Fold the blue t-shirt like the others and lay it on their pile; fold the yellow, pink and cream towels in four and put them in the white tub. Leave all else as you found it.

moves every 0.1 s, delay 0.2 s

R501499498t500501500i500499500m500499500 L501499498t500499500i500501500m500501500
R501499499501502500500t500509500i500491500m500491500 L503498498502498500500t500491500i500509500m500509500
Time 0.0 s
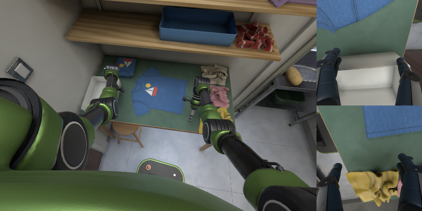C563 R562718355500600500526500597126t500425646i512574647m488574647e562632290 L428718381500600500474500403126t500575645i512426647m488426647e445634316

R501498499502505499500t500512500i500488500m500488500 L506497498504495499500t500488500i500512500m500512500
R502498499504509499500t500511500i500489500m500489500 L510496498508491498500t500489500i500511500m500511500
R502497498506513498500t500510499i500490499m500490499 L514494498512487498500t500489500i500511500m500511500
R503496499507516498500t500511500i500489500m500489500 L517494496514485498500t500489500i500511500m500511500
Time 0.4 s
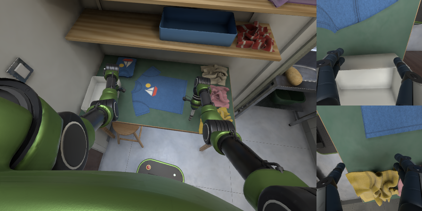C563 R562717355501600501530499596112t500435646i512564647m488564647e563633289 L430717380501600503477503403113t500566646i512436647m488436647e445635314

R503496499507517497500t500511500i500489500m500489500 L519493496514483499500t500489500i500511500m500511500
R504497500506518497500t500512500i500488500m500488500 L519493497512483499500t500489500i500511500m500511500
R504498500505518498500t500511500i500489500m500489500 L519494498510482500500t500489500i500511500m500511500
R503498501503518499500t500511500i500489500m500489500 L519496499507482500500t500489500i500511500m500511500
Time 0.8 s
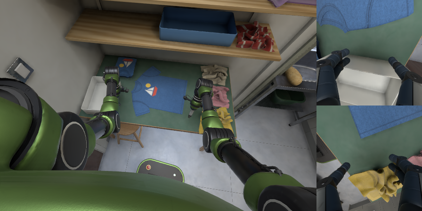C563 R563716356505600509547490588088t500447646i512552647m488552647e563638283 L435715381500598519496519402088t500553646i512448647m488448647e447642304

R503499501502518499500t500511500i500488500m500488500 L519498500504482500500t500489500i500512500m500512500
R503499501501519499500t500512500i500488500m500488500 L519499500502481500500t500489500i500512500m500512500
R504499501500519500500t500512500i500488500m500488500 L518499501501481500500t500488500i500512500m500512500
R504499500500519501500t500504499i500497499m500497499 L518499501500480500500t500497499i500503499m500503499
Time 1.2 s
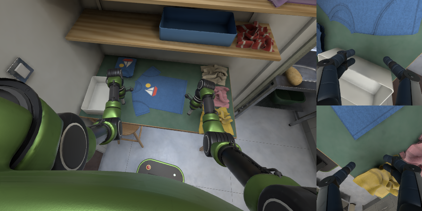C563 R564716356509599510565486575061t500460646i512538647m488538647e563640279 L442714381495596526518527405062t500540646i512461647m488461647e449645297

R504499500500519501500t500513497i500490498m500490498 L518499501499480499500t500487497i500510498m500510498
R504499500500519501500t500503499i500497499m500497499 L519499501498480499500t500497499i500502499m500502499
R504499501500519501500t500512498i500491499m500491499 L519499502498480498500t500488498i500509499m500509499
R504500500499519501500t500498501i500501501m500501501 L518499503498480498500t500502501i500499501m500499501
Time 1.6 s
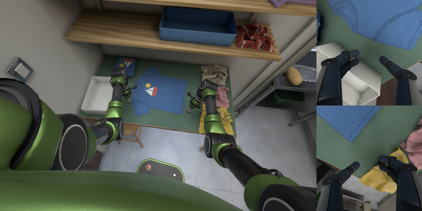C563 R565716357511599508581487557040t500472644i512529646m488529646e564640278 L448714381489596524540526412042t500530644i512471646m488471646e451645297

R505500500499519501500i500501501m500501501 L518499503498479498500t500493499i500505500m500505500
R505499500500519502500 L518499502498479498500t500504501i500498501m500498501
R505499500500519502500t500497501 L518499503498479498500t500503501
R504499500500519502500 L517499503498479497500
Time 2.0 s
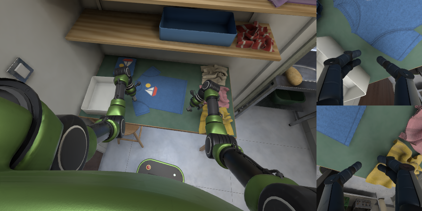C563 R567716357511599504592488537037t500473645i512527646m488527646e565641277 L455714383485597518562523425033t500525644i512474646m488474646e452644300

R504499501500520502500 L517499503498479497500
R505499501500520501500 L516500503498479497500
R505499500500520501500 L516500503499479497500
R504500500500520501500 L515499503499479497500
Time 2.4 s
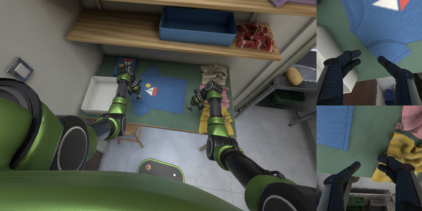C563 R568716358509600501599491513040t500471646i512527646m488527646e566642275 L461714384484598511580519443039t500529645i512473647m488473647e453643302

R504500500501520502500 L515499503499479497500
R504499500501520502500 L515499503499479497500
R505499500501520501500 L515499503500479497500
R505499500500520501500 L514500502500480498500
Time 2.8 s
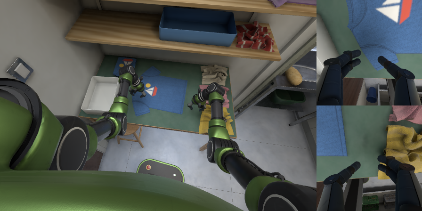C563 R570716358508600499599492488040t500471646i512527646m488527646e567643273 L466715385485599505593515466039t500529645i512472647m488472647e454643303

R504499500501520501500 L513500502500480498500
R504499500501520501500 L512500502500480498500
R504500499501520501500 L512500503501480497500
R504500499501520501500 L512500502501480497500
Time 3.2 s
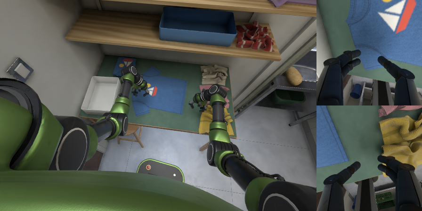C563 R571716358506600498593494464040t500471646i512527646m488527646e567644270 L471715386487599501599513490039t500529645i512472647m488472647e455643302

R504500500501520501500 L512500502501480497500
R504499500501520501500 L512500502501480498500
R505500500501521501500 L512500503501480498500
R505500499501521501500 L512501503501480498500
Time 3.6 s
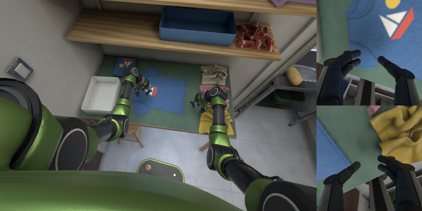C563 R573716359504600497581495442040t500471646i512527646m488527646e567646267 L475715388491600499598509515039t500529645i512472647m488472647e456644301

R505500500501521501500 L511501503501480497500
R504500499501520501500 L511501502501480498500
R504500499501521500500 L510500502501480498500
R504500500502521500500 L510500502502480498500
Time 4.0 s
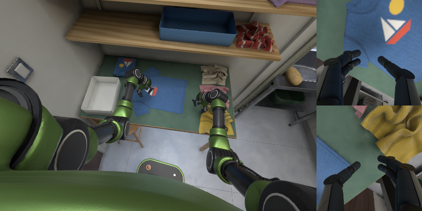C563 R574716359502600497564497423040t500471646i512527646m488527646e566647263 L480716389494600497592507539039t500529645i512472647m488472647e457644299

R504500500502521500500 L510501502502480498500
R504501500501521500500 L510501503502480498500
R504500499501521500500 L510501503502480498500
R504500500501521500500 L509501502502480498500
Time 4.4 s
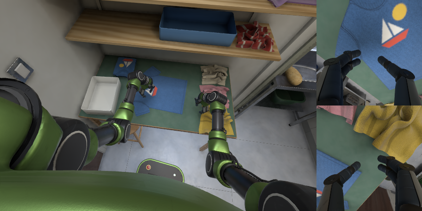C563 R576717359501600499542498409040t500471646i512527646m488527646e565648260 L483716390497600498579504561039t500529645i512472647m488472647e458645296

R504500499502521500500 L509501502502480499500
R503500499502519500500 L507501502502482499500
R503500499501515500500 L506500502502486499500
R502500500501510500500 L504500501501491499500
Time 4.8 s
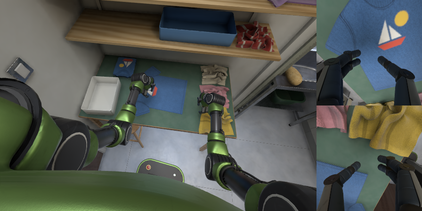C563 R577717359500600500517500401040t500471646i512527646m488527646e564649258 L487717391499600499562501579039t500529645i512472647m488472647e459646294

hold
hold
hold
hold
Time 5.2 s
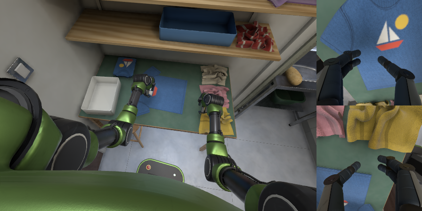C563 R578717360500600501505501400040t500471646i512527646m488527646e564649257 L488717392500600500553500585039t500529645i512472647m488472647e460646294

hold
R500499498 L500499498
R500499497 L499499497
hold
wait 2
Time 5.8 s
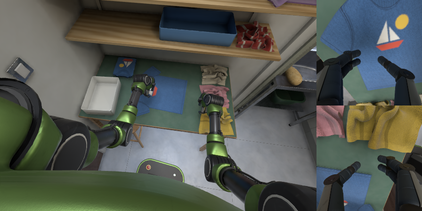C563 R578717359500600501505501400040t500471646i512527646m488527646e564649257 L488717392500600500553500585039t500529645i512472647m488472647e460646293

L500499499
B503505505
B509517517
R498499500 B515530531
R495499503499500499500 B518537537
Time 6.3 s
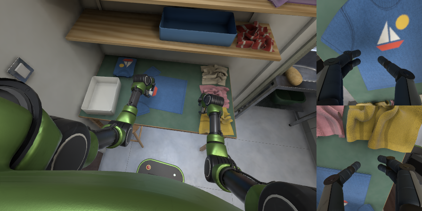C562 R578717359500600501505501400040t500471646i512527646m488527646e563649257 L488717392500600500553500585039t500529645i512472647m488472647e459647294

B517534534
B511522523
hold
hold
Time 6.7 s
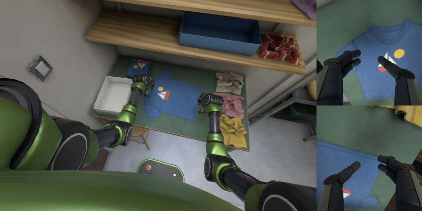C563 R578717359501600500505500400040t500471646i512527646m488527646e564649256 L488718392501600500553500585039t500529645i512472647m488472647e460646293

hold
hold
hold
hold
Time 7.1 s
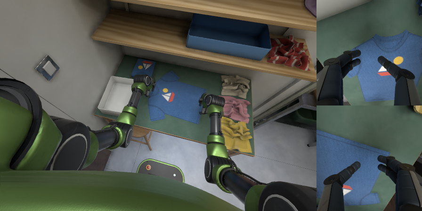C562 R579717359500600501505501400040t500471646i512527646m488527646e563649257 L489716391500600500554500584039t500529645i512472647m488472647e460647293

hold
hold
hold
hold
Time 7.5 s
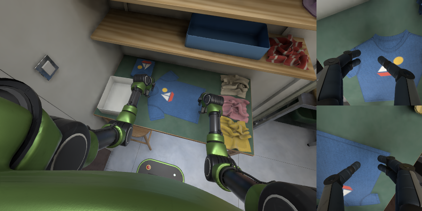C563 R578717359501600500505500400040t500471646i512527646m488527646e564649256 L488717391501600500553500585039t500529645i512472647m488472647e460646293

hold
hold
R499505500 L499506500
R499511499 L499512499
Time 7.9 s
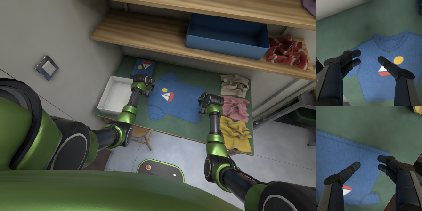C562 R578717359500600500505500400040t500471646i512527646m488527646e563649257 L488717392500600500553500585039t500529645i512472647m488472647e459647294

R499519498 L500519497
R499525498 L502524497
R500529497 L502528496
R500529497 L502529497
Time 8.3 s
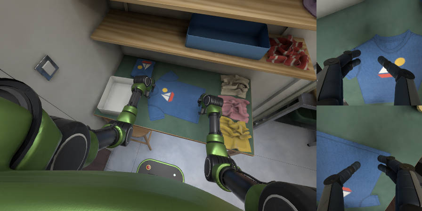C563 R578721359500600500505500400040t500471646i512527646m488527646e564649257 L488721391500600500553500585039t500529645i512472647m488472647e460646293

R500525498 L502525497500499500500
R499519498 L501519497
R499510499 L500510498
R499504498500500500500
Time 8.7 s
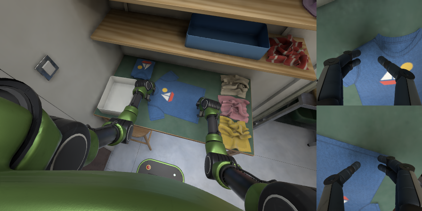C563 R578731358500600500505500400040t500471646i512527646m488527646e564648259 L489731391500600500553500585039t500529645i512472647m488472647e461645296

L500500499
hold
R500499499
hold
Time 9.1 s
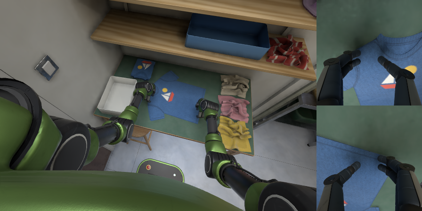C563 R578734358500600500505500400040t500471646i512527646m488527646e564648260 L489734390500600500553500585039t500529645i512472647m488472647e461645297

hold
R500499500
R500499501 L500499500
hold
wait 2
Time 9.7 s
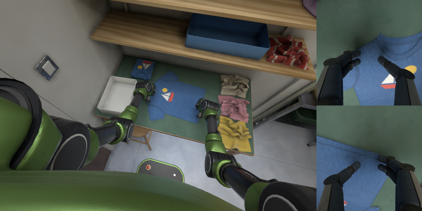C563 R578734358500600500505500400040t500471646i512527646m488527646e564648261 L489734390500600500553500585039t500529645i512472647m488472647e461645297

hold
R500500499 L500500499
R500502499 L500501499
R500503499 L500502499
R499503499 L500503499
R499502499 L500503499
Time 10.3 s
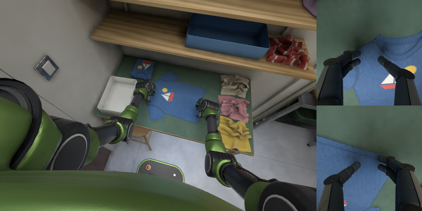C563 R578734359500600500505500400040t500471646i512527646m488527646e564648261 L489734391500600500553500585039t500529645i512472647m488472647e461644298

R500502499 L500502499
R500502499 L500502499
R500503499 L500502499
L500502499
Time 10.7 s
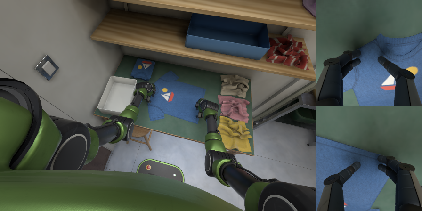C563 R578735359500600500505500400040t500471646i512527646m488527646e564648261 L489735391500600500553500585039t500529645i512472647m488472647e461644299

R500502499 L500502499
R500502499 L500502499
R500503499 L499502499
hold
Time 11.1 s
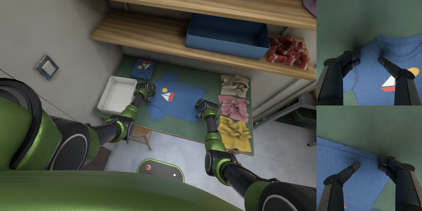C563 R578736359500600500505500400040t500471646i512527646m488527646e564647262 L489736391500600500553500585039t500529645i512472647m488472647e462644299

hold
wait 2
R500500499 L500500499
R500501499 L500501499
R500503499 L500502499
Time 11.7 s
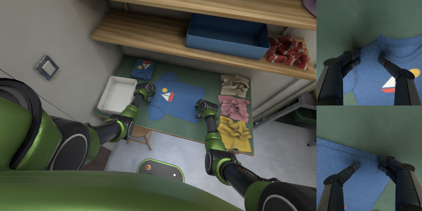C563 R578737359500600500505500400040t500471646i512527646m488527646e565647262 L489737391500600500553500585039t500529645i512472647m488472647e462644300

R500503499 L500502499
R500503499 L500502499
R500503499 L500503499
L500503499
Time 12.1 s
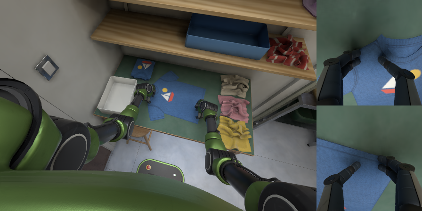C563 R578738359500600500505500400040t500471646i512528646m488528646e565647263 L489738391500600500553500585039t500529645i512472647m488472647e462643300

L500503499
hold
Lt500501500
hold
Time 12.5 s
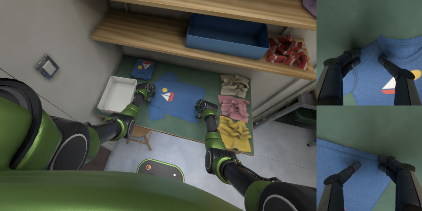C562 R578738359500600500505500400040t500471645i512528646m488528646e565647264 L489739391500600500553500585039t500528645i512472647m488472646e462643302

hold
Ri500500501 L500502498t500502501
hold
hold
Rt500499500
hold
Lm500500501
Li500499500
Lt500503501
hold
Li500500501
Lt500503500i500501500
Li500501500
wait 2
Rt500501500i500498500m500499500 L500502499t500500501i500502499m500502500
Rt500504500i500495500m500495500 Lt500496500i500505500m500505500
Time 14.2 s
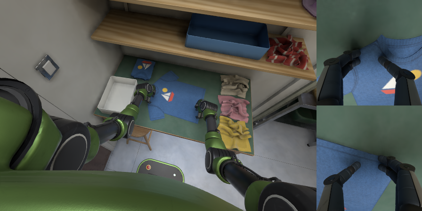C562 R578738360500600500505500400040t500471645i512528647m488528646e565647265 L489738391500600500553500585040t500530645i512472647m488472647e462643302

R500502498t500505500 Lt500495500
Lt500495500i500504500m500505500
Rt500505500i500495500m500495500 Lt500495500i500505500m500506500
Rt500505500i500495500m500495500 Lt500495500i500505500
Rt500505500i500495500m500495500 Lt500494500i500505500m500506500
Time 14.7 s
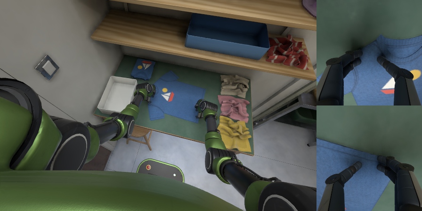C562 R578738359500600500505500400033t500475645i512526647m488524647e565647264 L489738392500600500553500585033t500526646i512477647m488474647e462643302

Rt500505500i500495500m500495500 Lt500494500i500505500m500506500
R499503499t500505500i500495500m500495500 Lt500494500i500505500m500506500
Rt500505500i500495500m500495500 Lt500494500i500505500m500506500
Rt500505500i500494500m500495500 Lt500493499i500505500m500507499
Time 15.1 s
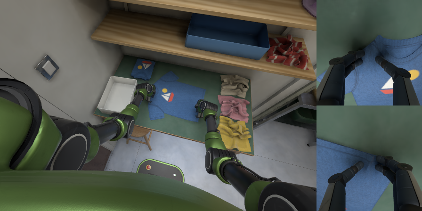C562 R578738359500600500505500400025t500479646i512523647m488520647e565647264 L489738392500600500553500585024t500522646i512482647m488478647e462643302

R500502498t500506500m500494500 Lt500493499i500505500m500507499
Rt500506500i500494500m500494500 Lt500493499i500505500m500506499
Rt500506500i500494500m500494500 Li500505500m500506500
Rt500506500i500494500m500494500 Lt500495500i500505500m500505500
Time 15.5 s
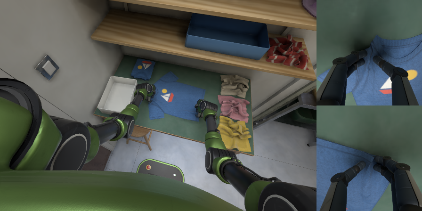C562 R578738360500600500505500400015t500485646i512519647m488515647e565647264 L489738392501600500553500585012t500515646i512488647m488484647e462643302

R499503497t500507499i500494499m500494499 Lt500495500i500505500m500505500
Rt500507499i500494499m500493499 Lt500495500i500506500m500506500
Rt500507499i500494500m500493499 Lt500499500i500506500m500506500
Rt500501499 Li500507499m500506499
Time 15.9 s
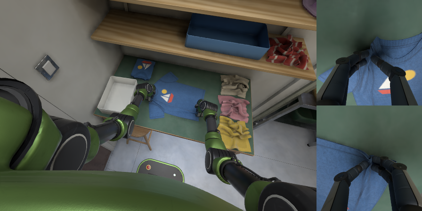C562 R578738360500600501505500400006t500489646i512514647m488510647e565647264 L489738391501600500553500585005t500512646i512492647m488488647e462643301

R500503497i500495500m500494500 Lm500507499
Ri500494499m500494499 Lt500499499i500502499m500507499
Ri500494500 Li500501499
Rt500501500i500494500m500499500 L500502498m500506499
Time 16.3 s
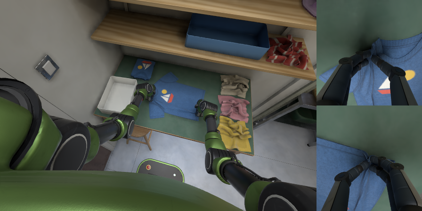C562 R578738360500600500505500400000t500490646i512510647m488505647e565647264 L489738392500600500553500585001t500513646i512496648m488493647e462643302

Ri500494500 Lt500491497i500507497m500506497
Rt500507497i500494497m500493497 Lt500482491i500515493m500513493
R500503499t500517491i500487493m500485493 L500503499t500474486i500521489m500519489
R500502499t500526485i500481489m500478488 Lt500473485i500521488m500520489
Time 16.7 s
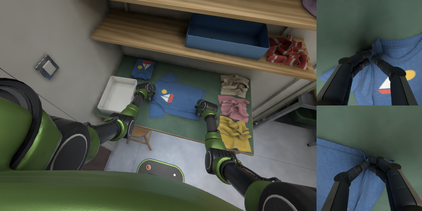C562 R578738360500600500505500400000t500489646i512506648m488504647e565647264 L489738391500600500553500585000t500513646i512497647m488496647e462643302

Rt500526485i500481490m500478488
hold
R500502498
hold
R500503498
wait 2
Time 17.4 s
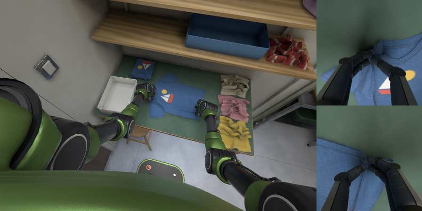C562 R578738359500600500505500400000t500492645i512503645m488503647e565647264 L489738391500600500553500585000t500512645i512497647m488495646e462643302

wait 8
L499503498
R500502498
hold
hold
R500497498 L499497498
R500490498 L499491498500501501500
R500481498 L500481498
R500473499 L500472498
R500468498 L499467497
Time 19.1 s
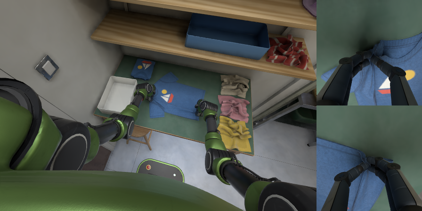C563 R578737359500600500505500400000t500492645i512503645m488503647e565647263 L489738391500600500553500585000t500512645i512497646m488495646e462644300

R500467498 L499467496
R500467498 L499467497
R500468498 L500467497
R501468499 L500467497
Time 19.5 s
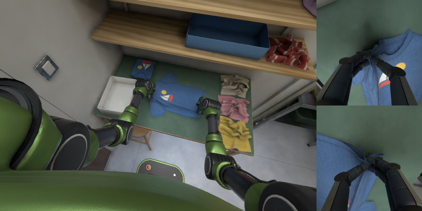C563 R578727359500600500505500400000t500492645i512503645m488503647e564649258 L489727390500600500553500585000t500512645i512497646m488496646e460646294

R501469499 L500469496
R501473498 L500473496
R500479497 L500479497
R500488498 L500488497
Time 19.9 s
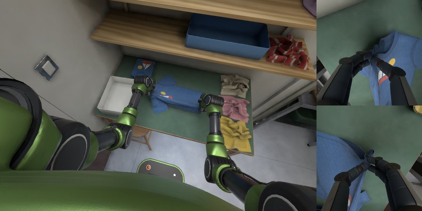C563 R578716358500600500505500400000t500492645i512503645m488503647e563649256 L489716389500600500553500585000t500512645i512497646m488496646e460647291

R500494499
hold
hold
hold
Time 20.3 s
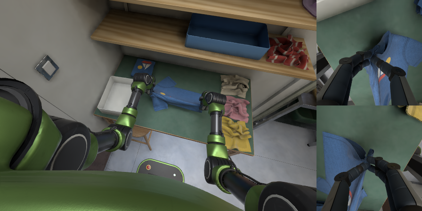C562 R578711358500600500505500400000t500492645i512503645m488503647e563650255 L489711389500600500553500585000t500512645i512497646m488496646e460648290

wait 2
R500498498 L499497499
R500492498 L499491498
R500483497 L499483497
R500472495 L499471493
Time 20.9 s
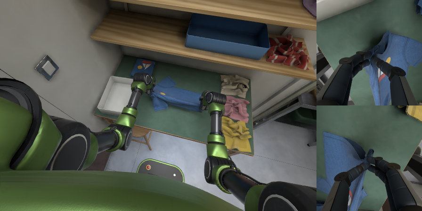C563 R578710358500600500505500400000t500492645i512503645m488503647e563650255 L489711389500600500553500585000t500512645i512497646m488496646e459648290

R500463492 L499462491
R500458490 L499457488
R499457489 L498457486
R499458488 L498458485
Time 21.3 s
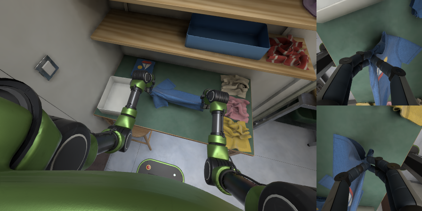C563 R578702357500600500505500400000t500492645i512503645m488503647e563650254 L489702387500600500553500585000t500512645i512497646m488495646e459648287

R498459487499500500500 L498459485
R498459485 L498459483
R498458483 L497458481
R498457481499500500500 L496457478
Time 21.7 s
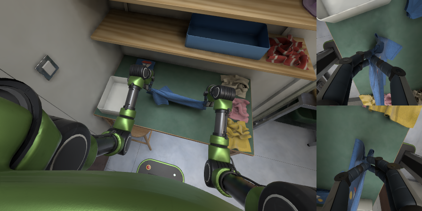C563 R578687353500600500505500400000t500492645i512503645m488503647e563650252 L488687382500600500553500585000t500512645i512497646m488495646e459649285

R497456479499499500500 L495457476499501500500
R497457477498499500500 L495458474499502501500
R496460475 L495459473498502501500
R496464474498499500500 L495463471498502501500
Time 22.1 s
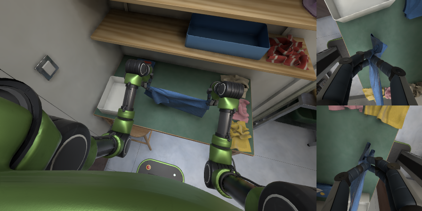C563 R577672347500600500506500400000t500492645i512503645m488503647e563650251 L487672375500600500554500584000t500512645i512497646m488495646e458650283

R496469473498498500500 L495468469498503501500
R496475471497498500500 L495476467498503501500
R495481470 L495482466498503501500
R495486468497499500500 L494487465497502502500
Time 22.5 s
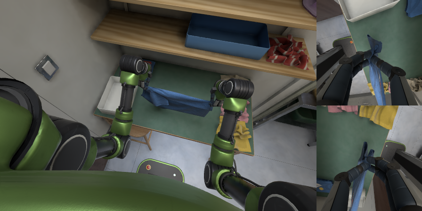C563 R575658337501600498508498400000t500492645i512503645m488503647e563651250 L485657364499600499556502583000t500512645i512497646m488495646e458650281

R494490466496499500500 L494490463496502502500
R494492463495498500500 L494492460495502503500
R494493461494498500500 L493493457495503503500
R494494459493498499500 L493495455495503504500
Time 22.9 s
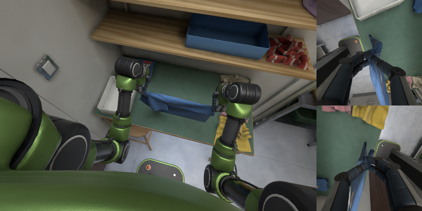C562 R574653327501600495509495401000t500492645i512503645m488503647e562651247 L483653353497600496558505581000t500512645i512497646m488495646e457651277

R494495458492499499500 L493496454494503504500
R494497463493499499500 L494497460495503504500
R495498471495499500500 L495498469496502503500
R497499483497499500500 L497499481497502502500t500475486
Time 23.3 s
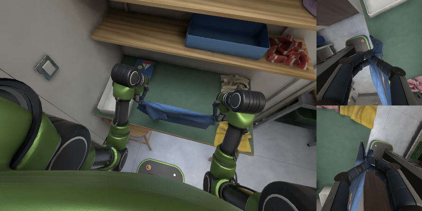C562 R572651313502599487511487401000t500492645i512503645m488503647e561652241 L481651338492599490561512579000t500512645i512497646m488495646e455652269

hold
R500500498
hold
hold
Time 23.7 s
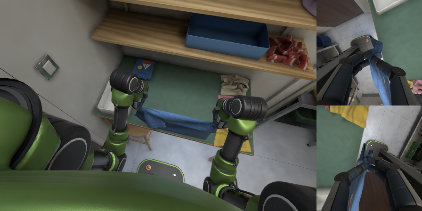C562 R570651306502598483512483402000t500492645i512503645m488503647e560652237 L479651330489599487562517576000t500512645i512497646m488495646e454653265

hold
hold
R499500497 L499500498
L499500498
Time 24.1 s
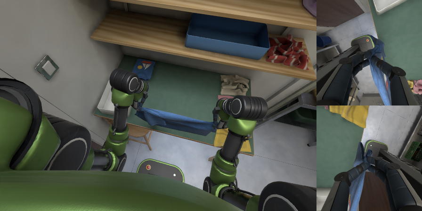C562 R570651306502598482512482402000t500492645i512503645m488503647e560652237 L479651330489598486562517576000t500512645i512497646m488495646e454652265

hold
hold
hold
hold
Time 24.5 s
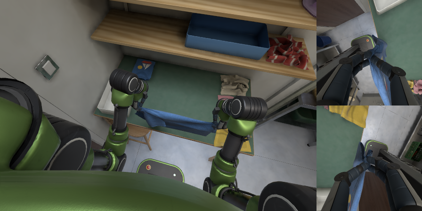C562 R570651306502598482512482402000t500492645i512503645m488503647e560652237 L479651330489598486562517576000t500512645i512497646m488495646e454652265

hold
hold
hold
hold
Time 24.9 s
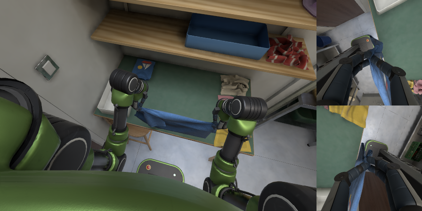C562 R570651305502598482512482402000t500492645i512503645m488503647e560652237 L479651330489598486562517576000t500512645i512497646m488495646e454652265

hold
hold
hold
hold
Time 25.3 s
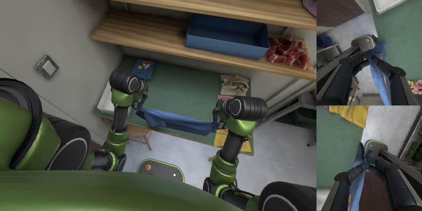C562 R570651305502598482512482402000t500492645i512503645m488503647e560652237 L479651330489598486562517576000t500512645i512497646m488495646e454652265

hold
hold
hold
hold
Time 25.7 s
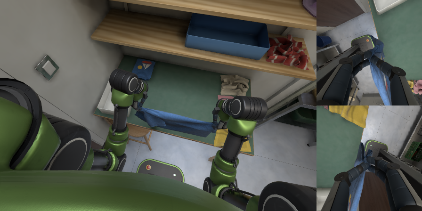C562 R570651305502598482512482402000t500492645i512503645m488503647e560652237 L479651330489598486562517576000t500512645i512497646m488495646e454652265

hold
hold
hold
hold
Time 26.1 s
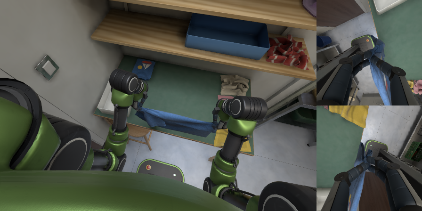C562 R570651305502598482512482402000t500492645i512503645m488503647e560652237 L479651330489598486562517576000t500512645i512497646m488495646e454652265

hold
hold
hold
hold
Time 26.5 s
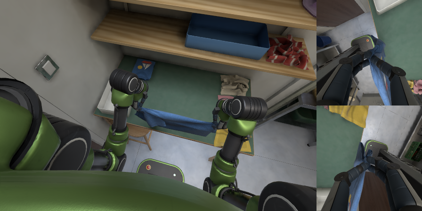C562 R570651305502598482512482402000t500492645i512503645m488503647e560652237 L479651330489598486562517576000t500512645i512497646m488495646e454652265

hold
hold
R499501495498500500500 L499501495499500501500
R498504491496500500500 L498504492497500503500
R497508487494500499500 L497508488496499504500
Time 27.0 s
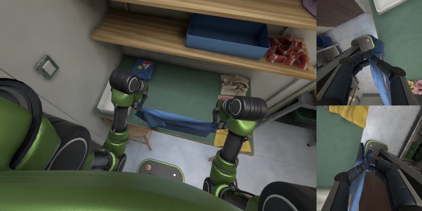C562 R570651305502598482512482402000t500492645i512503645m488503647e560652237 L479651330489598486562517576000t500512645i512497646m488495646e454652265

R496511485494500499500 L497511486495499504500
R496514485495500499500 L497514485496500504500
R496516487496500499500 L497516487497500503500
R497518489 L497518489498500502500
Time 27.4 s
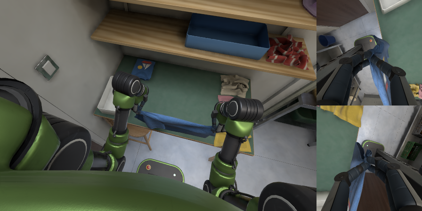C562 R569654301503597476512476404000t500492645i512503645m488503647e560653234 L478654326485597481561524576000t500511645i512497646m488495646e453653262

R497519491499500500500 L497518491
R498517493 L498517493
R499514495 L499514495
L499508497
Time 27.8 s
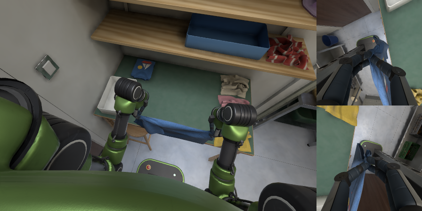C562 R568661298503596473512473405000t500492645i512503645m488503647e559652228 L477661322483596479560527575000t500511645i512497646m488495646e451652257

R500503498
hold
hold
hold
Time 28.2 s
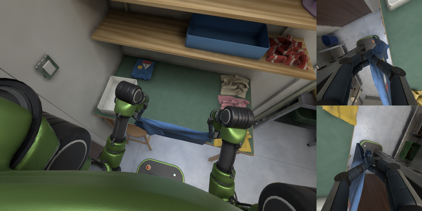C562 R568664297503596473512473405000t500492645i512503645m488503647e558652224 L477664322483596479560527575000t500511645i512497646m488495646e449652253

hold
R500500499 L500500499
R500503499e500504501 L500503499e500504501
R500508499e500508501 L500508499e500508501
R500514499e500514501 L500513499e500514501
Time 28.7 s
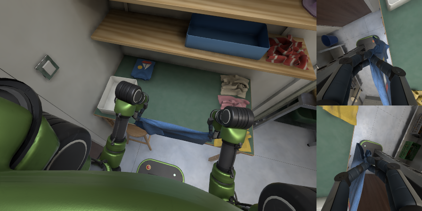C562 R568664297503596473512473405000t500492645i512503645m488503647e558652224 L477664322483596479560527575000t500511645i512497646m488495646e449652253

R499518499e500519501 L500518499e500519501
R499524498e500523500 L499524499e500523500
R500528498e500525498 L499529499e499525498
R500531499e500525497 L499531498e499525497
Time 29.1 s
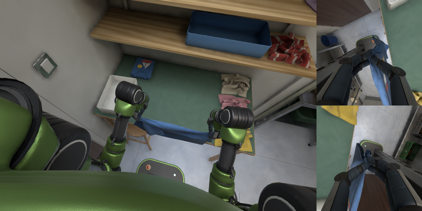C562 R568664297503596473512473405000t500492645i512503645m488503647e558652224 L477664322483596479560527575000t500511645i512497646m488495646e449652253

R500529499e500525499 L500529498e499525498
R500526499e500526500 L500526498e500526500
R500526499e500526500 L500526499e500526500
R500525499e500526501 L499525499e501526501
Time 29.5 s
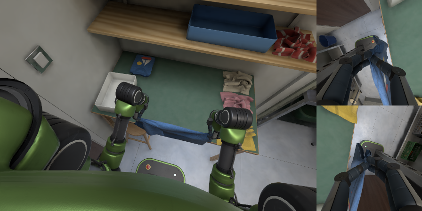C562 R568665297503596473512473405000t500492645i512503645m488503647e558652223 L477665322483596479560527575000t500511645i512497646m488495646e449652252

R500525499e500526501 L499525499e500526501
R500525499e500526501 L500525499e500526501
R500526499e500526500 L500526499e500526500
R500525499e500526501 L500525499e500526501
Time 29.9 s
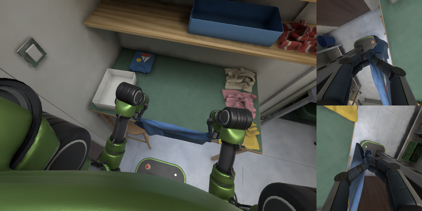C562 R568665297503596473512473405000t500492645i512503645m488503647e558652223 L477665321483596479560527575000t500511645i512497646m488495646e449652252

R499525499e500526501 L499525499e500526501
R499526499e500526501 L499526499e500526501
R500526499e500526500 L500526499e500526500
R500525499e500526501 L500525499e500526501
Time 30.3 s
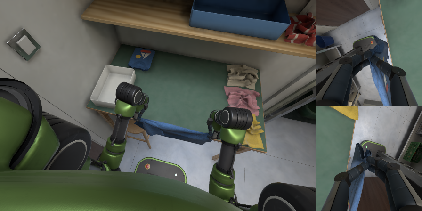C562 R568665297503596473512473405000t500492645i512503645m488503647e558653223 L477665322483596479560527575000t500511645i512497646m488495646e449653252

R500524499e500526501 L500524499e501526501
R500525499e500526501 L499525499e500526501
R500525499e500526501 L499525499e500526501
R500525499e500526501 L500525499e500526501
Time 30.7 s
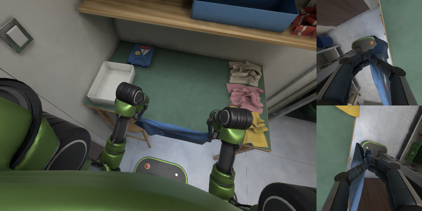C562 R568665297503596473512473405000t500492645i512503645m488503647e558652223 L477665322483596479560527575000t500511645i512497646m488495646e449652252

R500526499e500526500 L500526499e500526500
R500526499e500526500 L500526499e500526501
R500526499e500526500 L499526499e500526500
R500524499e500526502 L499524499e501526501
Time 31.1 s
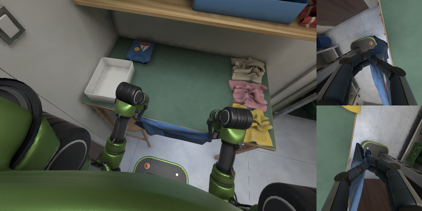C562 R568665297503596473512473405000t500492645i512503645m488503647e558652223 L477665322483596479560527575000t500511645i512497646m488495646e449652252

R500520499e501526504 L500520499e502526504
R499515499e501522505 L500515499e502522505
R499510499e501515503 L500510499e501515503
hold
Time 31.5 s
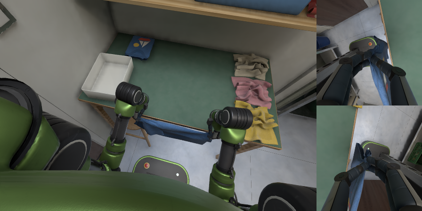C562 R568665297503596473512473405000t500492645i512503645m488503647e558652223 L477665322483596479560527575000t500511645i512497646m488495646e449652252

hold
hold
hold
R500500499
hold
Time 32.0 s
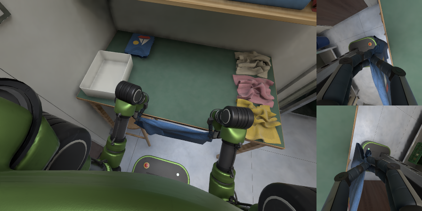C562 R568663297503596473512473405000t500492645i512503645m488503647e558652224 L477663322483596479560527575000t500511645i512497646m488495646e449652253

hold
R502500503 L501500504
R503501510501501500500 L502501510501499499500
R506503519503501500500 L505502519503499498500
R508504527505501500500 L507504527504498497500
R509505531506501500500 L508505532504498497500
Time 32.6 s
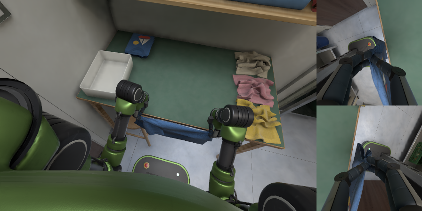C562 R569664299503596474511473404000t500492645i512503645m488503647e558652226 L478664324483596480560526576000t500511645i512497646m488495646e450652255

R509505532506501501500 L508505533504497496500
R509504533505501501500 L508504533504498497500
R509503533505501500500 L508503533504498497500
R510503533504501500500 L508503533504498497500
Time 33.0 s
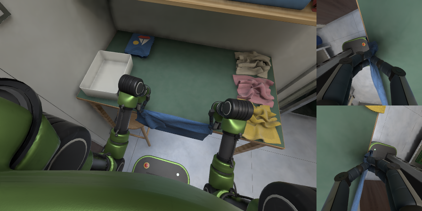C562 R572666310502598480510479403000t500492645i512503645m488503647e559653231 L481666335488598483559521578000t500511645i512497646m488495646e452653260

R510503533504501500500 L508503534504498498500
R509503533504502500500 L509503533503498498500
R509503533 L509502534503498499500
R509502533503501500500 L509502533i500520489
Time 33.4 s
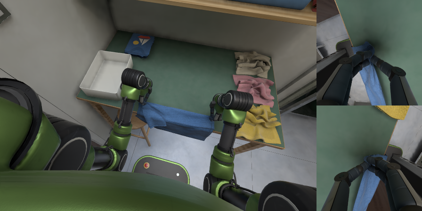C562 R575667323501599484509484402000t500492645i512503645m488503647e561652240 L484667347491599487557516580000t500511645i512498646m488495646e455652268

R509501534502501500500 L509502534502499499500
R509501534502501500500 L509502533502499499500
R509501534502502500500 L509501534502499498500
R509501533502502500500 L508501533502498499500
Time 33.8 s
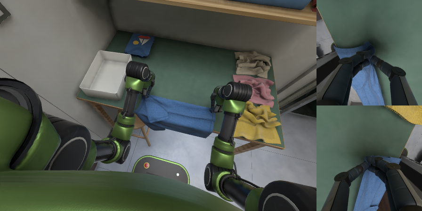C562 R578668335501599486508486401000t500492645i512503645m488503647e563651249 L487668360492599489556514582000t500511645i512498646m488495646e458651278

R509501533502502500500 L508500534502498499500
R510501533502501500500 L509501533
R510501534502501500500 L509500534502499499500
R509501534502501500500 L509501534502499499500
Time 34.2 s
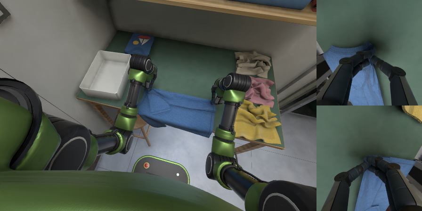C563 R582669347500599488505488401000t500492645i512503645m488503647e565649259 L491668372494599490555512583000t500511645i512498646m488495646e461649287

R509501534 L509500534
R509501533502501500500 L509501533
R509500533 L509501533501499499500
R509501533 L508501533
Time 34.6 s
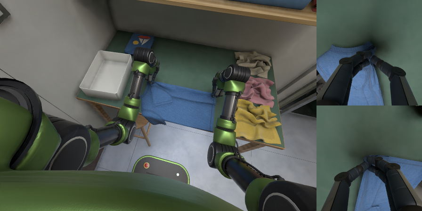C563 R585669360500599490504490401000t500492645i512503645m488503647e567645268 L494669384495599491554510584000t500511645i512498646m488495646e463645296

R509501534501501499500 L508501534
R509501534 L509501534
R509501533 L509501534501500500500
R509502533 L509501533
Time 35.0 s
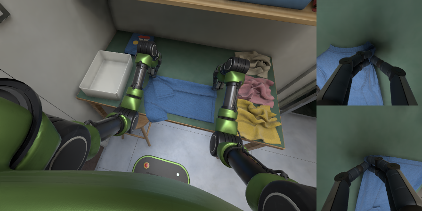C563 R588670372500600490503490401000t500492645i512503645m488503647e570640278 L497670396495600491553510584000t500511645i512498646m488495646e466640306

R510502533 L509502533
R509502533 L509502533
R509502533 L509502533
R509502533 L509502533
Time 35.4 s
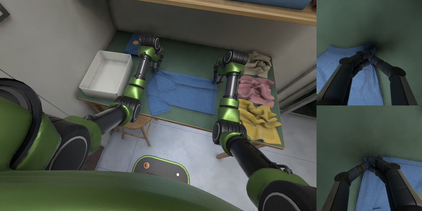C563 R592671384501600490503490401000t500492645i512503645m488503647e572633288 L501671409495600492553510584000t500511645i512498646m488495646e469633316

R509502533 L509502533
R508502529 L507502529
R506501522 L505501522
R503500513 L503500513
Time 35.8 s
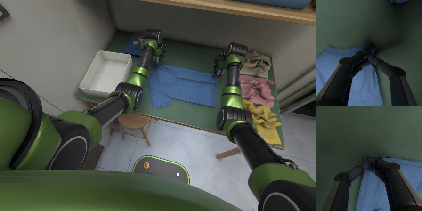C563 R595672396501600490503490401000t500492645i512503645m488503647e575623298 L504672421495600492553510584000t500511645i512498646m488495646e472623326

R501499505
hold
L500499499501500500500
hold
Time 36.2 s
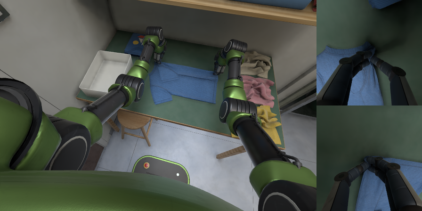C563 R596673401501600491503491400000t500492645i512503645m488503647e576616304 L505672425495600492553509584000t500511645i512498646m488495646e473616332

hold
hold
R500499499
R500499500
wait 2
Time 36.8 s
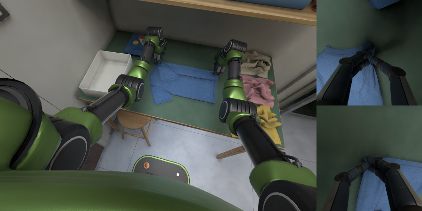C563 R596673401501600491503491400000t500492645i512503645m488503647e576616304 L505672426495600493553509584000t500511645i512498646m488495646e474617331

hold
R500498500 L500499500
Rt500517490i500490494m500486492 L500498501t500481490i500513493m500513493
R501498501t500500497i500506499m500505498 L501498502t500498497i500495498m500496498
R501498501t500484500i500514500m500521500 L501497502t500513500i500481500m500482500
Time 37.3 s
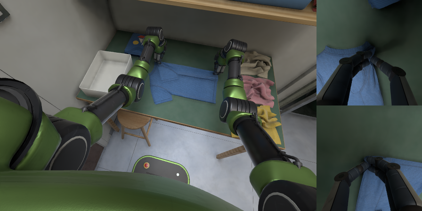C563 R596673402501600491503491400000t500492645i512503645m488503647e576616304 L505673426495600493553509584000t500511645i512498646m488495646e474617332

R501497502t500480502i500523502 L501498502t500517501i500476500m500479500
R500497502t500480503i500522502m500522501 L500498502t500517502i500478501m500480501
R500497502501499501500t500491501i500513501m500511500 L500498502t500508501i500489501m500490501
R500497502t500498500m500505500 L500497502t500502500
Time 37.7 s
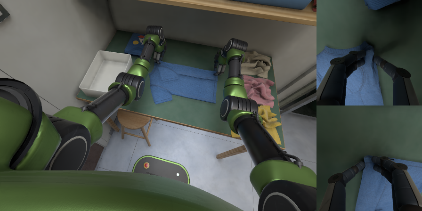C563 R597672403501600491503491400030t500475645i512521646m488522646e577614305 L506672427495600493553509584031t500525645i512477646m488477646e474615333

R501498501 L501497502
R501497501m500499500 L501496501i500501500
R500491500 L500490500m500501500
R500483499501500500500 L500484499501500499500
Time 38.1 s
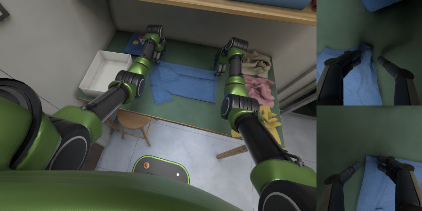C563 R597672404500600492504492400037t500473645i512526646m488527646e577613306 L506671428495600493553509584037t500527645i512473647m488473647e474613334

R500478498502500500500 L499479499
R500477498502500500500 L499478498502500499500
R500477498502500500500 L499477498
R500478499502500500500 L500478498502500499500
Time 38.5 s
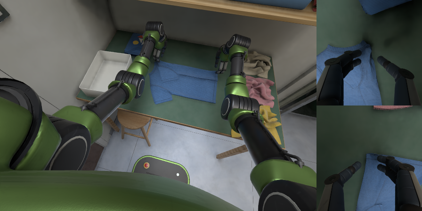C563 R597666404500600493504493400037t500473645i512527646m488526646e577614306 L506666428496600494553508584036t500527645i512474647m488474647e474613334

R500485499 L500484499
hold
hold
hold
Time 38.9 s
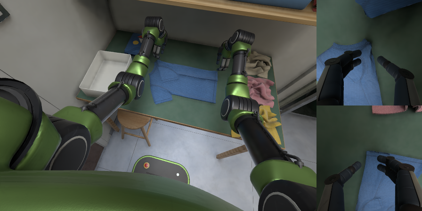C563 R597660404500600495504495400037t500473645i512527646m488526646e577614305 L506660428497600496553505585036t500527645i512474647m488474647e474614333

R499499498
hold
hold
R497499492t500502500i500497500m500498500 L500499489m500501500
R495499485501500500500t500504499m500497500 L500499478501501500500t500496499i500504499m500504499
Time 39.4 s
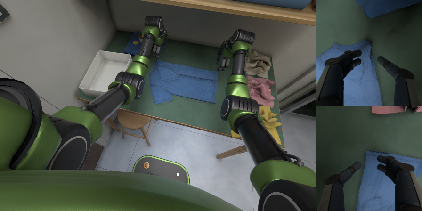C563 R597660404500600495504495400037t500473645i512527646m488526646e577614305 L506660428497600496553505585036t500527645i512474647m488474647e474614333

R491499474502500500500t500502500i500498500m500498500 L500499463501502499500t500498500i500502500m500502500
R489499466503500500500t500505499i500497500m500496500 L500499453502503498500t500495499i500504499m500504499
R487500462t500500501i500500501m500500501 L500499447502504498500t500501500i500499500m500500501
R487500461502499500500m500501500 L500499445502504499500t500500501i500499500m500499500
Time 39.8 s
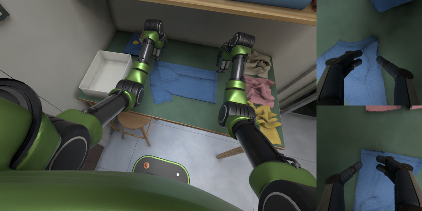C563 R595660398500600497504497400032t500475645i512524646m488524646e576620301 L506659420498600497554504584032t500525645i512476646m488476647e473621328

R487501463i500501500 L500499446501504499500i500499500
R488501463501499500500t500499500 L500500446500504499500
R488501464 L500500446500504499500
R488501464 L500500446500503500500
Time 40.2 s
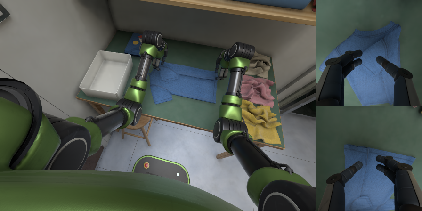C563 R591660385500600499505499400032t500475646i512524647m488524646e573632290 L506659402500600500558500581032t500525646i512476646m488476647e470635313

R489503465500500500500 L501502447500503500500
R489505465 L501504447499504500500
R489508466 L501508448499504500500
R489510467 L500511448499504500500
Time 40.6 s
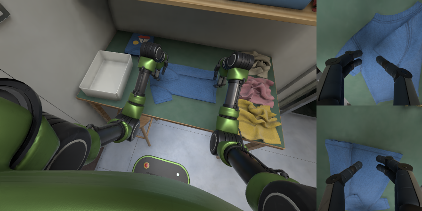C563 R586661371500600500505500400032t500475646i512524647m488524646e569641277 L506660381500600501562499578032t500525646i512476646m488476647e467645296

R490513467 L500515448499504500500
R490514468 L500516450500504500500
R492513473 L500515457500503500500
R493510480 L500512467500503500500
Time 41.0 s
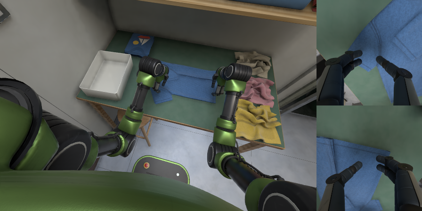C563 R583665361500600500505500400032t500475646i512524647m488524646e567645268 L507664365500600500566500575032t500525646i512476646m488476647e463649284

R496506488 L500507481
L500503491499501500500
L500500498
hold
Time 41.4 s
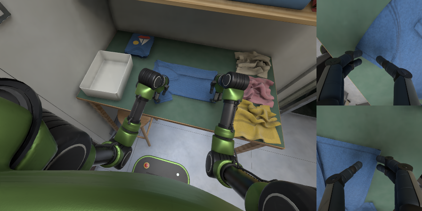C562 R581668355500600500505500400032t500475646i512524647m488524646e565648261 L507668354500600500568500573032t500525646i512476646m488476647e459652273

hold
R500504500 L499504500
R500509501 L498509501
R501513502 L497513502
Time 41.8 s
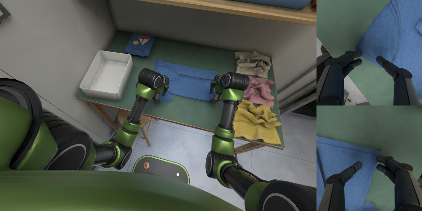C563 R581668355500600500505500400032t500475646i512524647m488524646e565648260 L507668354500600500568500573032t500525646i512476646m488476647e459652273

R501513503 L497514502
R501510502 L498511501
R500507501 L499507500
R500504500 L499504500
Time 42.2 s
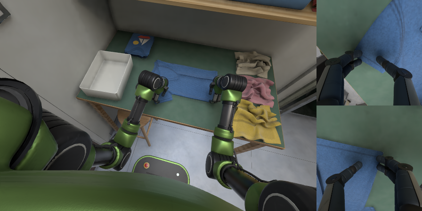C562 R581673356500600500505500400032t500475646i512524647m488524646e565648260 L506673355500600500568500573032t500525646i512476646m488476647e458652272

R499504499 L499503500
hold
L500501499
hold
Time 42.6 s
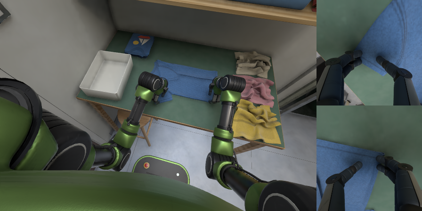C562 R581674356500600500505500400032t500475645i512524646m488524646e565648259 L506674355500600500568500573031t500525646i512476646m488476647e458652271

Lt500501499
Ri500501501 Lm500501500
Rt500502500i500499501m500498500 Lt500497499i500502500m500502500
Rt500505500i500496500m500496500 Lt500496500i500504500m500505500
R500502499i500495500 L500502500
Rt500505500i500495500m500496500 Lt500497500i500504500
Rt500505500i500495500m500496500 Lt500496500i500504500m500505500
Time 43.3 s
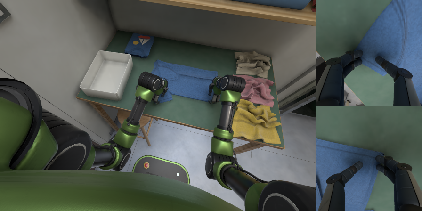C562 R581674356500600500505500400028t500477645i512522647m488522646e565648260 L506675355500600500568500573028t500522645i512478646m488477646e458652271

R500503499t500505500i500495500m500496500 Li500504500
Rt500505500i500495500m500496500 Lt500496500i500504500m500505500
Rt500506500i500495500m500496500 L500502499t500496500i500504500m500505500
Rt500501500i500495500m500495500 Lt500496500i500504500m500505500
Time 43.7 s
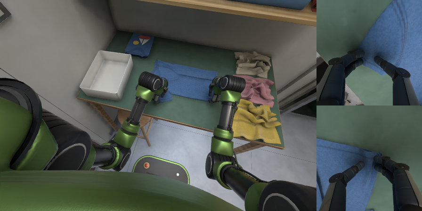C562 R581674357500600500505500400019t500481646i512517647m488518646e565648260 L506675356500600500568500573021t500519645i512482646m488480647e458652272

R500503498i500495500 Lt500496500i500504500m500505500
Ri500495500m500495500 Lt500495500i500504500m500505500
R500502498i500495500m500495500 Li500505500m500505500
Ri500494500m500495500 Lt500495500i500505500m500505500
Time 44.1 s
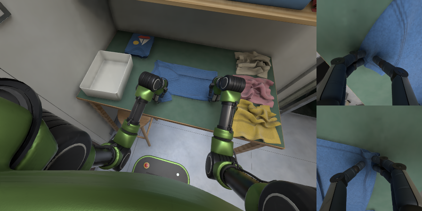C562 R581674357500600501505501400015t500482646i512513647m488514647e565648260 L506674355500600500568500573015t500516645i512485646m488482647e458652272

R500503499i500494500m500495500 Lt500495500i500505500m500506500
Ri500494500m500495500 Lt500495500i500505500m500506500
Ri500494500m500495500 Lt500494500i500505500m500506500
Ri500494500m500494500 L499502499t500494500i500505500m500506500
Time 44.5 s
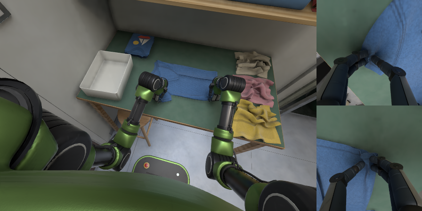C562 R581674357500600500505500400010t500481646i512508647m488508647e565648260 L506674356500600500568500573006t500512646i512490647m488487647e458652272

R500502499i500494499m500494499 Lt500499500i500506500m500506500
Rt500502499i500497499m500496499 Lt500500499i500506500m500506500
Rt500510497i500493497m500493497 Li500506500m500506500
R500503499t500520492i500487493m500487493 Li500505499m500507499
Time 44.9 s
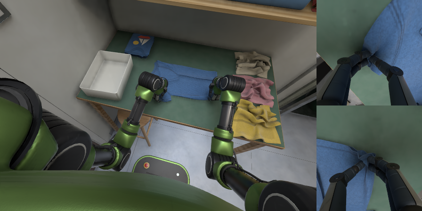C562 R581674357500600500505500400005t500481646i512503647m488504647e565648260 L506674356500600500568500573000t500510646i512494647m488492647e458652272

Rt500527486i500481489m500482489 Lt500491497i500507497m500507497
Rm500482490 Lt500481491i500513493m500513493
Rt500523488 Lt500472485i500520488m500518489
R500502499 Lt500473484i500521488m500518489
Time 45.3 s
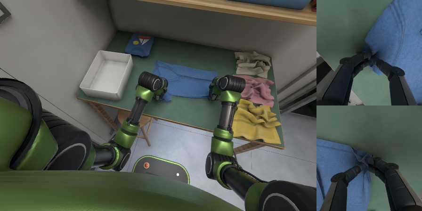C562 R581675356500600500505500400000t500487644i512500645m488501645e565649260 L506674355500600500568500573000t500510646i512497647m488497647e458652272

hold
hold
hold
R500503499 L500502499
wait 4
L500503500
hold
L500502499
hold
hold
R500502499
hold
hold
hold
R500500499 L500497500
R500498499 L501491501
R500495500 L501482503
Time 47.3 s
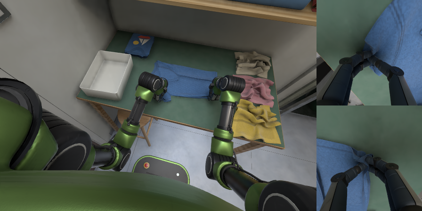C562 R581675356500600500505500400000t500487644i512499645m488501645e565649259 L506675355500600500568500573000t500508645i512497647m488497646e458652272

R500491500 L502476504
R500489500 L502474506
R501489501 L502475508
R501490502499500500500 L503477512
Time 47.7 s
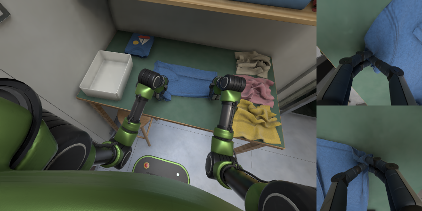C563 R581673356500600500505500400000t500488643i512499645m488501645e565648260 L506669356500600500568500573000t500508645i512497647m488497646e460651275

R501491504498500500500 L504478515499500501500
R501492505496500500500 L505479518498500502500
R501493506496500500500 L505481521498500502500
R502494507495500500500 L506484523498500502500
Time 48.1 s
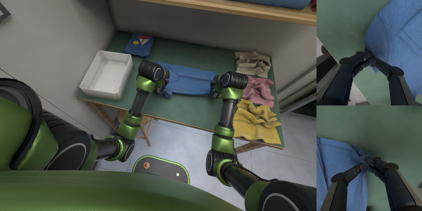C562 R582670357500600498505498400000t500488643i512499645m488501645e566647264 L508660361499600499568501573000t500508645i512497647m488497646e464649284

R502495507495500500500 L506487524498500502500
R501495507494500500500 L507490524498500502500
R501496507494500500500 L507493525498500502500
R501497507494500500500 L507496525498500502500
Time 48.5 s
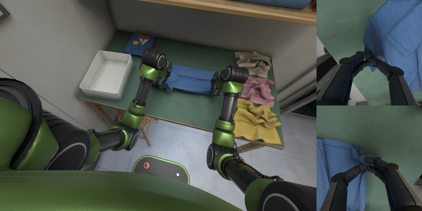C563 R582668359500600493505493400000t500488643i512499645m488501645e567645268 L509656368497600497568504573000t500508645i512497647m488497646e467646292

R502498508494500499500 L507497526498499503500
R502499507494500499500 L507497526498499503500
R502499507494499499500 L507498526498499503500
R502499507494499500500 L507499526498499502500
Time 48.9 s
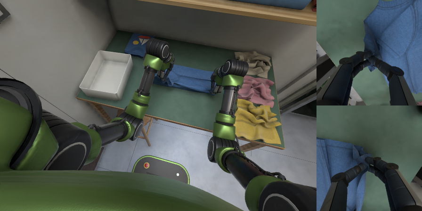C563 R583667362500599485505485401000t500488643i512499645m488501645e568642274 L512654377494600493568509573000t500508645i512497647m488497646e472641301

R502499507494500500500 L507501526498499502500
R502500508494500500500 L507504526498499502500
R501501507494500499500 L506507526498499502500
R501501507494500499500 L506509525498499502500
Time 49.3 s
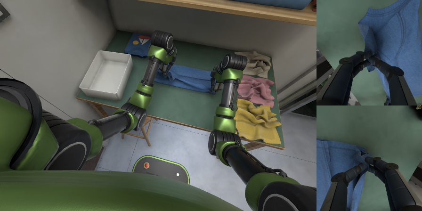C563 R584667365501597478506478403000t500488643i512499645m488500645e569639280 L515654387491599490566513574000t500508645i512497647m488497646e475636310

R501502507494500499500 L506510524498499502500
R502502507495500500500 L506512523498499502500
R502503506495500500500 L506514521497499502500
R501504505495500500500 L505515519497499503500
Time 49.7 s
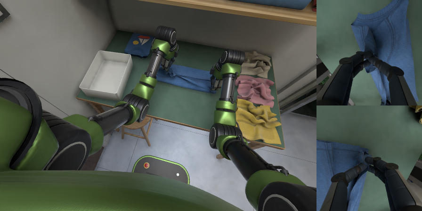C563 R584668367502595470505470405000t500488643i512499645m488500645e569635286 L517657396488598487565518574000t500508645i512497647m488498646e478630317

R501504504495500500500 L504517517497499503500
R500505503495500499500 L504519515498499503500
R501505503495500499500 L504521513498499502500
R500505502496500499500 L503520510498500502500
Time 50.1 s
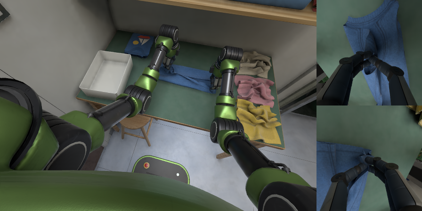C563 R585669369501593464505464407000t500488643i512499645m488500645e570631290 L519662403485597482563523574000t500508645i512497647m488498646e481623323

R500505502497500500500 L501516507
R500503501498500500500 L500509504499500501500
hold
hold
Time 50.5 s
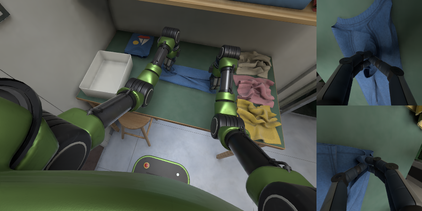C563 R585671370502591459505459409000t500488643i512499645m488500645e570629293 L520670408482596479562527573000t500508645i512497647m488498646e483617327

R499499498
hold
hold
L499499496
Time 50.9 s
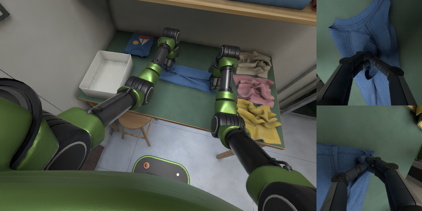C563 R585672371502591458505458410000t500488643i512499645m488500645e570628294 L520671408482596479562528573000t500508645i512497647m488498646e483616328

L498499494
L498499492
R500499499 L497499491
L497500491
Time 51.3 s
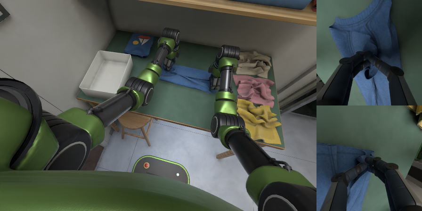C563 R585672370502591458505458410000t500488643i512499645m488500645e570628294 L520671407482596479562528573000t500508645i512497647m488498646e483618327

L497499492500499500500
hold
hold
hold
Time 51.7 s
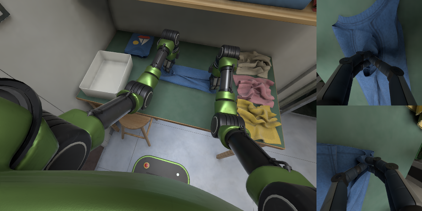C563 R585672371502591458505458410000t500488643i512499645m488500645e570628294 L519671405482596479562528574000t500508645i512497647m488498646e482620325

L500499499
hold
Rt500521489i500484491m500484491 Lt500476486i500520489
R500499500502500500500t500513493i500494495m500493495 L500499499501500499500t500485491i500511493m500508494
R500498500504500500500t500498499i500512500m500511500 L500498500502500498500t500503498i500492498m500491499
R500498501505500500500t500487502i500524502m500523502 L500498501503500498500t500516501i500481500m500479501
R500498501505500500500t500484503i500524502m500524502 L500498502503501498500t500520502i500478501m500477502
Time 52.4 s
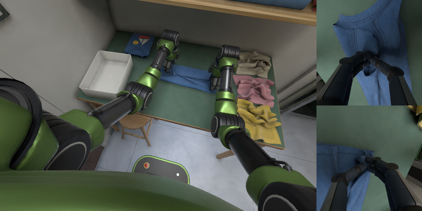C563 R585672371502591458505458409000t500488643i512499645m488500645e570628294 L519671404483596479561527574000t500508645i512497647m488497646e482621325

R501498501506500501500i500519502m500519502 L500499501503501498500i500481501
R501498501506500501500t500494501i500509500m500508500 L500499501503500498500t500508500i500491500m500492500
R501498501506500500500t500499500i500503500 L500499501503500497500t500502500i500497500m500498500
R500498501505500500500 L500498502503500497500
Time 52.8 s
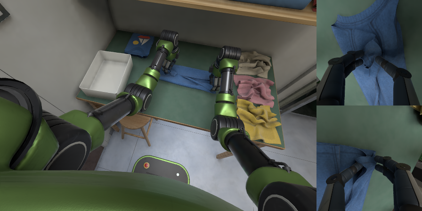C563 R585671372502593464505464407031t500475645i512522646m488523646e570630292 L519670405485597482563523574030t500525646i512478647m488477647e481622324

R500498501506500500500 L500497502503500497500
R500498502506500500500 L500498502503500498500
R502497505507500500500 L501498504503500498500
R503497510507500501500 L502497508504500497500
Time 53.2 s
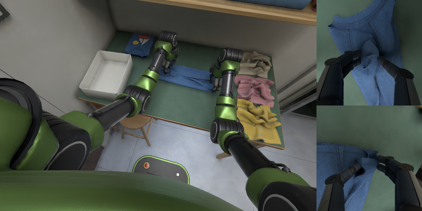C563 R586671373501596471505471405035t500474645i512525646m488525646e570632289 L520670406488598486563518575035t500527645i512475647m488475647e480624322

R504496513508500501500 L503496510504500496500
R504497515509500501500 L503496511504500496500
R504496515509500500500 L503496511504500496500
R504495514509500500500 L502495511505500497500
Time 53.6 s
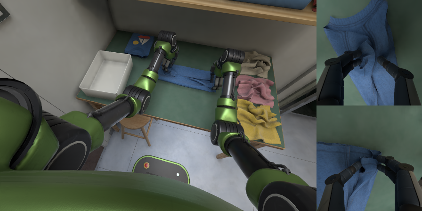C563 R587670376501598479505479402035t500474645i512525646m488525646e570633288 L520669409491599490564513576035t500527646i512475647m488475647e479624323

R504488511509500500500 L500489508505500497500
R504480507509500500500 L497482505505500496500
R504474505508500501500 L496476503504500496500
R503474504508500501500 L496476503504500496500
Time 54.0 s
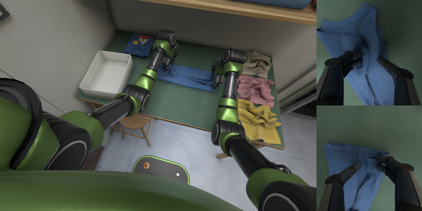C563 R588669381500599490505490401035t500474645i512525646m488525646e571633287 L521668413496600495564507576035t500527646i512475647m488475647e479623323

R502481502 L497483502
hold
hold
hold
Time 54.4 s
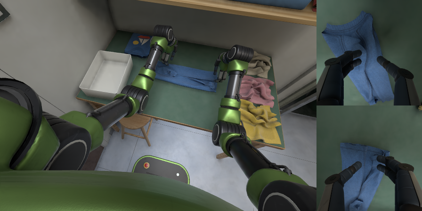C563 R589660384500600499505499400035t500474645i512525646m488525646e572634287 L520660415500600500564500577035t500527646i512475647m488475647e477624323

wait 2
R500500499
Re500494499 L500500499e500494500
Re499489498 Le500489499
R499500499e499485496 Le499484498
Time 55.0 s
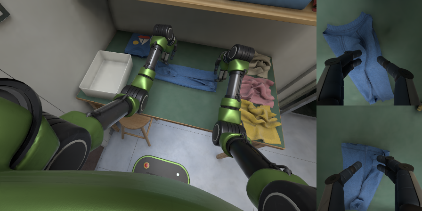C563 R590660384500600499506499400035t500474645i512525646m488525646e572634287 L520660415500600500564500577035t500527646i512475647m488475647e477624323

Re498483495 Le499482498
R499500499e498481495 Le499480498
Re499480496 Le499479498
Re499480496 Le499479498
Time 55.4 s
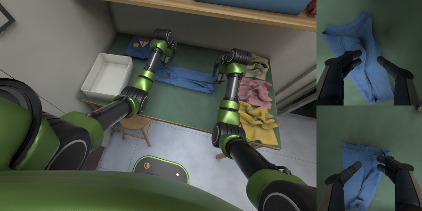C563 R589666384500600499505499400035t500474645i512525646m488525646e572636286 L520666415500600500564500577035t500527646i512475647m488475647e477626322

R500499499e499481497 Le499480499
Re499483497 L499499498e500482499
Re499487498 Le500486500
hold
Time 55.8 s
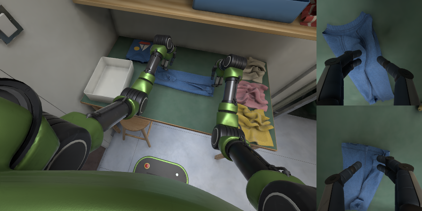C563 R589674384500600499506499400035t500474645i512525646m488525646e571637284 L520674415500600500564500577035t500527646i512475647m488475647e477627321

hold
hold
L500498499
hold
L500498499
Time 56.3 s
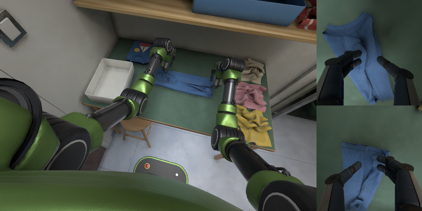C563 R589677384500600499506499400035t500474645i512525646m488525646e571636283 L520676415500600500564500577035t500527646i512475647m488475647e476627321

hold
R495498498501499500500t500501500 L497499496501501500500t500498500i500501500m500501500
R487498497501497500500t500509498i500494499m500494499 L491498489501504500500t500492498i500506499m500506499
R475498494500494499500t500502500i500499500m500499500 L482498479502507500500t500498500i500501500m500501500
R462497491500490499500t500510497i500492498m500493498 L473497469502510500500t500491497i500507498m500508498
R452497489500487499500t500498501i500499501m500500501 L467498462502512500500t500501501i500500501m500500501
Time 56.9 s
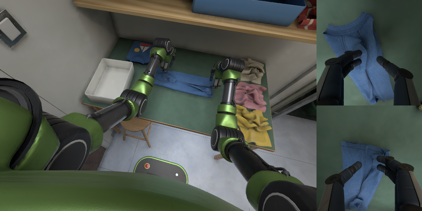C563 R588676383499600500507500400032t500475645i512525646m488524646e570637282 L519676414500600501566499576032t500525645i512476646m488476647e476628319

R448497488500486500500t500504499i500497500m500497500 L465498458502514501500t500496499i500504499m500504499
R448498488500486500500t500496501i500502501m500502501 L466499458503515501500t500504502i500498501m500498501
R449499488500486500500t500497501 L468499458503516501500
R449499488500486500500 L469499458503516500500t500503501i500498501
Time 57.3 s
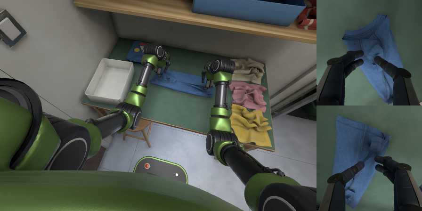C563 R573676380501600500521500402024t500480644i512521646m488521646e565640279 L509676402500600504575497566024t500520645i512479646m488479646e469638308

R449499487500486501500 L471499458502516500500
R449499487500486501500 L472500459502516500500
R449499486500487501500 L474500459503517501500
R450500486500487500500 L475500459503517501500
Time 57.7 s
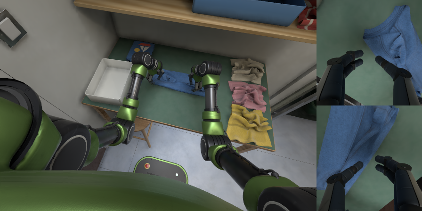C563 R555675376501600500537500407028t500477645i512522646m488522646e560642276 L498675387501600508587495550027t500523646i512478647m488479647e461646294

R451500486500487500500 L476500459503517500500
R451500486500487500500 L477500459503517500500
R451500486500487501500 L478501459503518500500
R451501485500487501500 L479501459503518500500
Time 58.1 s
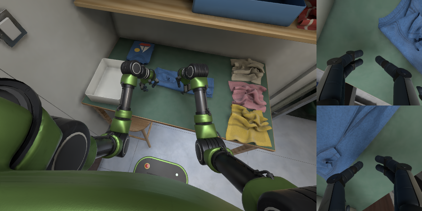C563 R537676372501600500552500415028t500477645i512522646m488522646e555643274 L489675373503599512595494530027t500523645i512478647m488478647e456650281

R452501485500487501500 L479502460503519500500
R452502485500488500500 L480502460503519499500
R452502485500488500500 L481503460504520499500
R452503484500488500500 L482503461504520499500
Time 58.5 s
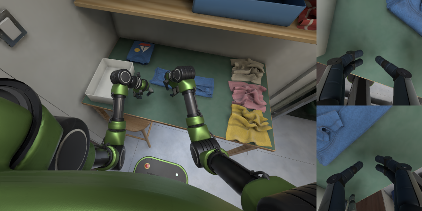C563 R519676367500600501565500424028t500477645i512522646m488522646e550643272 L481676359506599515599493508028t500523645i512478647m488478647e453652268

R453503484500487500500 L483503461504520499500
R457503485500489501500 L485503464503518499500
R465502487500491501500 L489503470503515499500
R476502490500494501500 L493502479502511499500
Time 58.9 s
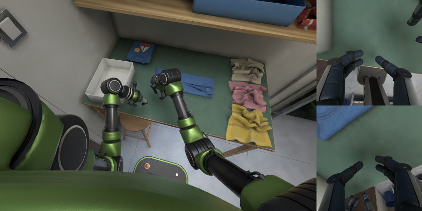C562 R502677362501600501576499435028t500477645i512522646m488522646e545643272 L474677346512598518598491483028t500523645i512478647m488478647e453652257

R488501495
R496500498
L500499499
R501499499500500500500
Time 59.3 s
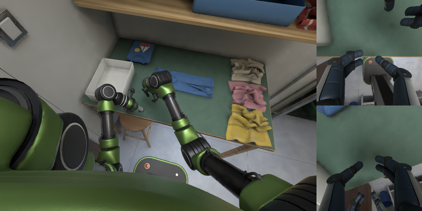C562 R492678359500600501581500442028t500477645i512522646m488522646e542642272 L471678337516597519594491468028t500523645i512478647m488478647e454652250

hold
B502498502
B507491507
B514479514
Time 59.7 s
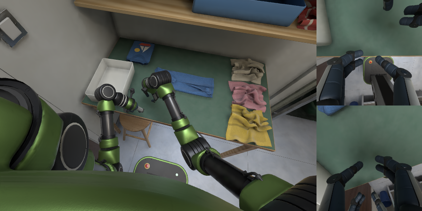C562 R492678359500600500581500442028t500477645i512522646m488522646e541642272 L471678337516597519594491468028t500523645i512478647m488478647e454652250

R503500500 B522468521
B529459528
B533453532
B535450534
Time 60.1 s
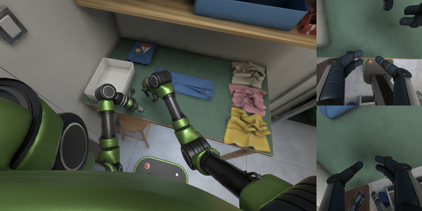C562 R493678359501600501581500442028t500477645i512522646m488522646e544642272 L473678338517597519594490468028t500523645i512478647m488478647e456652251

B535450535
B534453533
B530459529
B524467523
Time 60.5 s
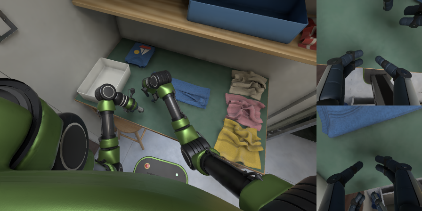C562 R492678359500600500581500442028t500477645i512522646m488522646e541642272 L471678338516597519594491468028t500523645i512478647m488478647e453652251

B516476517
B508487509
B505496504
B511497505
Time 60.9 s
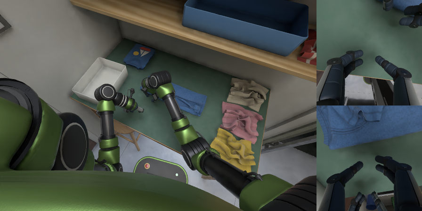C563 R491678358500600500581500442028t500477645i512522646m488522646e540642271 L470678337516597519594491468028t500523645i512478647m488478647e452652249

B522494512
B534489518
B543486523
B551483526
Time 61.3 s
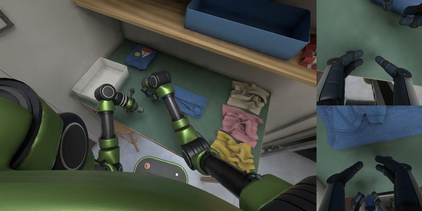C562 R493678360501600501581500442028t500477645i512522646m488522646e543642274 L472678339517597519594490468028t500523645i512478647m488478647e456652253

B555483529
B556483530
B555484529
B552484527
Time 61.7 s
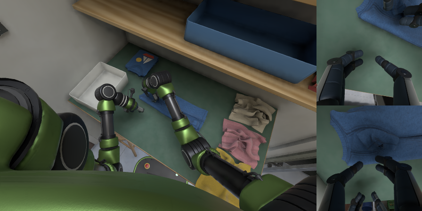C562 R492678359500600500581500442028t500477645i512522646m488522646e541642272 L471678338516597519594491468028t500523645i512478647m488478647e453652251

B546486525
B538488521
B529491516
B518494510
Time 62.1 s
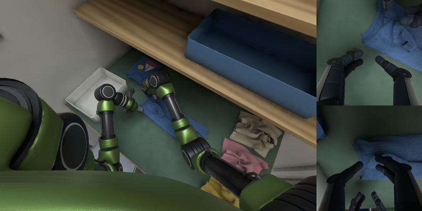C563 R492678358500600500581500442028t500477645i512522646m488522646e541642271 L471678337516597519594491468028t500523645i512478647m488478647e454652250

hold
hold
R499499498 L500500498500500500500 B500500500
R501505500 L502505500498498502500
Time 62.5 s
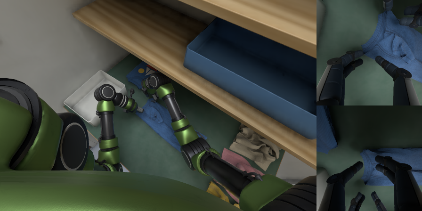C563 R491678358500600500581500442028t500477645i512522646m488522646e541642270 L471678336516597519594491468028t500523645i512478647m488478647e453652249

R503511503500500501500 L505511503495496504500
R504515503499499502500 L506514504493494505500
R503515500 L505514502492494505500
R502514499 L504514501492494505500
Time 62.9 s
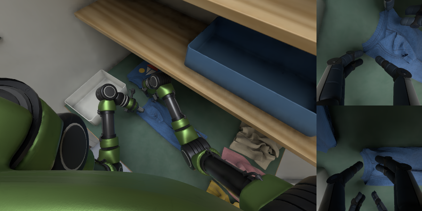C562 R492680359500600501581500442028t500477645i512522646m488522646e542642272 L472680338514598517595492470028t500523645i512478647m488478647e454652251

R502514499500499501500 L505515500492494504500
R502514500 L505515501492494504500
R503514501500499502500 L505514502493494504500
R502511501 L503511502495496503500
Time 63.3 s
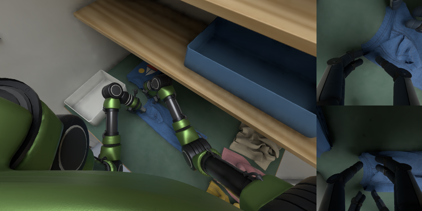C562 R493685359499600500582501443028t500477645i512522646m488522646e542642271 L473685338507599508597495478028t500523645i512478647m488478647e453652254

R502507500 L502507500
R500504499 L501504499
R500503498 L500503498
hold
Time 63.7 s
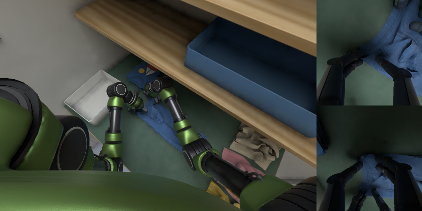C563 R493690360497600499582502443028t500477645i512522646m488522646e543643271 L474690339503600501599497484028t500523645i512478647m488478647e453652257

L500501499
R501501499m500500501
Ri500501501
hold
hold
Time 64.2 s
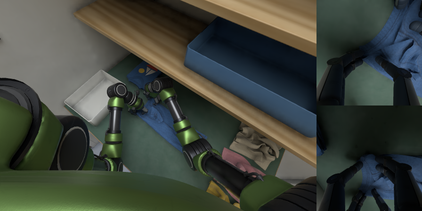C562 R493691360497600500583502444028t500477645i512521646m488522646e543643271 L474691339503600501599497484027t500523645i512478647m488478647e453652256

L501501499
R500502499 Lt500501500
Rm500501500 L501502499
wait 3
R500503499i500502501 L500502499
Rm500501501 Li500501500
hold
Lt500501501
hold
Lt500502501
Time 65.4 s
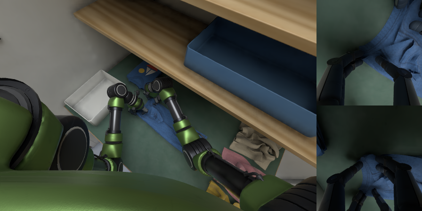C562 R493691360497600500583502444028t500477645i512522647m488522647e543643272 L474691339503600501599497484027t500523645i512478647m488478647e453652257

hold
Rt500504500i500496500m500496500 Lt500497501i500505500m500504500
Rt500505500i500495500m500495500 Lt500496500m500505500
R501502499m500495500 Lt500495500i500505500
Rt500505500i500495500m500494500 Lt500494500i500505500m500505500
Rt500505500i500494500m500494500 Lt500497500i500505500m500505500
Rt500505500m500494500 Lt500500499i500506500m500505500
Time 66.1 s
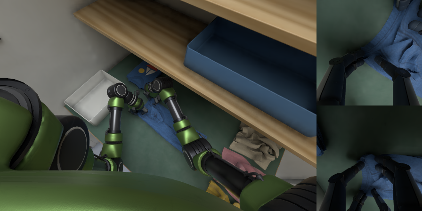C562 R493691360497600499583502444022t500481645i512520647m488520647e543643272 L474691339503600501599497484022t500521646i512482647m488482647e453652257

R499503499t500505500i500494500m500494500 Lt500501500i500506500m500505500
Rt500505500i500494499m500494499 L499502499i500506500m500505500
R499502499t500505500i500493499m500493499 Li500506500m500505500
Rt500505500i500499499m500498499 L500502499i500507499m500506500
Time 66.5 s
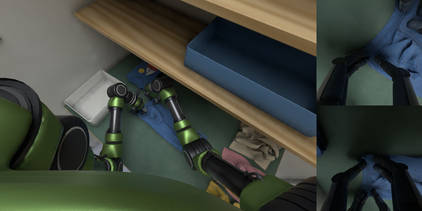C562 R493691360497600499582502443013t500486645i512517647m488516647e543643272 L474691339503600501599497484017t500520645i512486647m488487647e453652257

Rt500506500 Li500507499m500506500
Rt500506500 Li500507500m500506500
R500502499t500507499 Li500506500m500506500
Rt500507499m500499500 Li500506500m500506500
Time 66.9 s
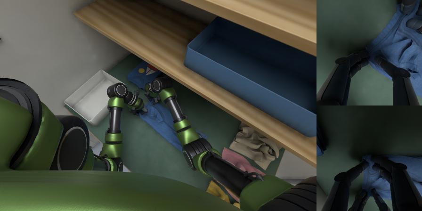C562 R493691360497600500583502444007t500490646i512515647m488514647e543643272 L474691339503600501599497484011t500521646i512492647m488493647e453652257

R501503499t500506497i500496499m500495499 Lt500495499i500504498m500503499
Rt500510495i500492498m500491497 Lt500490496i500508496m500506496
Rt500513493i500488497m500487496 Lt500485495i500511495m500509495
L500502499t500486495i500510495m500509495
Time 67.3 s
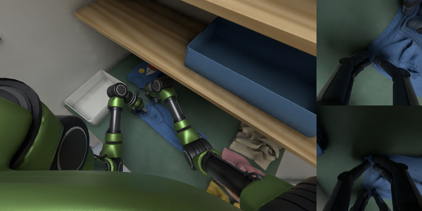C562 R493691360497600500583502444003t500495646i512516646m488515647e543643272 L474691339503600501599497484007t500521646i512496648m488498647e453652257

Rt500509495i500491497
L500502499
Rt500510495 Lm500508496
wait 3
R500503499
hold
hold
R500502499 L500503499
hold
L500502499
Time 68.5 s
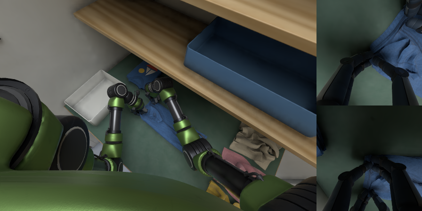C562 R493691360497600500583502444000t500499644i512513646m488512646e543643272 L474691339503600501599497484000t500515644i512501645m488500646e453652257

R500503499
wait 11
R500496499501500500500 L500496498502501500500
R500490498503500499500 L500488498505502500500
R502480497505500499500 L501478496509504499500
R504472495507500499500 L503470495511506498500
R506468493507500500500 L506467493511506498500
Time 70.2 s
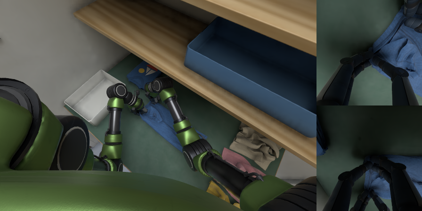C563 R493689360498600501583503444000t500499644i512512646m488512646e543643270 L474689339504600504598497482000t500515644i512501645m488500646e453652255

R508468492507501500500 L508468491509506499500
R512469490507501501500 L512470489508505500500
R515471487507501502500 L515471487507504500500
R518473484509502503500 L518473485508504501500
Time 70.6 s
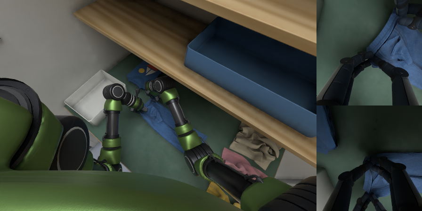C562 R496677358498599511582508444000t500499644i512512646m488512646e545645265 L477677336506598518597499474000t500515644i512501645m488500646e453652250

R519475483512503504500 L519474483509504501500
R521477481515504505500 L520476481509504501500
R521480481516505505500 L520479482508503500500
R515486486511504503500 L515487487505502500500
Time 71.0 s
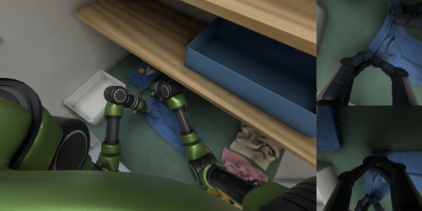C562 R502667352494597525580520443000t500499644i512512646m488511646e550649255 L483667331506596528595503469000t500515644i512501645m488500646e450651244

hold
L502499498
R500501500500500500500
hold
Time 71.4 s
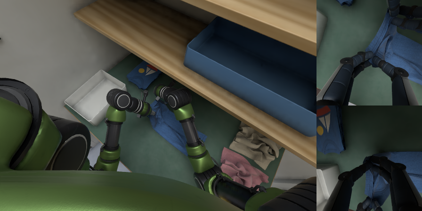C562 R506664350492594534577528443000t500499644i512512646m488511646e553651248 L487664329507595532595504468000t500515644i512501645m488500646e448650243

hold
L500499498
hold
R501500498 L501499498
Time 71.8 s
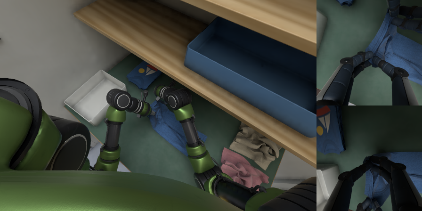C562 R506664350492594534577528443000t500499644i512512646m488511646e554651247 L487664328507595532595504468000t500515644i512501645m488500646e448650242

hold
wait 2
R500499499 L500500499
R501499499 L501500499
R507495493503500501500 L507496494498501500500
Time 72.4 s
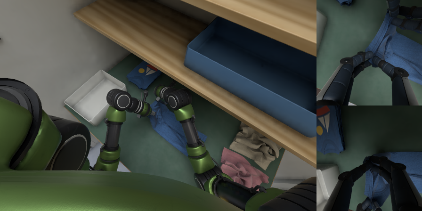C562 R506664349492594534577528443000t500499644i512512646m488511646e554651247 L487664328507595532595504468000t500515644i512501645m488500646e448650242

R515490486506501502500 L515490487496503501500
R522488480507501504500 L522487481494504501500
R526488478507501504500 L526488479493503502500
R527491477506501505500 L527491479493502502500
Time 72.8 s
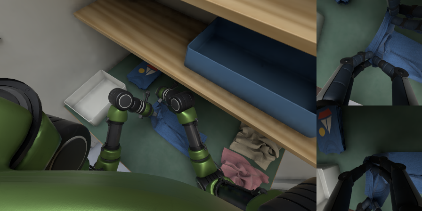C562 R509662347491592538576531443000t500499644i512512646m488511646e555652243 L490662325507596529594504466000t500515644i512501645m488500646e448651243

R527494477504501505500 L527493479495501503500
R527496477503501506500 L527495478496501503500
R527497477503501506500 L527496477497501503500
R528498477502501505500 L527497477498500504500
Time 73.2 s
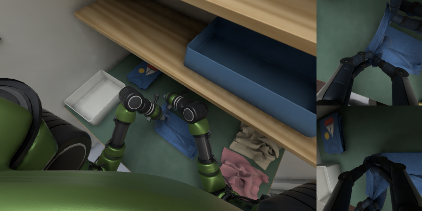C562 R518659339486588544573540445000t500499644i512512646m488511646e560653231 L499659318504598522593504463000t500515644i512501645m488500646e446652249

R527498477501501504500 L528497477499500504500
R527499477500500503500 L527498477500500504500
R527499478 L527500477501501503500
R526502478499499502500 L527502477502501502500
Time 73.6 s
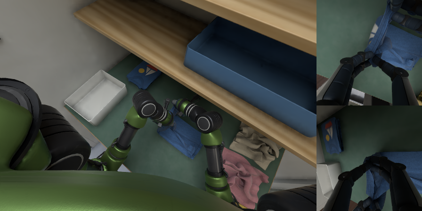C562 R528658331480586546570545445000t500499644i512512646m488511646e562651218 L509658311499598520593508463000t500515644i512501645m488500646e446652254

R526504478498498501500 L527505477504501502500
R526507478498497501500 L526508477505501502500
R526510478498497500500 L526510477506501501500
R526513479497497500500 L525513478506501501500
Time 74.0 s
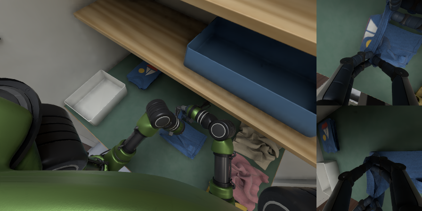C562 R537659324478586545570546446000t500499644i512512646m488511646e559650209 L519659303496597523592513463000t500515644i512501645m488500646e446652257

R525514479497496500500 L525514478507501501500
R524515480496496501500 L524515479506501502500
R523516481496495501500 L523516480505501503500
R521518483495494502500 L521518482503501505500
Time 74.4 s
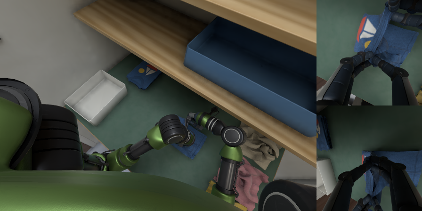C562 R547664316475588541572545448000t500499644i512512646m488511646e552648204 L528664295494595531591518463000t500515644i512501645m488500646e446652259

R520520484494493502500 L520520483502501506500
R519523486492493503500 L519523484501501507500
R518525487490492504500 L519525485501501508500
R515523489490492504500 L515524488501500508500
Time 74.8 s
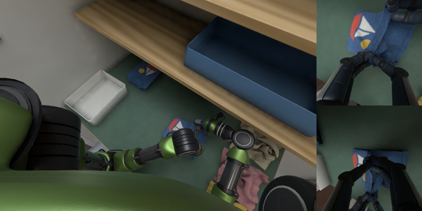C562 R554671310470589534575544450000t500499644i512512646m488511646e547648207 L535671289488593535589526463000t500515644i512501645m488500646e450653261

R512519491492493503500 L512519490501500507500
R507512494495495502500 L506512494
hold
hold
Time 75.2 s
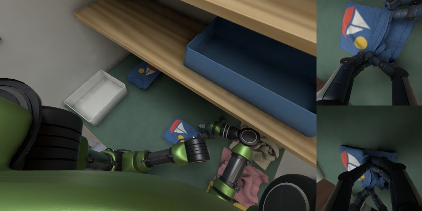C562 R559679306463591521577542453000t500499644i512512646m488511646e547650214 L540679285479591536586535463000t500515644i512501645m488500646e456652262

L499500499
hold
hold
hold
R499500500 L499500500
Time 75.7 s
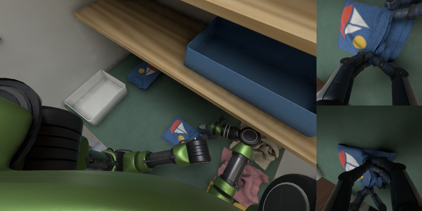C562 R560679305462591520577542453000t500499644i512512646m488511646e547650215 L541680284479591536586535463000t500515644i512501645m488500646e457652262

R499500501 L499500501
hold
hold
R499499500
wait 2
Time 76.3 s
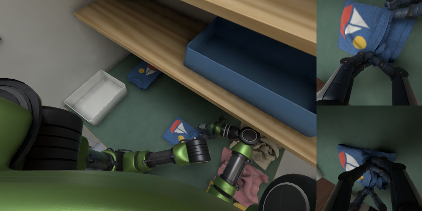C562 R560680306462591520577542453000t500499644i512512646m488511646e548650215 L541680285479591536586535463000t500515644i512501645m488500646e457652262

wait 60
R502504498500500502500 L501503497500499503500
R504508496500500504500 L504507496500498505500
R506511494500500506500 L506509494500498507500
R507512494500500506500 L507510494500498507500
R507512494500500506500 L506510494500498507500
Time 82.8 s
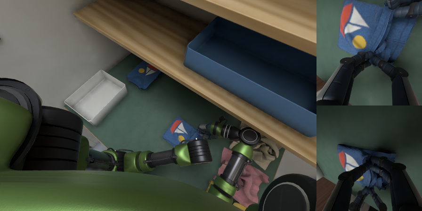C562 R560681306461590520577544453000t500499644i512512646m488511646e548650216 L541681284476590536585537464000t500515644i512501645m488500646e459652262

R506511495500500506500 L506509494500498507500
R503508496 L503506496
hold
hold
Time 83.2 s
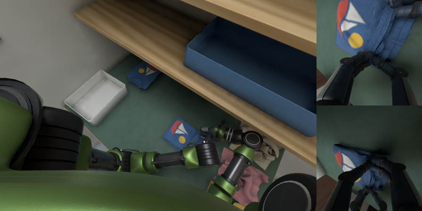C562 R562685304454586520573550453000t500499644i512512646m488511646e547651218 L543684282467587535583545466000t500514644i512501645m488500646e465652263

R499499499 L499500499
hold
Ri500492497 Li500506497
R501500499499500498500t500504497i500495498m500494497 L500500498500500499500t500494498i500501499m500503498
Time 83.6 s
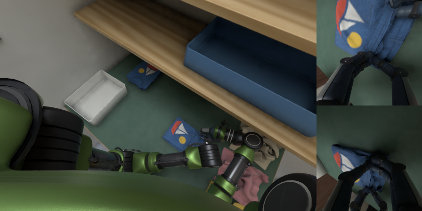C562 R563686303452586520572551453000t500499644i512512646m488511646e547651218 L544685282465587535582547466000t500514644i512501645m488499646e466652263

R502500498497501496500t500491500i500502499m500502499 L502500497498500496500t500501500i500489501m500491500
R502500497496501495500t500480501i500509500m500509500 L502500497497500494500t500507502i500480502m500481501
R502500496496501494500t500479502i500511501m500512501 L502500497496500494500t500509502i500478502m500480501
R502500496496500494500m500510501 L502500497496500494500m500484500
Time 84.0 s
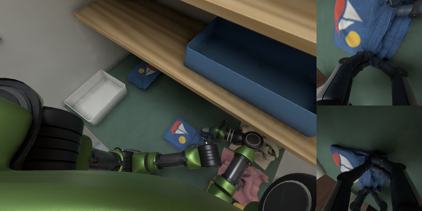C562 R564686303455588518574547451004t500492644i512513645m488513645e547651218 L544685281468589534583543465005t500515644i512493645m488493646e465652263

R503500497496500494500i500504501 L503500497496500494500i500492500m500492500
R503500497496500494500t500498500 L503501497496500493500m500497500
R503500497496501493500 L503501496496501493500
R505500495496501493500 L505500495496501493500
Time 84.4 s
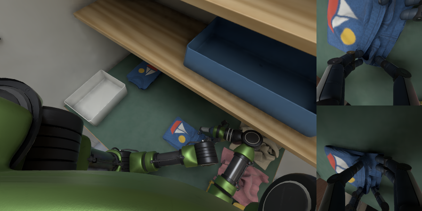C562 R565686302461591514576540449028t500477646i512522647m488522647e547650217 L546685280474592530586536464027t500523646i512478647m488478646e463652263

R507500492495500493500 L507500493495500493500
R509500490495500492500 L509499491495500493500
R510500490495500492500 L510500490494500492500
R510500490495500492500 L511500490495500492500
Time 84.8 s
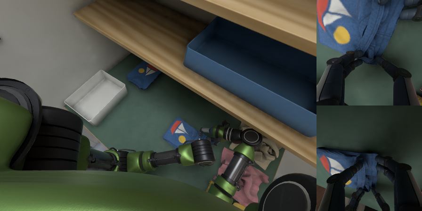C562 R567687300469595509579531447028t500477645i512522647m488522647e547650217 L548686278482595525588527462028t500523646i512478646m488478647e461652263

R511500491494501492500 L511500490494500492500
R511500491494501492500 L510500491495500492500
R510499491494500492500 L510499491494500492500
R508492492496500493500 L507493493496500493500
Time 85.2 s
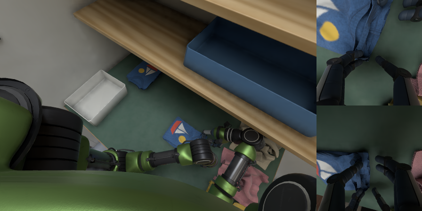C562 R572687296479598503581519445028t500477645i512522647m488522647e547650217 L552686275491598518590515460028t500523646i512478646m488478647e459652262

R504483495499501495500 L504485495498500494500
R502476497501501496500 L502479497500499495500
R500474498501501497500 L501477498500499496500
R500480498 L500483498500499497500
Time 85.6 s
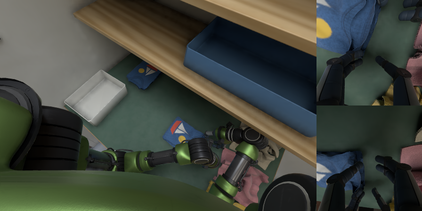C562 R574684294486599499582511443028t500477645i512522647m488522647e547650217 L555683272499599514591506460028t500523646i512478646m488478647e458652262

R500489499500501499500
L499497499
hold
hold
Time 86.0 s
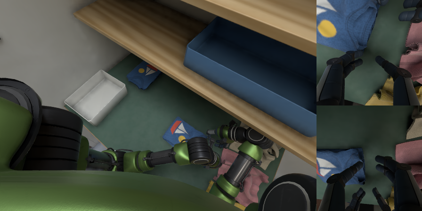C562 R575678293488599500581509443028t500477645i512522647m488522647e548651217 L556678272503599514592503461028t500523646i512478646m488478647e458652262

hold
R492499505501496499500t500498500i500502500m500501500 L492498505499497499500t500502500i500499500m500499500
R484499511502492498500t500494500i500506500m500506500 L484497512498494499500t500506500i500494500m500494500
R474498519504487498500 L472497521496489498500
R468498524505484498500 L465497527495485497500
R464498527505482498500m500502500 L461497529495483497500m500498500
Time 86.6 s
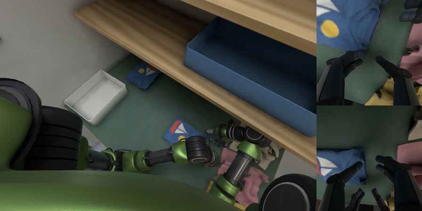C562 R573677295490599500584509446032t500475645i512524647m488524647e549651217 L553677274503599513593502463031t500525646i512477646m488477647e456653262

R464499527505481498500 L462498529496482497500
R465499526505481498500 L464499527497482498500
R467500525505481499500 L466499525497482499500
R468500524505480500500 L468500523498482500500
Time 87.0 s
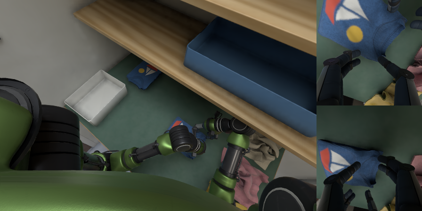C562 R561677304492600504593509465040t500471645i512528647m488528647e555652220 L541676284505600507598497482039t500529646i512472646m488472647e444652259

R469501523504480500500 L470501522498482501500
R469502522504480500500 L471503521498481501500
R470503522503480500500 L472505520497481501500
R471504521503480500500 L474506519498481502500
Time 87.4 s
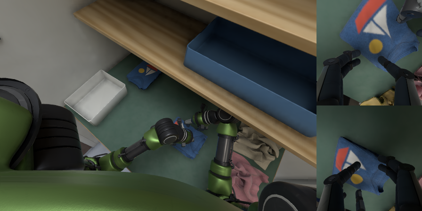C562 R550677314492599507599508489040t500471645i512528647m488528647e558652227 L530676292504600504600496505040t500529646i512472646m488472647e437651254

R473505519503480500500 L477507518498482502500
R478505515502483500500 L481506514498485502500
R484504511501487501500 L486505510498488502500
R491502506501493501500 L492503505499493502500
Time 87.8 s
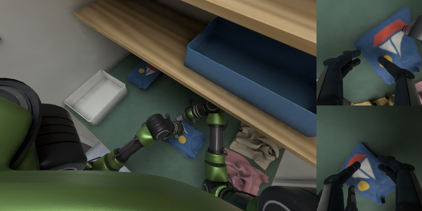C562 R539679321491599509599508514040t500471645i512528647m488528647e560652237 L520678300502600501596498528040t500529646i512472646m488472647e434650249

hold
hold
R500499499
R500499499500500500500
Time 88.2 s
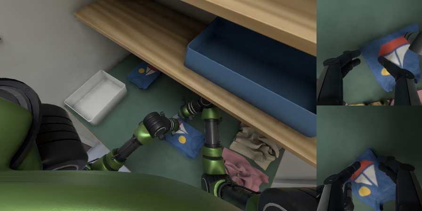C562 R535680324489599509596508526040t500471645i512528647m488528647e559652242 L516680302500600499592500538040t500529646i512472646m488472647e434650247

R500500500 L500500499
R500505499498500498500 L500505499
R501509499497500496500 L501510498
R501512498496500494500 L501513498
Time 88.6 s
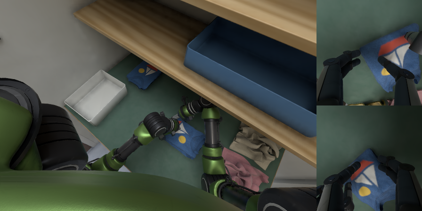C562 R535680325489599509596508526040t500471645i512528647m488528647e559652242 L517680303500600500592500538040t500529646i512472646m488472647e434650248

R501513498496500494500 L501514498
R501514498495500494500 L501514498
R501513499496500495500 L501514498
R501510499497500496500 L501511498501499500500
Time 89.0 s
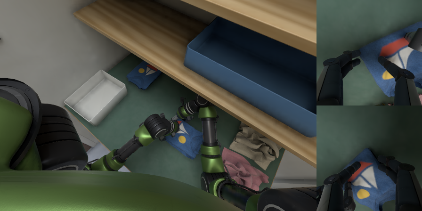C562 R536685324496600504597503525040t500471645i512528647m488528647e559652243 L517685302500600500593500538040t500529646i512472646m488472647e433649247

R501507499 L501507498
R500504499 L500504498
R500503499 L500504499
R500502499
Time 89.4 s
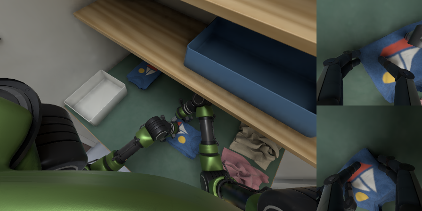C562 R536688324500600500597500526040t500471645i512528647m488528647e559652245 L517688302500600500592500539039t500529646i512472646m488472647e432649247

hold
Lt500501500
hold
R500500499
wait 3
R500500498
Rm500499500
hold
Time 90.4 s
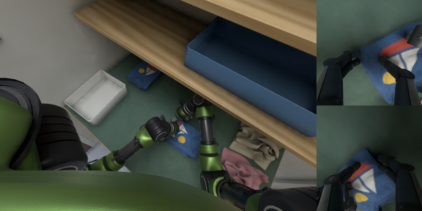C562 R536689324500600500597500525040t500471645i512528647m488528647e559652245 L517689302500600501592500539040t500529645i512472646m488472647e431649247

hold
Lt500501500
R501501499 Li500500501
L500502499
R500502499
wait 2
R500501499
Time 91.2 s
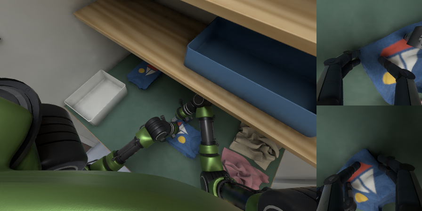C562 R536689324500600500597500525040t500471645i512528647m488528647e559652244 L518689302500600501592500539040t500529645i512472647m488472647e431649247

R500502499m500501500 L499502499t500501501i500500499
hold
hold
L500502499
Rt500504500i500495500m500495500 Lt500495500i500505500m500505500
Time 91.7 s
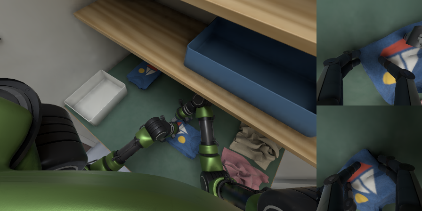C562 R536690324500600500597500525040t500471645i512528647m488528647e559652244 L517689302500600501592500539040t500529646i512472646m488472647e431649247

Li500504500
R501502499t500504500i500495500 Lt500495500i500504500m500505500
Rt500505500i500495500m500495500 Lt500495500i500504500m500505500
Ri500495500m500495500 Lt500495500i500504500m500505500
Rt500501500i500495500m500495500 Lt500495500i500504501m500505500
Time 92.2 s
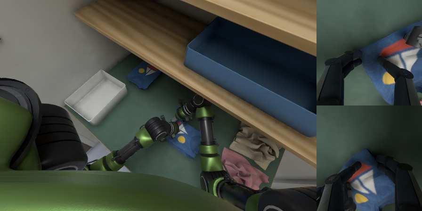C562 R536690324500600500597500525034t500473645i512523647m488525647e559652244 L518689302500600501592499539032t500526646i512476646m488477647e431649247

Rt500499500i500495500m500495500 Lt500495500i500504501m500505500
Ri500495500m500494500 L500502499t500495500i500504500m500505500
Ri500494500m500494500 Lt500495500i500506500m500505500
R500502499i500494500m500494500 L499503499t500499500i500506500m500506500
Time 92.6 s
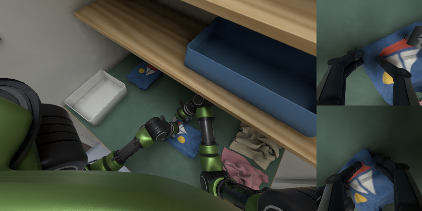C562 R536690324500600500597500525029t500473645i512518647m488521647e559652244 L518689302500600501592499539023t500521646i512480647m488482647e431649247

Ri500494500m500494500 Li500505500m500506500
Ri500494500m500494500 Li500506500m500506500
Ri500494499m500493499 L499502499i500506500m500506500
Ri500494499m500493499 L499502499i500506500m500506500
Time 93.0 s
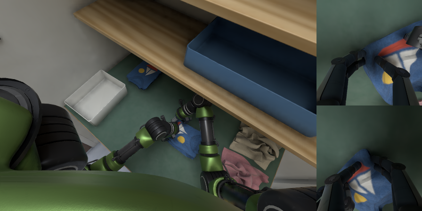C562 R536690324500600500597500525025t500473645i512512647m488517647e559652244 L518690302500600501592499539018t500521646i512485647m488487647e431649247

Ri500494500m500493499 Li500506499m500507499
Ri500495500m500494499 Li500507499m500507499
Ri500495500m500494500 Li500506499m500507499
Ri500495500m500495500 Li500506500
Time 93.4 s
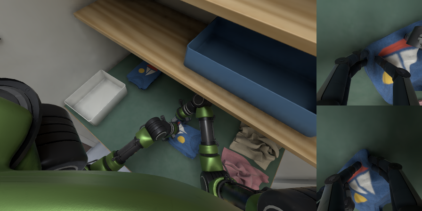C562 R536690324500600500597500525019t500473645i512506647m488511647e559652244 L518690302500600501592499539012t500521646i512491647m488493647e431649247

Rm500495500 Li500505500
Rm500494499 Lt500498499i500502499m500502499
Ri500498499m500496499 Lt500491497i500506497m500506497
Rt500506499i500495498m500495498 Lt500485495i500509495m500510495
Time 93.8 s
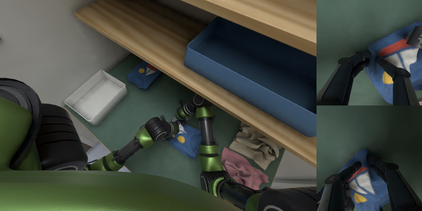C562 R536690324500600500597500525014t500473645i512502647m488507647e559652244 L518690302500600501592499539007t500521646i512496647m488498647e431649247

Rt500512497i500491495m500492496 Lt500483494i500511494m500512494
Rt500516495i500488493m500489494 L499502499
Ri500490494m500490495
R500502500t500513496 Lm500510495
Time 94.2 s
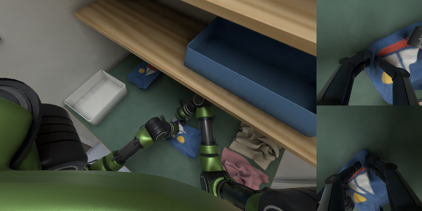C562 R536690324500600500597500526006t500476645i512498646m488501645e559652244 L518690302500600501592500539001t500518644i512499645m488500646e431649247

hold
R501502500 L499503499
hold
L499502499
hold
hold
L499503499
hold
hold
L499502499
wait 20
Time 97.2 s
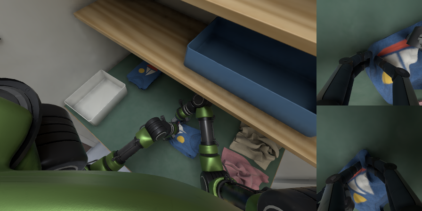C562 R536690324500600500597500526005t500477644i512497645m488500645e559652244 L518690302500600501592499539001t500518644i512499645m488500646e431649247

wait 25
R500495499501501500500 L499496499501501501500
R499486499503502500500 L498488500502501501500
R496475499505503501500 L496477502503502502500t500487495
R494466500506504502500 L494468503504502503500
R492461501507504507500 L491462506505503503500
R491461503507504512500 L487462507505504503500
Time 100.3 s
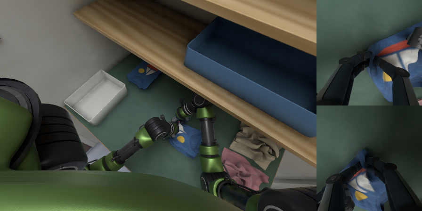C562 R535685324499600504597500523004t500478644i512497645m488500645e559652243 L517685302499600503593500537001t500517644i512499645m488500646e432649247

R491466504507504515500 L486466509505504504500
R492473504507504517500 L487472509504503504500
R493479503508504517500 L488478509504503504500
R494481503509505517500 L489481508503503505500
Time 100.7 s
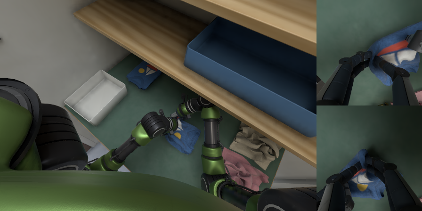C562 R532673325488599511598510519004t500478644i512497645m488500645e559652242 L513673305496600509594501534001t500517644i512499645m488500646e433649248

R493482504510506516500 L487481509502503506500
R491481505510507515500 L486480512501503508500
R488480508510509514500 L483479517500504511500
R486478510511511514500i500492496 L480478521500505515500
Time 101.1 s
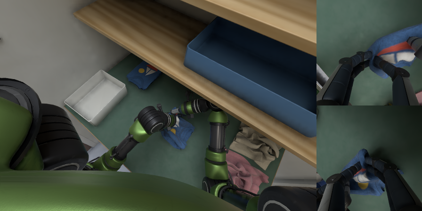C562 R530666327469592523595528515004t500478644i512497645m488500645e560652238 L508666309491599513595505530001t500517644i512499645m488500646e437650249

R485479512510512513500 L478478523501505516500
R484480512508512512500 L478479524503505516500
R484481513507513511500 L478481525506505515500
R483482512506513510500 L477482527508505514500
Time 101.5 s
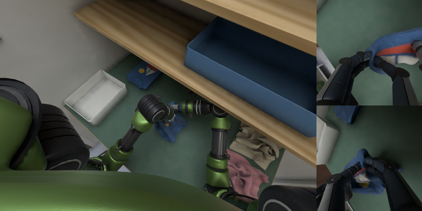C562 R525658331458582538590542508003t500478644i512497645m488500645e559653231 L501658316476596514595519525001t500517644i512499645m488500646e447652256

R482484513505513508500 L477484528509505512500
R483486513504512506500 L478487527509505509500
R488491509503509504500 L485492519506504506500
hold
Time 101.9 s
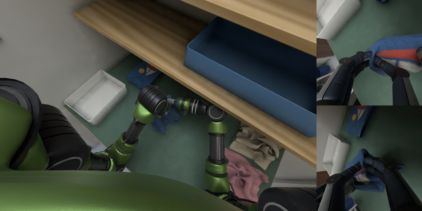C562 R519652336456574551585553498003t500478644i512497645m488500645e559652228 L493652326462589524592533521001t500517644i512499645m488500646e453653262

L498498501501501501500
hold
hold
L500500499
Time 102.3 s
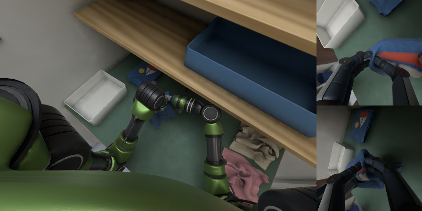C562 R516649339457571556583556493003t500478644i512497645m488500645e560652227 L489650331458586530591537520001t500517644i512499645m488500646e454653263

hold
hold
hold
hold
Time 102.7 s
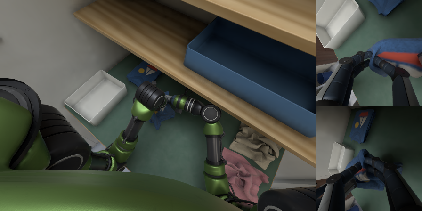C562 R516649339457571556583556493003t500478644i512497645m488500645e560652227 L489650331459586530591537520001t500517644i512499645m488500646e454653263

hold
hold
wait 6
R493497505499505501500 L492497510502504500500
R487494511499509501500 L484494522504508500500
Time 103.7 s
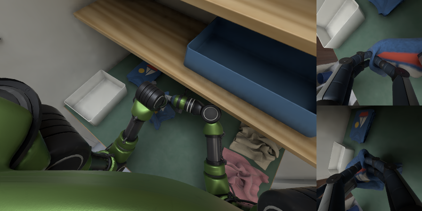C562 R516649339457571556583556493003t500478644i512497645m488500645e560652227 L489650331459586530591537520001t500517644i512499645m488500646e454653263

R482493516498513502500 L478493530505512500500
R480492517498514502500 L477493533504514499500
R480493517497515502500 L478494534504517499500
R480493517497515502500 L478494534504518499500i500508496
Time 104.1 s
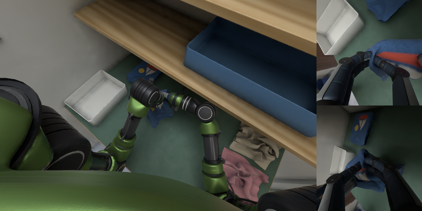C562 R512648342461571558581556485003t500478644i512497645m488500645e560652229 L485648337461585536592536514001t500517644i512499645m488500646e454653263

R479495517497514502500 L479496534505518499500
R478497517497514503500 L479497534505517499500
R478498517497514503500 L480498535505516500500
R478499517497515503500 L481499536505515501500
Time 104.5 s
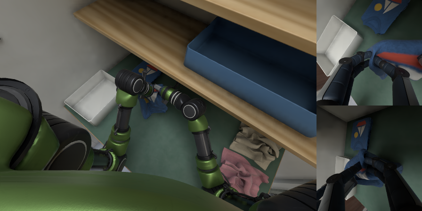C562 R505646349471573562576557468003t500478644i512497645m488499645e559653235 L478646350471584547594534496000t500517644i512499645m488500646e454652266

R477498518497515503500 L482500536506515502500
R476499518497515503500 L483500536507515503500
R475498519498513503500 L482500535507514503500
R475499519498511502500 L481499535507513502500
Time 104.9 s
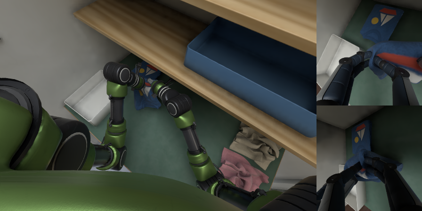C562 R498646356479575563566558453003t500479644i512497645m488499644e555652242 L471646363481580556591535480000t500517644i512499645m488500646e455652272

R474498521499507501500 L479500534506512501500
R474499520 L478499532506510500500
R481499514 L483499521504506500500
hold
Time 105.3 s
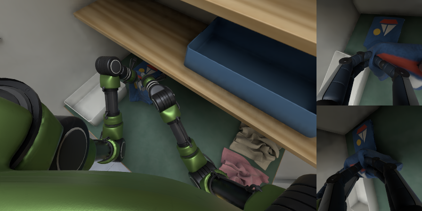C562 R489646363486576563558558442002t500479644i512497645m488499644e548650251 L465646376490575565586540468000t500517644i512499645m488500646e453651278

hold
hold
hold
hold
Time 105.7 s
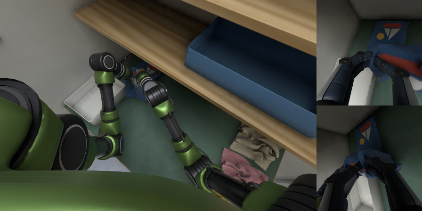C563 R484646367487576563557558442002t500479644i512497645m488499644e545648255 L461646382494573568584541464000t500517644i512499645m488500646e452650281

L500500500
hold
hold
hold
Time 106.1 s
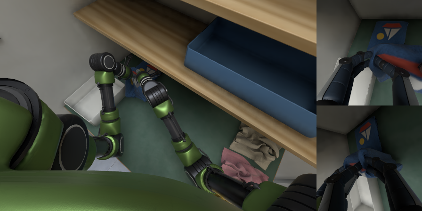C563 R484646367487576563557558442002t500479644i512497645m488499644e545649255 L461646382494573568584541464000t500517644i512499645m488500646e452650281

hold
hold
hold
hold
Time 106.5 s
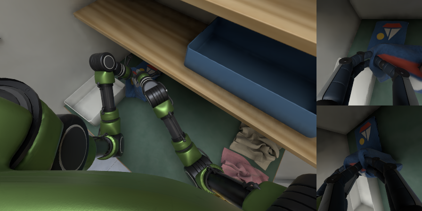C562 R484646367487576563557558442002t500479644i512497645m488499644e545649255 L461646382494573568584541464000t500517644i512499645m488500646e452650281

hold
hold
R503498501501501499500 L503498503501502500500
R504497505502502498500 L506497507501503499500
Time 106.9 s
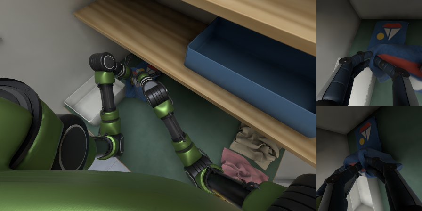C563 R484646367487576563557558442002t500479644i512497645m488499644e545649255 L461646382494573568584541464000t500517644i512499645m488500646e452650281

R506496510503503497500 L508496513502505498500
R506495514504503496500 L509495517503506498500
R505495516504504494500 L508496520504507497500
R502496516504504494500 L506496521505507496500
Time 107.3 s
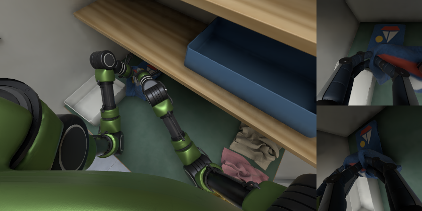C562 R485645370490575565557558442002t500479644i512497645m488499644e544648256 L463646385498572569583540462000t500517644i512499645m488500646e452650284

R498497517504503493500 L501497521506507495500
R495497519504502493500 L497497522507507495500
R492498520504502492500 L494498522507507495500
R491498521503502492500 L492499523507506495500
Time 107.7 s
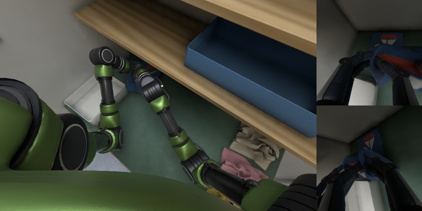C563 R485644377500572569560556442002t500479644i512497645m488499644e540646261 L464644394509567574581538456000t500517644i512499645m488500646e451648289

R490498520503502492500 L491499522505505495500
R490499520502502491500 L490500522504504495500
R488500519502501491500 L489499521503503494500
R488500518501501490500 L489500519502503494500
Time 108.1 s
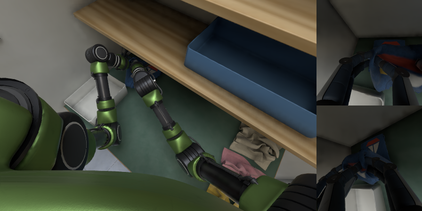C563 R483644384508570571563552443002t500479644i512497645m488499644e536643266 L462644402517562577581536453000t500517644i512499645m488500646e449647292

R489499515501501491500 L490500516501502495500
R492499511500501493500m500493497 L492500512
R495499506 L495499507500500498500
hold
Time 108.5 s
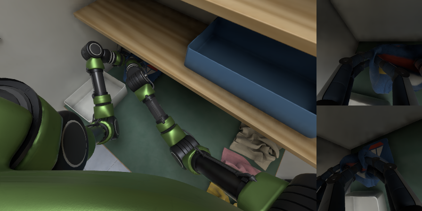C563 R479644391517567572568545442002t500479644i512497645m488499644e531638272 L458645409524559577581532451000t500517644i512499645m488500646e446645297

Rt500512496
R501499498
hold
hold
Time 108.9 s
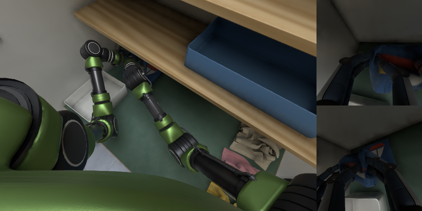C563 R478644392519567572569543442002t500479644i512497645m488499645e529637274 L457645410524559577582530451000t500517644i512499645m488500646e445644299

hold
L502499498
hold
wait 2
R501499499
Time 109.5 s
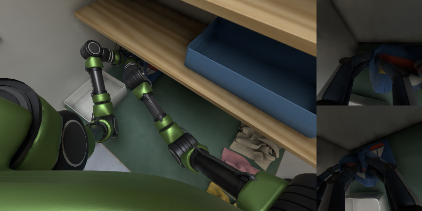C563 R478644392519567572569543442002t500479644i512497645m488499645e529637274 L457645410524559577582530451000t500517644i512499645m488500646e445644299

hold
hold
hold
L501498499
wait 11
R498500503500500498500 L497500503500501499500
R495502507499500496500 L494502507500501498500
R494506511498500496500 L494505511499501497500
R497510511497500496500 L497509512
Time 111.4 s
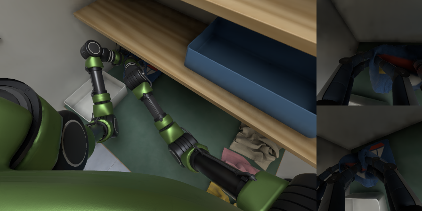C563 R477644392519567572569543442002t500479644i512497645m488499645e529637274 L457645410525559577582530451000t500517644i512499645m488500646e445644299

R503514511497500499500 L502513510498500499500
R509518509496501501500 L507517508498500500500
R513519509495501503500 L512519507497499501500
R514520508495501504500 L514521507497498502500
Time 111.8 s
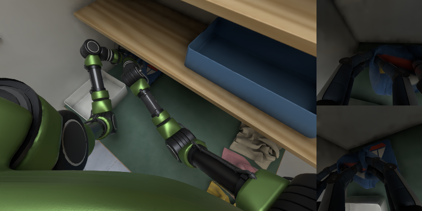C563 R476648396522568570571538440002t500479644i512497645m488499645e527633278 L456648414527559576582527450000t500517644i512499645m488500646e444642302

R515519508496501504500 L514520507496498502500
R516519508496501504500 L514519507496498501500
R516518508496501505500 L515517507496498501500
R517518507496502505500 L515517507496498501500
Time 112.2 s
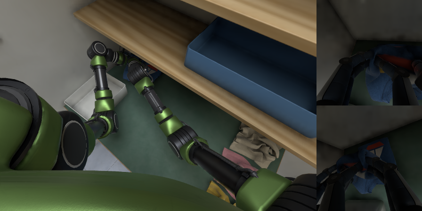C563 R481655400520573565569537437002t500479644i512497645m488499645e528633280 L460656417525562574582526450000t500517644i512499645m488500646e446642304

R517517507497502505500 L516516507495498501500
R517516508497502504500 L516516507495498501500
R518516509496502504500 L517516508494498501500
R517516510496503504500 L518516510494498502500
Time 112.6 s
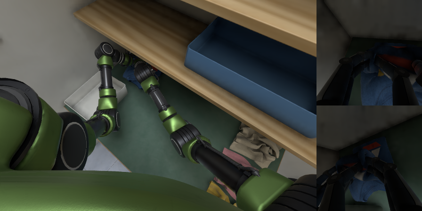C563 R486662403517577561565538434002t500479644i512497645m488499645e531633282 L465662420522567571583525451000t500517644i512499645m488500646e448641306

R518516511495504505500 L518516511493498502500
R517515511495503505500 L517515511493498501500
R516513511495502504500 L516513511492498501500
R514511510495501504500 L514511511491497502500
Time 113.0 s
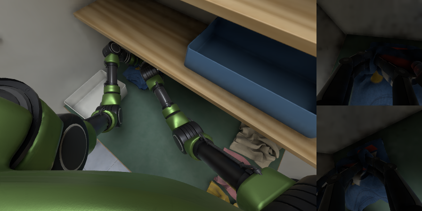C563 R492669407515581557561537430002t500479644i512497645m488499645e533631285 L471669424519572566584522451000t500517644i512499645m488500646e450638310

R513509510495501504500 L513508510490497502500
R512507510495500504500 L512507509489497503500
R511507509494500503500 L510506509488497503500
R509505508494499503500 L509505509488497503500
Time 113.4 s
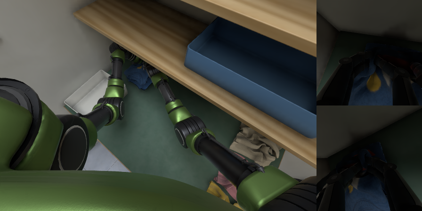C563 R497673411512585551557536426002t500479644i512497645m488499645e535628290 L476674428516580558585519451000t500517644i512499645m488500646e453633318

R507503506495499502500 L507503507489497503500
R506501504496499502500 L506501505491497503500
hold
R502499500
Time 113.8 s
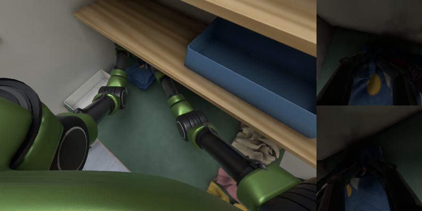C563 R500676414509589545557533424002t500479644i512497645m488499645e536624295 L479676431511588547587515452000t500517644i512499645m488500646e455625327

hold
hold
hold
hold
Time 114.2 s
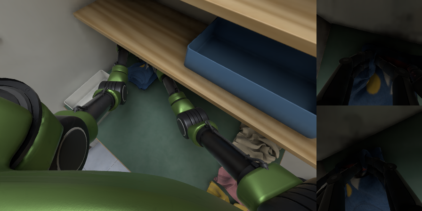C563 R501676415507590543557532424002t500479644i512497645m488499645e536623296 L479676432509590543587514453000t500517644i512499645m488500646e456622330

hold
R501499498
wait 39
R502499500499502505500 L502500500497496501500
R504500501498504510500 L503500502493492503500
R505501502497505514500 L505500503491489504500
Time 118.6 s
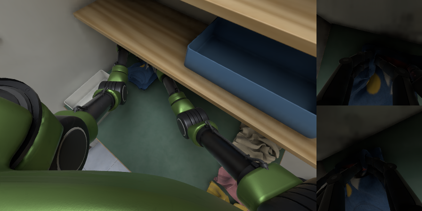C563 R501676415507590543557532424002t500479644i512497645m488499645e536623296 L479676432509590543587514453000t500517644i512499645m488500646e456622330

R506501502498504515500 L505500503490488504500
R505501501498504515500 L505500503490487504500
R505501501499503514500 L505500503490488503500
R503500500499502510500 L503499502493492502500
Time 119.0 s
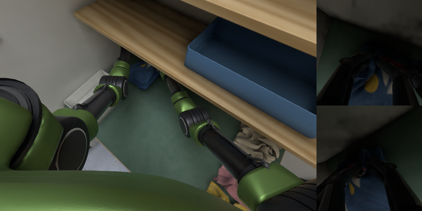C563 R501677416497591540548537421002t500479644i512497645m488499645e538623297 L480677433501594534591513462000t500517644i512500645m488500646e458617334

L501499500
hold
hold
hold
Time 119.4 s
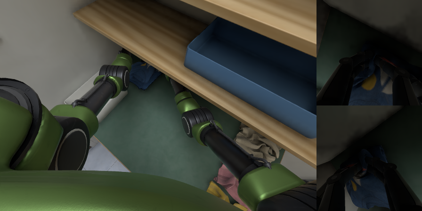C563 R502677416486591539541542419002t500479644i512497645m488498645e541624297 L481677434495597525595513470000t500517644i512500645m488500646e460609339

hold
hold
R501498498
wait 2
R501499498
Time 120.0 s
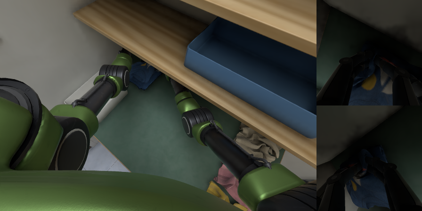C563 R502677416486591539541542419002t500479644i512497645m488498645e541624297 L481677434495597525595513470000t500517644i512500645m488500646e460609339

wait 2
R503499498500501500500t500511496i500493496m500495497 L500499500501498500500t500489496i500506497m500508496
R505499498t500505498i500505499m500506500 L499499502501497500500t500496498i500496500m500497499
R506498498499501501500t500498501i500519501m500520502 L499499503502497500500t500505501i500481502m500482501
R506498498499501501500t500494501i500523501m500526502 L499499504502497500500t500510502i500476502m500478501
R506498498499501501500t500492502i500523502m500523502 L499499503502496500500t500512502i500478502m500476501
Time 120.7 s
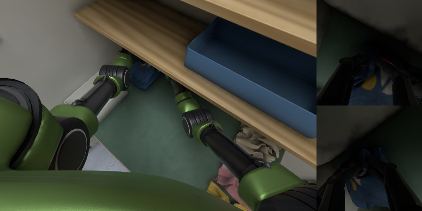C563 R503677416486591539540542418003t500479644i512498645m488499644e541624297 L481677434495597525595513472001t500517644i512499645m488499646e460609339

R506498498499501500500t500495501i500516501 L499498503502496500500t500510501i500487500m500485500
R506498498499501501500m500506500 L499498503502497499500t500507500m500493500
R506498498499502500500 L499498504502497499500
R507499497499502498500 L498498505502495497500
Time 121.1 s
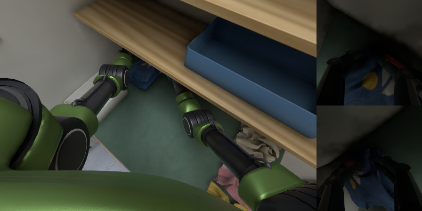C563 R505677416486591538539541417033t500473645i512522647m488524647e542624296 L480677436494596527596513476034t500527646i512476647m488476647e460609339

R509499496498502495500 L496498506502494496500m500501500
R510499495498502493500 L494499507502493494500t500494499i500504499m500504499
R510498495498502493500 L494498507502493494500t500488497i500508498m500508498
R510498495499502492500 L494498507503492493500t500484496i500511498m500511497
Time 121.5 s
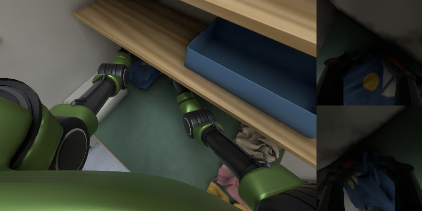C563 R507677415488592537538538416036t500473645i512526647m488526646e542625296 L479677439495596529598510482040t500531645i512474646m488474647e459608340

R511498495499502492500 L495498508503492493500t500489497m500508498
R511498496499502492500 L495498507503492493500t500496500i500504500m500504500
R510497496498501493500 L495497507503494494500
R506492494497499494500 L494492503503498496500t500502502i500499501m500500501
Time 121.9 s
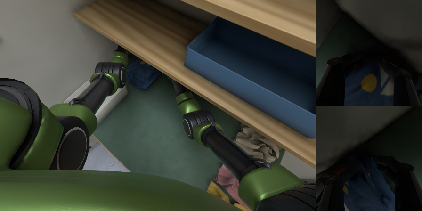C563 R511677414498594535539533414036t500473645i512526647m488526646e542625295 L477677442500595531600503491017t500517642i512483644m488483644e456607341

R503486493497496495500 L494486499503504498500t500502502i500499501m500499501
R500483492496494495500 L493482496502508499500t500502501
R499482492496493496500 L494481494502509500500t500502501i500499501
R499481492496493496500 L494481494502509500500
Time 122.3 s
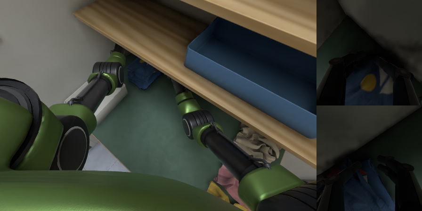C563 R514675413505594532542527414036t500473645i512526647m488526646e542625295 L475675445505594534600497494018t500518644i512483645m488483645e454607341

R499483492496494496500 L494483494502509500500t500505501i500494501m500494501
R500487494498496497500 L496488496t500507501i500492501m500491501
L498493497
L500497498500501500500i500495500
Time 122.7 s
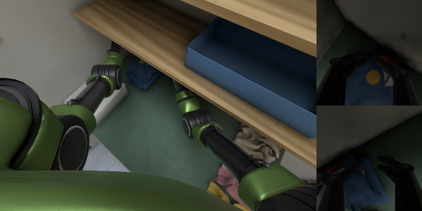C563 R513669410508596528551521416036t500473645i512526647m488526646e541625296 L473669443509593536599497483022t500521645i512482646m488482646e452609340

hold
hold
hold
R503500492499500501500 L503498495499497499500t500502500i500498500m500498500
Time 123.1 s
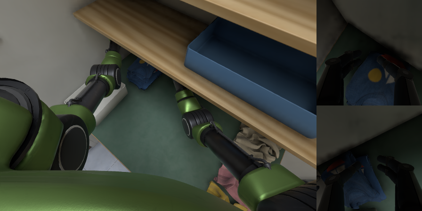C563 R513667410509596528552519417036t500473645i512526647m488526646e541625296 L472668443510593536598497480035t500527646i512474647m488474647e451609340

R506500484 L505498493497494499500t500511500i500490500m500489500
R510502474498500501500 L508499489495490498500t500519500i500482500m500481500
R513501468497499502500 L509499486494487498500t500525500i500475500m500475500
R515502463497500502500 L510500484493485497500
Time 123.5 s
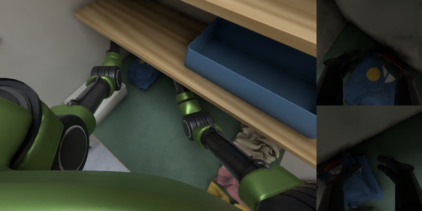C563 R514668406508596527552519417036t500473645i512526647m488526646e542626294 L473668442509594534599496485045t500532646i512469647m488469647e452610339

R515502462497500502500 L510499484493485497500
R514503461497500502500 L510499485493485497500
R514503462496500502500 L510500484494484497500
R514502462 L510500485494484498500
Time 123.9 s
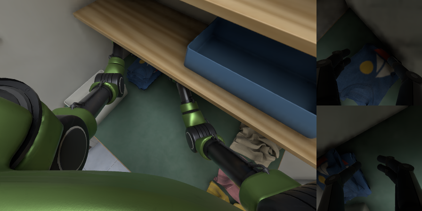C563 R519669394506597524552517416036t500473645i512526647m488526646e546635285 L476668437507596527600492503088t500553646i512448647m488448647e453616335

R514501462497501501500 L510500485495484498500
R513501462497501500500 L510500486495484498500
R512500462 L510500485495484498500
R512500463498501499500 L510500485495483498500
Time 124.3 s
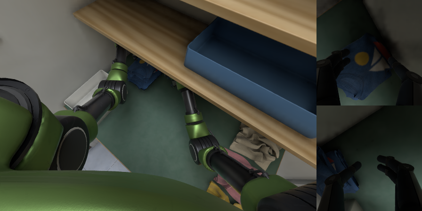C563 R523670381504598520551516416036t500473645i512526647m488526646e549642275 L479668432505597522597490523089t500554646i512447647m488447647e456622330

R512500463498502499500 L510500485495483499500
R512499463497502499500 L510500484495481499500
R512499463497502499500 L511500484495480500500
R511499464497502499500 L511500484495478500500
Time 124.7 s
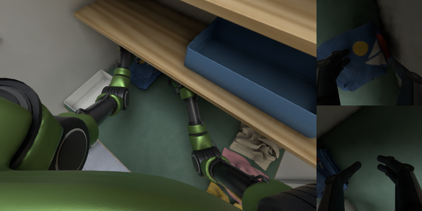C563 R528670368505598518550513414036t500473645i512526647m488526646e552646265 L483669427503599516589490544089t500554646i512447647m488447647e458627325

R511500464498502499500 L512500483495478500500
R511500464498503499500 L511500484495478499500
R511500464497503499500 L511500484494479499500
R510499463 L509500486495480499500
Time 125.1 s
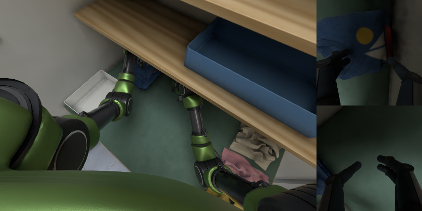C563 R532670354507599515548510413036t500473645i512526647m488526646e555650252 L487669421500600509572493569089t500554646i512447647m488447647e462631320

R510499463498502499500 L509500487495482500500
R511499463498502499500 L507501488496484500500
R511500462498502499500 L506501490496487499500
R511500461 L505502492497491499500
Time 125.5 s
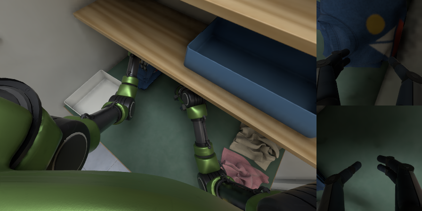C563 R535670342508599512545508411036t500473645i512526647m488526646e556652244 L490670417500600504556497583089t500554646i512447647m488447647e463633318

R510500460499501500500 L503502495498494500500
R511499458 L502507497
R511499458 L501512498500498500500
R509499463 L500514498
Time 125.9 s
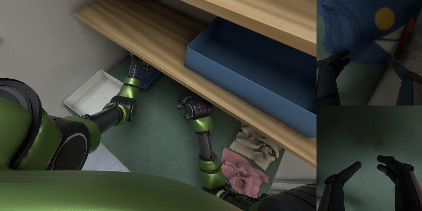C563 R539670329508599511544506410036t500473645i512526647m488526646e559653232 L491671415500600500547500588089t500554646i512447647m488447647e465633317

R507500471 L500513498
R504500482 L500508499
L500504499
hold
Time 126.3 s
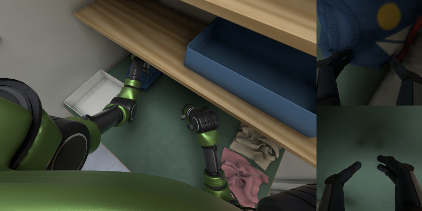C562 R542670317508599511544506410036t500473645i512526647m488526646e562652219 L491675415500600500546500589089t500554646i512447647m488447647e465634316

hold
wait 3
L499499499
R499500500
hold
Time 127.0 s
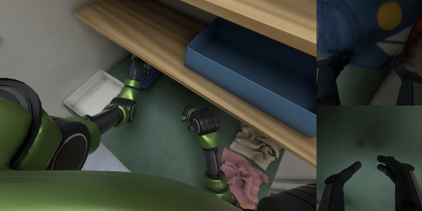C562 R542670315508599510544506410036t500473645i512526647m488526646e563651217 L491676415500600500546500589089t500554646i512447647m488447647e465634315

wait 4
L500500499
hold
L500501499
hold
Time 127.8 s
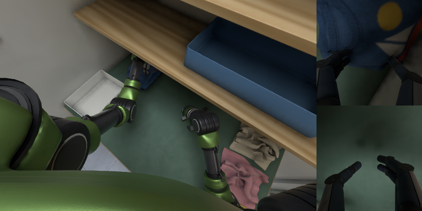C563 R542670316508599510544506410036t500473645i512526647m488526646e563651217 L491676415500600500546500589089t500554646i512447647m488447647e465634315

L500501499
hold
L500501499
hold
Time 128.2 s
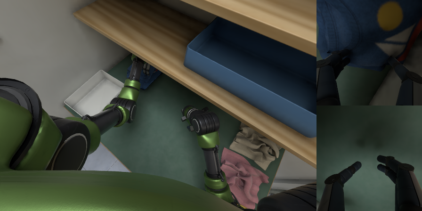C563 R542670316508599510544506410036t500473645i512526647m488526646e563651217 L491677415500600500546500589089t500554646i512447647m488447647e465634315

L500501499
hold
L500501499
hold
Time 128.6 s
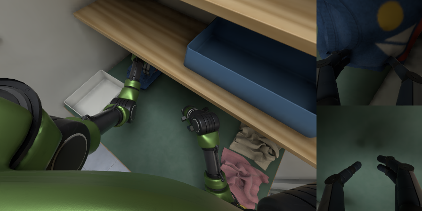C563 R542670316508599510544506410036t500473645i512526647m488526646e563651217 L491677415500600500546500589089t500554646i512447647m488447647e465634315

hold
hold
hold
hold
hold
Lt500500499
hold
hold
hold
hold
hold
Lt500501501
Lt500500501
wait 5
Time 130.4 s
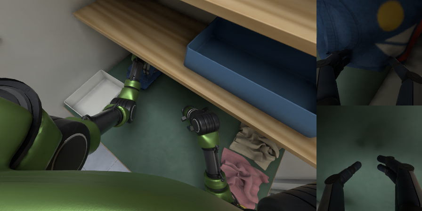C562 R542670316508599510544506410036t500473645i512526647m488526646e563651217 L491678415500600500546500589090t500554646i512447647m488447647e465635315

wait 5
L500500499
L500501499
L499502499
L499503499500501500500
L499502497500502500500
L499501494500503500500t500500499
L499500491500503500500
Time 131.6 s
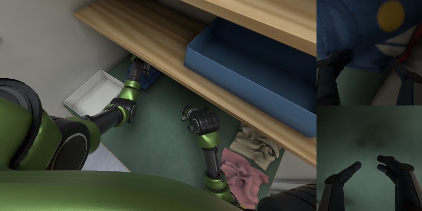C562 R542670316508599510544506410036t500473645i512526647m488526646e563651217 L491678415500600500546500589090t500554646i512447647m488447647e464635315

L499500491500504500500
L499500491500504500500
L499500491500504500500
L499500491500504500500t500499501
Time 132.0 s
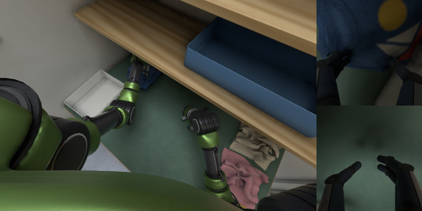C562 R542670316508599510544506410036t500473645i512526647m488526646e563651217 L491678412500600500550500587090t500555645i512447647m488447647e464636313

L499499491500504500500
Li500499500
hold
hold
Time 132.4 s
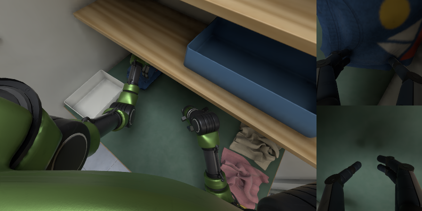C562 R542670316508599510544506410036t500473645i512526647m488526646e563651217 L490679409500600500554500584090t500554645i512447647m488447647e463637311

hold
hold
hold
Lt500499500m500499499
hold
Lm500499500
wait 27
Lt500500501
Lt500500501
Lt500500501
Lt500500499
Lt500498499i500502500m500503500
Lt500494500i500505500m500506500
Lt500490500i500509500m500509500
Lt500492500m500507500
hold
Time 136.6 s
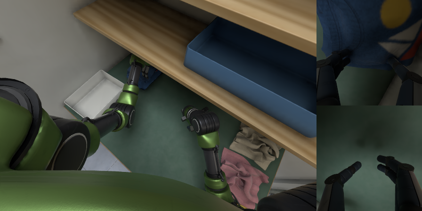C562 R542670316508599510544506410036t500473645i512526647m488526646e563651217 L490679409500600500554500584087t500553645i512448647m488449647e463638311

Lt500497500i500504500m500504500
L500501499
Li500503500
L500502499
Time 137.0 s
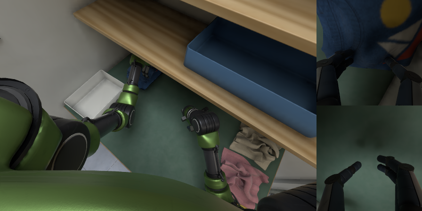C562 R542670316508599510544506410036t500473645i512526647m488526646e563651217 L490679409500600500554500584073t500546646i512456647m488456647e463638311

L500502499
L500503499t500499500
hold
hold
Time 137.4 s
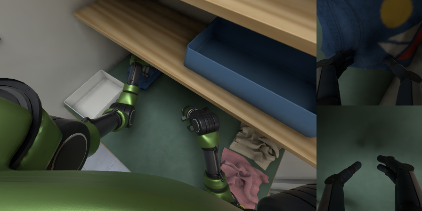C562 R542670316508599510544506410036t500473645i512526647m488526646e563651218 L490679409500600500554500584072t500546646i512456647m488457647e463638311

Lt500499500
hold
L499502497500501500500
L499502494500502500500
L499502491499503500500i500501500
L499502490499504500500t500499500
L499502490499504500500
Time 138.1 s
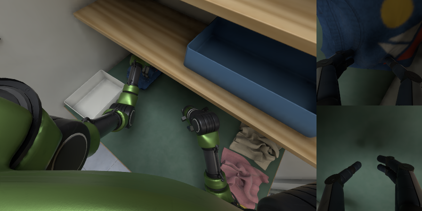C562 R542670316508599510544506410036t500473645i512526647m488526646e563651218 L490679409500600500555500583072t500546645i512457646m488457646e463638311

L498502490500504500500
L498502490500504500500
L498502489500504500500
L499501489499504500500t500498500i500499500
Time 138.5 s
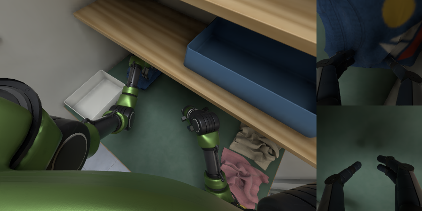C562 R542670316508599510544506410036t500473645i512526647m488526646e563651217 L490679406500600500559500581071t500547645i512458646m488458646e462639308

L499501490499503500500
L499502492499502500500
Li500499500
hold
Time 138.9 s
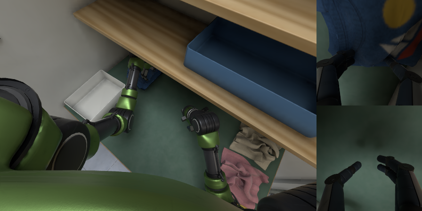C562 R542670316508599510544506410036t500473645i512526647m488526646e563651217 L490679403500600500563500578071t500547645i512459646m488458646e462641306

hold
Lt500498500
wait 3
L500500498t500499500i500497500m500498500
Lt500504501i500492501m500493501
L500499498500501500500t500508500i500487500m500488500
Lt500509500i500487500m500488500
L499499499t500508500i500488500m500489499
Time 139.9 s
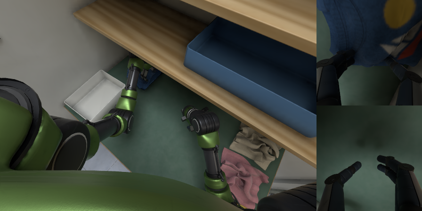C562 R542670316508599510544506410036t500473645i512526647m488526646e563651217 L489679402500600500563500577072t500547645i512458646m488457647e462641306

L499498499t500506500i500491500m500492499
Lt500505500i500493500m500494500
L500497499m500499500
L500491499t500501500i500498500m500502500
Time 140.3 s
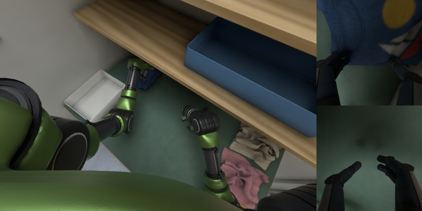C562 R542670316508599510544506410036t500473645i512526647m488526646e563651218 L489679402500600500564500577094t500556646i512445647m488445646e461641306

L500484499t500493501i500505501m500507501
L500479499t500486501i500511501m500511501
L501479496t500482500i500515501m500513501
L504484481500504500500t500503499i500499499m500497499
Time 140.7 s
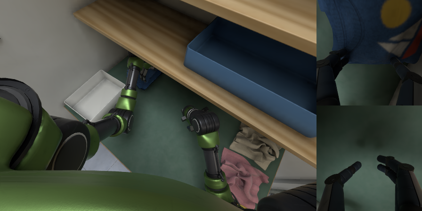C562 R542670316508599510544506410036t500473645i512526647m488526646e563651217 L489677402500600500564500577097t500558646i512442647m488445647e462641306

L507491463500508500500m500493499
L510497449500510500500i500492499
L510498445500511500500
L511499444500511500500
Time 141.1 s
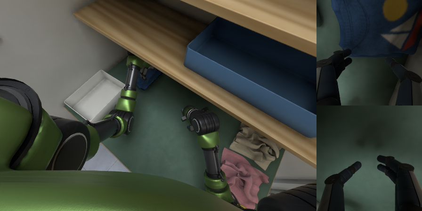C563 R542670316508599510544506410036t500473645i512526647m488526646e563651217 L490671396500600500567500574085t500551646i512449647m488449647e462642303

L511499445499511500500
L510499446499511500500
L510499446499512500500
L510499445499512500500
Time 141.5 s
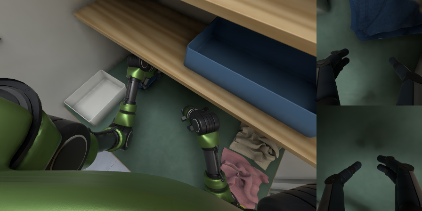C562 R542670316508599510544506410036t500473645i512526647m488526646e563651218 L494671377500600501576500565093t500556645i512445647m488445646e460648289

L510499448499511500500
L507499464
L503499482
hold
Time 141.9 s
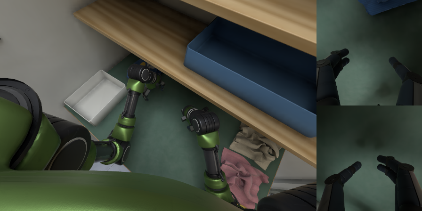C562 R542670316508599510544506410036t500473645i512526647m488526646e563651218 L498670358500600500585500553093t500556645i512445647m488445646e457651275

hold
hold
R507499500500501500500t500501500i500499500 L508499493500501500500t500496500i500504500m500505500
R517500501499502501500t500504499i500497499m500497499 L517500486t500488500i500512500m500513500
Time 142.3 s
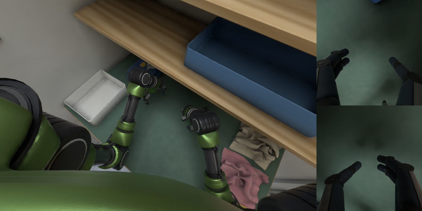C562 R542670316508599510544506410036t500473645i512526647m488526646e563651218 L499670354500600500586500551093t500556645i512445647m488445646e457652272

R530501503497503502500t500501500i500499500m500500501 L529500477t500488500i500512500
R539501505496503503500m500499500 L537501471501501499500t500488500i500512500m500513500
R544501506496504503500 L542501467t500488500i500512500m500512500
R546501507497504503500 L543501465500501499500t500488500i500512500m500512500
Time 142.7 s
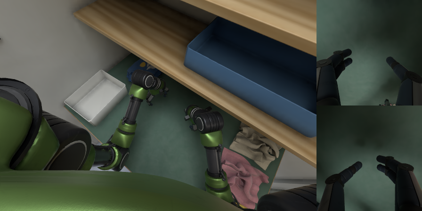C562 R547670317507599509542505409033t500475645i512525646m488525646e562651218 L504670350500600500586501550076t500547646i512454647m488455646e457652271

R546501507497504503500 L543500465500501500500t500488500i500512500m500512500
R544501506496504503500 L541501466500501500500t500489500i500511500m500510500
R537501505497504503500 L535501471500501499500t500496499i500503499m500503499
R529501504497503502500 L527500478500501499500t500497500i500503500m500502500
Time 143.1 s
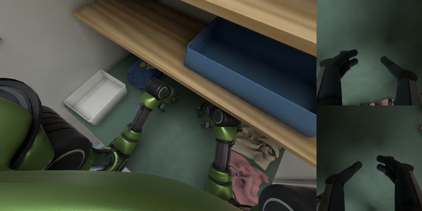C562 R563671319503600504538502407034t500474645i512525647m488525646e558652223 L519671338500600500587500549049t500534646i512467647m488468646e457652267

R517500502 L516500487t500497500i500503500m500502500
L507499493t500491498i500507499m500507499
Lt500499500i500501500m500501500
L499499499t500494498i500505499m500505499
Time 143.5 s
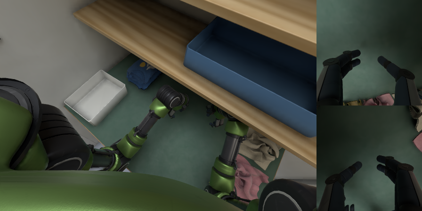C562 R574671321500600500534500406034t500474645i512525647m488525646e558653229 L529671330500600500588500548038t500528645i512472646m488472646e458652267

Lt500503501i500499501m500499501
hold
hold
L499500500
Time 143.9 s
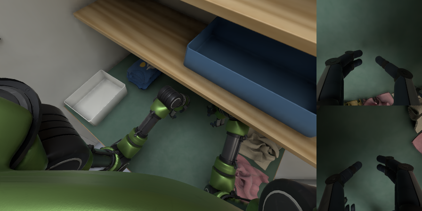C562 R575671321500600500534500406034t500474645i512525647m488525646e558653230 L530671330500600500588499548029t500523644i512477646m488477646e458652267

hold
L499500500
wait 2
B497501498
B487502493
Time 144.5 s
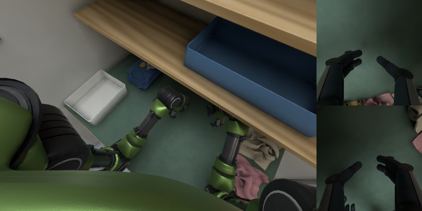C562 R575671321500600500534500406034t500474645i512525647m488525646e558653230 L530671330501600500588499548033t500526645i512475647m488475647e458652267

B474505486
B461508478
B451510472
B443511468
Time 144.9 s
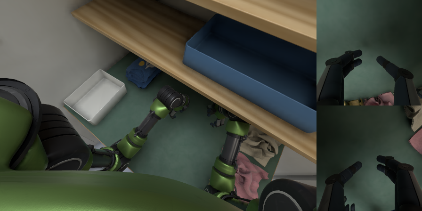C563 R574672319500600499534499406034t500474645i512525647m488525646e557652227 L529672328500600500588500548033t500526645i512475647m488475647e457652264

B439512466
B439513466
B443512468
B449511471
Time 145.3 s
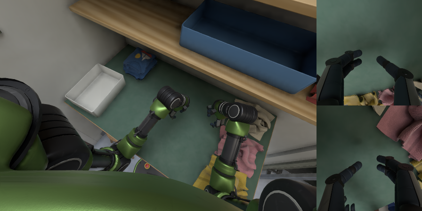C562 R574671321500600500534500406034t500474645i512525647m488525646e558653230 L529671330500600501588499548033t500526645i512475647m488475647e458652267

B458508476
B470506482
B483503490
B492500495
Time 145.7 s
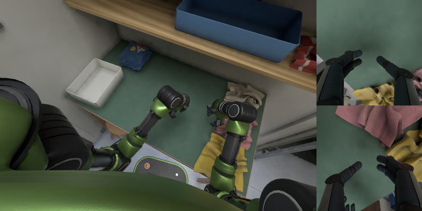C562 R575671322500600500534500406034t500474645i512525647m488525646e559653231 L530671331501600501588499548033t500526645i512475647m488475647e459652268

B491493493
B481485486
B468478478
B457472472
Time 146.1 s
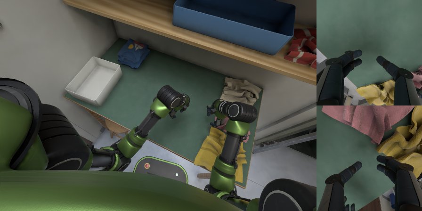C563 R575671321500600500534500406034t500474645i512525647m488525646e559652229 L530672330501600500588499548033t500526645i512475647m488475647e459652266

B450468467
B448466465
B449467465
B453469468
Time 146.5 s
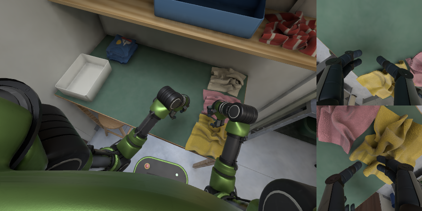C562 R574671320500600500534500406034t500474645i512525647m488525646e558652228 L530671329501600501588499548033t500526645i512475647m488475647e458652266

B460473472
B469479478
B479486485
B490494493
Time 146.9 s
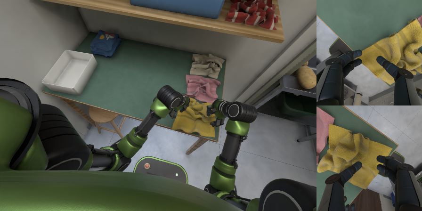C562 R574671321500600500534500406034t500474645i512525647m488525646e558653231 L529671330500600500588500548033t500526645i512475647m488475647e457652268

hold
hold
hold
hold
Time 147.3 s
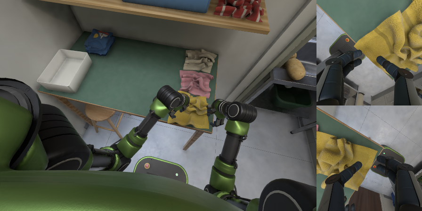C562 R574671322500600500534500406034t500474645i512525647m488525646e558653231 L529671331500600501588499548033t500526645i512475647m488475647e457652268

hold
hold
hold
hold
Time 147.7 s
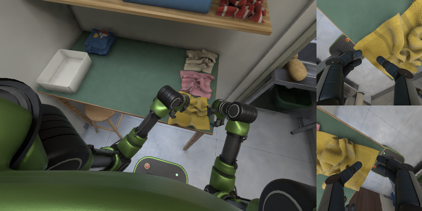C562 R575671321500600500534500406034t500474645i512525647m488525646e558653229 L530671330501600500588499548033t500526645i512475647m488475647e458652266

R499505501 L499505500
R498510500500499500500 L498510499500501500500
R498514500500498500500 L498514499
R498514500500498500500 L498514499
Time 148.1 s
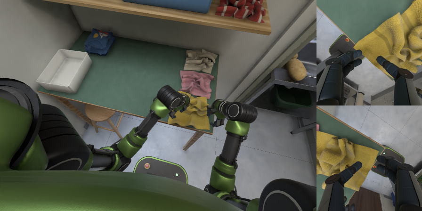C562 R575672321500600500534500406034t500474645i512525647m488525646e558652229 L530672330501600500588499548033t500526645i512475647m488475647e457652266

R498514501500498500500 L498514500500501500500
R498514501 L498514500
R498515502500498500500 L498515500500501500500
R498514502 L498515500500501500500
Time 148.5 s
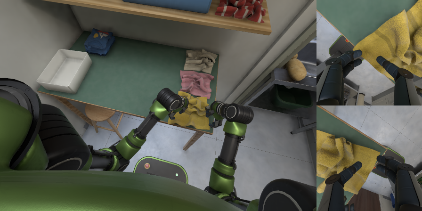C562 R574677321500600500536500407034t500474645i512525647m488525646e558652228 L529677330500600500588500547033t500526645i512475647m488475647e456652265

R498515501500498500500 L498514500
R498514501 L498514500500501500500
R498515501500498500500 L498514500
R499514502501498500500 L498514500500501500500
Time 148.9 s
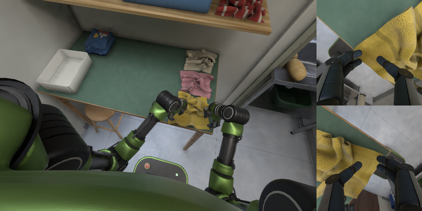C562 R574682322500600499538499407034t500474645i512525647m488525646e558652227 L529682330500600500589500546033t500526645i512475647m488475647e455653264

R499514501 L498515500
R499513501500499500500 L498514500500501500500
R498510500500499500500 L499511500
R499507500 L499507499
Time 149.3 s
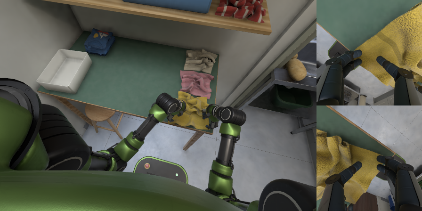C562 R573687323500600500540500408034t500474645i512525647m488525646e557652226 L528688331500600500589500545033t500526645i512475647m488475647e454653263

R499504500 L500504499
R500504500 L500503499
L500503499
hold
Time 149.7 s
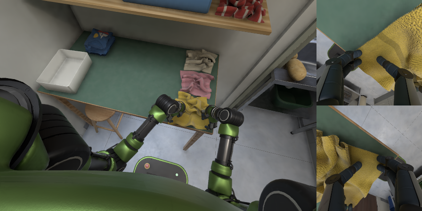C562 R573691323500600500541500409034t500474645i512526647m488525646e557652226 L528691331500600500590500544033t500526645i512475647m488475647e453653262

Ri500499500
Rt500499500
Lm500499500
Rt500504500i500495500m500497500 Lt500497500i500504500m500504500
Rm500496500 Lt500496500i500505500
hold
Rt500505500i500495500m500496500 Lt500495500i500506500m500505500
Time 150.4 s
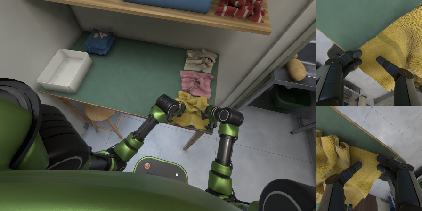C562 R573691324500600500541500409032t500475645i512525647m488524646e558652227 L528691331500600500590500544033t500525645i512475647m488475646e454653263

Rt500505500i500494500m500496500 Lt500495500i500506500m500505500
Rm500496500 L500502500t500495500m500505500
Rt500505500i500494500m500495500 Lt500495500i500506500m500506500
Rt500505500i500494499m500495500 L500502500t500495500i500507500m500506500
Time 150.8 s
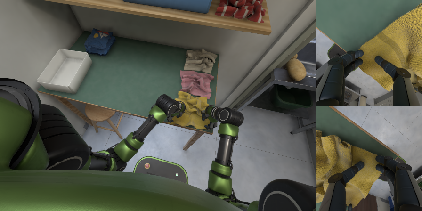C562 R573691324500600500541500409025t500480645i512523647m488522646e558652227 L528691331500600500590500544025t500521646i512479647m488478647e454653263

Rt500505500i500493499m500495500 Lt500495500m500506500
Rt500505500m500495500 Lt500495500i500507499m500506499
Rt500505500i500494500m500495500 Lt500494500i500508499m500507499
Rt500506500i500495500m500494500 L500502500t500494500i500508499
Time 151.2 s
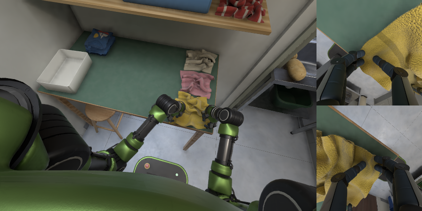C562 R573691324500600500541500409017t500485646i512518647m488518647e558652227 L528691331500600500590500544017t500516646i512482648m488482647e454653263

Rt500506500i500495500 Lt500494500i500507499m500506500
Rt500506500i500494500m500494500 Lt500494499i500507499m500505500
Rt500506499i500494499m500499499 Lt500493499i500507499m500505500
Rt500507499i500494499 L499502499t500493499m500506499
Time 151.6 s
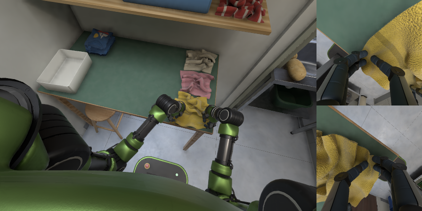C562 R573691324500600500541500409008t500490646i512514647m488516647e558652227 L528691331500600500590500544006t500511646i512489647m488488647e454653263

Rt500507499i500493499 Li500506500m500506500
R499502499t500504498i500496498m500496499 Lt500499499i500502499
Rt500510494i500490496m500490497 Lt500500499m500505500
Rt500516491i500485494m500485495 Lm500506499
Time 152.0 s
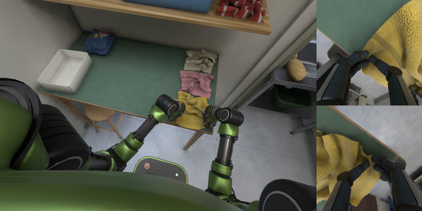C562 R573691324500600500541500409004t500494647i512513648m488517647e558652227 L528691331500600500590500544000t500507646i512491648m488493647e454653263

Rt500518490i500484493m500484494 Lt500496498i500505498m500503498
Rt500517491i500484494m500486495 Lt500489495i500510496m500507496
Lt500484492i500514494m500511494
L500502499t500483491i500516493m500512494
R499503499
L500503499m500510495
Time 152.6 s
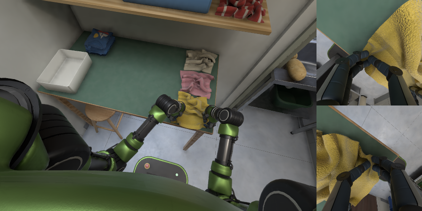C562 R573691324500600500541500409001t500495645i512512647m488513646e557652226 L528691331500600500590500544000t500505644i512491647m488498645e453653263

hold
R499502500 L500502499
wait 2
R500503499
hold
R499502499
hold
L500503499
hold
L500502499
R500503499
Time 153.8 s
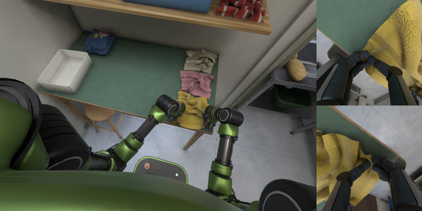C562 R573691324500600500541500409001t500495645i512512647m488513646e558652226 L528691331500600500590500544000t500504644i512491647m488498645e454653263

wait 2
R499498499 L500498499
R500493498 L500493499
R500486498 L499486499
R500479497 L499479499t500486493
R500475497 L499475499
R500475496 L499475499
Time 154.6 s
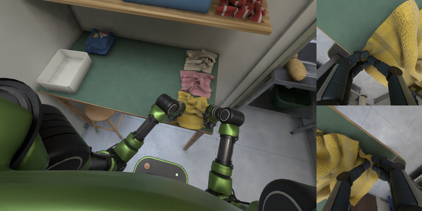C562 R573689323500600499541500409000t500495645i512512647m488512646e557652226 L528689330500600500590500544000t500504644i512491647m488499645e454653262

R500479497 L499479499
R500484497 L500484500
R500491498500499500500 L500490499
hold
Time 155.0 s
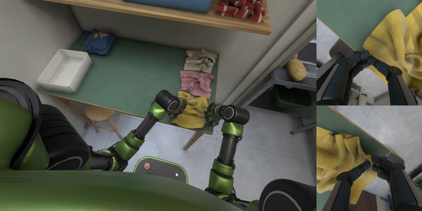C562 R573680322500600500541500409000t500495645i512512647m488512646e558652228 L528680331500600500590500544000t500504644i512491647m488499645e455653264

L499499499
hold
hold
hold
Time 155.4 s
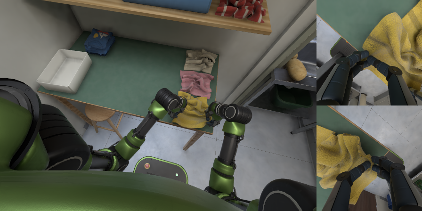C562 R573678322500600500542500409000t500495645i512512647m488512646e558652228 L528678330500600500590500544000t500504644i512491647m488499645e456652265

hold
R500494499 L499495500
R500489498 L497489500
R500481498 L496481501500498499500
R501476497 L495476501
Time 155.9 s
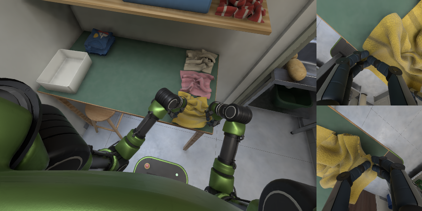C562 R573677322500600500542500409000t500495645i512512647m488512646e558652228 L527677331500600500590500544000t500504644i512491647m488499645e456652265

R501473497500501500500 L494473502500497500500
R501472496 L494472502500497500500
R501472496 L494473502500497501500
R501472497 L494472502500497500500
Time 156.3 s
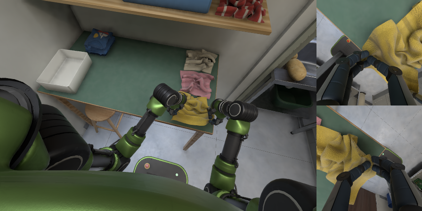C562 R574668321500600500541500409000t500495645i512512647m488512646e559653232 L526668332501600500588500547000t500504644i512491647m488499645e458652267

R501472497 L494472502500497500500
R501473497 L494473502
R501477497 L495477502500498501500
R501482497 L495483501
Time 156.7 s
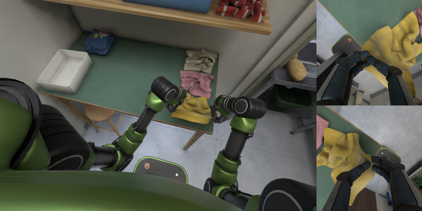C562 R574659320500600500541500409000t500495645i512512647m488512646e560653235 L524659332501600500587499550000t500504644i512491647m488499645e460652270

L496490500
R500495498 L498495499501499500500i500510495
hold
hold
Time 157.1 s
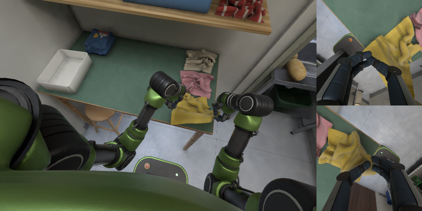C562 R575654319500600500541500409000t500495645i512512647m488512646e561652239 L522654333500600500586500551000t500502643i512497645m488498645e463651273

hold
hold
R499498500 L500498500
R499494499e500494500 L500494500t500491496i500507497m500507497e500494501
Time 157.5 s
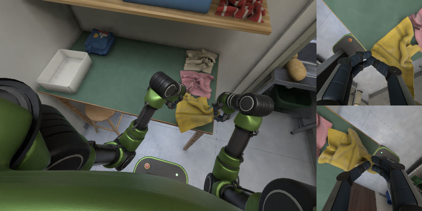C562 R575654319500600500541500409000t500495645i512512647m488512646e561652240 L523654333500600500585500552000t500502643i512497645m488498645e463651273

R499488499e500488499 L500488499t500498499i500501499m500501499e500488501
R500482499e500481499 L499482499t500502501i500498501m500498501e499481500
R500476499e500477500 L499477498e500477500
R500471499e501475502 L499472499e501474502
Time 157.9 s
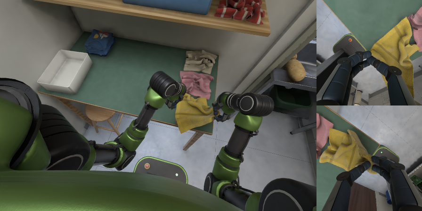C562 R574654319500600500541500409000t500495645i512512647m488512646e561653240 L523654333500600500585500552000t500503644i512496646m488497646e463652273

R499468499e501474504 L499468499e503473504
R499470499e501474503 L499470499e502474503
R499471499e501475502 L499471499i500501500e502474502
R499474499e500475500 L500475499e500475501
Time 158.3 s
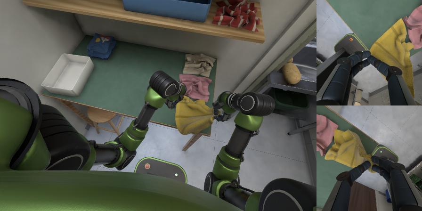C562 R575652319500600500541500409000t500495645i512512647m488512646e562653240 L523652333500600500585500552000t500504644i512495646m488496646e463652273

R499474499e500475500 L500474499e500475501
R500475499e500475500 L500474499i500501499e500475501
R500475499e500475500 L499475499m500501500e500475501
R500474499e500475501 L499474499e500475501
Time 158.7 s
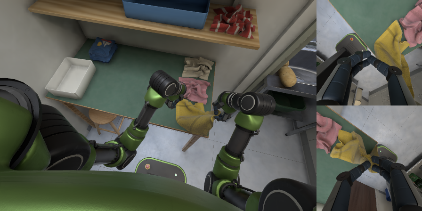C562 R574652319500600500541500409000t500495645i512512647m488512646e562653241 L523652333500600500585500552000t500504644i512495646m488496646e463652273

R499475499e500475500 L499476499t500499500e500475500
R499474499e500475500 L500474499e500475501
R499476499e500475499 L500476499m500501499e500475500
R499475499e500475500 L499475499e500475501
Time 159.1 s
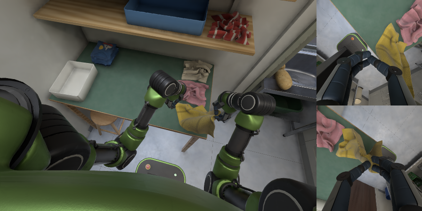C562 R575652319500600500541500409000t500495645i512512647m488512646e562653241 L522652333500600500585500552000t500504644i512495646m488496646e463652274

R500475499e500475500 L499475499e500475501
R500474499e500475500 L499475499e500475501
R500474499e500475500 L500474499e500475501
R499474499e500475500 L499475499e500475501
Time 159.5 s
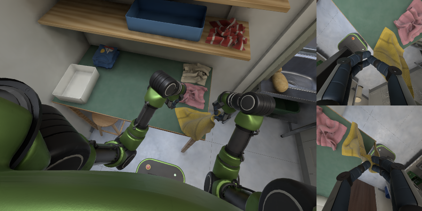C562 R575652319500600500541500409000t500495645i512512647m488512646e562653241 L523652333500600500585500552000t500504644i512495646m488496646e463652273

R499474499e500475500 L499474499e500475501
R499474499e500475500 L499475499e500475501
R499476499e500475499 L499476499e500475500
R499479499e499475497 L500479499e498475498
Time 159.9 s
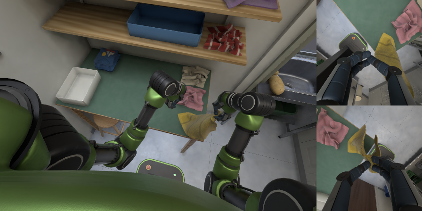C562 R575652319500600500541500409000t500495645i512512647m488512646e562653241 L522652333500600500585500552000t500504644i512495646m488496646e463652273

R499484499e498478495 L499484499e497479497
R499490499e499486497 L499490499e498486498
hold
hold
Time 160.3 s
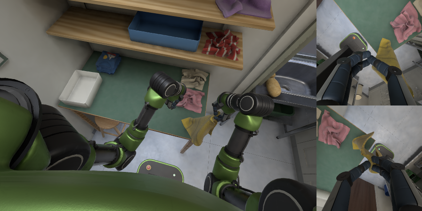C562 R574654319500600500541500409000t500495645i512512647m488512646e561653240 L523654333500600500586500552000t500504644i512495646m488496646e463652273

hold
R500498499
hold
hold
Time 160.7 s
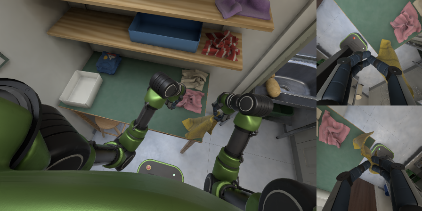C562 R574654319500600500541500409000t500495645i512512647m488512646e561652239 L522654333500600500586500552000t500504644i512495646m488496646e462651272

hold
hold
hold
hold
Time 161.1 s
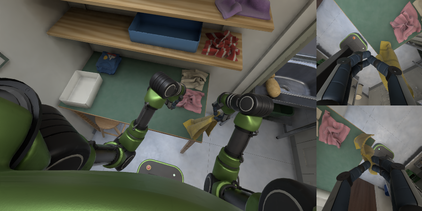C562 R575654319500600500541500409000t500495645i512512647m488512646e561652239 L522654333500600500585500552000t500504644i512495646m488496646e462651273

hold
hold
hold
hold
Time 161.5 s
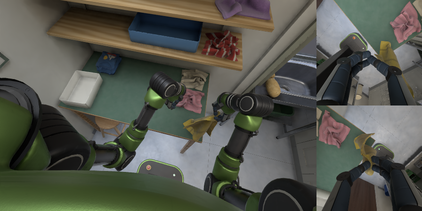C562 R575654319500600500541500409000t500495645i512512647m488512646e561652239 L522654333500600500585500552000t500504644i512495646m488496646e462651272

hold
hold
hold
hold
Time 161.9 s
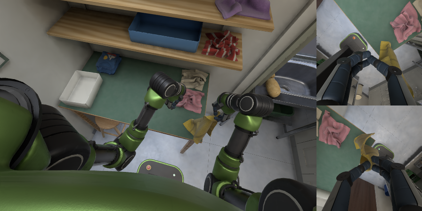C562 R575654319500600500541500409000t500495645i512512647m488512646e561652239 L522654333500600500585500552000t500504644i512495646m488496646e462651273

hold
hold
hold
hold
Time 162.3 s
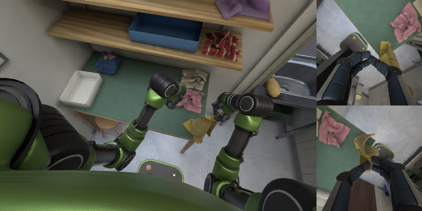C562 R575654319500600500541500409000t500495645i512512647m488512646e561652239 L522654333500600500585500552000t500504644i512495646m488496646e462651272

hold
hold
hold
hold
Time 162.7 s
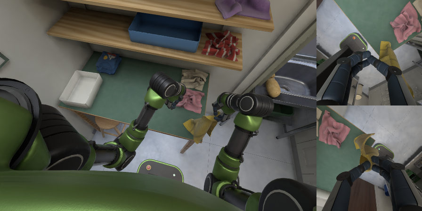C562 R575654319500600500541500409000t500495645i512512647m488512646e561652239 L522654333500600500585500552000t500504644i512495646m488496646e462651273

hold
hold
hold
hold
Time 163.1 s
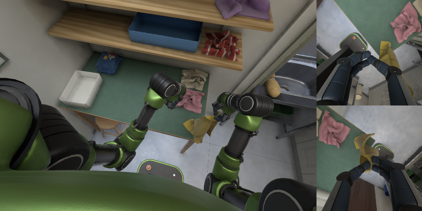C562 R575654319500600500541500409000t500495645i512512647m488512646e561652239 L522654333500600500585500552000t500504644i512495646m488496646e462651273

hold
hold
hold
hold
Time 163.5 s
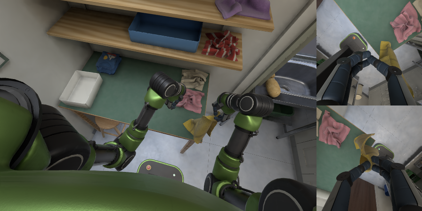C562 R575654319500600500541500409000t500495645i512512647m488512646e561652239 L522654333500600500585500552000t500504644i512495646m488496646e462651273

hold
hold
hold
hold
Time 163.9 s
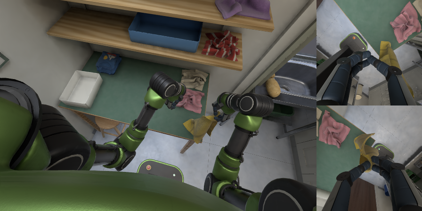C562 R575654319500600500541500409000t500495645i512512647m488512646e561652239 L522654333500600500585500552000t500504644i512495646m488496646e462651273

hold
hold
hold
hold
hold
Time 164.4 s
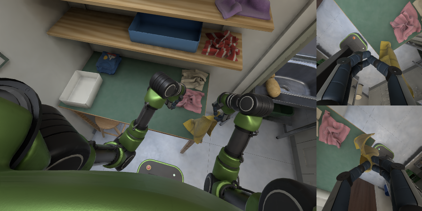C562 R575654319500600500541500409000t500495645i512512647m488512646e561652239 L522654333500600500585500552000t500504644i512495646m488496646e462651273

hold
hold
hold
hold
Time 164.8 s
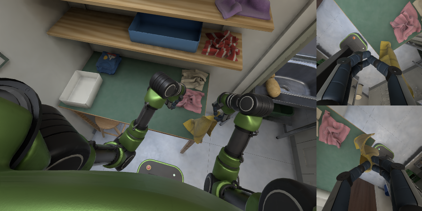C562 R575654319500600500541500409000t500495645i512512647m488512646e561652239 L522654333500600500585500552000t500504644i512495646m488496646e462651273

hold
hold
hold
hold
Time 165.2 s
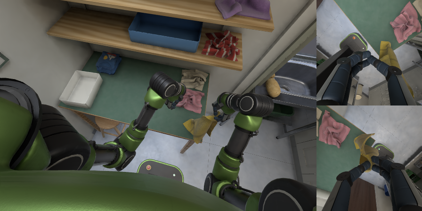C562 R575654319500600500541500409000t500495645i512512647m488512646e561652239 L522654333500600500585500552000t500504644i512495646m488496646e462651273

hold
hold
hold
hold
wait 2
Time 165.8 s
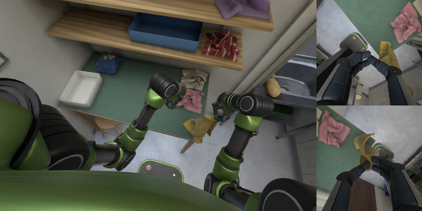C562 R575654319500600500541500409000t500495645i512512647m488512646e561652239 L522654333500600500585500552000t500504644i512495646m488496646e462651273

hold
hold
hold
hold
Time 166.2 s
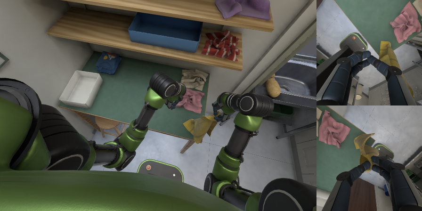C562 R575654319500600500541500409000t500495645i512512647m488512646e561652239 L522654333500600500585500552000t500504644i512495646m488496646e462651273

hold
L500501499499501499500
L502507503498503498500t500502500i500499500m500499500
L505516508497506497500t500511501i500490501m500490501
L511528515496510496500t500518501i500482501m500485501
L516536519494514495500t500521501i500481501m500480501
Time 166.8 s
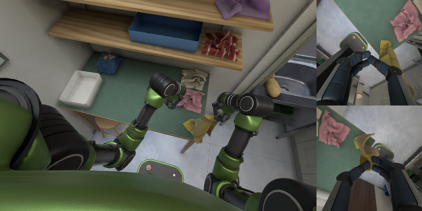C562 R575654319500600500541500409000t500495645i512512647m488512646e561652240 L523655334501600499587499550000t500505644i512494646m488496646e462651273

L520541520493516494500i500486500
L522541518493516494500t500508500
L523541515494516494500
L524540512495517494500
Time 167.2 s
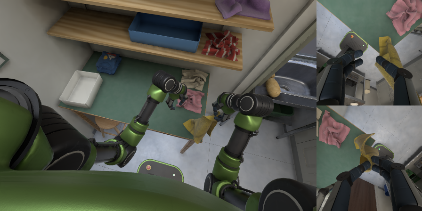C562 R575654319500600500541500409000t500495645i512512647m488512646e561652239 L529668340506599491594498535032t500526646i512476647m488477647e463651276

L526538510495517494500
L528537507495517495500
L531536505496517495500
L533536503496517495500
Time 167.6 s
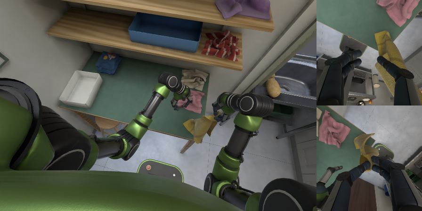C562 R575654319500600500541500409000t500495645i512512647m488512646e561652239 L538683345510598481599493515036t500527645i512474647m488475647e467649282

L536534501496516495500
L537532499496516496500
L533527497497514496500
L526520496498511497500
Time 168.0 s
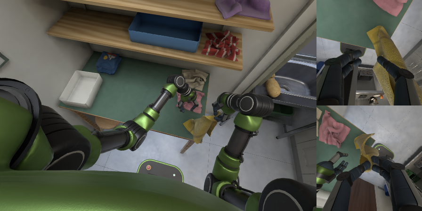C562 R575654319500600500541500409000t500495645i512512647m488512646e561652239 L551696346510596474599488495036t500527645i512474647m488474647e474645291

L515511497
L506504498
hold
hold
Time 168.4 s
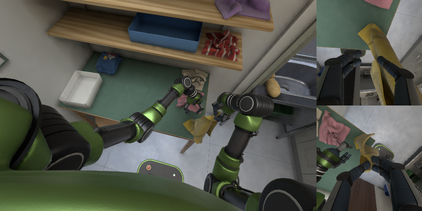C563 R574654319500600500541500409000t500495645i512512647m488512646e561652239 L559702345509595470597485483036t500527645i512474647m488474647e482640298

hold
hold
hold
hold
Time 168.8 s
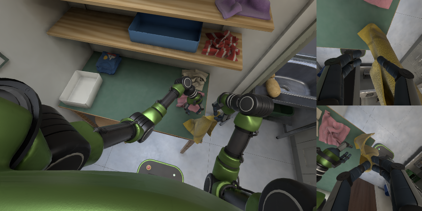C562 R575654319500600500541500409000t500495645i512512647m488512646e561652239 L560703345510595470597485483036t500527645i512474647m488474647e483640298

hold
hold
hold
hold
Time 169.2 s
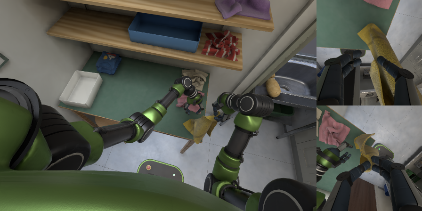C562 R574654319500600500541500409000t500495645i512512647m488512646e561652239 L560703345510595470597485483036t500527645i512474647m488474647e482640298

hold
hold
hold
hold
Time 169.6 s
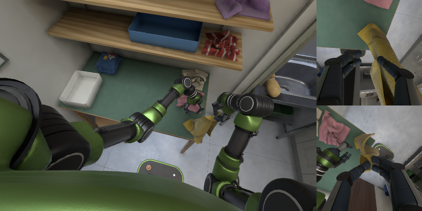C562 R574654319500600500541500409000t500495645i512512647m488512646e561652239 L560703345510595470597485483036t500527645i512474647m488474647e483640298

hold
hold
hold
hold
hold
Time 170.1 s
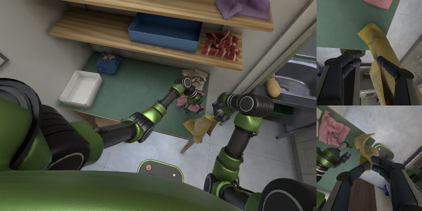C562 R574654319500600500541500409000t500495645i512512647m488512646e561652239 L560703345510595470597485483036t500527645i512474647m488474647e483640298

hold
L503501497499501500500
L507503495498502500500
L512506492497504500500
L515508489497504500500
L514508487496504500500
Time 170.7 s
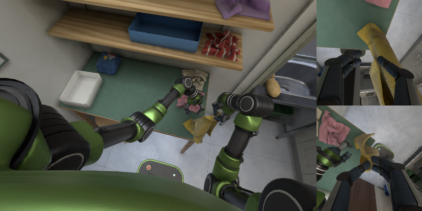C562 R575654319500600500541500409000t500495645i512512647m488512646e561652239 L561703344509595469597485482036t500527645i512474647m488474647e484639299

L510507486496503500500
L505505485
L500504484498501500500
L496503483498501500500
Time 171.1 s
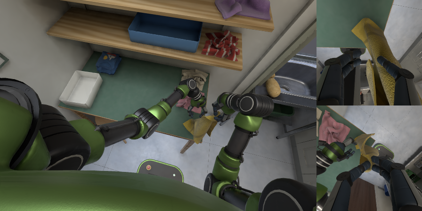C563 R574654319500600500541500409000t500495645i512512647m488512646e561652239 L566706340507593464596484478036t500527645i512474647m488474647e488636301

L494502482498501500500
L494502480498500500500
L494501478498500500500
L495501480
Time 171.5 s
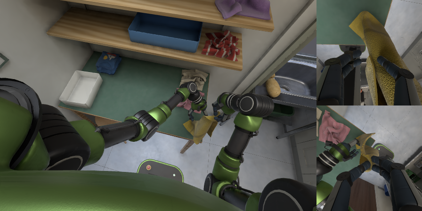C562 R574654319500600500541500409000t500495645i512512647m488512646e561652239 L565707334507592462596484477036t500527645i512474647m488474647e487637298

L495500483
hold
hold
L499499499
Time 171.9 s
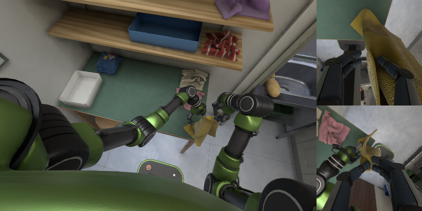C562 R574654319500600500541500409000t500495645i512512647m488512646e561652239 L564708328507592460596483478036t500527645i512474647m488474647e484641293

hold
hold
hold
hold
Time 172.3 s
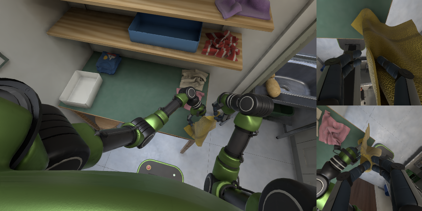C562 R574654319500600500541500409000t500495645i512512647m488512646e561652239 L563708327507591460596483478036t500527645i512474647m488474647e483642293

hold
hold
hold
hold
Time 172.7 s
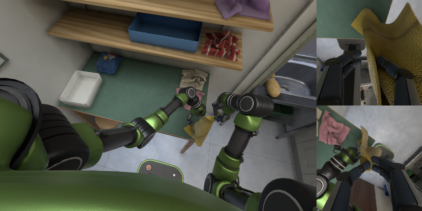C562 R574654319500600500541500409000t500495645i512512647m488512646e561652239 L563708327507591460596483478036t500527645i512474647m488474647e483642293

hold
hold
hold
hold
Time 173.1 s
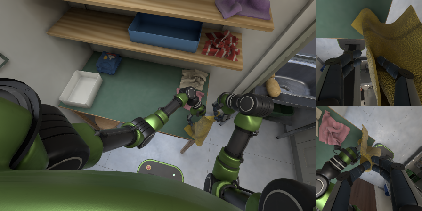C562 R574654319500600500541500409000t500495645i512512647m488512646e561652239 L563708327507591460596483478036t500527645i512474647m488474647e483642293

hold
hold
hold
hold
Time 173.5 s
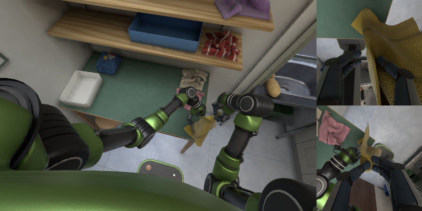C562 R574654319500600500541500409000t500495645i512512647m488512646e561652239 L563708327507591460596483478036t500527645i512474647m488474647e483642293

hold
hold
hold
hold
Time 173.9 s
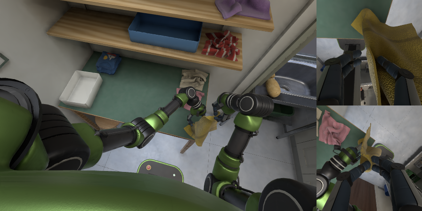C562 R574654319500600500541500409000t500495645i512512647m488512646e561652239 L563708327507591460596483478036t500527645i512474647m488474647e483642293

hold
hold
hold
hold
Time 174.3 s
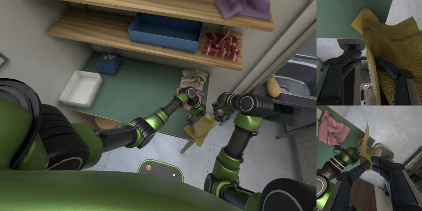C562 R574654319500600500541500409000t500495645i512512647m488512646e561652239 L563708327507591460596483478036t500527645i512474647m488474647e483642293

hold
hold
hold
hold
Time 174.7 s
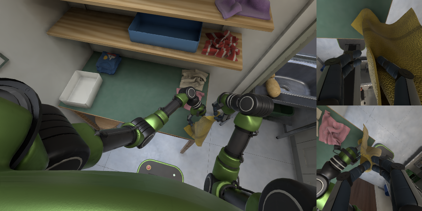C562 R574654319500600500541500409000t500495645i512512647m488512646e561652239 L563708327507591460596483478036t500527645i512474647m488474647e483642293

hold
L499497499t500498500i500503500m500503500
L498495498t500495500i500505500m500506500
L497493498i500505500
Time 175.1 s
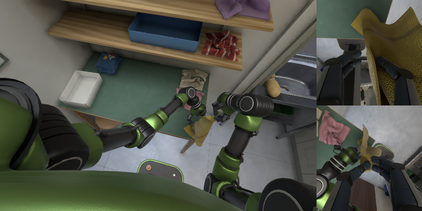C562 R574654319500600500541500409000t500495645i512512647m488512646e561652239 L563708327507591460596483478036t500527645i512474647m488475647e483642293

L497494498t500495500i500505500m500506500
L498495498t500495500i500505500m500506500
Lt500495500i500505500m500506500
L499499499t500495500i500505500m500506500
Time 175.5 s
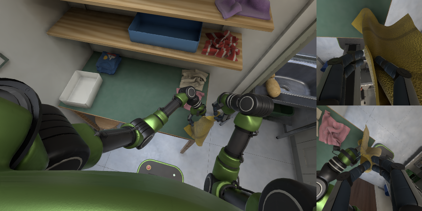C562 R574654319500600500541500409000t500495645i512512647m488512646e561652239 L563706326507591460596483478023t500521645i512480647m488482647e483642292

Lt500495500i500505500m500506500
Lt500495500i500505500m500506500
Lt500495500i500505500m500506499
Lt500495500i500505500m500506499
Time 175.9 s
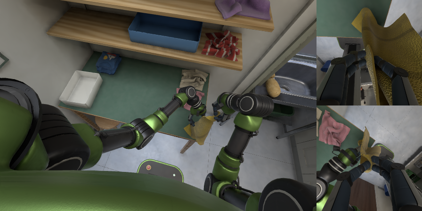C562 R574654319500600500541500409000t500495645i512512647m488512646e561652239 L563706326507591460596483478013t500516645i512485647m488487647e482642292

Lt500495500i500505500m500506500
Lt500495500i500505500m500505500
Lt500495500i500506500m500505500
Lt500494500i500506500m500506500
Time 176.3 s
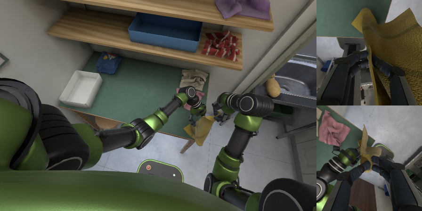C562 R574654319500600500541500409000t500495645i512512647m488512646e561652239 L563706326507591460596483478002t500511646i512490647m488493647e483642292

Lt500498499i500507499m500506499
Li500508499
Lt500488495i500509496m500511495
Lt500479490i500514493m500516492
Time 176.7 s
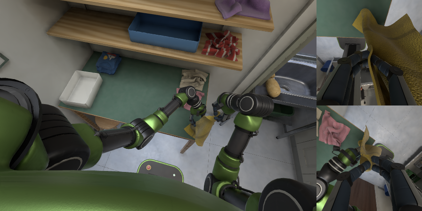C562 R574654319500600500541500409000t500495645i512512647m488512646e561652239 L563706326507591460596483478000t500511647i512493648m488494649e483642292

Lt500473486i500518490m500520489
hold
hold
hold
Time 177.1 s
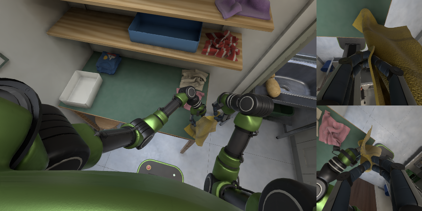C562 R574654319500600500541500409000t500495645i512512647m488512646e561652239 L563706326507591460596483478000t500509646i512495648m488495648e483642292

hold
hold
hold
hold
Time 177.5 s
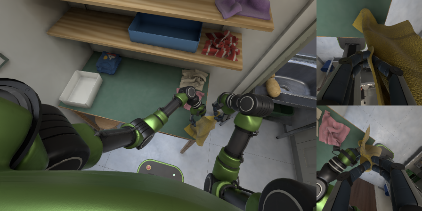C562 R574654319500600500541500409000t500495645i512512647m488512646e561652239 L563706326507591460596483478000t500509646i512495648m488496648e483642292

hold
hold
hold
hold
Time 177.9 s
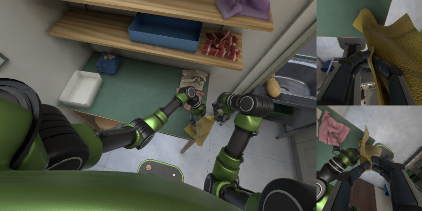C562 R574654319500600500541500409000t500495645i512512647m488512646e561652239 L563706326507591460596483478000t500509646i512495648m488496648e483642292

hold
hold
hold
hold
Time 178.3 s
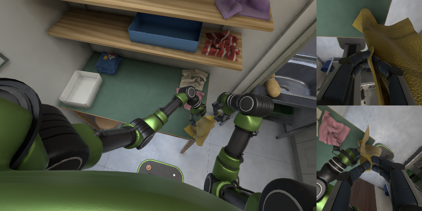C562 R574654319500600500541500409000t500495645i512512647m488512646e561652239 L563706326507591460596483478000t500509646i512495648m488496648e483642292

hold
hold
hold
hold
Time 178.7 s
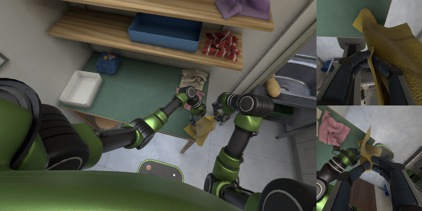C562 R574654319500600500541500409000t500495645i512512647m488512646e561652239 L563706326507591460596483478000t500509646i512495648m488496648e483642292

hold
hold
hold
hold
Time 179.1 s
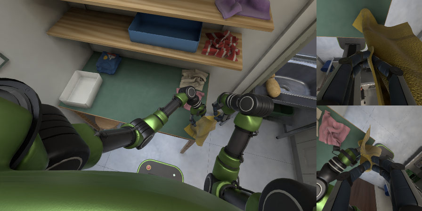C562 R574654319500600500541500409000t500495645i512512647m488512646e561652239 L563706326507591460596483478000t500509646i512495648m488496648e483642292

hold
hold
hold
hold
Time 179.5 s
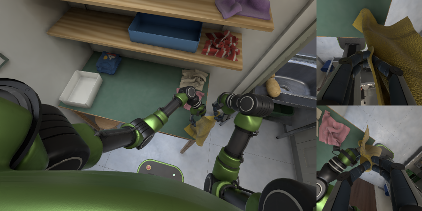C562 R574654319500600500541500409000t500495645i512512647m488512646e561652239 L563706326507591460596483478000t500509646i512495648m488496648e483642292

hold
R498499500 L492497500501497502500
R497499500501501500500 L485495502502494504500
R495499500 L476492505504491506500
R494500500500501500500 L470489506505488507500
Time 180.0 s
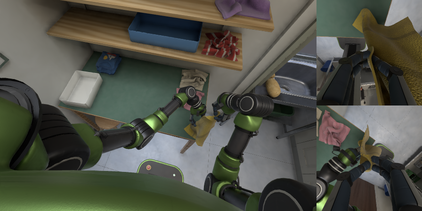C562 R574654319500600500541500409000t500495645i512512647m488512646e561652239 L562706326506592460596484479000t500509646i512495648m488496648e482642291

R493500501500501500500 L466487507506486508500
R493500502500502500500 L465485507506485508500
R492499502 L466484507506485507500
R492500502500502500500 L467483506506486506500
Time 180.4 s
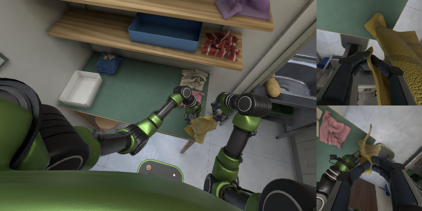C562 R573654320500600500540500408000t500495645i512512647m488512646e561652239 L553703329504594466599493491000t500508646i512495647m488496648e475646286

R492500502500502500500 L467482505506486506500
R492500502 L467481505506486505500
R492500502500502500500 L468479505507485505500
R491500502501502500500 L469478505507485505500
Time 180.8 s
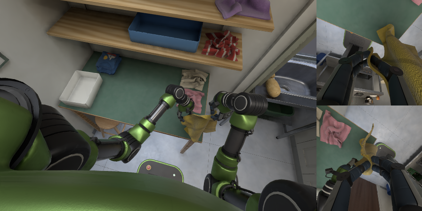C562 R571654321500600500537500407000t500495645i512512647m488512646e561652239 L541697332502596474600501509000t500508646i512495647m488496648e467650279

R490500503501502500500 L470476504507485505500
R490500503500502500500 L471475504507486505500
R490500503500502500500 L472475504506486505500
R490500503500502500500 L472474504506487504500
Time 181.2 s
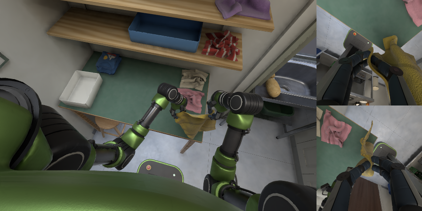C562 R568654322500600501535501406000t500495645i512512647m488512646e560652239 L530689334501598482596505528000t500508646i512496647m488496648e461651272

R490501503500502500500 L474473505505487503500
R489501503500502500500 L474473504504488503500
R489501503500502500500 L476472505504488502500
R490501503501502500500 L476471505504489502500
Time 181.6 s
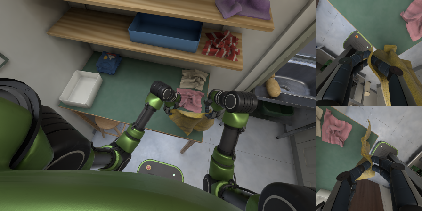C562 R564655324500600500533500406000t500495645i512512647m488512646e560652240 L520680336498599489590506544000t500508646i512496647m488496648e458652268

R490501503501502500500 L477470505504489501500i500517491
R490501502500502500500 L477470504504489500500
R489501503500502500500 L478469504504490500500
R489501503500502500500 L480469503504490499500
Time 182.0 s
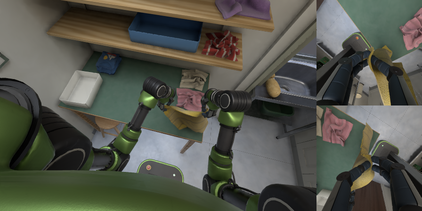C562 R561655325500600501531501405000t500495645i512512647m488512646e560652240 L512670339498600494582505556000t500508646i512496647m488496648e457652267

R491501503 L483473503504492499500
R493501501500501500500 L487479502503494499500
L492487501
R498500499
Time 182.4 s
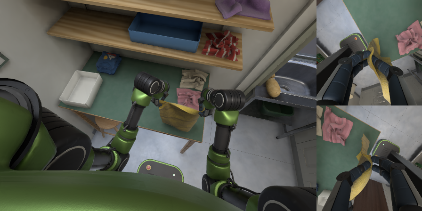C562 R557656326500600500528500404000t500495645i512512647m488512646e560652241 L505659340500600499575501566000t500508646i512496647m488496648e456652268

hold
hold
hold
hold
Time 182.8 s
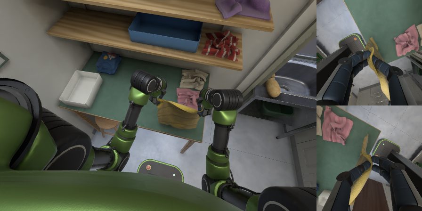C562 R556656327500600500528500404000t500495645i512512647m488512646e559652241 L503656341500600500573500568000t500508646i512496647m488496648e457652268

L500499498
hold
hold
hold
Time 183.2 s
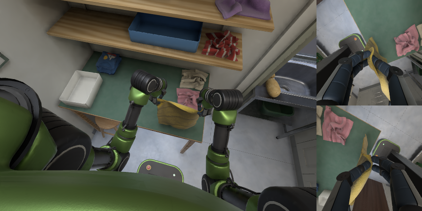C562 R556656327500600500528500404000t500495645i512512647m488512646e559652241 L503656341500600500573500568000t500508646i512496647m488496648e457652268

hold
hold
hold
hold
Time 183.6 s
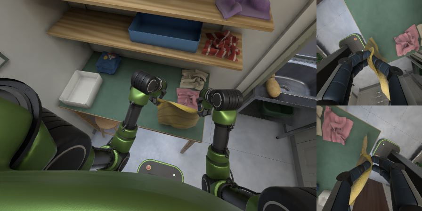C562 R556656327500600500528500404000t500495645i512512647m488512646e559652241 L503656341500600500573500568000t500508646i512496647m488496648e457652268

hold
hold
hold
hold
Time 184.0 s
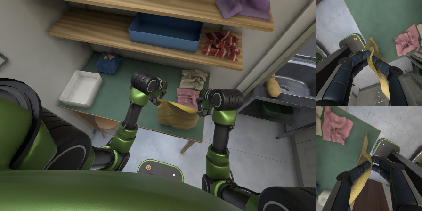C562 R556656327500600500528500404000t500495645i512512647m488512646e559652241 L503656341500600500573500568000t500508646i512496647m488496648e457652268

hold
hold
hold
hold
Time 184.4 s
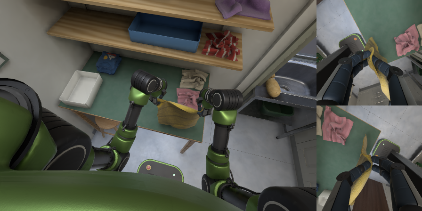C562 R556656327500600500528500404000t500495645i512512647m488512646e559652241 L503656341500600500573500568000t500508646i512496647m488496648e457652268

hold
hold
hold
hold
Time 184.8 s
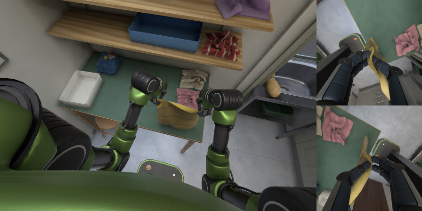C562 R556656327500600500528500404000t500495645i512512647m488512646e559652241 L503656341500600500573500568000t500508646i512496647m488496648e457652268

hold
hold
hold
hold
hold
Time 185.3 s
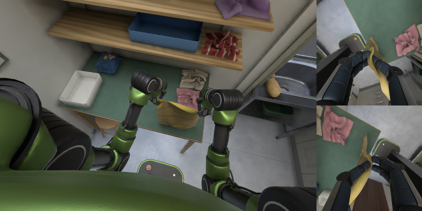C562 R556656327500600500528500404000t500495645i512512647m488512646e559652241 L503656341500600500573500568000t500508646i512496647m488496648e457652268

hold
R500500495499499500500 L498496495499500500500
R500500491498499500500 L495493492497501500500
R500501485495497501500 L492489487496502500500
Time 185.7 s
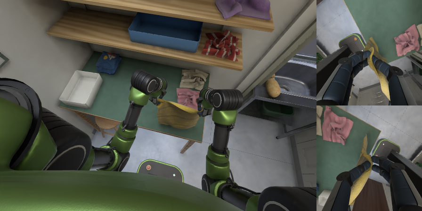C562 R556656327500600500528500404000t500495645i512512647m488512646e559652241 L503656341500600500573500568000t500508646i512496647m488496648e457652268

R499502480494497502500 L490487483494503501500
R498503477493496502500 L490490480493504501500
R497504476493496502500 L490494478493504502500
R496505475493496502500 L491498477493504502500
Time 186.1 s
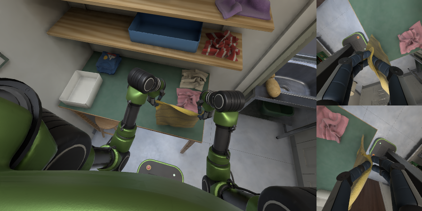C562 R556657322498600495531495405000t500495645i512512647m488512646e560652239 L501653336499600494575504566000t500508646i512496647m488496648e457652269

R496505475492496502500 L491500476492503502500
R496506475492497502500 L491502476492503501500
R496507474492497502500 L491504476492503501500
R495508474493498502500 L491507475492503501500
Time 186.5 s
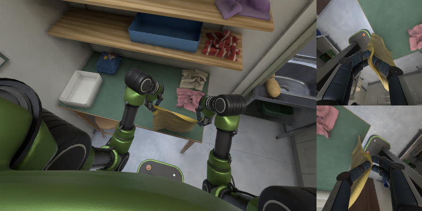C562 R554658313496599486536488407000t500495645i512512647m488511646e559653236 L498652328497599486578512562000t500508646i512496647m488496648e456652268

R495508474493498502500 L491509475492502502500
R496507477494498502500 L492510478494502501500
R497506482495498501500 L494509483495501501500
R499504488 L496506490
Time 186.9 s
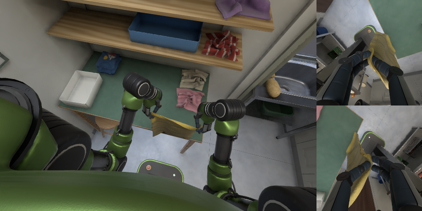C562 R552661305494597477539481410000t500495645i512513647m488511646e559653231 L495655319494597477579519558000t500508646i512496647m488496648e454653264

hold
hold
R501500499
hold
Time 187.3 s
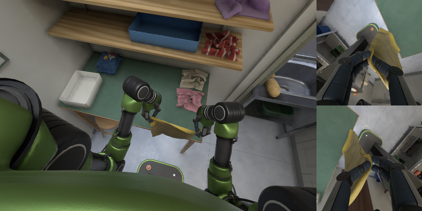C562 R552662301493596474540479411000t500495645i512513647m488511646e559652228 L494657316494596474580521557000t500508646i512496647m488496648e452653261

hold
R501500498500500500500 B500504500
B500511500
B500521500
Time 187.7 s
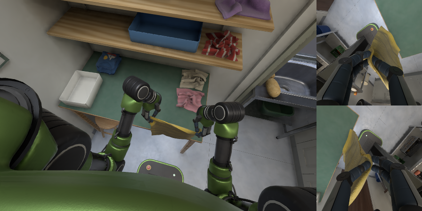C562 R551662301493596474540479411000t500495645i512513647m488511646e559652228 L494657316494596474580521557000t500508646i512496647m488496648e452653261

B500530501
L492500501 B500539501
B500547501
B500553500
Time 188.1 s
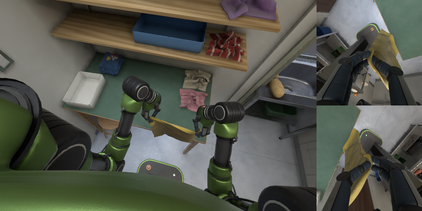C562 R550662301492596474540479411000t500495645i512513647m488511646e559652228 L493657316493596474580521557000t500508646i512496647m488496648e452653261

B500558501
B500561501
B500564501
B500565501
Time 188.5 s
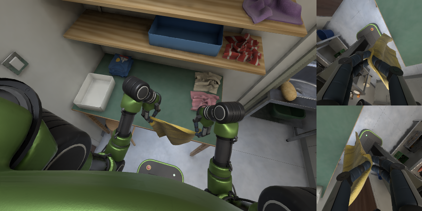C562 R551662301493596474540479411000t500495645i512513647m488511646e562652227 L494657316493596474580521557000t500508646i512496647m488496648e455653260

B500565501
B500562501
B500559501
B500555501
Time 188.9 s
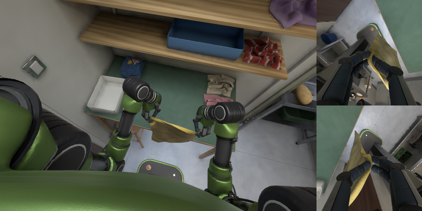C562 R552662301493596474540479411000t500495645i512513647m488511646e563652227 L494657316494596474580521557000t500508646i512496647m488496648e456653260

B501549501
B501541501
B500533500
B500525500
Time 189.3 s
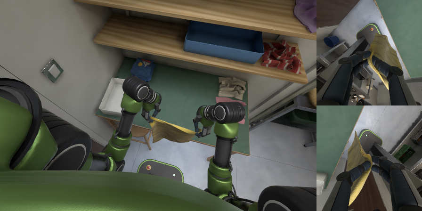C562 R552662301493596474540478411000t500495645i512513647m488511646e563652227 L495657316494596473580521557000t500508646i512496647m488496648e456653260

B500516500
hold
hold
hold
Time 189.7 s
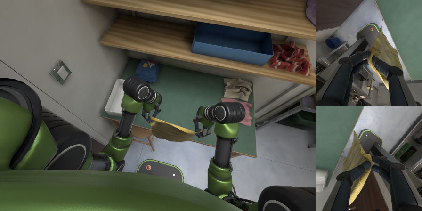C563 R552662301493596474540478411000t500495645i512513647m488511646e561652228 L495657316494596473580521557000t500508646i512496647m488496648e454653260

R501500499 L502499499 B500501500
hold
R497499500 L496500500
hold
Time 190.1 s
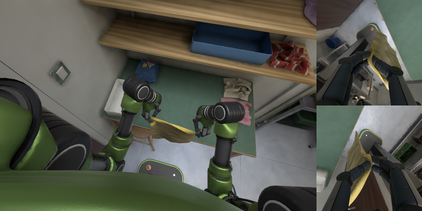C562 R551662301492596474540479411000t500495645i512512647m488511646e558652229 L494657316493596474580521557000t500508646i512496647m488496648e451653261

R499499499500500500500 L498500499
R499500498 L502499499500501500500
R499500498 L503500498
R498500498 L503500499500501501500
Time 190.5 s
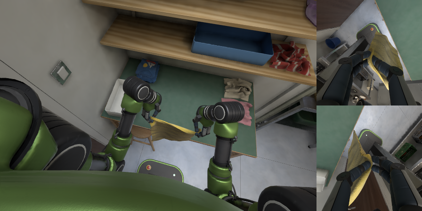C562 R551662301493596473540478411000t500495645i512512647m488511646e560652228 L495657316494596473580521557000t500508646i512496647m488496648e453653260

R498500499 L501500499
hold
hold
hold
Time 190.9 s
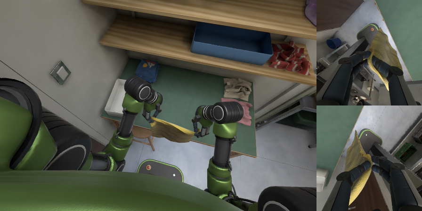C562 R550662301493596473540478411000t500495645i512512647m488511646e559652228 L495657316492596473580522556000t500508646i512496647m488496648e452653261

hold
hold
R500501499 L500501499
R500504499e500504501 L500504499e500504500
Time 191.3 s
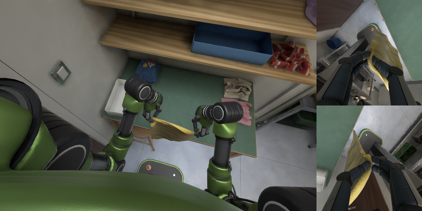C562 R550662301493596473540478411000t500495645i512512647m488511646e559652228 L495657316492596473580522556000t500508646i512496647m488496648e453653261

R499509499e500510501 L499509499e500510501
R499514499e500516501 L499514499e501516501
R500519499e500521501 L499518499e501520501
R500523499e500523500 L500523499e500523500
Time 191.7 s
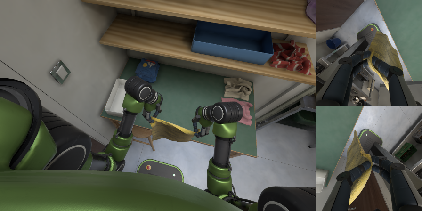C562 R550663301493596473540478411000t500495645i512512647m488511646e559652228 L495657316492596473580522556000t500508646i512496647m488496648e453652261

R500528499e500525497 L500528499e499525498
R500530498e500525497 L500530499e498525497
R500529498e500525497 L499529499e499525498
R500526498e500525499 L499526499e500525499
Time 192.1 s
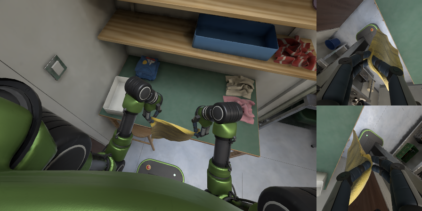C562 R550663301493596474540479411000t500495645i512512647m488511646e559651228 L495658316492596473580522556000t500508646i512496647m488496648e452651261

R500525499e500525500 L500525499e500525500
R500525499e500525500 L500525499e500525500
R500524499e500525501 L500524499e500525501
R500524499e500525500 L499524499e500525500
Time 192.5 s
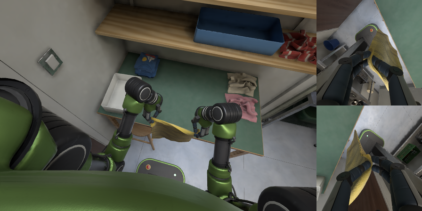C562 R550664301493596473540478411000t500495645i512512647m488511646e559651227 L495659316492596473580522556000t500508646i512496647m488496648e452651260

R500524499e500525501 L499523498e500525501
R500525499e500525500 L499524498e500525500
R500524499e500525501 L500524499e500525501
R500524499e500525501 L500524499e501525501
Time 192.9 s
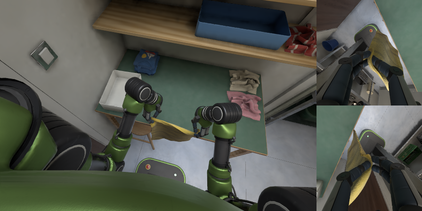C562 R550664301493596473540478411000t500495645i512512647m488511646e559651227 L495659316492596473580522556000t500508646i512496647m488496648e452651260

R500525499e500525500 L500525499e500525501
R500524499e500525501 L500524499e500525501
R500525499e500525500 L499524499e500525500
R500523499e500525501 L499523499e501525501
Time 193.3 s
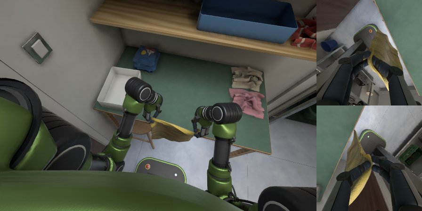C562 R550664301493596473540478411000t500495645i512512647m488511646e559651227 L495659316492596473580522556000t500508646i512496647m488496648e452651260

R500524499e500525500 L499524499e500525501
R500524499e500525500 L500524499e500525501
R500524499e500525500 L500524499e500525501
R500525499e500525500 L500525499e500525500
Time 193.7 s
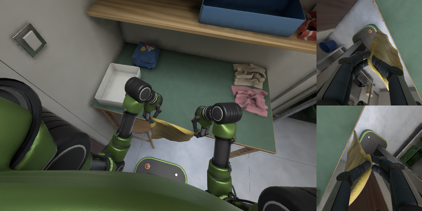C562 R550664301493596474540479411000t500495645i512512647m488511646e559652227 L495659316492596473580522556000t500508646i512496647m488496648e452653260

R499525499e500525500 L500525499e500525500
R499524499e500525500 L499524499e500525501
R500524499e500525500 L499523499e501525501
R500524499e500525500 L499524500e501525501
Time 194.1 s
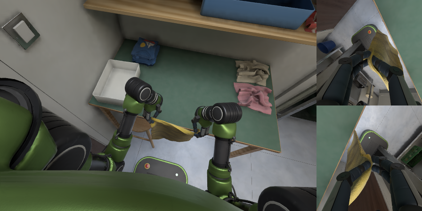C562 R550664301493596473540478411000t500495645i512512647m488511646e559651227 L495659316492596473580522556000t500508646i512496647m488496648e452651260

R500523499e500525501 L500523500e501525502
R500520499e500525503 L500520499e502525503
R500515499e500522504 L500515499e502522504
R500510499e500515503 L500510499e502515503
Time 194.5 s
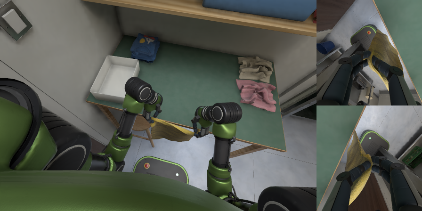C562 R550664301493596474540478411000t500495645i512512647m488511646e559651227 L495658316492596473580522556000t500508646i512496647m488496648e452651260

hold
hold
hold
L499500499
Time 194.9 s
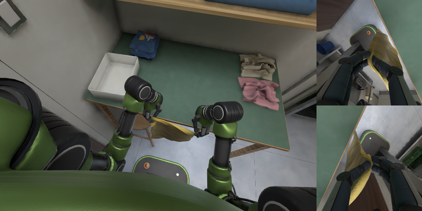C562 R550662301493596474540478411000t500495645i512512647m488511646e559653228 L495657316492596474580522556000t500508646i512496647m488496648e453653261

R500501500 L499500500
R501502504501501500500 L501502505501500500500
R503503510502502500500 L503504512502499499500
R505505517503503499500 L505508521503497499500
R506507523504503498500 L506510528504496499500
R506507527504503498500 L507511532505496500500
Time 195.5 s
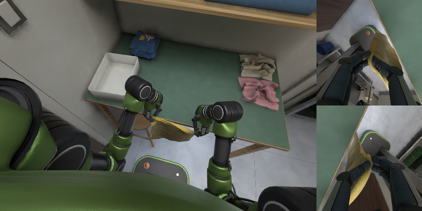C562 R550663303492596474539479410000t500495645i512512647m488511646e559653229 L496658318493596474580521556000t500508646i512496647m488496648e453653262

R507507528504503498500 L507510533505496499500
R507507529505503498500 L508510533505496499500
R508507529505503497500 L508509533505496499500
R508506530504503498500 L508509533505497500500
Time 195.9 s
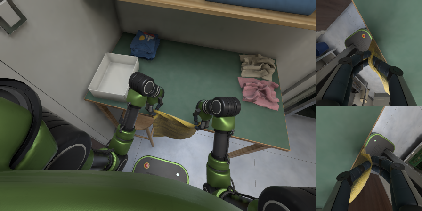C562 R553665312493597479535482408000t500495645i512512647m488511646e559653234 L498661329494598479577518561000t500508646i512496647m488496648e455652266

R508505530504503498500 L508508534505497500500
R508505531504503498500 L508507534504497499500
R508505531504503498500 L509506534504497499500
R508504531504503499500 L509506534504497499500
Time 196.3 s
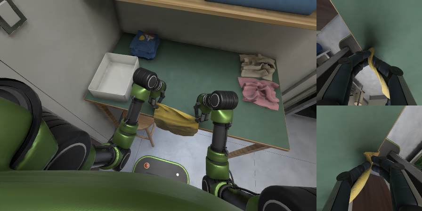C562 R556668324495599484530486406000t500495645i512512647m488511646e560652242 L502665342496599484575514565000t500508646i512496647m488496648e459652274

R509503531504502499500 L509505534504498499500
R509503532503502499500 L509504534504498499500
R509503533503502499500 L509504534503498499500
R509503533503502499500 L509504534503497499500
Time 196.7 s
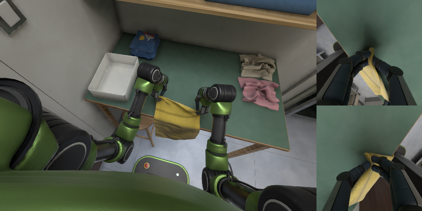C562 R559670334496599488527489404000t500495645i512512647m488511646e560651247 L505667353497599487573511568000t500508646i512496647m488496648e461650279

R509503533503502499500 L509503535503497499500
R509502533503502499500 L510503535504498499500
R510502534503502499500 L509503534504498499500
R510502534503502499500 L509503534
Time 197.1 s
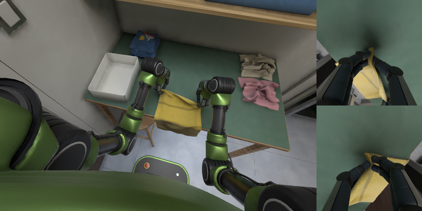C563 R562671346497600491525492404000t500495645i512512647m488511646e561650256 L508669366498600490571508570000t500508646i512496647m488495648e464648287

R510502534503502499500 L509502534503498500500
R509502534503501499500 L510502535
R509501534503501499500 L510502535503499499500
R509501534 L509502535
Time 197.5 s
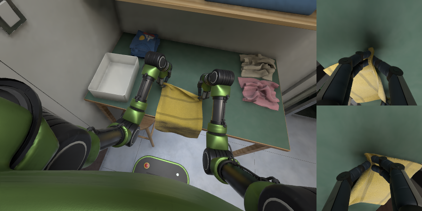C563 R565672359498600494523494403000t500495645i512512647m488511646e562647265 L512670378499600494570505572000t500508646i512496647m488495648e468645295

R510501534502500499500 L509502534
R510501534502500499500 L509502534502500499500
R510501534502500499500 L509502534
R509501534503500500500 L509502535502500500500
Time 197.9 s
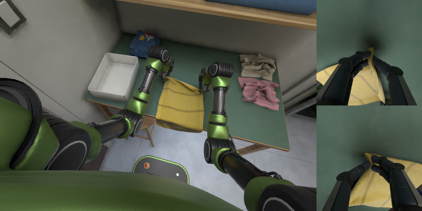C563 R569673371499600496522496402000t500495645i512512647m488511646e564642274 L515671391499600496569504572000t500508646i512496647m488495648e471640304

R509501534 L509502535502499500500
R510501534502500500500 L509502535
R510501534502500499500 L509502534502500499500
R510501534 L509501534502500499500
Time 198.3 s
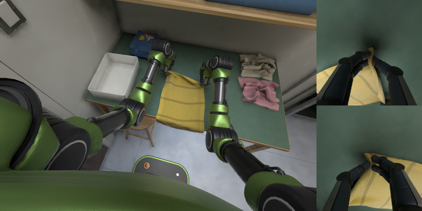C563 R572674384499600498522498402000t500495645i512512647m488511646e566637284 L519673404499600497569503572000t500508646i512496647m488495648e475633314

R509501533 L509501533502500499500
R508500528 L508500528
R506499521 L506500521
R503499511 L503499512
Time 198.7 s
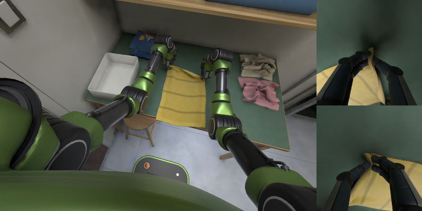C563 R576674396500600499522499402000t500495645i512512647m488511646e568628294 L522674416500600499569501573000t500508646i512496647m488496648e478623324

R501498504
hold
hold
hold
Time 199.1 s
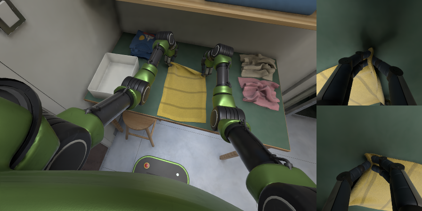C563 R577675402500600499522499402000t500495645i512512647m488511646e569623299 L524674422500600499569501572000t500508646i512496647m488496648e479617329

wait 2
R500493497501500500500 L499492496501500500500
R499485494 L499483493
R498474490502500499500 L498472488502500500500
R497468486502499499500 L497465484502501499500
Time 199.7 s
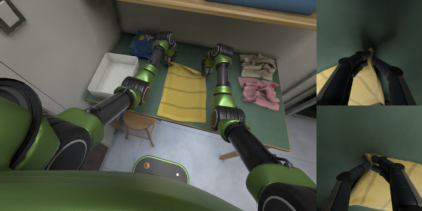C563 R577674402500600500522500402000t500495645i512512647m488511646e569624299 L524673422500600500569500573000t500508646i512496647m488496648e479618328

R496466483503499499500 L495463479503501499500
R496466481503499499500 L495464476503502499500
R496469478503499499500 L494466472503502500500
R496470475503499499500 L494467469503502500500
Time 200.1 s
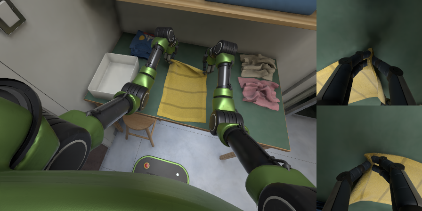C563 R576663397501600503523503403000t500495645i512512647m488511646e568628294 L523661416501600503570497572000t500508646i512496647m488496648e478625322

R495473472503499499500 L494470466503502499500
R494475471503498499500 L493473464504502499500
R494480469504498499500 L492478462504502499500
R494484468504498498500 L492482461504503499500
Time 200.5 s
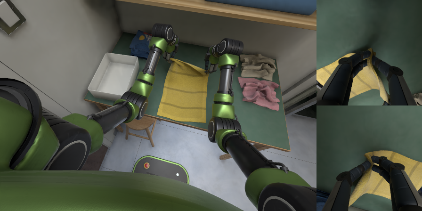C563 R575653390502600507524507403000t500495645i512512647m488511646e567632290 L521651407502600507571494570000t500508646i512496647m488496648e476630317

R494488466504499498500 L492486459504503499500
R494489466504499498500 L492488457504503499500
R494492465504498499500 L492491456504503499500
R493494465504498499500 L491494456505503499500
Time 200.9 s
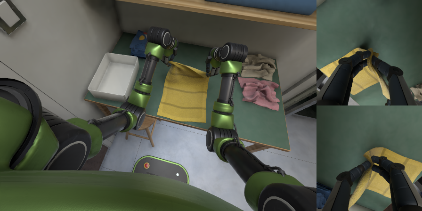C563 R573647380504599513526511404000t500495645i512512647m488511646e566638282 L518644394504599513573489567000t500508646i512496647m488496648e474637308

R493498464504498499500 L491498457504503500500
R493502465504498498500 L492502456504503500500
R494506465504498498500 L492507457503503500500
R494510465503499499500 L492511457503503500500
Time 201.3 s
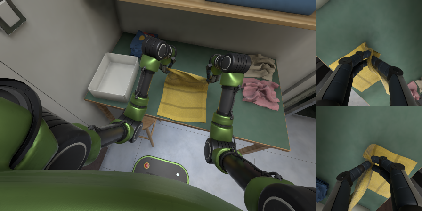C563 R571645368505598518528516405000t500495645i512512647m488511646e564644271 L515642379505598519575484564000t500508646i512496647m488496648e470644296

R493512466503499499500 L492514458503503500500
R493514467502499499500 L492515459
R494516469501498499500 L492517461502502500500
R494519470 L493520462501502500500
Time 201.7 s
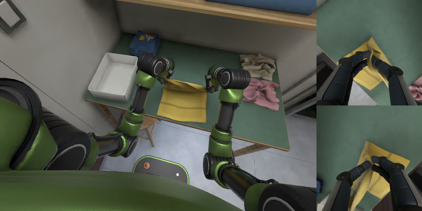C563 R568648356506597523530520407000t500495645i512512647m488511646e562649258 L513645364506597523578481560000t500508646i512496647m488496648e464649282

R495522472500498500500 L493525464500503500500
R495525473 L493528466
R495528475500499500500 L494531469500502501500
R495530477500499499500 L494533472500502501500
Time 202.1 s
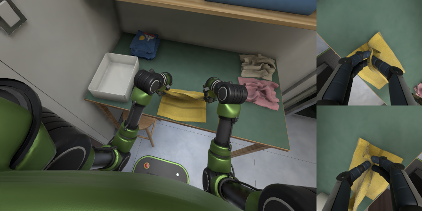C562 R566655345507597524532520408000t500495645i512512647m488511646e561652244 L510652351507597524579480558000t500508646i512496647m488496648e456652267

R496532480 L495535475
R497533483500499500500 L496536479500502500500
R498529487 L497532484
R499523491 L498525489
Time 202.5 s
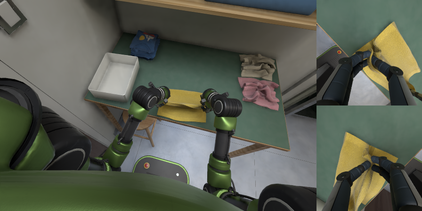C562 R565665337507597524534520408000t500495645i512512647m488511646e559653231 L508664341506597524581481556000t500508646i512496647m488496648e448652254

R500513495 L498515494
R500506497
hold
hold
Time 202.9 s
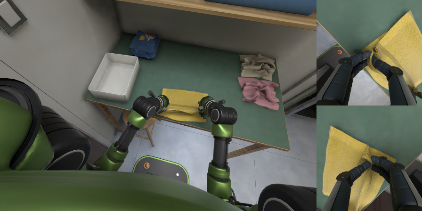C562 R564674334506597524534520408000t500495645i512512647m488511646e558652224 L508674337506597524582481555000t500508646i512496647m488496648e442651247

hold
R500500498499500500500t500514492i500487494m500491496 L499499498499500500500t500481489i500513492m500516491
R500501497497500500500t500500497i500497497m500500499 L498500497497500501500t500495496i500500497m500501496
R501501495496500500500t500485500i500509499m500510500 L497500496496500501500t500512500i500485500m500485499
R501501495496499501500t500480501i500513500m500513501 L497501495496500501500t500518500i500480500m500481499
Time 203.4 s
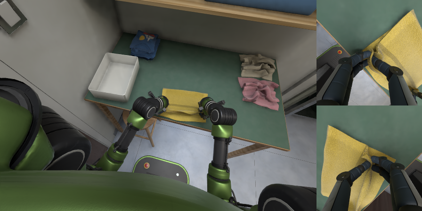C562 R564675333506597523534520408000t500495645i512512647m488512646e558652223 L507674336506597523582482555000t500508645i512496647m488496647e442651247

R501500495496500501500t500479501i500515500m500515501 L497501495496500501500t500520501i500479501m500479500
R500500495496500501500t500488501i500509501m500508501 L497500495496500501500t500512500i500488500m500487500
R500500494496500501500t500496500i500503500 L497500495496500501500t500504500i500496500m500495500
R500501494496500501500 L497500495496500501500
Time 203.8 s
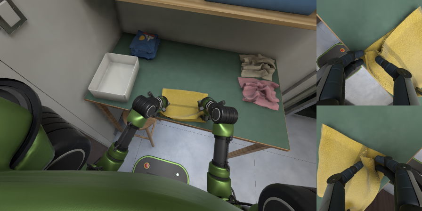C562 R565675332505598518534515407032t500475645i512524646m488524646e558652225 L506675335505598518582486556031t500525645i512477646m488477646e443651247

R500500491496500501500t500501500m500499500 L496500494495500501500
R500500488495500501500m500499500 L496500492496500501500t500496499i500503499m500503499
R500500485496500501500 L495500491496500501500t500492498i500506499m500506499
R499500484496500501500 L495500490496500502500t500492498i500506499
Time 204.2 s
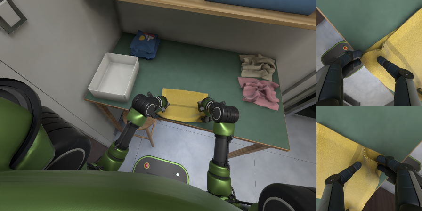C562 R565675329504599513534511407035t500473645i512525647m488525647e558652226 L505675333504599513582490556035t500527645i512475646m488475646e444651248

R499500484496500501500 L494500490496500502500
R499499485496500501500 L494500491496500501500t500498500m500502500
R500500485496500501500 L494500491496500501500t500508502i500495501m500495501
R500498485496500501500 L495498491496501501500
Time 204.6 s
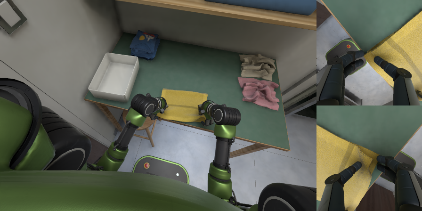C562 R564676324503600508534507406035t500473645i512525647m488525647e558652224 L503675330502600508582494557022t500519643i512480645m488480645e444651248

R502489488496500501500 L496490493496503501500t500506502m500495501
R504480492496500501500 L498480496497505501500
R505473496497500501500 L500473499497506501500
R506472497497500501500 L500473500497506501500
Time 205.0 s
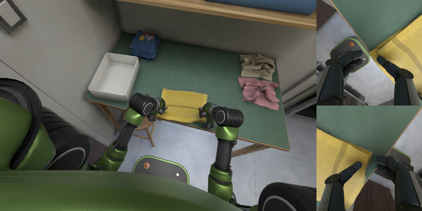C562 R565674319501600503534503406035t500473645i512525647m488525647e558652222 L502673327501600503583497555033t500526646i512476646m488476646e444651248

R504480498 L500481500498505501500
hold
hold
hold
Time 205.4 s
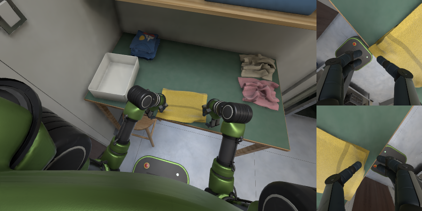C562 R566665318500600500534500406035t500473645i512525647m488525647e558652228 L501665327500600500587500550034t500526646i512476646m488475646e448652253

hold
hold
hold
hold
L500499500
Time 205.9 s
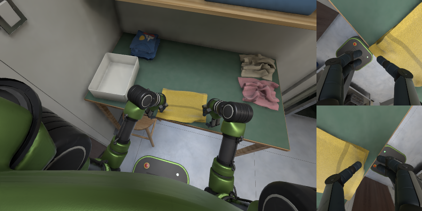C562 R567665319500600500534500406035t500473645i512525647m488525647e558652228 L502665327500600500587500549034t500526646i512476646m488475646e448652254

hold
hold
L500500499
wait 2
R499499505500496500500t500495500i500505500m500505500 L505499499500502500500t500505499i500495500m500495500
R498499512500492500500 L511499499500504500500
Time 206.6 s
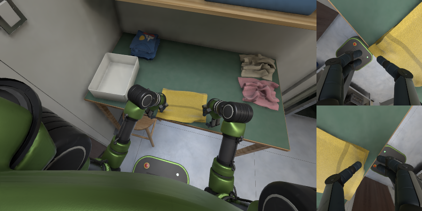C562 R567665318500600500534500406035t500473645i512525647m488525647e558652228 L502665327500600500587500549034t500526646i512476646m488475646e448652254

R496499522500487500500t500496500i500504500 L518500499500507500500t500504500i500495500
R494500529500483500500 L523500500500510500500
R492500533500480500500 L526500500500511500500
R491500533500479500500 L526500500500511499500
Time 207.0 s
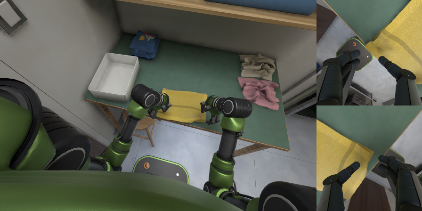C562 R566665324500600500544500410043t500469646i512530647m488529647e559653233 L506665327500600500590500544043t500531645i512471646m488471646e449652256

R489499532501479500500 L525500499500511499500
R487499531501479501500 L524500499500511499500
R486499531501480501500 L524500500500511500500
R485500531500480500500 L524501501500511500500
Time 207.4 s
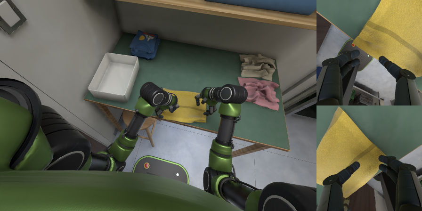C562 R562665336501600500565499424044t500469646i512530647m488530647e561652246 L515665327500600500595500531044t500531646i512470646m488470646e453653261

R484501530500480500500 L524502501500511500500
R482503529500479500500 L522503501500510500500
R480505529500479500500 L521505501500510499500
R477507529501479500500 L521507502500509499500
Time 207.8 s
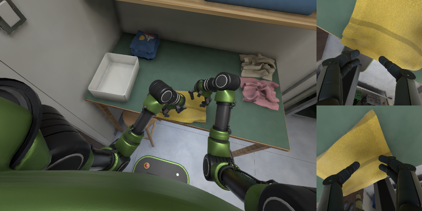C562 R557666347501600500582499443044t500469646i512530647m488530647e562649258 L524666328499600500598500518044t500531646i512470646m488470646e457652267

R475508528501479501500 L520509502500509499500
R474510527501480501500 L519510502500509500500
R478509522500483500500 L516509501500508500500
R482507517500487500500 L512507501500506500500
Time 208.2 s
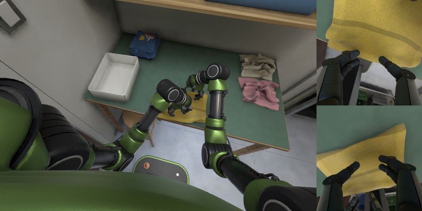C562 R549669357500600500594500466044t500469646i512530647m488530647e561645270 L531669328500600500600500507044t500531646i512470646m488470646e461652270

R489503509 L507504500
hold
hold
hold
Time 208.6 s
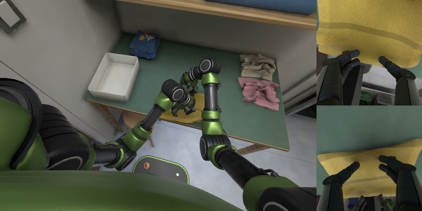C563 R543671363500600500598500480044t500469646i512530647m488530647e560641277 L535671329500600500600500500044t500531646i512470646m488470646e463651272

hold
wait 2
R500505499 L500504500
R500511498500499500500 L500510500
R500515497 L500514500500501500500
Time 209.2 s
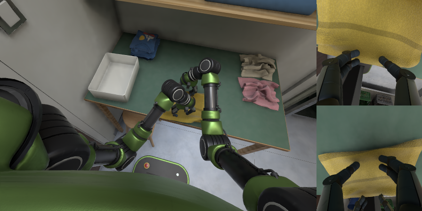C563 R543671363500600500598500480044t500469646i512530647m488530647e560641277 L536671329500600500600500500044t500531646i512470646m488470646e463651272

R500514497 L500514500
R500511498 L500510500
R500507499 L500507499
R500505499 L500504499
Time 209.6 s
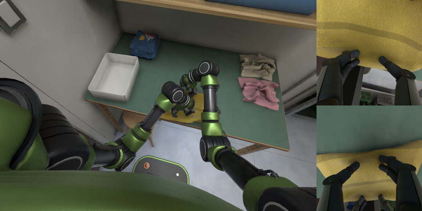C563 R543676363500600500598500481044t500469646i512530647m488530647e560642276 L536676329500600500600500499044t500531646i512470646m488470646e463651271

R500504499 L500504499
hold
hold
hold
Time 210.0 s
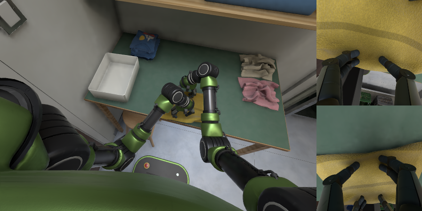C562 R543678363500600500598500481044t500469645i512529646m488530646e560642275 L536678329500600500600500499044t500531646i512470646m488470646e462652271

Rt500505500i500496500m500495500 Lt500495500i500505501m500504501
Li500505500
Lt500495500
Rt500505500i500495500m500495500 Lt500494500i500506500m500506500
Rt500505500m500495500 Lt500494500
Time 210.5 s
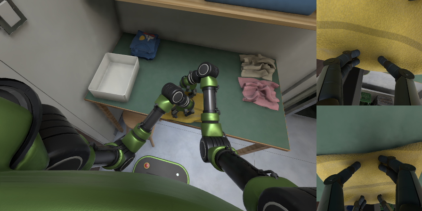C562 R543678363500600500598500481040t500472646i512528646m488528647e560642276 L536678330500600500600500499040t500528646i512471647m488471647e462652271

Rt500505500i500500501m500495500 Lt500494500i500506500m500507500
Rt500506500i500501500m500494500 L500501499500500499500t500494499i500506499m500507499
Rt500506500 Lt500494499i500507499m500507499
Rt500506500m500494500 Lt500494499m500507499
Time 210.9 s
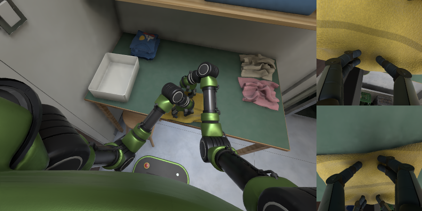C562 R544678363500600500598500481034t500475646i512527647m488526647e560642276 L536678330500600500600500499033t500524646i512474647m488473647e462652272

Rt500506499m500493499 Lt500495500i500506500
Rt500507499m500498499 L500502499t500495500m500506500
Lt500495500i500506500m500506500
Rt500506500 Lt500494500i500507500m500506500
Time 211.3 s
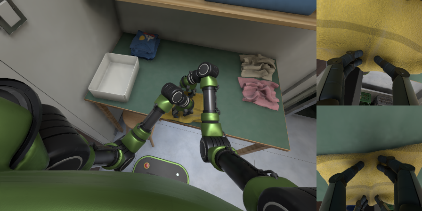C562 R543678363500600500598500481029t500480646i512528646m488524647e560642276 L536677330500600500600500499024t500519646i512478647m488477647e462652271

Rt500505500m500499500 Lt500494499i500507499m500507499
Rt500506500m500499500 Lt500499499i500508499m500507499
Rt500506499 L500502499i500508499m500507499
Rt500507499 Li500508499m500507499
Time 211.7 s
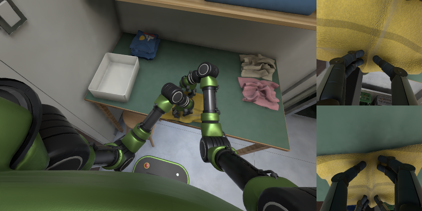C562 R543678363500600500598500481024t500485646i512528646m488525647e560642276 L536677330501600500600499499019t500516646i512480648m488480647e462652271

Rt500507499m500499500 Li500503499
Lm500506500
Rt500506500 Lm500506500
Rt500506500
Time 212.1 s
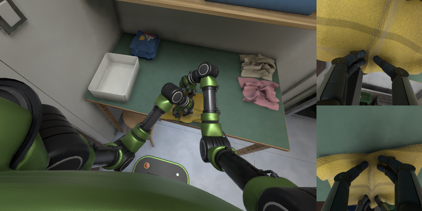C562 R543678363500600500598500481020t500490646i512528646m488525647e560642276 L536677330500600500600500499016t500518646i512484648m488484647e462652271

R500502499t500507499 Lt500496499i500505499m500505498
Rt500509495i500494499m500493498 Lt500487495i500511496m500511495
Rt500516491i500487497m500486496 Lt500480491i500517493m500517492
Rt500520487i500481495m500480494 Lt500480491i500517493m500517493
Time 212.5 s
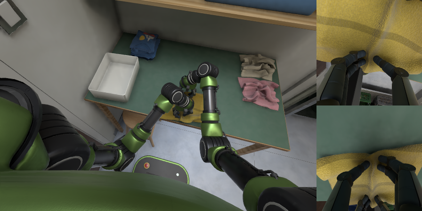C562 R543678363500600500598500481016t500494647i512529646m488525647e560642276 L536677330500600500600500499015t500517645i512484647m488486647e462652271

Rt500516490m500483495
R499501499t500513492
L499502499
R499502499
hold
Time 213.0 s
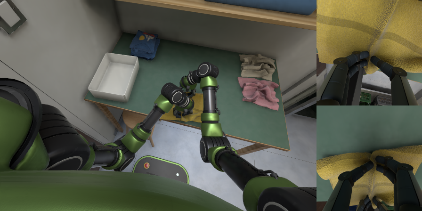C562 R543678363500600500598500481003t500502642i512522645m488521646e560642276 L536677330501600500600499499003t500511643i512491645m488491645e462652271

hold
hold
L500503499
hold
R499503499 L500502499
hold
R499502499
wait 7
R499498499 L499498499
R499494499 L499494499
R499490499 L499491499
R499488499 L500489499
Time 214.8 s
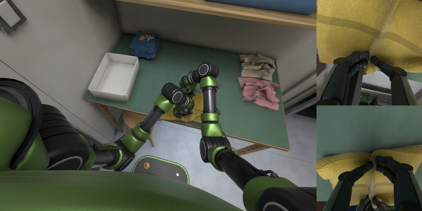C562 R543677363500600500598500481003t500502642i512522645m488520645e560642275 L536677330501600500600499499003t500511643i512491645m488491645e462652271

R500487499m500485495 L500488499
R500487499 L500487499
R500486499 L500486499
R500484499 L500485499
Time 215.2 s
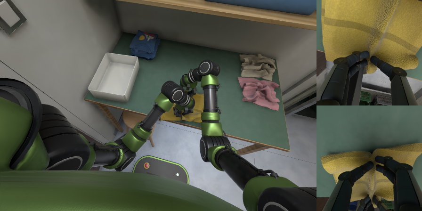C563 R543673362500600500598500481002t500502642i512521645m488520645e560642276 L536674329501600500600499499002t500511643i512491644m488491645e463651272

R500483500t500513492 L500484499
R500483500 L500483499
R500483499 L500483499
R500484499 L500484499
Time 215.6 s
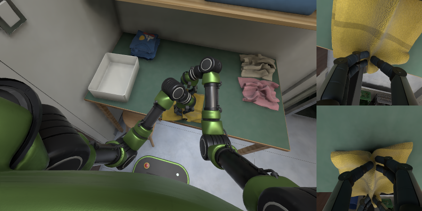C563 R543668362500600500598500481002t500502642i512521645m488520645e560641277 L536668329501600500600499499002t500511643i512491644m488492645e464651273

R500489499 L499489499
L499494499
hold
hold
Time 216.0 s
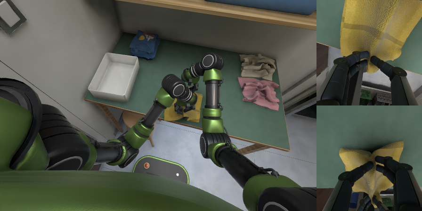C563 R543663362500600500598500481002t500502642i512521645m488520645e560640279 L536663329501600500600499499002t500511643i512491644m488492645e466651275

hold
R500498499 L500499499
R500494499e500495500 L500495499e501495501
R500486499e500487500 L500487499e501487501
R499478499e500479501 L500478499e501479501
R499471499e500474502 L500471499e502475502
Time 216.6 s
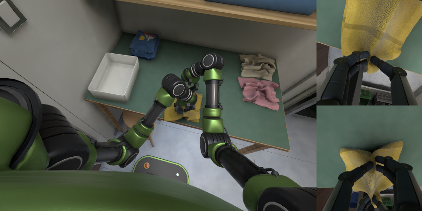C563 R543663362500600500598500481002t500502642i512521645m488520645e560640279 L536663329500600500600500499002t500511643i512491644m488492645e466650275

R499469499e500473502 L500469499e503474503
R500471499e500474502 L500471499e502474502
R500473499e500474501 L499473499e501475502
R500475500e500475501 L499475499e501475501
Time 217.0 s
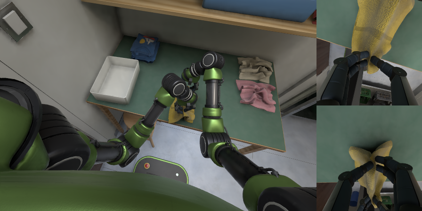C563 R543662362500600500598500481002t500502642i512521645m488520645e560640279 L536662329501600500600499499002t500511643i512491644m488492645e467650276

R500474500e500475501 L499475499e501475501
R500475499e500475500 L500476499e501475501
R500475499e500475500 L500475499e500475501
R499478499e500475499 L500477499e500475500
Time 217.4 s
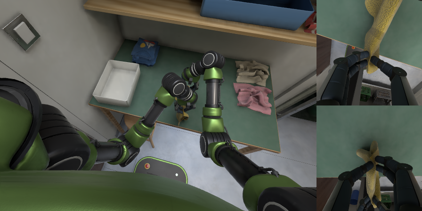C563 R543661362500600500598500481002t500502642i512521645m488520645e560640280 L536661329500600500600500499002t500511643i512492644m488492645e467650276

R499483499e500477498 L499482499e498477498
R499490499 Le498485498
hold
hold
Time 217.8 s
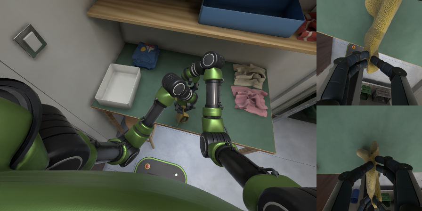C563 R543662362500600500598500481002t500502642i512521645m488520645e560640279 L536662329501600500600499499002t500511643i512492644m488492645e466650275

hold
hold
hold
hold
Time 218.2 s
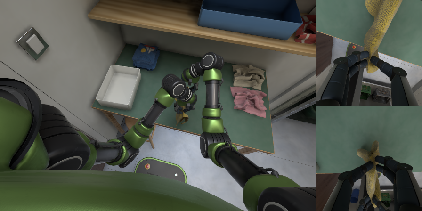C563 R543663362500600500598500481002t500502642i512521645m488520645e560640279 L536663329500600500600500499002t500511643i512492644m488492645e466651275

hold
L500499499
hold
hold
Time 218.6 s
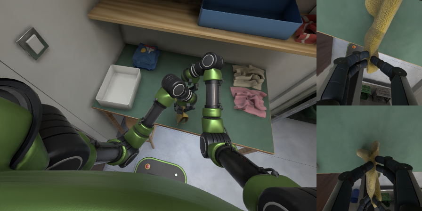C563 R543663362500600500598500481002t500502642i512521645m488520645e560640279 L536663329500600500600499499002t500511643i512492644m488492645e466651275

hold
hold
hold
hold
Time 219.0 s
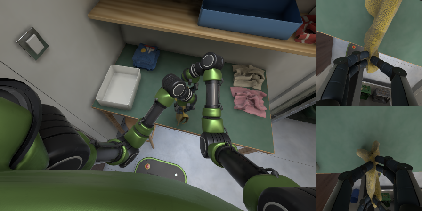C563 R543663362500600500598500481002t500502642i512521645m488520645e560640279 L536663329501600500600499499002t500511643i512492644m488492645e466650275

hold
hold
hold
hold
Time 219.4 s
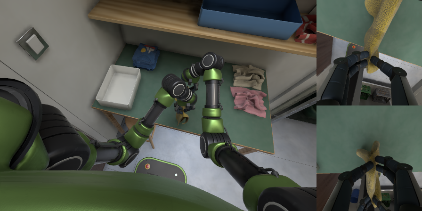C563 R543663362500600500598500481002t500502642i512521645m488520645e560640279 L536663329501600500600499499002t500511643i512492644m488492645e466650275

hold
hold
hold
hold
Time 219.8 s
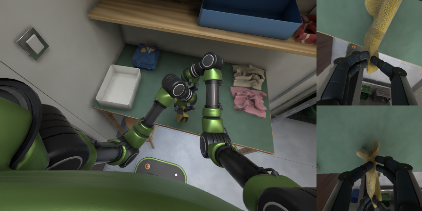C563 R543663362500600500598500481002t500502642i512521645m488520645e560640279 L536663329501600500600499499002t500511643i512492644m488492645e466650275

hold
hold
hold
hold
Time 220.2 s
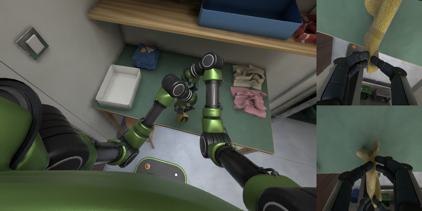C563 R543663362500600500598500481002t500502642i512521645m488520645e560640279 L536663329501600500600499499002t500511643i512492644m488492645e466650275

hold
hold
hold
hold
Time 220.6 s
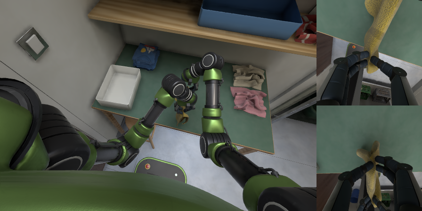C563 R543663362500600500598500481002t500502642i512521645m488520645e560640279 L536663329501600500600499499002t500511643i512492644m488492645e466650275

hold
hold
B502507501
B505519504
B508533507
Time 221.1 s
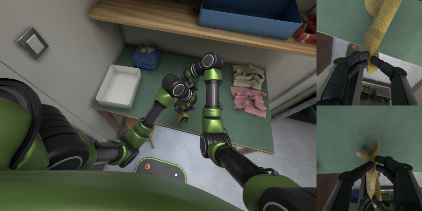C563 R543663362500600500598500481002t500502642i512521645m488520645e560640279 L536663329501600500600499499002t500511643i512492644m488492645e466650275

R494500502 B511544509
B513553511
B514559512
B514562513
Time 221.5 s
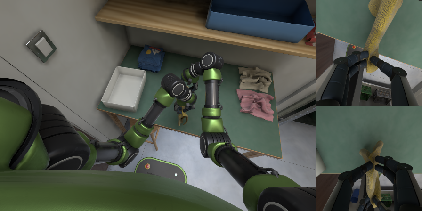C562 R542663363500600500598500481002t500502642i512521645m488520645e557640280 L534663330500600500600500499002t500511643i512492644m488492645e464651276

B515561512
B514558512
B512552511
B510543509
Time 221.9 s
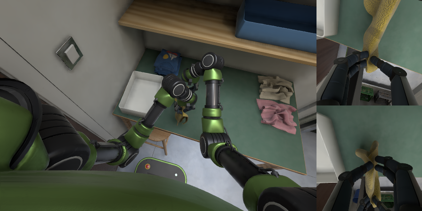C563 R544663362500600500598500481002t500502642i512521645m488520645e560640279 L536663329501600500600499499002t500511643i512492644m488492645e467650275

B508532507
B505520504
hold
hold
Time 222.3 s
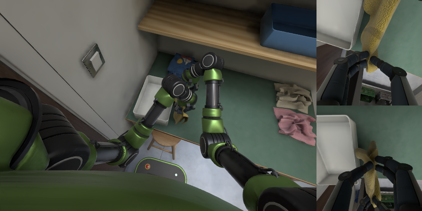C563 R544663362501600500598499481002t500502642i512521645m488520645e562640278 L537663329501600500600499499002t500511643i512492644m488492645e468650274

hold
hold
hold
hold
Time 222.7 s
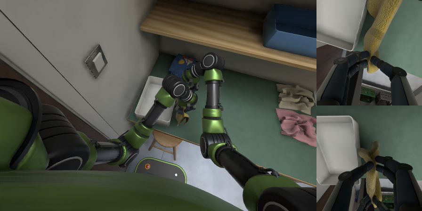C562 R543663362500600500598500481002t500502642i512521645m488520645e559640279 L536663329500600500600500499002t500511643i512492644m488492645e466650275

hold
hold
hold
hold
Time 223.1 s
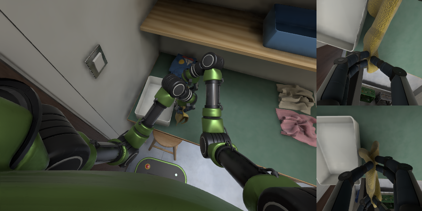C563 R544663362500600500598500481002t500502642i512521645m488520645e560640279 L536663329501600500600499499002t500511643i512492644m488492645e467650275

hold
hold
hold
hold
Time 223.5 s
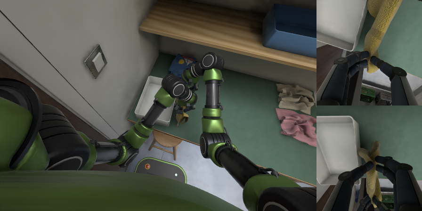C562 R543663362500600500598500481002t500502642i512521645m488520645e559640279 L536663329500600500600500499002t500511643i512492644m488492645e466651275

hold
hold
hold
hold
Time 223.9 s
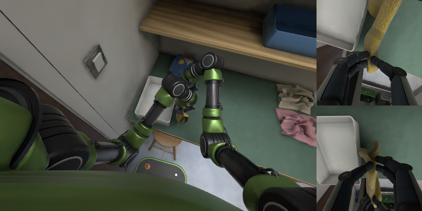C563 R543663362500600500598500481002t500502642i512521645m488520645e560640279 L536663329501600500600499499002t500511643i512492644m488492645e466650275

hold
hold
hold
hold
hold
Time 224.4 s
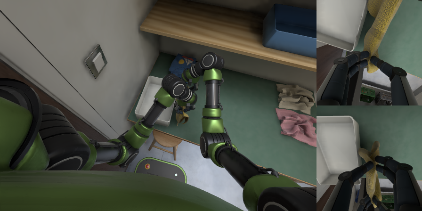C563 R543663362500600500598500481002t500502642i512521645m488520645e560640279 L536663329501600500600499499002t500511643i512492644m488492645e466650275

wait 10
R499493500 L498493500
R499486501500501500500 L497486502500501500500
R497478504500502500500 L494478504
R494474506500503500500 L490474506500502501500
R489475507500503500500 L485476507500502501500
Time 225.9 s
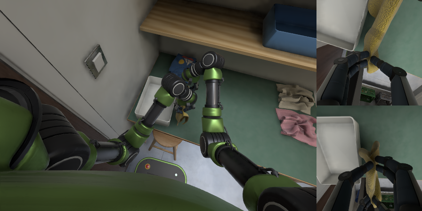C563 R543661363500600500598500481002t500502642i512521645m488520645e560640280 L535661330501600500600499499002t500511643i512492644m488492645e467650276

R485480507500503500500 L481480508500503501500
R479485508500503500500 L476485509500503500500
R473489509 L472489510500503500500
R470492510501502500500 L470492510
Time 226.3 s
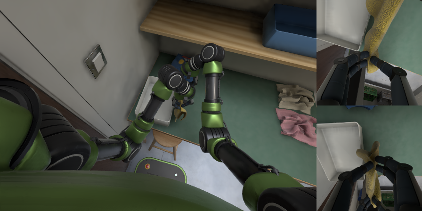C563 R540653365500600500597500477002t500502642i512521645m488520645e558637284 L531653332500600500600500496002t500511643i512492644m488492645e469649280

R470497510501502500500 L471497510500502501500
R473505511 L473505510500502501500
R476514511500502500500 L476514510500502500500
R482522509 L482523509500502500500
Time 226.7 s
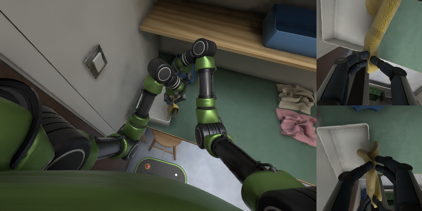C563 R530650369500600500597500474002t500502642i512521645m488520645e554634288 L521650336500600500600500494002t500511643i512492644m488492645e467649282

R488526507 L488527507i500512495
R494529504501501500500 L494529505
R498529503 L499529503
R502530501 L502530502
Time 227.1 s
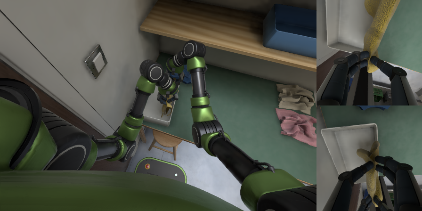C563 R524657373500600499596500473002t500502642i512521645m488520645e552633288 L514657340500600499600500491002t500511643i512492644m488492645e463650279

R503530501 L503530501m500513494
R504527500 L503526501
R503520500 L502521500
R502511500 L502512499
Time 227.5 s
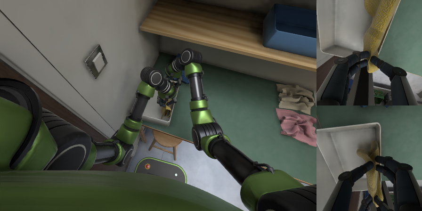C563 R523668374500600500596500472002t500502642i512521645m488520645e552635286 L514668341500600499600500491002t500511643i512492645m488492645e460651275

L501505499
hold
hold
hold
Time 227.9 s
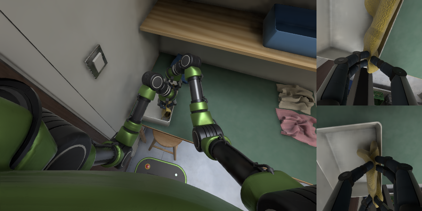C563 R524674374500600500596500472002t500502642i512521645m488520645e552636285 L515674341500600500600500491002t500511643i512492645m488492645e459652273

hold
hold
hold
L500498499
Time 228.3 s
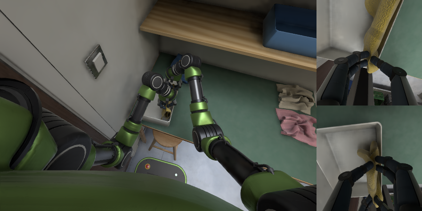C563 R524674374500600500596500472002t500502642i512521645m488520645e552636285 L515674342500600500600500491002t500511643i512492645m488492645e459652273

hold
hold
hold
hold
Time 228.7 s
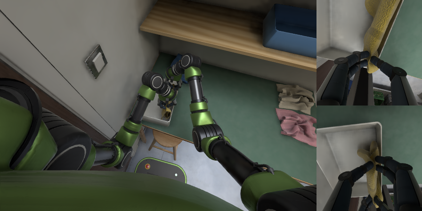C563 R524674374500600500596500472002t500502642i512521645m488520645e552636285 L515674342500600500600500491002t500511643i512492645m488492645e459652273

R507503498 L506503498
R512506497 L512506497
R515509497 L515509497
R511511499 L511511499501500500500
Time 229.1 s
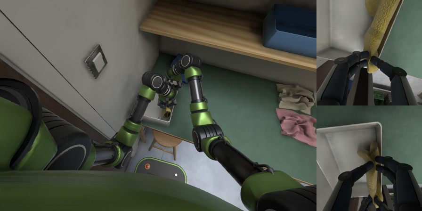C563 R524674374500600500596500472002t500502642i512521645m488520645e552636285 L515674342500600500600500491002t500511643i512492645m488492645e460651273

R497511503 L498512503
R484511507 L484512506
R474510509500500500500 L474510508
R471510509500500501500 L471510509
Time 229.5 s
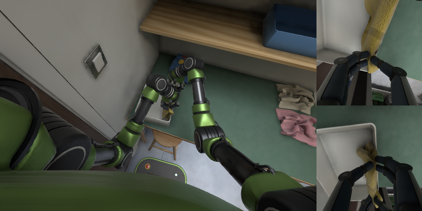C563 R528678374500600500596500472002t500502642i512521645m488520645e553637284 L518678342500600500600500491002t500511643i512492645m488492645e459651273

R472510508501500503500 L472511508501500501500
R474510507502500504500 L474511508501500503500
R476511507502500505500 L475511507502500505500
R476511507503500506500 L476512507502500506500
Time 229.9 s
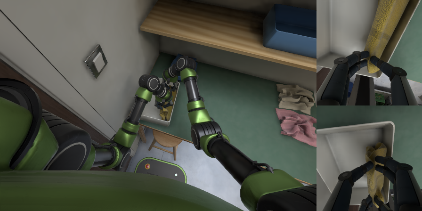C563 R518682378498600500596502472002t500502642i512521645m488520645e550633288 L508682345500600501600500491002t500511643i512492645m488492645e457652271

R477513507503500507500 L477513507502500506500
R478515506503500507500 L477514507502500505500
R479516506503500508500 L478516506502500506500
R479517506504500508500 L479518506502500506500
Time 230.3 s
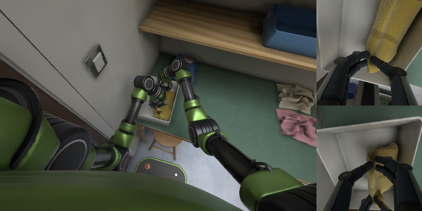C563 R510686381492600503596508472002t500501642i512521645m488520645e548632289 L500686348494600503599506491002t500511643i512492645m488492645e456652270

R480518506504500509500 L480519506503499507500
R481519506504499509500 L481519506503499506500
R483520505503499508500t500514492 L482520505503499506500
R484520504503499508500 L484520504503499506500
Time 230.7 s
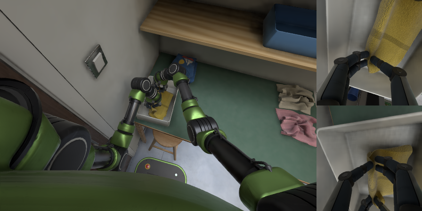C563 R502693383483598506595518473002t500501642i512521645m488519645e546631291 L492693351487599505599513492002t500510643i512492645m488492645e456652269

R487518503503500507500 L487518503502499506500
R490514501502500505500 L490514501502500505500
R495508500502500503500 L494509500
Rm500486496 Lt500484493
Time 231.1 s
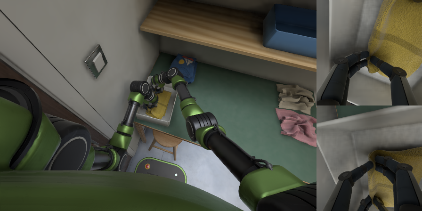C563 R495700386473596509593528475002t500501642i512521645m488519645e545627295 L486700353480598508598521494002t500510643i512492645m488492645e455652267

hold
hold
R500503498i500489497 L500500499t500485493i500512495m500513494
R500502498t500505496i500492499m500491498 L500499499t500492496i500506497m500507497
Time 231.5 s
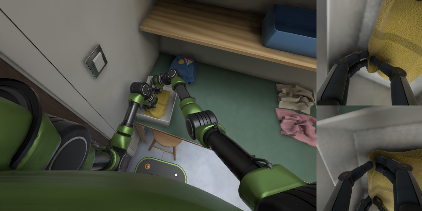C562 R494701387471595511592531475002t500501642i512521645m488519645e545626296 L485702354478597509597523493001t500510643i512491645m488491645e455652268

Rt500488501i500498500m500498500 Lt500504500i500495500m500495500
R500501498t500477503i500502502m500504502 L500498499t500513502i500487501m500487501
R501500497t500477503i500504502m500506502 L501498498t500515503i500486502m500486501
R501499497t500481501i500505502m500508502 L502498498t500515503i500488501m500488501
Rt500492500i500505502m500508502 L502498498t500512502i500494500m500495500
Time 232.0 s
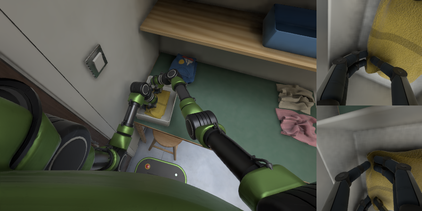C562 R494701386471595511592531475010t500491644i512519645m488517645e545626296 L485701354477597509597523494008t500512643i512487645m488487646e455652268

R502499497t500499500i500505502m500508502 L502498499t500510502i500496500m500499500
Ri500505501m500508502 L502498499
Ri500505501m500508502
R502500498 Lt500503501i500500501
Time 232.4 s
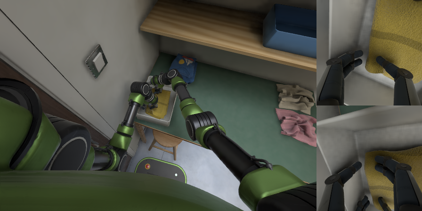C562 R494701386471595511592531475030t500474645i512521646m488520646e545627295 L485701353477597509597523493032t500526645i512477646m488477647e455652267

Rm500507502 Li500501500
Lt500501501
hold
Lt500500501
R502500497 L501498499t500499500
R504491497498500498500i500502501m500505501 L502491498499499498500
R508481496497500495500 L505481497498498496500t500499499
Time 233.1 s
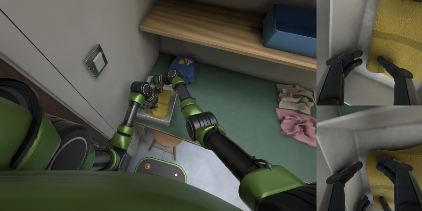C562 R494700386471595511592531475031t500476646i512524647m488524647e545627295 L486700353478597509597523493033t500527646i512476646m488477647e455652267

R514467495496501491500i500501500 L509468496498497493500
R520457492496502489500i500499500m500499500 L513457495498497492500t500499499
R527451490495503489500i500498499m500496499 L517452494497496491500t500499500
R534451490495504489500i500498499m500495499 L520453494497494491500t500499500
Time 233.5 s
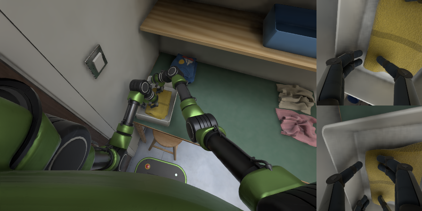C563 R497695385476597508593526474034t500476646i512526648m488528648e546629293 L487695352482598507598519495032t500526646i512477646m488477647e455652268

R539459489495505490500 L523459495498493492500
R543467488496506491500 L524467495498492494500
R547477484497508493500 L526476495499491495500
R552483482498511495500 L529483496499489496500
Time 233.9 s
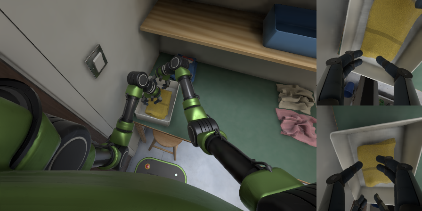C563 R508678382489599504594512469031t500476646i512524647m488524647e548632290 L494679351492600503600508501031t500525646i512477646m488477647e456652271

R557488480498515496500 L531488497499487497500
R561491478498518497500 L533490499499486497500
R561493478498520497500 L533492501500484497500
R558494479498521497500 L530493503500483498500
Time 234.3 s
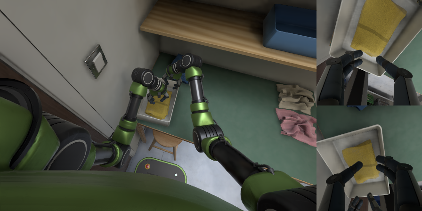C563 R526671376496600502590504457031t500476646i512523646m488523647e553637284 L504672349497600501599503514031t500525646i512477646m488477647e458652274

R549495482498522498500 L524495505500483498500
R540497484499522498500 L517497508500483499500
R528499482499521499500 L507499511500482499500
R519501478500520499500 L498501513500481500500
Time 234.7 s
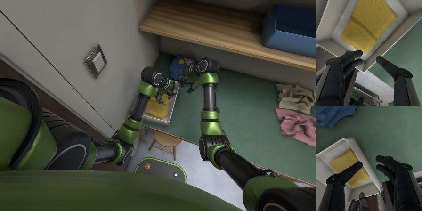C563 R546669369499600500576501435031t500476646i512523646m488523647e559642276 L514669351499600500594501533031t500525646i512477646m488477647e461651276

R510503470500520499500 L487503516501481500500
R503505465500520499500 L480504518501481500500
R497505466500517500500 L478505517501483500500
R495504473500513500500 L480505514500486500500
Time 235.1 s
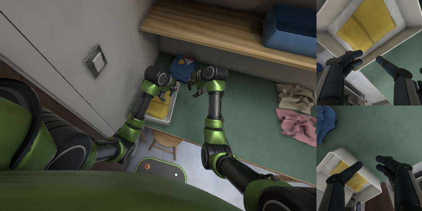C563 R554670362500600500557500418031t500476646i512523646m488523647e561646267 L515669355500600499584500554031t500525646i512477646m488477647e462651278

R497503484500508500500 L487503508500492500500
hold
hold
hold
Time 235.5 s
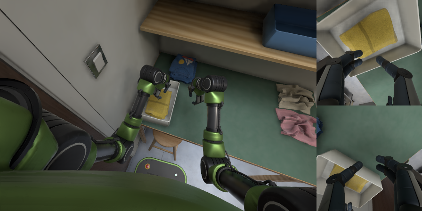C562 R554671352500600500542500409031t500476646i512523646m488523647e560649257 L508671361500600500573500568031t500525646i512477646m488477647e461651278

hold
R499499498
B500497500
B500492499
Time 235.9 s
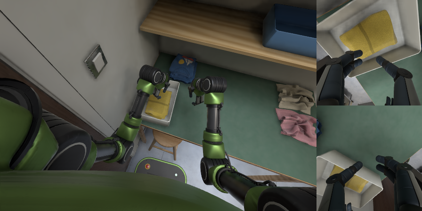C563 R554672352500600500541500409031t500476646i512523646m488523647e560649256 L508671361500600500573500568031t500525646i512477646m488477647e461651278

B499485499
B499479499
B498472498
B498467497
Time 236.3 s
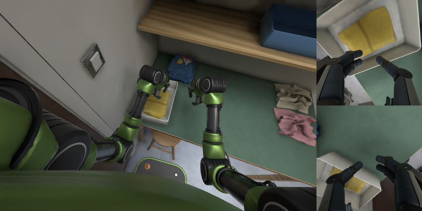C563 R554671351500600500541500409031t500476646i512523646m488523647e560649256 L508671361501600500573500568031t500525646i512477646m488477647e461651278

L501499499 B498462497
B498457497
B498452497
B497447496
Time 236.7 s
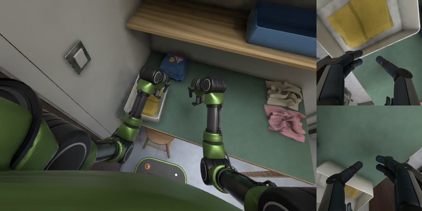C563 R554671351500600500541500409031t500476646i512523646m488523647e560650256 L508671361500600500573500568031t500525646i512477646m488477647e461651278

B497443495
B496439495
B497436495
B496433495
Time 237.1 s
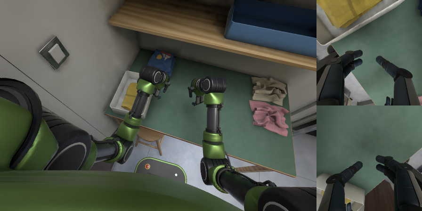C563 R554671351500600500541500409031t500476646i512523646m488523647e557650257 L508671361500600500573500568031t500525646i512477646m488477647e458651279

B496431495
B496429495
B496428495
B496427495
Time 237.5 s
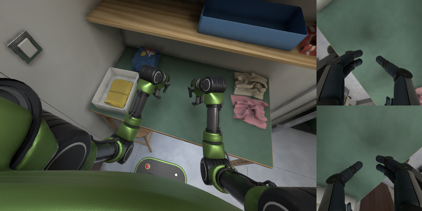C563 R554672351500600500541500409031t500476646i512523646m488523647e556650257 L508671361500600500573500568031t500525646i512477646m488477647e457651279

B496426494
B496427494
B496428495
B496429495
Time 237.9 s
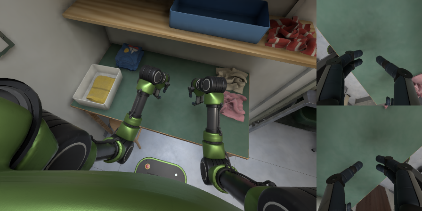C563 R554671352500600500541500409031t500476646i512523646m488523647e556650257 L508671361500600500573500568031t500525646i512477646m488477647e457651279

B496430495
B496433495
B497436495
B497439495
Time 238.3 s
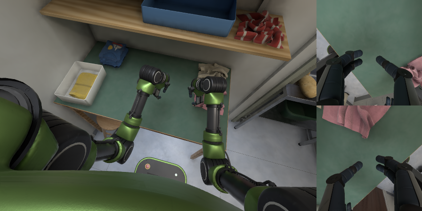C562 R553672352500600500541500409031t500476646i512523646m488523647e556650257 L508671361500600500573500568031t500525646i512477646m488477647e457651279

B497442496
B497447496
B497452496
B497456497
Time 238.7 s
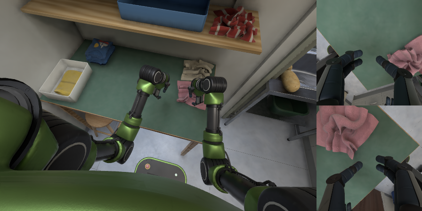C562 R553672352500600500541500409031t500476646i512523646m488523647e556650257 L508671361500600500573500568031t500525646i512477646m488477647e457651279

B498461497
B499467497
B499473498
B499478499
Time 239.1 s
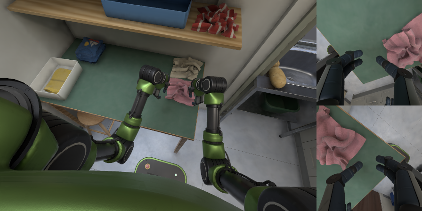C562 R553671352500600500541500409031t500476646i512523646m488523647e557650257 L507671361500600500573500568031t500525646i512477646m488477647e458651279

R498499500 B499484499
B499491499
hold
hold
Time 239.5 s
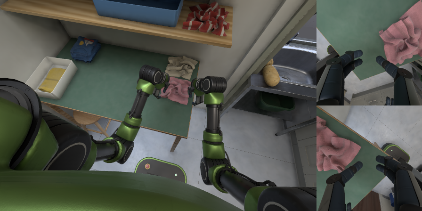C562 R553672352500600500541500409031t500476646i512523646m488523647e558650256 L507671361500600500573500568031t500525646i512477646m488477647e459651278

hold
hold
hold
hold
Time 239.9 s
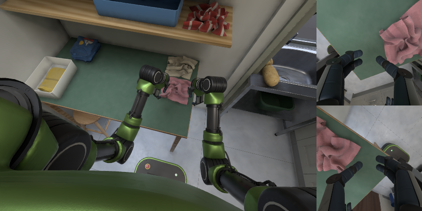C563 R554671352500600500541500409031t500476646i512523646m488523647e560649256 L508671361500600500573500568031t500525646i512477646m488477647e461651278

hold
hold
hold
R499502501t500495500i500505500m500505500 L502501502501501499500t500505500i500495500m500495500
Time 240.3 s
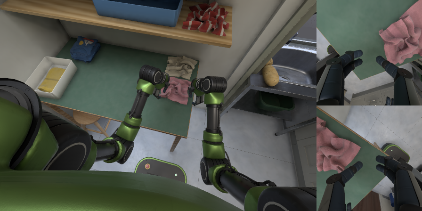C562 R554671352500600500541500409031t500476646i512523646m488523647e559650256 L508671361500600500573500568031t500525646i512477646m488477647e461651278

R499506504 L504504505503501497500t500513500i500487500m500486500
R498511507i500504500 L507507509505502495500t500521500i500479500m500478500
R497514510 L509511511506503493500t500525500i500474500m500474500
R496516511 L510512513507504492500
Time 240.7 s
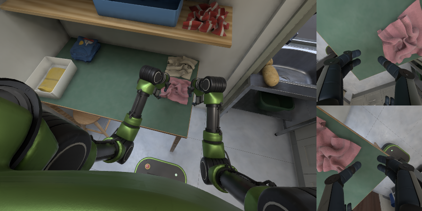C562 R553673353500600500541500409038t500472646i512527647m488527647e560649256 L509672363502600502574497568045t500532646i512470647m488470647e461651278

R496517511 L510514513508504492500
R496517511 L509514512508504491500
R497517511 L509515511507504491500i500499500
R497518510 L508516510507504491500
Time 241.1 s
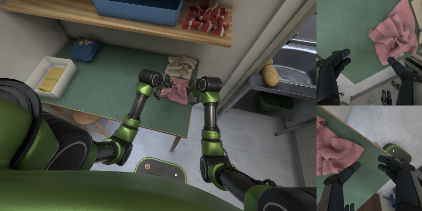C563 R552679357500600499541500409040t500471646i512528647m488528647e559649258 L513677368512599510576485563088t500553646i512448647m488448647e459651276

R496518510 L508517510507504492500
R496519509 L507517509507504492500
R496518509 L507516508507504491500
R496519509 L506518507506505491500
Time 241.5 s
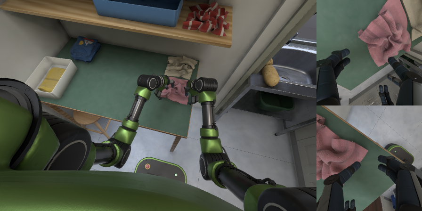C563 R551686361500600499541500409040t500471646i512528647m488528647e559648260 L516683372523596517577472558089t500554646i512447647m488447647e458652274

R495519509 L506519506506505491500
R495520508 L505520506506505491500
R495519508 L505520505506505492500
R496516506 L504518504505504493500
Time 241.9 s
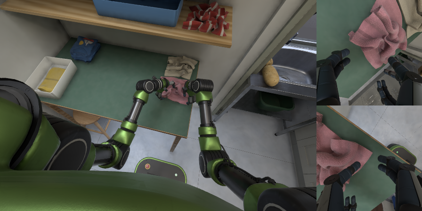C563 R549693364500600500541500409040t500471646i512528647m488528647e559648262 L519689375534591522576460551089t500554646i512447647m488447647e457652273

R497512504 L502514503504503494500
R499507502 L501508501
hold
hold
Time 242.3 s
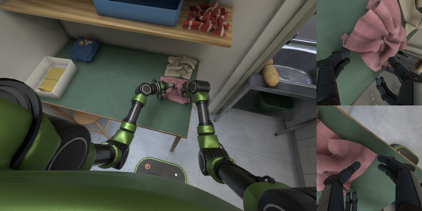C563 R548698367500600500541500409040t500471646i512528647m488528647e558647264 L520696377543587525575450544089t500554646i512447647m488447647e456652272

hold
L502501501
L503503502
L505505504
L505506504
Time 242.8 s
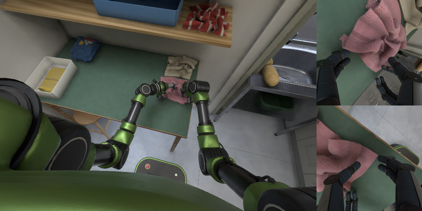C562 R548699367500600500541500409040t500471646i512528647m488528647e558647265 L520696377543586526574450544089t500554646i512447647m488447647e456652272

L505504504500501500500
L505503505
L506502506
L506502505
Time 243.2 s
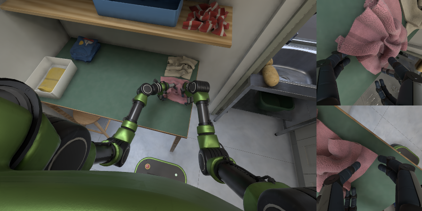C563 R548699367500600500541500409040t500471646i512528647m488528647e558647264 L522698379543587525575450544089t500554646i512447647m488447647e457651275

L504503503
L502503502
hold
hold
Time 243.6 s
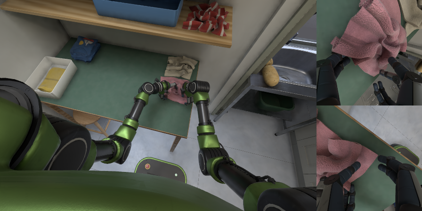C563 R548699367500600500541500409040t500471646i512528647m488528647e558647264 L524699381543587525575450544089t500554646i512447647m488447647e458651277

hold
hold
L497501496
R500499499 L494501493i500499500
L491501490
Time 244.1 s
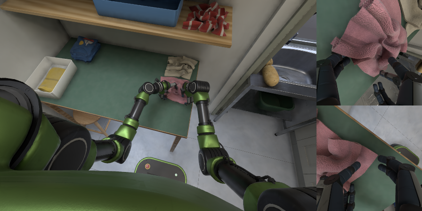C562 R548699367500600500541500409040t500471646i512528647m488528647e558647265 L524700381543587525575450544089t500554646i512448647m488447647e458651278

L490501488500500500500
L489501488i500495500
L489501488
L489501488i500494500
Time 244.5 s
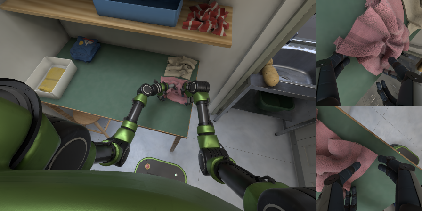C563 R548699367500600500541500409040t500471646i512528647m488528647e558647264 L521700378543587525575450544088t500554646i512450647m488447647e457651275

L489501488i500493500
L490501488
L490501488i500492499
L490502488i500491499
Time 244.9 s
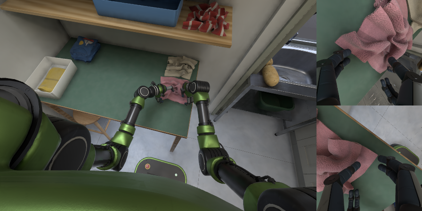C563 R548699367500600500541500409040t500471646i512528647m488528647e558647264 L518700374543587525575450544088t500554646i512450647m488447647e456652271

L489502488
L489502488i500490499
L490502489
L493502492i500489499
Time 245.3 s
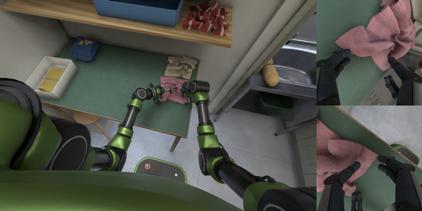C562 R548699367500600500541500409040t500471646i512528647m488528647e558647265 L514700371543587525575450543088t500554646i512450647m488447647e454652267

L496502494i500488499
Li500488498
Li500487498
Li500486498
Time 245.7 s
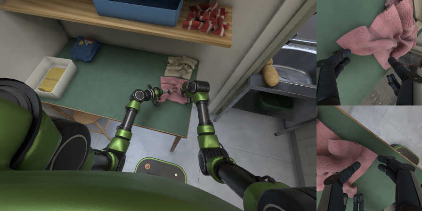C562 R548699367500600500541500409040t500471646i512528647m488528647e558647265 L512700369543587525575450543088t500554646i512450647m488447647e453653264

hold
Li500486498
hold
L499500498t500493500i500504500m500507500
R499500500 L498497499499500501500t500489500i500512500m500512500
R499501500 L497494499498500503500t500489500i500512500
R500502500500499500500 L497490501496501506500t500489500i500512500m500512500
R500502500 L497491501495502507500t500488500i500512500m500512500
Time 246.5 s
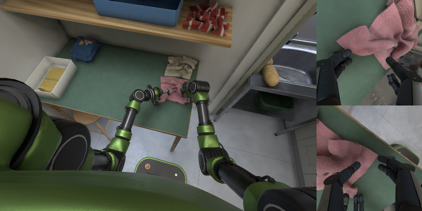C562 R548699367500600500541500409040t500471646i512528647m488528647e558647265 L512700369542587525576451544075t500546646i512455646m488454647e453652264

L496494502495502508500t500488500i500512500m500512500
R500501500 L495498502495502509500t500498499i500502500m500502499
L494499502495502510500t500491498i500507499m500507499
L494500502495502510500t500499500i500501500m500501500
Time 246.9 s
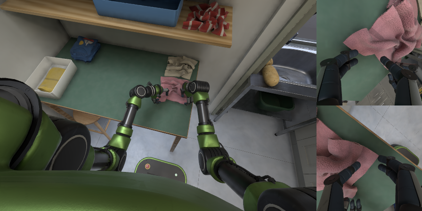C563 R548700367500600500542500409040t500471646i512528647m488528647e558647265 L510697369535592519580460545048t500533646i512468646m488467647e454652267

R500500499 L494500502495502510500t500490498i500507499m500508499
R499501499 L493500502495502510500t500499501i500501501m500501501
L493500502495501510500t500495499i500504499m500504499
R499501500 L493501501495501510500t500502501i500500501m500500501
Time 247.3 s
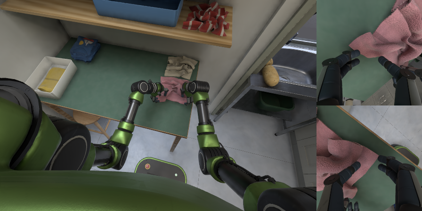C563 R548700367500600500542500409040t500471646i512528647m488528647e558647265 L508698370524596512585474545039t500528644i512472646m488472646e456652272

L494502501495501510500
R499501500 L494504501495502509500
R499502500 L494508501495502509500
R499502500 L494509501496501509500
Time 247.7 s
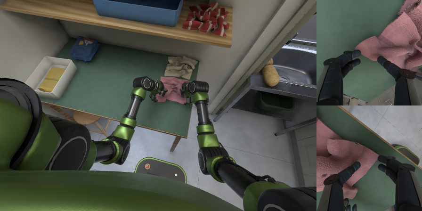C563 R548701368500600500542500409040t500471646i512528647m488528647e558647265 L505698371512599506588487545039t500528645i512472647m488472647e457651276

R499502500 L495509500496501508500
L497506500
L498503499499501503500
hold
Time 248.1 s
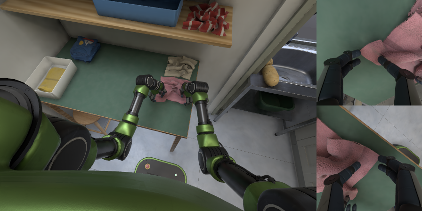C563 R547702368500600500542500409040t500471646i512528647m488528647e558646265 L503702371502600500590498544039t500529645i512472647m488472647e459650281

hold
hold
R500503498501494500500 L501502500
R499506497501487500500 L502504500
R499508496501482500500 L502506501
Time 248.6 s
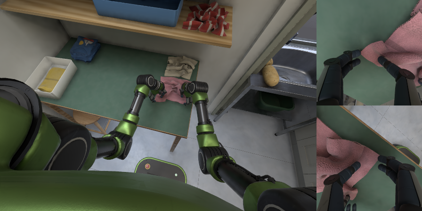C563 R547702368500600500542500409040t500471646i512528647m488528647e558646265 L502702371500600500590500543039t500529645i512472647m488472647e460650282

R499508496500482500500 L502506501
R499507497500487500500 L501505501
R499505498 L501504500
R499503499 L500504499
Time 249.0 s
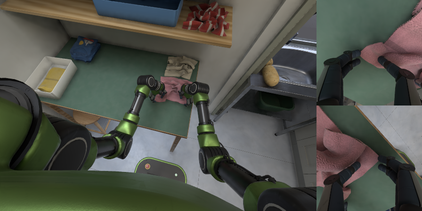C563 R547704367500600501557500418040t500471646i512528647m488528647e559646266 L503704372500600500590500543039t500529645i512472647m488472647e460650282

R500503499 L500503499
hold
hold
hold
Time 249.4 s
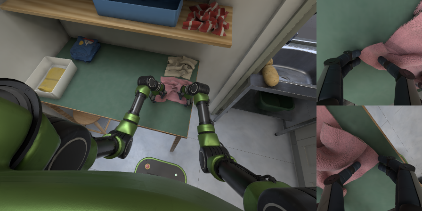C563 R547706367500600501562500422040t500471645i512528646m488528647e559646266 L503706372500600500590500543039t500528645i512472647m488472647e460650282

R500502499 L500502499t500501501
hold
R500503498
L500503499
Lt500502501
hold
Ri500500501 Lt500503500
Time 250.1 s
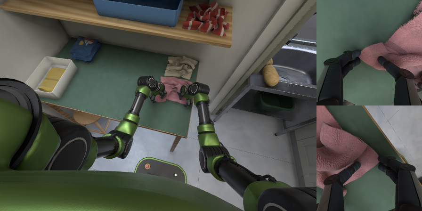C562 R547706367500600501562501421040t500471645i512528646m488528647e559646267 L503706373500600500590499543038t500528646i512472647m488472647e460650283

L499502499
Li500500499
Lt500503501
L500502499t500503501
hold
Li500500501
Rt500504500i500496500m500495499 Lt500498501i500503501m500505500
Rt500505500i500495500m500494500 Lt500496501i500504501m500506500
Lt500495500i500505500
Rt500505500i500495500m500495500 Lt500494500i500506500m500506500
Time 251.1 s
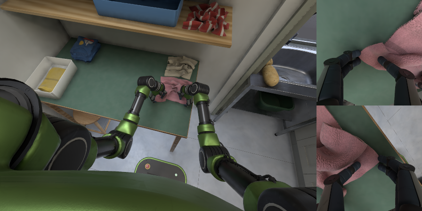C562 R547706367500600501562501421037t500472646i512528647m488525646e559646267 L503706373500600500590499543036t500528646i512474647m488475647e460650283

R500503499t500505500i500494500m500495500 Lt500494500i500506500m500506500
Rt500505500m500495500 Lt500499500i500506500m500506500
Rt500506500i500499500m500495500 Li500506500m500506500
R500502498t500506500m500495500 Li500506499m500506499
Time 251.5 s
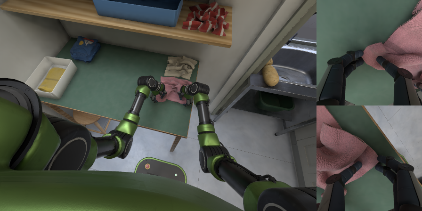C562 R547706367500600501562501421031t500475646i512526647m488520647e559646267 L504706373501600501590499543028t500525646i512479647m488481647e460650283

Rt500506500m500495500 Li500506500m500506500
R500503498t500506500m500495500 L499503498i500506500m500506500
Rt500506500m500495500 Li500505500m500505500
Rt500502499m500495500 Li500506500m500506500
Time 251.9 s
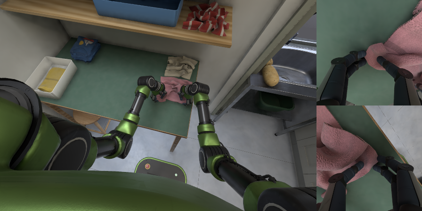C562 R547706367500600501562501422024t500480646i512526647m488515647e559646267 L504706372501600500590499543023t500526646i512485647m488487647e460650283

Rm500495500 Li500506500m500506500
Rm500494500 Li500506500m500506500
Rm500494500 Li500506500m500506500
Rm500494500 Li500506499m500506499
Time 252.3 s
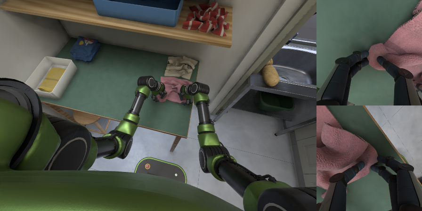C562 R547706367500600501562501422020t500481646i512526647m488510647e559646267 L504706372501600501590499543017t500527646i512492647m488493647e460650283

R500504498m500494500 Li500504499m500502499
Rt500504499i500497499m500497498 Lt500490498i500507497m500507497
R500503498t500512496i500490498m500492496 Lt500482494i500511494m500512494
Rt500519492i500484496m500487492 Lt500476491i500515492m500516492
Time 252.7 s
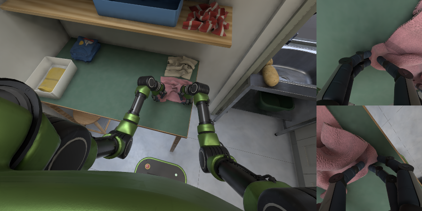C562 R547706367500600501562501422017t500481645i512526647m488504647e559646267 L503706372501600501590499543012t500527646i512497647m488498647e460650283

Rt500520491i500483495m500486492 Lt500481492m500513493
Rt500517492m500486493 Li500510495m500510495
R500502498m500485493
Rt500516493 L500501499t500489496i500509496
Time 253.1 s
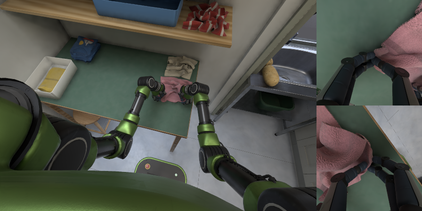C563 R547706367500600501562501422003t500488643i512514643m488502645e559646266 L503707372500600500590500543000t500513641i512505643m488506643e460650282

L500502499t500488496
R501503498
Li500510495
Ri500494498 L499503499t500488495
hold
hold
Rt500517492 L500502499
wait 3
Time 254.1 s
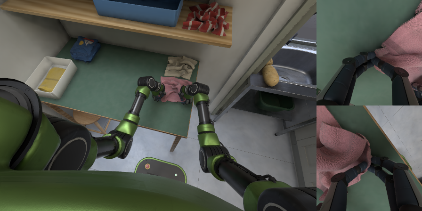C562 R547707368500600501562501422002t500488643i512512643m488502646e559646267 L503707372500600500590500543000t500512642i512506644m488506644e460650283

Rm500484492
L499503499
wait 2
L500498499t500490496i500506496m500505496
L500496499t500501500i500491501m500490501
L500494499t500512503i500476503m500477503
L500492500t500517504i500470503m500473503
L500493500t500516503m500478502
L501494500t500509501i500484501m500482501
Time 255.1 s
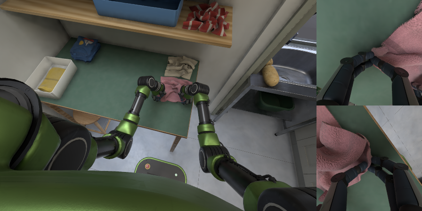C562 R547706367500600501562501422002t500488643i512512643m488502646e559646267 L503706372500600500590500543000t500514642i512499644m488499644e460650282

L501496500t500503500i500492500
L501496500m500494500
L501497500
L501497499
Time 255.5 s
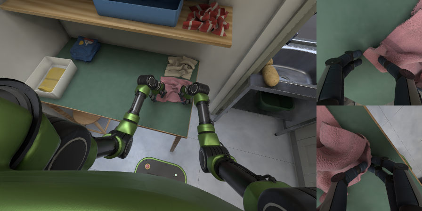C562 R547706367500600501562501422002t500488643i512512643m488502646e559646267 L503704372500600500590500543038t500529645i512474647m488474647e460650283

L501497499
L501496499
L501496500
hold
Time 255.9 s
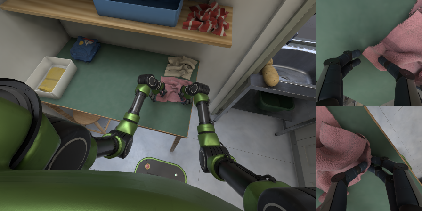C562 R547706367500600501562501422002t500488643i512512643m488502646e559646267 L504703372500600500590500543040t500529645i512472647m488472646e460650283

L501498500
hold
hold
L502498500501504496500t500498500i500501500m500501500
L504498501503509493500t500494499i500505499m500505499
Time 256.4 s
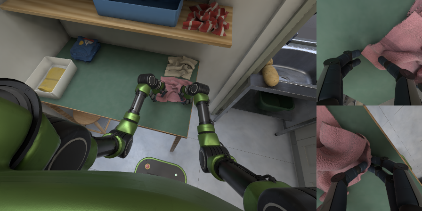C562 R547706367500600501562501422002t500488643i512512643m488502646e559646267 L504702372500600500590500543040t500529645i512472647m488472646e460650283

L504498501504512491500t500498500i500502500m500502500
L504498502504513490500t500493498i500506499m500506499
L504498502503513490500t500501501i500499501m500499501
L505498502502513490500
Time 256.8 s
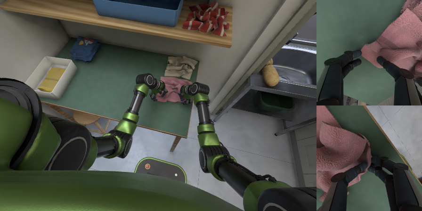C562 R547706367500600501562501422002t500488643i512512643m488502646e559646267 L505701373506600502593493535033t500526645i512475646m488475646e460650283

L504501501502512490500
L503504501502510491500t500502500i500499500
L502508499502509491500m500499500
L501508499501508492500
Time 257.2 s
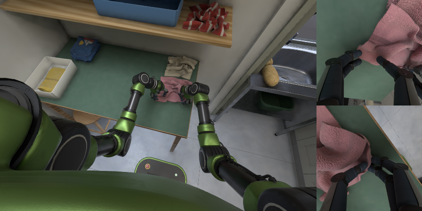C562 R547706367500600501562501422002t500488643i512512643m488502646e559646267 L507701374519598503596480520034t500526646i512475647m488475647e459649284

L498506499
L494503500500502499500
L492501500500501502500
L491501500500500503500i500499500
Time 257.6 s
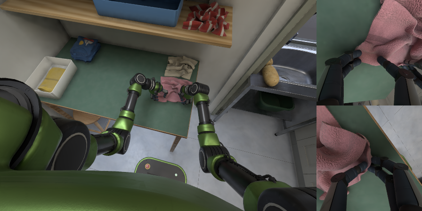C562 R547706367500600501562501422002t500488643i512512643m488502646e559646267 L507704374529596502595471510035t500527645i512475647m488474647e458649286

L491501499500500503500
L491501499499500504500i500498500
L493502499499500509500m500498500
L495503500499500515500
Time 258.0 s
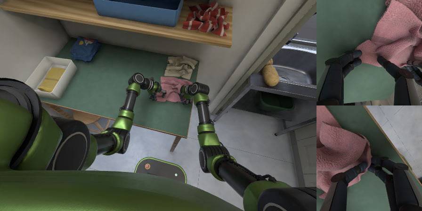C562 R547706367500600501562501422002t500488643i512512643m488502646e559646267 L504704374527596502596473509035t500527645i512475646m488475646e457649286

L497504499498500518500i500497501
L498503499498500518500m500496501
L498503499499500513500i500496501
Lm500496501
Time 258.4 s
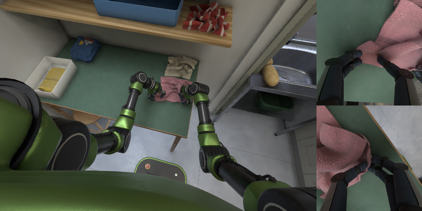C562 R547706367500600501562501422002t500488643i512512643m488502646e559646267 L502705374512599501599488510034t500527645i512476646m488476646e459649288

Li500496501m500496501
hold
Li500496501m500496501
Li500496501
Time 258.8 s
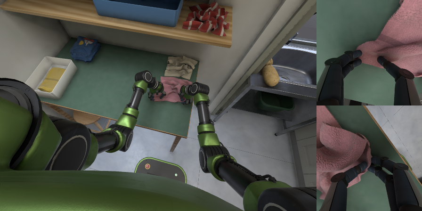C562 R547706367500600501562501422002t500488643i512512643m488502646e559646267 L501706374500600500600500509036t500527645i512475646m488475646e460648289

L500501499500500501500m500496501
L500502499500500502500i500496501
L500502499499500503500
L500503499499500503500i500496501
hold
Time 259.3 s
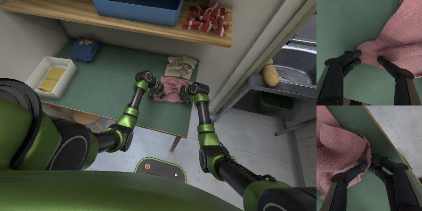C562 R547706367500600501562501422002t500488643i512512643m488502646e559646267 L501706374499600500600501509036t500527645i512474647m488474646e461648289

hold
Lt500499501
Lm500499501
hold
Lt500496500i500503500m500504500
Lt500494500i500506500m500506500
L499503499m500507499
Lt500499499i500506499m500507499
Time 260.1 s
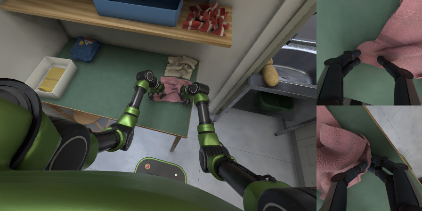C562 R547707368500600501562501422002t500488643i512512643m488502646e559646267 L501706374497600499600503509037t500527646i512473647m488472647e461648290

Li500506499m500507499
Li500506500m500506500
Li500505500m500505500
Lt500501501i500505500m500505500
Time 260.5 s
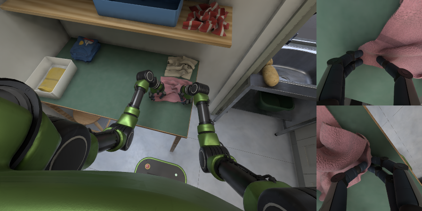C562 R547706368500600501562501422002t500488643i512512643m488502646e559646267 L501706374497600499600503509029t500526645i512478647m488479647e461648290

Li500506500m500506500
Li500506500m500506500
Li500506499m500506499
Li500506499m500507499
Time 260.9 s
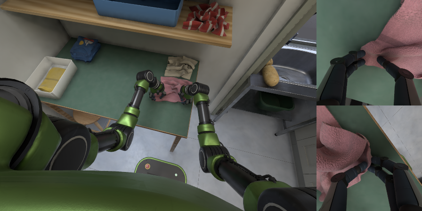C562 R547706368500600501562501422002t500488643i512512643m488502646e559646267 L501706374497600499599503509025t500527645i512484647m488485647e461648290

Li500506499
Li500505500m500505500
Lt500501500i500505500m500505500
Li500505500m500505500
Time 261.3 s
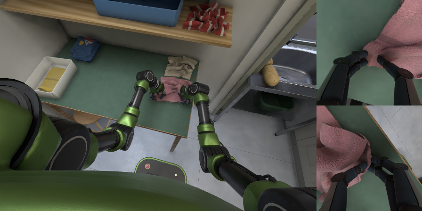C562 R547706368500600501562501422002t500488643i512512643m488502646e559646267 L501706374497600499600503509019t500526645i512490646m488491647e461648290

Li500505500m500506500
Li500506500m500506500
Lm500506499
L501502499m500502499
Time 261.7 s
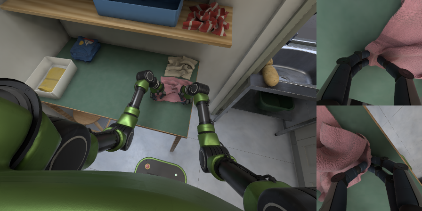C562 R547706368500600501562501422002t500488643i512512643m488502646e559646267 L501706374497600499600503509016t500527645i512493647m488494647e461648290

Lt500491498i500507497m500508497
Lt500483495i500512494m500512494
Lt500478492i500515491m500516492
L500502498t500482493i500513493m500514493
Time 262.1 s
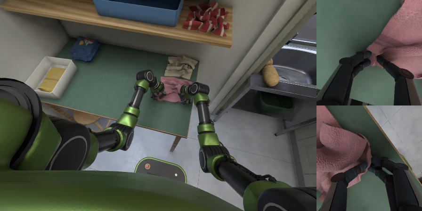C562 R547706368500600501562501422002t500488643i512512643m488502646e559646267 L501706374496600499599504509009t500524645i512498646m488499646e461648290

L500502498
Lt500484494
L500502499
L500503499
hold
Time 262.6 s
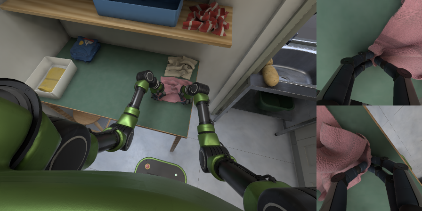C562 R547706367500600501562501422002t500488643i512512643m488502646e559646267 L501706374497600499599503509000t500519643i512502644m488502644e461648290

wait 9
R500497497 L500497498
R500489495499500499500 L500489497501500499500
R499479493 L499479495
R498470491 L498470493501500498500
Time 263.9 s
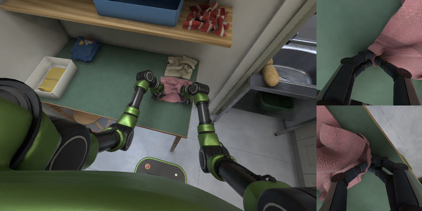C563 R547705367500600500562500422002t500488643i512512643m488502646e559646266 L501705374497600499600503509000t500519643i512502644m488502645e461648289

R497466486 L497466490500499499500
R496465483499500500500 L497466487500498499500t500484494
R496467480 L496467484500497499500
R496468479 L496468482500497499500i500512494
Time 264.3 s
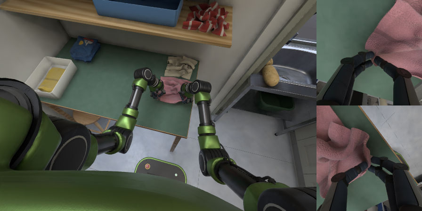C563 R546696363500600500562500422001t500489643i512512643m488502646e559647264 L500696371499600500599501510000t500519643i512502644m488502645e460649287

R496471476 L495470480500497499500
R496472476 L495472479500497500500
R496474474 L495474478499497500500
R495475473 L495475476499497500500
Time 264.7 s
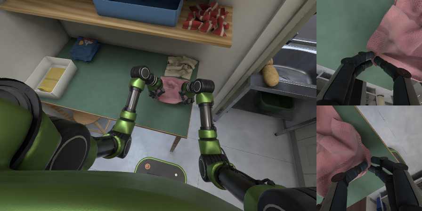C563 R544685356500600500562500422001t500489643i512512643m488502646e558649259 L499685365500600500599500514000t500519643i512503644m488503645e459650282

R495476472499501500500 L495476474499497500500
R494477471498501500500 L495477472498498501500
R494478469 L495478472498498501500
R494479468497501501500 L495479471498498501500
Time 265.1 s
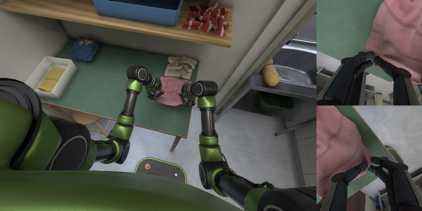C563 R543676347500600499562499421001t500489643i512512643m488502646e558650253 L497676357500600500598500517000t500519643i512503644m488503645e457651277

R494480467 L495480470498498501500
R494480468497501501500 L494481469497498501500
R493481467 L494482469497498501500m500513493
R493482468497500501500 L493482469
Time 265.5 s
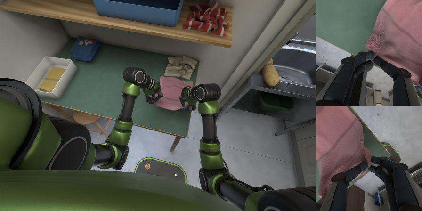C562 R540669336500600497561498421001t500489643i512512643m488502646e558651247 L495669347499600497598502520000t500519643i512503644m488503645e456652272

R492483467497500501500 L493483469497499500500
R492484467496500501500 L492484468497499501500t500484494
R492485467 L492485468496499501500
R492485467496500501500 L492485467496499501500
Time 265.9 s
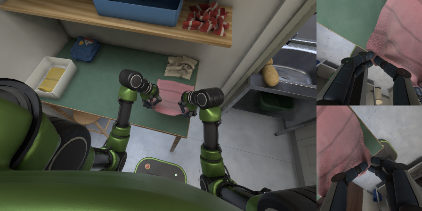C562 R537662323498600493561496421001t500489643i512512643m488502646e558652241 L492662335498600494598503522000t500519643i512503644m488503645e454652265

R492485466496500501500 L492485466496499501500
R492486467496500501500 L492487467496500501500
R493489471496500501500 L493489471496500501500
R494492478 L495492478
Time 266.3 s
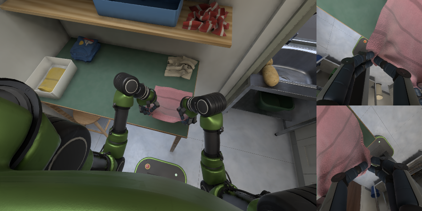C562 R535656311497599489561493421001t500489643i512512643m488502646e559652236 L489657323497599489597505522000t500518643i512503645m488503645e452653260

R497496487 L497495487
R499498494499500500500 L499498494
hold
hold
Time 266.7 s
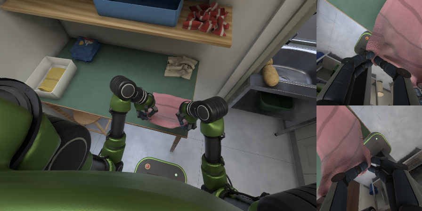C562 R533655306497599487561491421001t500489643i512512643m488502646e559653234 L488655318497599487597506522000t500518643i512503645m488503645e451652258

hold
R500499499 L500499499
R500495499e500495500 L500495499e500495501
R500489499e500489500 L500488499e500489501
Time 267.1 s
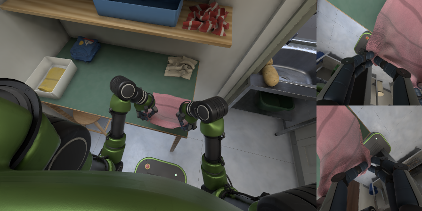C562 R533654306497599486561491421001t500489643i512512643m488502646e559653234 L488655317497599487597506522000t500518643i512503645m488503645e451652257

R500481499e500481500 L500481499e500481500
R500475499e500477502 L500475499e501477502
R499469499e499475505 L500469499e502475505
R499469499e499475505 L500469499e502475505
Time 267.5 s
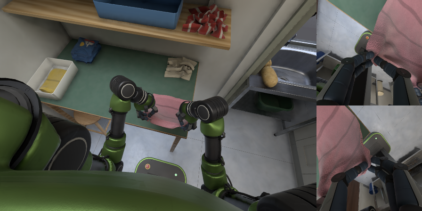C562 R533654306497599486561491421001t500489643i512512643m488502646e559654234 L488654317496599487597506522000t500518643i512503645m488503645e451654257

R500471499e499475503 L500471499e501475503
R500474499e500475501 L500474499e500475501
R500476498e500475499 L500476499e500475499
R500476498e500475499 L500476498e500475500
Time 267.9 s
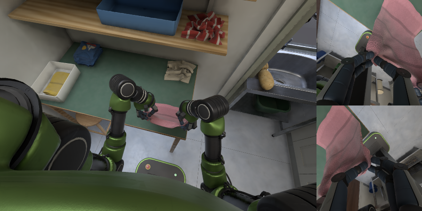C562 R533652306497599486561491421001t500489643i512512643m488502646e559654236 L488653317496599487597506522000t500518643i512503645m488503645e452654259

R500476498e500475500 L500475498e500475500
R500475499e500475501 L500474499e500475501
R500475499e500475501 L500475499e500475501
R500476499e500475500 L499476499e500475500
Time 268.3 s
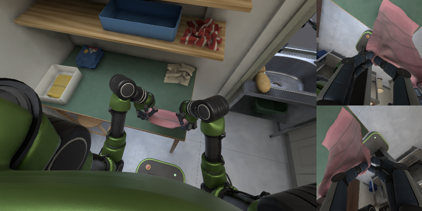C562 R533653305497599486561491421001t500489643i512512643m488502646e559654236 L488653317496599487597506522000t500518643i512503645m488503645e452654259

R500476499e500475500 L499476499e500475500
R500476499e500475500 L500476499e500475500
R500475499e500475500 L500476499e500475500
R500476499e500475499 L500477499e500475499
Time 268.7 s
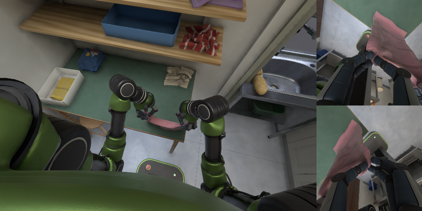C562 R533653305497599486561491421001t500489643i512512643m488502646e559654236 L488653317496599487597506522000t500518643i512503645m488503645e452654259

R500480499e501475496 L500480499e499475496
R500486499e501480495 L500486498e499480496
R500493498
L500497498
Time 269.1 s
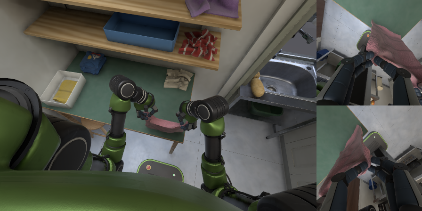C562 R533654306497599486561491421001t500489643i512512643m488502646e559654235 L488654317497599487597506522000t500518643i512503645m488503645e452654258

hold
hold
hold
hold
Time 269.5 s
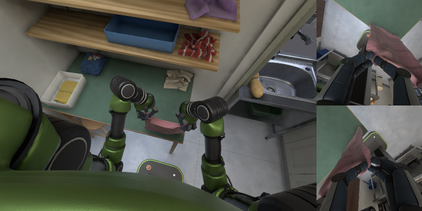C562 R533655306497599486561491421001t500489643i512512643m488502646e559653234 L488655317497599487597506522000t500518643i512503645m488503645e451652257

hold
hold
hold
hold
hold
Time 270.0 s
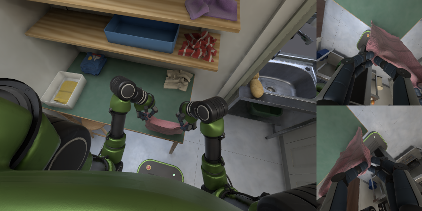C562 R533654305497599486561491421001t500489643i512512643m488502646e559653234 L488655317497599487597506522000t500518643i512503645m488503645e451652257

hold
hold
hold
hold
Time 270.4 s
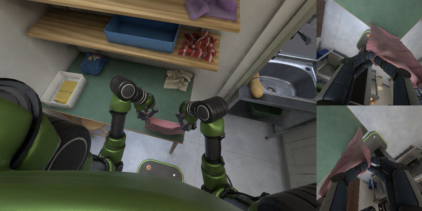C562 R533654305497599486561491421001t500489643i512512643m488502646e559653234 L488655317496599487597506522000t500518643i512503645m488503645e451652257

hold
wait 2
B500503500
B499509500
B498517500
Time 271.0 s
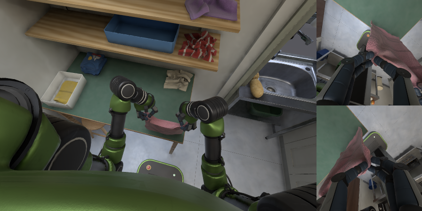C562 R533654305497599486561491421001t500489643i512512643m488502646e559653234 L488655317497599487597506522000t500518643i512503645m488503645e451652257

B498524500
B497532501
L495500500 B496540501
B495546501
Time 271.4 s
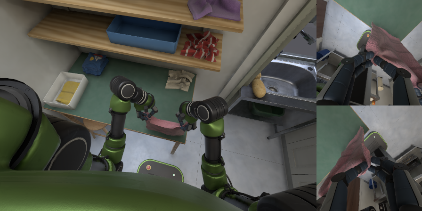C562 R532654306496599486561491421001t500489643i512512643m488502646e557653235 L487654317496599487597507522000t500518643i512503645m488503645e449652257

B495551500
B495556500
B495560501
B494562501
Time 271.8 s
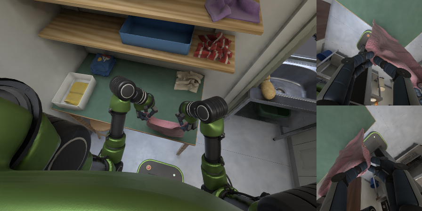C562 R533654305497599486561491421001t500489643i512512643m488502646e559653234 L487655317496599487597506522000t500518643i512503645m488503645e451652257

B493565501
B493566501
B494566501
B494565501
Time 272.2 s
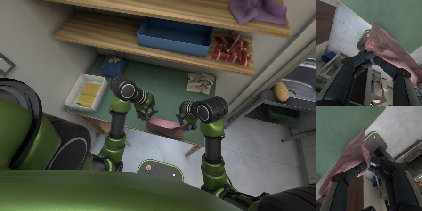C562 R533654305497599486561491421001t500489643i512512643m488502646e559653234 L488655317496599487597507522000t500518643i512503645m488503645e451652257

B494564501
B494561501
B494557500
B495553500
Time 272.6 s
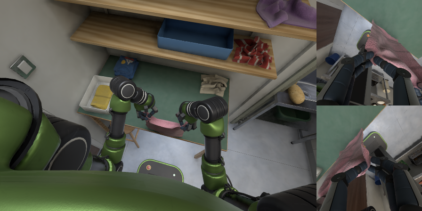C562 R533654305497599486561491421001t500489643i512512643m488502646e559653234 L488655317497599487597506522000t500518643i512503645m488503645e452652257

B496547501
B496541501
B496534500
B497527500
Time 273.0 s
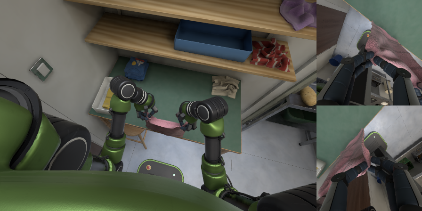C562 R534654305497599486561491421001t500489643i512512643m488502646e560653234 L488655317497599487597506522000t500518643i512503645m488503645e452652257

B498519500
B499511500
hold
hold
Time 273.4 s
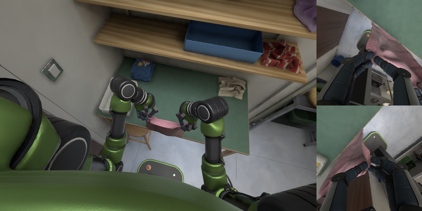C562 R534654305497599486561491421001t500489643i512512643m488502646e560653234 L488655317497599487597506522000t500518643i512503645m488503645e453652257

hold
hold
hold
hold
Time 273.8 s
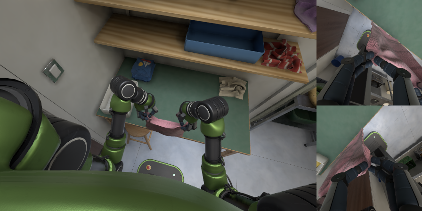C562 R533654305497599486561491421001t500489643i512512643m488502646e559653234 L488655317496599487597506522000t500518643i512503645m488503645e451652257

hold
hold
hold
hold
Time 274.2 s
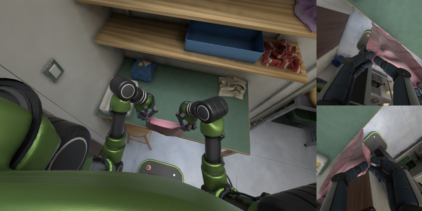C562 R533654305497599486561491421001t500489643i512512643m488502646e559653234 L488655317497599487597506522000t500518643i512503645m488503645e452652257

hold
hold
hold
hold
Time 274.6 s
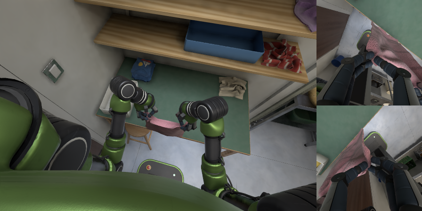C562 R533654305497599486561491421001t500489643i512512643m488502646e559653234 L488655317496599487597506522000t500518643i512503645m488503645e451652257

hold
R500501496 L499500496499499499500
R499502493499499501500 L498501494498498497500
R499504489498499501500 L496503490496497496500
R498506486497499502500 L495505488495496496500
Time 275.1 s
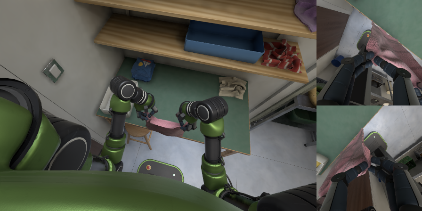C562 R533654305497599486561491421001t500489643i512512643m488502646e559653234 L488655317497599487597506523000t500518643i512503645m488503645e451652257

R497508484497500501500 L495507487496496498500
R497509485497500501500 L496509486496496501500
R497508488497500501500 L497508488497497502500
R498506491 L498507491498498503500
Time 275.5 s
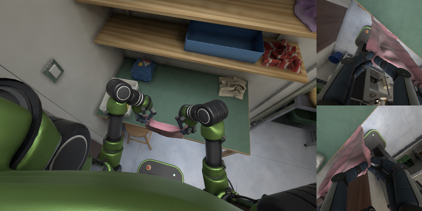C562 R532657301495598483562490422001t500489643i512512643m488502646e560653230 L486656314502598481596503526000t500518643i512503645m488503645e450652252

R499504495 L499504495
hold
hold
hold
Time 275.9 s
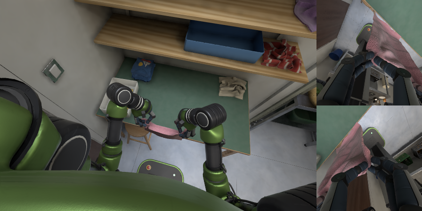C562 R532659298494598480562488422001t500489643i512512643m488502646e561652227 L485659311499598479595507529000t500518643i512503645m488503645e449652249

hold
hold
hold
L499500498
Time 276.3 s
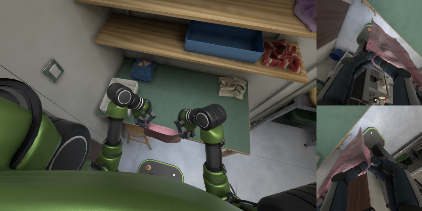C562 R532659298494598480562488422001t500489643i512512643m488502646e561652226 L485659310499598479595507529000t500518643i512503645m488503645e449652248

hold
hold
L500499499
hold
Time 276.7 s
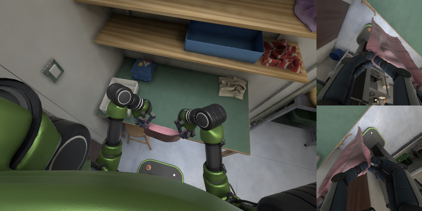C562 R532659298494598480562488422001t500489643i512512643m488502646e561652226 L485659310499598479595507529000t500518643i512503645m488503645e449652248

hold
hold
hold
hold
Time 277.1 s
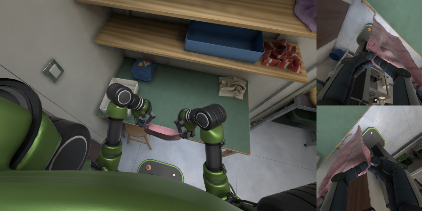C562 R532659298494598480562488422001t500489643i512512643m488502646e561652226 L485659310499598479595507529000t500518643i512503645m488503645e449652248

hold
hold
hold
hold
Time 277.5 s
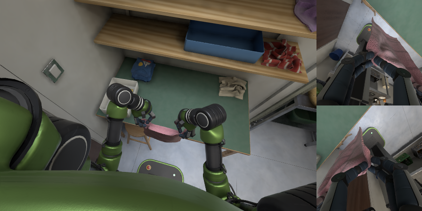C562 R532659298494598480562488422001t500489643i512512643m488502646e561652226 L485659310499598479595507529000t500518643i512503645m488503645e449652248

hold
hold
hold
hold
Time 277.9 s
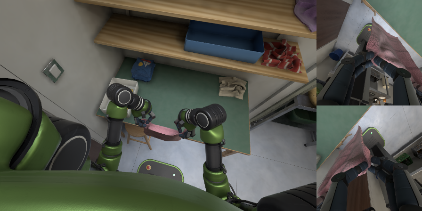C562 R532659298494598480562488422001t500489643i512512643m488502646e561652226 L485659310499598479595507529000t500518643i512503645m488503645e449652248

hold
hold
hold
hold
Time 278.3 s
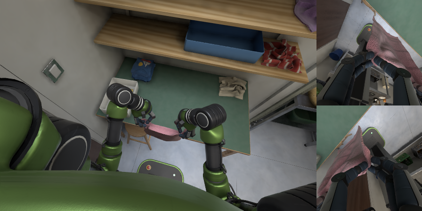C562 R532659298494598480562488422001t500489643i512512643m488502646e561652226 L485659310499598479595507529000t500518643i512503645m488503645e449652248

hold
hold
hold
hold
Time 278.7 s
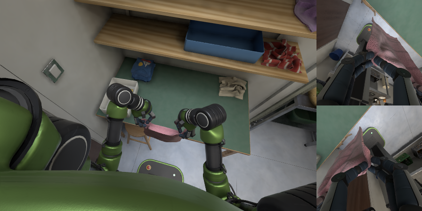C562 R532659298494598480562488422001t500489643i512512643m488502646e561652226 L485659310499598479595507529000t500518643i512503645m488503645e449652248

hold
hold
hold
hold
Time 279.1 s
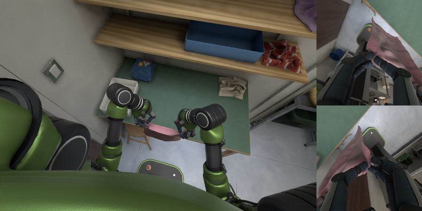C562 R532659298494598480562488422001t500489643i512512643m488502646e561652226 L485659310499598479595507529000t500518643i512503645m488503645e449652248

hold
hold
hold
hold
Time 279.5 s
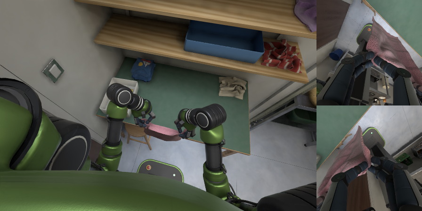C562 R532659298494598480562488422001t500489643i512512643m488502646e561652226 L485659310499598479595507529000t500518643i512503645m488503645e449652248

hold
hold
hold
hold
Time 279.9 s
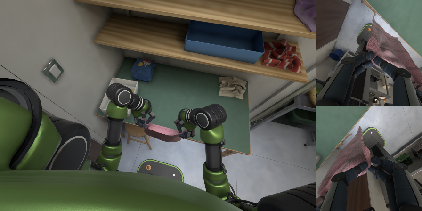C562 R532659298494598480562488422001t500489643i512512643m488502646e561652226 L485659310499598479595507529000t500518643i512503645m488503645e449652248

hold
hold
hold
hold
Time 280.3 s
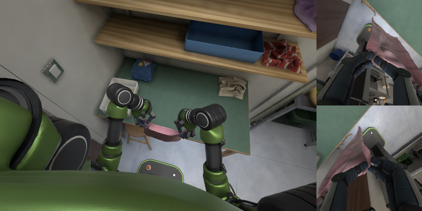C562 R532659298494598480562488422001t500489643i512512643m488502646e561652226 L485659310499598479595507529000t500518643i512503645m488503645e449652248

hold
hold
hold
hold
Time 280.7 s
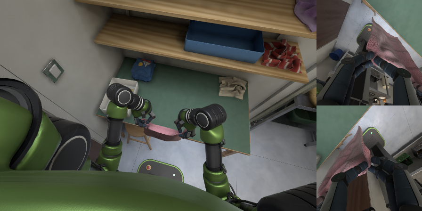C562 R532659298494598480562488422001t500489643i512512643m488502646e561652226 L485659310499598479595507529000t500518643i512503645m488503645e449652248

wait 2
R500500498 L500500499
R500503498e500504501 L500503499e500504500
R500508499e500508501 L500508499e500508500
R500513499e500514502 L500513499e500514500
R500518499e500519501 L500518499e500519500
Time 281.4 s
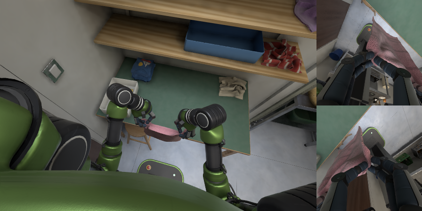C562 R532659298494598480562488422001t500489643i512512643m488502646e561653226 L485659310499598479595507529000t500518643i512503645m488503645e449652248

R500523499e500523500 L500523499e500523499
R500528499e500525498 L500528499e499525497
R500530499e501525497 L499530499e499525496
R500529499e501525497 L499529498e499525497
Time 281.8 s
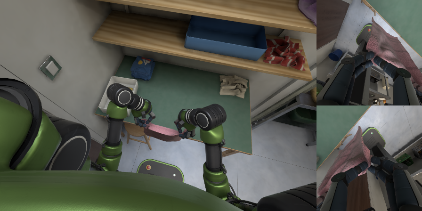C562 R532660298494598480562488422001t500489643i512512643m488502646e561652226 L485660310499598479595507529000t500518643i512503645m488503645e449652248

R500526498e500525499 L500526498e500525498
R500525498e500525500 L500525499e500525500
R500525499e500525500 L500525499e500525500
R500524499e500525501 L500524499e500525501
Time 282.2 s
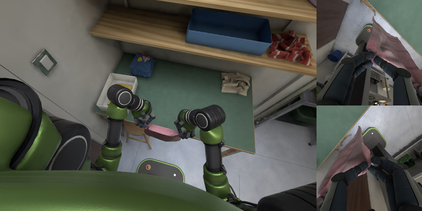C562 R532661298494598480562488422001t500489643i512512643m488502646e561652225 L485661310499598479595507529000t500518643i512503645m488503645e449651247

R500524499e500525501 L500524499e500525500
R500523499e500525502 L500523499e500525501
R500525499e500525501 L500525499e500525500
R500525499e500525501 L500524499e500525501
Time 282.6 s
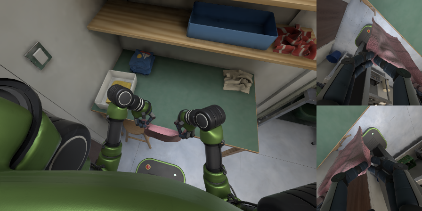C562 R532661298494598480562488422001t500489643i512512643m488502646e561652225 L485661310499598479595507529000t500518643i512503645m488503645e449651247

R500526499e500525500 L500525499e500525500
R500524499e500525501 L500524499e500525500
R500523499e500525501 L500524499e500525501
R500524499e500525501 L500524499e500525500
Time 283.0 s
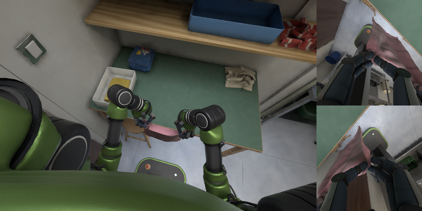C562 R532661298494598480562488422001t500489643i512512643m488502646e561652225 L485661310499598479595507529000t500518643i512503645m488503645e449651247

R499525499e500525500 L500525499e500525500
R500524499e500525501 L500524499e500525500
R500524499e500525501 L500524499e500525500
R500524499e500525501 L500523499e500525501
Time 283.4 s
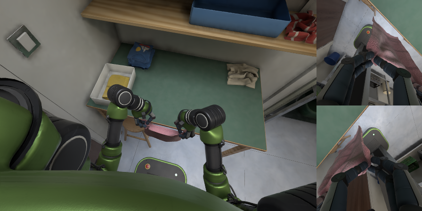C562 R532661298494598480562488422001t500489643i512512643m488502646e561652225 L485661310499598479595507529000t500518643i512503645m488503645e449651247

R500525499e500525500 L500525499e500525500
R500525499e500525500 L500525499e500525500
R500524499e500525501 L499525499e500525500
R500524499e500525501 L499524499e500525501
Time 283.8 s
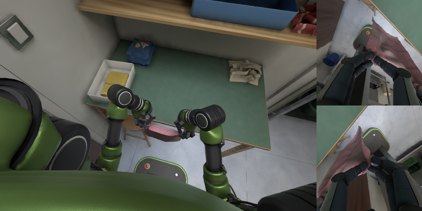C562 R532661298494598480562488422001t500489643i512512643m488502646e561652225 L485661310499598479595507529000t500518643i512503645m488503645e449651247

R500524499e500525501 L500524499e500525500
R500524499e500525501 L500523499e500525501
R500521499e499525503 L500520499e501526503
R500516499e499523505 L500516499e501523505
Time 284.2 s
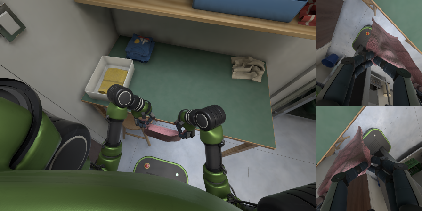C562 R532661298494598480562488422001t500489643i512512643m488502646e561652225 L485661310499598479595507529000t500518643i512503645m488503645e449651247

R500510499e499516504 L500510500e501516504
L500505500
hold
hold
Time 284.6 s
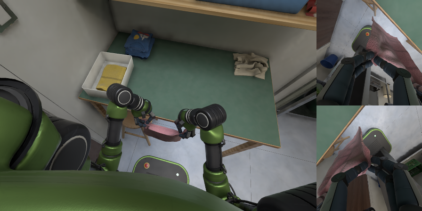C562 R532659298494598480562488422001t500489643i512512643m488502646e561652226 L485659310499598479595507529000t500518643i512503645m488503645e449652248

hold
hold
hold
hold
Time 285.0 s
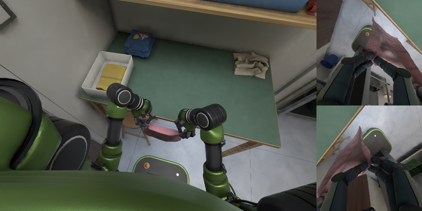C562 R532659298494598480562488422001t500489643i512512643m488502646e561652227 L485659310499598479595507529000t500518643i512503645m488503645e449652249

hold
hold
hold
R502500506501500499500 L502500506502500500500
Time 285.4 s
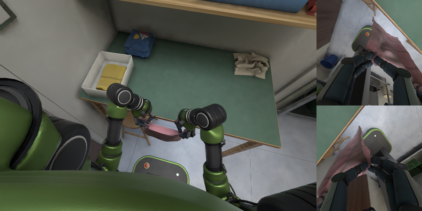C562 R532659298494598480562488422001t500489643i512512643m488502646e561652226 L485659310499598479595507529000t500518643i512503645m488503645e449652248

R504501514503500499500 L505501514504501500500
R508502525505501498500 L508501525506502500500
R510503532507501498500 L510502532508502501500
R512503537507501498500 L512503537508502501500
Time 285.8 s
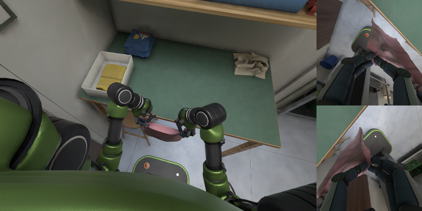C562 R532659300495598482562489422001t500489643i512512643m488502646e560652228 L486659313499598481595506529000t500518643i512503645m488503645e449652250

R512503538507501498500 L512503539508502500500
R512503539506501498500 L512503539506502500500
R511504539505501498500 L511504539505502500500
R511505539 L511505538
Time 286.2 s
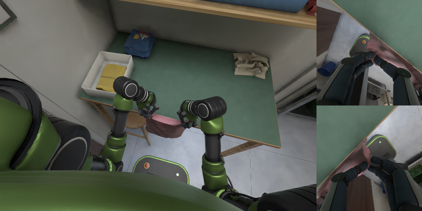C562 R536661313497599489561493421001t500489643i512512643m488502646e559653234 L490661325498599489596505527000t500518643i512503645m488503645e452653258

R511506539 L510506539503501499500
R511507539502500500500 L510507539502501499500
R511508539 L510508539502502499500
R510508539 L511508539
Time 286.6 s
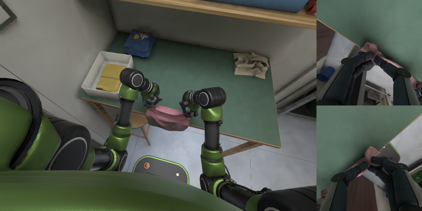C562 R540663327498600493560495420001t500489643i512512643m488502646e558652244 L494662339498600494597504525000t500518643i512503645m488503645e455652269

R510508538 L511508539
R511508539502500499500 L510507539501501500500
R511507538 L510507539
R511506539 L510506539502501499500
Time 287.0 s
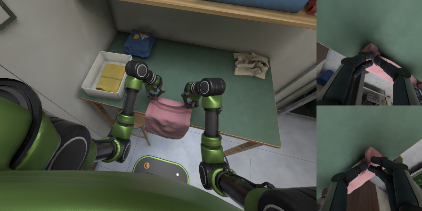C562 R544666341498600494560496420001t500489643i512512643m488502646e558650254 L498666354498600495597503523000t500518643i512503645m488503645e459650280

R511505539502500500500 L511505539502500499500
R511505539503501500500 L510504539503499499500
R511504539 L511504539
R511504539503502499500 L510504539503499499500
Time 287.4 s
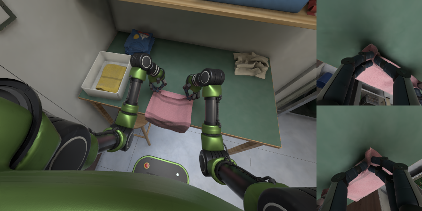C563 R548669357499600495560497420001t500489643i512512643m488502646e559646267 L502668370499600496597502523000t500518643i512503645m488503645e463646293

R511503540503502499500 L511503539503499499500
R511503539503502499500 L510503539503498499500
R511503539504501499500 L511503539504498500500
R511503539504501499500 L510503539504498500500
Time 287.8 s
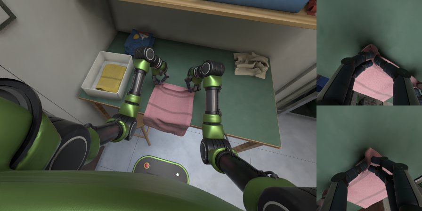C563 R552670370500600498558498419001t500489643i512512643m488502646e560642275 L505670382500600498597501524000t500518643i512503645m488503645e465643301

R511503539 L511503539504499499500
R511502539503501499500 L510502539503499499500
R510503539503501499500 L510502539503499499500
R510503539504501499500 L510502539503498499500
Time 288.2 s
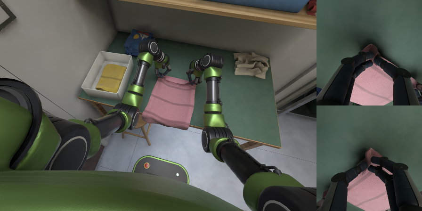C563 R556672384501600501557501418001t500489643i512512643m488502646e562636285 L509671397500600502597500526000t500518643i512503645m488503645e468637311

R511502539504501499500 L511503539504498499500
R511502539504501499500 L511502539
R511502538 L510502538504499499500
R509501532503500500500 L508501532503499499500
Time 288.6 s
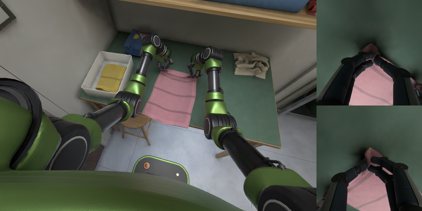C563 R559673398502600504556503417001t500489643i512512643m488502646e563628295 L513673411501600504596498528000t500518643i512503645m488503645e471628321

R507500524503500500500 L506501524503499499500
R504500512 L504499513
R502499504
hold
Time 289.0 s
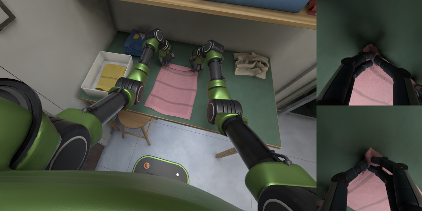C563 R563674410502600507556505417001t500489643i512512643m488502646e565617305 L516674423502600507596496529000t500518643i512503645m488503645e473618330

hold
L500499499
hold
hold
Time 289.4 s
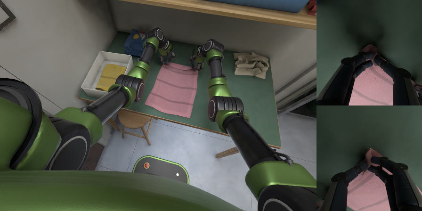C563 R563674412502600508556506417001t500489643i512512643m488502646e565616306 L516674425502600509596495529000t500518643i512503645m488503645e474617331

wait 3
R499498499 L500498499
hold
hold
R500499498
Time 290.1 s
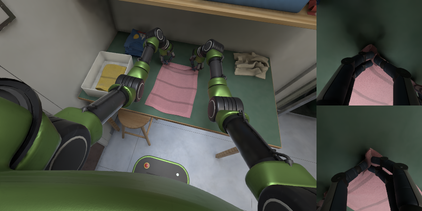C563 R563674412502600508556506417001t500489643i512512643m488502646e565616306 L517674425502600509596495529000t500518643i512503645m488503645e474617331

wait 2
R499492496499500500500 L499492497499500500500
R498484494497500500500 L498484494497500501500
R497474490496500501500 L497474490495500501500
R496467486495500501500 L496468486495500501500
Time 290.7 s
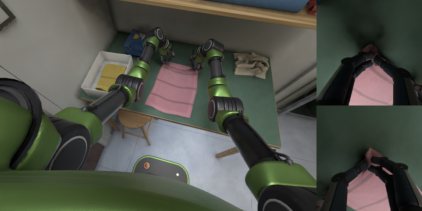C563 R563673412502600507556505417001t500489643i512512643m488502646e565616306 L516672424502600508596496529000t500518643i512503645m488503645e474616331

R495465482 L495466483496501501500
R494465479 L494466480
R493467475500500500500 L493468476500501501500
R492469472501499500500 L493469473501501500500
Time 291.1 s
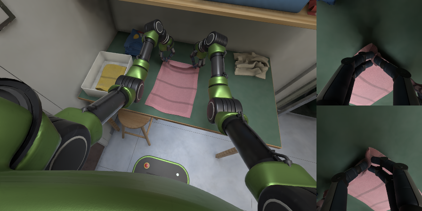C563 R561662407501600503556502417001t500489643i512512643m488502646e565617305 L515662420501600503596498528000t500518643i512503645m488503645e473617331

R491472469502499499500 L492472470502501499500
R491476467503499499500 L492475468503501499500
R490480466503499499500 L491480467503501499500
R490484465503499499500 L491484466503502500500
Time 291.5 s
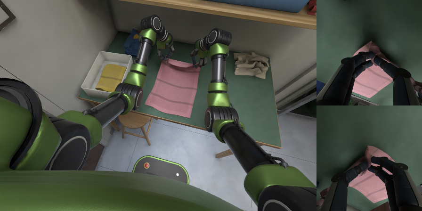C563 R559651397502600505557503418001t500489643i512512643m488502646e563624299 L512651411502600505596497527000t500518643i512503645m488503645e472624326

R489487463503499499500 L490487464503502500500
R488489461503499499500 L489489463503502500500
R488491460503499499500 L489491462503501499500
R488494460503499499500 L489494462503501499500
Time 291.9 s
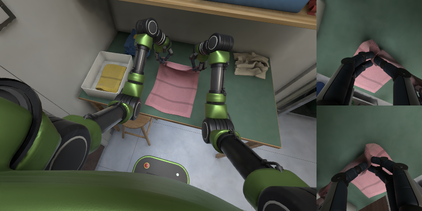C563 R555646385503600509558506419001t500489643i512512643m488502646e561632291 L509646399502600509597495525000t500518643i512503645m488503645e469631318

R489498461503499499500 L489498462503501499500
R489502461 L490502462503502500500
R489506461502499499500 L490506462
R488510461502499499500 L490510462502502500500
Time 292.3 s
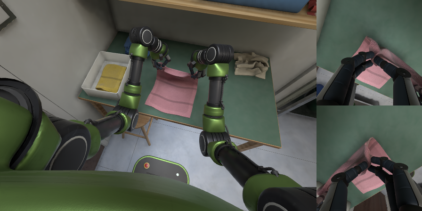C563 R551644372504599514559509420001t500489643i512511643m488502646e559639280 L505644386504599514597493524000t500518643i512503645m488503645e466639308

R489513462502499499500 L490512463
R490514463 L490514465502501500500
R490516465501499500500 L491516467501501500500
R490519467 L491519468
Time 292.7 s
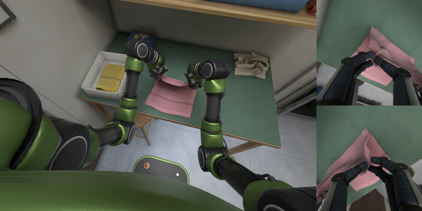C563 R547648358505599516560510420001t500489643i512511643m488502646e558646268 L501647373504599516597492521000t500518643i512503645m488503645e463645296

R491523468 L491523469500502500500
R491526469 L492526470
R492529472 L492529473
R493531475500499500500 L493530476
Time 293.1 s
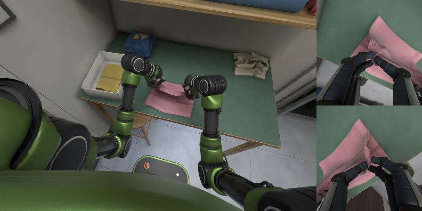C563 R543655347505598517560511421001t500489643i512511643m488502646e557650254 L498655362504598517598492520000t500518643i512503645m488503645e459650283

R494533478 L494532479499501500500
R495533481 L495533482
R496530486 L496530486500501500500
R497524490 L497524490
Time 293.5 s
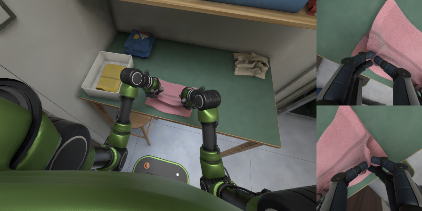C562 R541666338505598517561510422001t500489643i512511643m488502646e558652240 L496666354505599516598492519000t500518643i512503645m488503645e455652270

R498514494 L499514494
hold
L500501499
hold
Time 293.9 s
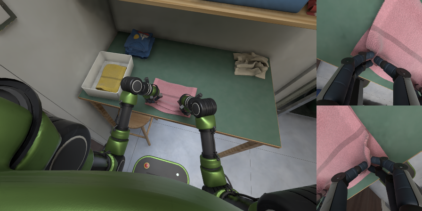C562 R540674335505598517561510422001t500489643i512511643m488502646e559653233 L495674351505599517598492518000t500518643i512503645m488503645e453653262

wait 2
R501500498t500516493i500495499m500484492 L499500499
Rt500508496i500500501m500494496 L499501498t500490497i500501498m500502498
R501501497500499500500t500492501i500511503m500513500 L498501498t500503501i500482502m500482502
Rt500482502i500517503m500523500 L498501498t500512502i500474502m500474502
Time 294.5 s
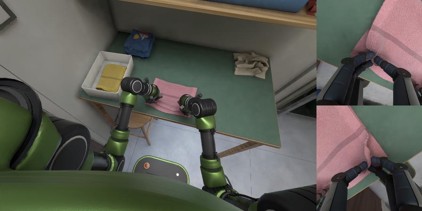C562 R540674335505598517561510422001t500489643i512511643m488502646e559653232 L495674351505598517598492518000t500518643i512503645m488503645e453653262

R501500497t500479503i500517503m500522501 L498501498t500515502i500475501m500468501
R501500497i500511501m500521501 L498501498t500511502i500478501m500477501
Rt500493500m500511500 L498500498i500487500m500488500
Rt500498500 Lt500501500i500493500
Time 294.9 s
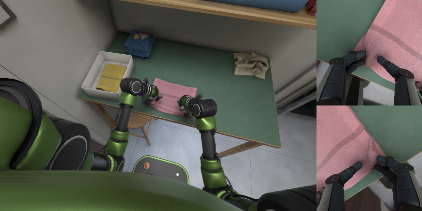C562 R540675335505598517562510422035t500472645i512527647m488522646e560653232 L494675351505599517598492518033t500529645i512479646m488478646e453653261

R500499498
L499499499
R500499498t500501500
R501498498 L499498498
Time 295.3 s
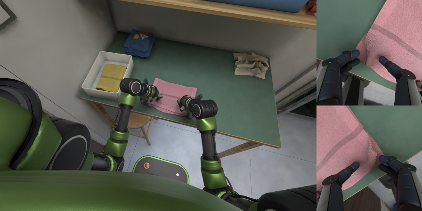C562 R540675334505598517562510422045t500468645i512530646m488530646e560653231 L494675350505599517598492518044t500531646i512470646m488470646e453653260

hold
R501497498 L499497498
R500492499498499500500 L499492499499501501500
R500486499496497500500 L500485500497501501500
R500481500495496501500 L500480500495501502500
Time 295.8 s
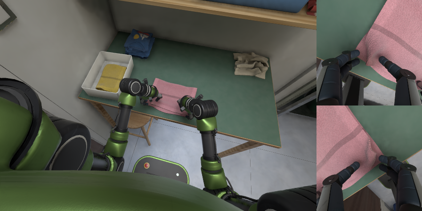C562 R541674334505598517562510422044t500469645i512530646m488530646e560653231 L493674350505599517598492518044t500531645i512470646m488470646e452653260

R500481500495496501500 L500481500495501502500
R500486500496497501500 L500486499496501501500
L500493499
hold
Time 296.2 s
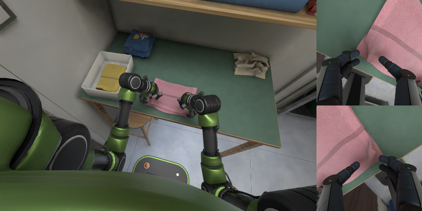C562 R541669334503599512565507424044t500469645i512530646m488530646e559652236 L493669350503599512598495517044t500531645i512470646m488470646e454652266

hold
R500499499
hold
hold
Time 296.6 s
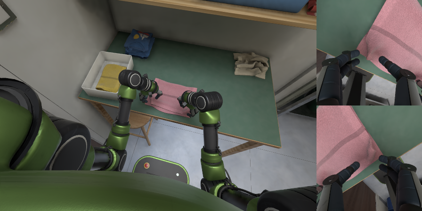C562 R541667334503599510566506425044t500469645i512530646m488530646e559652239 L493667350503599510598495517044t500531645i512470646m488470646e454652268

hold
R500500500 L501500500
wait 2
L500500499
hold
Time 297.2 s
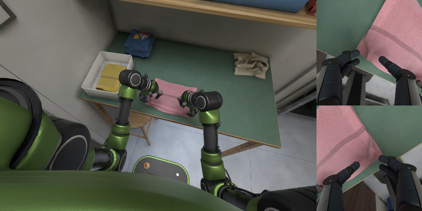C562 R541667334503599510566506425044t500469645i512530646m488530646e559652239 L494667350503599510598495517044t500531645i512470646m488470646e455652268

hold
R501498505499498500500 L501498499499501501500
R503497513498496500500 L503497498498502501500
R505496523497493500500 L507496498497503501500
R506496530496490500500 L509496498497504501500
R506496534496488500500 L511496498496505502500
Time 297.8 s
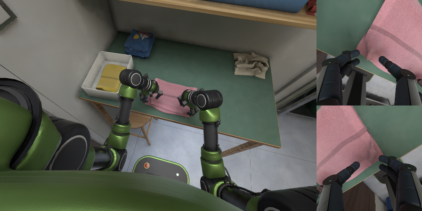C562 R541667336503600509567505426044t500469645i512530646m488530646e559652242 L494667350502600509599496516044t500531645i512470646m488470646e455652269

R504496535497488500500 L513497497496505502500
R502498534498488500500 L514498497497506501500
R500499534498487501500 L516499497498506500500
R497500535498487501500 L517501496498506500500
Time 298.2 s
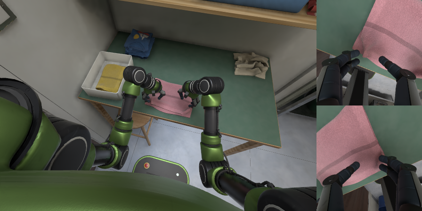C563 R543666347502600504576501436044t500469645i512530646m488530646e558649256 L498666349501600504599499511044t500531645i512470646m488470646e457652273

R494501536498487500500 L519502496498506501500
R490503536498487500500 L520504496498506501500
R487504534499487500500 L520504496499506500500
R485505530500487500500 L521505495499505500500
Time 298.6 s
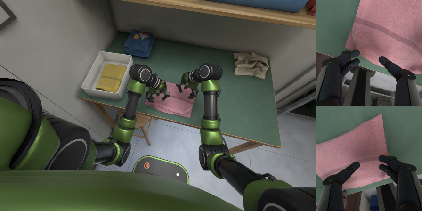C562 R542666360501600501586500448044t500469645i512530646m488530646e559645270 L503666348500600502600500503044t500531645i512470646m488470646e458651276

R482506527500488500500 L521506495499504500500
R480509523500489500500 L521510494500504500500
R478513520500490501500 L521514495500504500500
R480514515501492501500 L518515495
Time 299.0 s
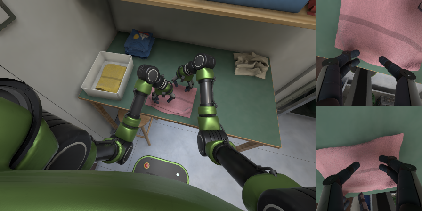C563 R537668371501600500593499463044t500469645i512530646m488530646e557638282 L511668347499600500600501497044t500531645i512470646m488470646e461651277

R483512510501495500500 L514512496
R490507505501497500500 L508507497500501499500
hold
hold
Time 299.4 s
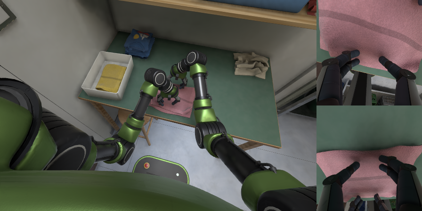C563 R530673377500600500596500473044t500469645i512530646m488530646e554634288 L517673345499600500600501493044t500531645i512470646m488470646e462651277

R500499499
hold
L500500499
R500502499 L500502499
R500505499 L500505500500500501500
R500507499499500499500 L500507500
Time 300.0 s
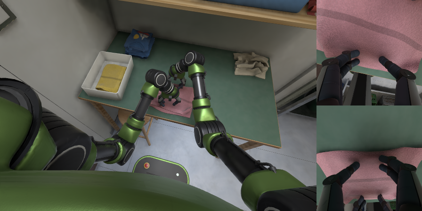C563 R529674378500600500597500474044t500469645i512530646m488530646e554634289 L518674345500600500600500492044t500531645i512470646m488470646e462651277

R500507499 L501507500501499501500
R500506499 L500506500
R500505499 L500505499
R500505499 L500504499500500500500
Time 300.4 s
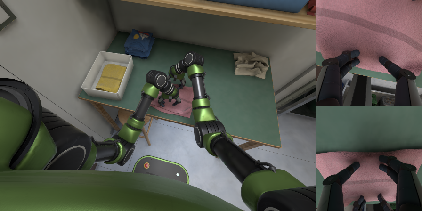C563 R529676378501600499597499474044t500469645i512530646m488530646e554633289 L518676345499600500600501493044t500531645i512470646m488470646e461651276

L500504499
R501503500i500501501 Li500500501
hold
Ri500502501
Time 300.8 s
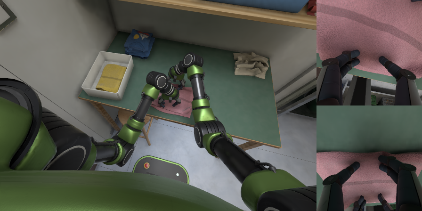C562 R529677378501600499596499474043t500469645i512529646m488530646e554634289 L519678346499600501600501493044t500531645i512470646m488470646e461651276

Rt500499500m500499501
Ri500503501
Rt500504501i500497501m500496501 Lt500496500i500504500m500503500
Rt500504500i500496500m500495500 Lt500495500i500505500m500504500
Rt500505500i500495500m500494500
R500503499t500506500i500495500m500494500 Lt500495500i500506500m500504500
R500502499i500495500m500494499 Lt500495500m500504500
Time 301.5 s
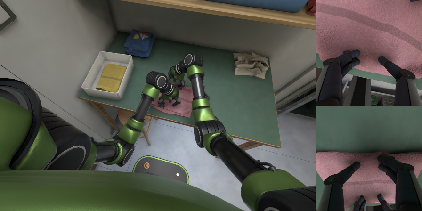C562 R529677379501600499596499474040t500471646i512526647m488528647e554633289 L519678346499600501600501493041t500530645i512471647m488471646e461651276

Rt500505500i500495500m500493499 L500502499t500495500i500506500m500505500
Rt500506499i500495500 Lt500495500i500506500
Rt500506500i500495500m500494500 Lt500500499i500506499m500505500
R500503499t500506500i500495500m500495500 Li500507499m500505500
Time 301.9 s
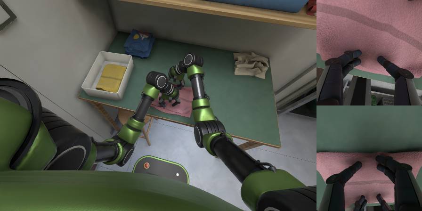C562 R529677379501600500597499474032t500475646i512522646m488524647e554634289 L519678346499600501600501493036t500527646i512474647m488474646e461651276

Rt500506500i500495500m500494500 Li500507499m500505500
Rt500502499i500495500m500493499 L500501499m500505500
R501502499i500495500 L500502499t500501501i500506500m500505500
Ri500495500m500493499 Lm500505500
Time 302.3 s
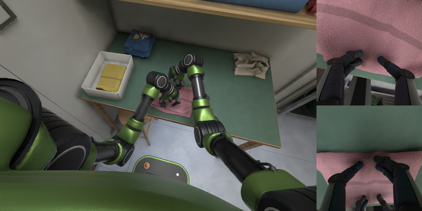C562 R529677379501600500597499474025t500478646i512518647m488521647e554634289 L519678346499600501600501493033t500528645i512478647m488478647e461651276

Ri500495500 Li500506500m500506500
Rt500501500i500494500m500494500 Li500507499
R500503499i500494500m500494500 L501502499i500507499m500506499
Ri500493499m500493499 Li500507499m500507499
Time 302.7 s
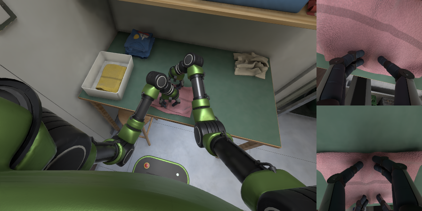C562 R529677379501600500597499474022t500477646i512515647m488517647e554634289 L518678346499600501600501493030t500529646i512481647m488481647e461651276

Ri500495499m500492499 Li500507500
R499502499i500497499m500492499 Lm500506500
Rm500493499 Lt500501500i500507499m500505500
Rm500493499 Li500508499m500505500
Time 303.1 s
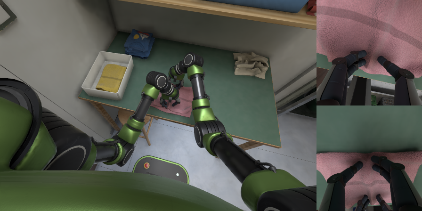C562 R529677379501600500597499474019t500477646i512513648m488513647e554634289 L518678346499600501600501493025t500528646i512486648m488486647e461651276

R500503499m500493499 L501501499i500508499m500506500
Ri500498499m500493499 Li500507499m500506499
Rm500497499 L501502499i500508499m500507499
Rt500510497i500492497m500492496 Li500508499m500507499
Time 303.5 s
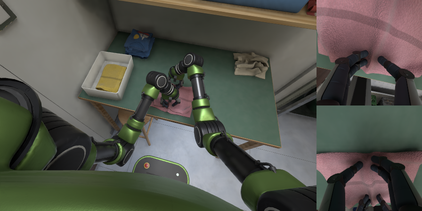C562 R529677379501600500597499474017t500477646i512513647m488509648e554634289 L518677346499600501600501493021t500529645i512490648m488490647e461651276

Rt500518493i500486494m500486493 Li500507499
R499502499t500523490i500482492m500482491 Li500506499m500506500
R500502499 Lt500496499i500505497m500503498
Rt500514494 Lt500487497i500511495m500509496
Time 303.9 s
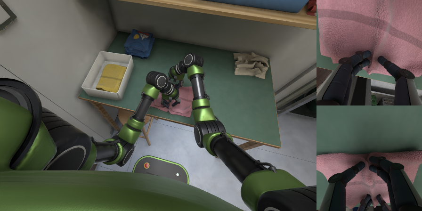C562 R529678379501600500597499474005t500484643i512507645m488505646e554634289 L518677346499600501600501493016t500529645i512496648m488495647e461651276

Rm500486493 Lt500479493i500516491m500514492
R500503499 L500501499t500479492i500515492m500514492
Lt500481493i500514492m500513493
L500501499i500514493
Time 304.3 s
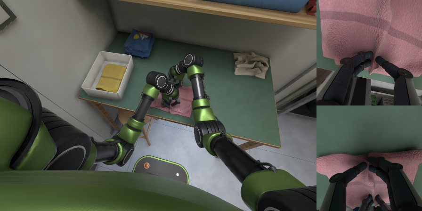C562 R529678379501600500597499474001t500487642i512506645m488504645e554634289 L519678346499600500600501493004t500522644i512501645m488501644e461651276

R500502499 L500502499
hold
hold
R500503499 L500502499
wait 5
L500503499
R500502499
L500502499
hold
hold
R500499499 L500499499
R500496499 L500495499
R500493499500500501500 L500492499
R500491499 L500490499
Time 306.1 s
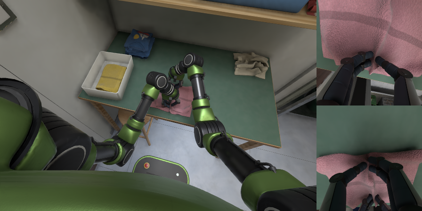C562 R529677379501600500597499474001t500487642i512506645m488504645e554634289 L519678346499600500600501493004t500522644i512501645m488501644e461651276

R500490499 L500489499500501499500
R500489499i500488495 L500489499
R500487499 L499487499
R500485499t500513495 L500485499
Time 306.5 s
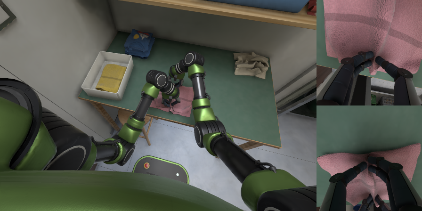C563 R529675378500600499597500474000t500487642i512505644m488503645e554633289 L519675345499600500600501493004t500522644i512501645m488501645e462651277

R500484499 L500484499
R500483499i500488494 L500483499
R500483499t500514494m500486493 L500483499
R500484499 L500484499
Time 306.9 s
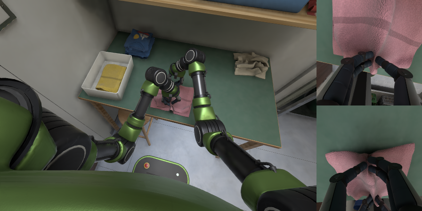C563 R529670378500600500597500474000t500487642i512505645m488503645e554633290 L518670345500600500600500492004t500522644i512501645m488501645e462650278

R501489499 L500489499
hold
hold
R500499499
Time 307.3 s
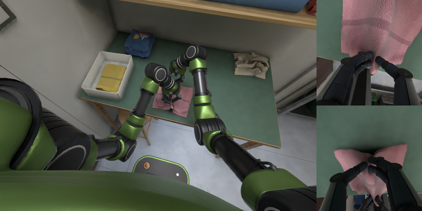C563 R529665378500600500597500474000t500487642i512505645m488503645e554632291 L518665345500600500600500492004t500522644i512501645m488501645e464650280

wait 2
R500495499e500496500 L500495499e501496502
R500488499e500490500 L500489499e501489502
R500480499e500482500 L501480499e501481502
R500473499e500476501 L500473499e502476503
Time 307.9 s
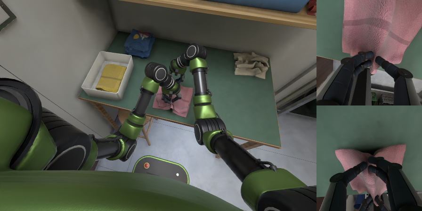C563 R529665378500600499597500474000t500487642i512505645m488503645e554632291 L518664345500600500600500492004t500522644i512501645m488501645e464650281

R500470498e500474501 L500469499e502474504
R500471499e500474501 L500471499e502474503
R500474499e500475500 L500474499e501475502
R500476499e500475500 L500476499e501475501
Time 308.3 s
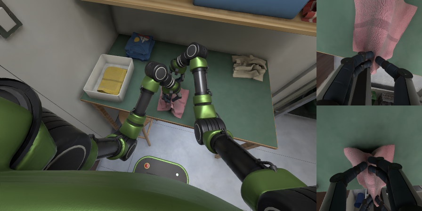C563 R529663378500600500597500474000t500487642i512505645m488503645e554632291 L518663346500600500600500492004t500522644i512501645m488501645e464650281

R500475499e501475500 L500476499e501475501
R500474499e500475500 L500475498e501475501
R500475499e500475501 L500475498e501475501
R500475499e501475500 L500476499e501475501
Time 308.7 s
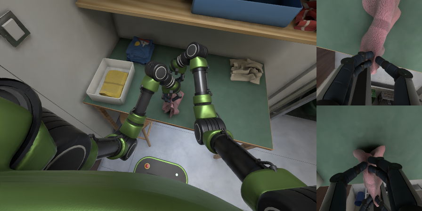C563 R529663378500600499597500474000t500487642i512505645m488503645e554632291 L518663346500600500600500492004t500522644i512501645m488501645e464650281

R500477499e501475500 L500478499e500475501
R500482499e501477499 L500483499e499476499
L500490499e499485499
hold
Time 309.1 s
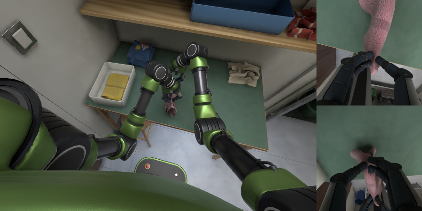C563 R529663378500600500597500474000t500487642i512505645m488503645e554632291 L518663346500600500600500492004t500522644i512501645m488501645e464650281

hold
hold
L500498499500500500500
hold
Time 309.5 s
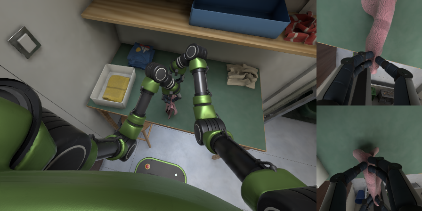C563 R529665378500600499597500474000t500487642i512505645m488503645e554632291 L518665346500600500600500492004t500522644i512501645m488501645e464650281

hold
hold
hold
hold
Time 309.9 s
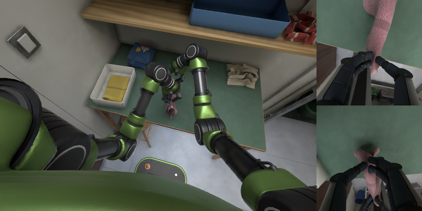C563 R529665378500600499597500474000t500487642i512505645m488503645e554632291 L518664345500600500600500492004t500522644i512501645m488501645e464650281

hold
hold
hold
hold
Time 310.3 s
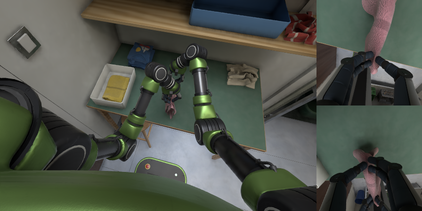C563 R529665378500600499597500474000t500487642i512505645m488503645e554632291 L518664345500600500600500492004t500522644i512501645m488501645e464650281

hold
hold
hold
hold
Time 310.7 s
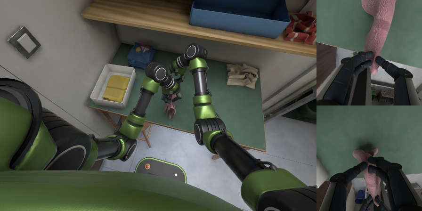C563 R529665378500600499597500474000t500487642i512505645m488503645e554632291 L518664345500600500600500492004t500522644i512501645m488501645e464650281

hold
hold
hold
hold
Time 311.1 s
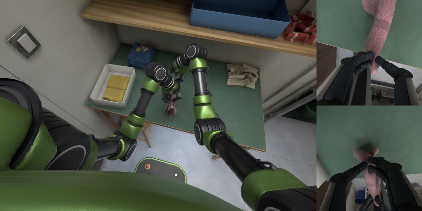C563 R529665378500600499597500474000t500487642i512505645m488503645e554632291 L518664345500600500600500492004t500522644i512501645m488501645e464650281

hold
hold
hold
R499495497 L499496497
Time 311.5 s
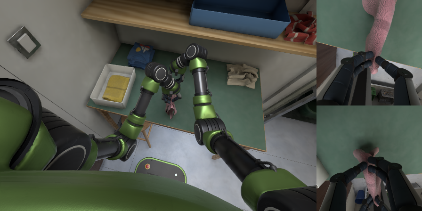C563 R529665378500600499597500474000t500487642i512505645m488503645e554632291 L518664345500600500600500492004t500522644i512501645m488501645e464650281

R498492496501500500500 L499492495
R497486493 L498487493500499500500
R496483491 L497483491
R495480490 L496481490
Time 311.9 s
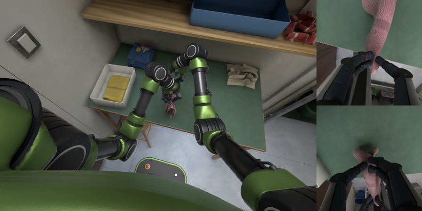C563 R529663377500600500597500474000t500487642i512505645m488503645e553632290 L518663345500600500600500492004t500522644i512501645m488501645e464650280

R495480490500499501500 L496480490500499500500
R494480490 L497480490
R495480490 L497480490
R495483492500499500500 L497483491499499500500
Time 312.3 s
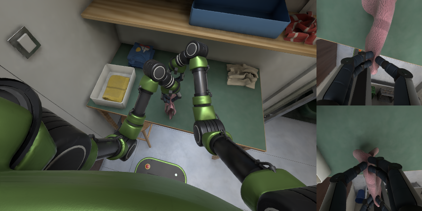C563 R527657375500600501597500474000t500487642i512505645m488503645e553633290 L517657342500600500600500493004t500522644i512501645m488501645e464650281

R497487493 L497487493
R498492496
L500497498500500500500
hold
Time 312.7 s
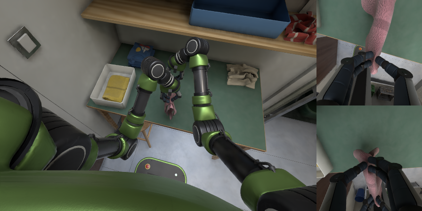C563 R525651372500600501597500475000t500487642i512505645m488503645e552632290 L516651339500600499600500495004t500522644i512502645m488501645e465649282

hold
hold
B500502500
B502509501
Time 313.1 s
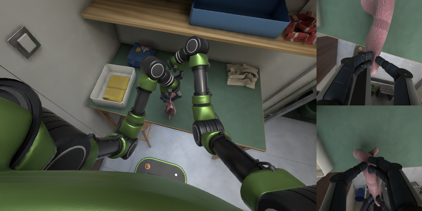C563 R525650372500600500597500476000t500487642i512505645m488503645e552632290 L516651339500600499600500495004t500522644i512502645m488501645e465649282

L499499499 B504520503
Ri500488494 B507532506
Ri500493497 B509542507
B511550509
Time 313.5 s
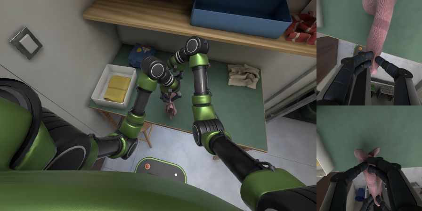C562 R524650372499600501597501476000t500489642i512499642m488503645e550632291 L515650339499600500600501495004t500522644i512502645m488501645e463649283

B512556510
B513560510
B514562510
B514562511
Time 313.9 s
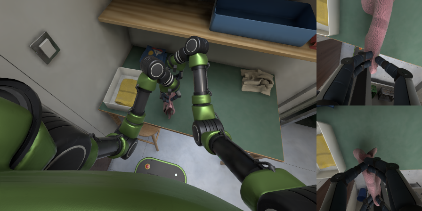C563 R525651372500600500597500476000t500489642i512497642m488503645e552632290 L515651339500600499600500495004t500522644i512502645m488501645e465649282

B513560510
B512555509
B510548508
B508539507
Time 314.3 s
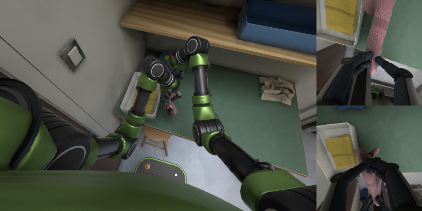C563 R525651372500600500597500475000t500489642i512497642m488503645e552632290 L516650339500600499600500495004t500522644i512502645m488501645e465649282

B506529505
B504517503
B502507502
hold
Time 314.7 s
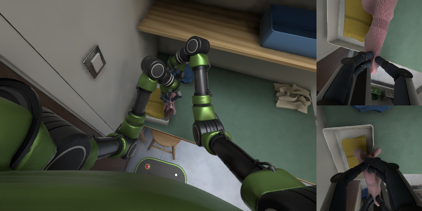C563 R526650371500600500597500475000t500489642i512497642m488502645e553632289 L517650338500600499600500495004t500522644i512502645m488501645e466649282

L502499498
hold
hold
hold
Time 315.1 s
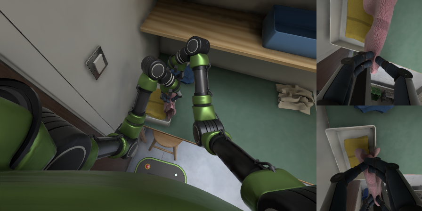C563 R525650372500600500597501475000t500489642i512497642m488502645e552632290 L516650339500600499600500495004t500522644i512502645m488501645e465649282

hold
hold
hold
hold
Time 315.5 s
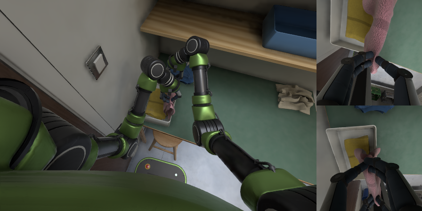C563 R525650372500600500597500476000t500489642i512497642m488502645e552632290 L516650339500600499600500495004t500522644i512502645m488501645e465649282

hold
hold
hold
hold
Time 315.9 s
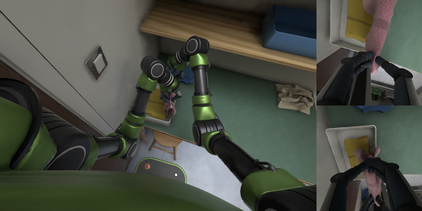C563 R525650372500600500597500475000t500489642i512497642m488502645e552632290 L516650339500600499600500495004t500522644i512502645m488501645e465649282

hold
hold
hold
hold
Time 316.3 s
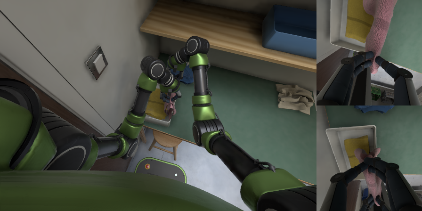C563 R525650372500600500597500475000t500489642i512497642m488502645e552632290 L516650339500600499600500495004t500522644i512502645m488501645e465649282

hold
hold
hold
hold
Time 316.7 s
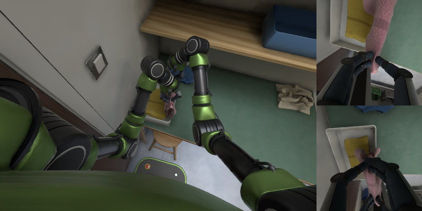C563 R525650372500600500597500475000t500489642i512497642m488502645e552632290 L516650339500600499600500495004t500522644i512502645m488501645e465649282

hold
hold
R495500501 L495500501
R489500503 L490501503
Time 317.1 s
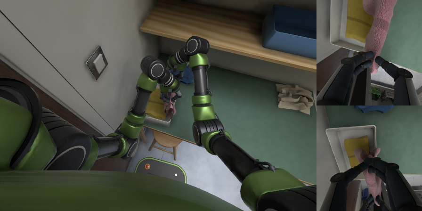C563 R525650372500600500597500475000t500489642i512497642m488502645e552632290 L516650339500600499600500495004t500522644i512502645m488501645e465649282

R484502505500501500500 L485502505501501500500
R483505507 L483505506
R487510506500502500500 L486510506501502500500
R492514504500502500500 L492515504
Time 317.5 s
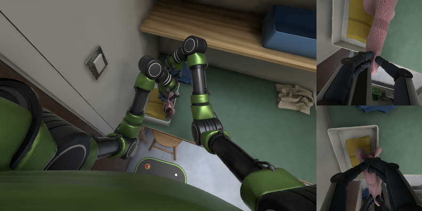C563 R522651373500600500597500475000t500489642i512497642m488502645e551632291 L513651340500600499600500494004t500522644i512502645m488501645e464649282

R497520502500502500500 L497520503500502500500
R500523502 L501523502
R505522501 L505523500
R509520500 L509520499
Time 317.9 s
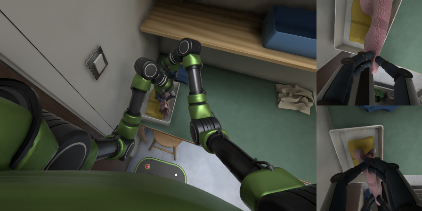C563 R519656375500600500596500473000t500489642i512497642m488503645e549631291 L509656342500600500600500492004t500522644i512502645m488501645e462650280

R513519498 L513519498
R516519496 L516518497
R517518496 L517518497
R516516497 L516517497
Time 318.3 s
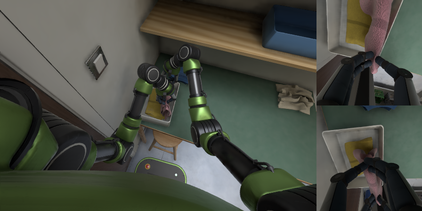C563 R521664376500600500596500473000t500489642i512497642m488503645e551633289 L512664343500600500600500492004t500522644i512502645m488501645e461651277

R513514498 L512514498
R510511499 L509511498
R505506499 L505506499
R502502499
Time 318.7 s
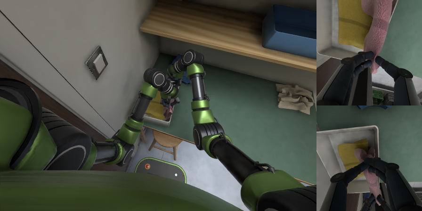C563 R526670375500600500596500473000t500489642i512497642m488503645e553635287 L517670342500600500600500492004t500522644i512502645m488501645e461651276

L501500499
hold
hold
hold
hold
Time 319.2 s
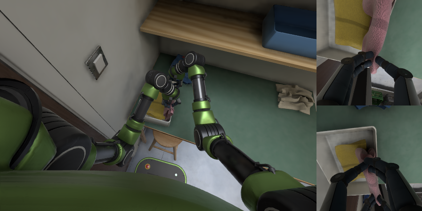C563 R528672375500600500596500473000t500489642i512497642m488503645e554635286 L519672342500600500600500492004t500522644i512502645m488501645e461651275

R501499498
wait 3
R497503501 L497502500
R492506502 L493505501
R486509505 L487508503
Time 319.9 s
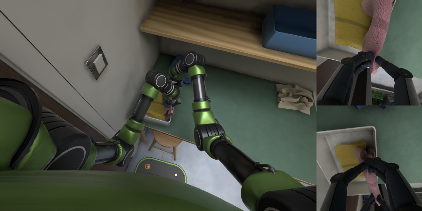C563 R528672375500600500596500473000t500489642i512497642m488503645e554635286 L519672342500600500600500492004t500522644i512502645m488501645e461651275

R480509506 L481509505
R477509507 L477509506
R475508506 L475509507
R475509506501501501500 L475509507501500501500
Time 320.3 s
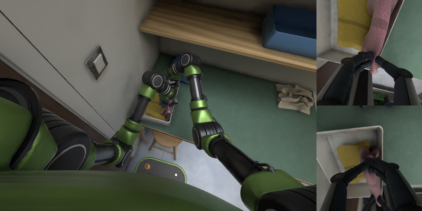C563 R523675377500600500596500473000t500489642i512497642m488503645e552634287 L514675344500600500600500492004t500522644i512502645m488501645e460651274

R476510506502501502500 L476511506501500502500
R477512506502500504500 L477512505501500503500
R478513506502500505500 L478513505502500504500
R479513506502500506500 L479514506502500505500
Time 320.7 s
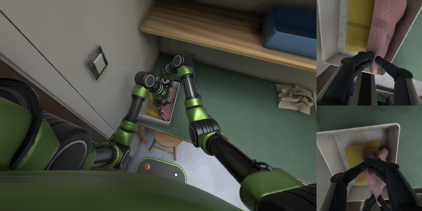C563 R514679379499600501596501472000t500489642i512497642m488503645e549632289 L505679346499600501600501492004t500522644i512502645m488501645e458652272

R480514505503500507500 L479515506502500505500
R480515505503500508500 L480516506502500505500
R481517505503500508500 L480517506502500506500
R482518505503499507500 L481518505502499506500
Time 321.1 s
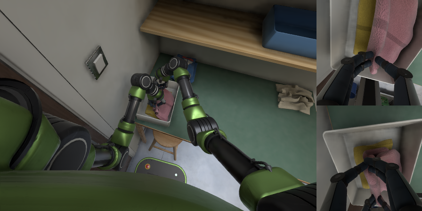C563 R505685382490599503596510472000t500489642i512497642m488502645e546631291 L496685349493600503599507492004t500522644i512501645m488500645e456652270

R483519505503499507500 L482518505502499506500i500514492
R483519505503499506500 L483519504502499505500m500513493
R483518504503499506500 L483518504503500505500
R486516503 L486516503502500504500
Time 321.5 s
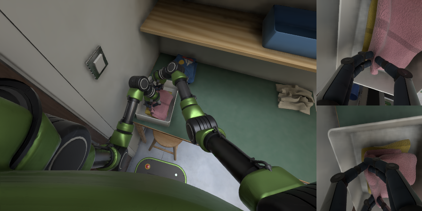C563 R499691384483598506595518474000t500489642i512497642m488502645e546630292 L490691351487599505599513493003t500521644i512501645m488500645e456652269

R490512501502500503500 L490512502502499503500
R494506500 L494507501501499502500
R498503499
Rm500486494
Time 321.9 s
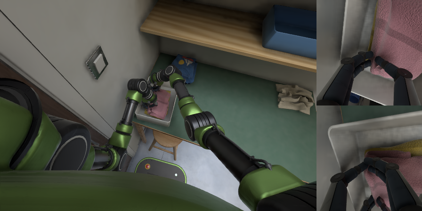C563 R495696386478597508594523475000t500489642i512497642m488502645e544627295 L485696353483598507598518494003t500521644i512501646m488500645e455652268

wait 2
Rt500513494
Rm500486493
Lt500483494m500513493
R500498499t500507498i500503501m500495497 L501499499t500488496i500504496m500504497
Rt500494502i500517504m500511501 Lt500498500i500487500m500487501
R501497499t500486503i500528505m500521501 L501498498t500505502i500478501m500476502
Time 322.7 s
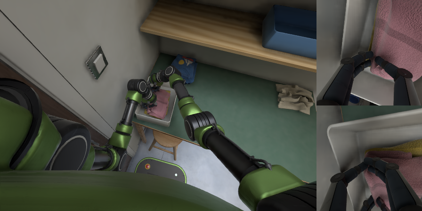C563 R494697386478597509594524475000t500488642i512497642m488502645e544627295 L485696353482598507598518494004t500521644i512501646m488500645e455652268

R501497499t500483503i500527504m500523501 L501497498t500507502i500478501m500478501
Ri500520502m500522501 Lt500509502i500480500m500481500
R501498498t500495501i500508501m500516501 L501498499t500507501i500489500m500491500
R502498498i500503500m500512500 L501498499t500505501i500495500m500497500
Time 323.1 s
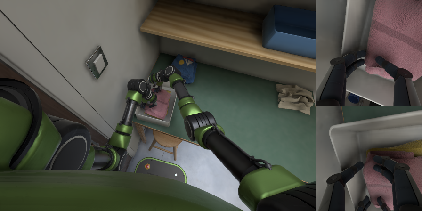C563 R494696386478597509594524475028t500476645i512521646m488520646e544627295 L485696353482598507598518494027t500525645i512481646m488479647e455652268

Li500496501
R501498499m500505500 L501498499i500497501
Rm500502501 Li500497501
R501498499m500500501 Lt500499500i500497501
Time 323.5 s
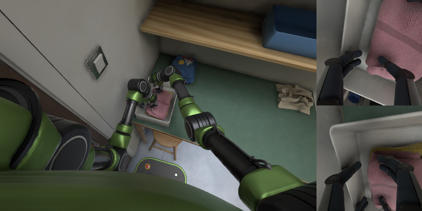C563 R494696386478597509594524475039t500473646i512527647m488532646e544627294 L485696353482598507598519494038t500530646i512475646m488474646e455652268

Ri500499500m500499501 L501498499
R501498498m500498501
Rm500497501 Lt500499500
Rm500497500 Lt500499500i500500499
R500499499m500497500 Li500501499
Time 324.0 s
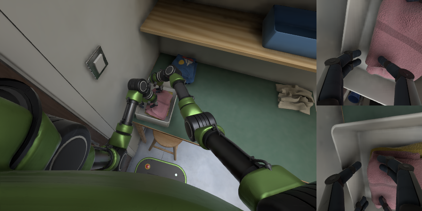C563 R495696386478597509594524475039t500473646i512526647m488531647e544628294 L485695353482598507598519494038t500529646i512473647m488474646e455652268

Rm500497500
Rm500497500 Li500501500
R502492498499500499500 L502493498500500499500
R505482497498500497500m500497499 L504484497499500497500t500499499
R512469495497501494500 L508471496498499494500
R520460493496502492500m500499500 L512461496498497493500
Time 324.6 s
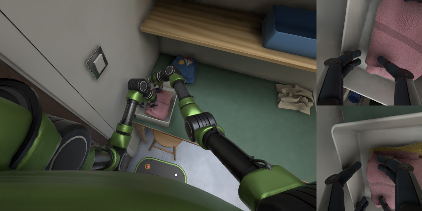C563 R495695386478597508594523475036t500473646i512526647m488527647e544628294 L486695353482598507598518494037t500528646i512474646m488474646e455652268

R530455491496503492500m500501500 L515456497498496493500
R537456489496504492500m500501500 L517456498498496493500
R542463488497504493500 L519463499498496494500
R545472485497505494500 L520471501498496495500
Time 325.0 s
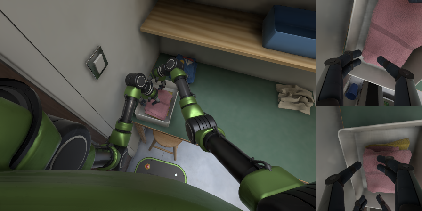C563 R501683384486599505595514472036t500473646i512526647m488525647e545630292 L489683352489599504599511496036t500527645i512474646m488474646e456652270

R548481483497506495500 L522481501498496496500
R551486481498508495500 L524486502499495496500
R553490479498509496500 L525490503499495497500
R555492477498509496500 L525491504499495497500
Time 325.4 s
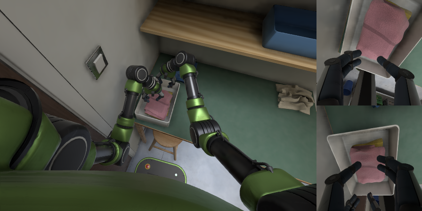C563 R517672379494600502594506466036t500473646i512526647m488526646e550634288 L496672352496600502600504501036t500527645i512474646m488474646e458651276

R554494477498510497500 L525493505499495498500
R553496477499510498500 L523496504500495499500
R550498474499510499500 L522498505500495499500
R546499469499510499500 L520499504500496499500
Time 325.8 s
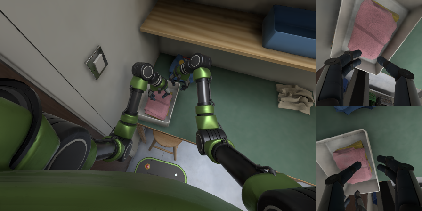C563 R536669372498600500590502456036t500473646i512526647m488526646e557639281 L505669354499600500600501507036t500527645i512474646m488474646e460650280

R541500462499510499500 L518499504500497499500
R538500456500510499500 L517500504501497500500
R531501458500508500500 L514500504
R523501464500506500500 L510501502500498500500
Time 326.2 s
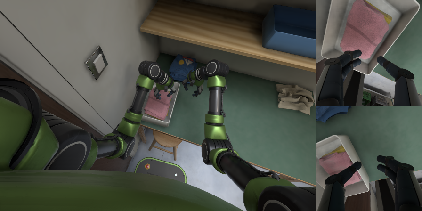C563 R552668361499600500583501444036t500473646i512526647m488526646e562644271 L512668355500600499599500512036t500527645i512474646m488474646e462650282

R514500477499504500500 L506500502
R506500488
hold
hold
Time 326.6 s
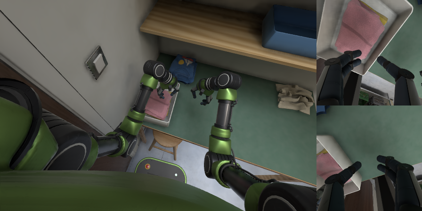C562 R562669349499600500578501438036t500473646i512526647m488526646e563648260 L517669357500600500599500515036t500527645i512474646m488474646e464649284

hold
hold
hold
hold
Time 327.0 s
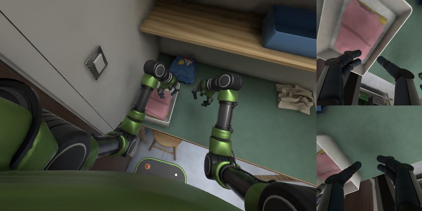C563 R562669348499600499578500437036t500473646i512526647m488526646e564648259 L517669357500600500599500515036t500527645i512474646m488474646e464649284

B500496500
B500490499
B501483499
B501476498
B502470498
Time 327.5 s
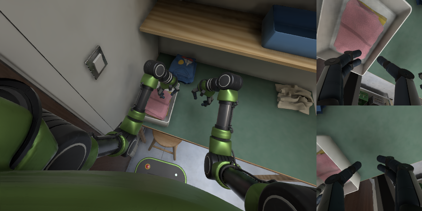C563 R563669348500600499578500437036t500473646i512526647m488526646e565648259 L517669357501600500599500515036t500527645i512474646m488474646e466649284

B502464497
B502459497
B502454497
B502449496
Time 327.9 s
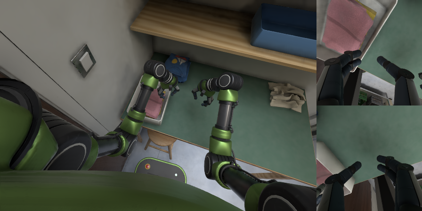C563 R563669348499600499578500437036t500473646i512526647m488526646e564648259 L517669357500600500599500515036t500527645i512474646m488474646e465649284

L501499498 B502444495
B502440495
B503437496
B503434495
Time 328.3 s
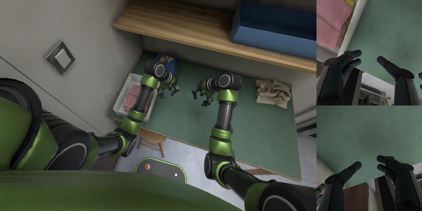C563 R562669348500600499578500437036t500473646i512526647m488526646e568648258 L517669357500600500599500515036t500527645i512474646m488474646e468649283

B503432495
B503430495
B503429495
B503428494
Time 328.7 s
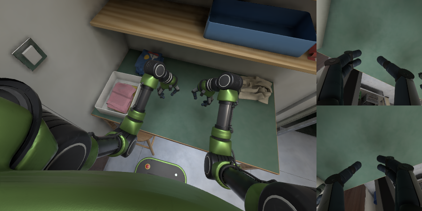C563 R562669348499600499578500437036t500473646i512526647m488526646e564648259 L517669357500600500599500515036t500527645i512474646m488474646e464649284

B503428494
B503429494
B503430495
B503432495
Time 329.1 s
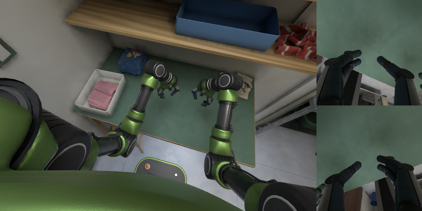C563 R562669348499600499578500437036t500473646i512526647m488526646e564648259 L517669357500600500599500515036t500527645i512474646m488474646e464649284

B503434495
B503437495
B503440495
B502444496
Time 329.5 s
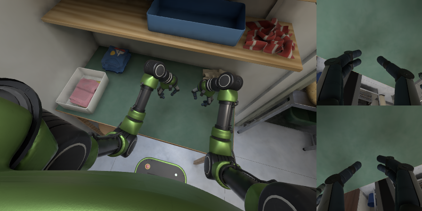C562 R562669348499600499578500437036t500473646i512526647m488526646e563648259 L517669357500600500599500515036t500527645i512474646m488474646e464649284

B502448496
B502453496
B502459497
B502464498
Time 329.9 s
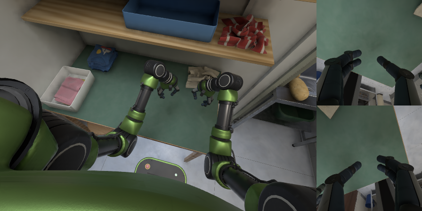C562 R562669348499600499578500437036t500473646i512526647m488526646e563648259 L516669357500600500599500515036t500527645i512474646m488474646e463649284

B502470498
B501476498
B501482498
B500489499
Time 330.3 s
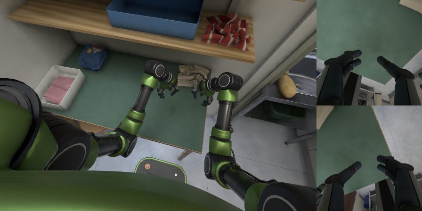C562 R562669348499600499578500437036t500473646i512526647m488526646e563648260 L516669357500600500599500515036t500527645i512474646m488474646e463649285

B500495500
hold
hold
hold
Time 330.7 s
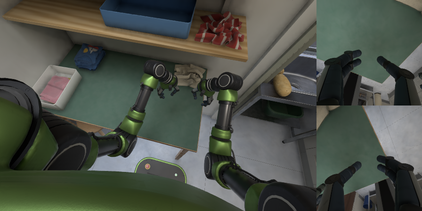C562 R562669348499600499578500437036t500473646i512526647m488526646e562648260 L516669357500600500599500515036t500527645i512474646m488474646e463649284

hold
hold
R500501499 L500501499
R500506499e500507501 L500506499e500507501
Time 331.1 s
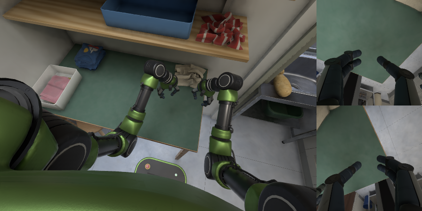C563 R562669348499600499578500437036t500473646i512526647m488526646e564648259 L517669357500600500599500515036t500527645i512474646m488474646e464649284

R499514499e500515501 L499514499e500515501
R499523499e500523500 L499523499e500523500
R499530499e500526499 L499530499e499526499
R500530499e500526499 L500530499e500526499
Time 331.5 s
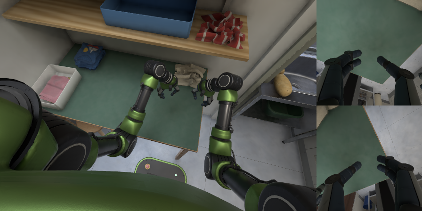C562 R562669348499600499578500437036t500473646i512526647m488526646e564649259 L517669357500600500599500515036t500527645i512474646m488474646e464649284

R500527499e500525500 L500527499e500525500
R500524499e500524501 L500524499e500524501
R500524499e500524501 L500524499e500524501
R500524499e500524501 L500524499e500524501
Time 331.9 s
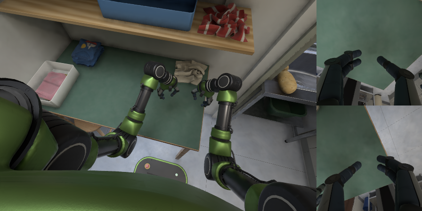C563 R562670348499600499578500437036t500473646i512526647m488526646e563649259 L517670357500600500599500515036t500527645i512474646m488474646e464649284

R500523499e500524501 L500523499e501524501
R499520499e500524502 L500519499e501524503
R499513499e501520504 L499512499e502520504
hold
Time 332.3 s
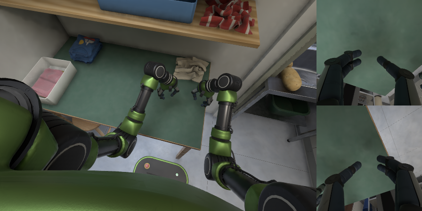C563 R562671348499600499578500437036t500473646i512526647m488526646e564649259 L517671357500600500599500515036t500527645i512474646m488474646e464649284

hold
R500499499 L500500499
hold
hold
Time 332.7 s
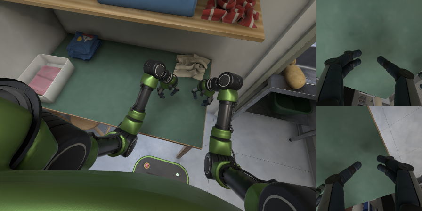C563 R562668348499600499578500437036t500473646i512526647m488526646e564648259 L517668357500600500599500515036t500527645i512474646m488474646e464649284

R501500507501500501500 L503500507500500499500
R502500515502499502500 L506500515500501498500
R504500527503499503500 L510500526501502497500
R505500535504499504500 L513501533501502496500
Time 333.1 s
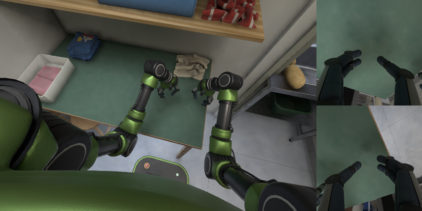C562 R562669349499600500578501437036t500473646i512526647m488526646e564648260 L517668359501600500599499515036t500527645i512474646m488474646e464649285

R506501540505499505500 L515501538501502495500
R506501541506498506500 L516501539501503494500
R507501541506498506500 L515501540501503494500
R507501541506499506500 L515502539501503494500
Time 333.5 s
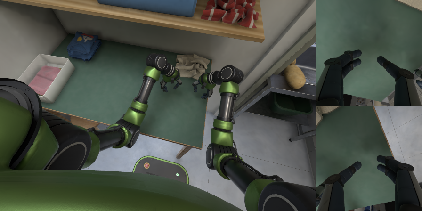C563 R564669364492600505579509439036t500473646i512526647m488526646e567644270 L523669372506600500599494512036t500527645i512474646m488474646e468644296

R507502541505499506500 L514503539501503494500
R507503540505499507500 L514504538502503494500
R508505540506498507500 L513505538501503494500
R508506540506498507500 L513507537501503494500
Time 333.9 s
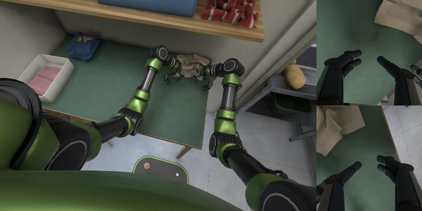C563 R566670377486598510579518441036t500473646i512526647m488526646e569640278 L528670384513599500599487508036t500527645i512474646m488474646e471640304

R508508540506498506500 L513509537501503494500
R508508539505499506500 L512510536501503494500
R507508533505499505500 L510508531501502495500
R506506525504499504500 L507506523501502496500
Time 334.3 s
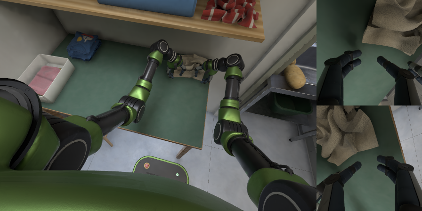C563 R569673393476596516578529445036t500473646i512526647m488526646e575630291 L534674400520598500598480504036t500527645i512474646m488474646e474630318

R503503514 L504503512
R501500505501500501500
hold
hold
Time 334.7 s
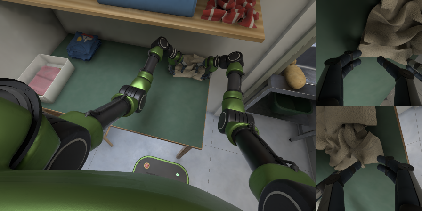C563 R571675400472594519578534446036t500473646i512526647m488526646e577625296 L536676406524597500597476502036t500527645i512474646m488474646e475624323

hold
hold
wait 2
R498499499
hold
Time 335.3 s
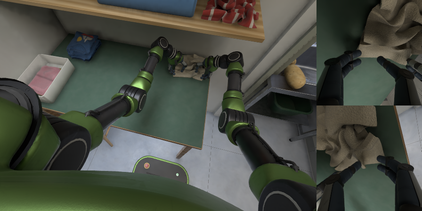C563 R571675400472594519577534446036t500473646i512526647m488526646e577624296 L536676406524597500597476502036t500527645i512474646m488474646e475624324

hold
hold
R500502499501500501500 L501502500500500499500
R499505499 L501505500500500498500
R499508500501500502500 L502508500
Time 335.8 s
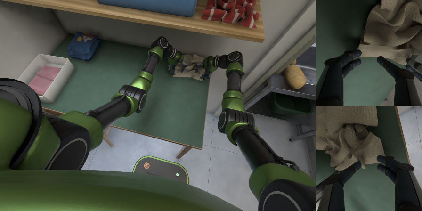C563 R571675401472594519577534446036t500473646i512526647m488526646e577624296 L536676406524597500597476502036t500527645i512474646m488474646e475624324

R498508500501500502500 L501508500500500498500
R498508500502500502500 L502508501500500498500
R499507500 L501507500500500498500
R500505497 L498504498
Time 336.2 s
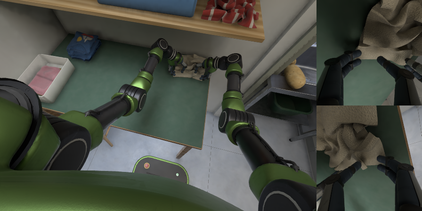C563 R570677401470593520577536447036t500473646i512526647m488526646e577624297 L536678406526597500597474502036t500527645i512474646m488474646e475624324

R501502494 L494502496
R501501491499500499500 L491500494501499500500
R502501490i500501500 L490500493
R502500490499500498500 L490500493500499501500
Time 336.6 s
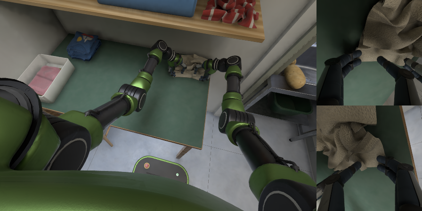C563 R570679401469593522576537447035t500473646i512525646m488525646e577625296 L536680406527596500596473502035t500527645i512475646m488474646e475624324

R502500491m500502501 L490500494i500498501
R502500491499500499500i500503501 L491500494m500499501
R502500491499500499500 L491500494m500498501
R502500490498500498500m500503501 L491500494500499500500
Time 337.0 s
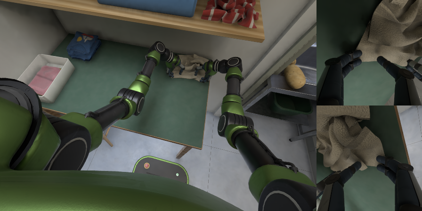C563 R571680398471593521577536447035t500473646i512524646m488525646e577627293 L533680405527596501596473503034t500527645i512475646m488475646e473627321

R502501491498500498500 L491501494500499501500i500497500
R501501493496500494500i500503501 L492501494500499505500
R500502495493500490500m500503501 L494502495499499510500m500497500
R498503496491500486500i500504501m500504501 L496503496499499513500i500496501
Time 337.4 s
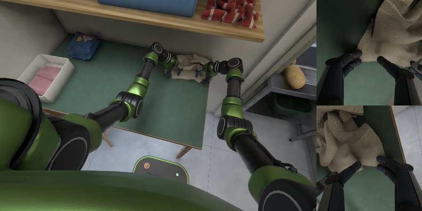C563 R572680395473595519578533446035t500473646i512525647m488525647e576629291 L529680403526597501597474504034t500527645i512476646m488475647e471630319

R498504496490500485500 L497503497499499514500i500496501
R498504496490500485500 L497503496499499514500
R498504496490500486500i500505501 L497503496499499514500
R499503496493500490500m500505501 Li500495501m500496501
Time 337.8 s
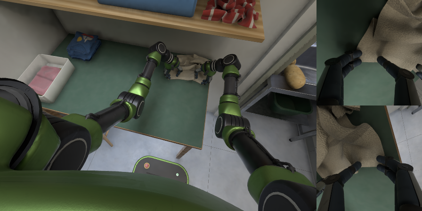C563 R572681393487599510581517444035t500473646i512525647m488525647e574628294 L528681402513599501599487505034t500527645i512475646m488475646e474629319

R499502497 L499501498500500505500
Ri500505500 Lt500500501
Ri500504500m500504500 Li500495502
Li500495502
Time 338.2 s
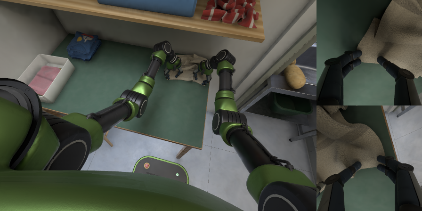C563 R572682392500600501582501443036t500473646i512526647m488526647e571626296 L527682401501600500600499506035t500527645i512475646m488474646e476628320

Rm500503500 Lm500498501
R499502499499500499500 L501502499500500501500i500496501
R497503499498500499500i500502501m500502501 L502502498499500502500
R496503500497500498500i500501501m500501501 L503503498499500502500t500501500
R495504500497500498500 L504503498499500502500
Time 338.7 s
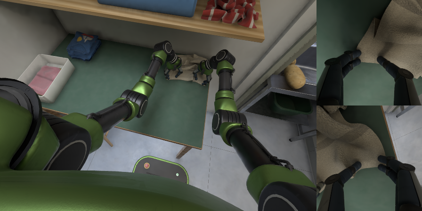C563 R572682392500600501582500443038t500473646i512528646m488527646e571626297 L527682401500600500600500506036t500527646i512473647m488473647e477628320

R496504499t500499500 L503503497i500498500m500501500
R497504498499500499500i500498500m500499500 L502503497500500501500i500499500
Rt500497500m500498499 Lt500504501m500503499
Rt500496501i500497499m500497499 Lt500505501i500501500
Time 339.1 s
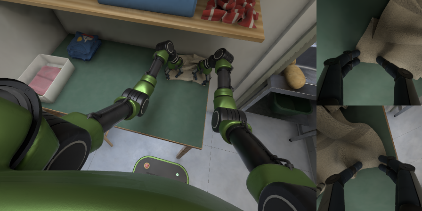C563 R571682393502600498582497443037t500475645i512530647m488529647e570624299 L528682401497600500600503506036t500525645i512471647m488471647e478626321

Ri500496499 Lm500503499
Rt500498501 Lt500502501i500502499m500503499
Rt500502501i500494500m500495500 Lt500497501i500506500m500505500
Rt500503501 Lm500505500
Ri500495500m500495500 Lt500496500i500505500
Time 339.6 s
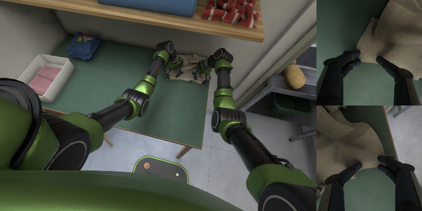C563 R571682393503600498582497443034t500475644i512526647m488526646e570624299 L528682401497600500600503506034t500524645i512472647m488474646e478627321

Rt500504501i500494500m500495500 Lt500495500i500506499m500505500
R499503497i500494500m500495500 Lt500495500i500506499m500505500
Rt500499500i500494500m500495500 Lt500500501i500506500m500505500
Rt500499500i500494500m500495500 Lt500501500i500505500m500505500
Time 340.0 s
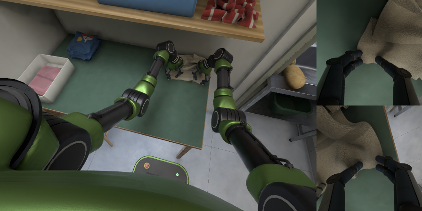C563 R571682393502600498582497443027t500477645i512522647m488521647e570624299 L529682401497600500600503506027t500522646i512477647m488479647e478627321

Ri500494500m500495500 Li500505500m500505500
Ri500494499m500495500 L499503498i500506500m500505500
R499504498i500493499m500495500 Lm500505500
Ri500494499m500495500 Li500506500m500505500
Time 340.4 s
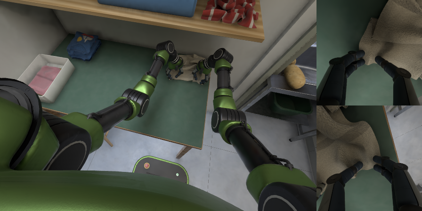C563 R571682393503600498582497443023t500477645i512516647m488516647e570624298 L529682401497600500600503506022t500522645i512482647m488484647e478627321

Ri500495500m500495500 Li500506500m500506500
R499503498i500495500m500495500 Li500506500m500506500
Ri500495500m500495500 Li500507499m500506499
Ri500494500m500494500 Li500507499m500506499
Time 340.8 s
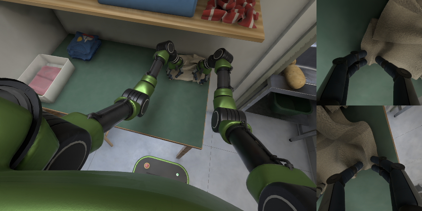C563 R571682393503600498582497443017t500477645i512511647m488511647e570624299 L528682401497600500600503506018t500523645i512487647m488489647e478627321

R499504498i500494500m500494500 Li500507499m500506500
Ri500494499m500494499 Li500506500m500505500
Ri500493499m500494499 Li500506500m500505500
R499503498t500506499i500494498m500495498 Li500506500m500505500
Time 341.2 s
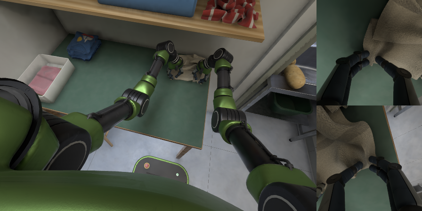C563 R571682393503600498582497443013t500476645i512507648m488505647e570624299 L528682401497600500600503506012t500523645i512493647m488495647e478627321

Rt500514495i500489494m500491495 Lt500495499i500505498m500504498
Rt500522491i500485491m500486492 Lt500486495i500511494m500510495
R499503499t500520492i500486493m500487493 Lt500478491i500515491m500515491
R499502499i500488494 Lt500480491i500514492m500514492
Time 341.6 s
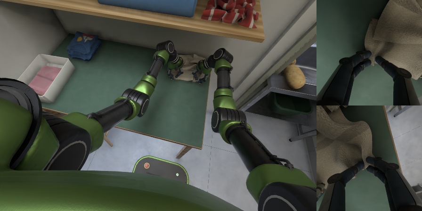C563 R571682393503600498582497443000t500482644i512500645m488498644e570624299 L528682401497600500600503506007t500522645i512497647m488499646e478627321

Rt500516494m500490495 Lt500483493
L500502499
R500503499 Lm500512494
L500503499
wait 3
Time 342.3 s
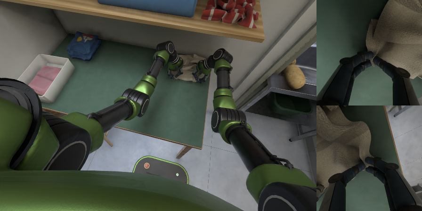C563 R571682393503600498582496443000t500483643i512499644m488497644e570624299 L529682401497600500600503506000t500516643i512501644m488502645e478627321

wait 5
L500504499
hold
R500504499
hold
hold
R499496497500500500500 L499496497
R499488494501500501500 L498487495500500499500
R496479487 L497479489500500498500
R494473479502501502500m500489494 L494473482500499498500
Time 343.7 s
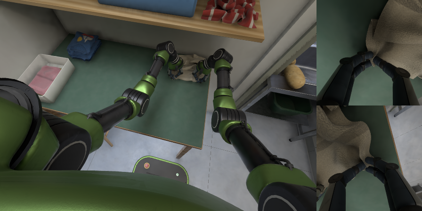C562 R571682393503600498582497443000t500484643i512499644m488497644e570624299 L529682401497600500600503506000t500516643i512501644m488502645e478627321

R491473469t500516493 L491473472500498498500
R489477462501502501500 L488476465500497499500
R488481458500502500500 L487481461500497499500
R487484458500503500500 L486484461499497500500
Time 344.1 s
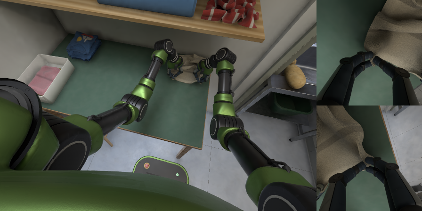C563 R569674386501600500581499442000t500484643i512499644m488497644e569631291 L527674395499600500600501507000t500516643i512501644m488502645e476632315

R488486459499503501500 L486486461499497500500
R488487459 L487487461499497500500
R487488459498502501500 L487488461499497500500
R487489459498502500500 L486489460498497501500
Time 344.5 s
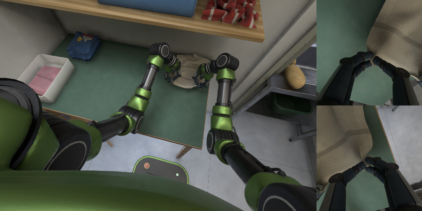C563 R565668372500600500580500439000t500484643i512499644m488497644e566639280 L522668382500600500599500511000t500516643i512501644m488502645e472639305

R487490459498502500500 L486490460498497501500
R487490458498502500500 L486491460498497501500
R487491458497502501500 L486491459497497501500
R487492458497502501500 L486492459497497501500
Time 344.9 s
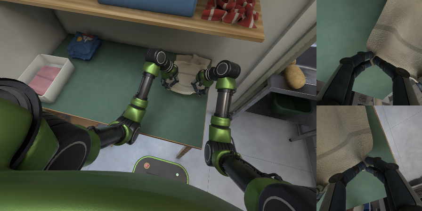C563 R560664358500600499578499437000t500484643i512499644m488497644e564645269 L517664368500600499599501515000t500516643i512501644m488502645e468645295

R488493458497502501500 L487493459497497501500
R488494458497502500500 L488494459497498501500
R488495458497502500500 L488494459497498501500
R489495458497502501500 L488495458497498501500
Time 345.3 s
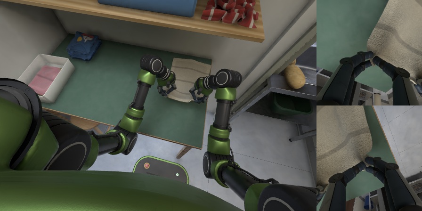C563 R556661343499600496576498435000t500484643i512499644m488497644e562649259 L512661354499600496598502518000t500516643i512501644m488502645e464649285

R489495458497502501500 L488495459497498501500
R489495457496502501500i500488494 L488495458496498501500
R489496458495502501500 L489495459496498501500
R489496458495502501500 L489496458495498502500
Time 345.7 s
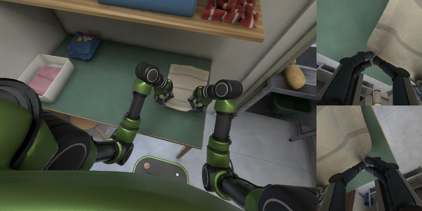C562 R552659328498600493575497434000t500484643i512499644m488497644e561651249 L508659339498600493598504521000t500516643i512501644m488502645e460651276

R489496458495502501500 L489497458495498502500
R489497457495502501500 L488497458495498502500
R490498457495502501500 L488497458495498502500
R490498458495502501500 L489498459495498502500m500512493
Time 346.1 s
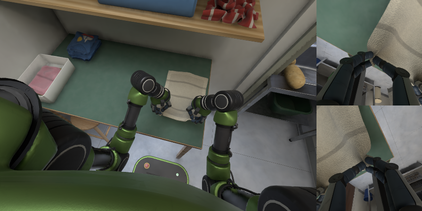C562 R548658313497599488573494432000t500484643i512499644m488497644e560652238 L504658325496599487597506523000t500516643i512501644m488502645e456652267

R492498464495502501500 L491499465495499501500
R494499473496501501500 L493499473496499501500
R497500484 L496499484
R498500493498500500500
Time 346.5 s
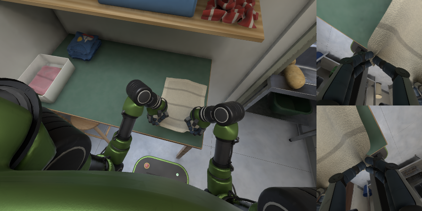C562 R545657299495598482572491431000t500484643i512499644m488497644e559652228 L500657311495598482596510525000t500516643i512501644m488502645e450652258

L499500498
hold
hold
hold
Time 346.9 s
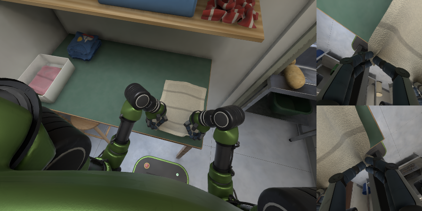C562 R544657295495598480571489431000t500484643i512499644m488497644e559652225 L499657307494598480596511525000t500516643i512501644m488502645e449652255

hold
R500498499 L500498499
R500494499e500494499 L500494500e500494500
R500489499e500489498 L500489500e500489500
R500484499e500483498 L500484499e500483499
R500480499e500479499 L500479499e500479499
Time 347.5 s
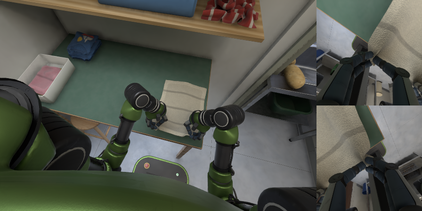C562 R544657295495598479571489431000t500484643i512499644m488497644e559652225 L499657307494598480596511525000t500516643i512501644m488502645e449652255

R500474499e500476500 L499474499e500476501
R500470499e500474502 L499470499e502474503
R500469499e500474503 L500469499e502474503
R499470499e500474502 L500470499e502474503
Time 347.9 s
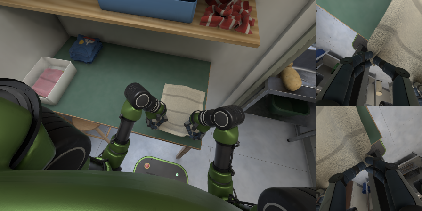C562 R544657295495598479571489431000t500484643i512499644m488497644e559652225 L499657307494598480596511525000t500516643i512501644m488502645e449652256

R499472499e500474501 L500472499e501474501
R500473499e500474500 L499474499e500474500
R500474499e500474499 L499474499e500474500
R500473499e500474499 L500474499e500474500
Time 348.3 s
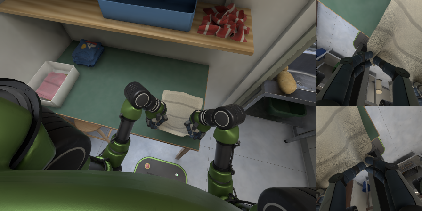C562 R544656295495598479571489431000t500484643i512499644m488497644e559652226 L499656307494598480596511525000t500516643i512501644m488502645e449652256

R500473499e500474500 L500473499e500474500
R500472499e500474500 L500472499e501474501
R500474499e500474499 L499473499e500474500
R499474499e500474499 L500473499e500474500
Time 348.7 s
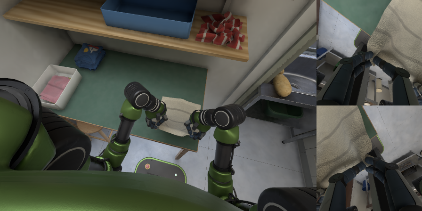C562 R544656295495598479571489431000t500484643i512499644m488497644e559652226 L499656307494598480596511525000t500516643i512501644m488502645e450652256

R499473499e500474499 L500473498e500474500
R499474499e500474499 L500474498e500474499
R500474499e500474499 L499474499e500474499
R500474499e500474499 L499474499e500474500
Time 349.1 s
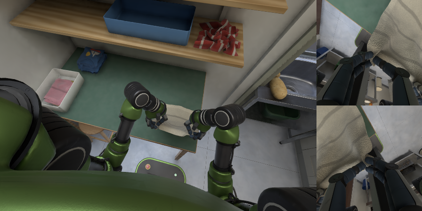C562 R544656295495598479571489431000t500484643i512499645m488497644e559652226 L499655307494598480596511525000t500516643i512501644m488502645e450652256

R500473499e500474500 L500474499e500474500
R500473499e500474499 L500474499e500474500
R500473499e500474499 L500473499e500474500
R500473499e500474499 L499473499e500474500
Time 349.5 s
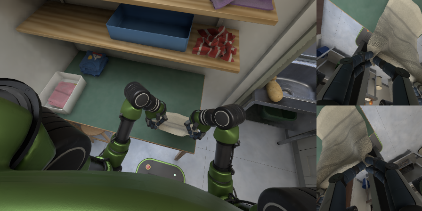C562 R544656295495598479571489431000t500484643i512499645m488497644e559652226 L499655307494598480596511525000t500516643i512501644m488502645e450652256

R499474499e500474499 L499474499e500474500
R499474499e500474499 L500474498e500474500
R499474499e500474499 L500474498e500474500
R500474498e500474499 L500474499e500474500
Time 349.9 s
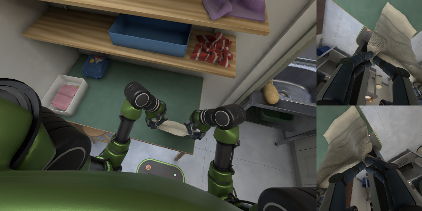C562 R544656295495598479571489431000t500484643i512499645m488497644e559652226 L499656307494598480596511525000t500516643i512501644m488502645e450652256

R500476498e500474497 L499476499e499474498
R500480499e500474494 L499480499e497474496
R500485499e500480495 L500485498e498480496
R500491499e500488497 L500491499e499488498
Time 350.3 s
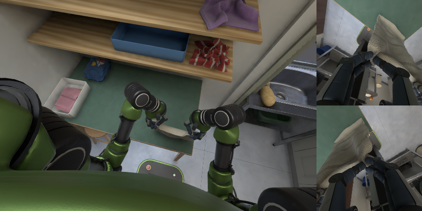C562 R544656295495598479571489431000t500484643i512499645m488497644e559652226 L499656307494598480596511525000t500516643i512501644m488502645e449652256

hold
hold
hold
hold
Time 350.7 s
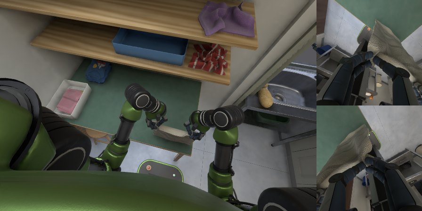C562 R544658295495598479571489431000t500484643i512499645m488497644e559652225 L499658307494598480596511525000t500516643i512501644m488502645e449652255

hold
hold
hold
hold
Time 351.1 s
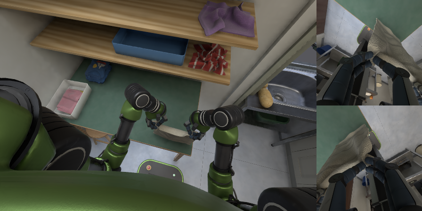C562 R544658295495598479571489431000t500484643i512499645m488497644e559652225 L499657307494598480596511525000t500516643i512501644m488502645e449652255

hold
hold
hold
hold
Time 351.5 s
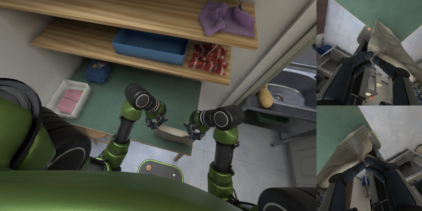C562 R544658295495598479571489431000t500484643i512499645m488497644e559652225 L499657307494598480596511525000t500516643i512501644m488502645e449652255

hold
hold
hold
hold
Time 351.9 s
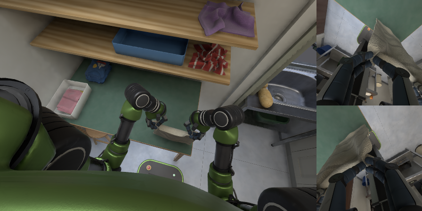C562 R544658295495598479571489431000t500484643i512499645m488497644e559652225 L499657307494598480596511525000t500516643i512501644m488502645e449652255

hold
hold
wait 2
B499503500
B498509500
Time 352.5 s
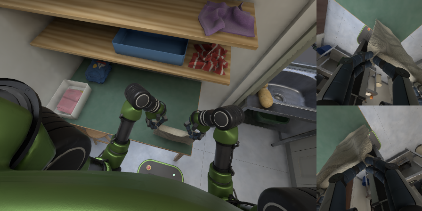C562 R544658295495598479571489431000t500484643i512499645m488497644e559652225 L499657307494598480596511525000t500516643i512501644m488502645e449652255

B496517500
B494525500
B491534500
B489542500
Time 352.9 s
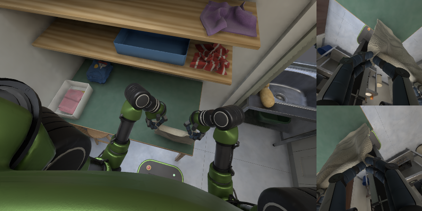C562 R543658295495598479571489431000t500484643i512499645m488497644e559652225 L498657307494598480596511525000t500516643i512501644m488502645e448652255

B487548500
B486553500
B485558500
B485562500
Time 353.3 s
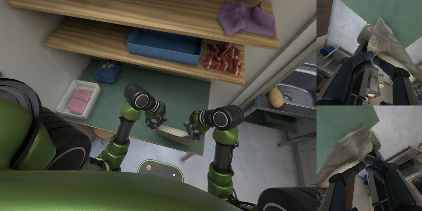C562 R543658295495598479571489431000t500484643i512499645m488497644e562652225 L499657307494598480596511525000t500516643i512501644m488502645e451652255

B484564500
L498500499 B483566500
B483566500
B483566500
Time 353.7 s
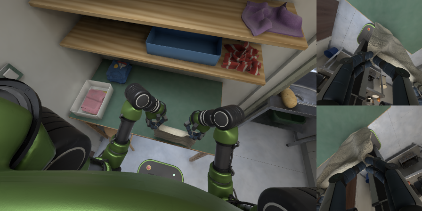C562 R544658295495598479571489431000t500484643i512499645m488497644e563652225 L499657307494598480596511525000t500516643i512501644m488502645e452652255

B483564500
B484561500
B486556500
B487551500
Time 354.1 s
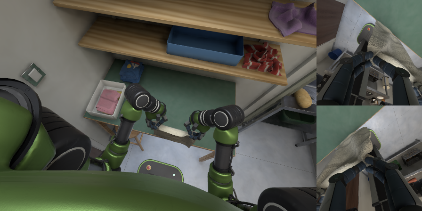C562 R544658295495598479571489431000t500484643i512499645m488497644e563652225 L499657307494598480596511525000t500516643i512501644m488502645e453652255

B488546500
B490539500
B492531500
B494523500
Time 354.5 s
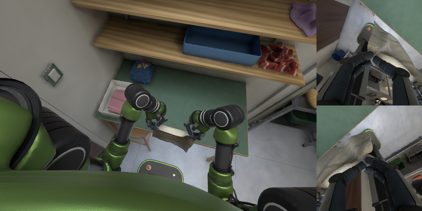C562 R544658295495598479571489431000t500484643i512499645m488497644e563652225 L499657307495598480596511525000t500516643i512501644m488502645e452652255

B496515500
B499507500
hold
hold
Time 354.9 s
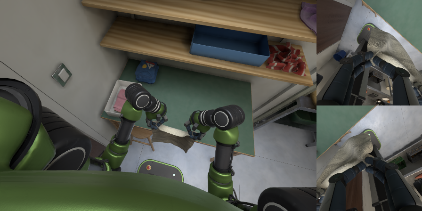C562 R545657295495598479571489431000t500484643i512499645m488497644e561652225 L500657307495598480596510525000t500516643i512501644m488502645e451652255

hold
hold
hold
hold
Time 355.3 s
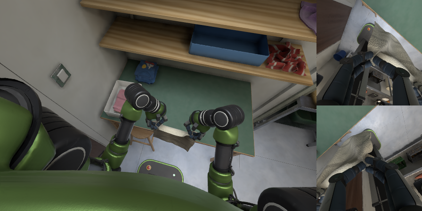C562 R543658295495598479571489431000t500484643i512499645m488497644e558652225 L499657307494598480596511525000t500516643i512501644m488502645e448652255

hold
hold
hold
hold
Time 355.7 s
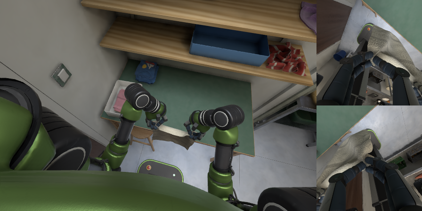C562 R544658295495598479571489431000t500484643i512499645m488497644e560652225 L499657307494598480596511525000t500516643i512501644m488502645e449652255

hold
hold
hold
hold
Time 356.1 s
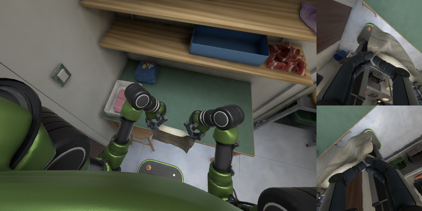C562 R544658295495598479571489431000t500484643i512499645m488497644e559652225 L499657307494598480596511525000t500516643i512501644m488502645e448652255

hold
hold
hold
hold
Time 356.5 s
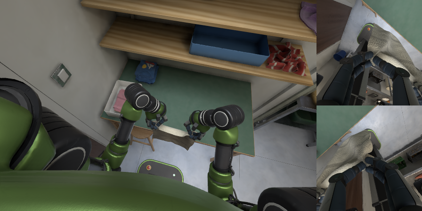C562 R544658295495598479571489431000t500484643i512499645m488497644e559652225 L499657307494598480596511525000t500516643i512501644m488502645e449652255

hold
hold
hold
hold
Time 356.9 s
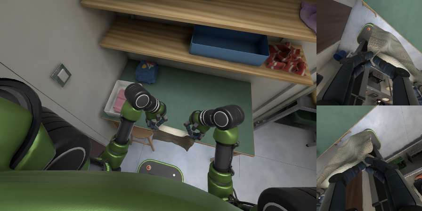C562 R544658295495598479571489431000t500484643i512499645m488497644e559652225 L499657307494598480596511525000t500516643i512501644m488502645e449652255

hold
hold
hold
hold
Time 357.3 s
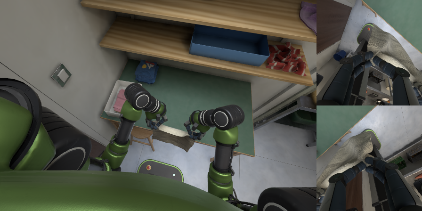C562 R544658295495598479571489431000t500484643i512499645m488497644e559652225 L499657307494598480596511525000t500516643i512501644m488502645e449652255

hold
hold
hold
hold
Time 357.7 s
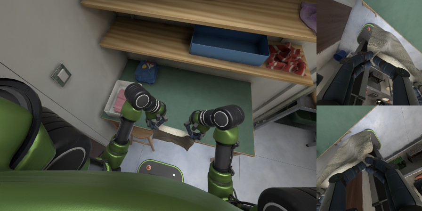C562 R544658295495598479571489431000t500484643i512499645m488497644e559652225 L499657307494598480596511525000t500516643i512501644m488502645e449652255

hold
hold
hold
hold
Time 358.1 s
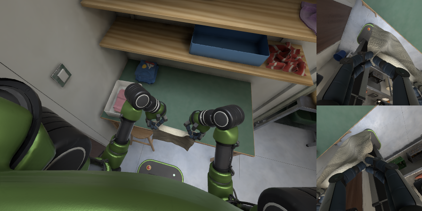C562 R544658295495598479571489431000t500484643i512499645m488497644e559652225 L499657307494598480596511525000t500516643i512501644m488502645e449652255

hold
hold
hold
hold
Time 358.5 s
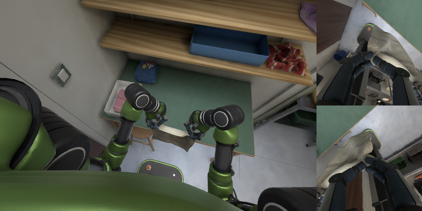C562 R544658295495598479571489431000t500484643i512499645m488497644e559652225 L499657307494598480596511525000t500516643i512501644m488502645e449652255

R500501499 L500501499
R500505499e500505500 L500505499e500505500
R500510499e500511500 L499510499e500510500
R499515498e500517501 L499515498e500517501
R499519499e500521501 L499519498e500521501
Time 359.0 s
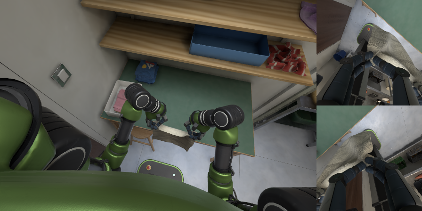C562 R544658295495598479571489431000t500484643i512499645m488497644e559652225 L499658307494598480596511525000t500516643i512501644m488502645e449652255

R499523499e500524500 L500523499e500524500
R500528499e500525497 L500528499e499525498
R500531499e500525495 L500531499e498525496
R500529498e500525497 L500529499e498525497
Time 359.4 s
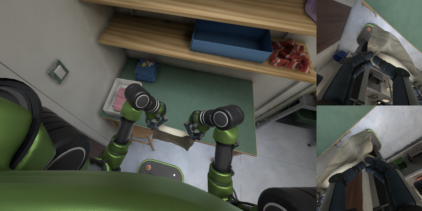C562 R544658295495598479571489431000t500484643i512499645m488497644e559652225 L499658307494598480596511525000t500516643i512501644m488502645e449652255

R500525498e500525499 L500525499e500525499
R500523499e500525500 L500523499e500525500
R500524499e500525500 L500524499e500525500
R500525499e500525500 L499525499e500525499
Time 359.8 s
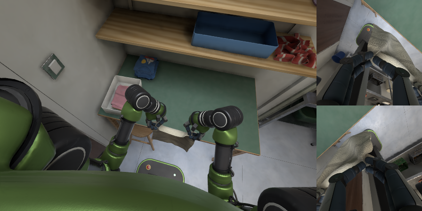C562 R544659295495598479571489431000t500484643i512499645m488497644e559652224 L499659307494598480596511525000t500516643i512501644m488502645e448652254

R500525499e500525500 L499525499e500525500
R500523499e500525501 L500523499e500525501
R499524499e500525500 L500524499e500525500
R499524499e500525501 L500524499e500525500
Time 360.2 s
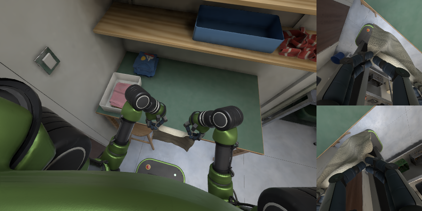C562 R544659295495598479571489431000t500484643i512499645m488497644e559652223 L499659307494598480596511525000t500516643i512501644m488502645e448652254

R500526499e500525499 L499526499e500525499
R500524499e500525500 L500524499e500525500
R500524499e500525500 L500523499e500525501
R500524499e500525500 L500524499e500525500
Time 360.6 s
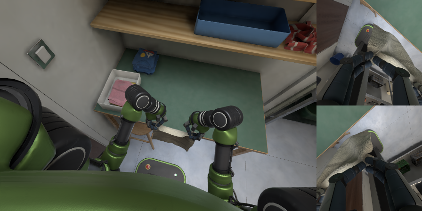C562 R544660295495598479571489431000t500484643i512499645m488497644e559653223 L499659307494598480596511525000t500516643i512501644m488502645e448653254

R500524499e500525501 L500524499e500525500
R500524499e500525500 L499525499e500525500
R499523499e500525501 L500523499e500525501
R499523499e500525501 L500523499e500525500
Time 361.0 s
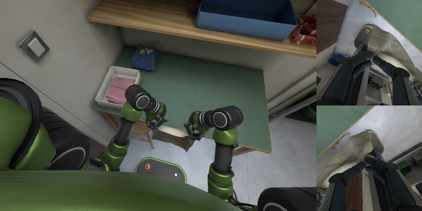C562 R544660295495598479571489431000t500484643i512499645m488497644e559652224 L499659307494598480596511525000t500516643i512501644m488502645e448652254

R500524499e500525501 L500523499e500525500
R500525499e500525500 L499525499e500525500
R500525499e500525500 L499525499e500525500
R500524499e500525500 L500525499e500525500
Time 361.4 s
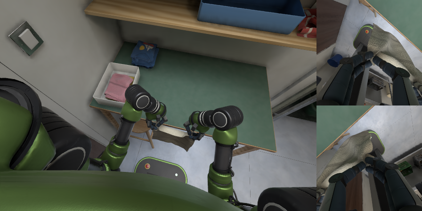C562 R544659295495598479571489431000t500484643i512499645m488497644e559652224 L499659307494598480596511525000t500516643i512501644m488502645e448652254

R500524499e500525500 L500524499e500525500
R500524499e500525500 L500524499e500525500
R499524499e500525501 L500523499e500525501
R499521499e500525502 L500521499e501525502
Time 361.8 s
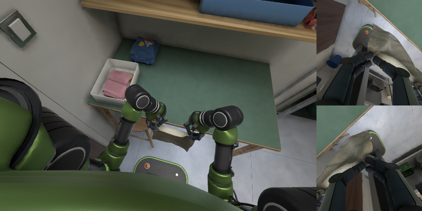C562 R544659295495598479571489431000t500484643i512499645m488497644e559652224 L499659307494598480596511525000t500516643i512501644m488502645e448652254

R500517499e500525505 L500517499e503525504
R500512499e500518504 L499512499e502518503
R500507499e500510502 L499507499e501510502
hold
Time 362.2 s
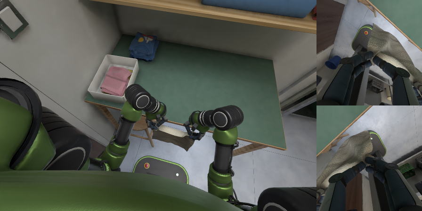C562 R544658295495598479571489431000t500484643i512499645m488497644e559652224 L499658307494598480596511525000t500516643i512501644m488502645e448652255

hold
hold
hold
R501501506502499500500 L501501506502501499500
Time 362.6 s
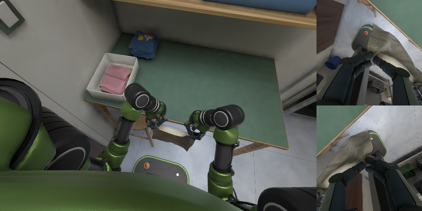C562 R544657295495598479571489431000t500484643i512499645m488497644e559652225 L499657307494598480596511525000t500516643i512501644m488502645e449652255

R503502515504499499500 L503502515504501499500
R506503527506498499500 L505504527506502498500
R508504535508498499500 L507505535507502498500
R509505540508497499500 L508506540507502497500
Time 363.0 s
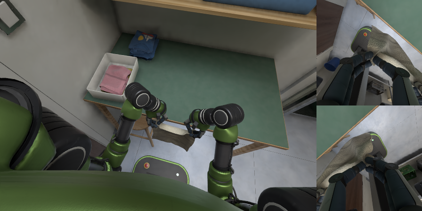C562 R544658298496598482572490431000t500484643i512499645m488497644e559652226 L500658310495598482597509524000t500516643i512501644m488502645e449652256

R509506542508497499500 L509506542507502498500
R509506542506498499500 L509506542506502498500
R510507541505498499500 L510507542506502498500
R510507541504498499500 L510507541504502499500
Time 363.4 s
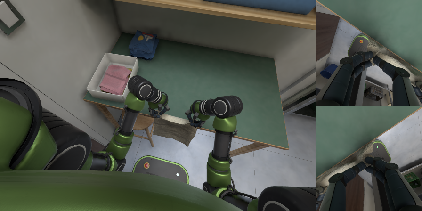C562 R548660313497600491574496433000t500484643i512499645m488497644e559653234 L503660325497599490597505522000t500516643i512501644m488502645e453653262

R511508541504498499500 L510508541504502499500
R511508541 L510508541503502499500
R511509541503499499500 L511509541503502499500
R510508541 L511509541
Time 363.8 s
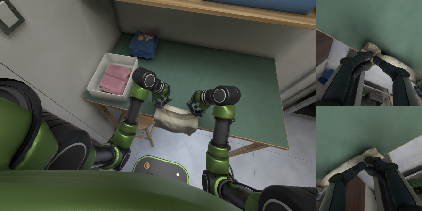C562 R551663328498600495576498435000t500484643i512499645m488497644e560652244 L506663340499600495598502520000t500516643i512501644m488502645e458652271

R510508541503498500500 L511508541502501499500
R511507541 L510507541502501499500
R511507541503499500500 L511507541503500499500
R511506541502500499500 L511506541
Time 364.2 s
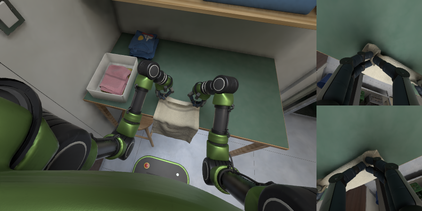C562 R555666343499600497577499436000t500484643i512499645m488497644e561650255 L510666355499600497598501518000t500516643i512501644m488502645e462650282

R511506541503501499500 L511506542503499500500
R511505542 L511505542
R511505542503501499500 L511505542503499499500
R511504542503502499500 L511504542
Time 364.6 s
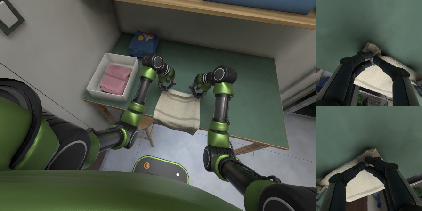C563 R559669358499600499577500436000t500484643i512499645m488497644e563646266 L514669370499600499598501518000t500516643i512501644m488502645e466646292

R511504542503502499500 L510504541503498499500
R511504541503502499500 L510503541503498499500
R511504541503502499500 L511503541503498499500
R511503541503502499500 L511503542504498499500
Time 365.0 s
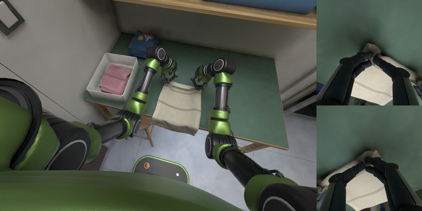C563 R564671375501600502575501434000t500484643i512499645m488497644e566639280 L519671387500600502598499520000t500516643i512501644m488502645e470640305

R511503542504502500500 L511503542504498499500
R511503542504502500500 L510503542504498499500
R511503541505502499500 L510503541504498499500
R511502541505502499500 L511503541505498498500
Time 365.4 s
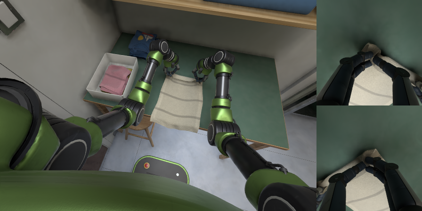C563 R567672388501600505574502432000t500484643i512499645m488497644e567634288 L522672400501600505597498522000t500516643i512501644m488502645e473634313

R510502540505502499500 L511502540505497498500
R509501534504502499500 L509501534
R507501525503502499500 L506500525503498499500
R504500514 L503500514
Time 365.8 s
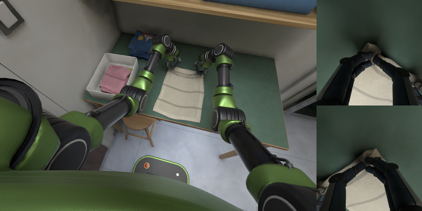C563 R571674403502600509572505431000t500484643i512499645m488497644e569624299 L526674415503600509597495525000t500516643i512501644m488502645e476625323

hold
hold
R500499498501500500500 L500498499501500500500
hold
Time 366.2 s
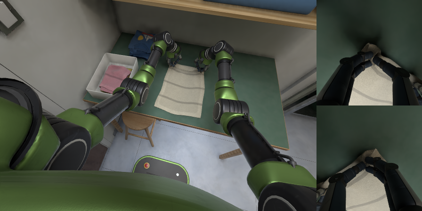C563 R573674409503599511571506430000t500484643i512499645m488497644e570618304 L528674421503599511596494526000t500516643i512501644m488502645e478619328

L500499499
hold
hold
R499492497498500500500 L499492497498500500500
R498484495496500501500 L498484495495500501500
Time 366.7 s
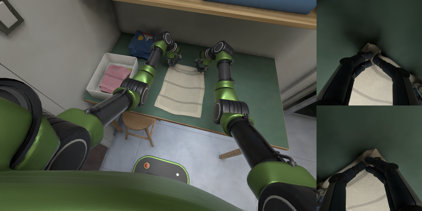C563 R573674409503599512571506430000t500484643i512499645m488497644e570618304 L528674421503599512596494526000t500516643i512501644m488502645e478619328

R497473491493499502500 L497474491493501502500
R497468487492499502500 L497469487492501502500
R496465483494499501500 L496466483494501502500
R495466479496499501500 L495466480496501501500
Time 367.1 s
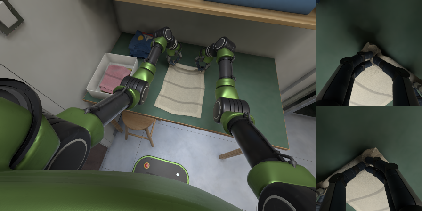C563 R572668407501600506571503430000t500484643i512499645m488497644e570617305 L527668419502600506597497526000t500516643i512501644m488502645e478617329

R494467475 L494468476499502501500
R493468473500499500500 L493469473500502500500
R492472470501498499500 L493472470501502500500
R492475468502498499500 L492475468502502500500
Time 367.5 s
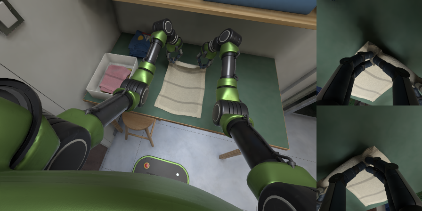C563 R570656399500600502572501431000t500484643i512499645m488497644e570619303 L525657412501600502597499524000t500516643i512501644m488502645e478619328

R492480467502498499500 L491480467502502500500
R491484465501498500500 L491484466502502500500
R490487464501498500500 L491487464501502499500
R490489462501498500500 L491489462501502499500
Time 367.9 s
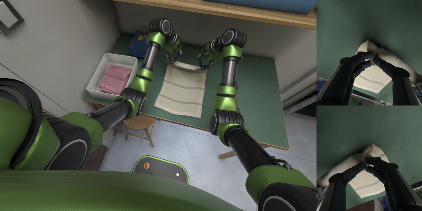C563 R568648389501600505574502433000t500484643i512499645m488497644e569626296 L523648401501600505598498522000t500516643i512501644m488502645e476626321

R490491461502498499500 L490491461501503500500
R490493460502498499500 L490493461502503500500
R490497461502497499500 L490497461502503500500
R491501461 L490501462
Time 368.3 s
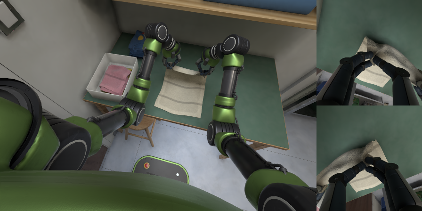C563 R564644376502600507575503434000t500484643i512499645m488497644e567634288 L519645388502600507598497519000t500516643i512501644m488502645e474634313

R490506462501498500500 L491506462501502500500
R490509461501498500500 L491509463501502500500
R490512462501498500500 L491512463501503500500
R491514463500498499500 L490514464501503500500
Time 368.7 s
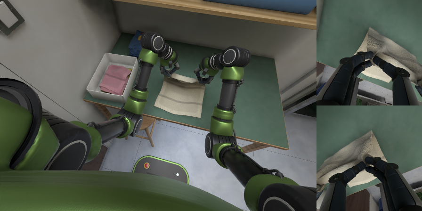C563 R561645362502600510577504437000t500484643i512499645m488497644e565640278 L516645375503600509599496516000t500516643i512501644m488502645e470640304

R491516465500498499500 L491516465
R492518467500498500500 L491518467500502500500
R492522468500498500500 L492521468500502500500
R492525469499498500500 L492525470500502500500
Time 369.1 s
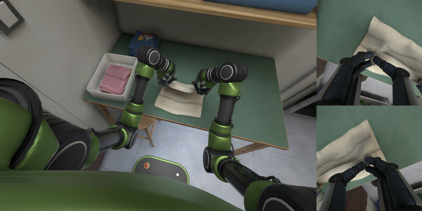C563 R558651350503599510579504439000t500484643i512499645m488497644e563646265 L513651362503599511599496513000t500516643i512501644m488502645e466646292

R493528471499498500500 L493528472500502501500
R494529474 L494530475499502501500
R495531478500499500500 L495531478
R495532482500499500500 L495532481500501500500
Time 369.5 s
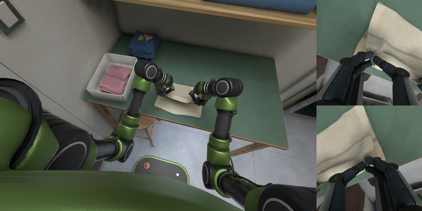C562 R555660339503599510580504440000t500484643i512499645m488497644e561650252 L510660352503599511599496510000t500516643i512501644m488502644e461650280

R496529486 L496529486500501500500
R497523490500499500500 L497523490
R499514494 L499514494
hold
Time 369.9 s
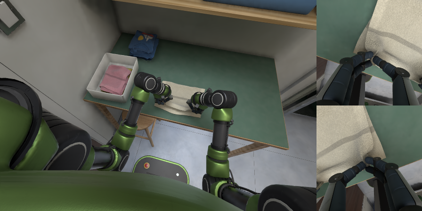C562 R553671333503599510581504441000t500484643i512499645m488497644e560652241 L509671346502599510600497509000t500516643i512501644m488502644e456652269

hold
hold
hold
R499499498t500513494i500492495m500493496 L499499498t500487495i500508496m500508496
R499500496t500501499i500508500m500510501 L498499497t500499499i500491501m500491501
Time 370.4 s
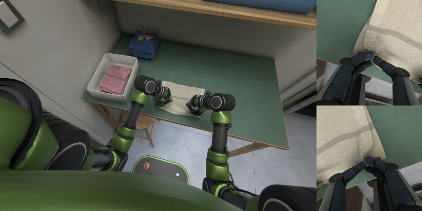C562 R553673332502599510581504442000t500484643i512499645m488497644e560652238 L508673345503599510600497509000t500516643i512501644m488502644e455652267

R500500495t500487502i500524502m500528503 L497500496t500513502i500476502m500473502
R500500495501500500500t500482502i500530502m500534503 L497500496t500518502i500470502m500467502
R500500496t500482503i500528502m500529502 Lt500518502i500473501m500471501
R500500497t500490501 L498499498t500510501m500483500
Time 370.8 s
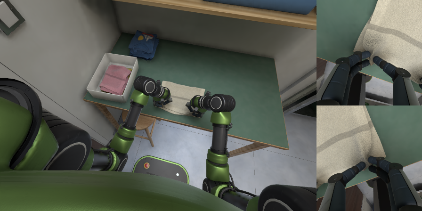C562 R553673331503599510581504442015t500479644i512511646m488511646e560652237 L508674345503599510600497509014t500521644i512489646m488489646e455652266

Ri500508500m500507500 Li500492500m500493500
R501499499t500499500 Lt500501500
L499499499
R501499499
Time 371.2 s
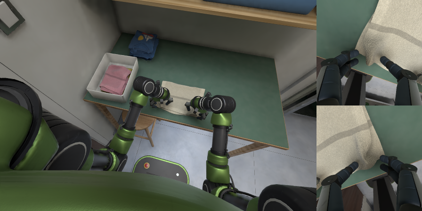C562 R553673331502599511581504442050t500466646i512533647m488533647e560653235 L507673344503599510600497509050t500534645i512468646m488467647e455652265

L499499499
R501499498 L499499499
hold
R500498498 L499498499
R500493500499500500500 L499493499499500500500
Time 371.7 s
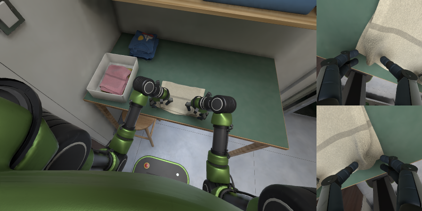C562 R554673331502599511581504442050t500466646i512533647m488533647e560653235 L507673344503599510600497509050t500534645i512467646m488467647e455652265

R500487501497499500500 L500487500498501501500
R500483502496499501500 L501483500497501501500
R500482502496499501500 L501482501496502501500
R500487501 L500488500
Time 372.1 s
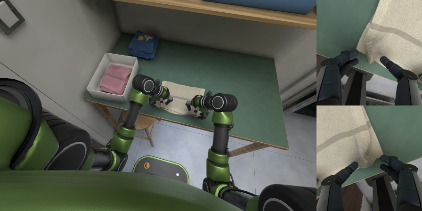C562 R554671331502600509582503442050t500466646i512533647m488533647e560652237 L507671344502600508600497508050t500534645i512467646m488467647e455652267

hold
hold
hold
L500499499
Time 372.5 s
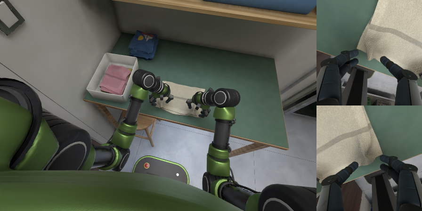C562 R554667331501600506582502443050t500466646i512533647m488533647e560652242 L507667344502600505600498507050t500534645i512467646m488467647e457652271

R500500500500499500500
R501499506499499500500 L502498499
R503498512499498500500 L504497499499500501500
R504497522498496500500 L507497499498501501500
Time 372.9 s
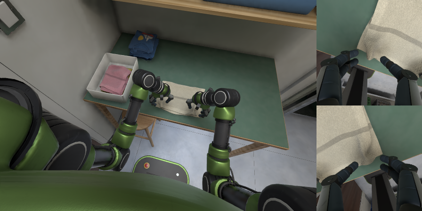C562 R554667331501600506582502443050t500466646i512533647m488533647e560652242 L507667344502600505600498507050t500534645i512467646m488467647e457652271

R504497528497494501500 L509497499498502501500
R503497533497493501500 L512497499498502500500
R501498533498493500500 L513497499498502500500
R499498533499493500500 L514498498499502500500
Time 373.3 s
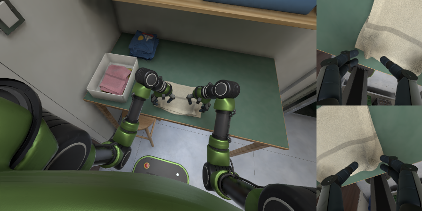C562 R555666339501600503585501447050t500466646i512533647m488533647e561651251 L510666344501600503600499506050t500534645i512467646m488467647e458652273

R498499533499492500500 L515500497499502501500
R495501534499492500500 L517502497499502500500
R492502534500491500500 L519503497499503500500
R489504534500491500500 L521503497
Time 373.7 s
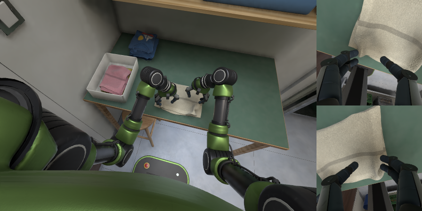C562 R555666352500600500590500455050t500466646i512533647m488533647e563647264 L515666344500600501600500503050t500534645i512467646m488467647e460651275

R487504532500491501500 L521504496499503500500
R484505528500492501500 L520506496
R483507525500492500500 L520508496500502500500
R480510521501493500500 L520510496
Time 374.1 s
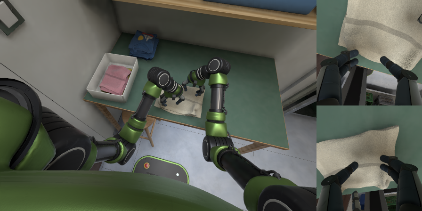C563 R551668364500600499594500466050t500466646i512533647m488533647e562642275 L522667343500600500600500500050t500534645i512467646m488467647e463651277

R479513518501493500500 L519513496500502500500
R480514514501495500500 L516514496
R484512510500496500500 L512512496
R490507505 L507508497
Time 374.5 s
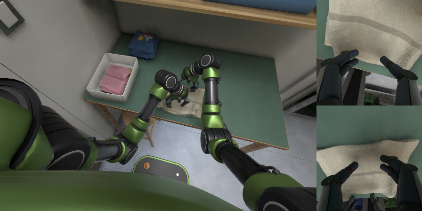C563 R544672371500600499597500474050t500466646i512533647m488533647e560638283 L529671341499600500600501498050t500534645i512467646m488467647e465650278

hold
hold
hold
hold
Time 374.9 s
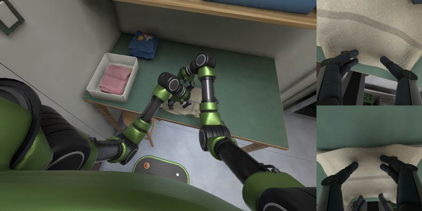C563 R541674373500600499597500477050t500466646i512533647m488533647e559636285 L532674341499600500600501497050t500534645i512467646m488467647e465650278

R500500499
hold
R501500499
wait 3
R500502499 L500502499
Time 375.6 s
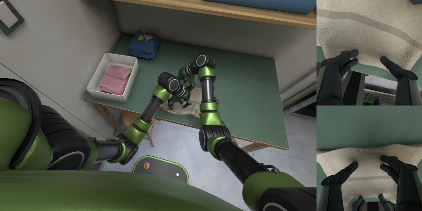C563 R541674373500600499597500476050t500466646i512533647m488533647e559636285 L532674341500600500600500497050t500534645i512467646m488467647e465650278

R499505499501500499500 L500505499
R499507499 L500507499
R499506499 L500507499501501500500
R500505499 L500506499
R500504499 L500505500
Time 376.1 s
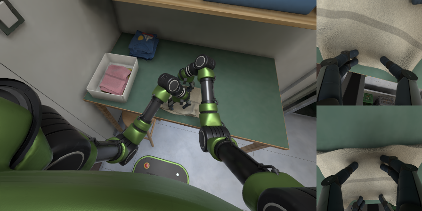C563 R541676373501600500597499476050t500466646i512533647m488533647e559637284 L532676341500600500600500497050t500534645i512467646m488467647e465650277

R500504499 L500504500500500500500
R500504499 L500504500
hold
hold
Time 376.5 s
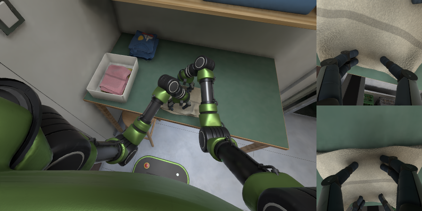C562 R541678374501600500597499476050t500466646i512532646m488533647e559637284 L532678341499600500600501497050t500534645i512467646m488467647e465650277

hold
Rt500505500i500495500m500495500 Lt500495500i500505500m500505500
R500503499
Rt500505500
Rt500505500i500495500m500495500 Lt500495500i500505500m500505500
Rt500505500i500495500m500495500 Li500505500m500505500
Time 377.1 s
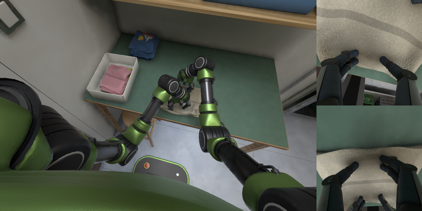C562 R541678374501600500597499476047t500467646i512531647m488532647e559637285 L532678341499600500600501497047t500532645i512469646m488468647e465650277

Rt500506500m500494500 Lt500495500m500505500
Rt500506500i500495500 Lt500495500i500505500m500505500
Rt500506500i500495500m500494500 Lt500495500i500505500m500505500
Rt500506500i500495500m500494500 L500503499t500495500i500505500m500506500
Rt500506500i500494500m500494500 Lt500495500i500506500
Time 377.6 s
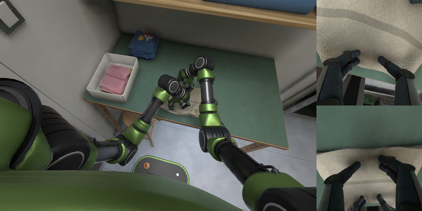C562 R541678374501600500597499476040t500472646i512528647m488529647e559637285 L532678341499600500600501497040t500528645i512472647m488471647e465650277

R499502499t500507499m500493499 L499502499t500495500i500506500m500506500
Rt500507499i500494499m500493499 Lt500494500i500506500m500506500
R499503499t500507499i500494499m500493499 Li500507499m500506499
Rt500506500i500494500m500494500 L500503499t500494499i500507499m500507499
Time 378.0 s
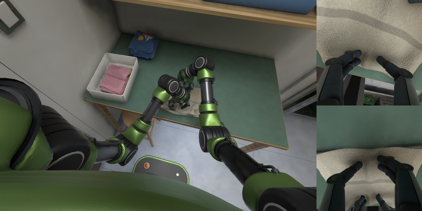C562 R541678374501600500597499476033t500476646i512526647m488527647e559637285 L532678342499600501600501497034t500525646i512475647m488473647e465650277

Rt500506500m500494500 Lt500493499i500507499
Rt500506500i500494500m500494500 Lm500506500
Rt500507499i500493499m500493499 Lt500499500i500506500m500505500
Rt500507499i500493499m500493499 Lm500505500
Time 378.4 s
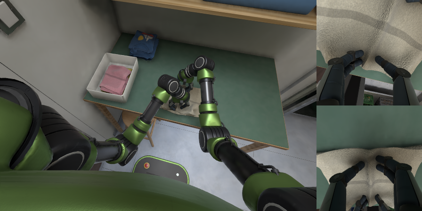C562 R541678374501600500597499476024t500481646i512523647m488523647e559637285 L532678341500600501600500497025t500521646i512480647m488478647e465650277

R500503499t500507499i500493499m500493499 Li500506500m500506500
Rt500501499m500494499 Li500507499m500506499
Ri500494500m500494500 Li500507499m500507499
Ri500494500m500494500 Li500507499m500507499
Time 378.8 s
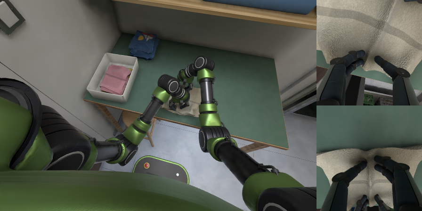C562 R541678374501600500597499476016t500486646i512519647m488518647e559637285 L532678342499600501600501497022t500521646i512482648m488480647e465650277

Rt500501500i500494500m500494500 L500502499i500507499
Rt500501500i500499499m500493499 Li500507499m500506500
Rt500508497i500492497m500492497 Li500507499m500506500
Rt500517493i500486495m500486494 L500503498i500507499m500506499
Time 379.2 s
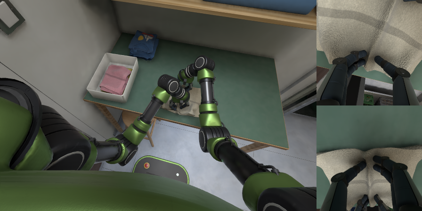C562 R541678374501600500597499476015t500484646i512517648m488516648e559637285 L532678342499600501600501497018t500521646i512486647m488485647e465650277

R499502500t500523489i500481493m500482492 Li500507499m500507499
Rt500519490 Li500507499m500507499
R499502499 Li500502499
Lm500507499
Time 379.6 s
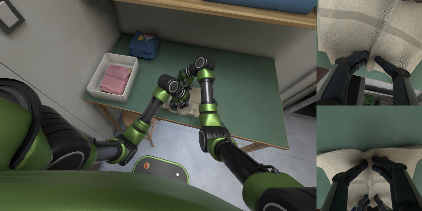C562 R541678374501600500597499476007t500489644i512513646m488512646e559637285 L532678341499600501600501497015t500521646i512490648m488488647e465650277

L501502499t500491497i500508497m500507497
R499503499 Lt500483494i500514494m500513494
L501503499t500477490i500519491m500517491
hold
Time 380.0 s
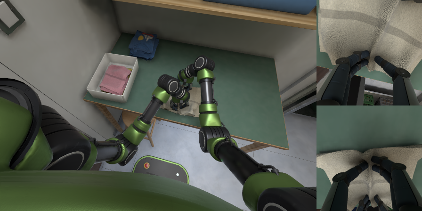C562 R541678374501600500597499476006t500490644i512513646m488512646e559637284 L532678341500600501600501497008t500518645i512494647m488493646e465650277

hold
hold
L499503498
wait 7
L499503499
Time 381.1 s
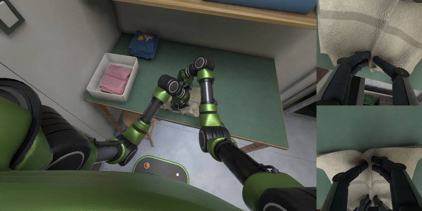C562 R541678374501600500597499476006t500490644i512513646m488512646e559637284 L532678341500600501600500497005t500517644i512495646m488494645e465651277

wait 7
R499501499 L499502498
R499496499e500493500 L499496498e500493500
R499488499e500485500 L499488498e500485500
R499478500e500477501 L499478499e500477501
R500470499e500474502 L500471499e501474502
R500468499e500473502 L500469498e502474502
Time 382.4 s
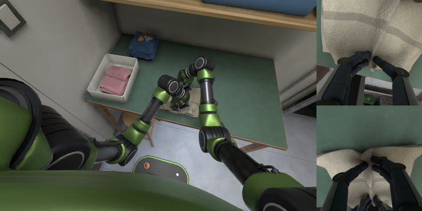C563 R541679373501600500597499476005t500490644i512512646m488512646e559638284 L532678341500600500600500497004t500517644i512496646m488494645e464651276

R500471499e500474502 L500471498e501474502
R500474500e500474502 L500475499e501475501
R500476500e500474501 L500476500e501475501
R500475500e500474501 L500476499e501475501
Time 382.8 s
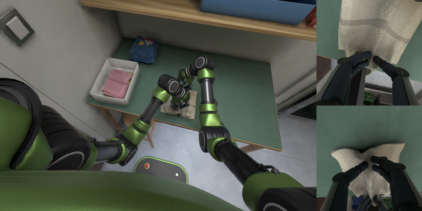C563 R541677373501600500597499476005t500490644i512512646m488512646e559638284 L532677341499600500600501497004t500517644i512496646m488494645e465652277

R500475499e500474501 L500475499e500475501
R500475499e500474501 L500475498e500475501
R500476499e500474501 L499476499e500475501
R500480499e500475500 L499480499e499475500
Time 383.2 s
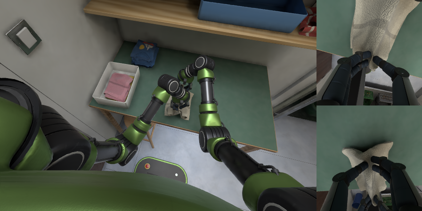C563 R541677373501600500597499476005t500490644i512512646m488512646e559638284 L532677341499600500600501497004t500517644i512496645m488494645e465652277

R500487499e500482500 L499488499e499482500
hold
hold
L500499499
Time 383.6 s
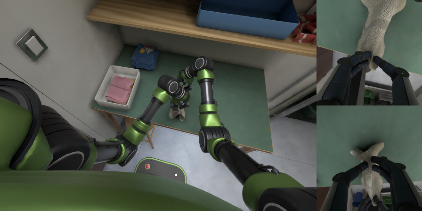C562 R541679373501600500597499476005t500490644i512512646m488512646e559638284 L532679341500600500600500497004t500517644i512496646m488494645e464651276

hold
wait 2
R499493499 L499493498
R497486499 L498486498
R495477499 L496477498
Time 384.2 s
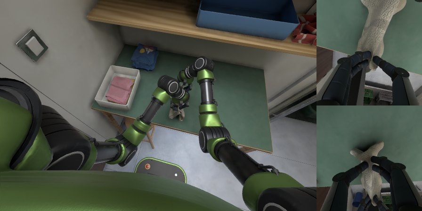C563 R541679373501600500597499476005t500490644i512512646m488512646e559637284 L532679341500600500600501497004t500517644i512496646m488494645e464651276

R493471499500501500500 L493471498
R490468498 L490468498500501500500
R488468498 L488469498
R486471497 L486471497
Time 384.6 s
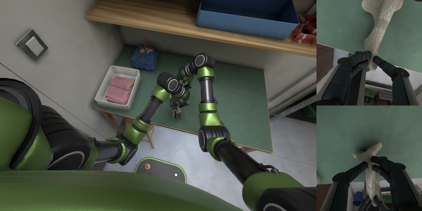C563 R540673373501600500597499476005t500490644i512512646m488512646e558637285 L530672341500600500600500497004t500517644i512496645m488494645e465650277

R485473497 L485473497
R483474497 L483474497500501500500
R480475497 L481476497
R477477497 L478477496
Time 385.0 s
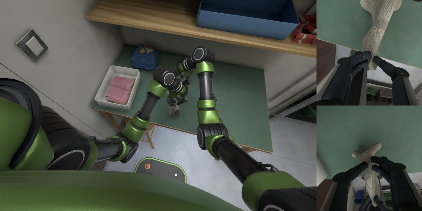C563 R535662373501600500597499476005t500490644i512512646m488512646e556635287 L526662340500600501600500496004t500517644i512496646m488494645e466650279

R475480496 L475479495
R477483497 L477483496
R481488497 L481488496499501500500
R489493498500501501500
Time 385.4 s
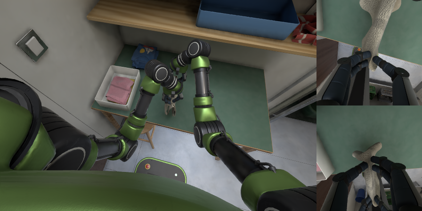C563 R528654372501600500597499476005t500490644i512512646m488512646e553633289 L518654339500600501600500495004t500517644i512496646m488494645e465650280

L496497498
hold
L500499499
hold
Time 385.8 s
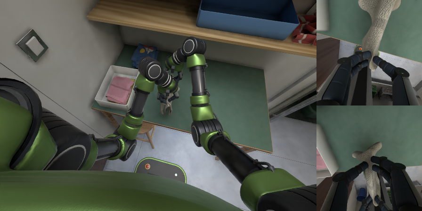C563 R523651371500600500597500475005t500490644i512512646m488512646e551632290 L514651339501600500600499494004t500517644i512496645m488494645e464650281

hold
hold
hold
hold
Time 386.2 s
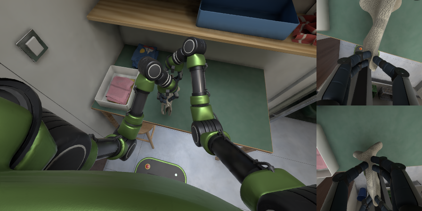C563 R523651371500600500597500475005t500490644i512511646m488512646e551632290 L513651339500600500600500494004t500517644i512496646m488494645e464650281

hold
hold
hold
hold
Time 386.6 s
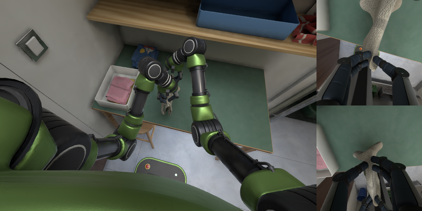C563 R523651371500600500597500475005t500490644i512511646m488512646e551632290 L513651339500600500600500494004t500517644i512496646m488494645e464650281

hold
hold
hold
hold
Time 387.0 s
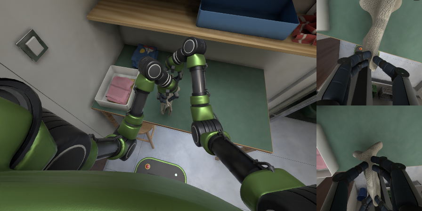C563 R523651371500600500597500475005t500490644i512511646m488512646e551632290 L514651339500600500600500494004t500517644i512496646m488494645e464650281

hold
hold
hold
hold
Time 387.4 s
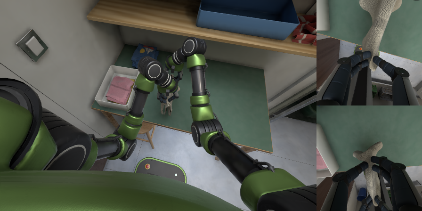C563 R523651371500600500597500475005t500490644i512511646m488512646e551632290 L513651339500600500600500494004t500517644i512496646m488494645e464650281

hold
hold
hold
hold
hold
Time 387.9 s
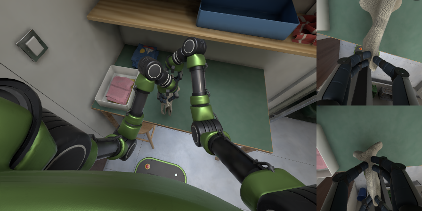C563 R523651371500600500597500475005t500490644i512511646m488512646e551632290 L513651339500600500600500494004t500517644i512496646m488494645e464650281

hold
hold
B501506501
B504517504
B507530506
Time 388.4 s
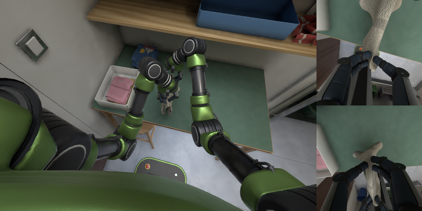C563 R523651371500600500597500475005t500490644i512511646m488512646e551632290 L513651339500600500600500494004t500517644i512496646m488494645e464650281

B510541509
B512550511
B513556512
R499499499 B514560512
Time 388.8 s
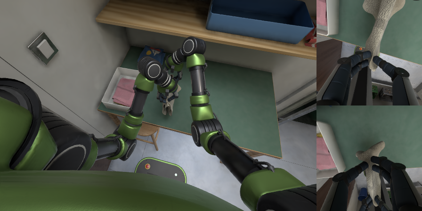C562 R521651372500600500597500475005t500490644i512511646m488512646e552632289 L512651339500600500600500494004t500517644i512496646m488494645e465650281

B514561513
B514560513
B513556512
B512550511
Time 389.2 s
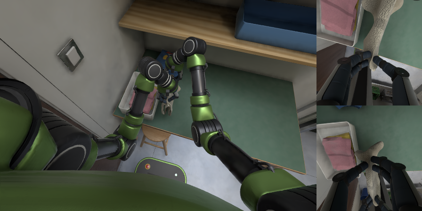C563 R523651371500600500597500475005t500490644i512511646m488512646e554632288 L514651339500600500600500494004t500517644i512496645m488494645e467650279

B510542509
B507532507
B504520504
B502508502
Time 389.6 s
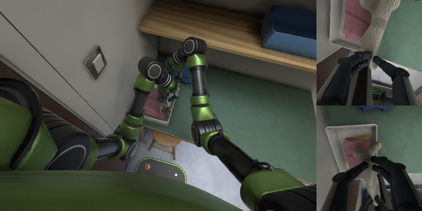C563 R523651371500600500597499475005t500490644i512512646m488512646e554632288 L514651338501600500600499494004t500517644i512496645m488494645e467650279

hold
hold
hold
hold
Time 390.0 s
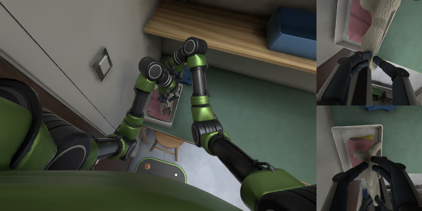C563 R523651371500600500597500475005t500490644i512512646m488512646e551633289 L514651338500600500600500494004t500517644i512496645m488494645e464650281

hold
hold
hold
hold
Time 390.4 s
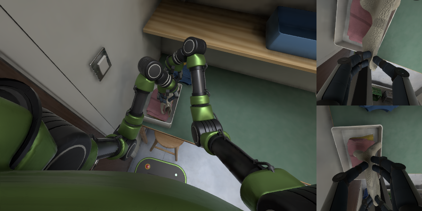C563 R523651371500600500597500475005t500490644i512512646m488512646e551632289 L514651339500600500600500494004t500517644i512496645m488494645e464650281

hold
hold
hold
hold
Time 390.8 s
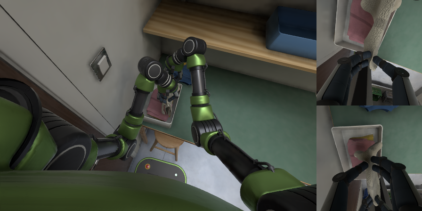C563 R522651371500600500597500475005t500490644i512512646m488512646e551632290 L513651339500600500600500494004t500517644i512496645m488494645e464650281

hold
hold
hold
hold
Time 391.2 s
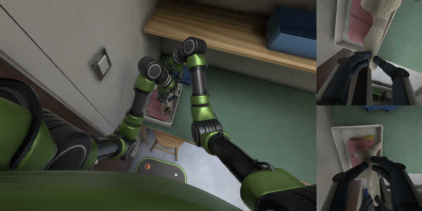C563 R523651371500600500597500475005t500490644i512512646m488512646e551632290 L514651339500600500600500494004t500517644i512496645m488494645e464650281

hold
hold
hold
hold
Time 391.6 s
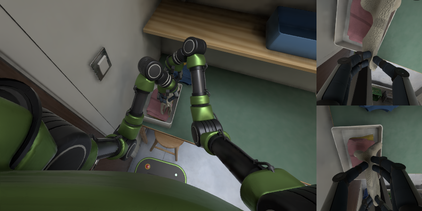C563 R523651371500600500597500475005t500490644i512512646m488512646e551632290 L513651339500600500600500494004t500517644i512496645m488494645e464650281

hold
hold
hold
hold
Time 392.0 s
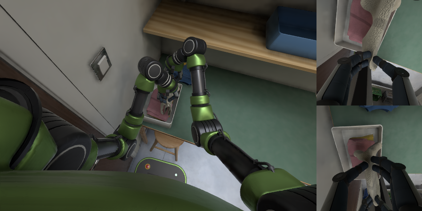C563 R523651371500600500597500475005t500490644i512512646m488512646e551632290 L513651339500600500600500494004t500517644i512496645m488494645e464650281

hold
hold
hold
hold
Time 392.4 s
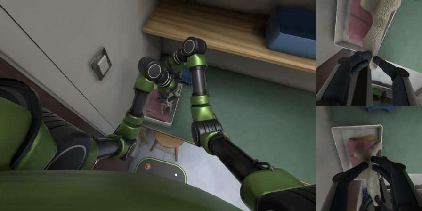C563 R523651371500600500597500475005t500490644i512512646m488512646e551632290 L513651339500600500600500494004t500517644i512496645m488494645e464650281

hold
hold
hold
hold
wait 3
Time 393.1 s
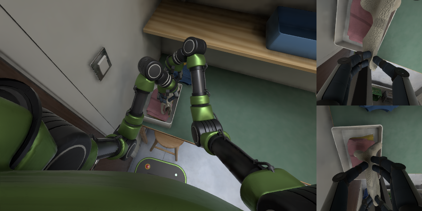C563 R523651371500600500597500475005t500490644i512512646m488512646e551632290 L513651339500600500600500494004t500517644i512496645m488494645e464650281

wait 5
R507499497 L507499498
R515499496 L514500496
R525500493 L525500494
R533500492 L532500492
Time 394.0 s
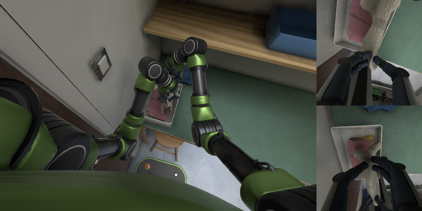C563 R524651371500600500597500475005t500490644i512512646m488512646e551633289 L515651339500600500600500494004t500517644i512496645m488494645e464650281

R537500491 L537500491
R539500490 L538500490
R539501490 L539501490
R539502490 L539503490
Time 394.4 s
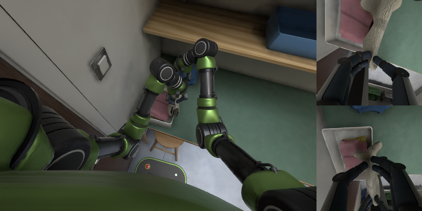C563 R535651369500600500597500475005t500490644i512512646m488512646e555634287 L526651336500600500600500494004t500517644i512496645m488494645e468649282

R540506490 L540506490500501500500
R540510490500501500500 L540510490
R533515492 L532515492
R523519496500501500500 L523520495501501499500
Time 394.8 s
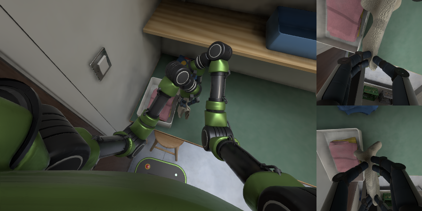C563 R549653365500600500597500475005t500490644i512512646m488512646e561637285 L540653333499600499600501494004t500516644i512496645m488494645e473647283

R512528499500501499500 L512528499500502499500
R504535502500502499500 L504535501500502499500
R497535503 L496535503
R489530504 L489531504
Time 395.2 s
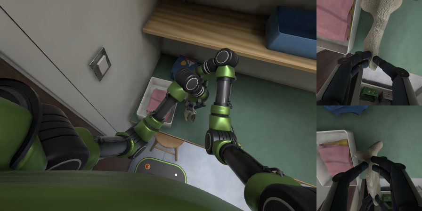C563 R557661364500600500596500473005t500490644i512512646m488512646e564639281 L548661332499600500600500492004t500517644i512496645m488494645e475647282

R478523508 L478524507
R468519511 L468519510
R463514513 L462514512
R461509513 L461510513
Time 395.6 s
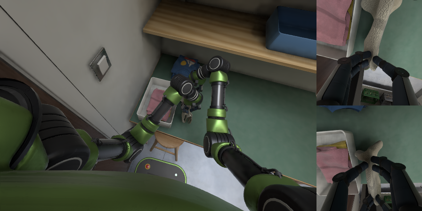C563 R553672367500600500596500472005t500490644i512512646m488512646e563640279 L543672334500600499600500491004t500517644i512496645m488494645e471649279

R462505512 L462506512
R462504510 L463504511
R463503510 L463503510
R463503511501500501500 L463503510501501501500
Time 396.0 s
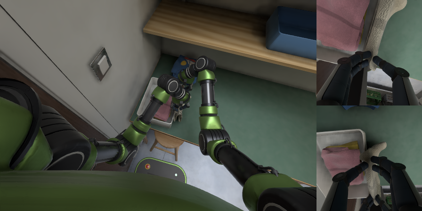C563 R539675371501600500596499472005t500490644i512512646m488512646e559639281 L530675339501600500600499491004t500517644i512496645m488495645e465651276

R463503511501500502500 L463504510501501502500
R464504511502500503500 L464505510501500503500
R470504509 L470504509501500503500
R477503506501500503500 L478503507
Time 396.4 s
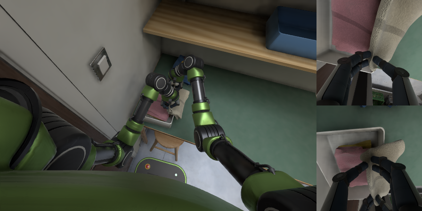C563 R526677376499600500596501472005t500490644i512511646m488512646e554636285 L517677343499600500600501491004t500517644i512496645m488495645e460651274

R487501503501500502500 L487501503501500502500
Lt500482492
L499499499500500501500
hold
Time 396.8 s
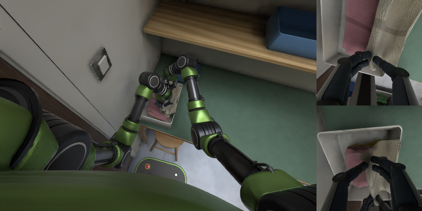C563 R519678378497600501596503472005t500490644i512511646m488512646e551634287 L509678346497600501600503491004t500516644i512496645m488495645e459652273

hold
hold
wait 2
R496500500 L497501500
R491502502500500501500 L492502501
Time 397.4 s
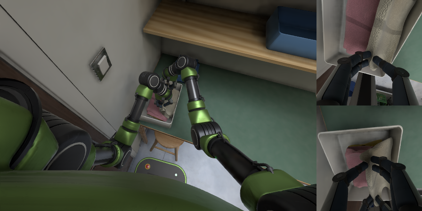C563 R518678378497600502596504472005t500490644i512511646m488512646e551634287 L509678346497600501600503491004t500516644i512496645m488495645e459652273

R485504504500500502500 L485505503501500501500
R481506505501500503500 L481507504501500502500
R479507505501500503500 L479509505501500502500
R479509505502500504500 L479510505501500503500
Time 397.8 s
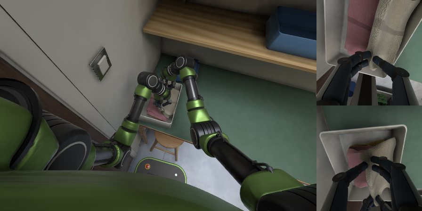C563 R516679379496600501596504472005t500490644i512511646m488512646e550633288 L507679347496600501600504491004t500516644i512496645m488495645e458652273

R480510505502499504500 L479511504501500503500
R480512504502499505500 L480512504501500504500
R481513504502499505500 L481513504502499504500
R482514504503500505500 L482514504502499504500
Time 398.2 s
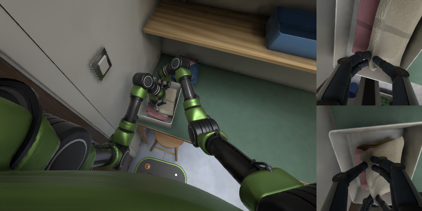C563 R508683381492600503596509472005t500489644i512511646m488512646e548632290 L499683349494600502599507491004t500516644i512496645m488494645e457652271

R483515504503500505500 L482515504502499504500
R484516504502499505500 L483515504502499504500
R486514503502499504500 L486514503501499504500
R490510502501499503500 L490511502
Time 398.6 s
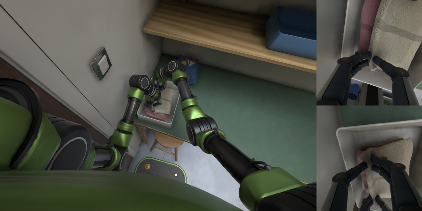C563 R501688383486599505595515473005t500489644i512511646m488511646e546631291 L492688351489599504599511492004t500516644i512496646m488494645e456652270

R494505500 L495506500501500502500
L498502499
hold
hold
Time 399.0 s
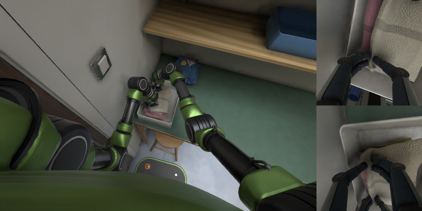C563 R497692384482598506595519474005t500489644i512511646m488511646e544629293 L488692352486599505599515493004t500516644i512496646m488494645e455652269

L500500499
hold
Rt500515493i500489495m500488495 Lt500485494i500512494m500511495
Rt500502498i500500499m500499499 L500499499t500496498i500498499m500498499
R501498499t500488501i500513501m500512501 L501498499t500508501i500482501m500483501
Rt500483501i500517501m500516501 L501497499t500513502i500479501m500479501
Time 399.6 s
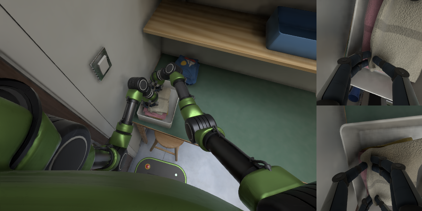C563 R497692384482598506595519474005t500489644i512511645m488511646e544629293 L488692352485599506599515493004t500516644i512495646m488494646e455652269

R501498499t500482501i500517501m500518501 Lt500515502i500477500m500479500
R501498499t500489501i500514501m500516501 L501497499t500513501i500487500m500488500
Rt500496500i500510500m500512500 Li500494500m500496500
R502498498m500509500 L501498499t500506500
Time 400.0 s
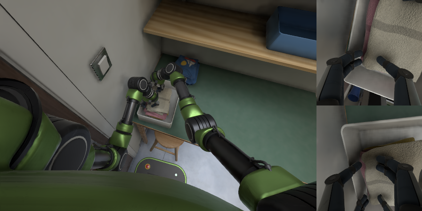C563 R497691384482598506595519474040t500470645i512528646m488527646e545629293 L488691352485599506599515493039t500529645i512473646m488472646e455652269

R501498498t500501500 L501498499t500503500
R501498499i500501500m500504501 Lt500501500
R501498499i500499500m500501501 L501498499t500499501
R501498499i500498500m500500501 L501498499t500498501i500501500
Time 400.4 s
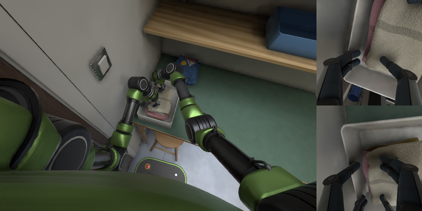C563 R497691384482598506595519474046t500470645i512533646m488533646e545629292 L488691352485599506599515493045t500534645i512472647m488472646e455652269

Ri500497501m500499501 Lt500498501
R501498499i500497500m500499500 Lt500497500
Ri500497500m500498500
Ri500497500 Lt500498499
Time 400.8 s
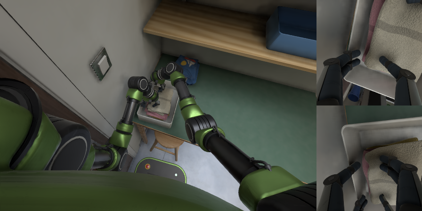C563 R498691384482598506595519474044t500471645i512532647m488532647e545629292 L488691352485599506599515493043t500532646i512472647m488472646e455652269

Ri500497500m500498500 Lt500498499
Ri500497500
Lt500499500
Rm500498500
R500499498
hold
Rm500499501
R500499499i500501500
hold
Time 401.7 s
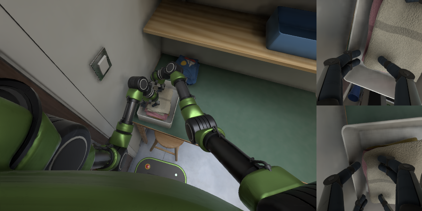C563 R498690384482598506595519474040t500471645i512527647m488528647e545629292 L488691352485599506599515493040t500529645i512472647m488472646e455652269

Rm500499500
R501498499t500496500i500504500m500503500 L501497498t500504500i500496500m500496500
R502490498500501498500t500488500i500512500m500513499 L502489498499499499500t500513500i500487500m500488500
R505481496499502497500t500480500i500520500m500525498 L504480497499499497500t500521500i500479500m500480500
R512470494498502495500t500474500i500526500m500535497 L509469496499498496500t500526500i500474500m500474500
R520464491497502494500t500475500i500526500m500531499 L513463493499498495500t500525500i500474500m500475500
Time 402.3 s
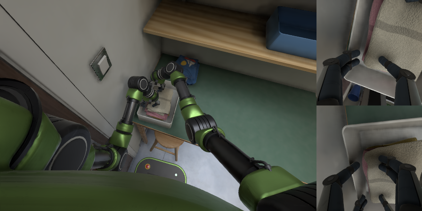C563 R498689384483598506595518474047t500467645i512531647m488531647e545629292 L489690351485599505599515493047t500533646i512469647m488468647e455652269

R531462488497502493500t500472500i500529500m500526500 L518462491498498495500t500528499i500476500m500476500
R538465484497502493500t500481500m500514500 L521466489498499495500i500485500
R544472483498503494500i500512499m500506500 L523472488498499496500t500512499i500488499m500489500
R546479482498503496500t500496499 L523478488499499496500m500493499
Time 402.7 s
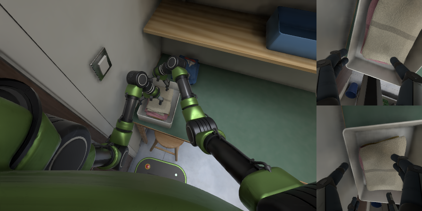C563 R504678381489599504595511471111t500437646i512562648m488568646e546631290 L493678350491600504599509495107t500563646i512438648m488439647e456652271

R546486481498504497500 L522485488499499497500
R546490479499505497500t500499500 L522489487499499497500m500498500
R546493477499506497500 L521492487499498497500i500499500
R546495475499506497500 L521493486
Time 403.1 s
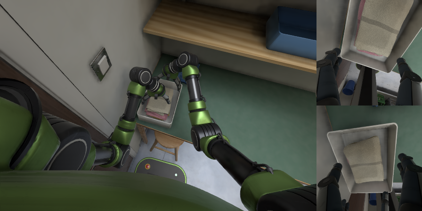C563 R520670375495600502594505468126t500425645i512574647m488574646e551636285 L500670346496600502600504496126t500575645i512427647m488427647e458652273

R546496473499507498500 L520494485499498498500
R547496472499508498500 L520494485
R547497471499508499500 L519495485499498498500
R546497471499508499500 L519496485
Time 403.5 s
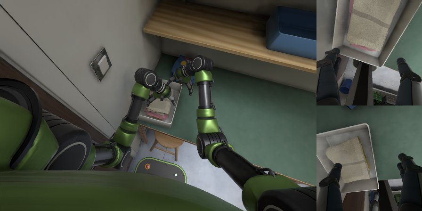C563 R536668367498600501592502460126t500425646i512574647m488574646e557641278 L508667341498600501600502498126t500575645i512426646m488426647e458652272

R545498471499508499500 L519497485500498499500
R545498471499508499500 L519498486
R545499470499508499500 L519498486500498499500
R544500470499507499500 L518499486
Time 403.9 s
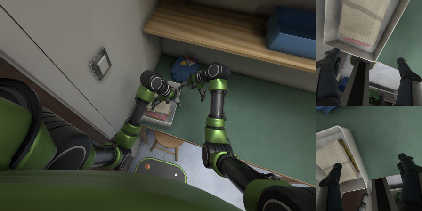C563 R553667357499600501587501451126t500425646i512574647m488574646e562645269 L515666336500600500600500500126t500575645i512426646m488426647e459652271

R543500470500507499500 L518499486
R543500470500507500500 L518499486500499500500
R542500469500507500500 L518498487500498500500
R542500468499507500500 L518498487
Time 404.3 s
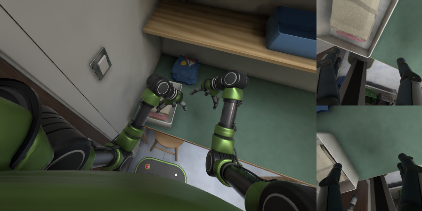C562 R569667347500600500582500443126t500425646i512574647m488574646e566648261 L522665332500600500600500502126t500575645i512426646m488426647e459652270

R541501467499507499500 L517499487
R541501466499507499500 L517499486500499500500
R540501466500507499500 L517499486
R540502466500507500500 L517499486500499500500
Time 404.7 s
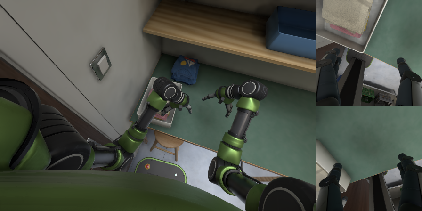C562 R584667336500600500577501436126t500425646i512574647m488574646e568650253 L528665327500600500600500504126t500575645i512426646m488426647e461652270

R540502466500507500500 L516499487500499500500
R539503466499507500500 L516500487500499499500
R532502470499506499500 L513500489500499499500
R524502477500505499500 L509500491
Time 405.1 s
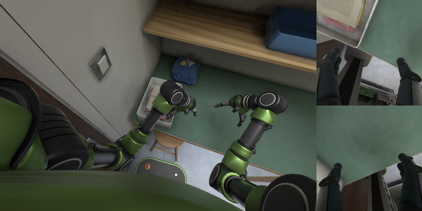C562 R598668324499600501571501430126t500425646i512574647m488574646e569651247 L534665323500600500600500505126t500575645i512426646m488426647e462652270

R513501486 L505499495
hold
hold
hold
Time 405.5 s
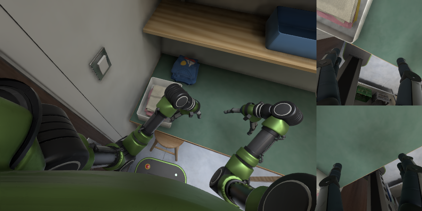C562 R608669315500600501567501425126t500425646i512574647m488574646e569651244 L538665320500600500600500506126t500575645i512426646m488426647e463652270

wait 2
L498499499
hold
R499499500
hold
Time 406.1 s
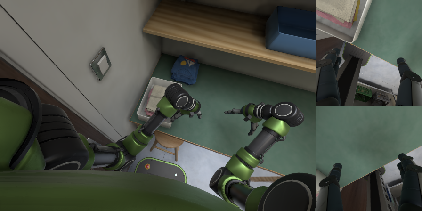C562 R609669315500600500567500425126t500425646i512574647m488574646e569651244 L538665320500600500600500506126t500575645i512426646m488426647e463652270

hold
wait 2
B498495499
B495485497
R500499498 B491473496
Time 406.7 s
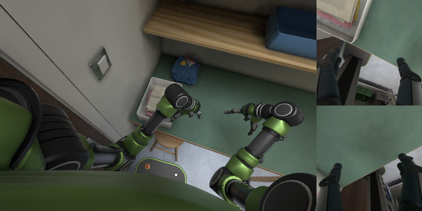C562 R609669315500600500567500425126t500425646i512574647m488574646e569651244 L538665320501600500600500506126t500575645i512426646m488426647e463652270

B487463494
B484454492
B482447491
L500500499 B480442490
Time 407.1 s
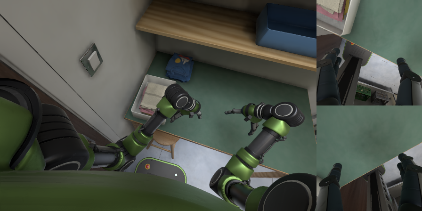C563 R609669314500600500566500425126t500425646i512574647m488574646e568651244 L539665319501600500600499506126t500575645i512426646m488426647e462652270

B479440490
B478439489
B479440489
B480443490
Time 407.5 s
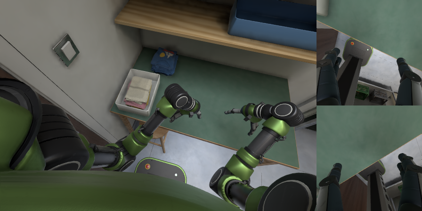C562 R608669315500600500567500425126t500425646i512574647m488574646e566651246 L538665320500600500600500506126t500575645i512426646m488426647e460652272

B482448491
B484455492
B488464494
B491474496
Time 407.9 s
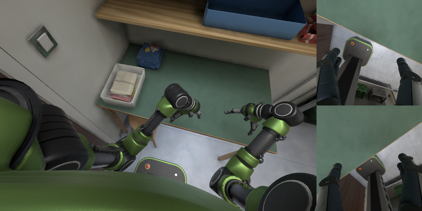C562 R608669316500600501567501425126t500425646i512574647m488574646e566651246 L538665320500600500600500506126t500575645i512426646m488426647e459652272

B495484497
hold
hold
hold
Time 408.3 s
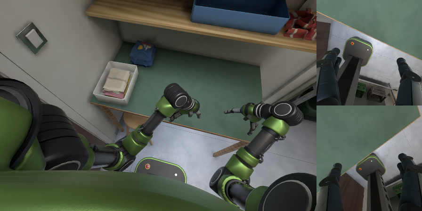C562 R608669316500600501567501425126t500425646i512574647m488574646e567651245 L537665321500600500600500506126t500575645i512426646m488426647e461652271

hold
hold
hold
hold
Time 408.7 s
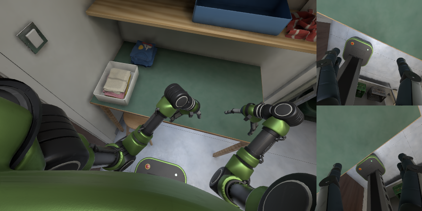C563 R609669315500600500567500425126t500425646i512574647m488574646e570651243 L538665320501600500600499506126t500575645i512426646m488426647e463652270

hold
hold
R498499500
hold
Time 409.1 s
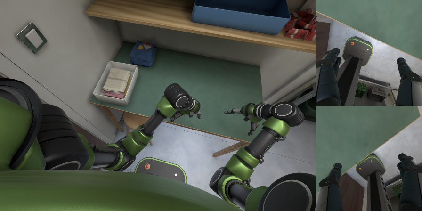C562 R608669315500600500567500425126t500425646i512574647m488574646e569651244 L538665320500600500600500506126t500575645i512426646m488426647e463652270

hold
hold
hold
hold
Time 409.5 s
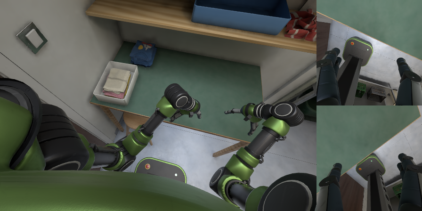C562 R608669315500600500567500425126t500425646i512574647m488574646e569651244 L538665320500600500600500506126t500575645i512426646m488426647e463652270

hold
hold
hold
hold
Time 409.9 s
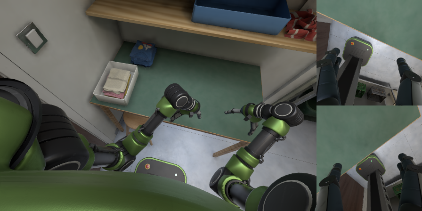C562 R608669315500600500567500425126t500425646i512574647m488574646e569651244 L538665320500600500600500506126t500575645i512426646m488426647e463652270

done
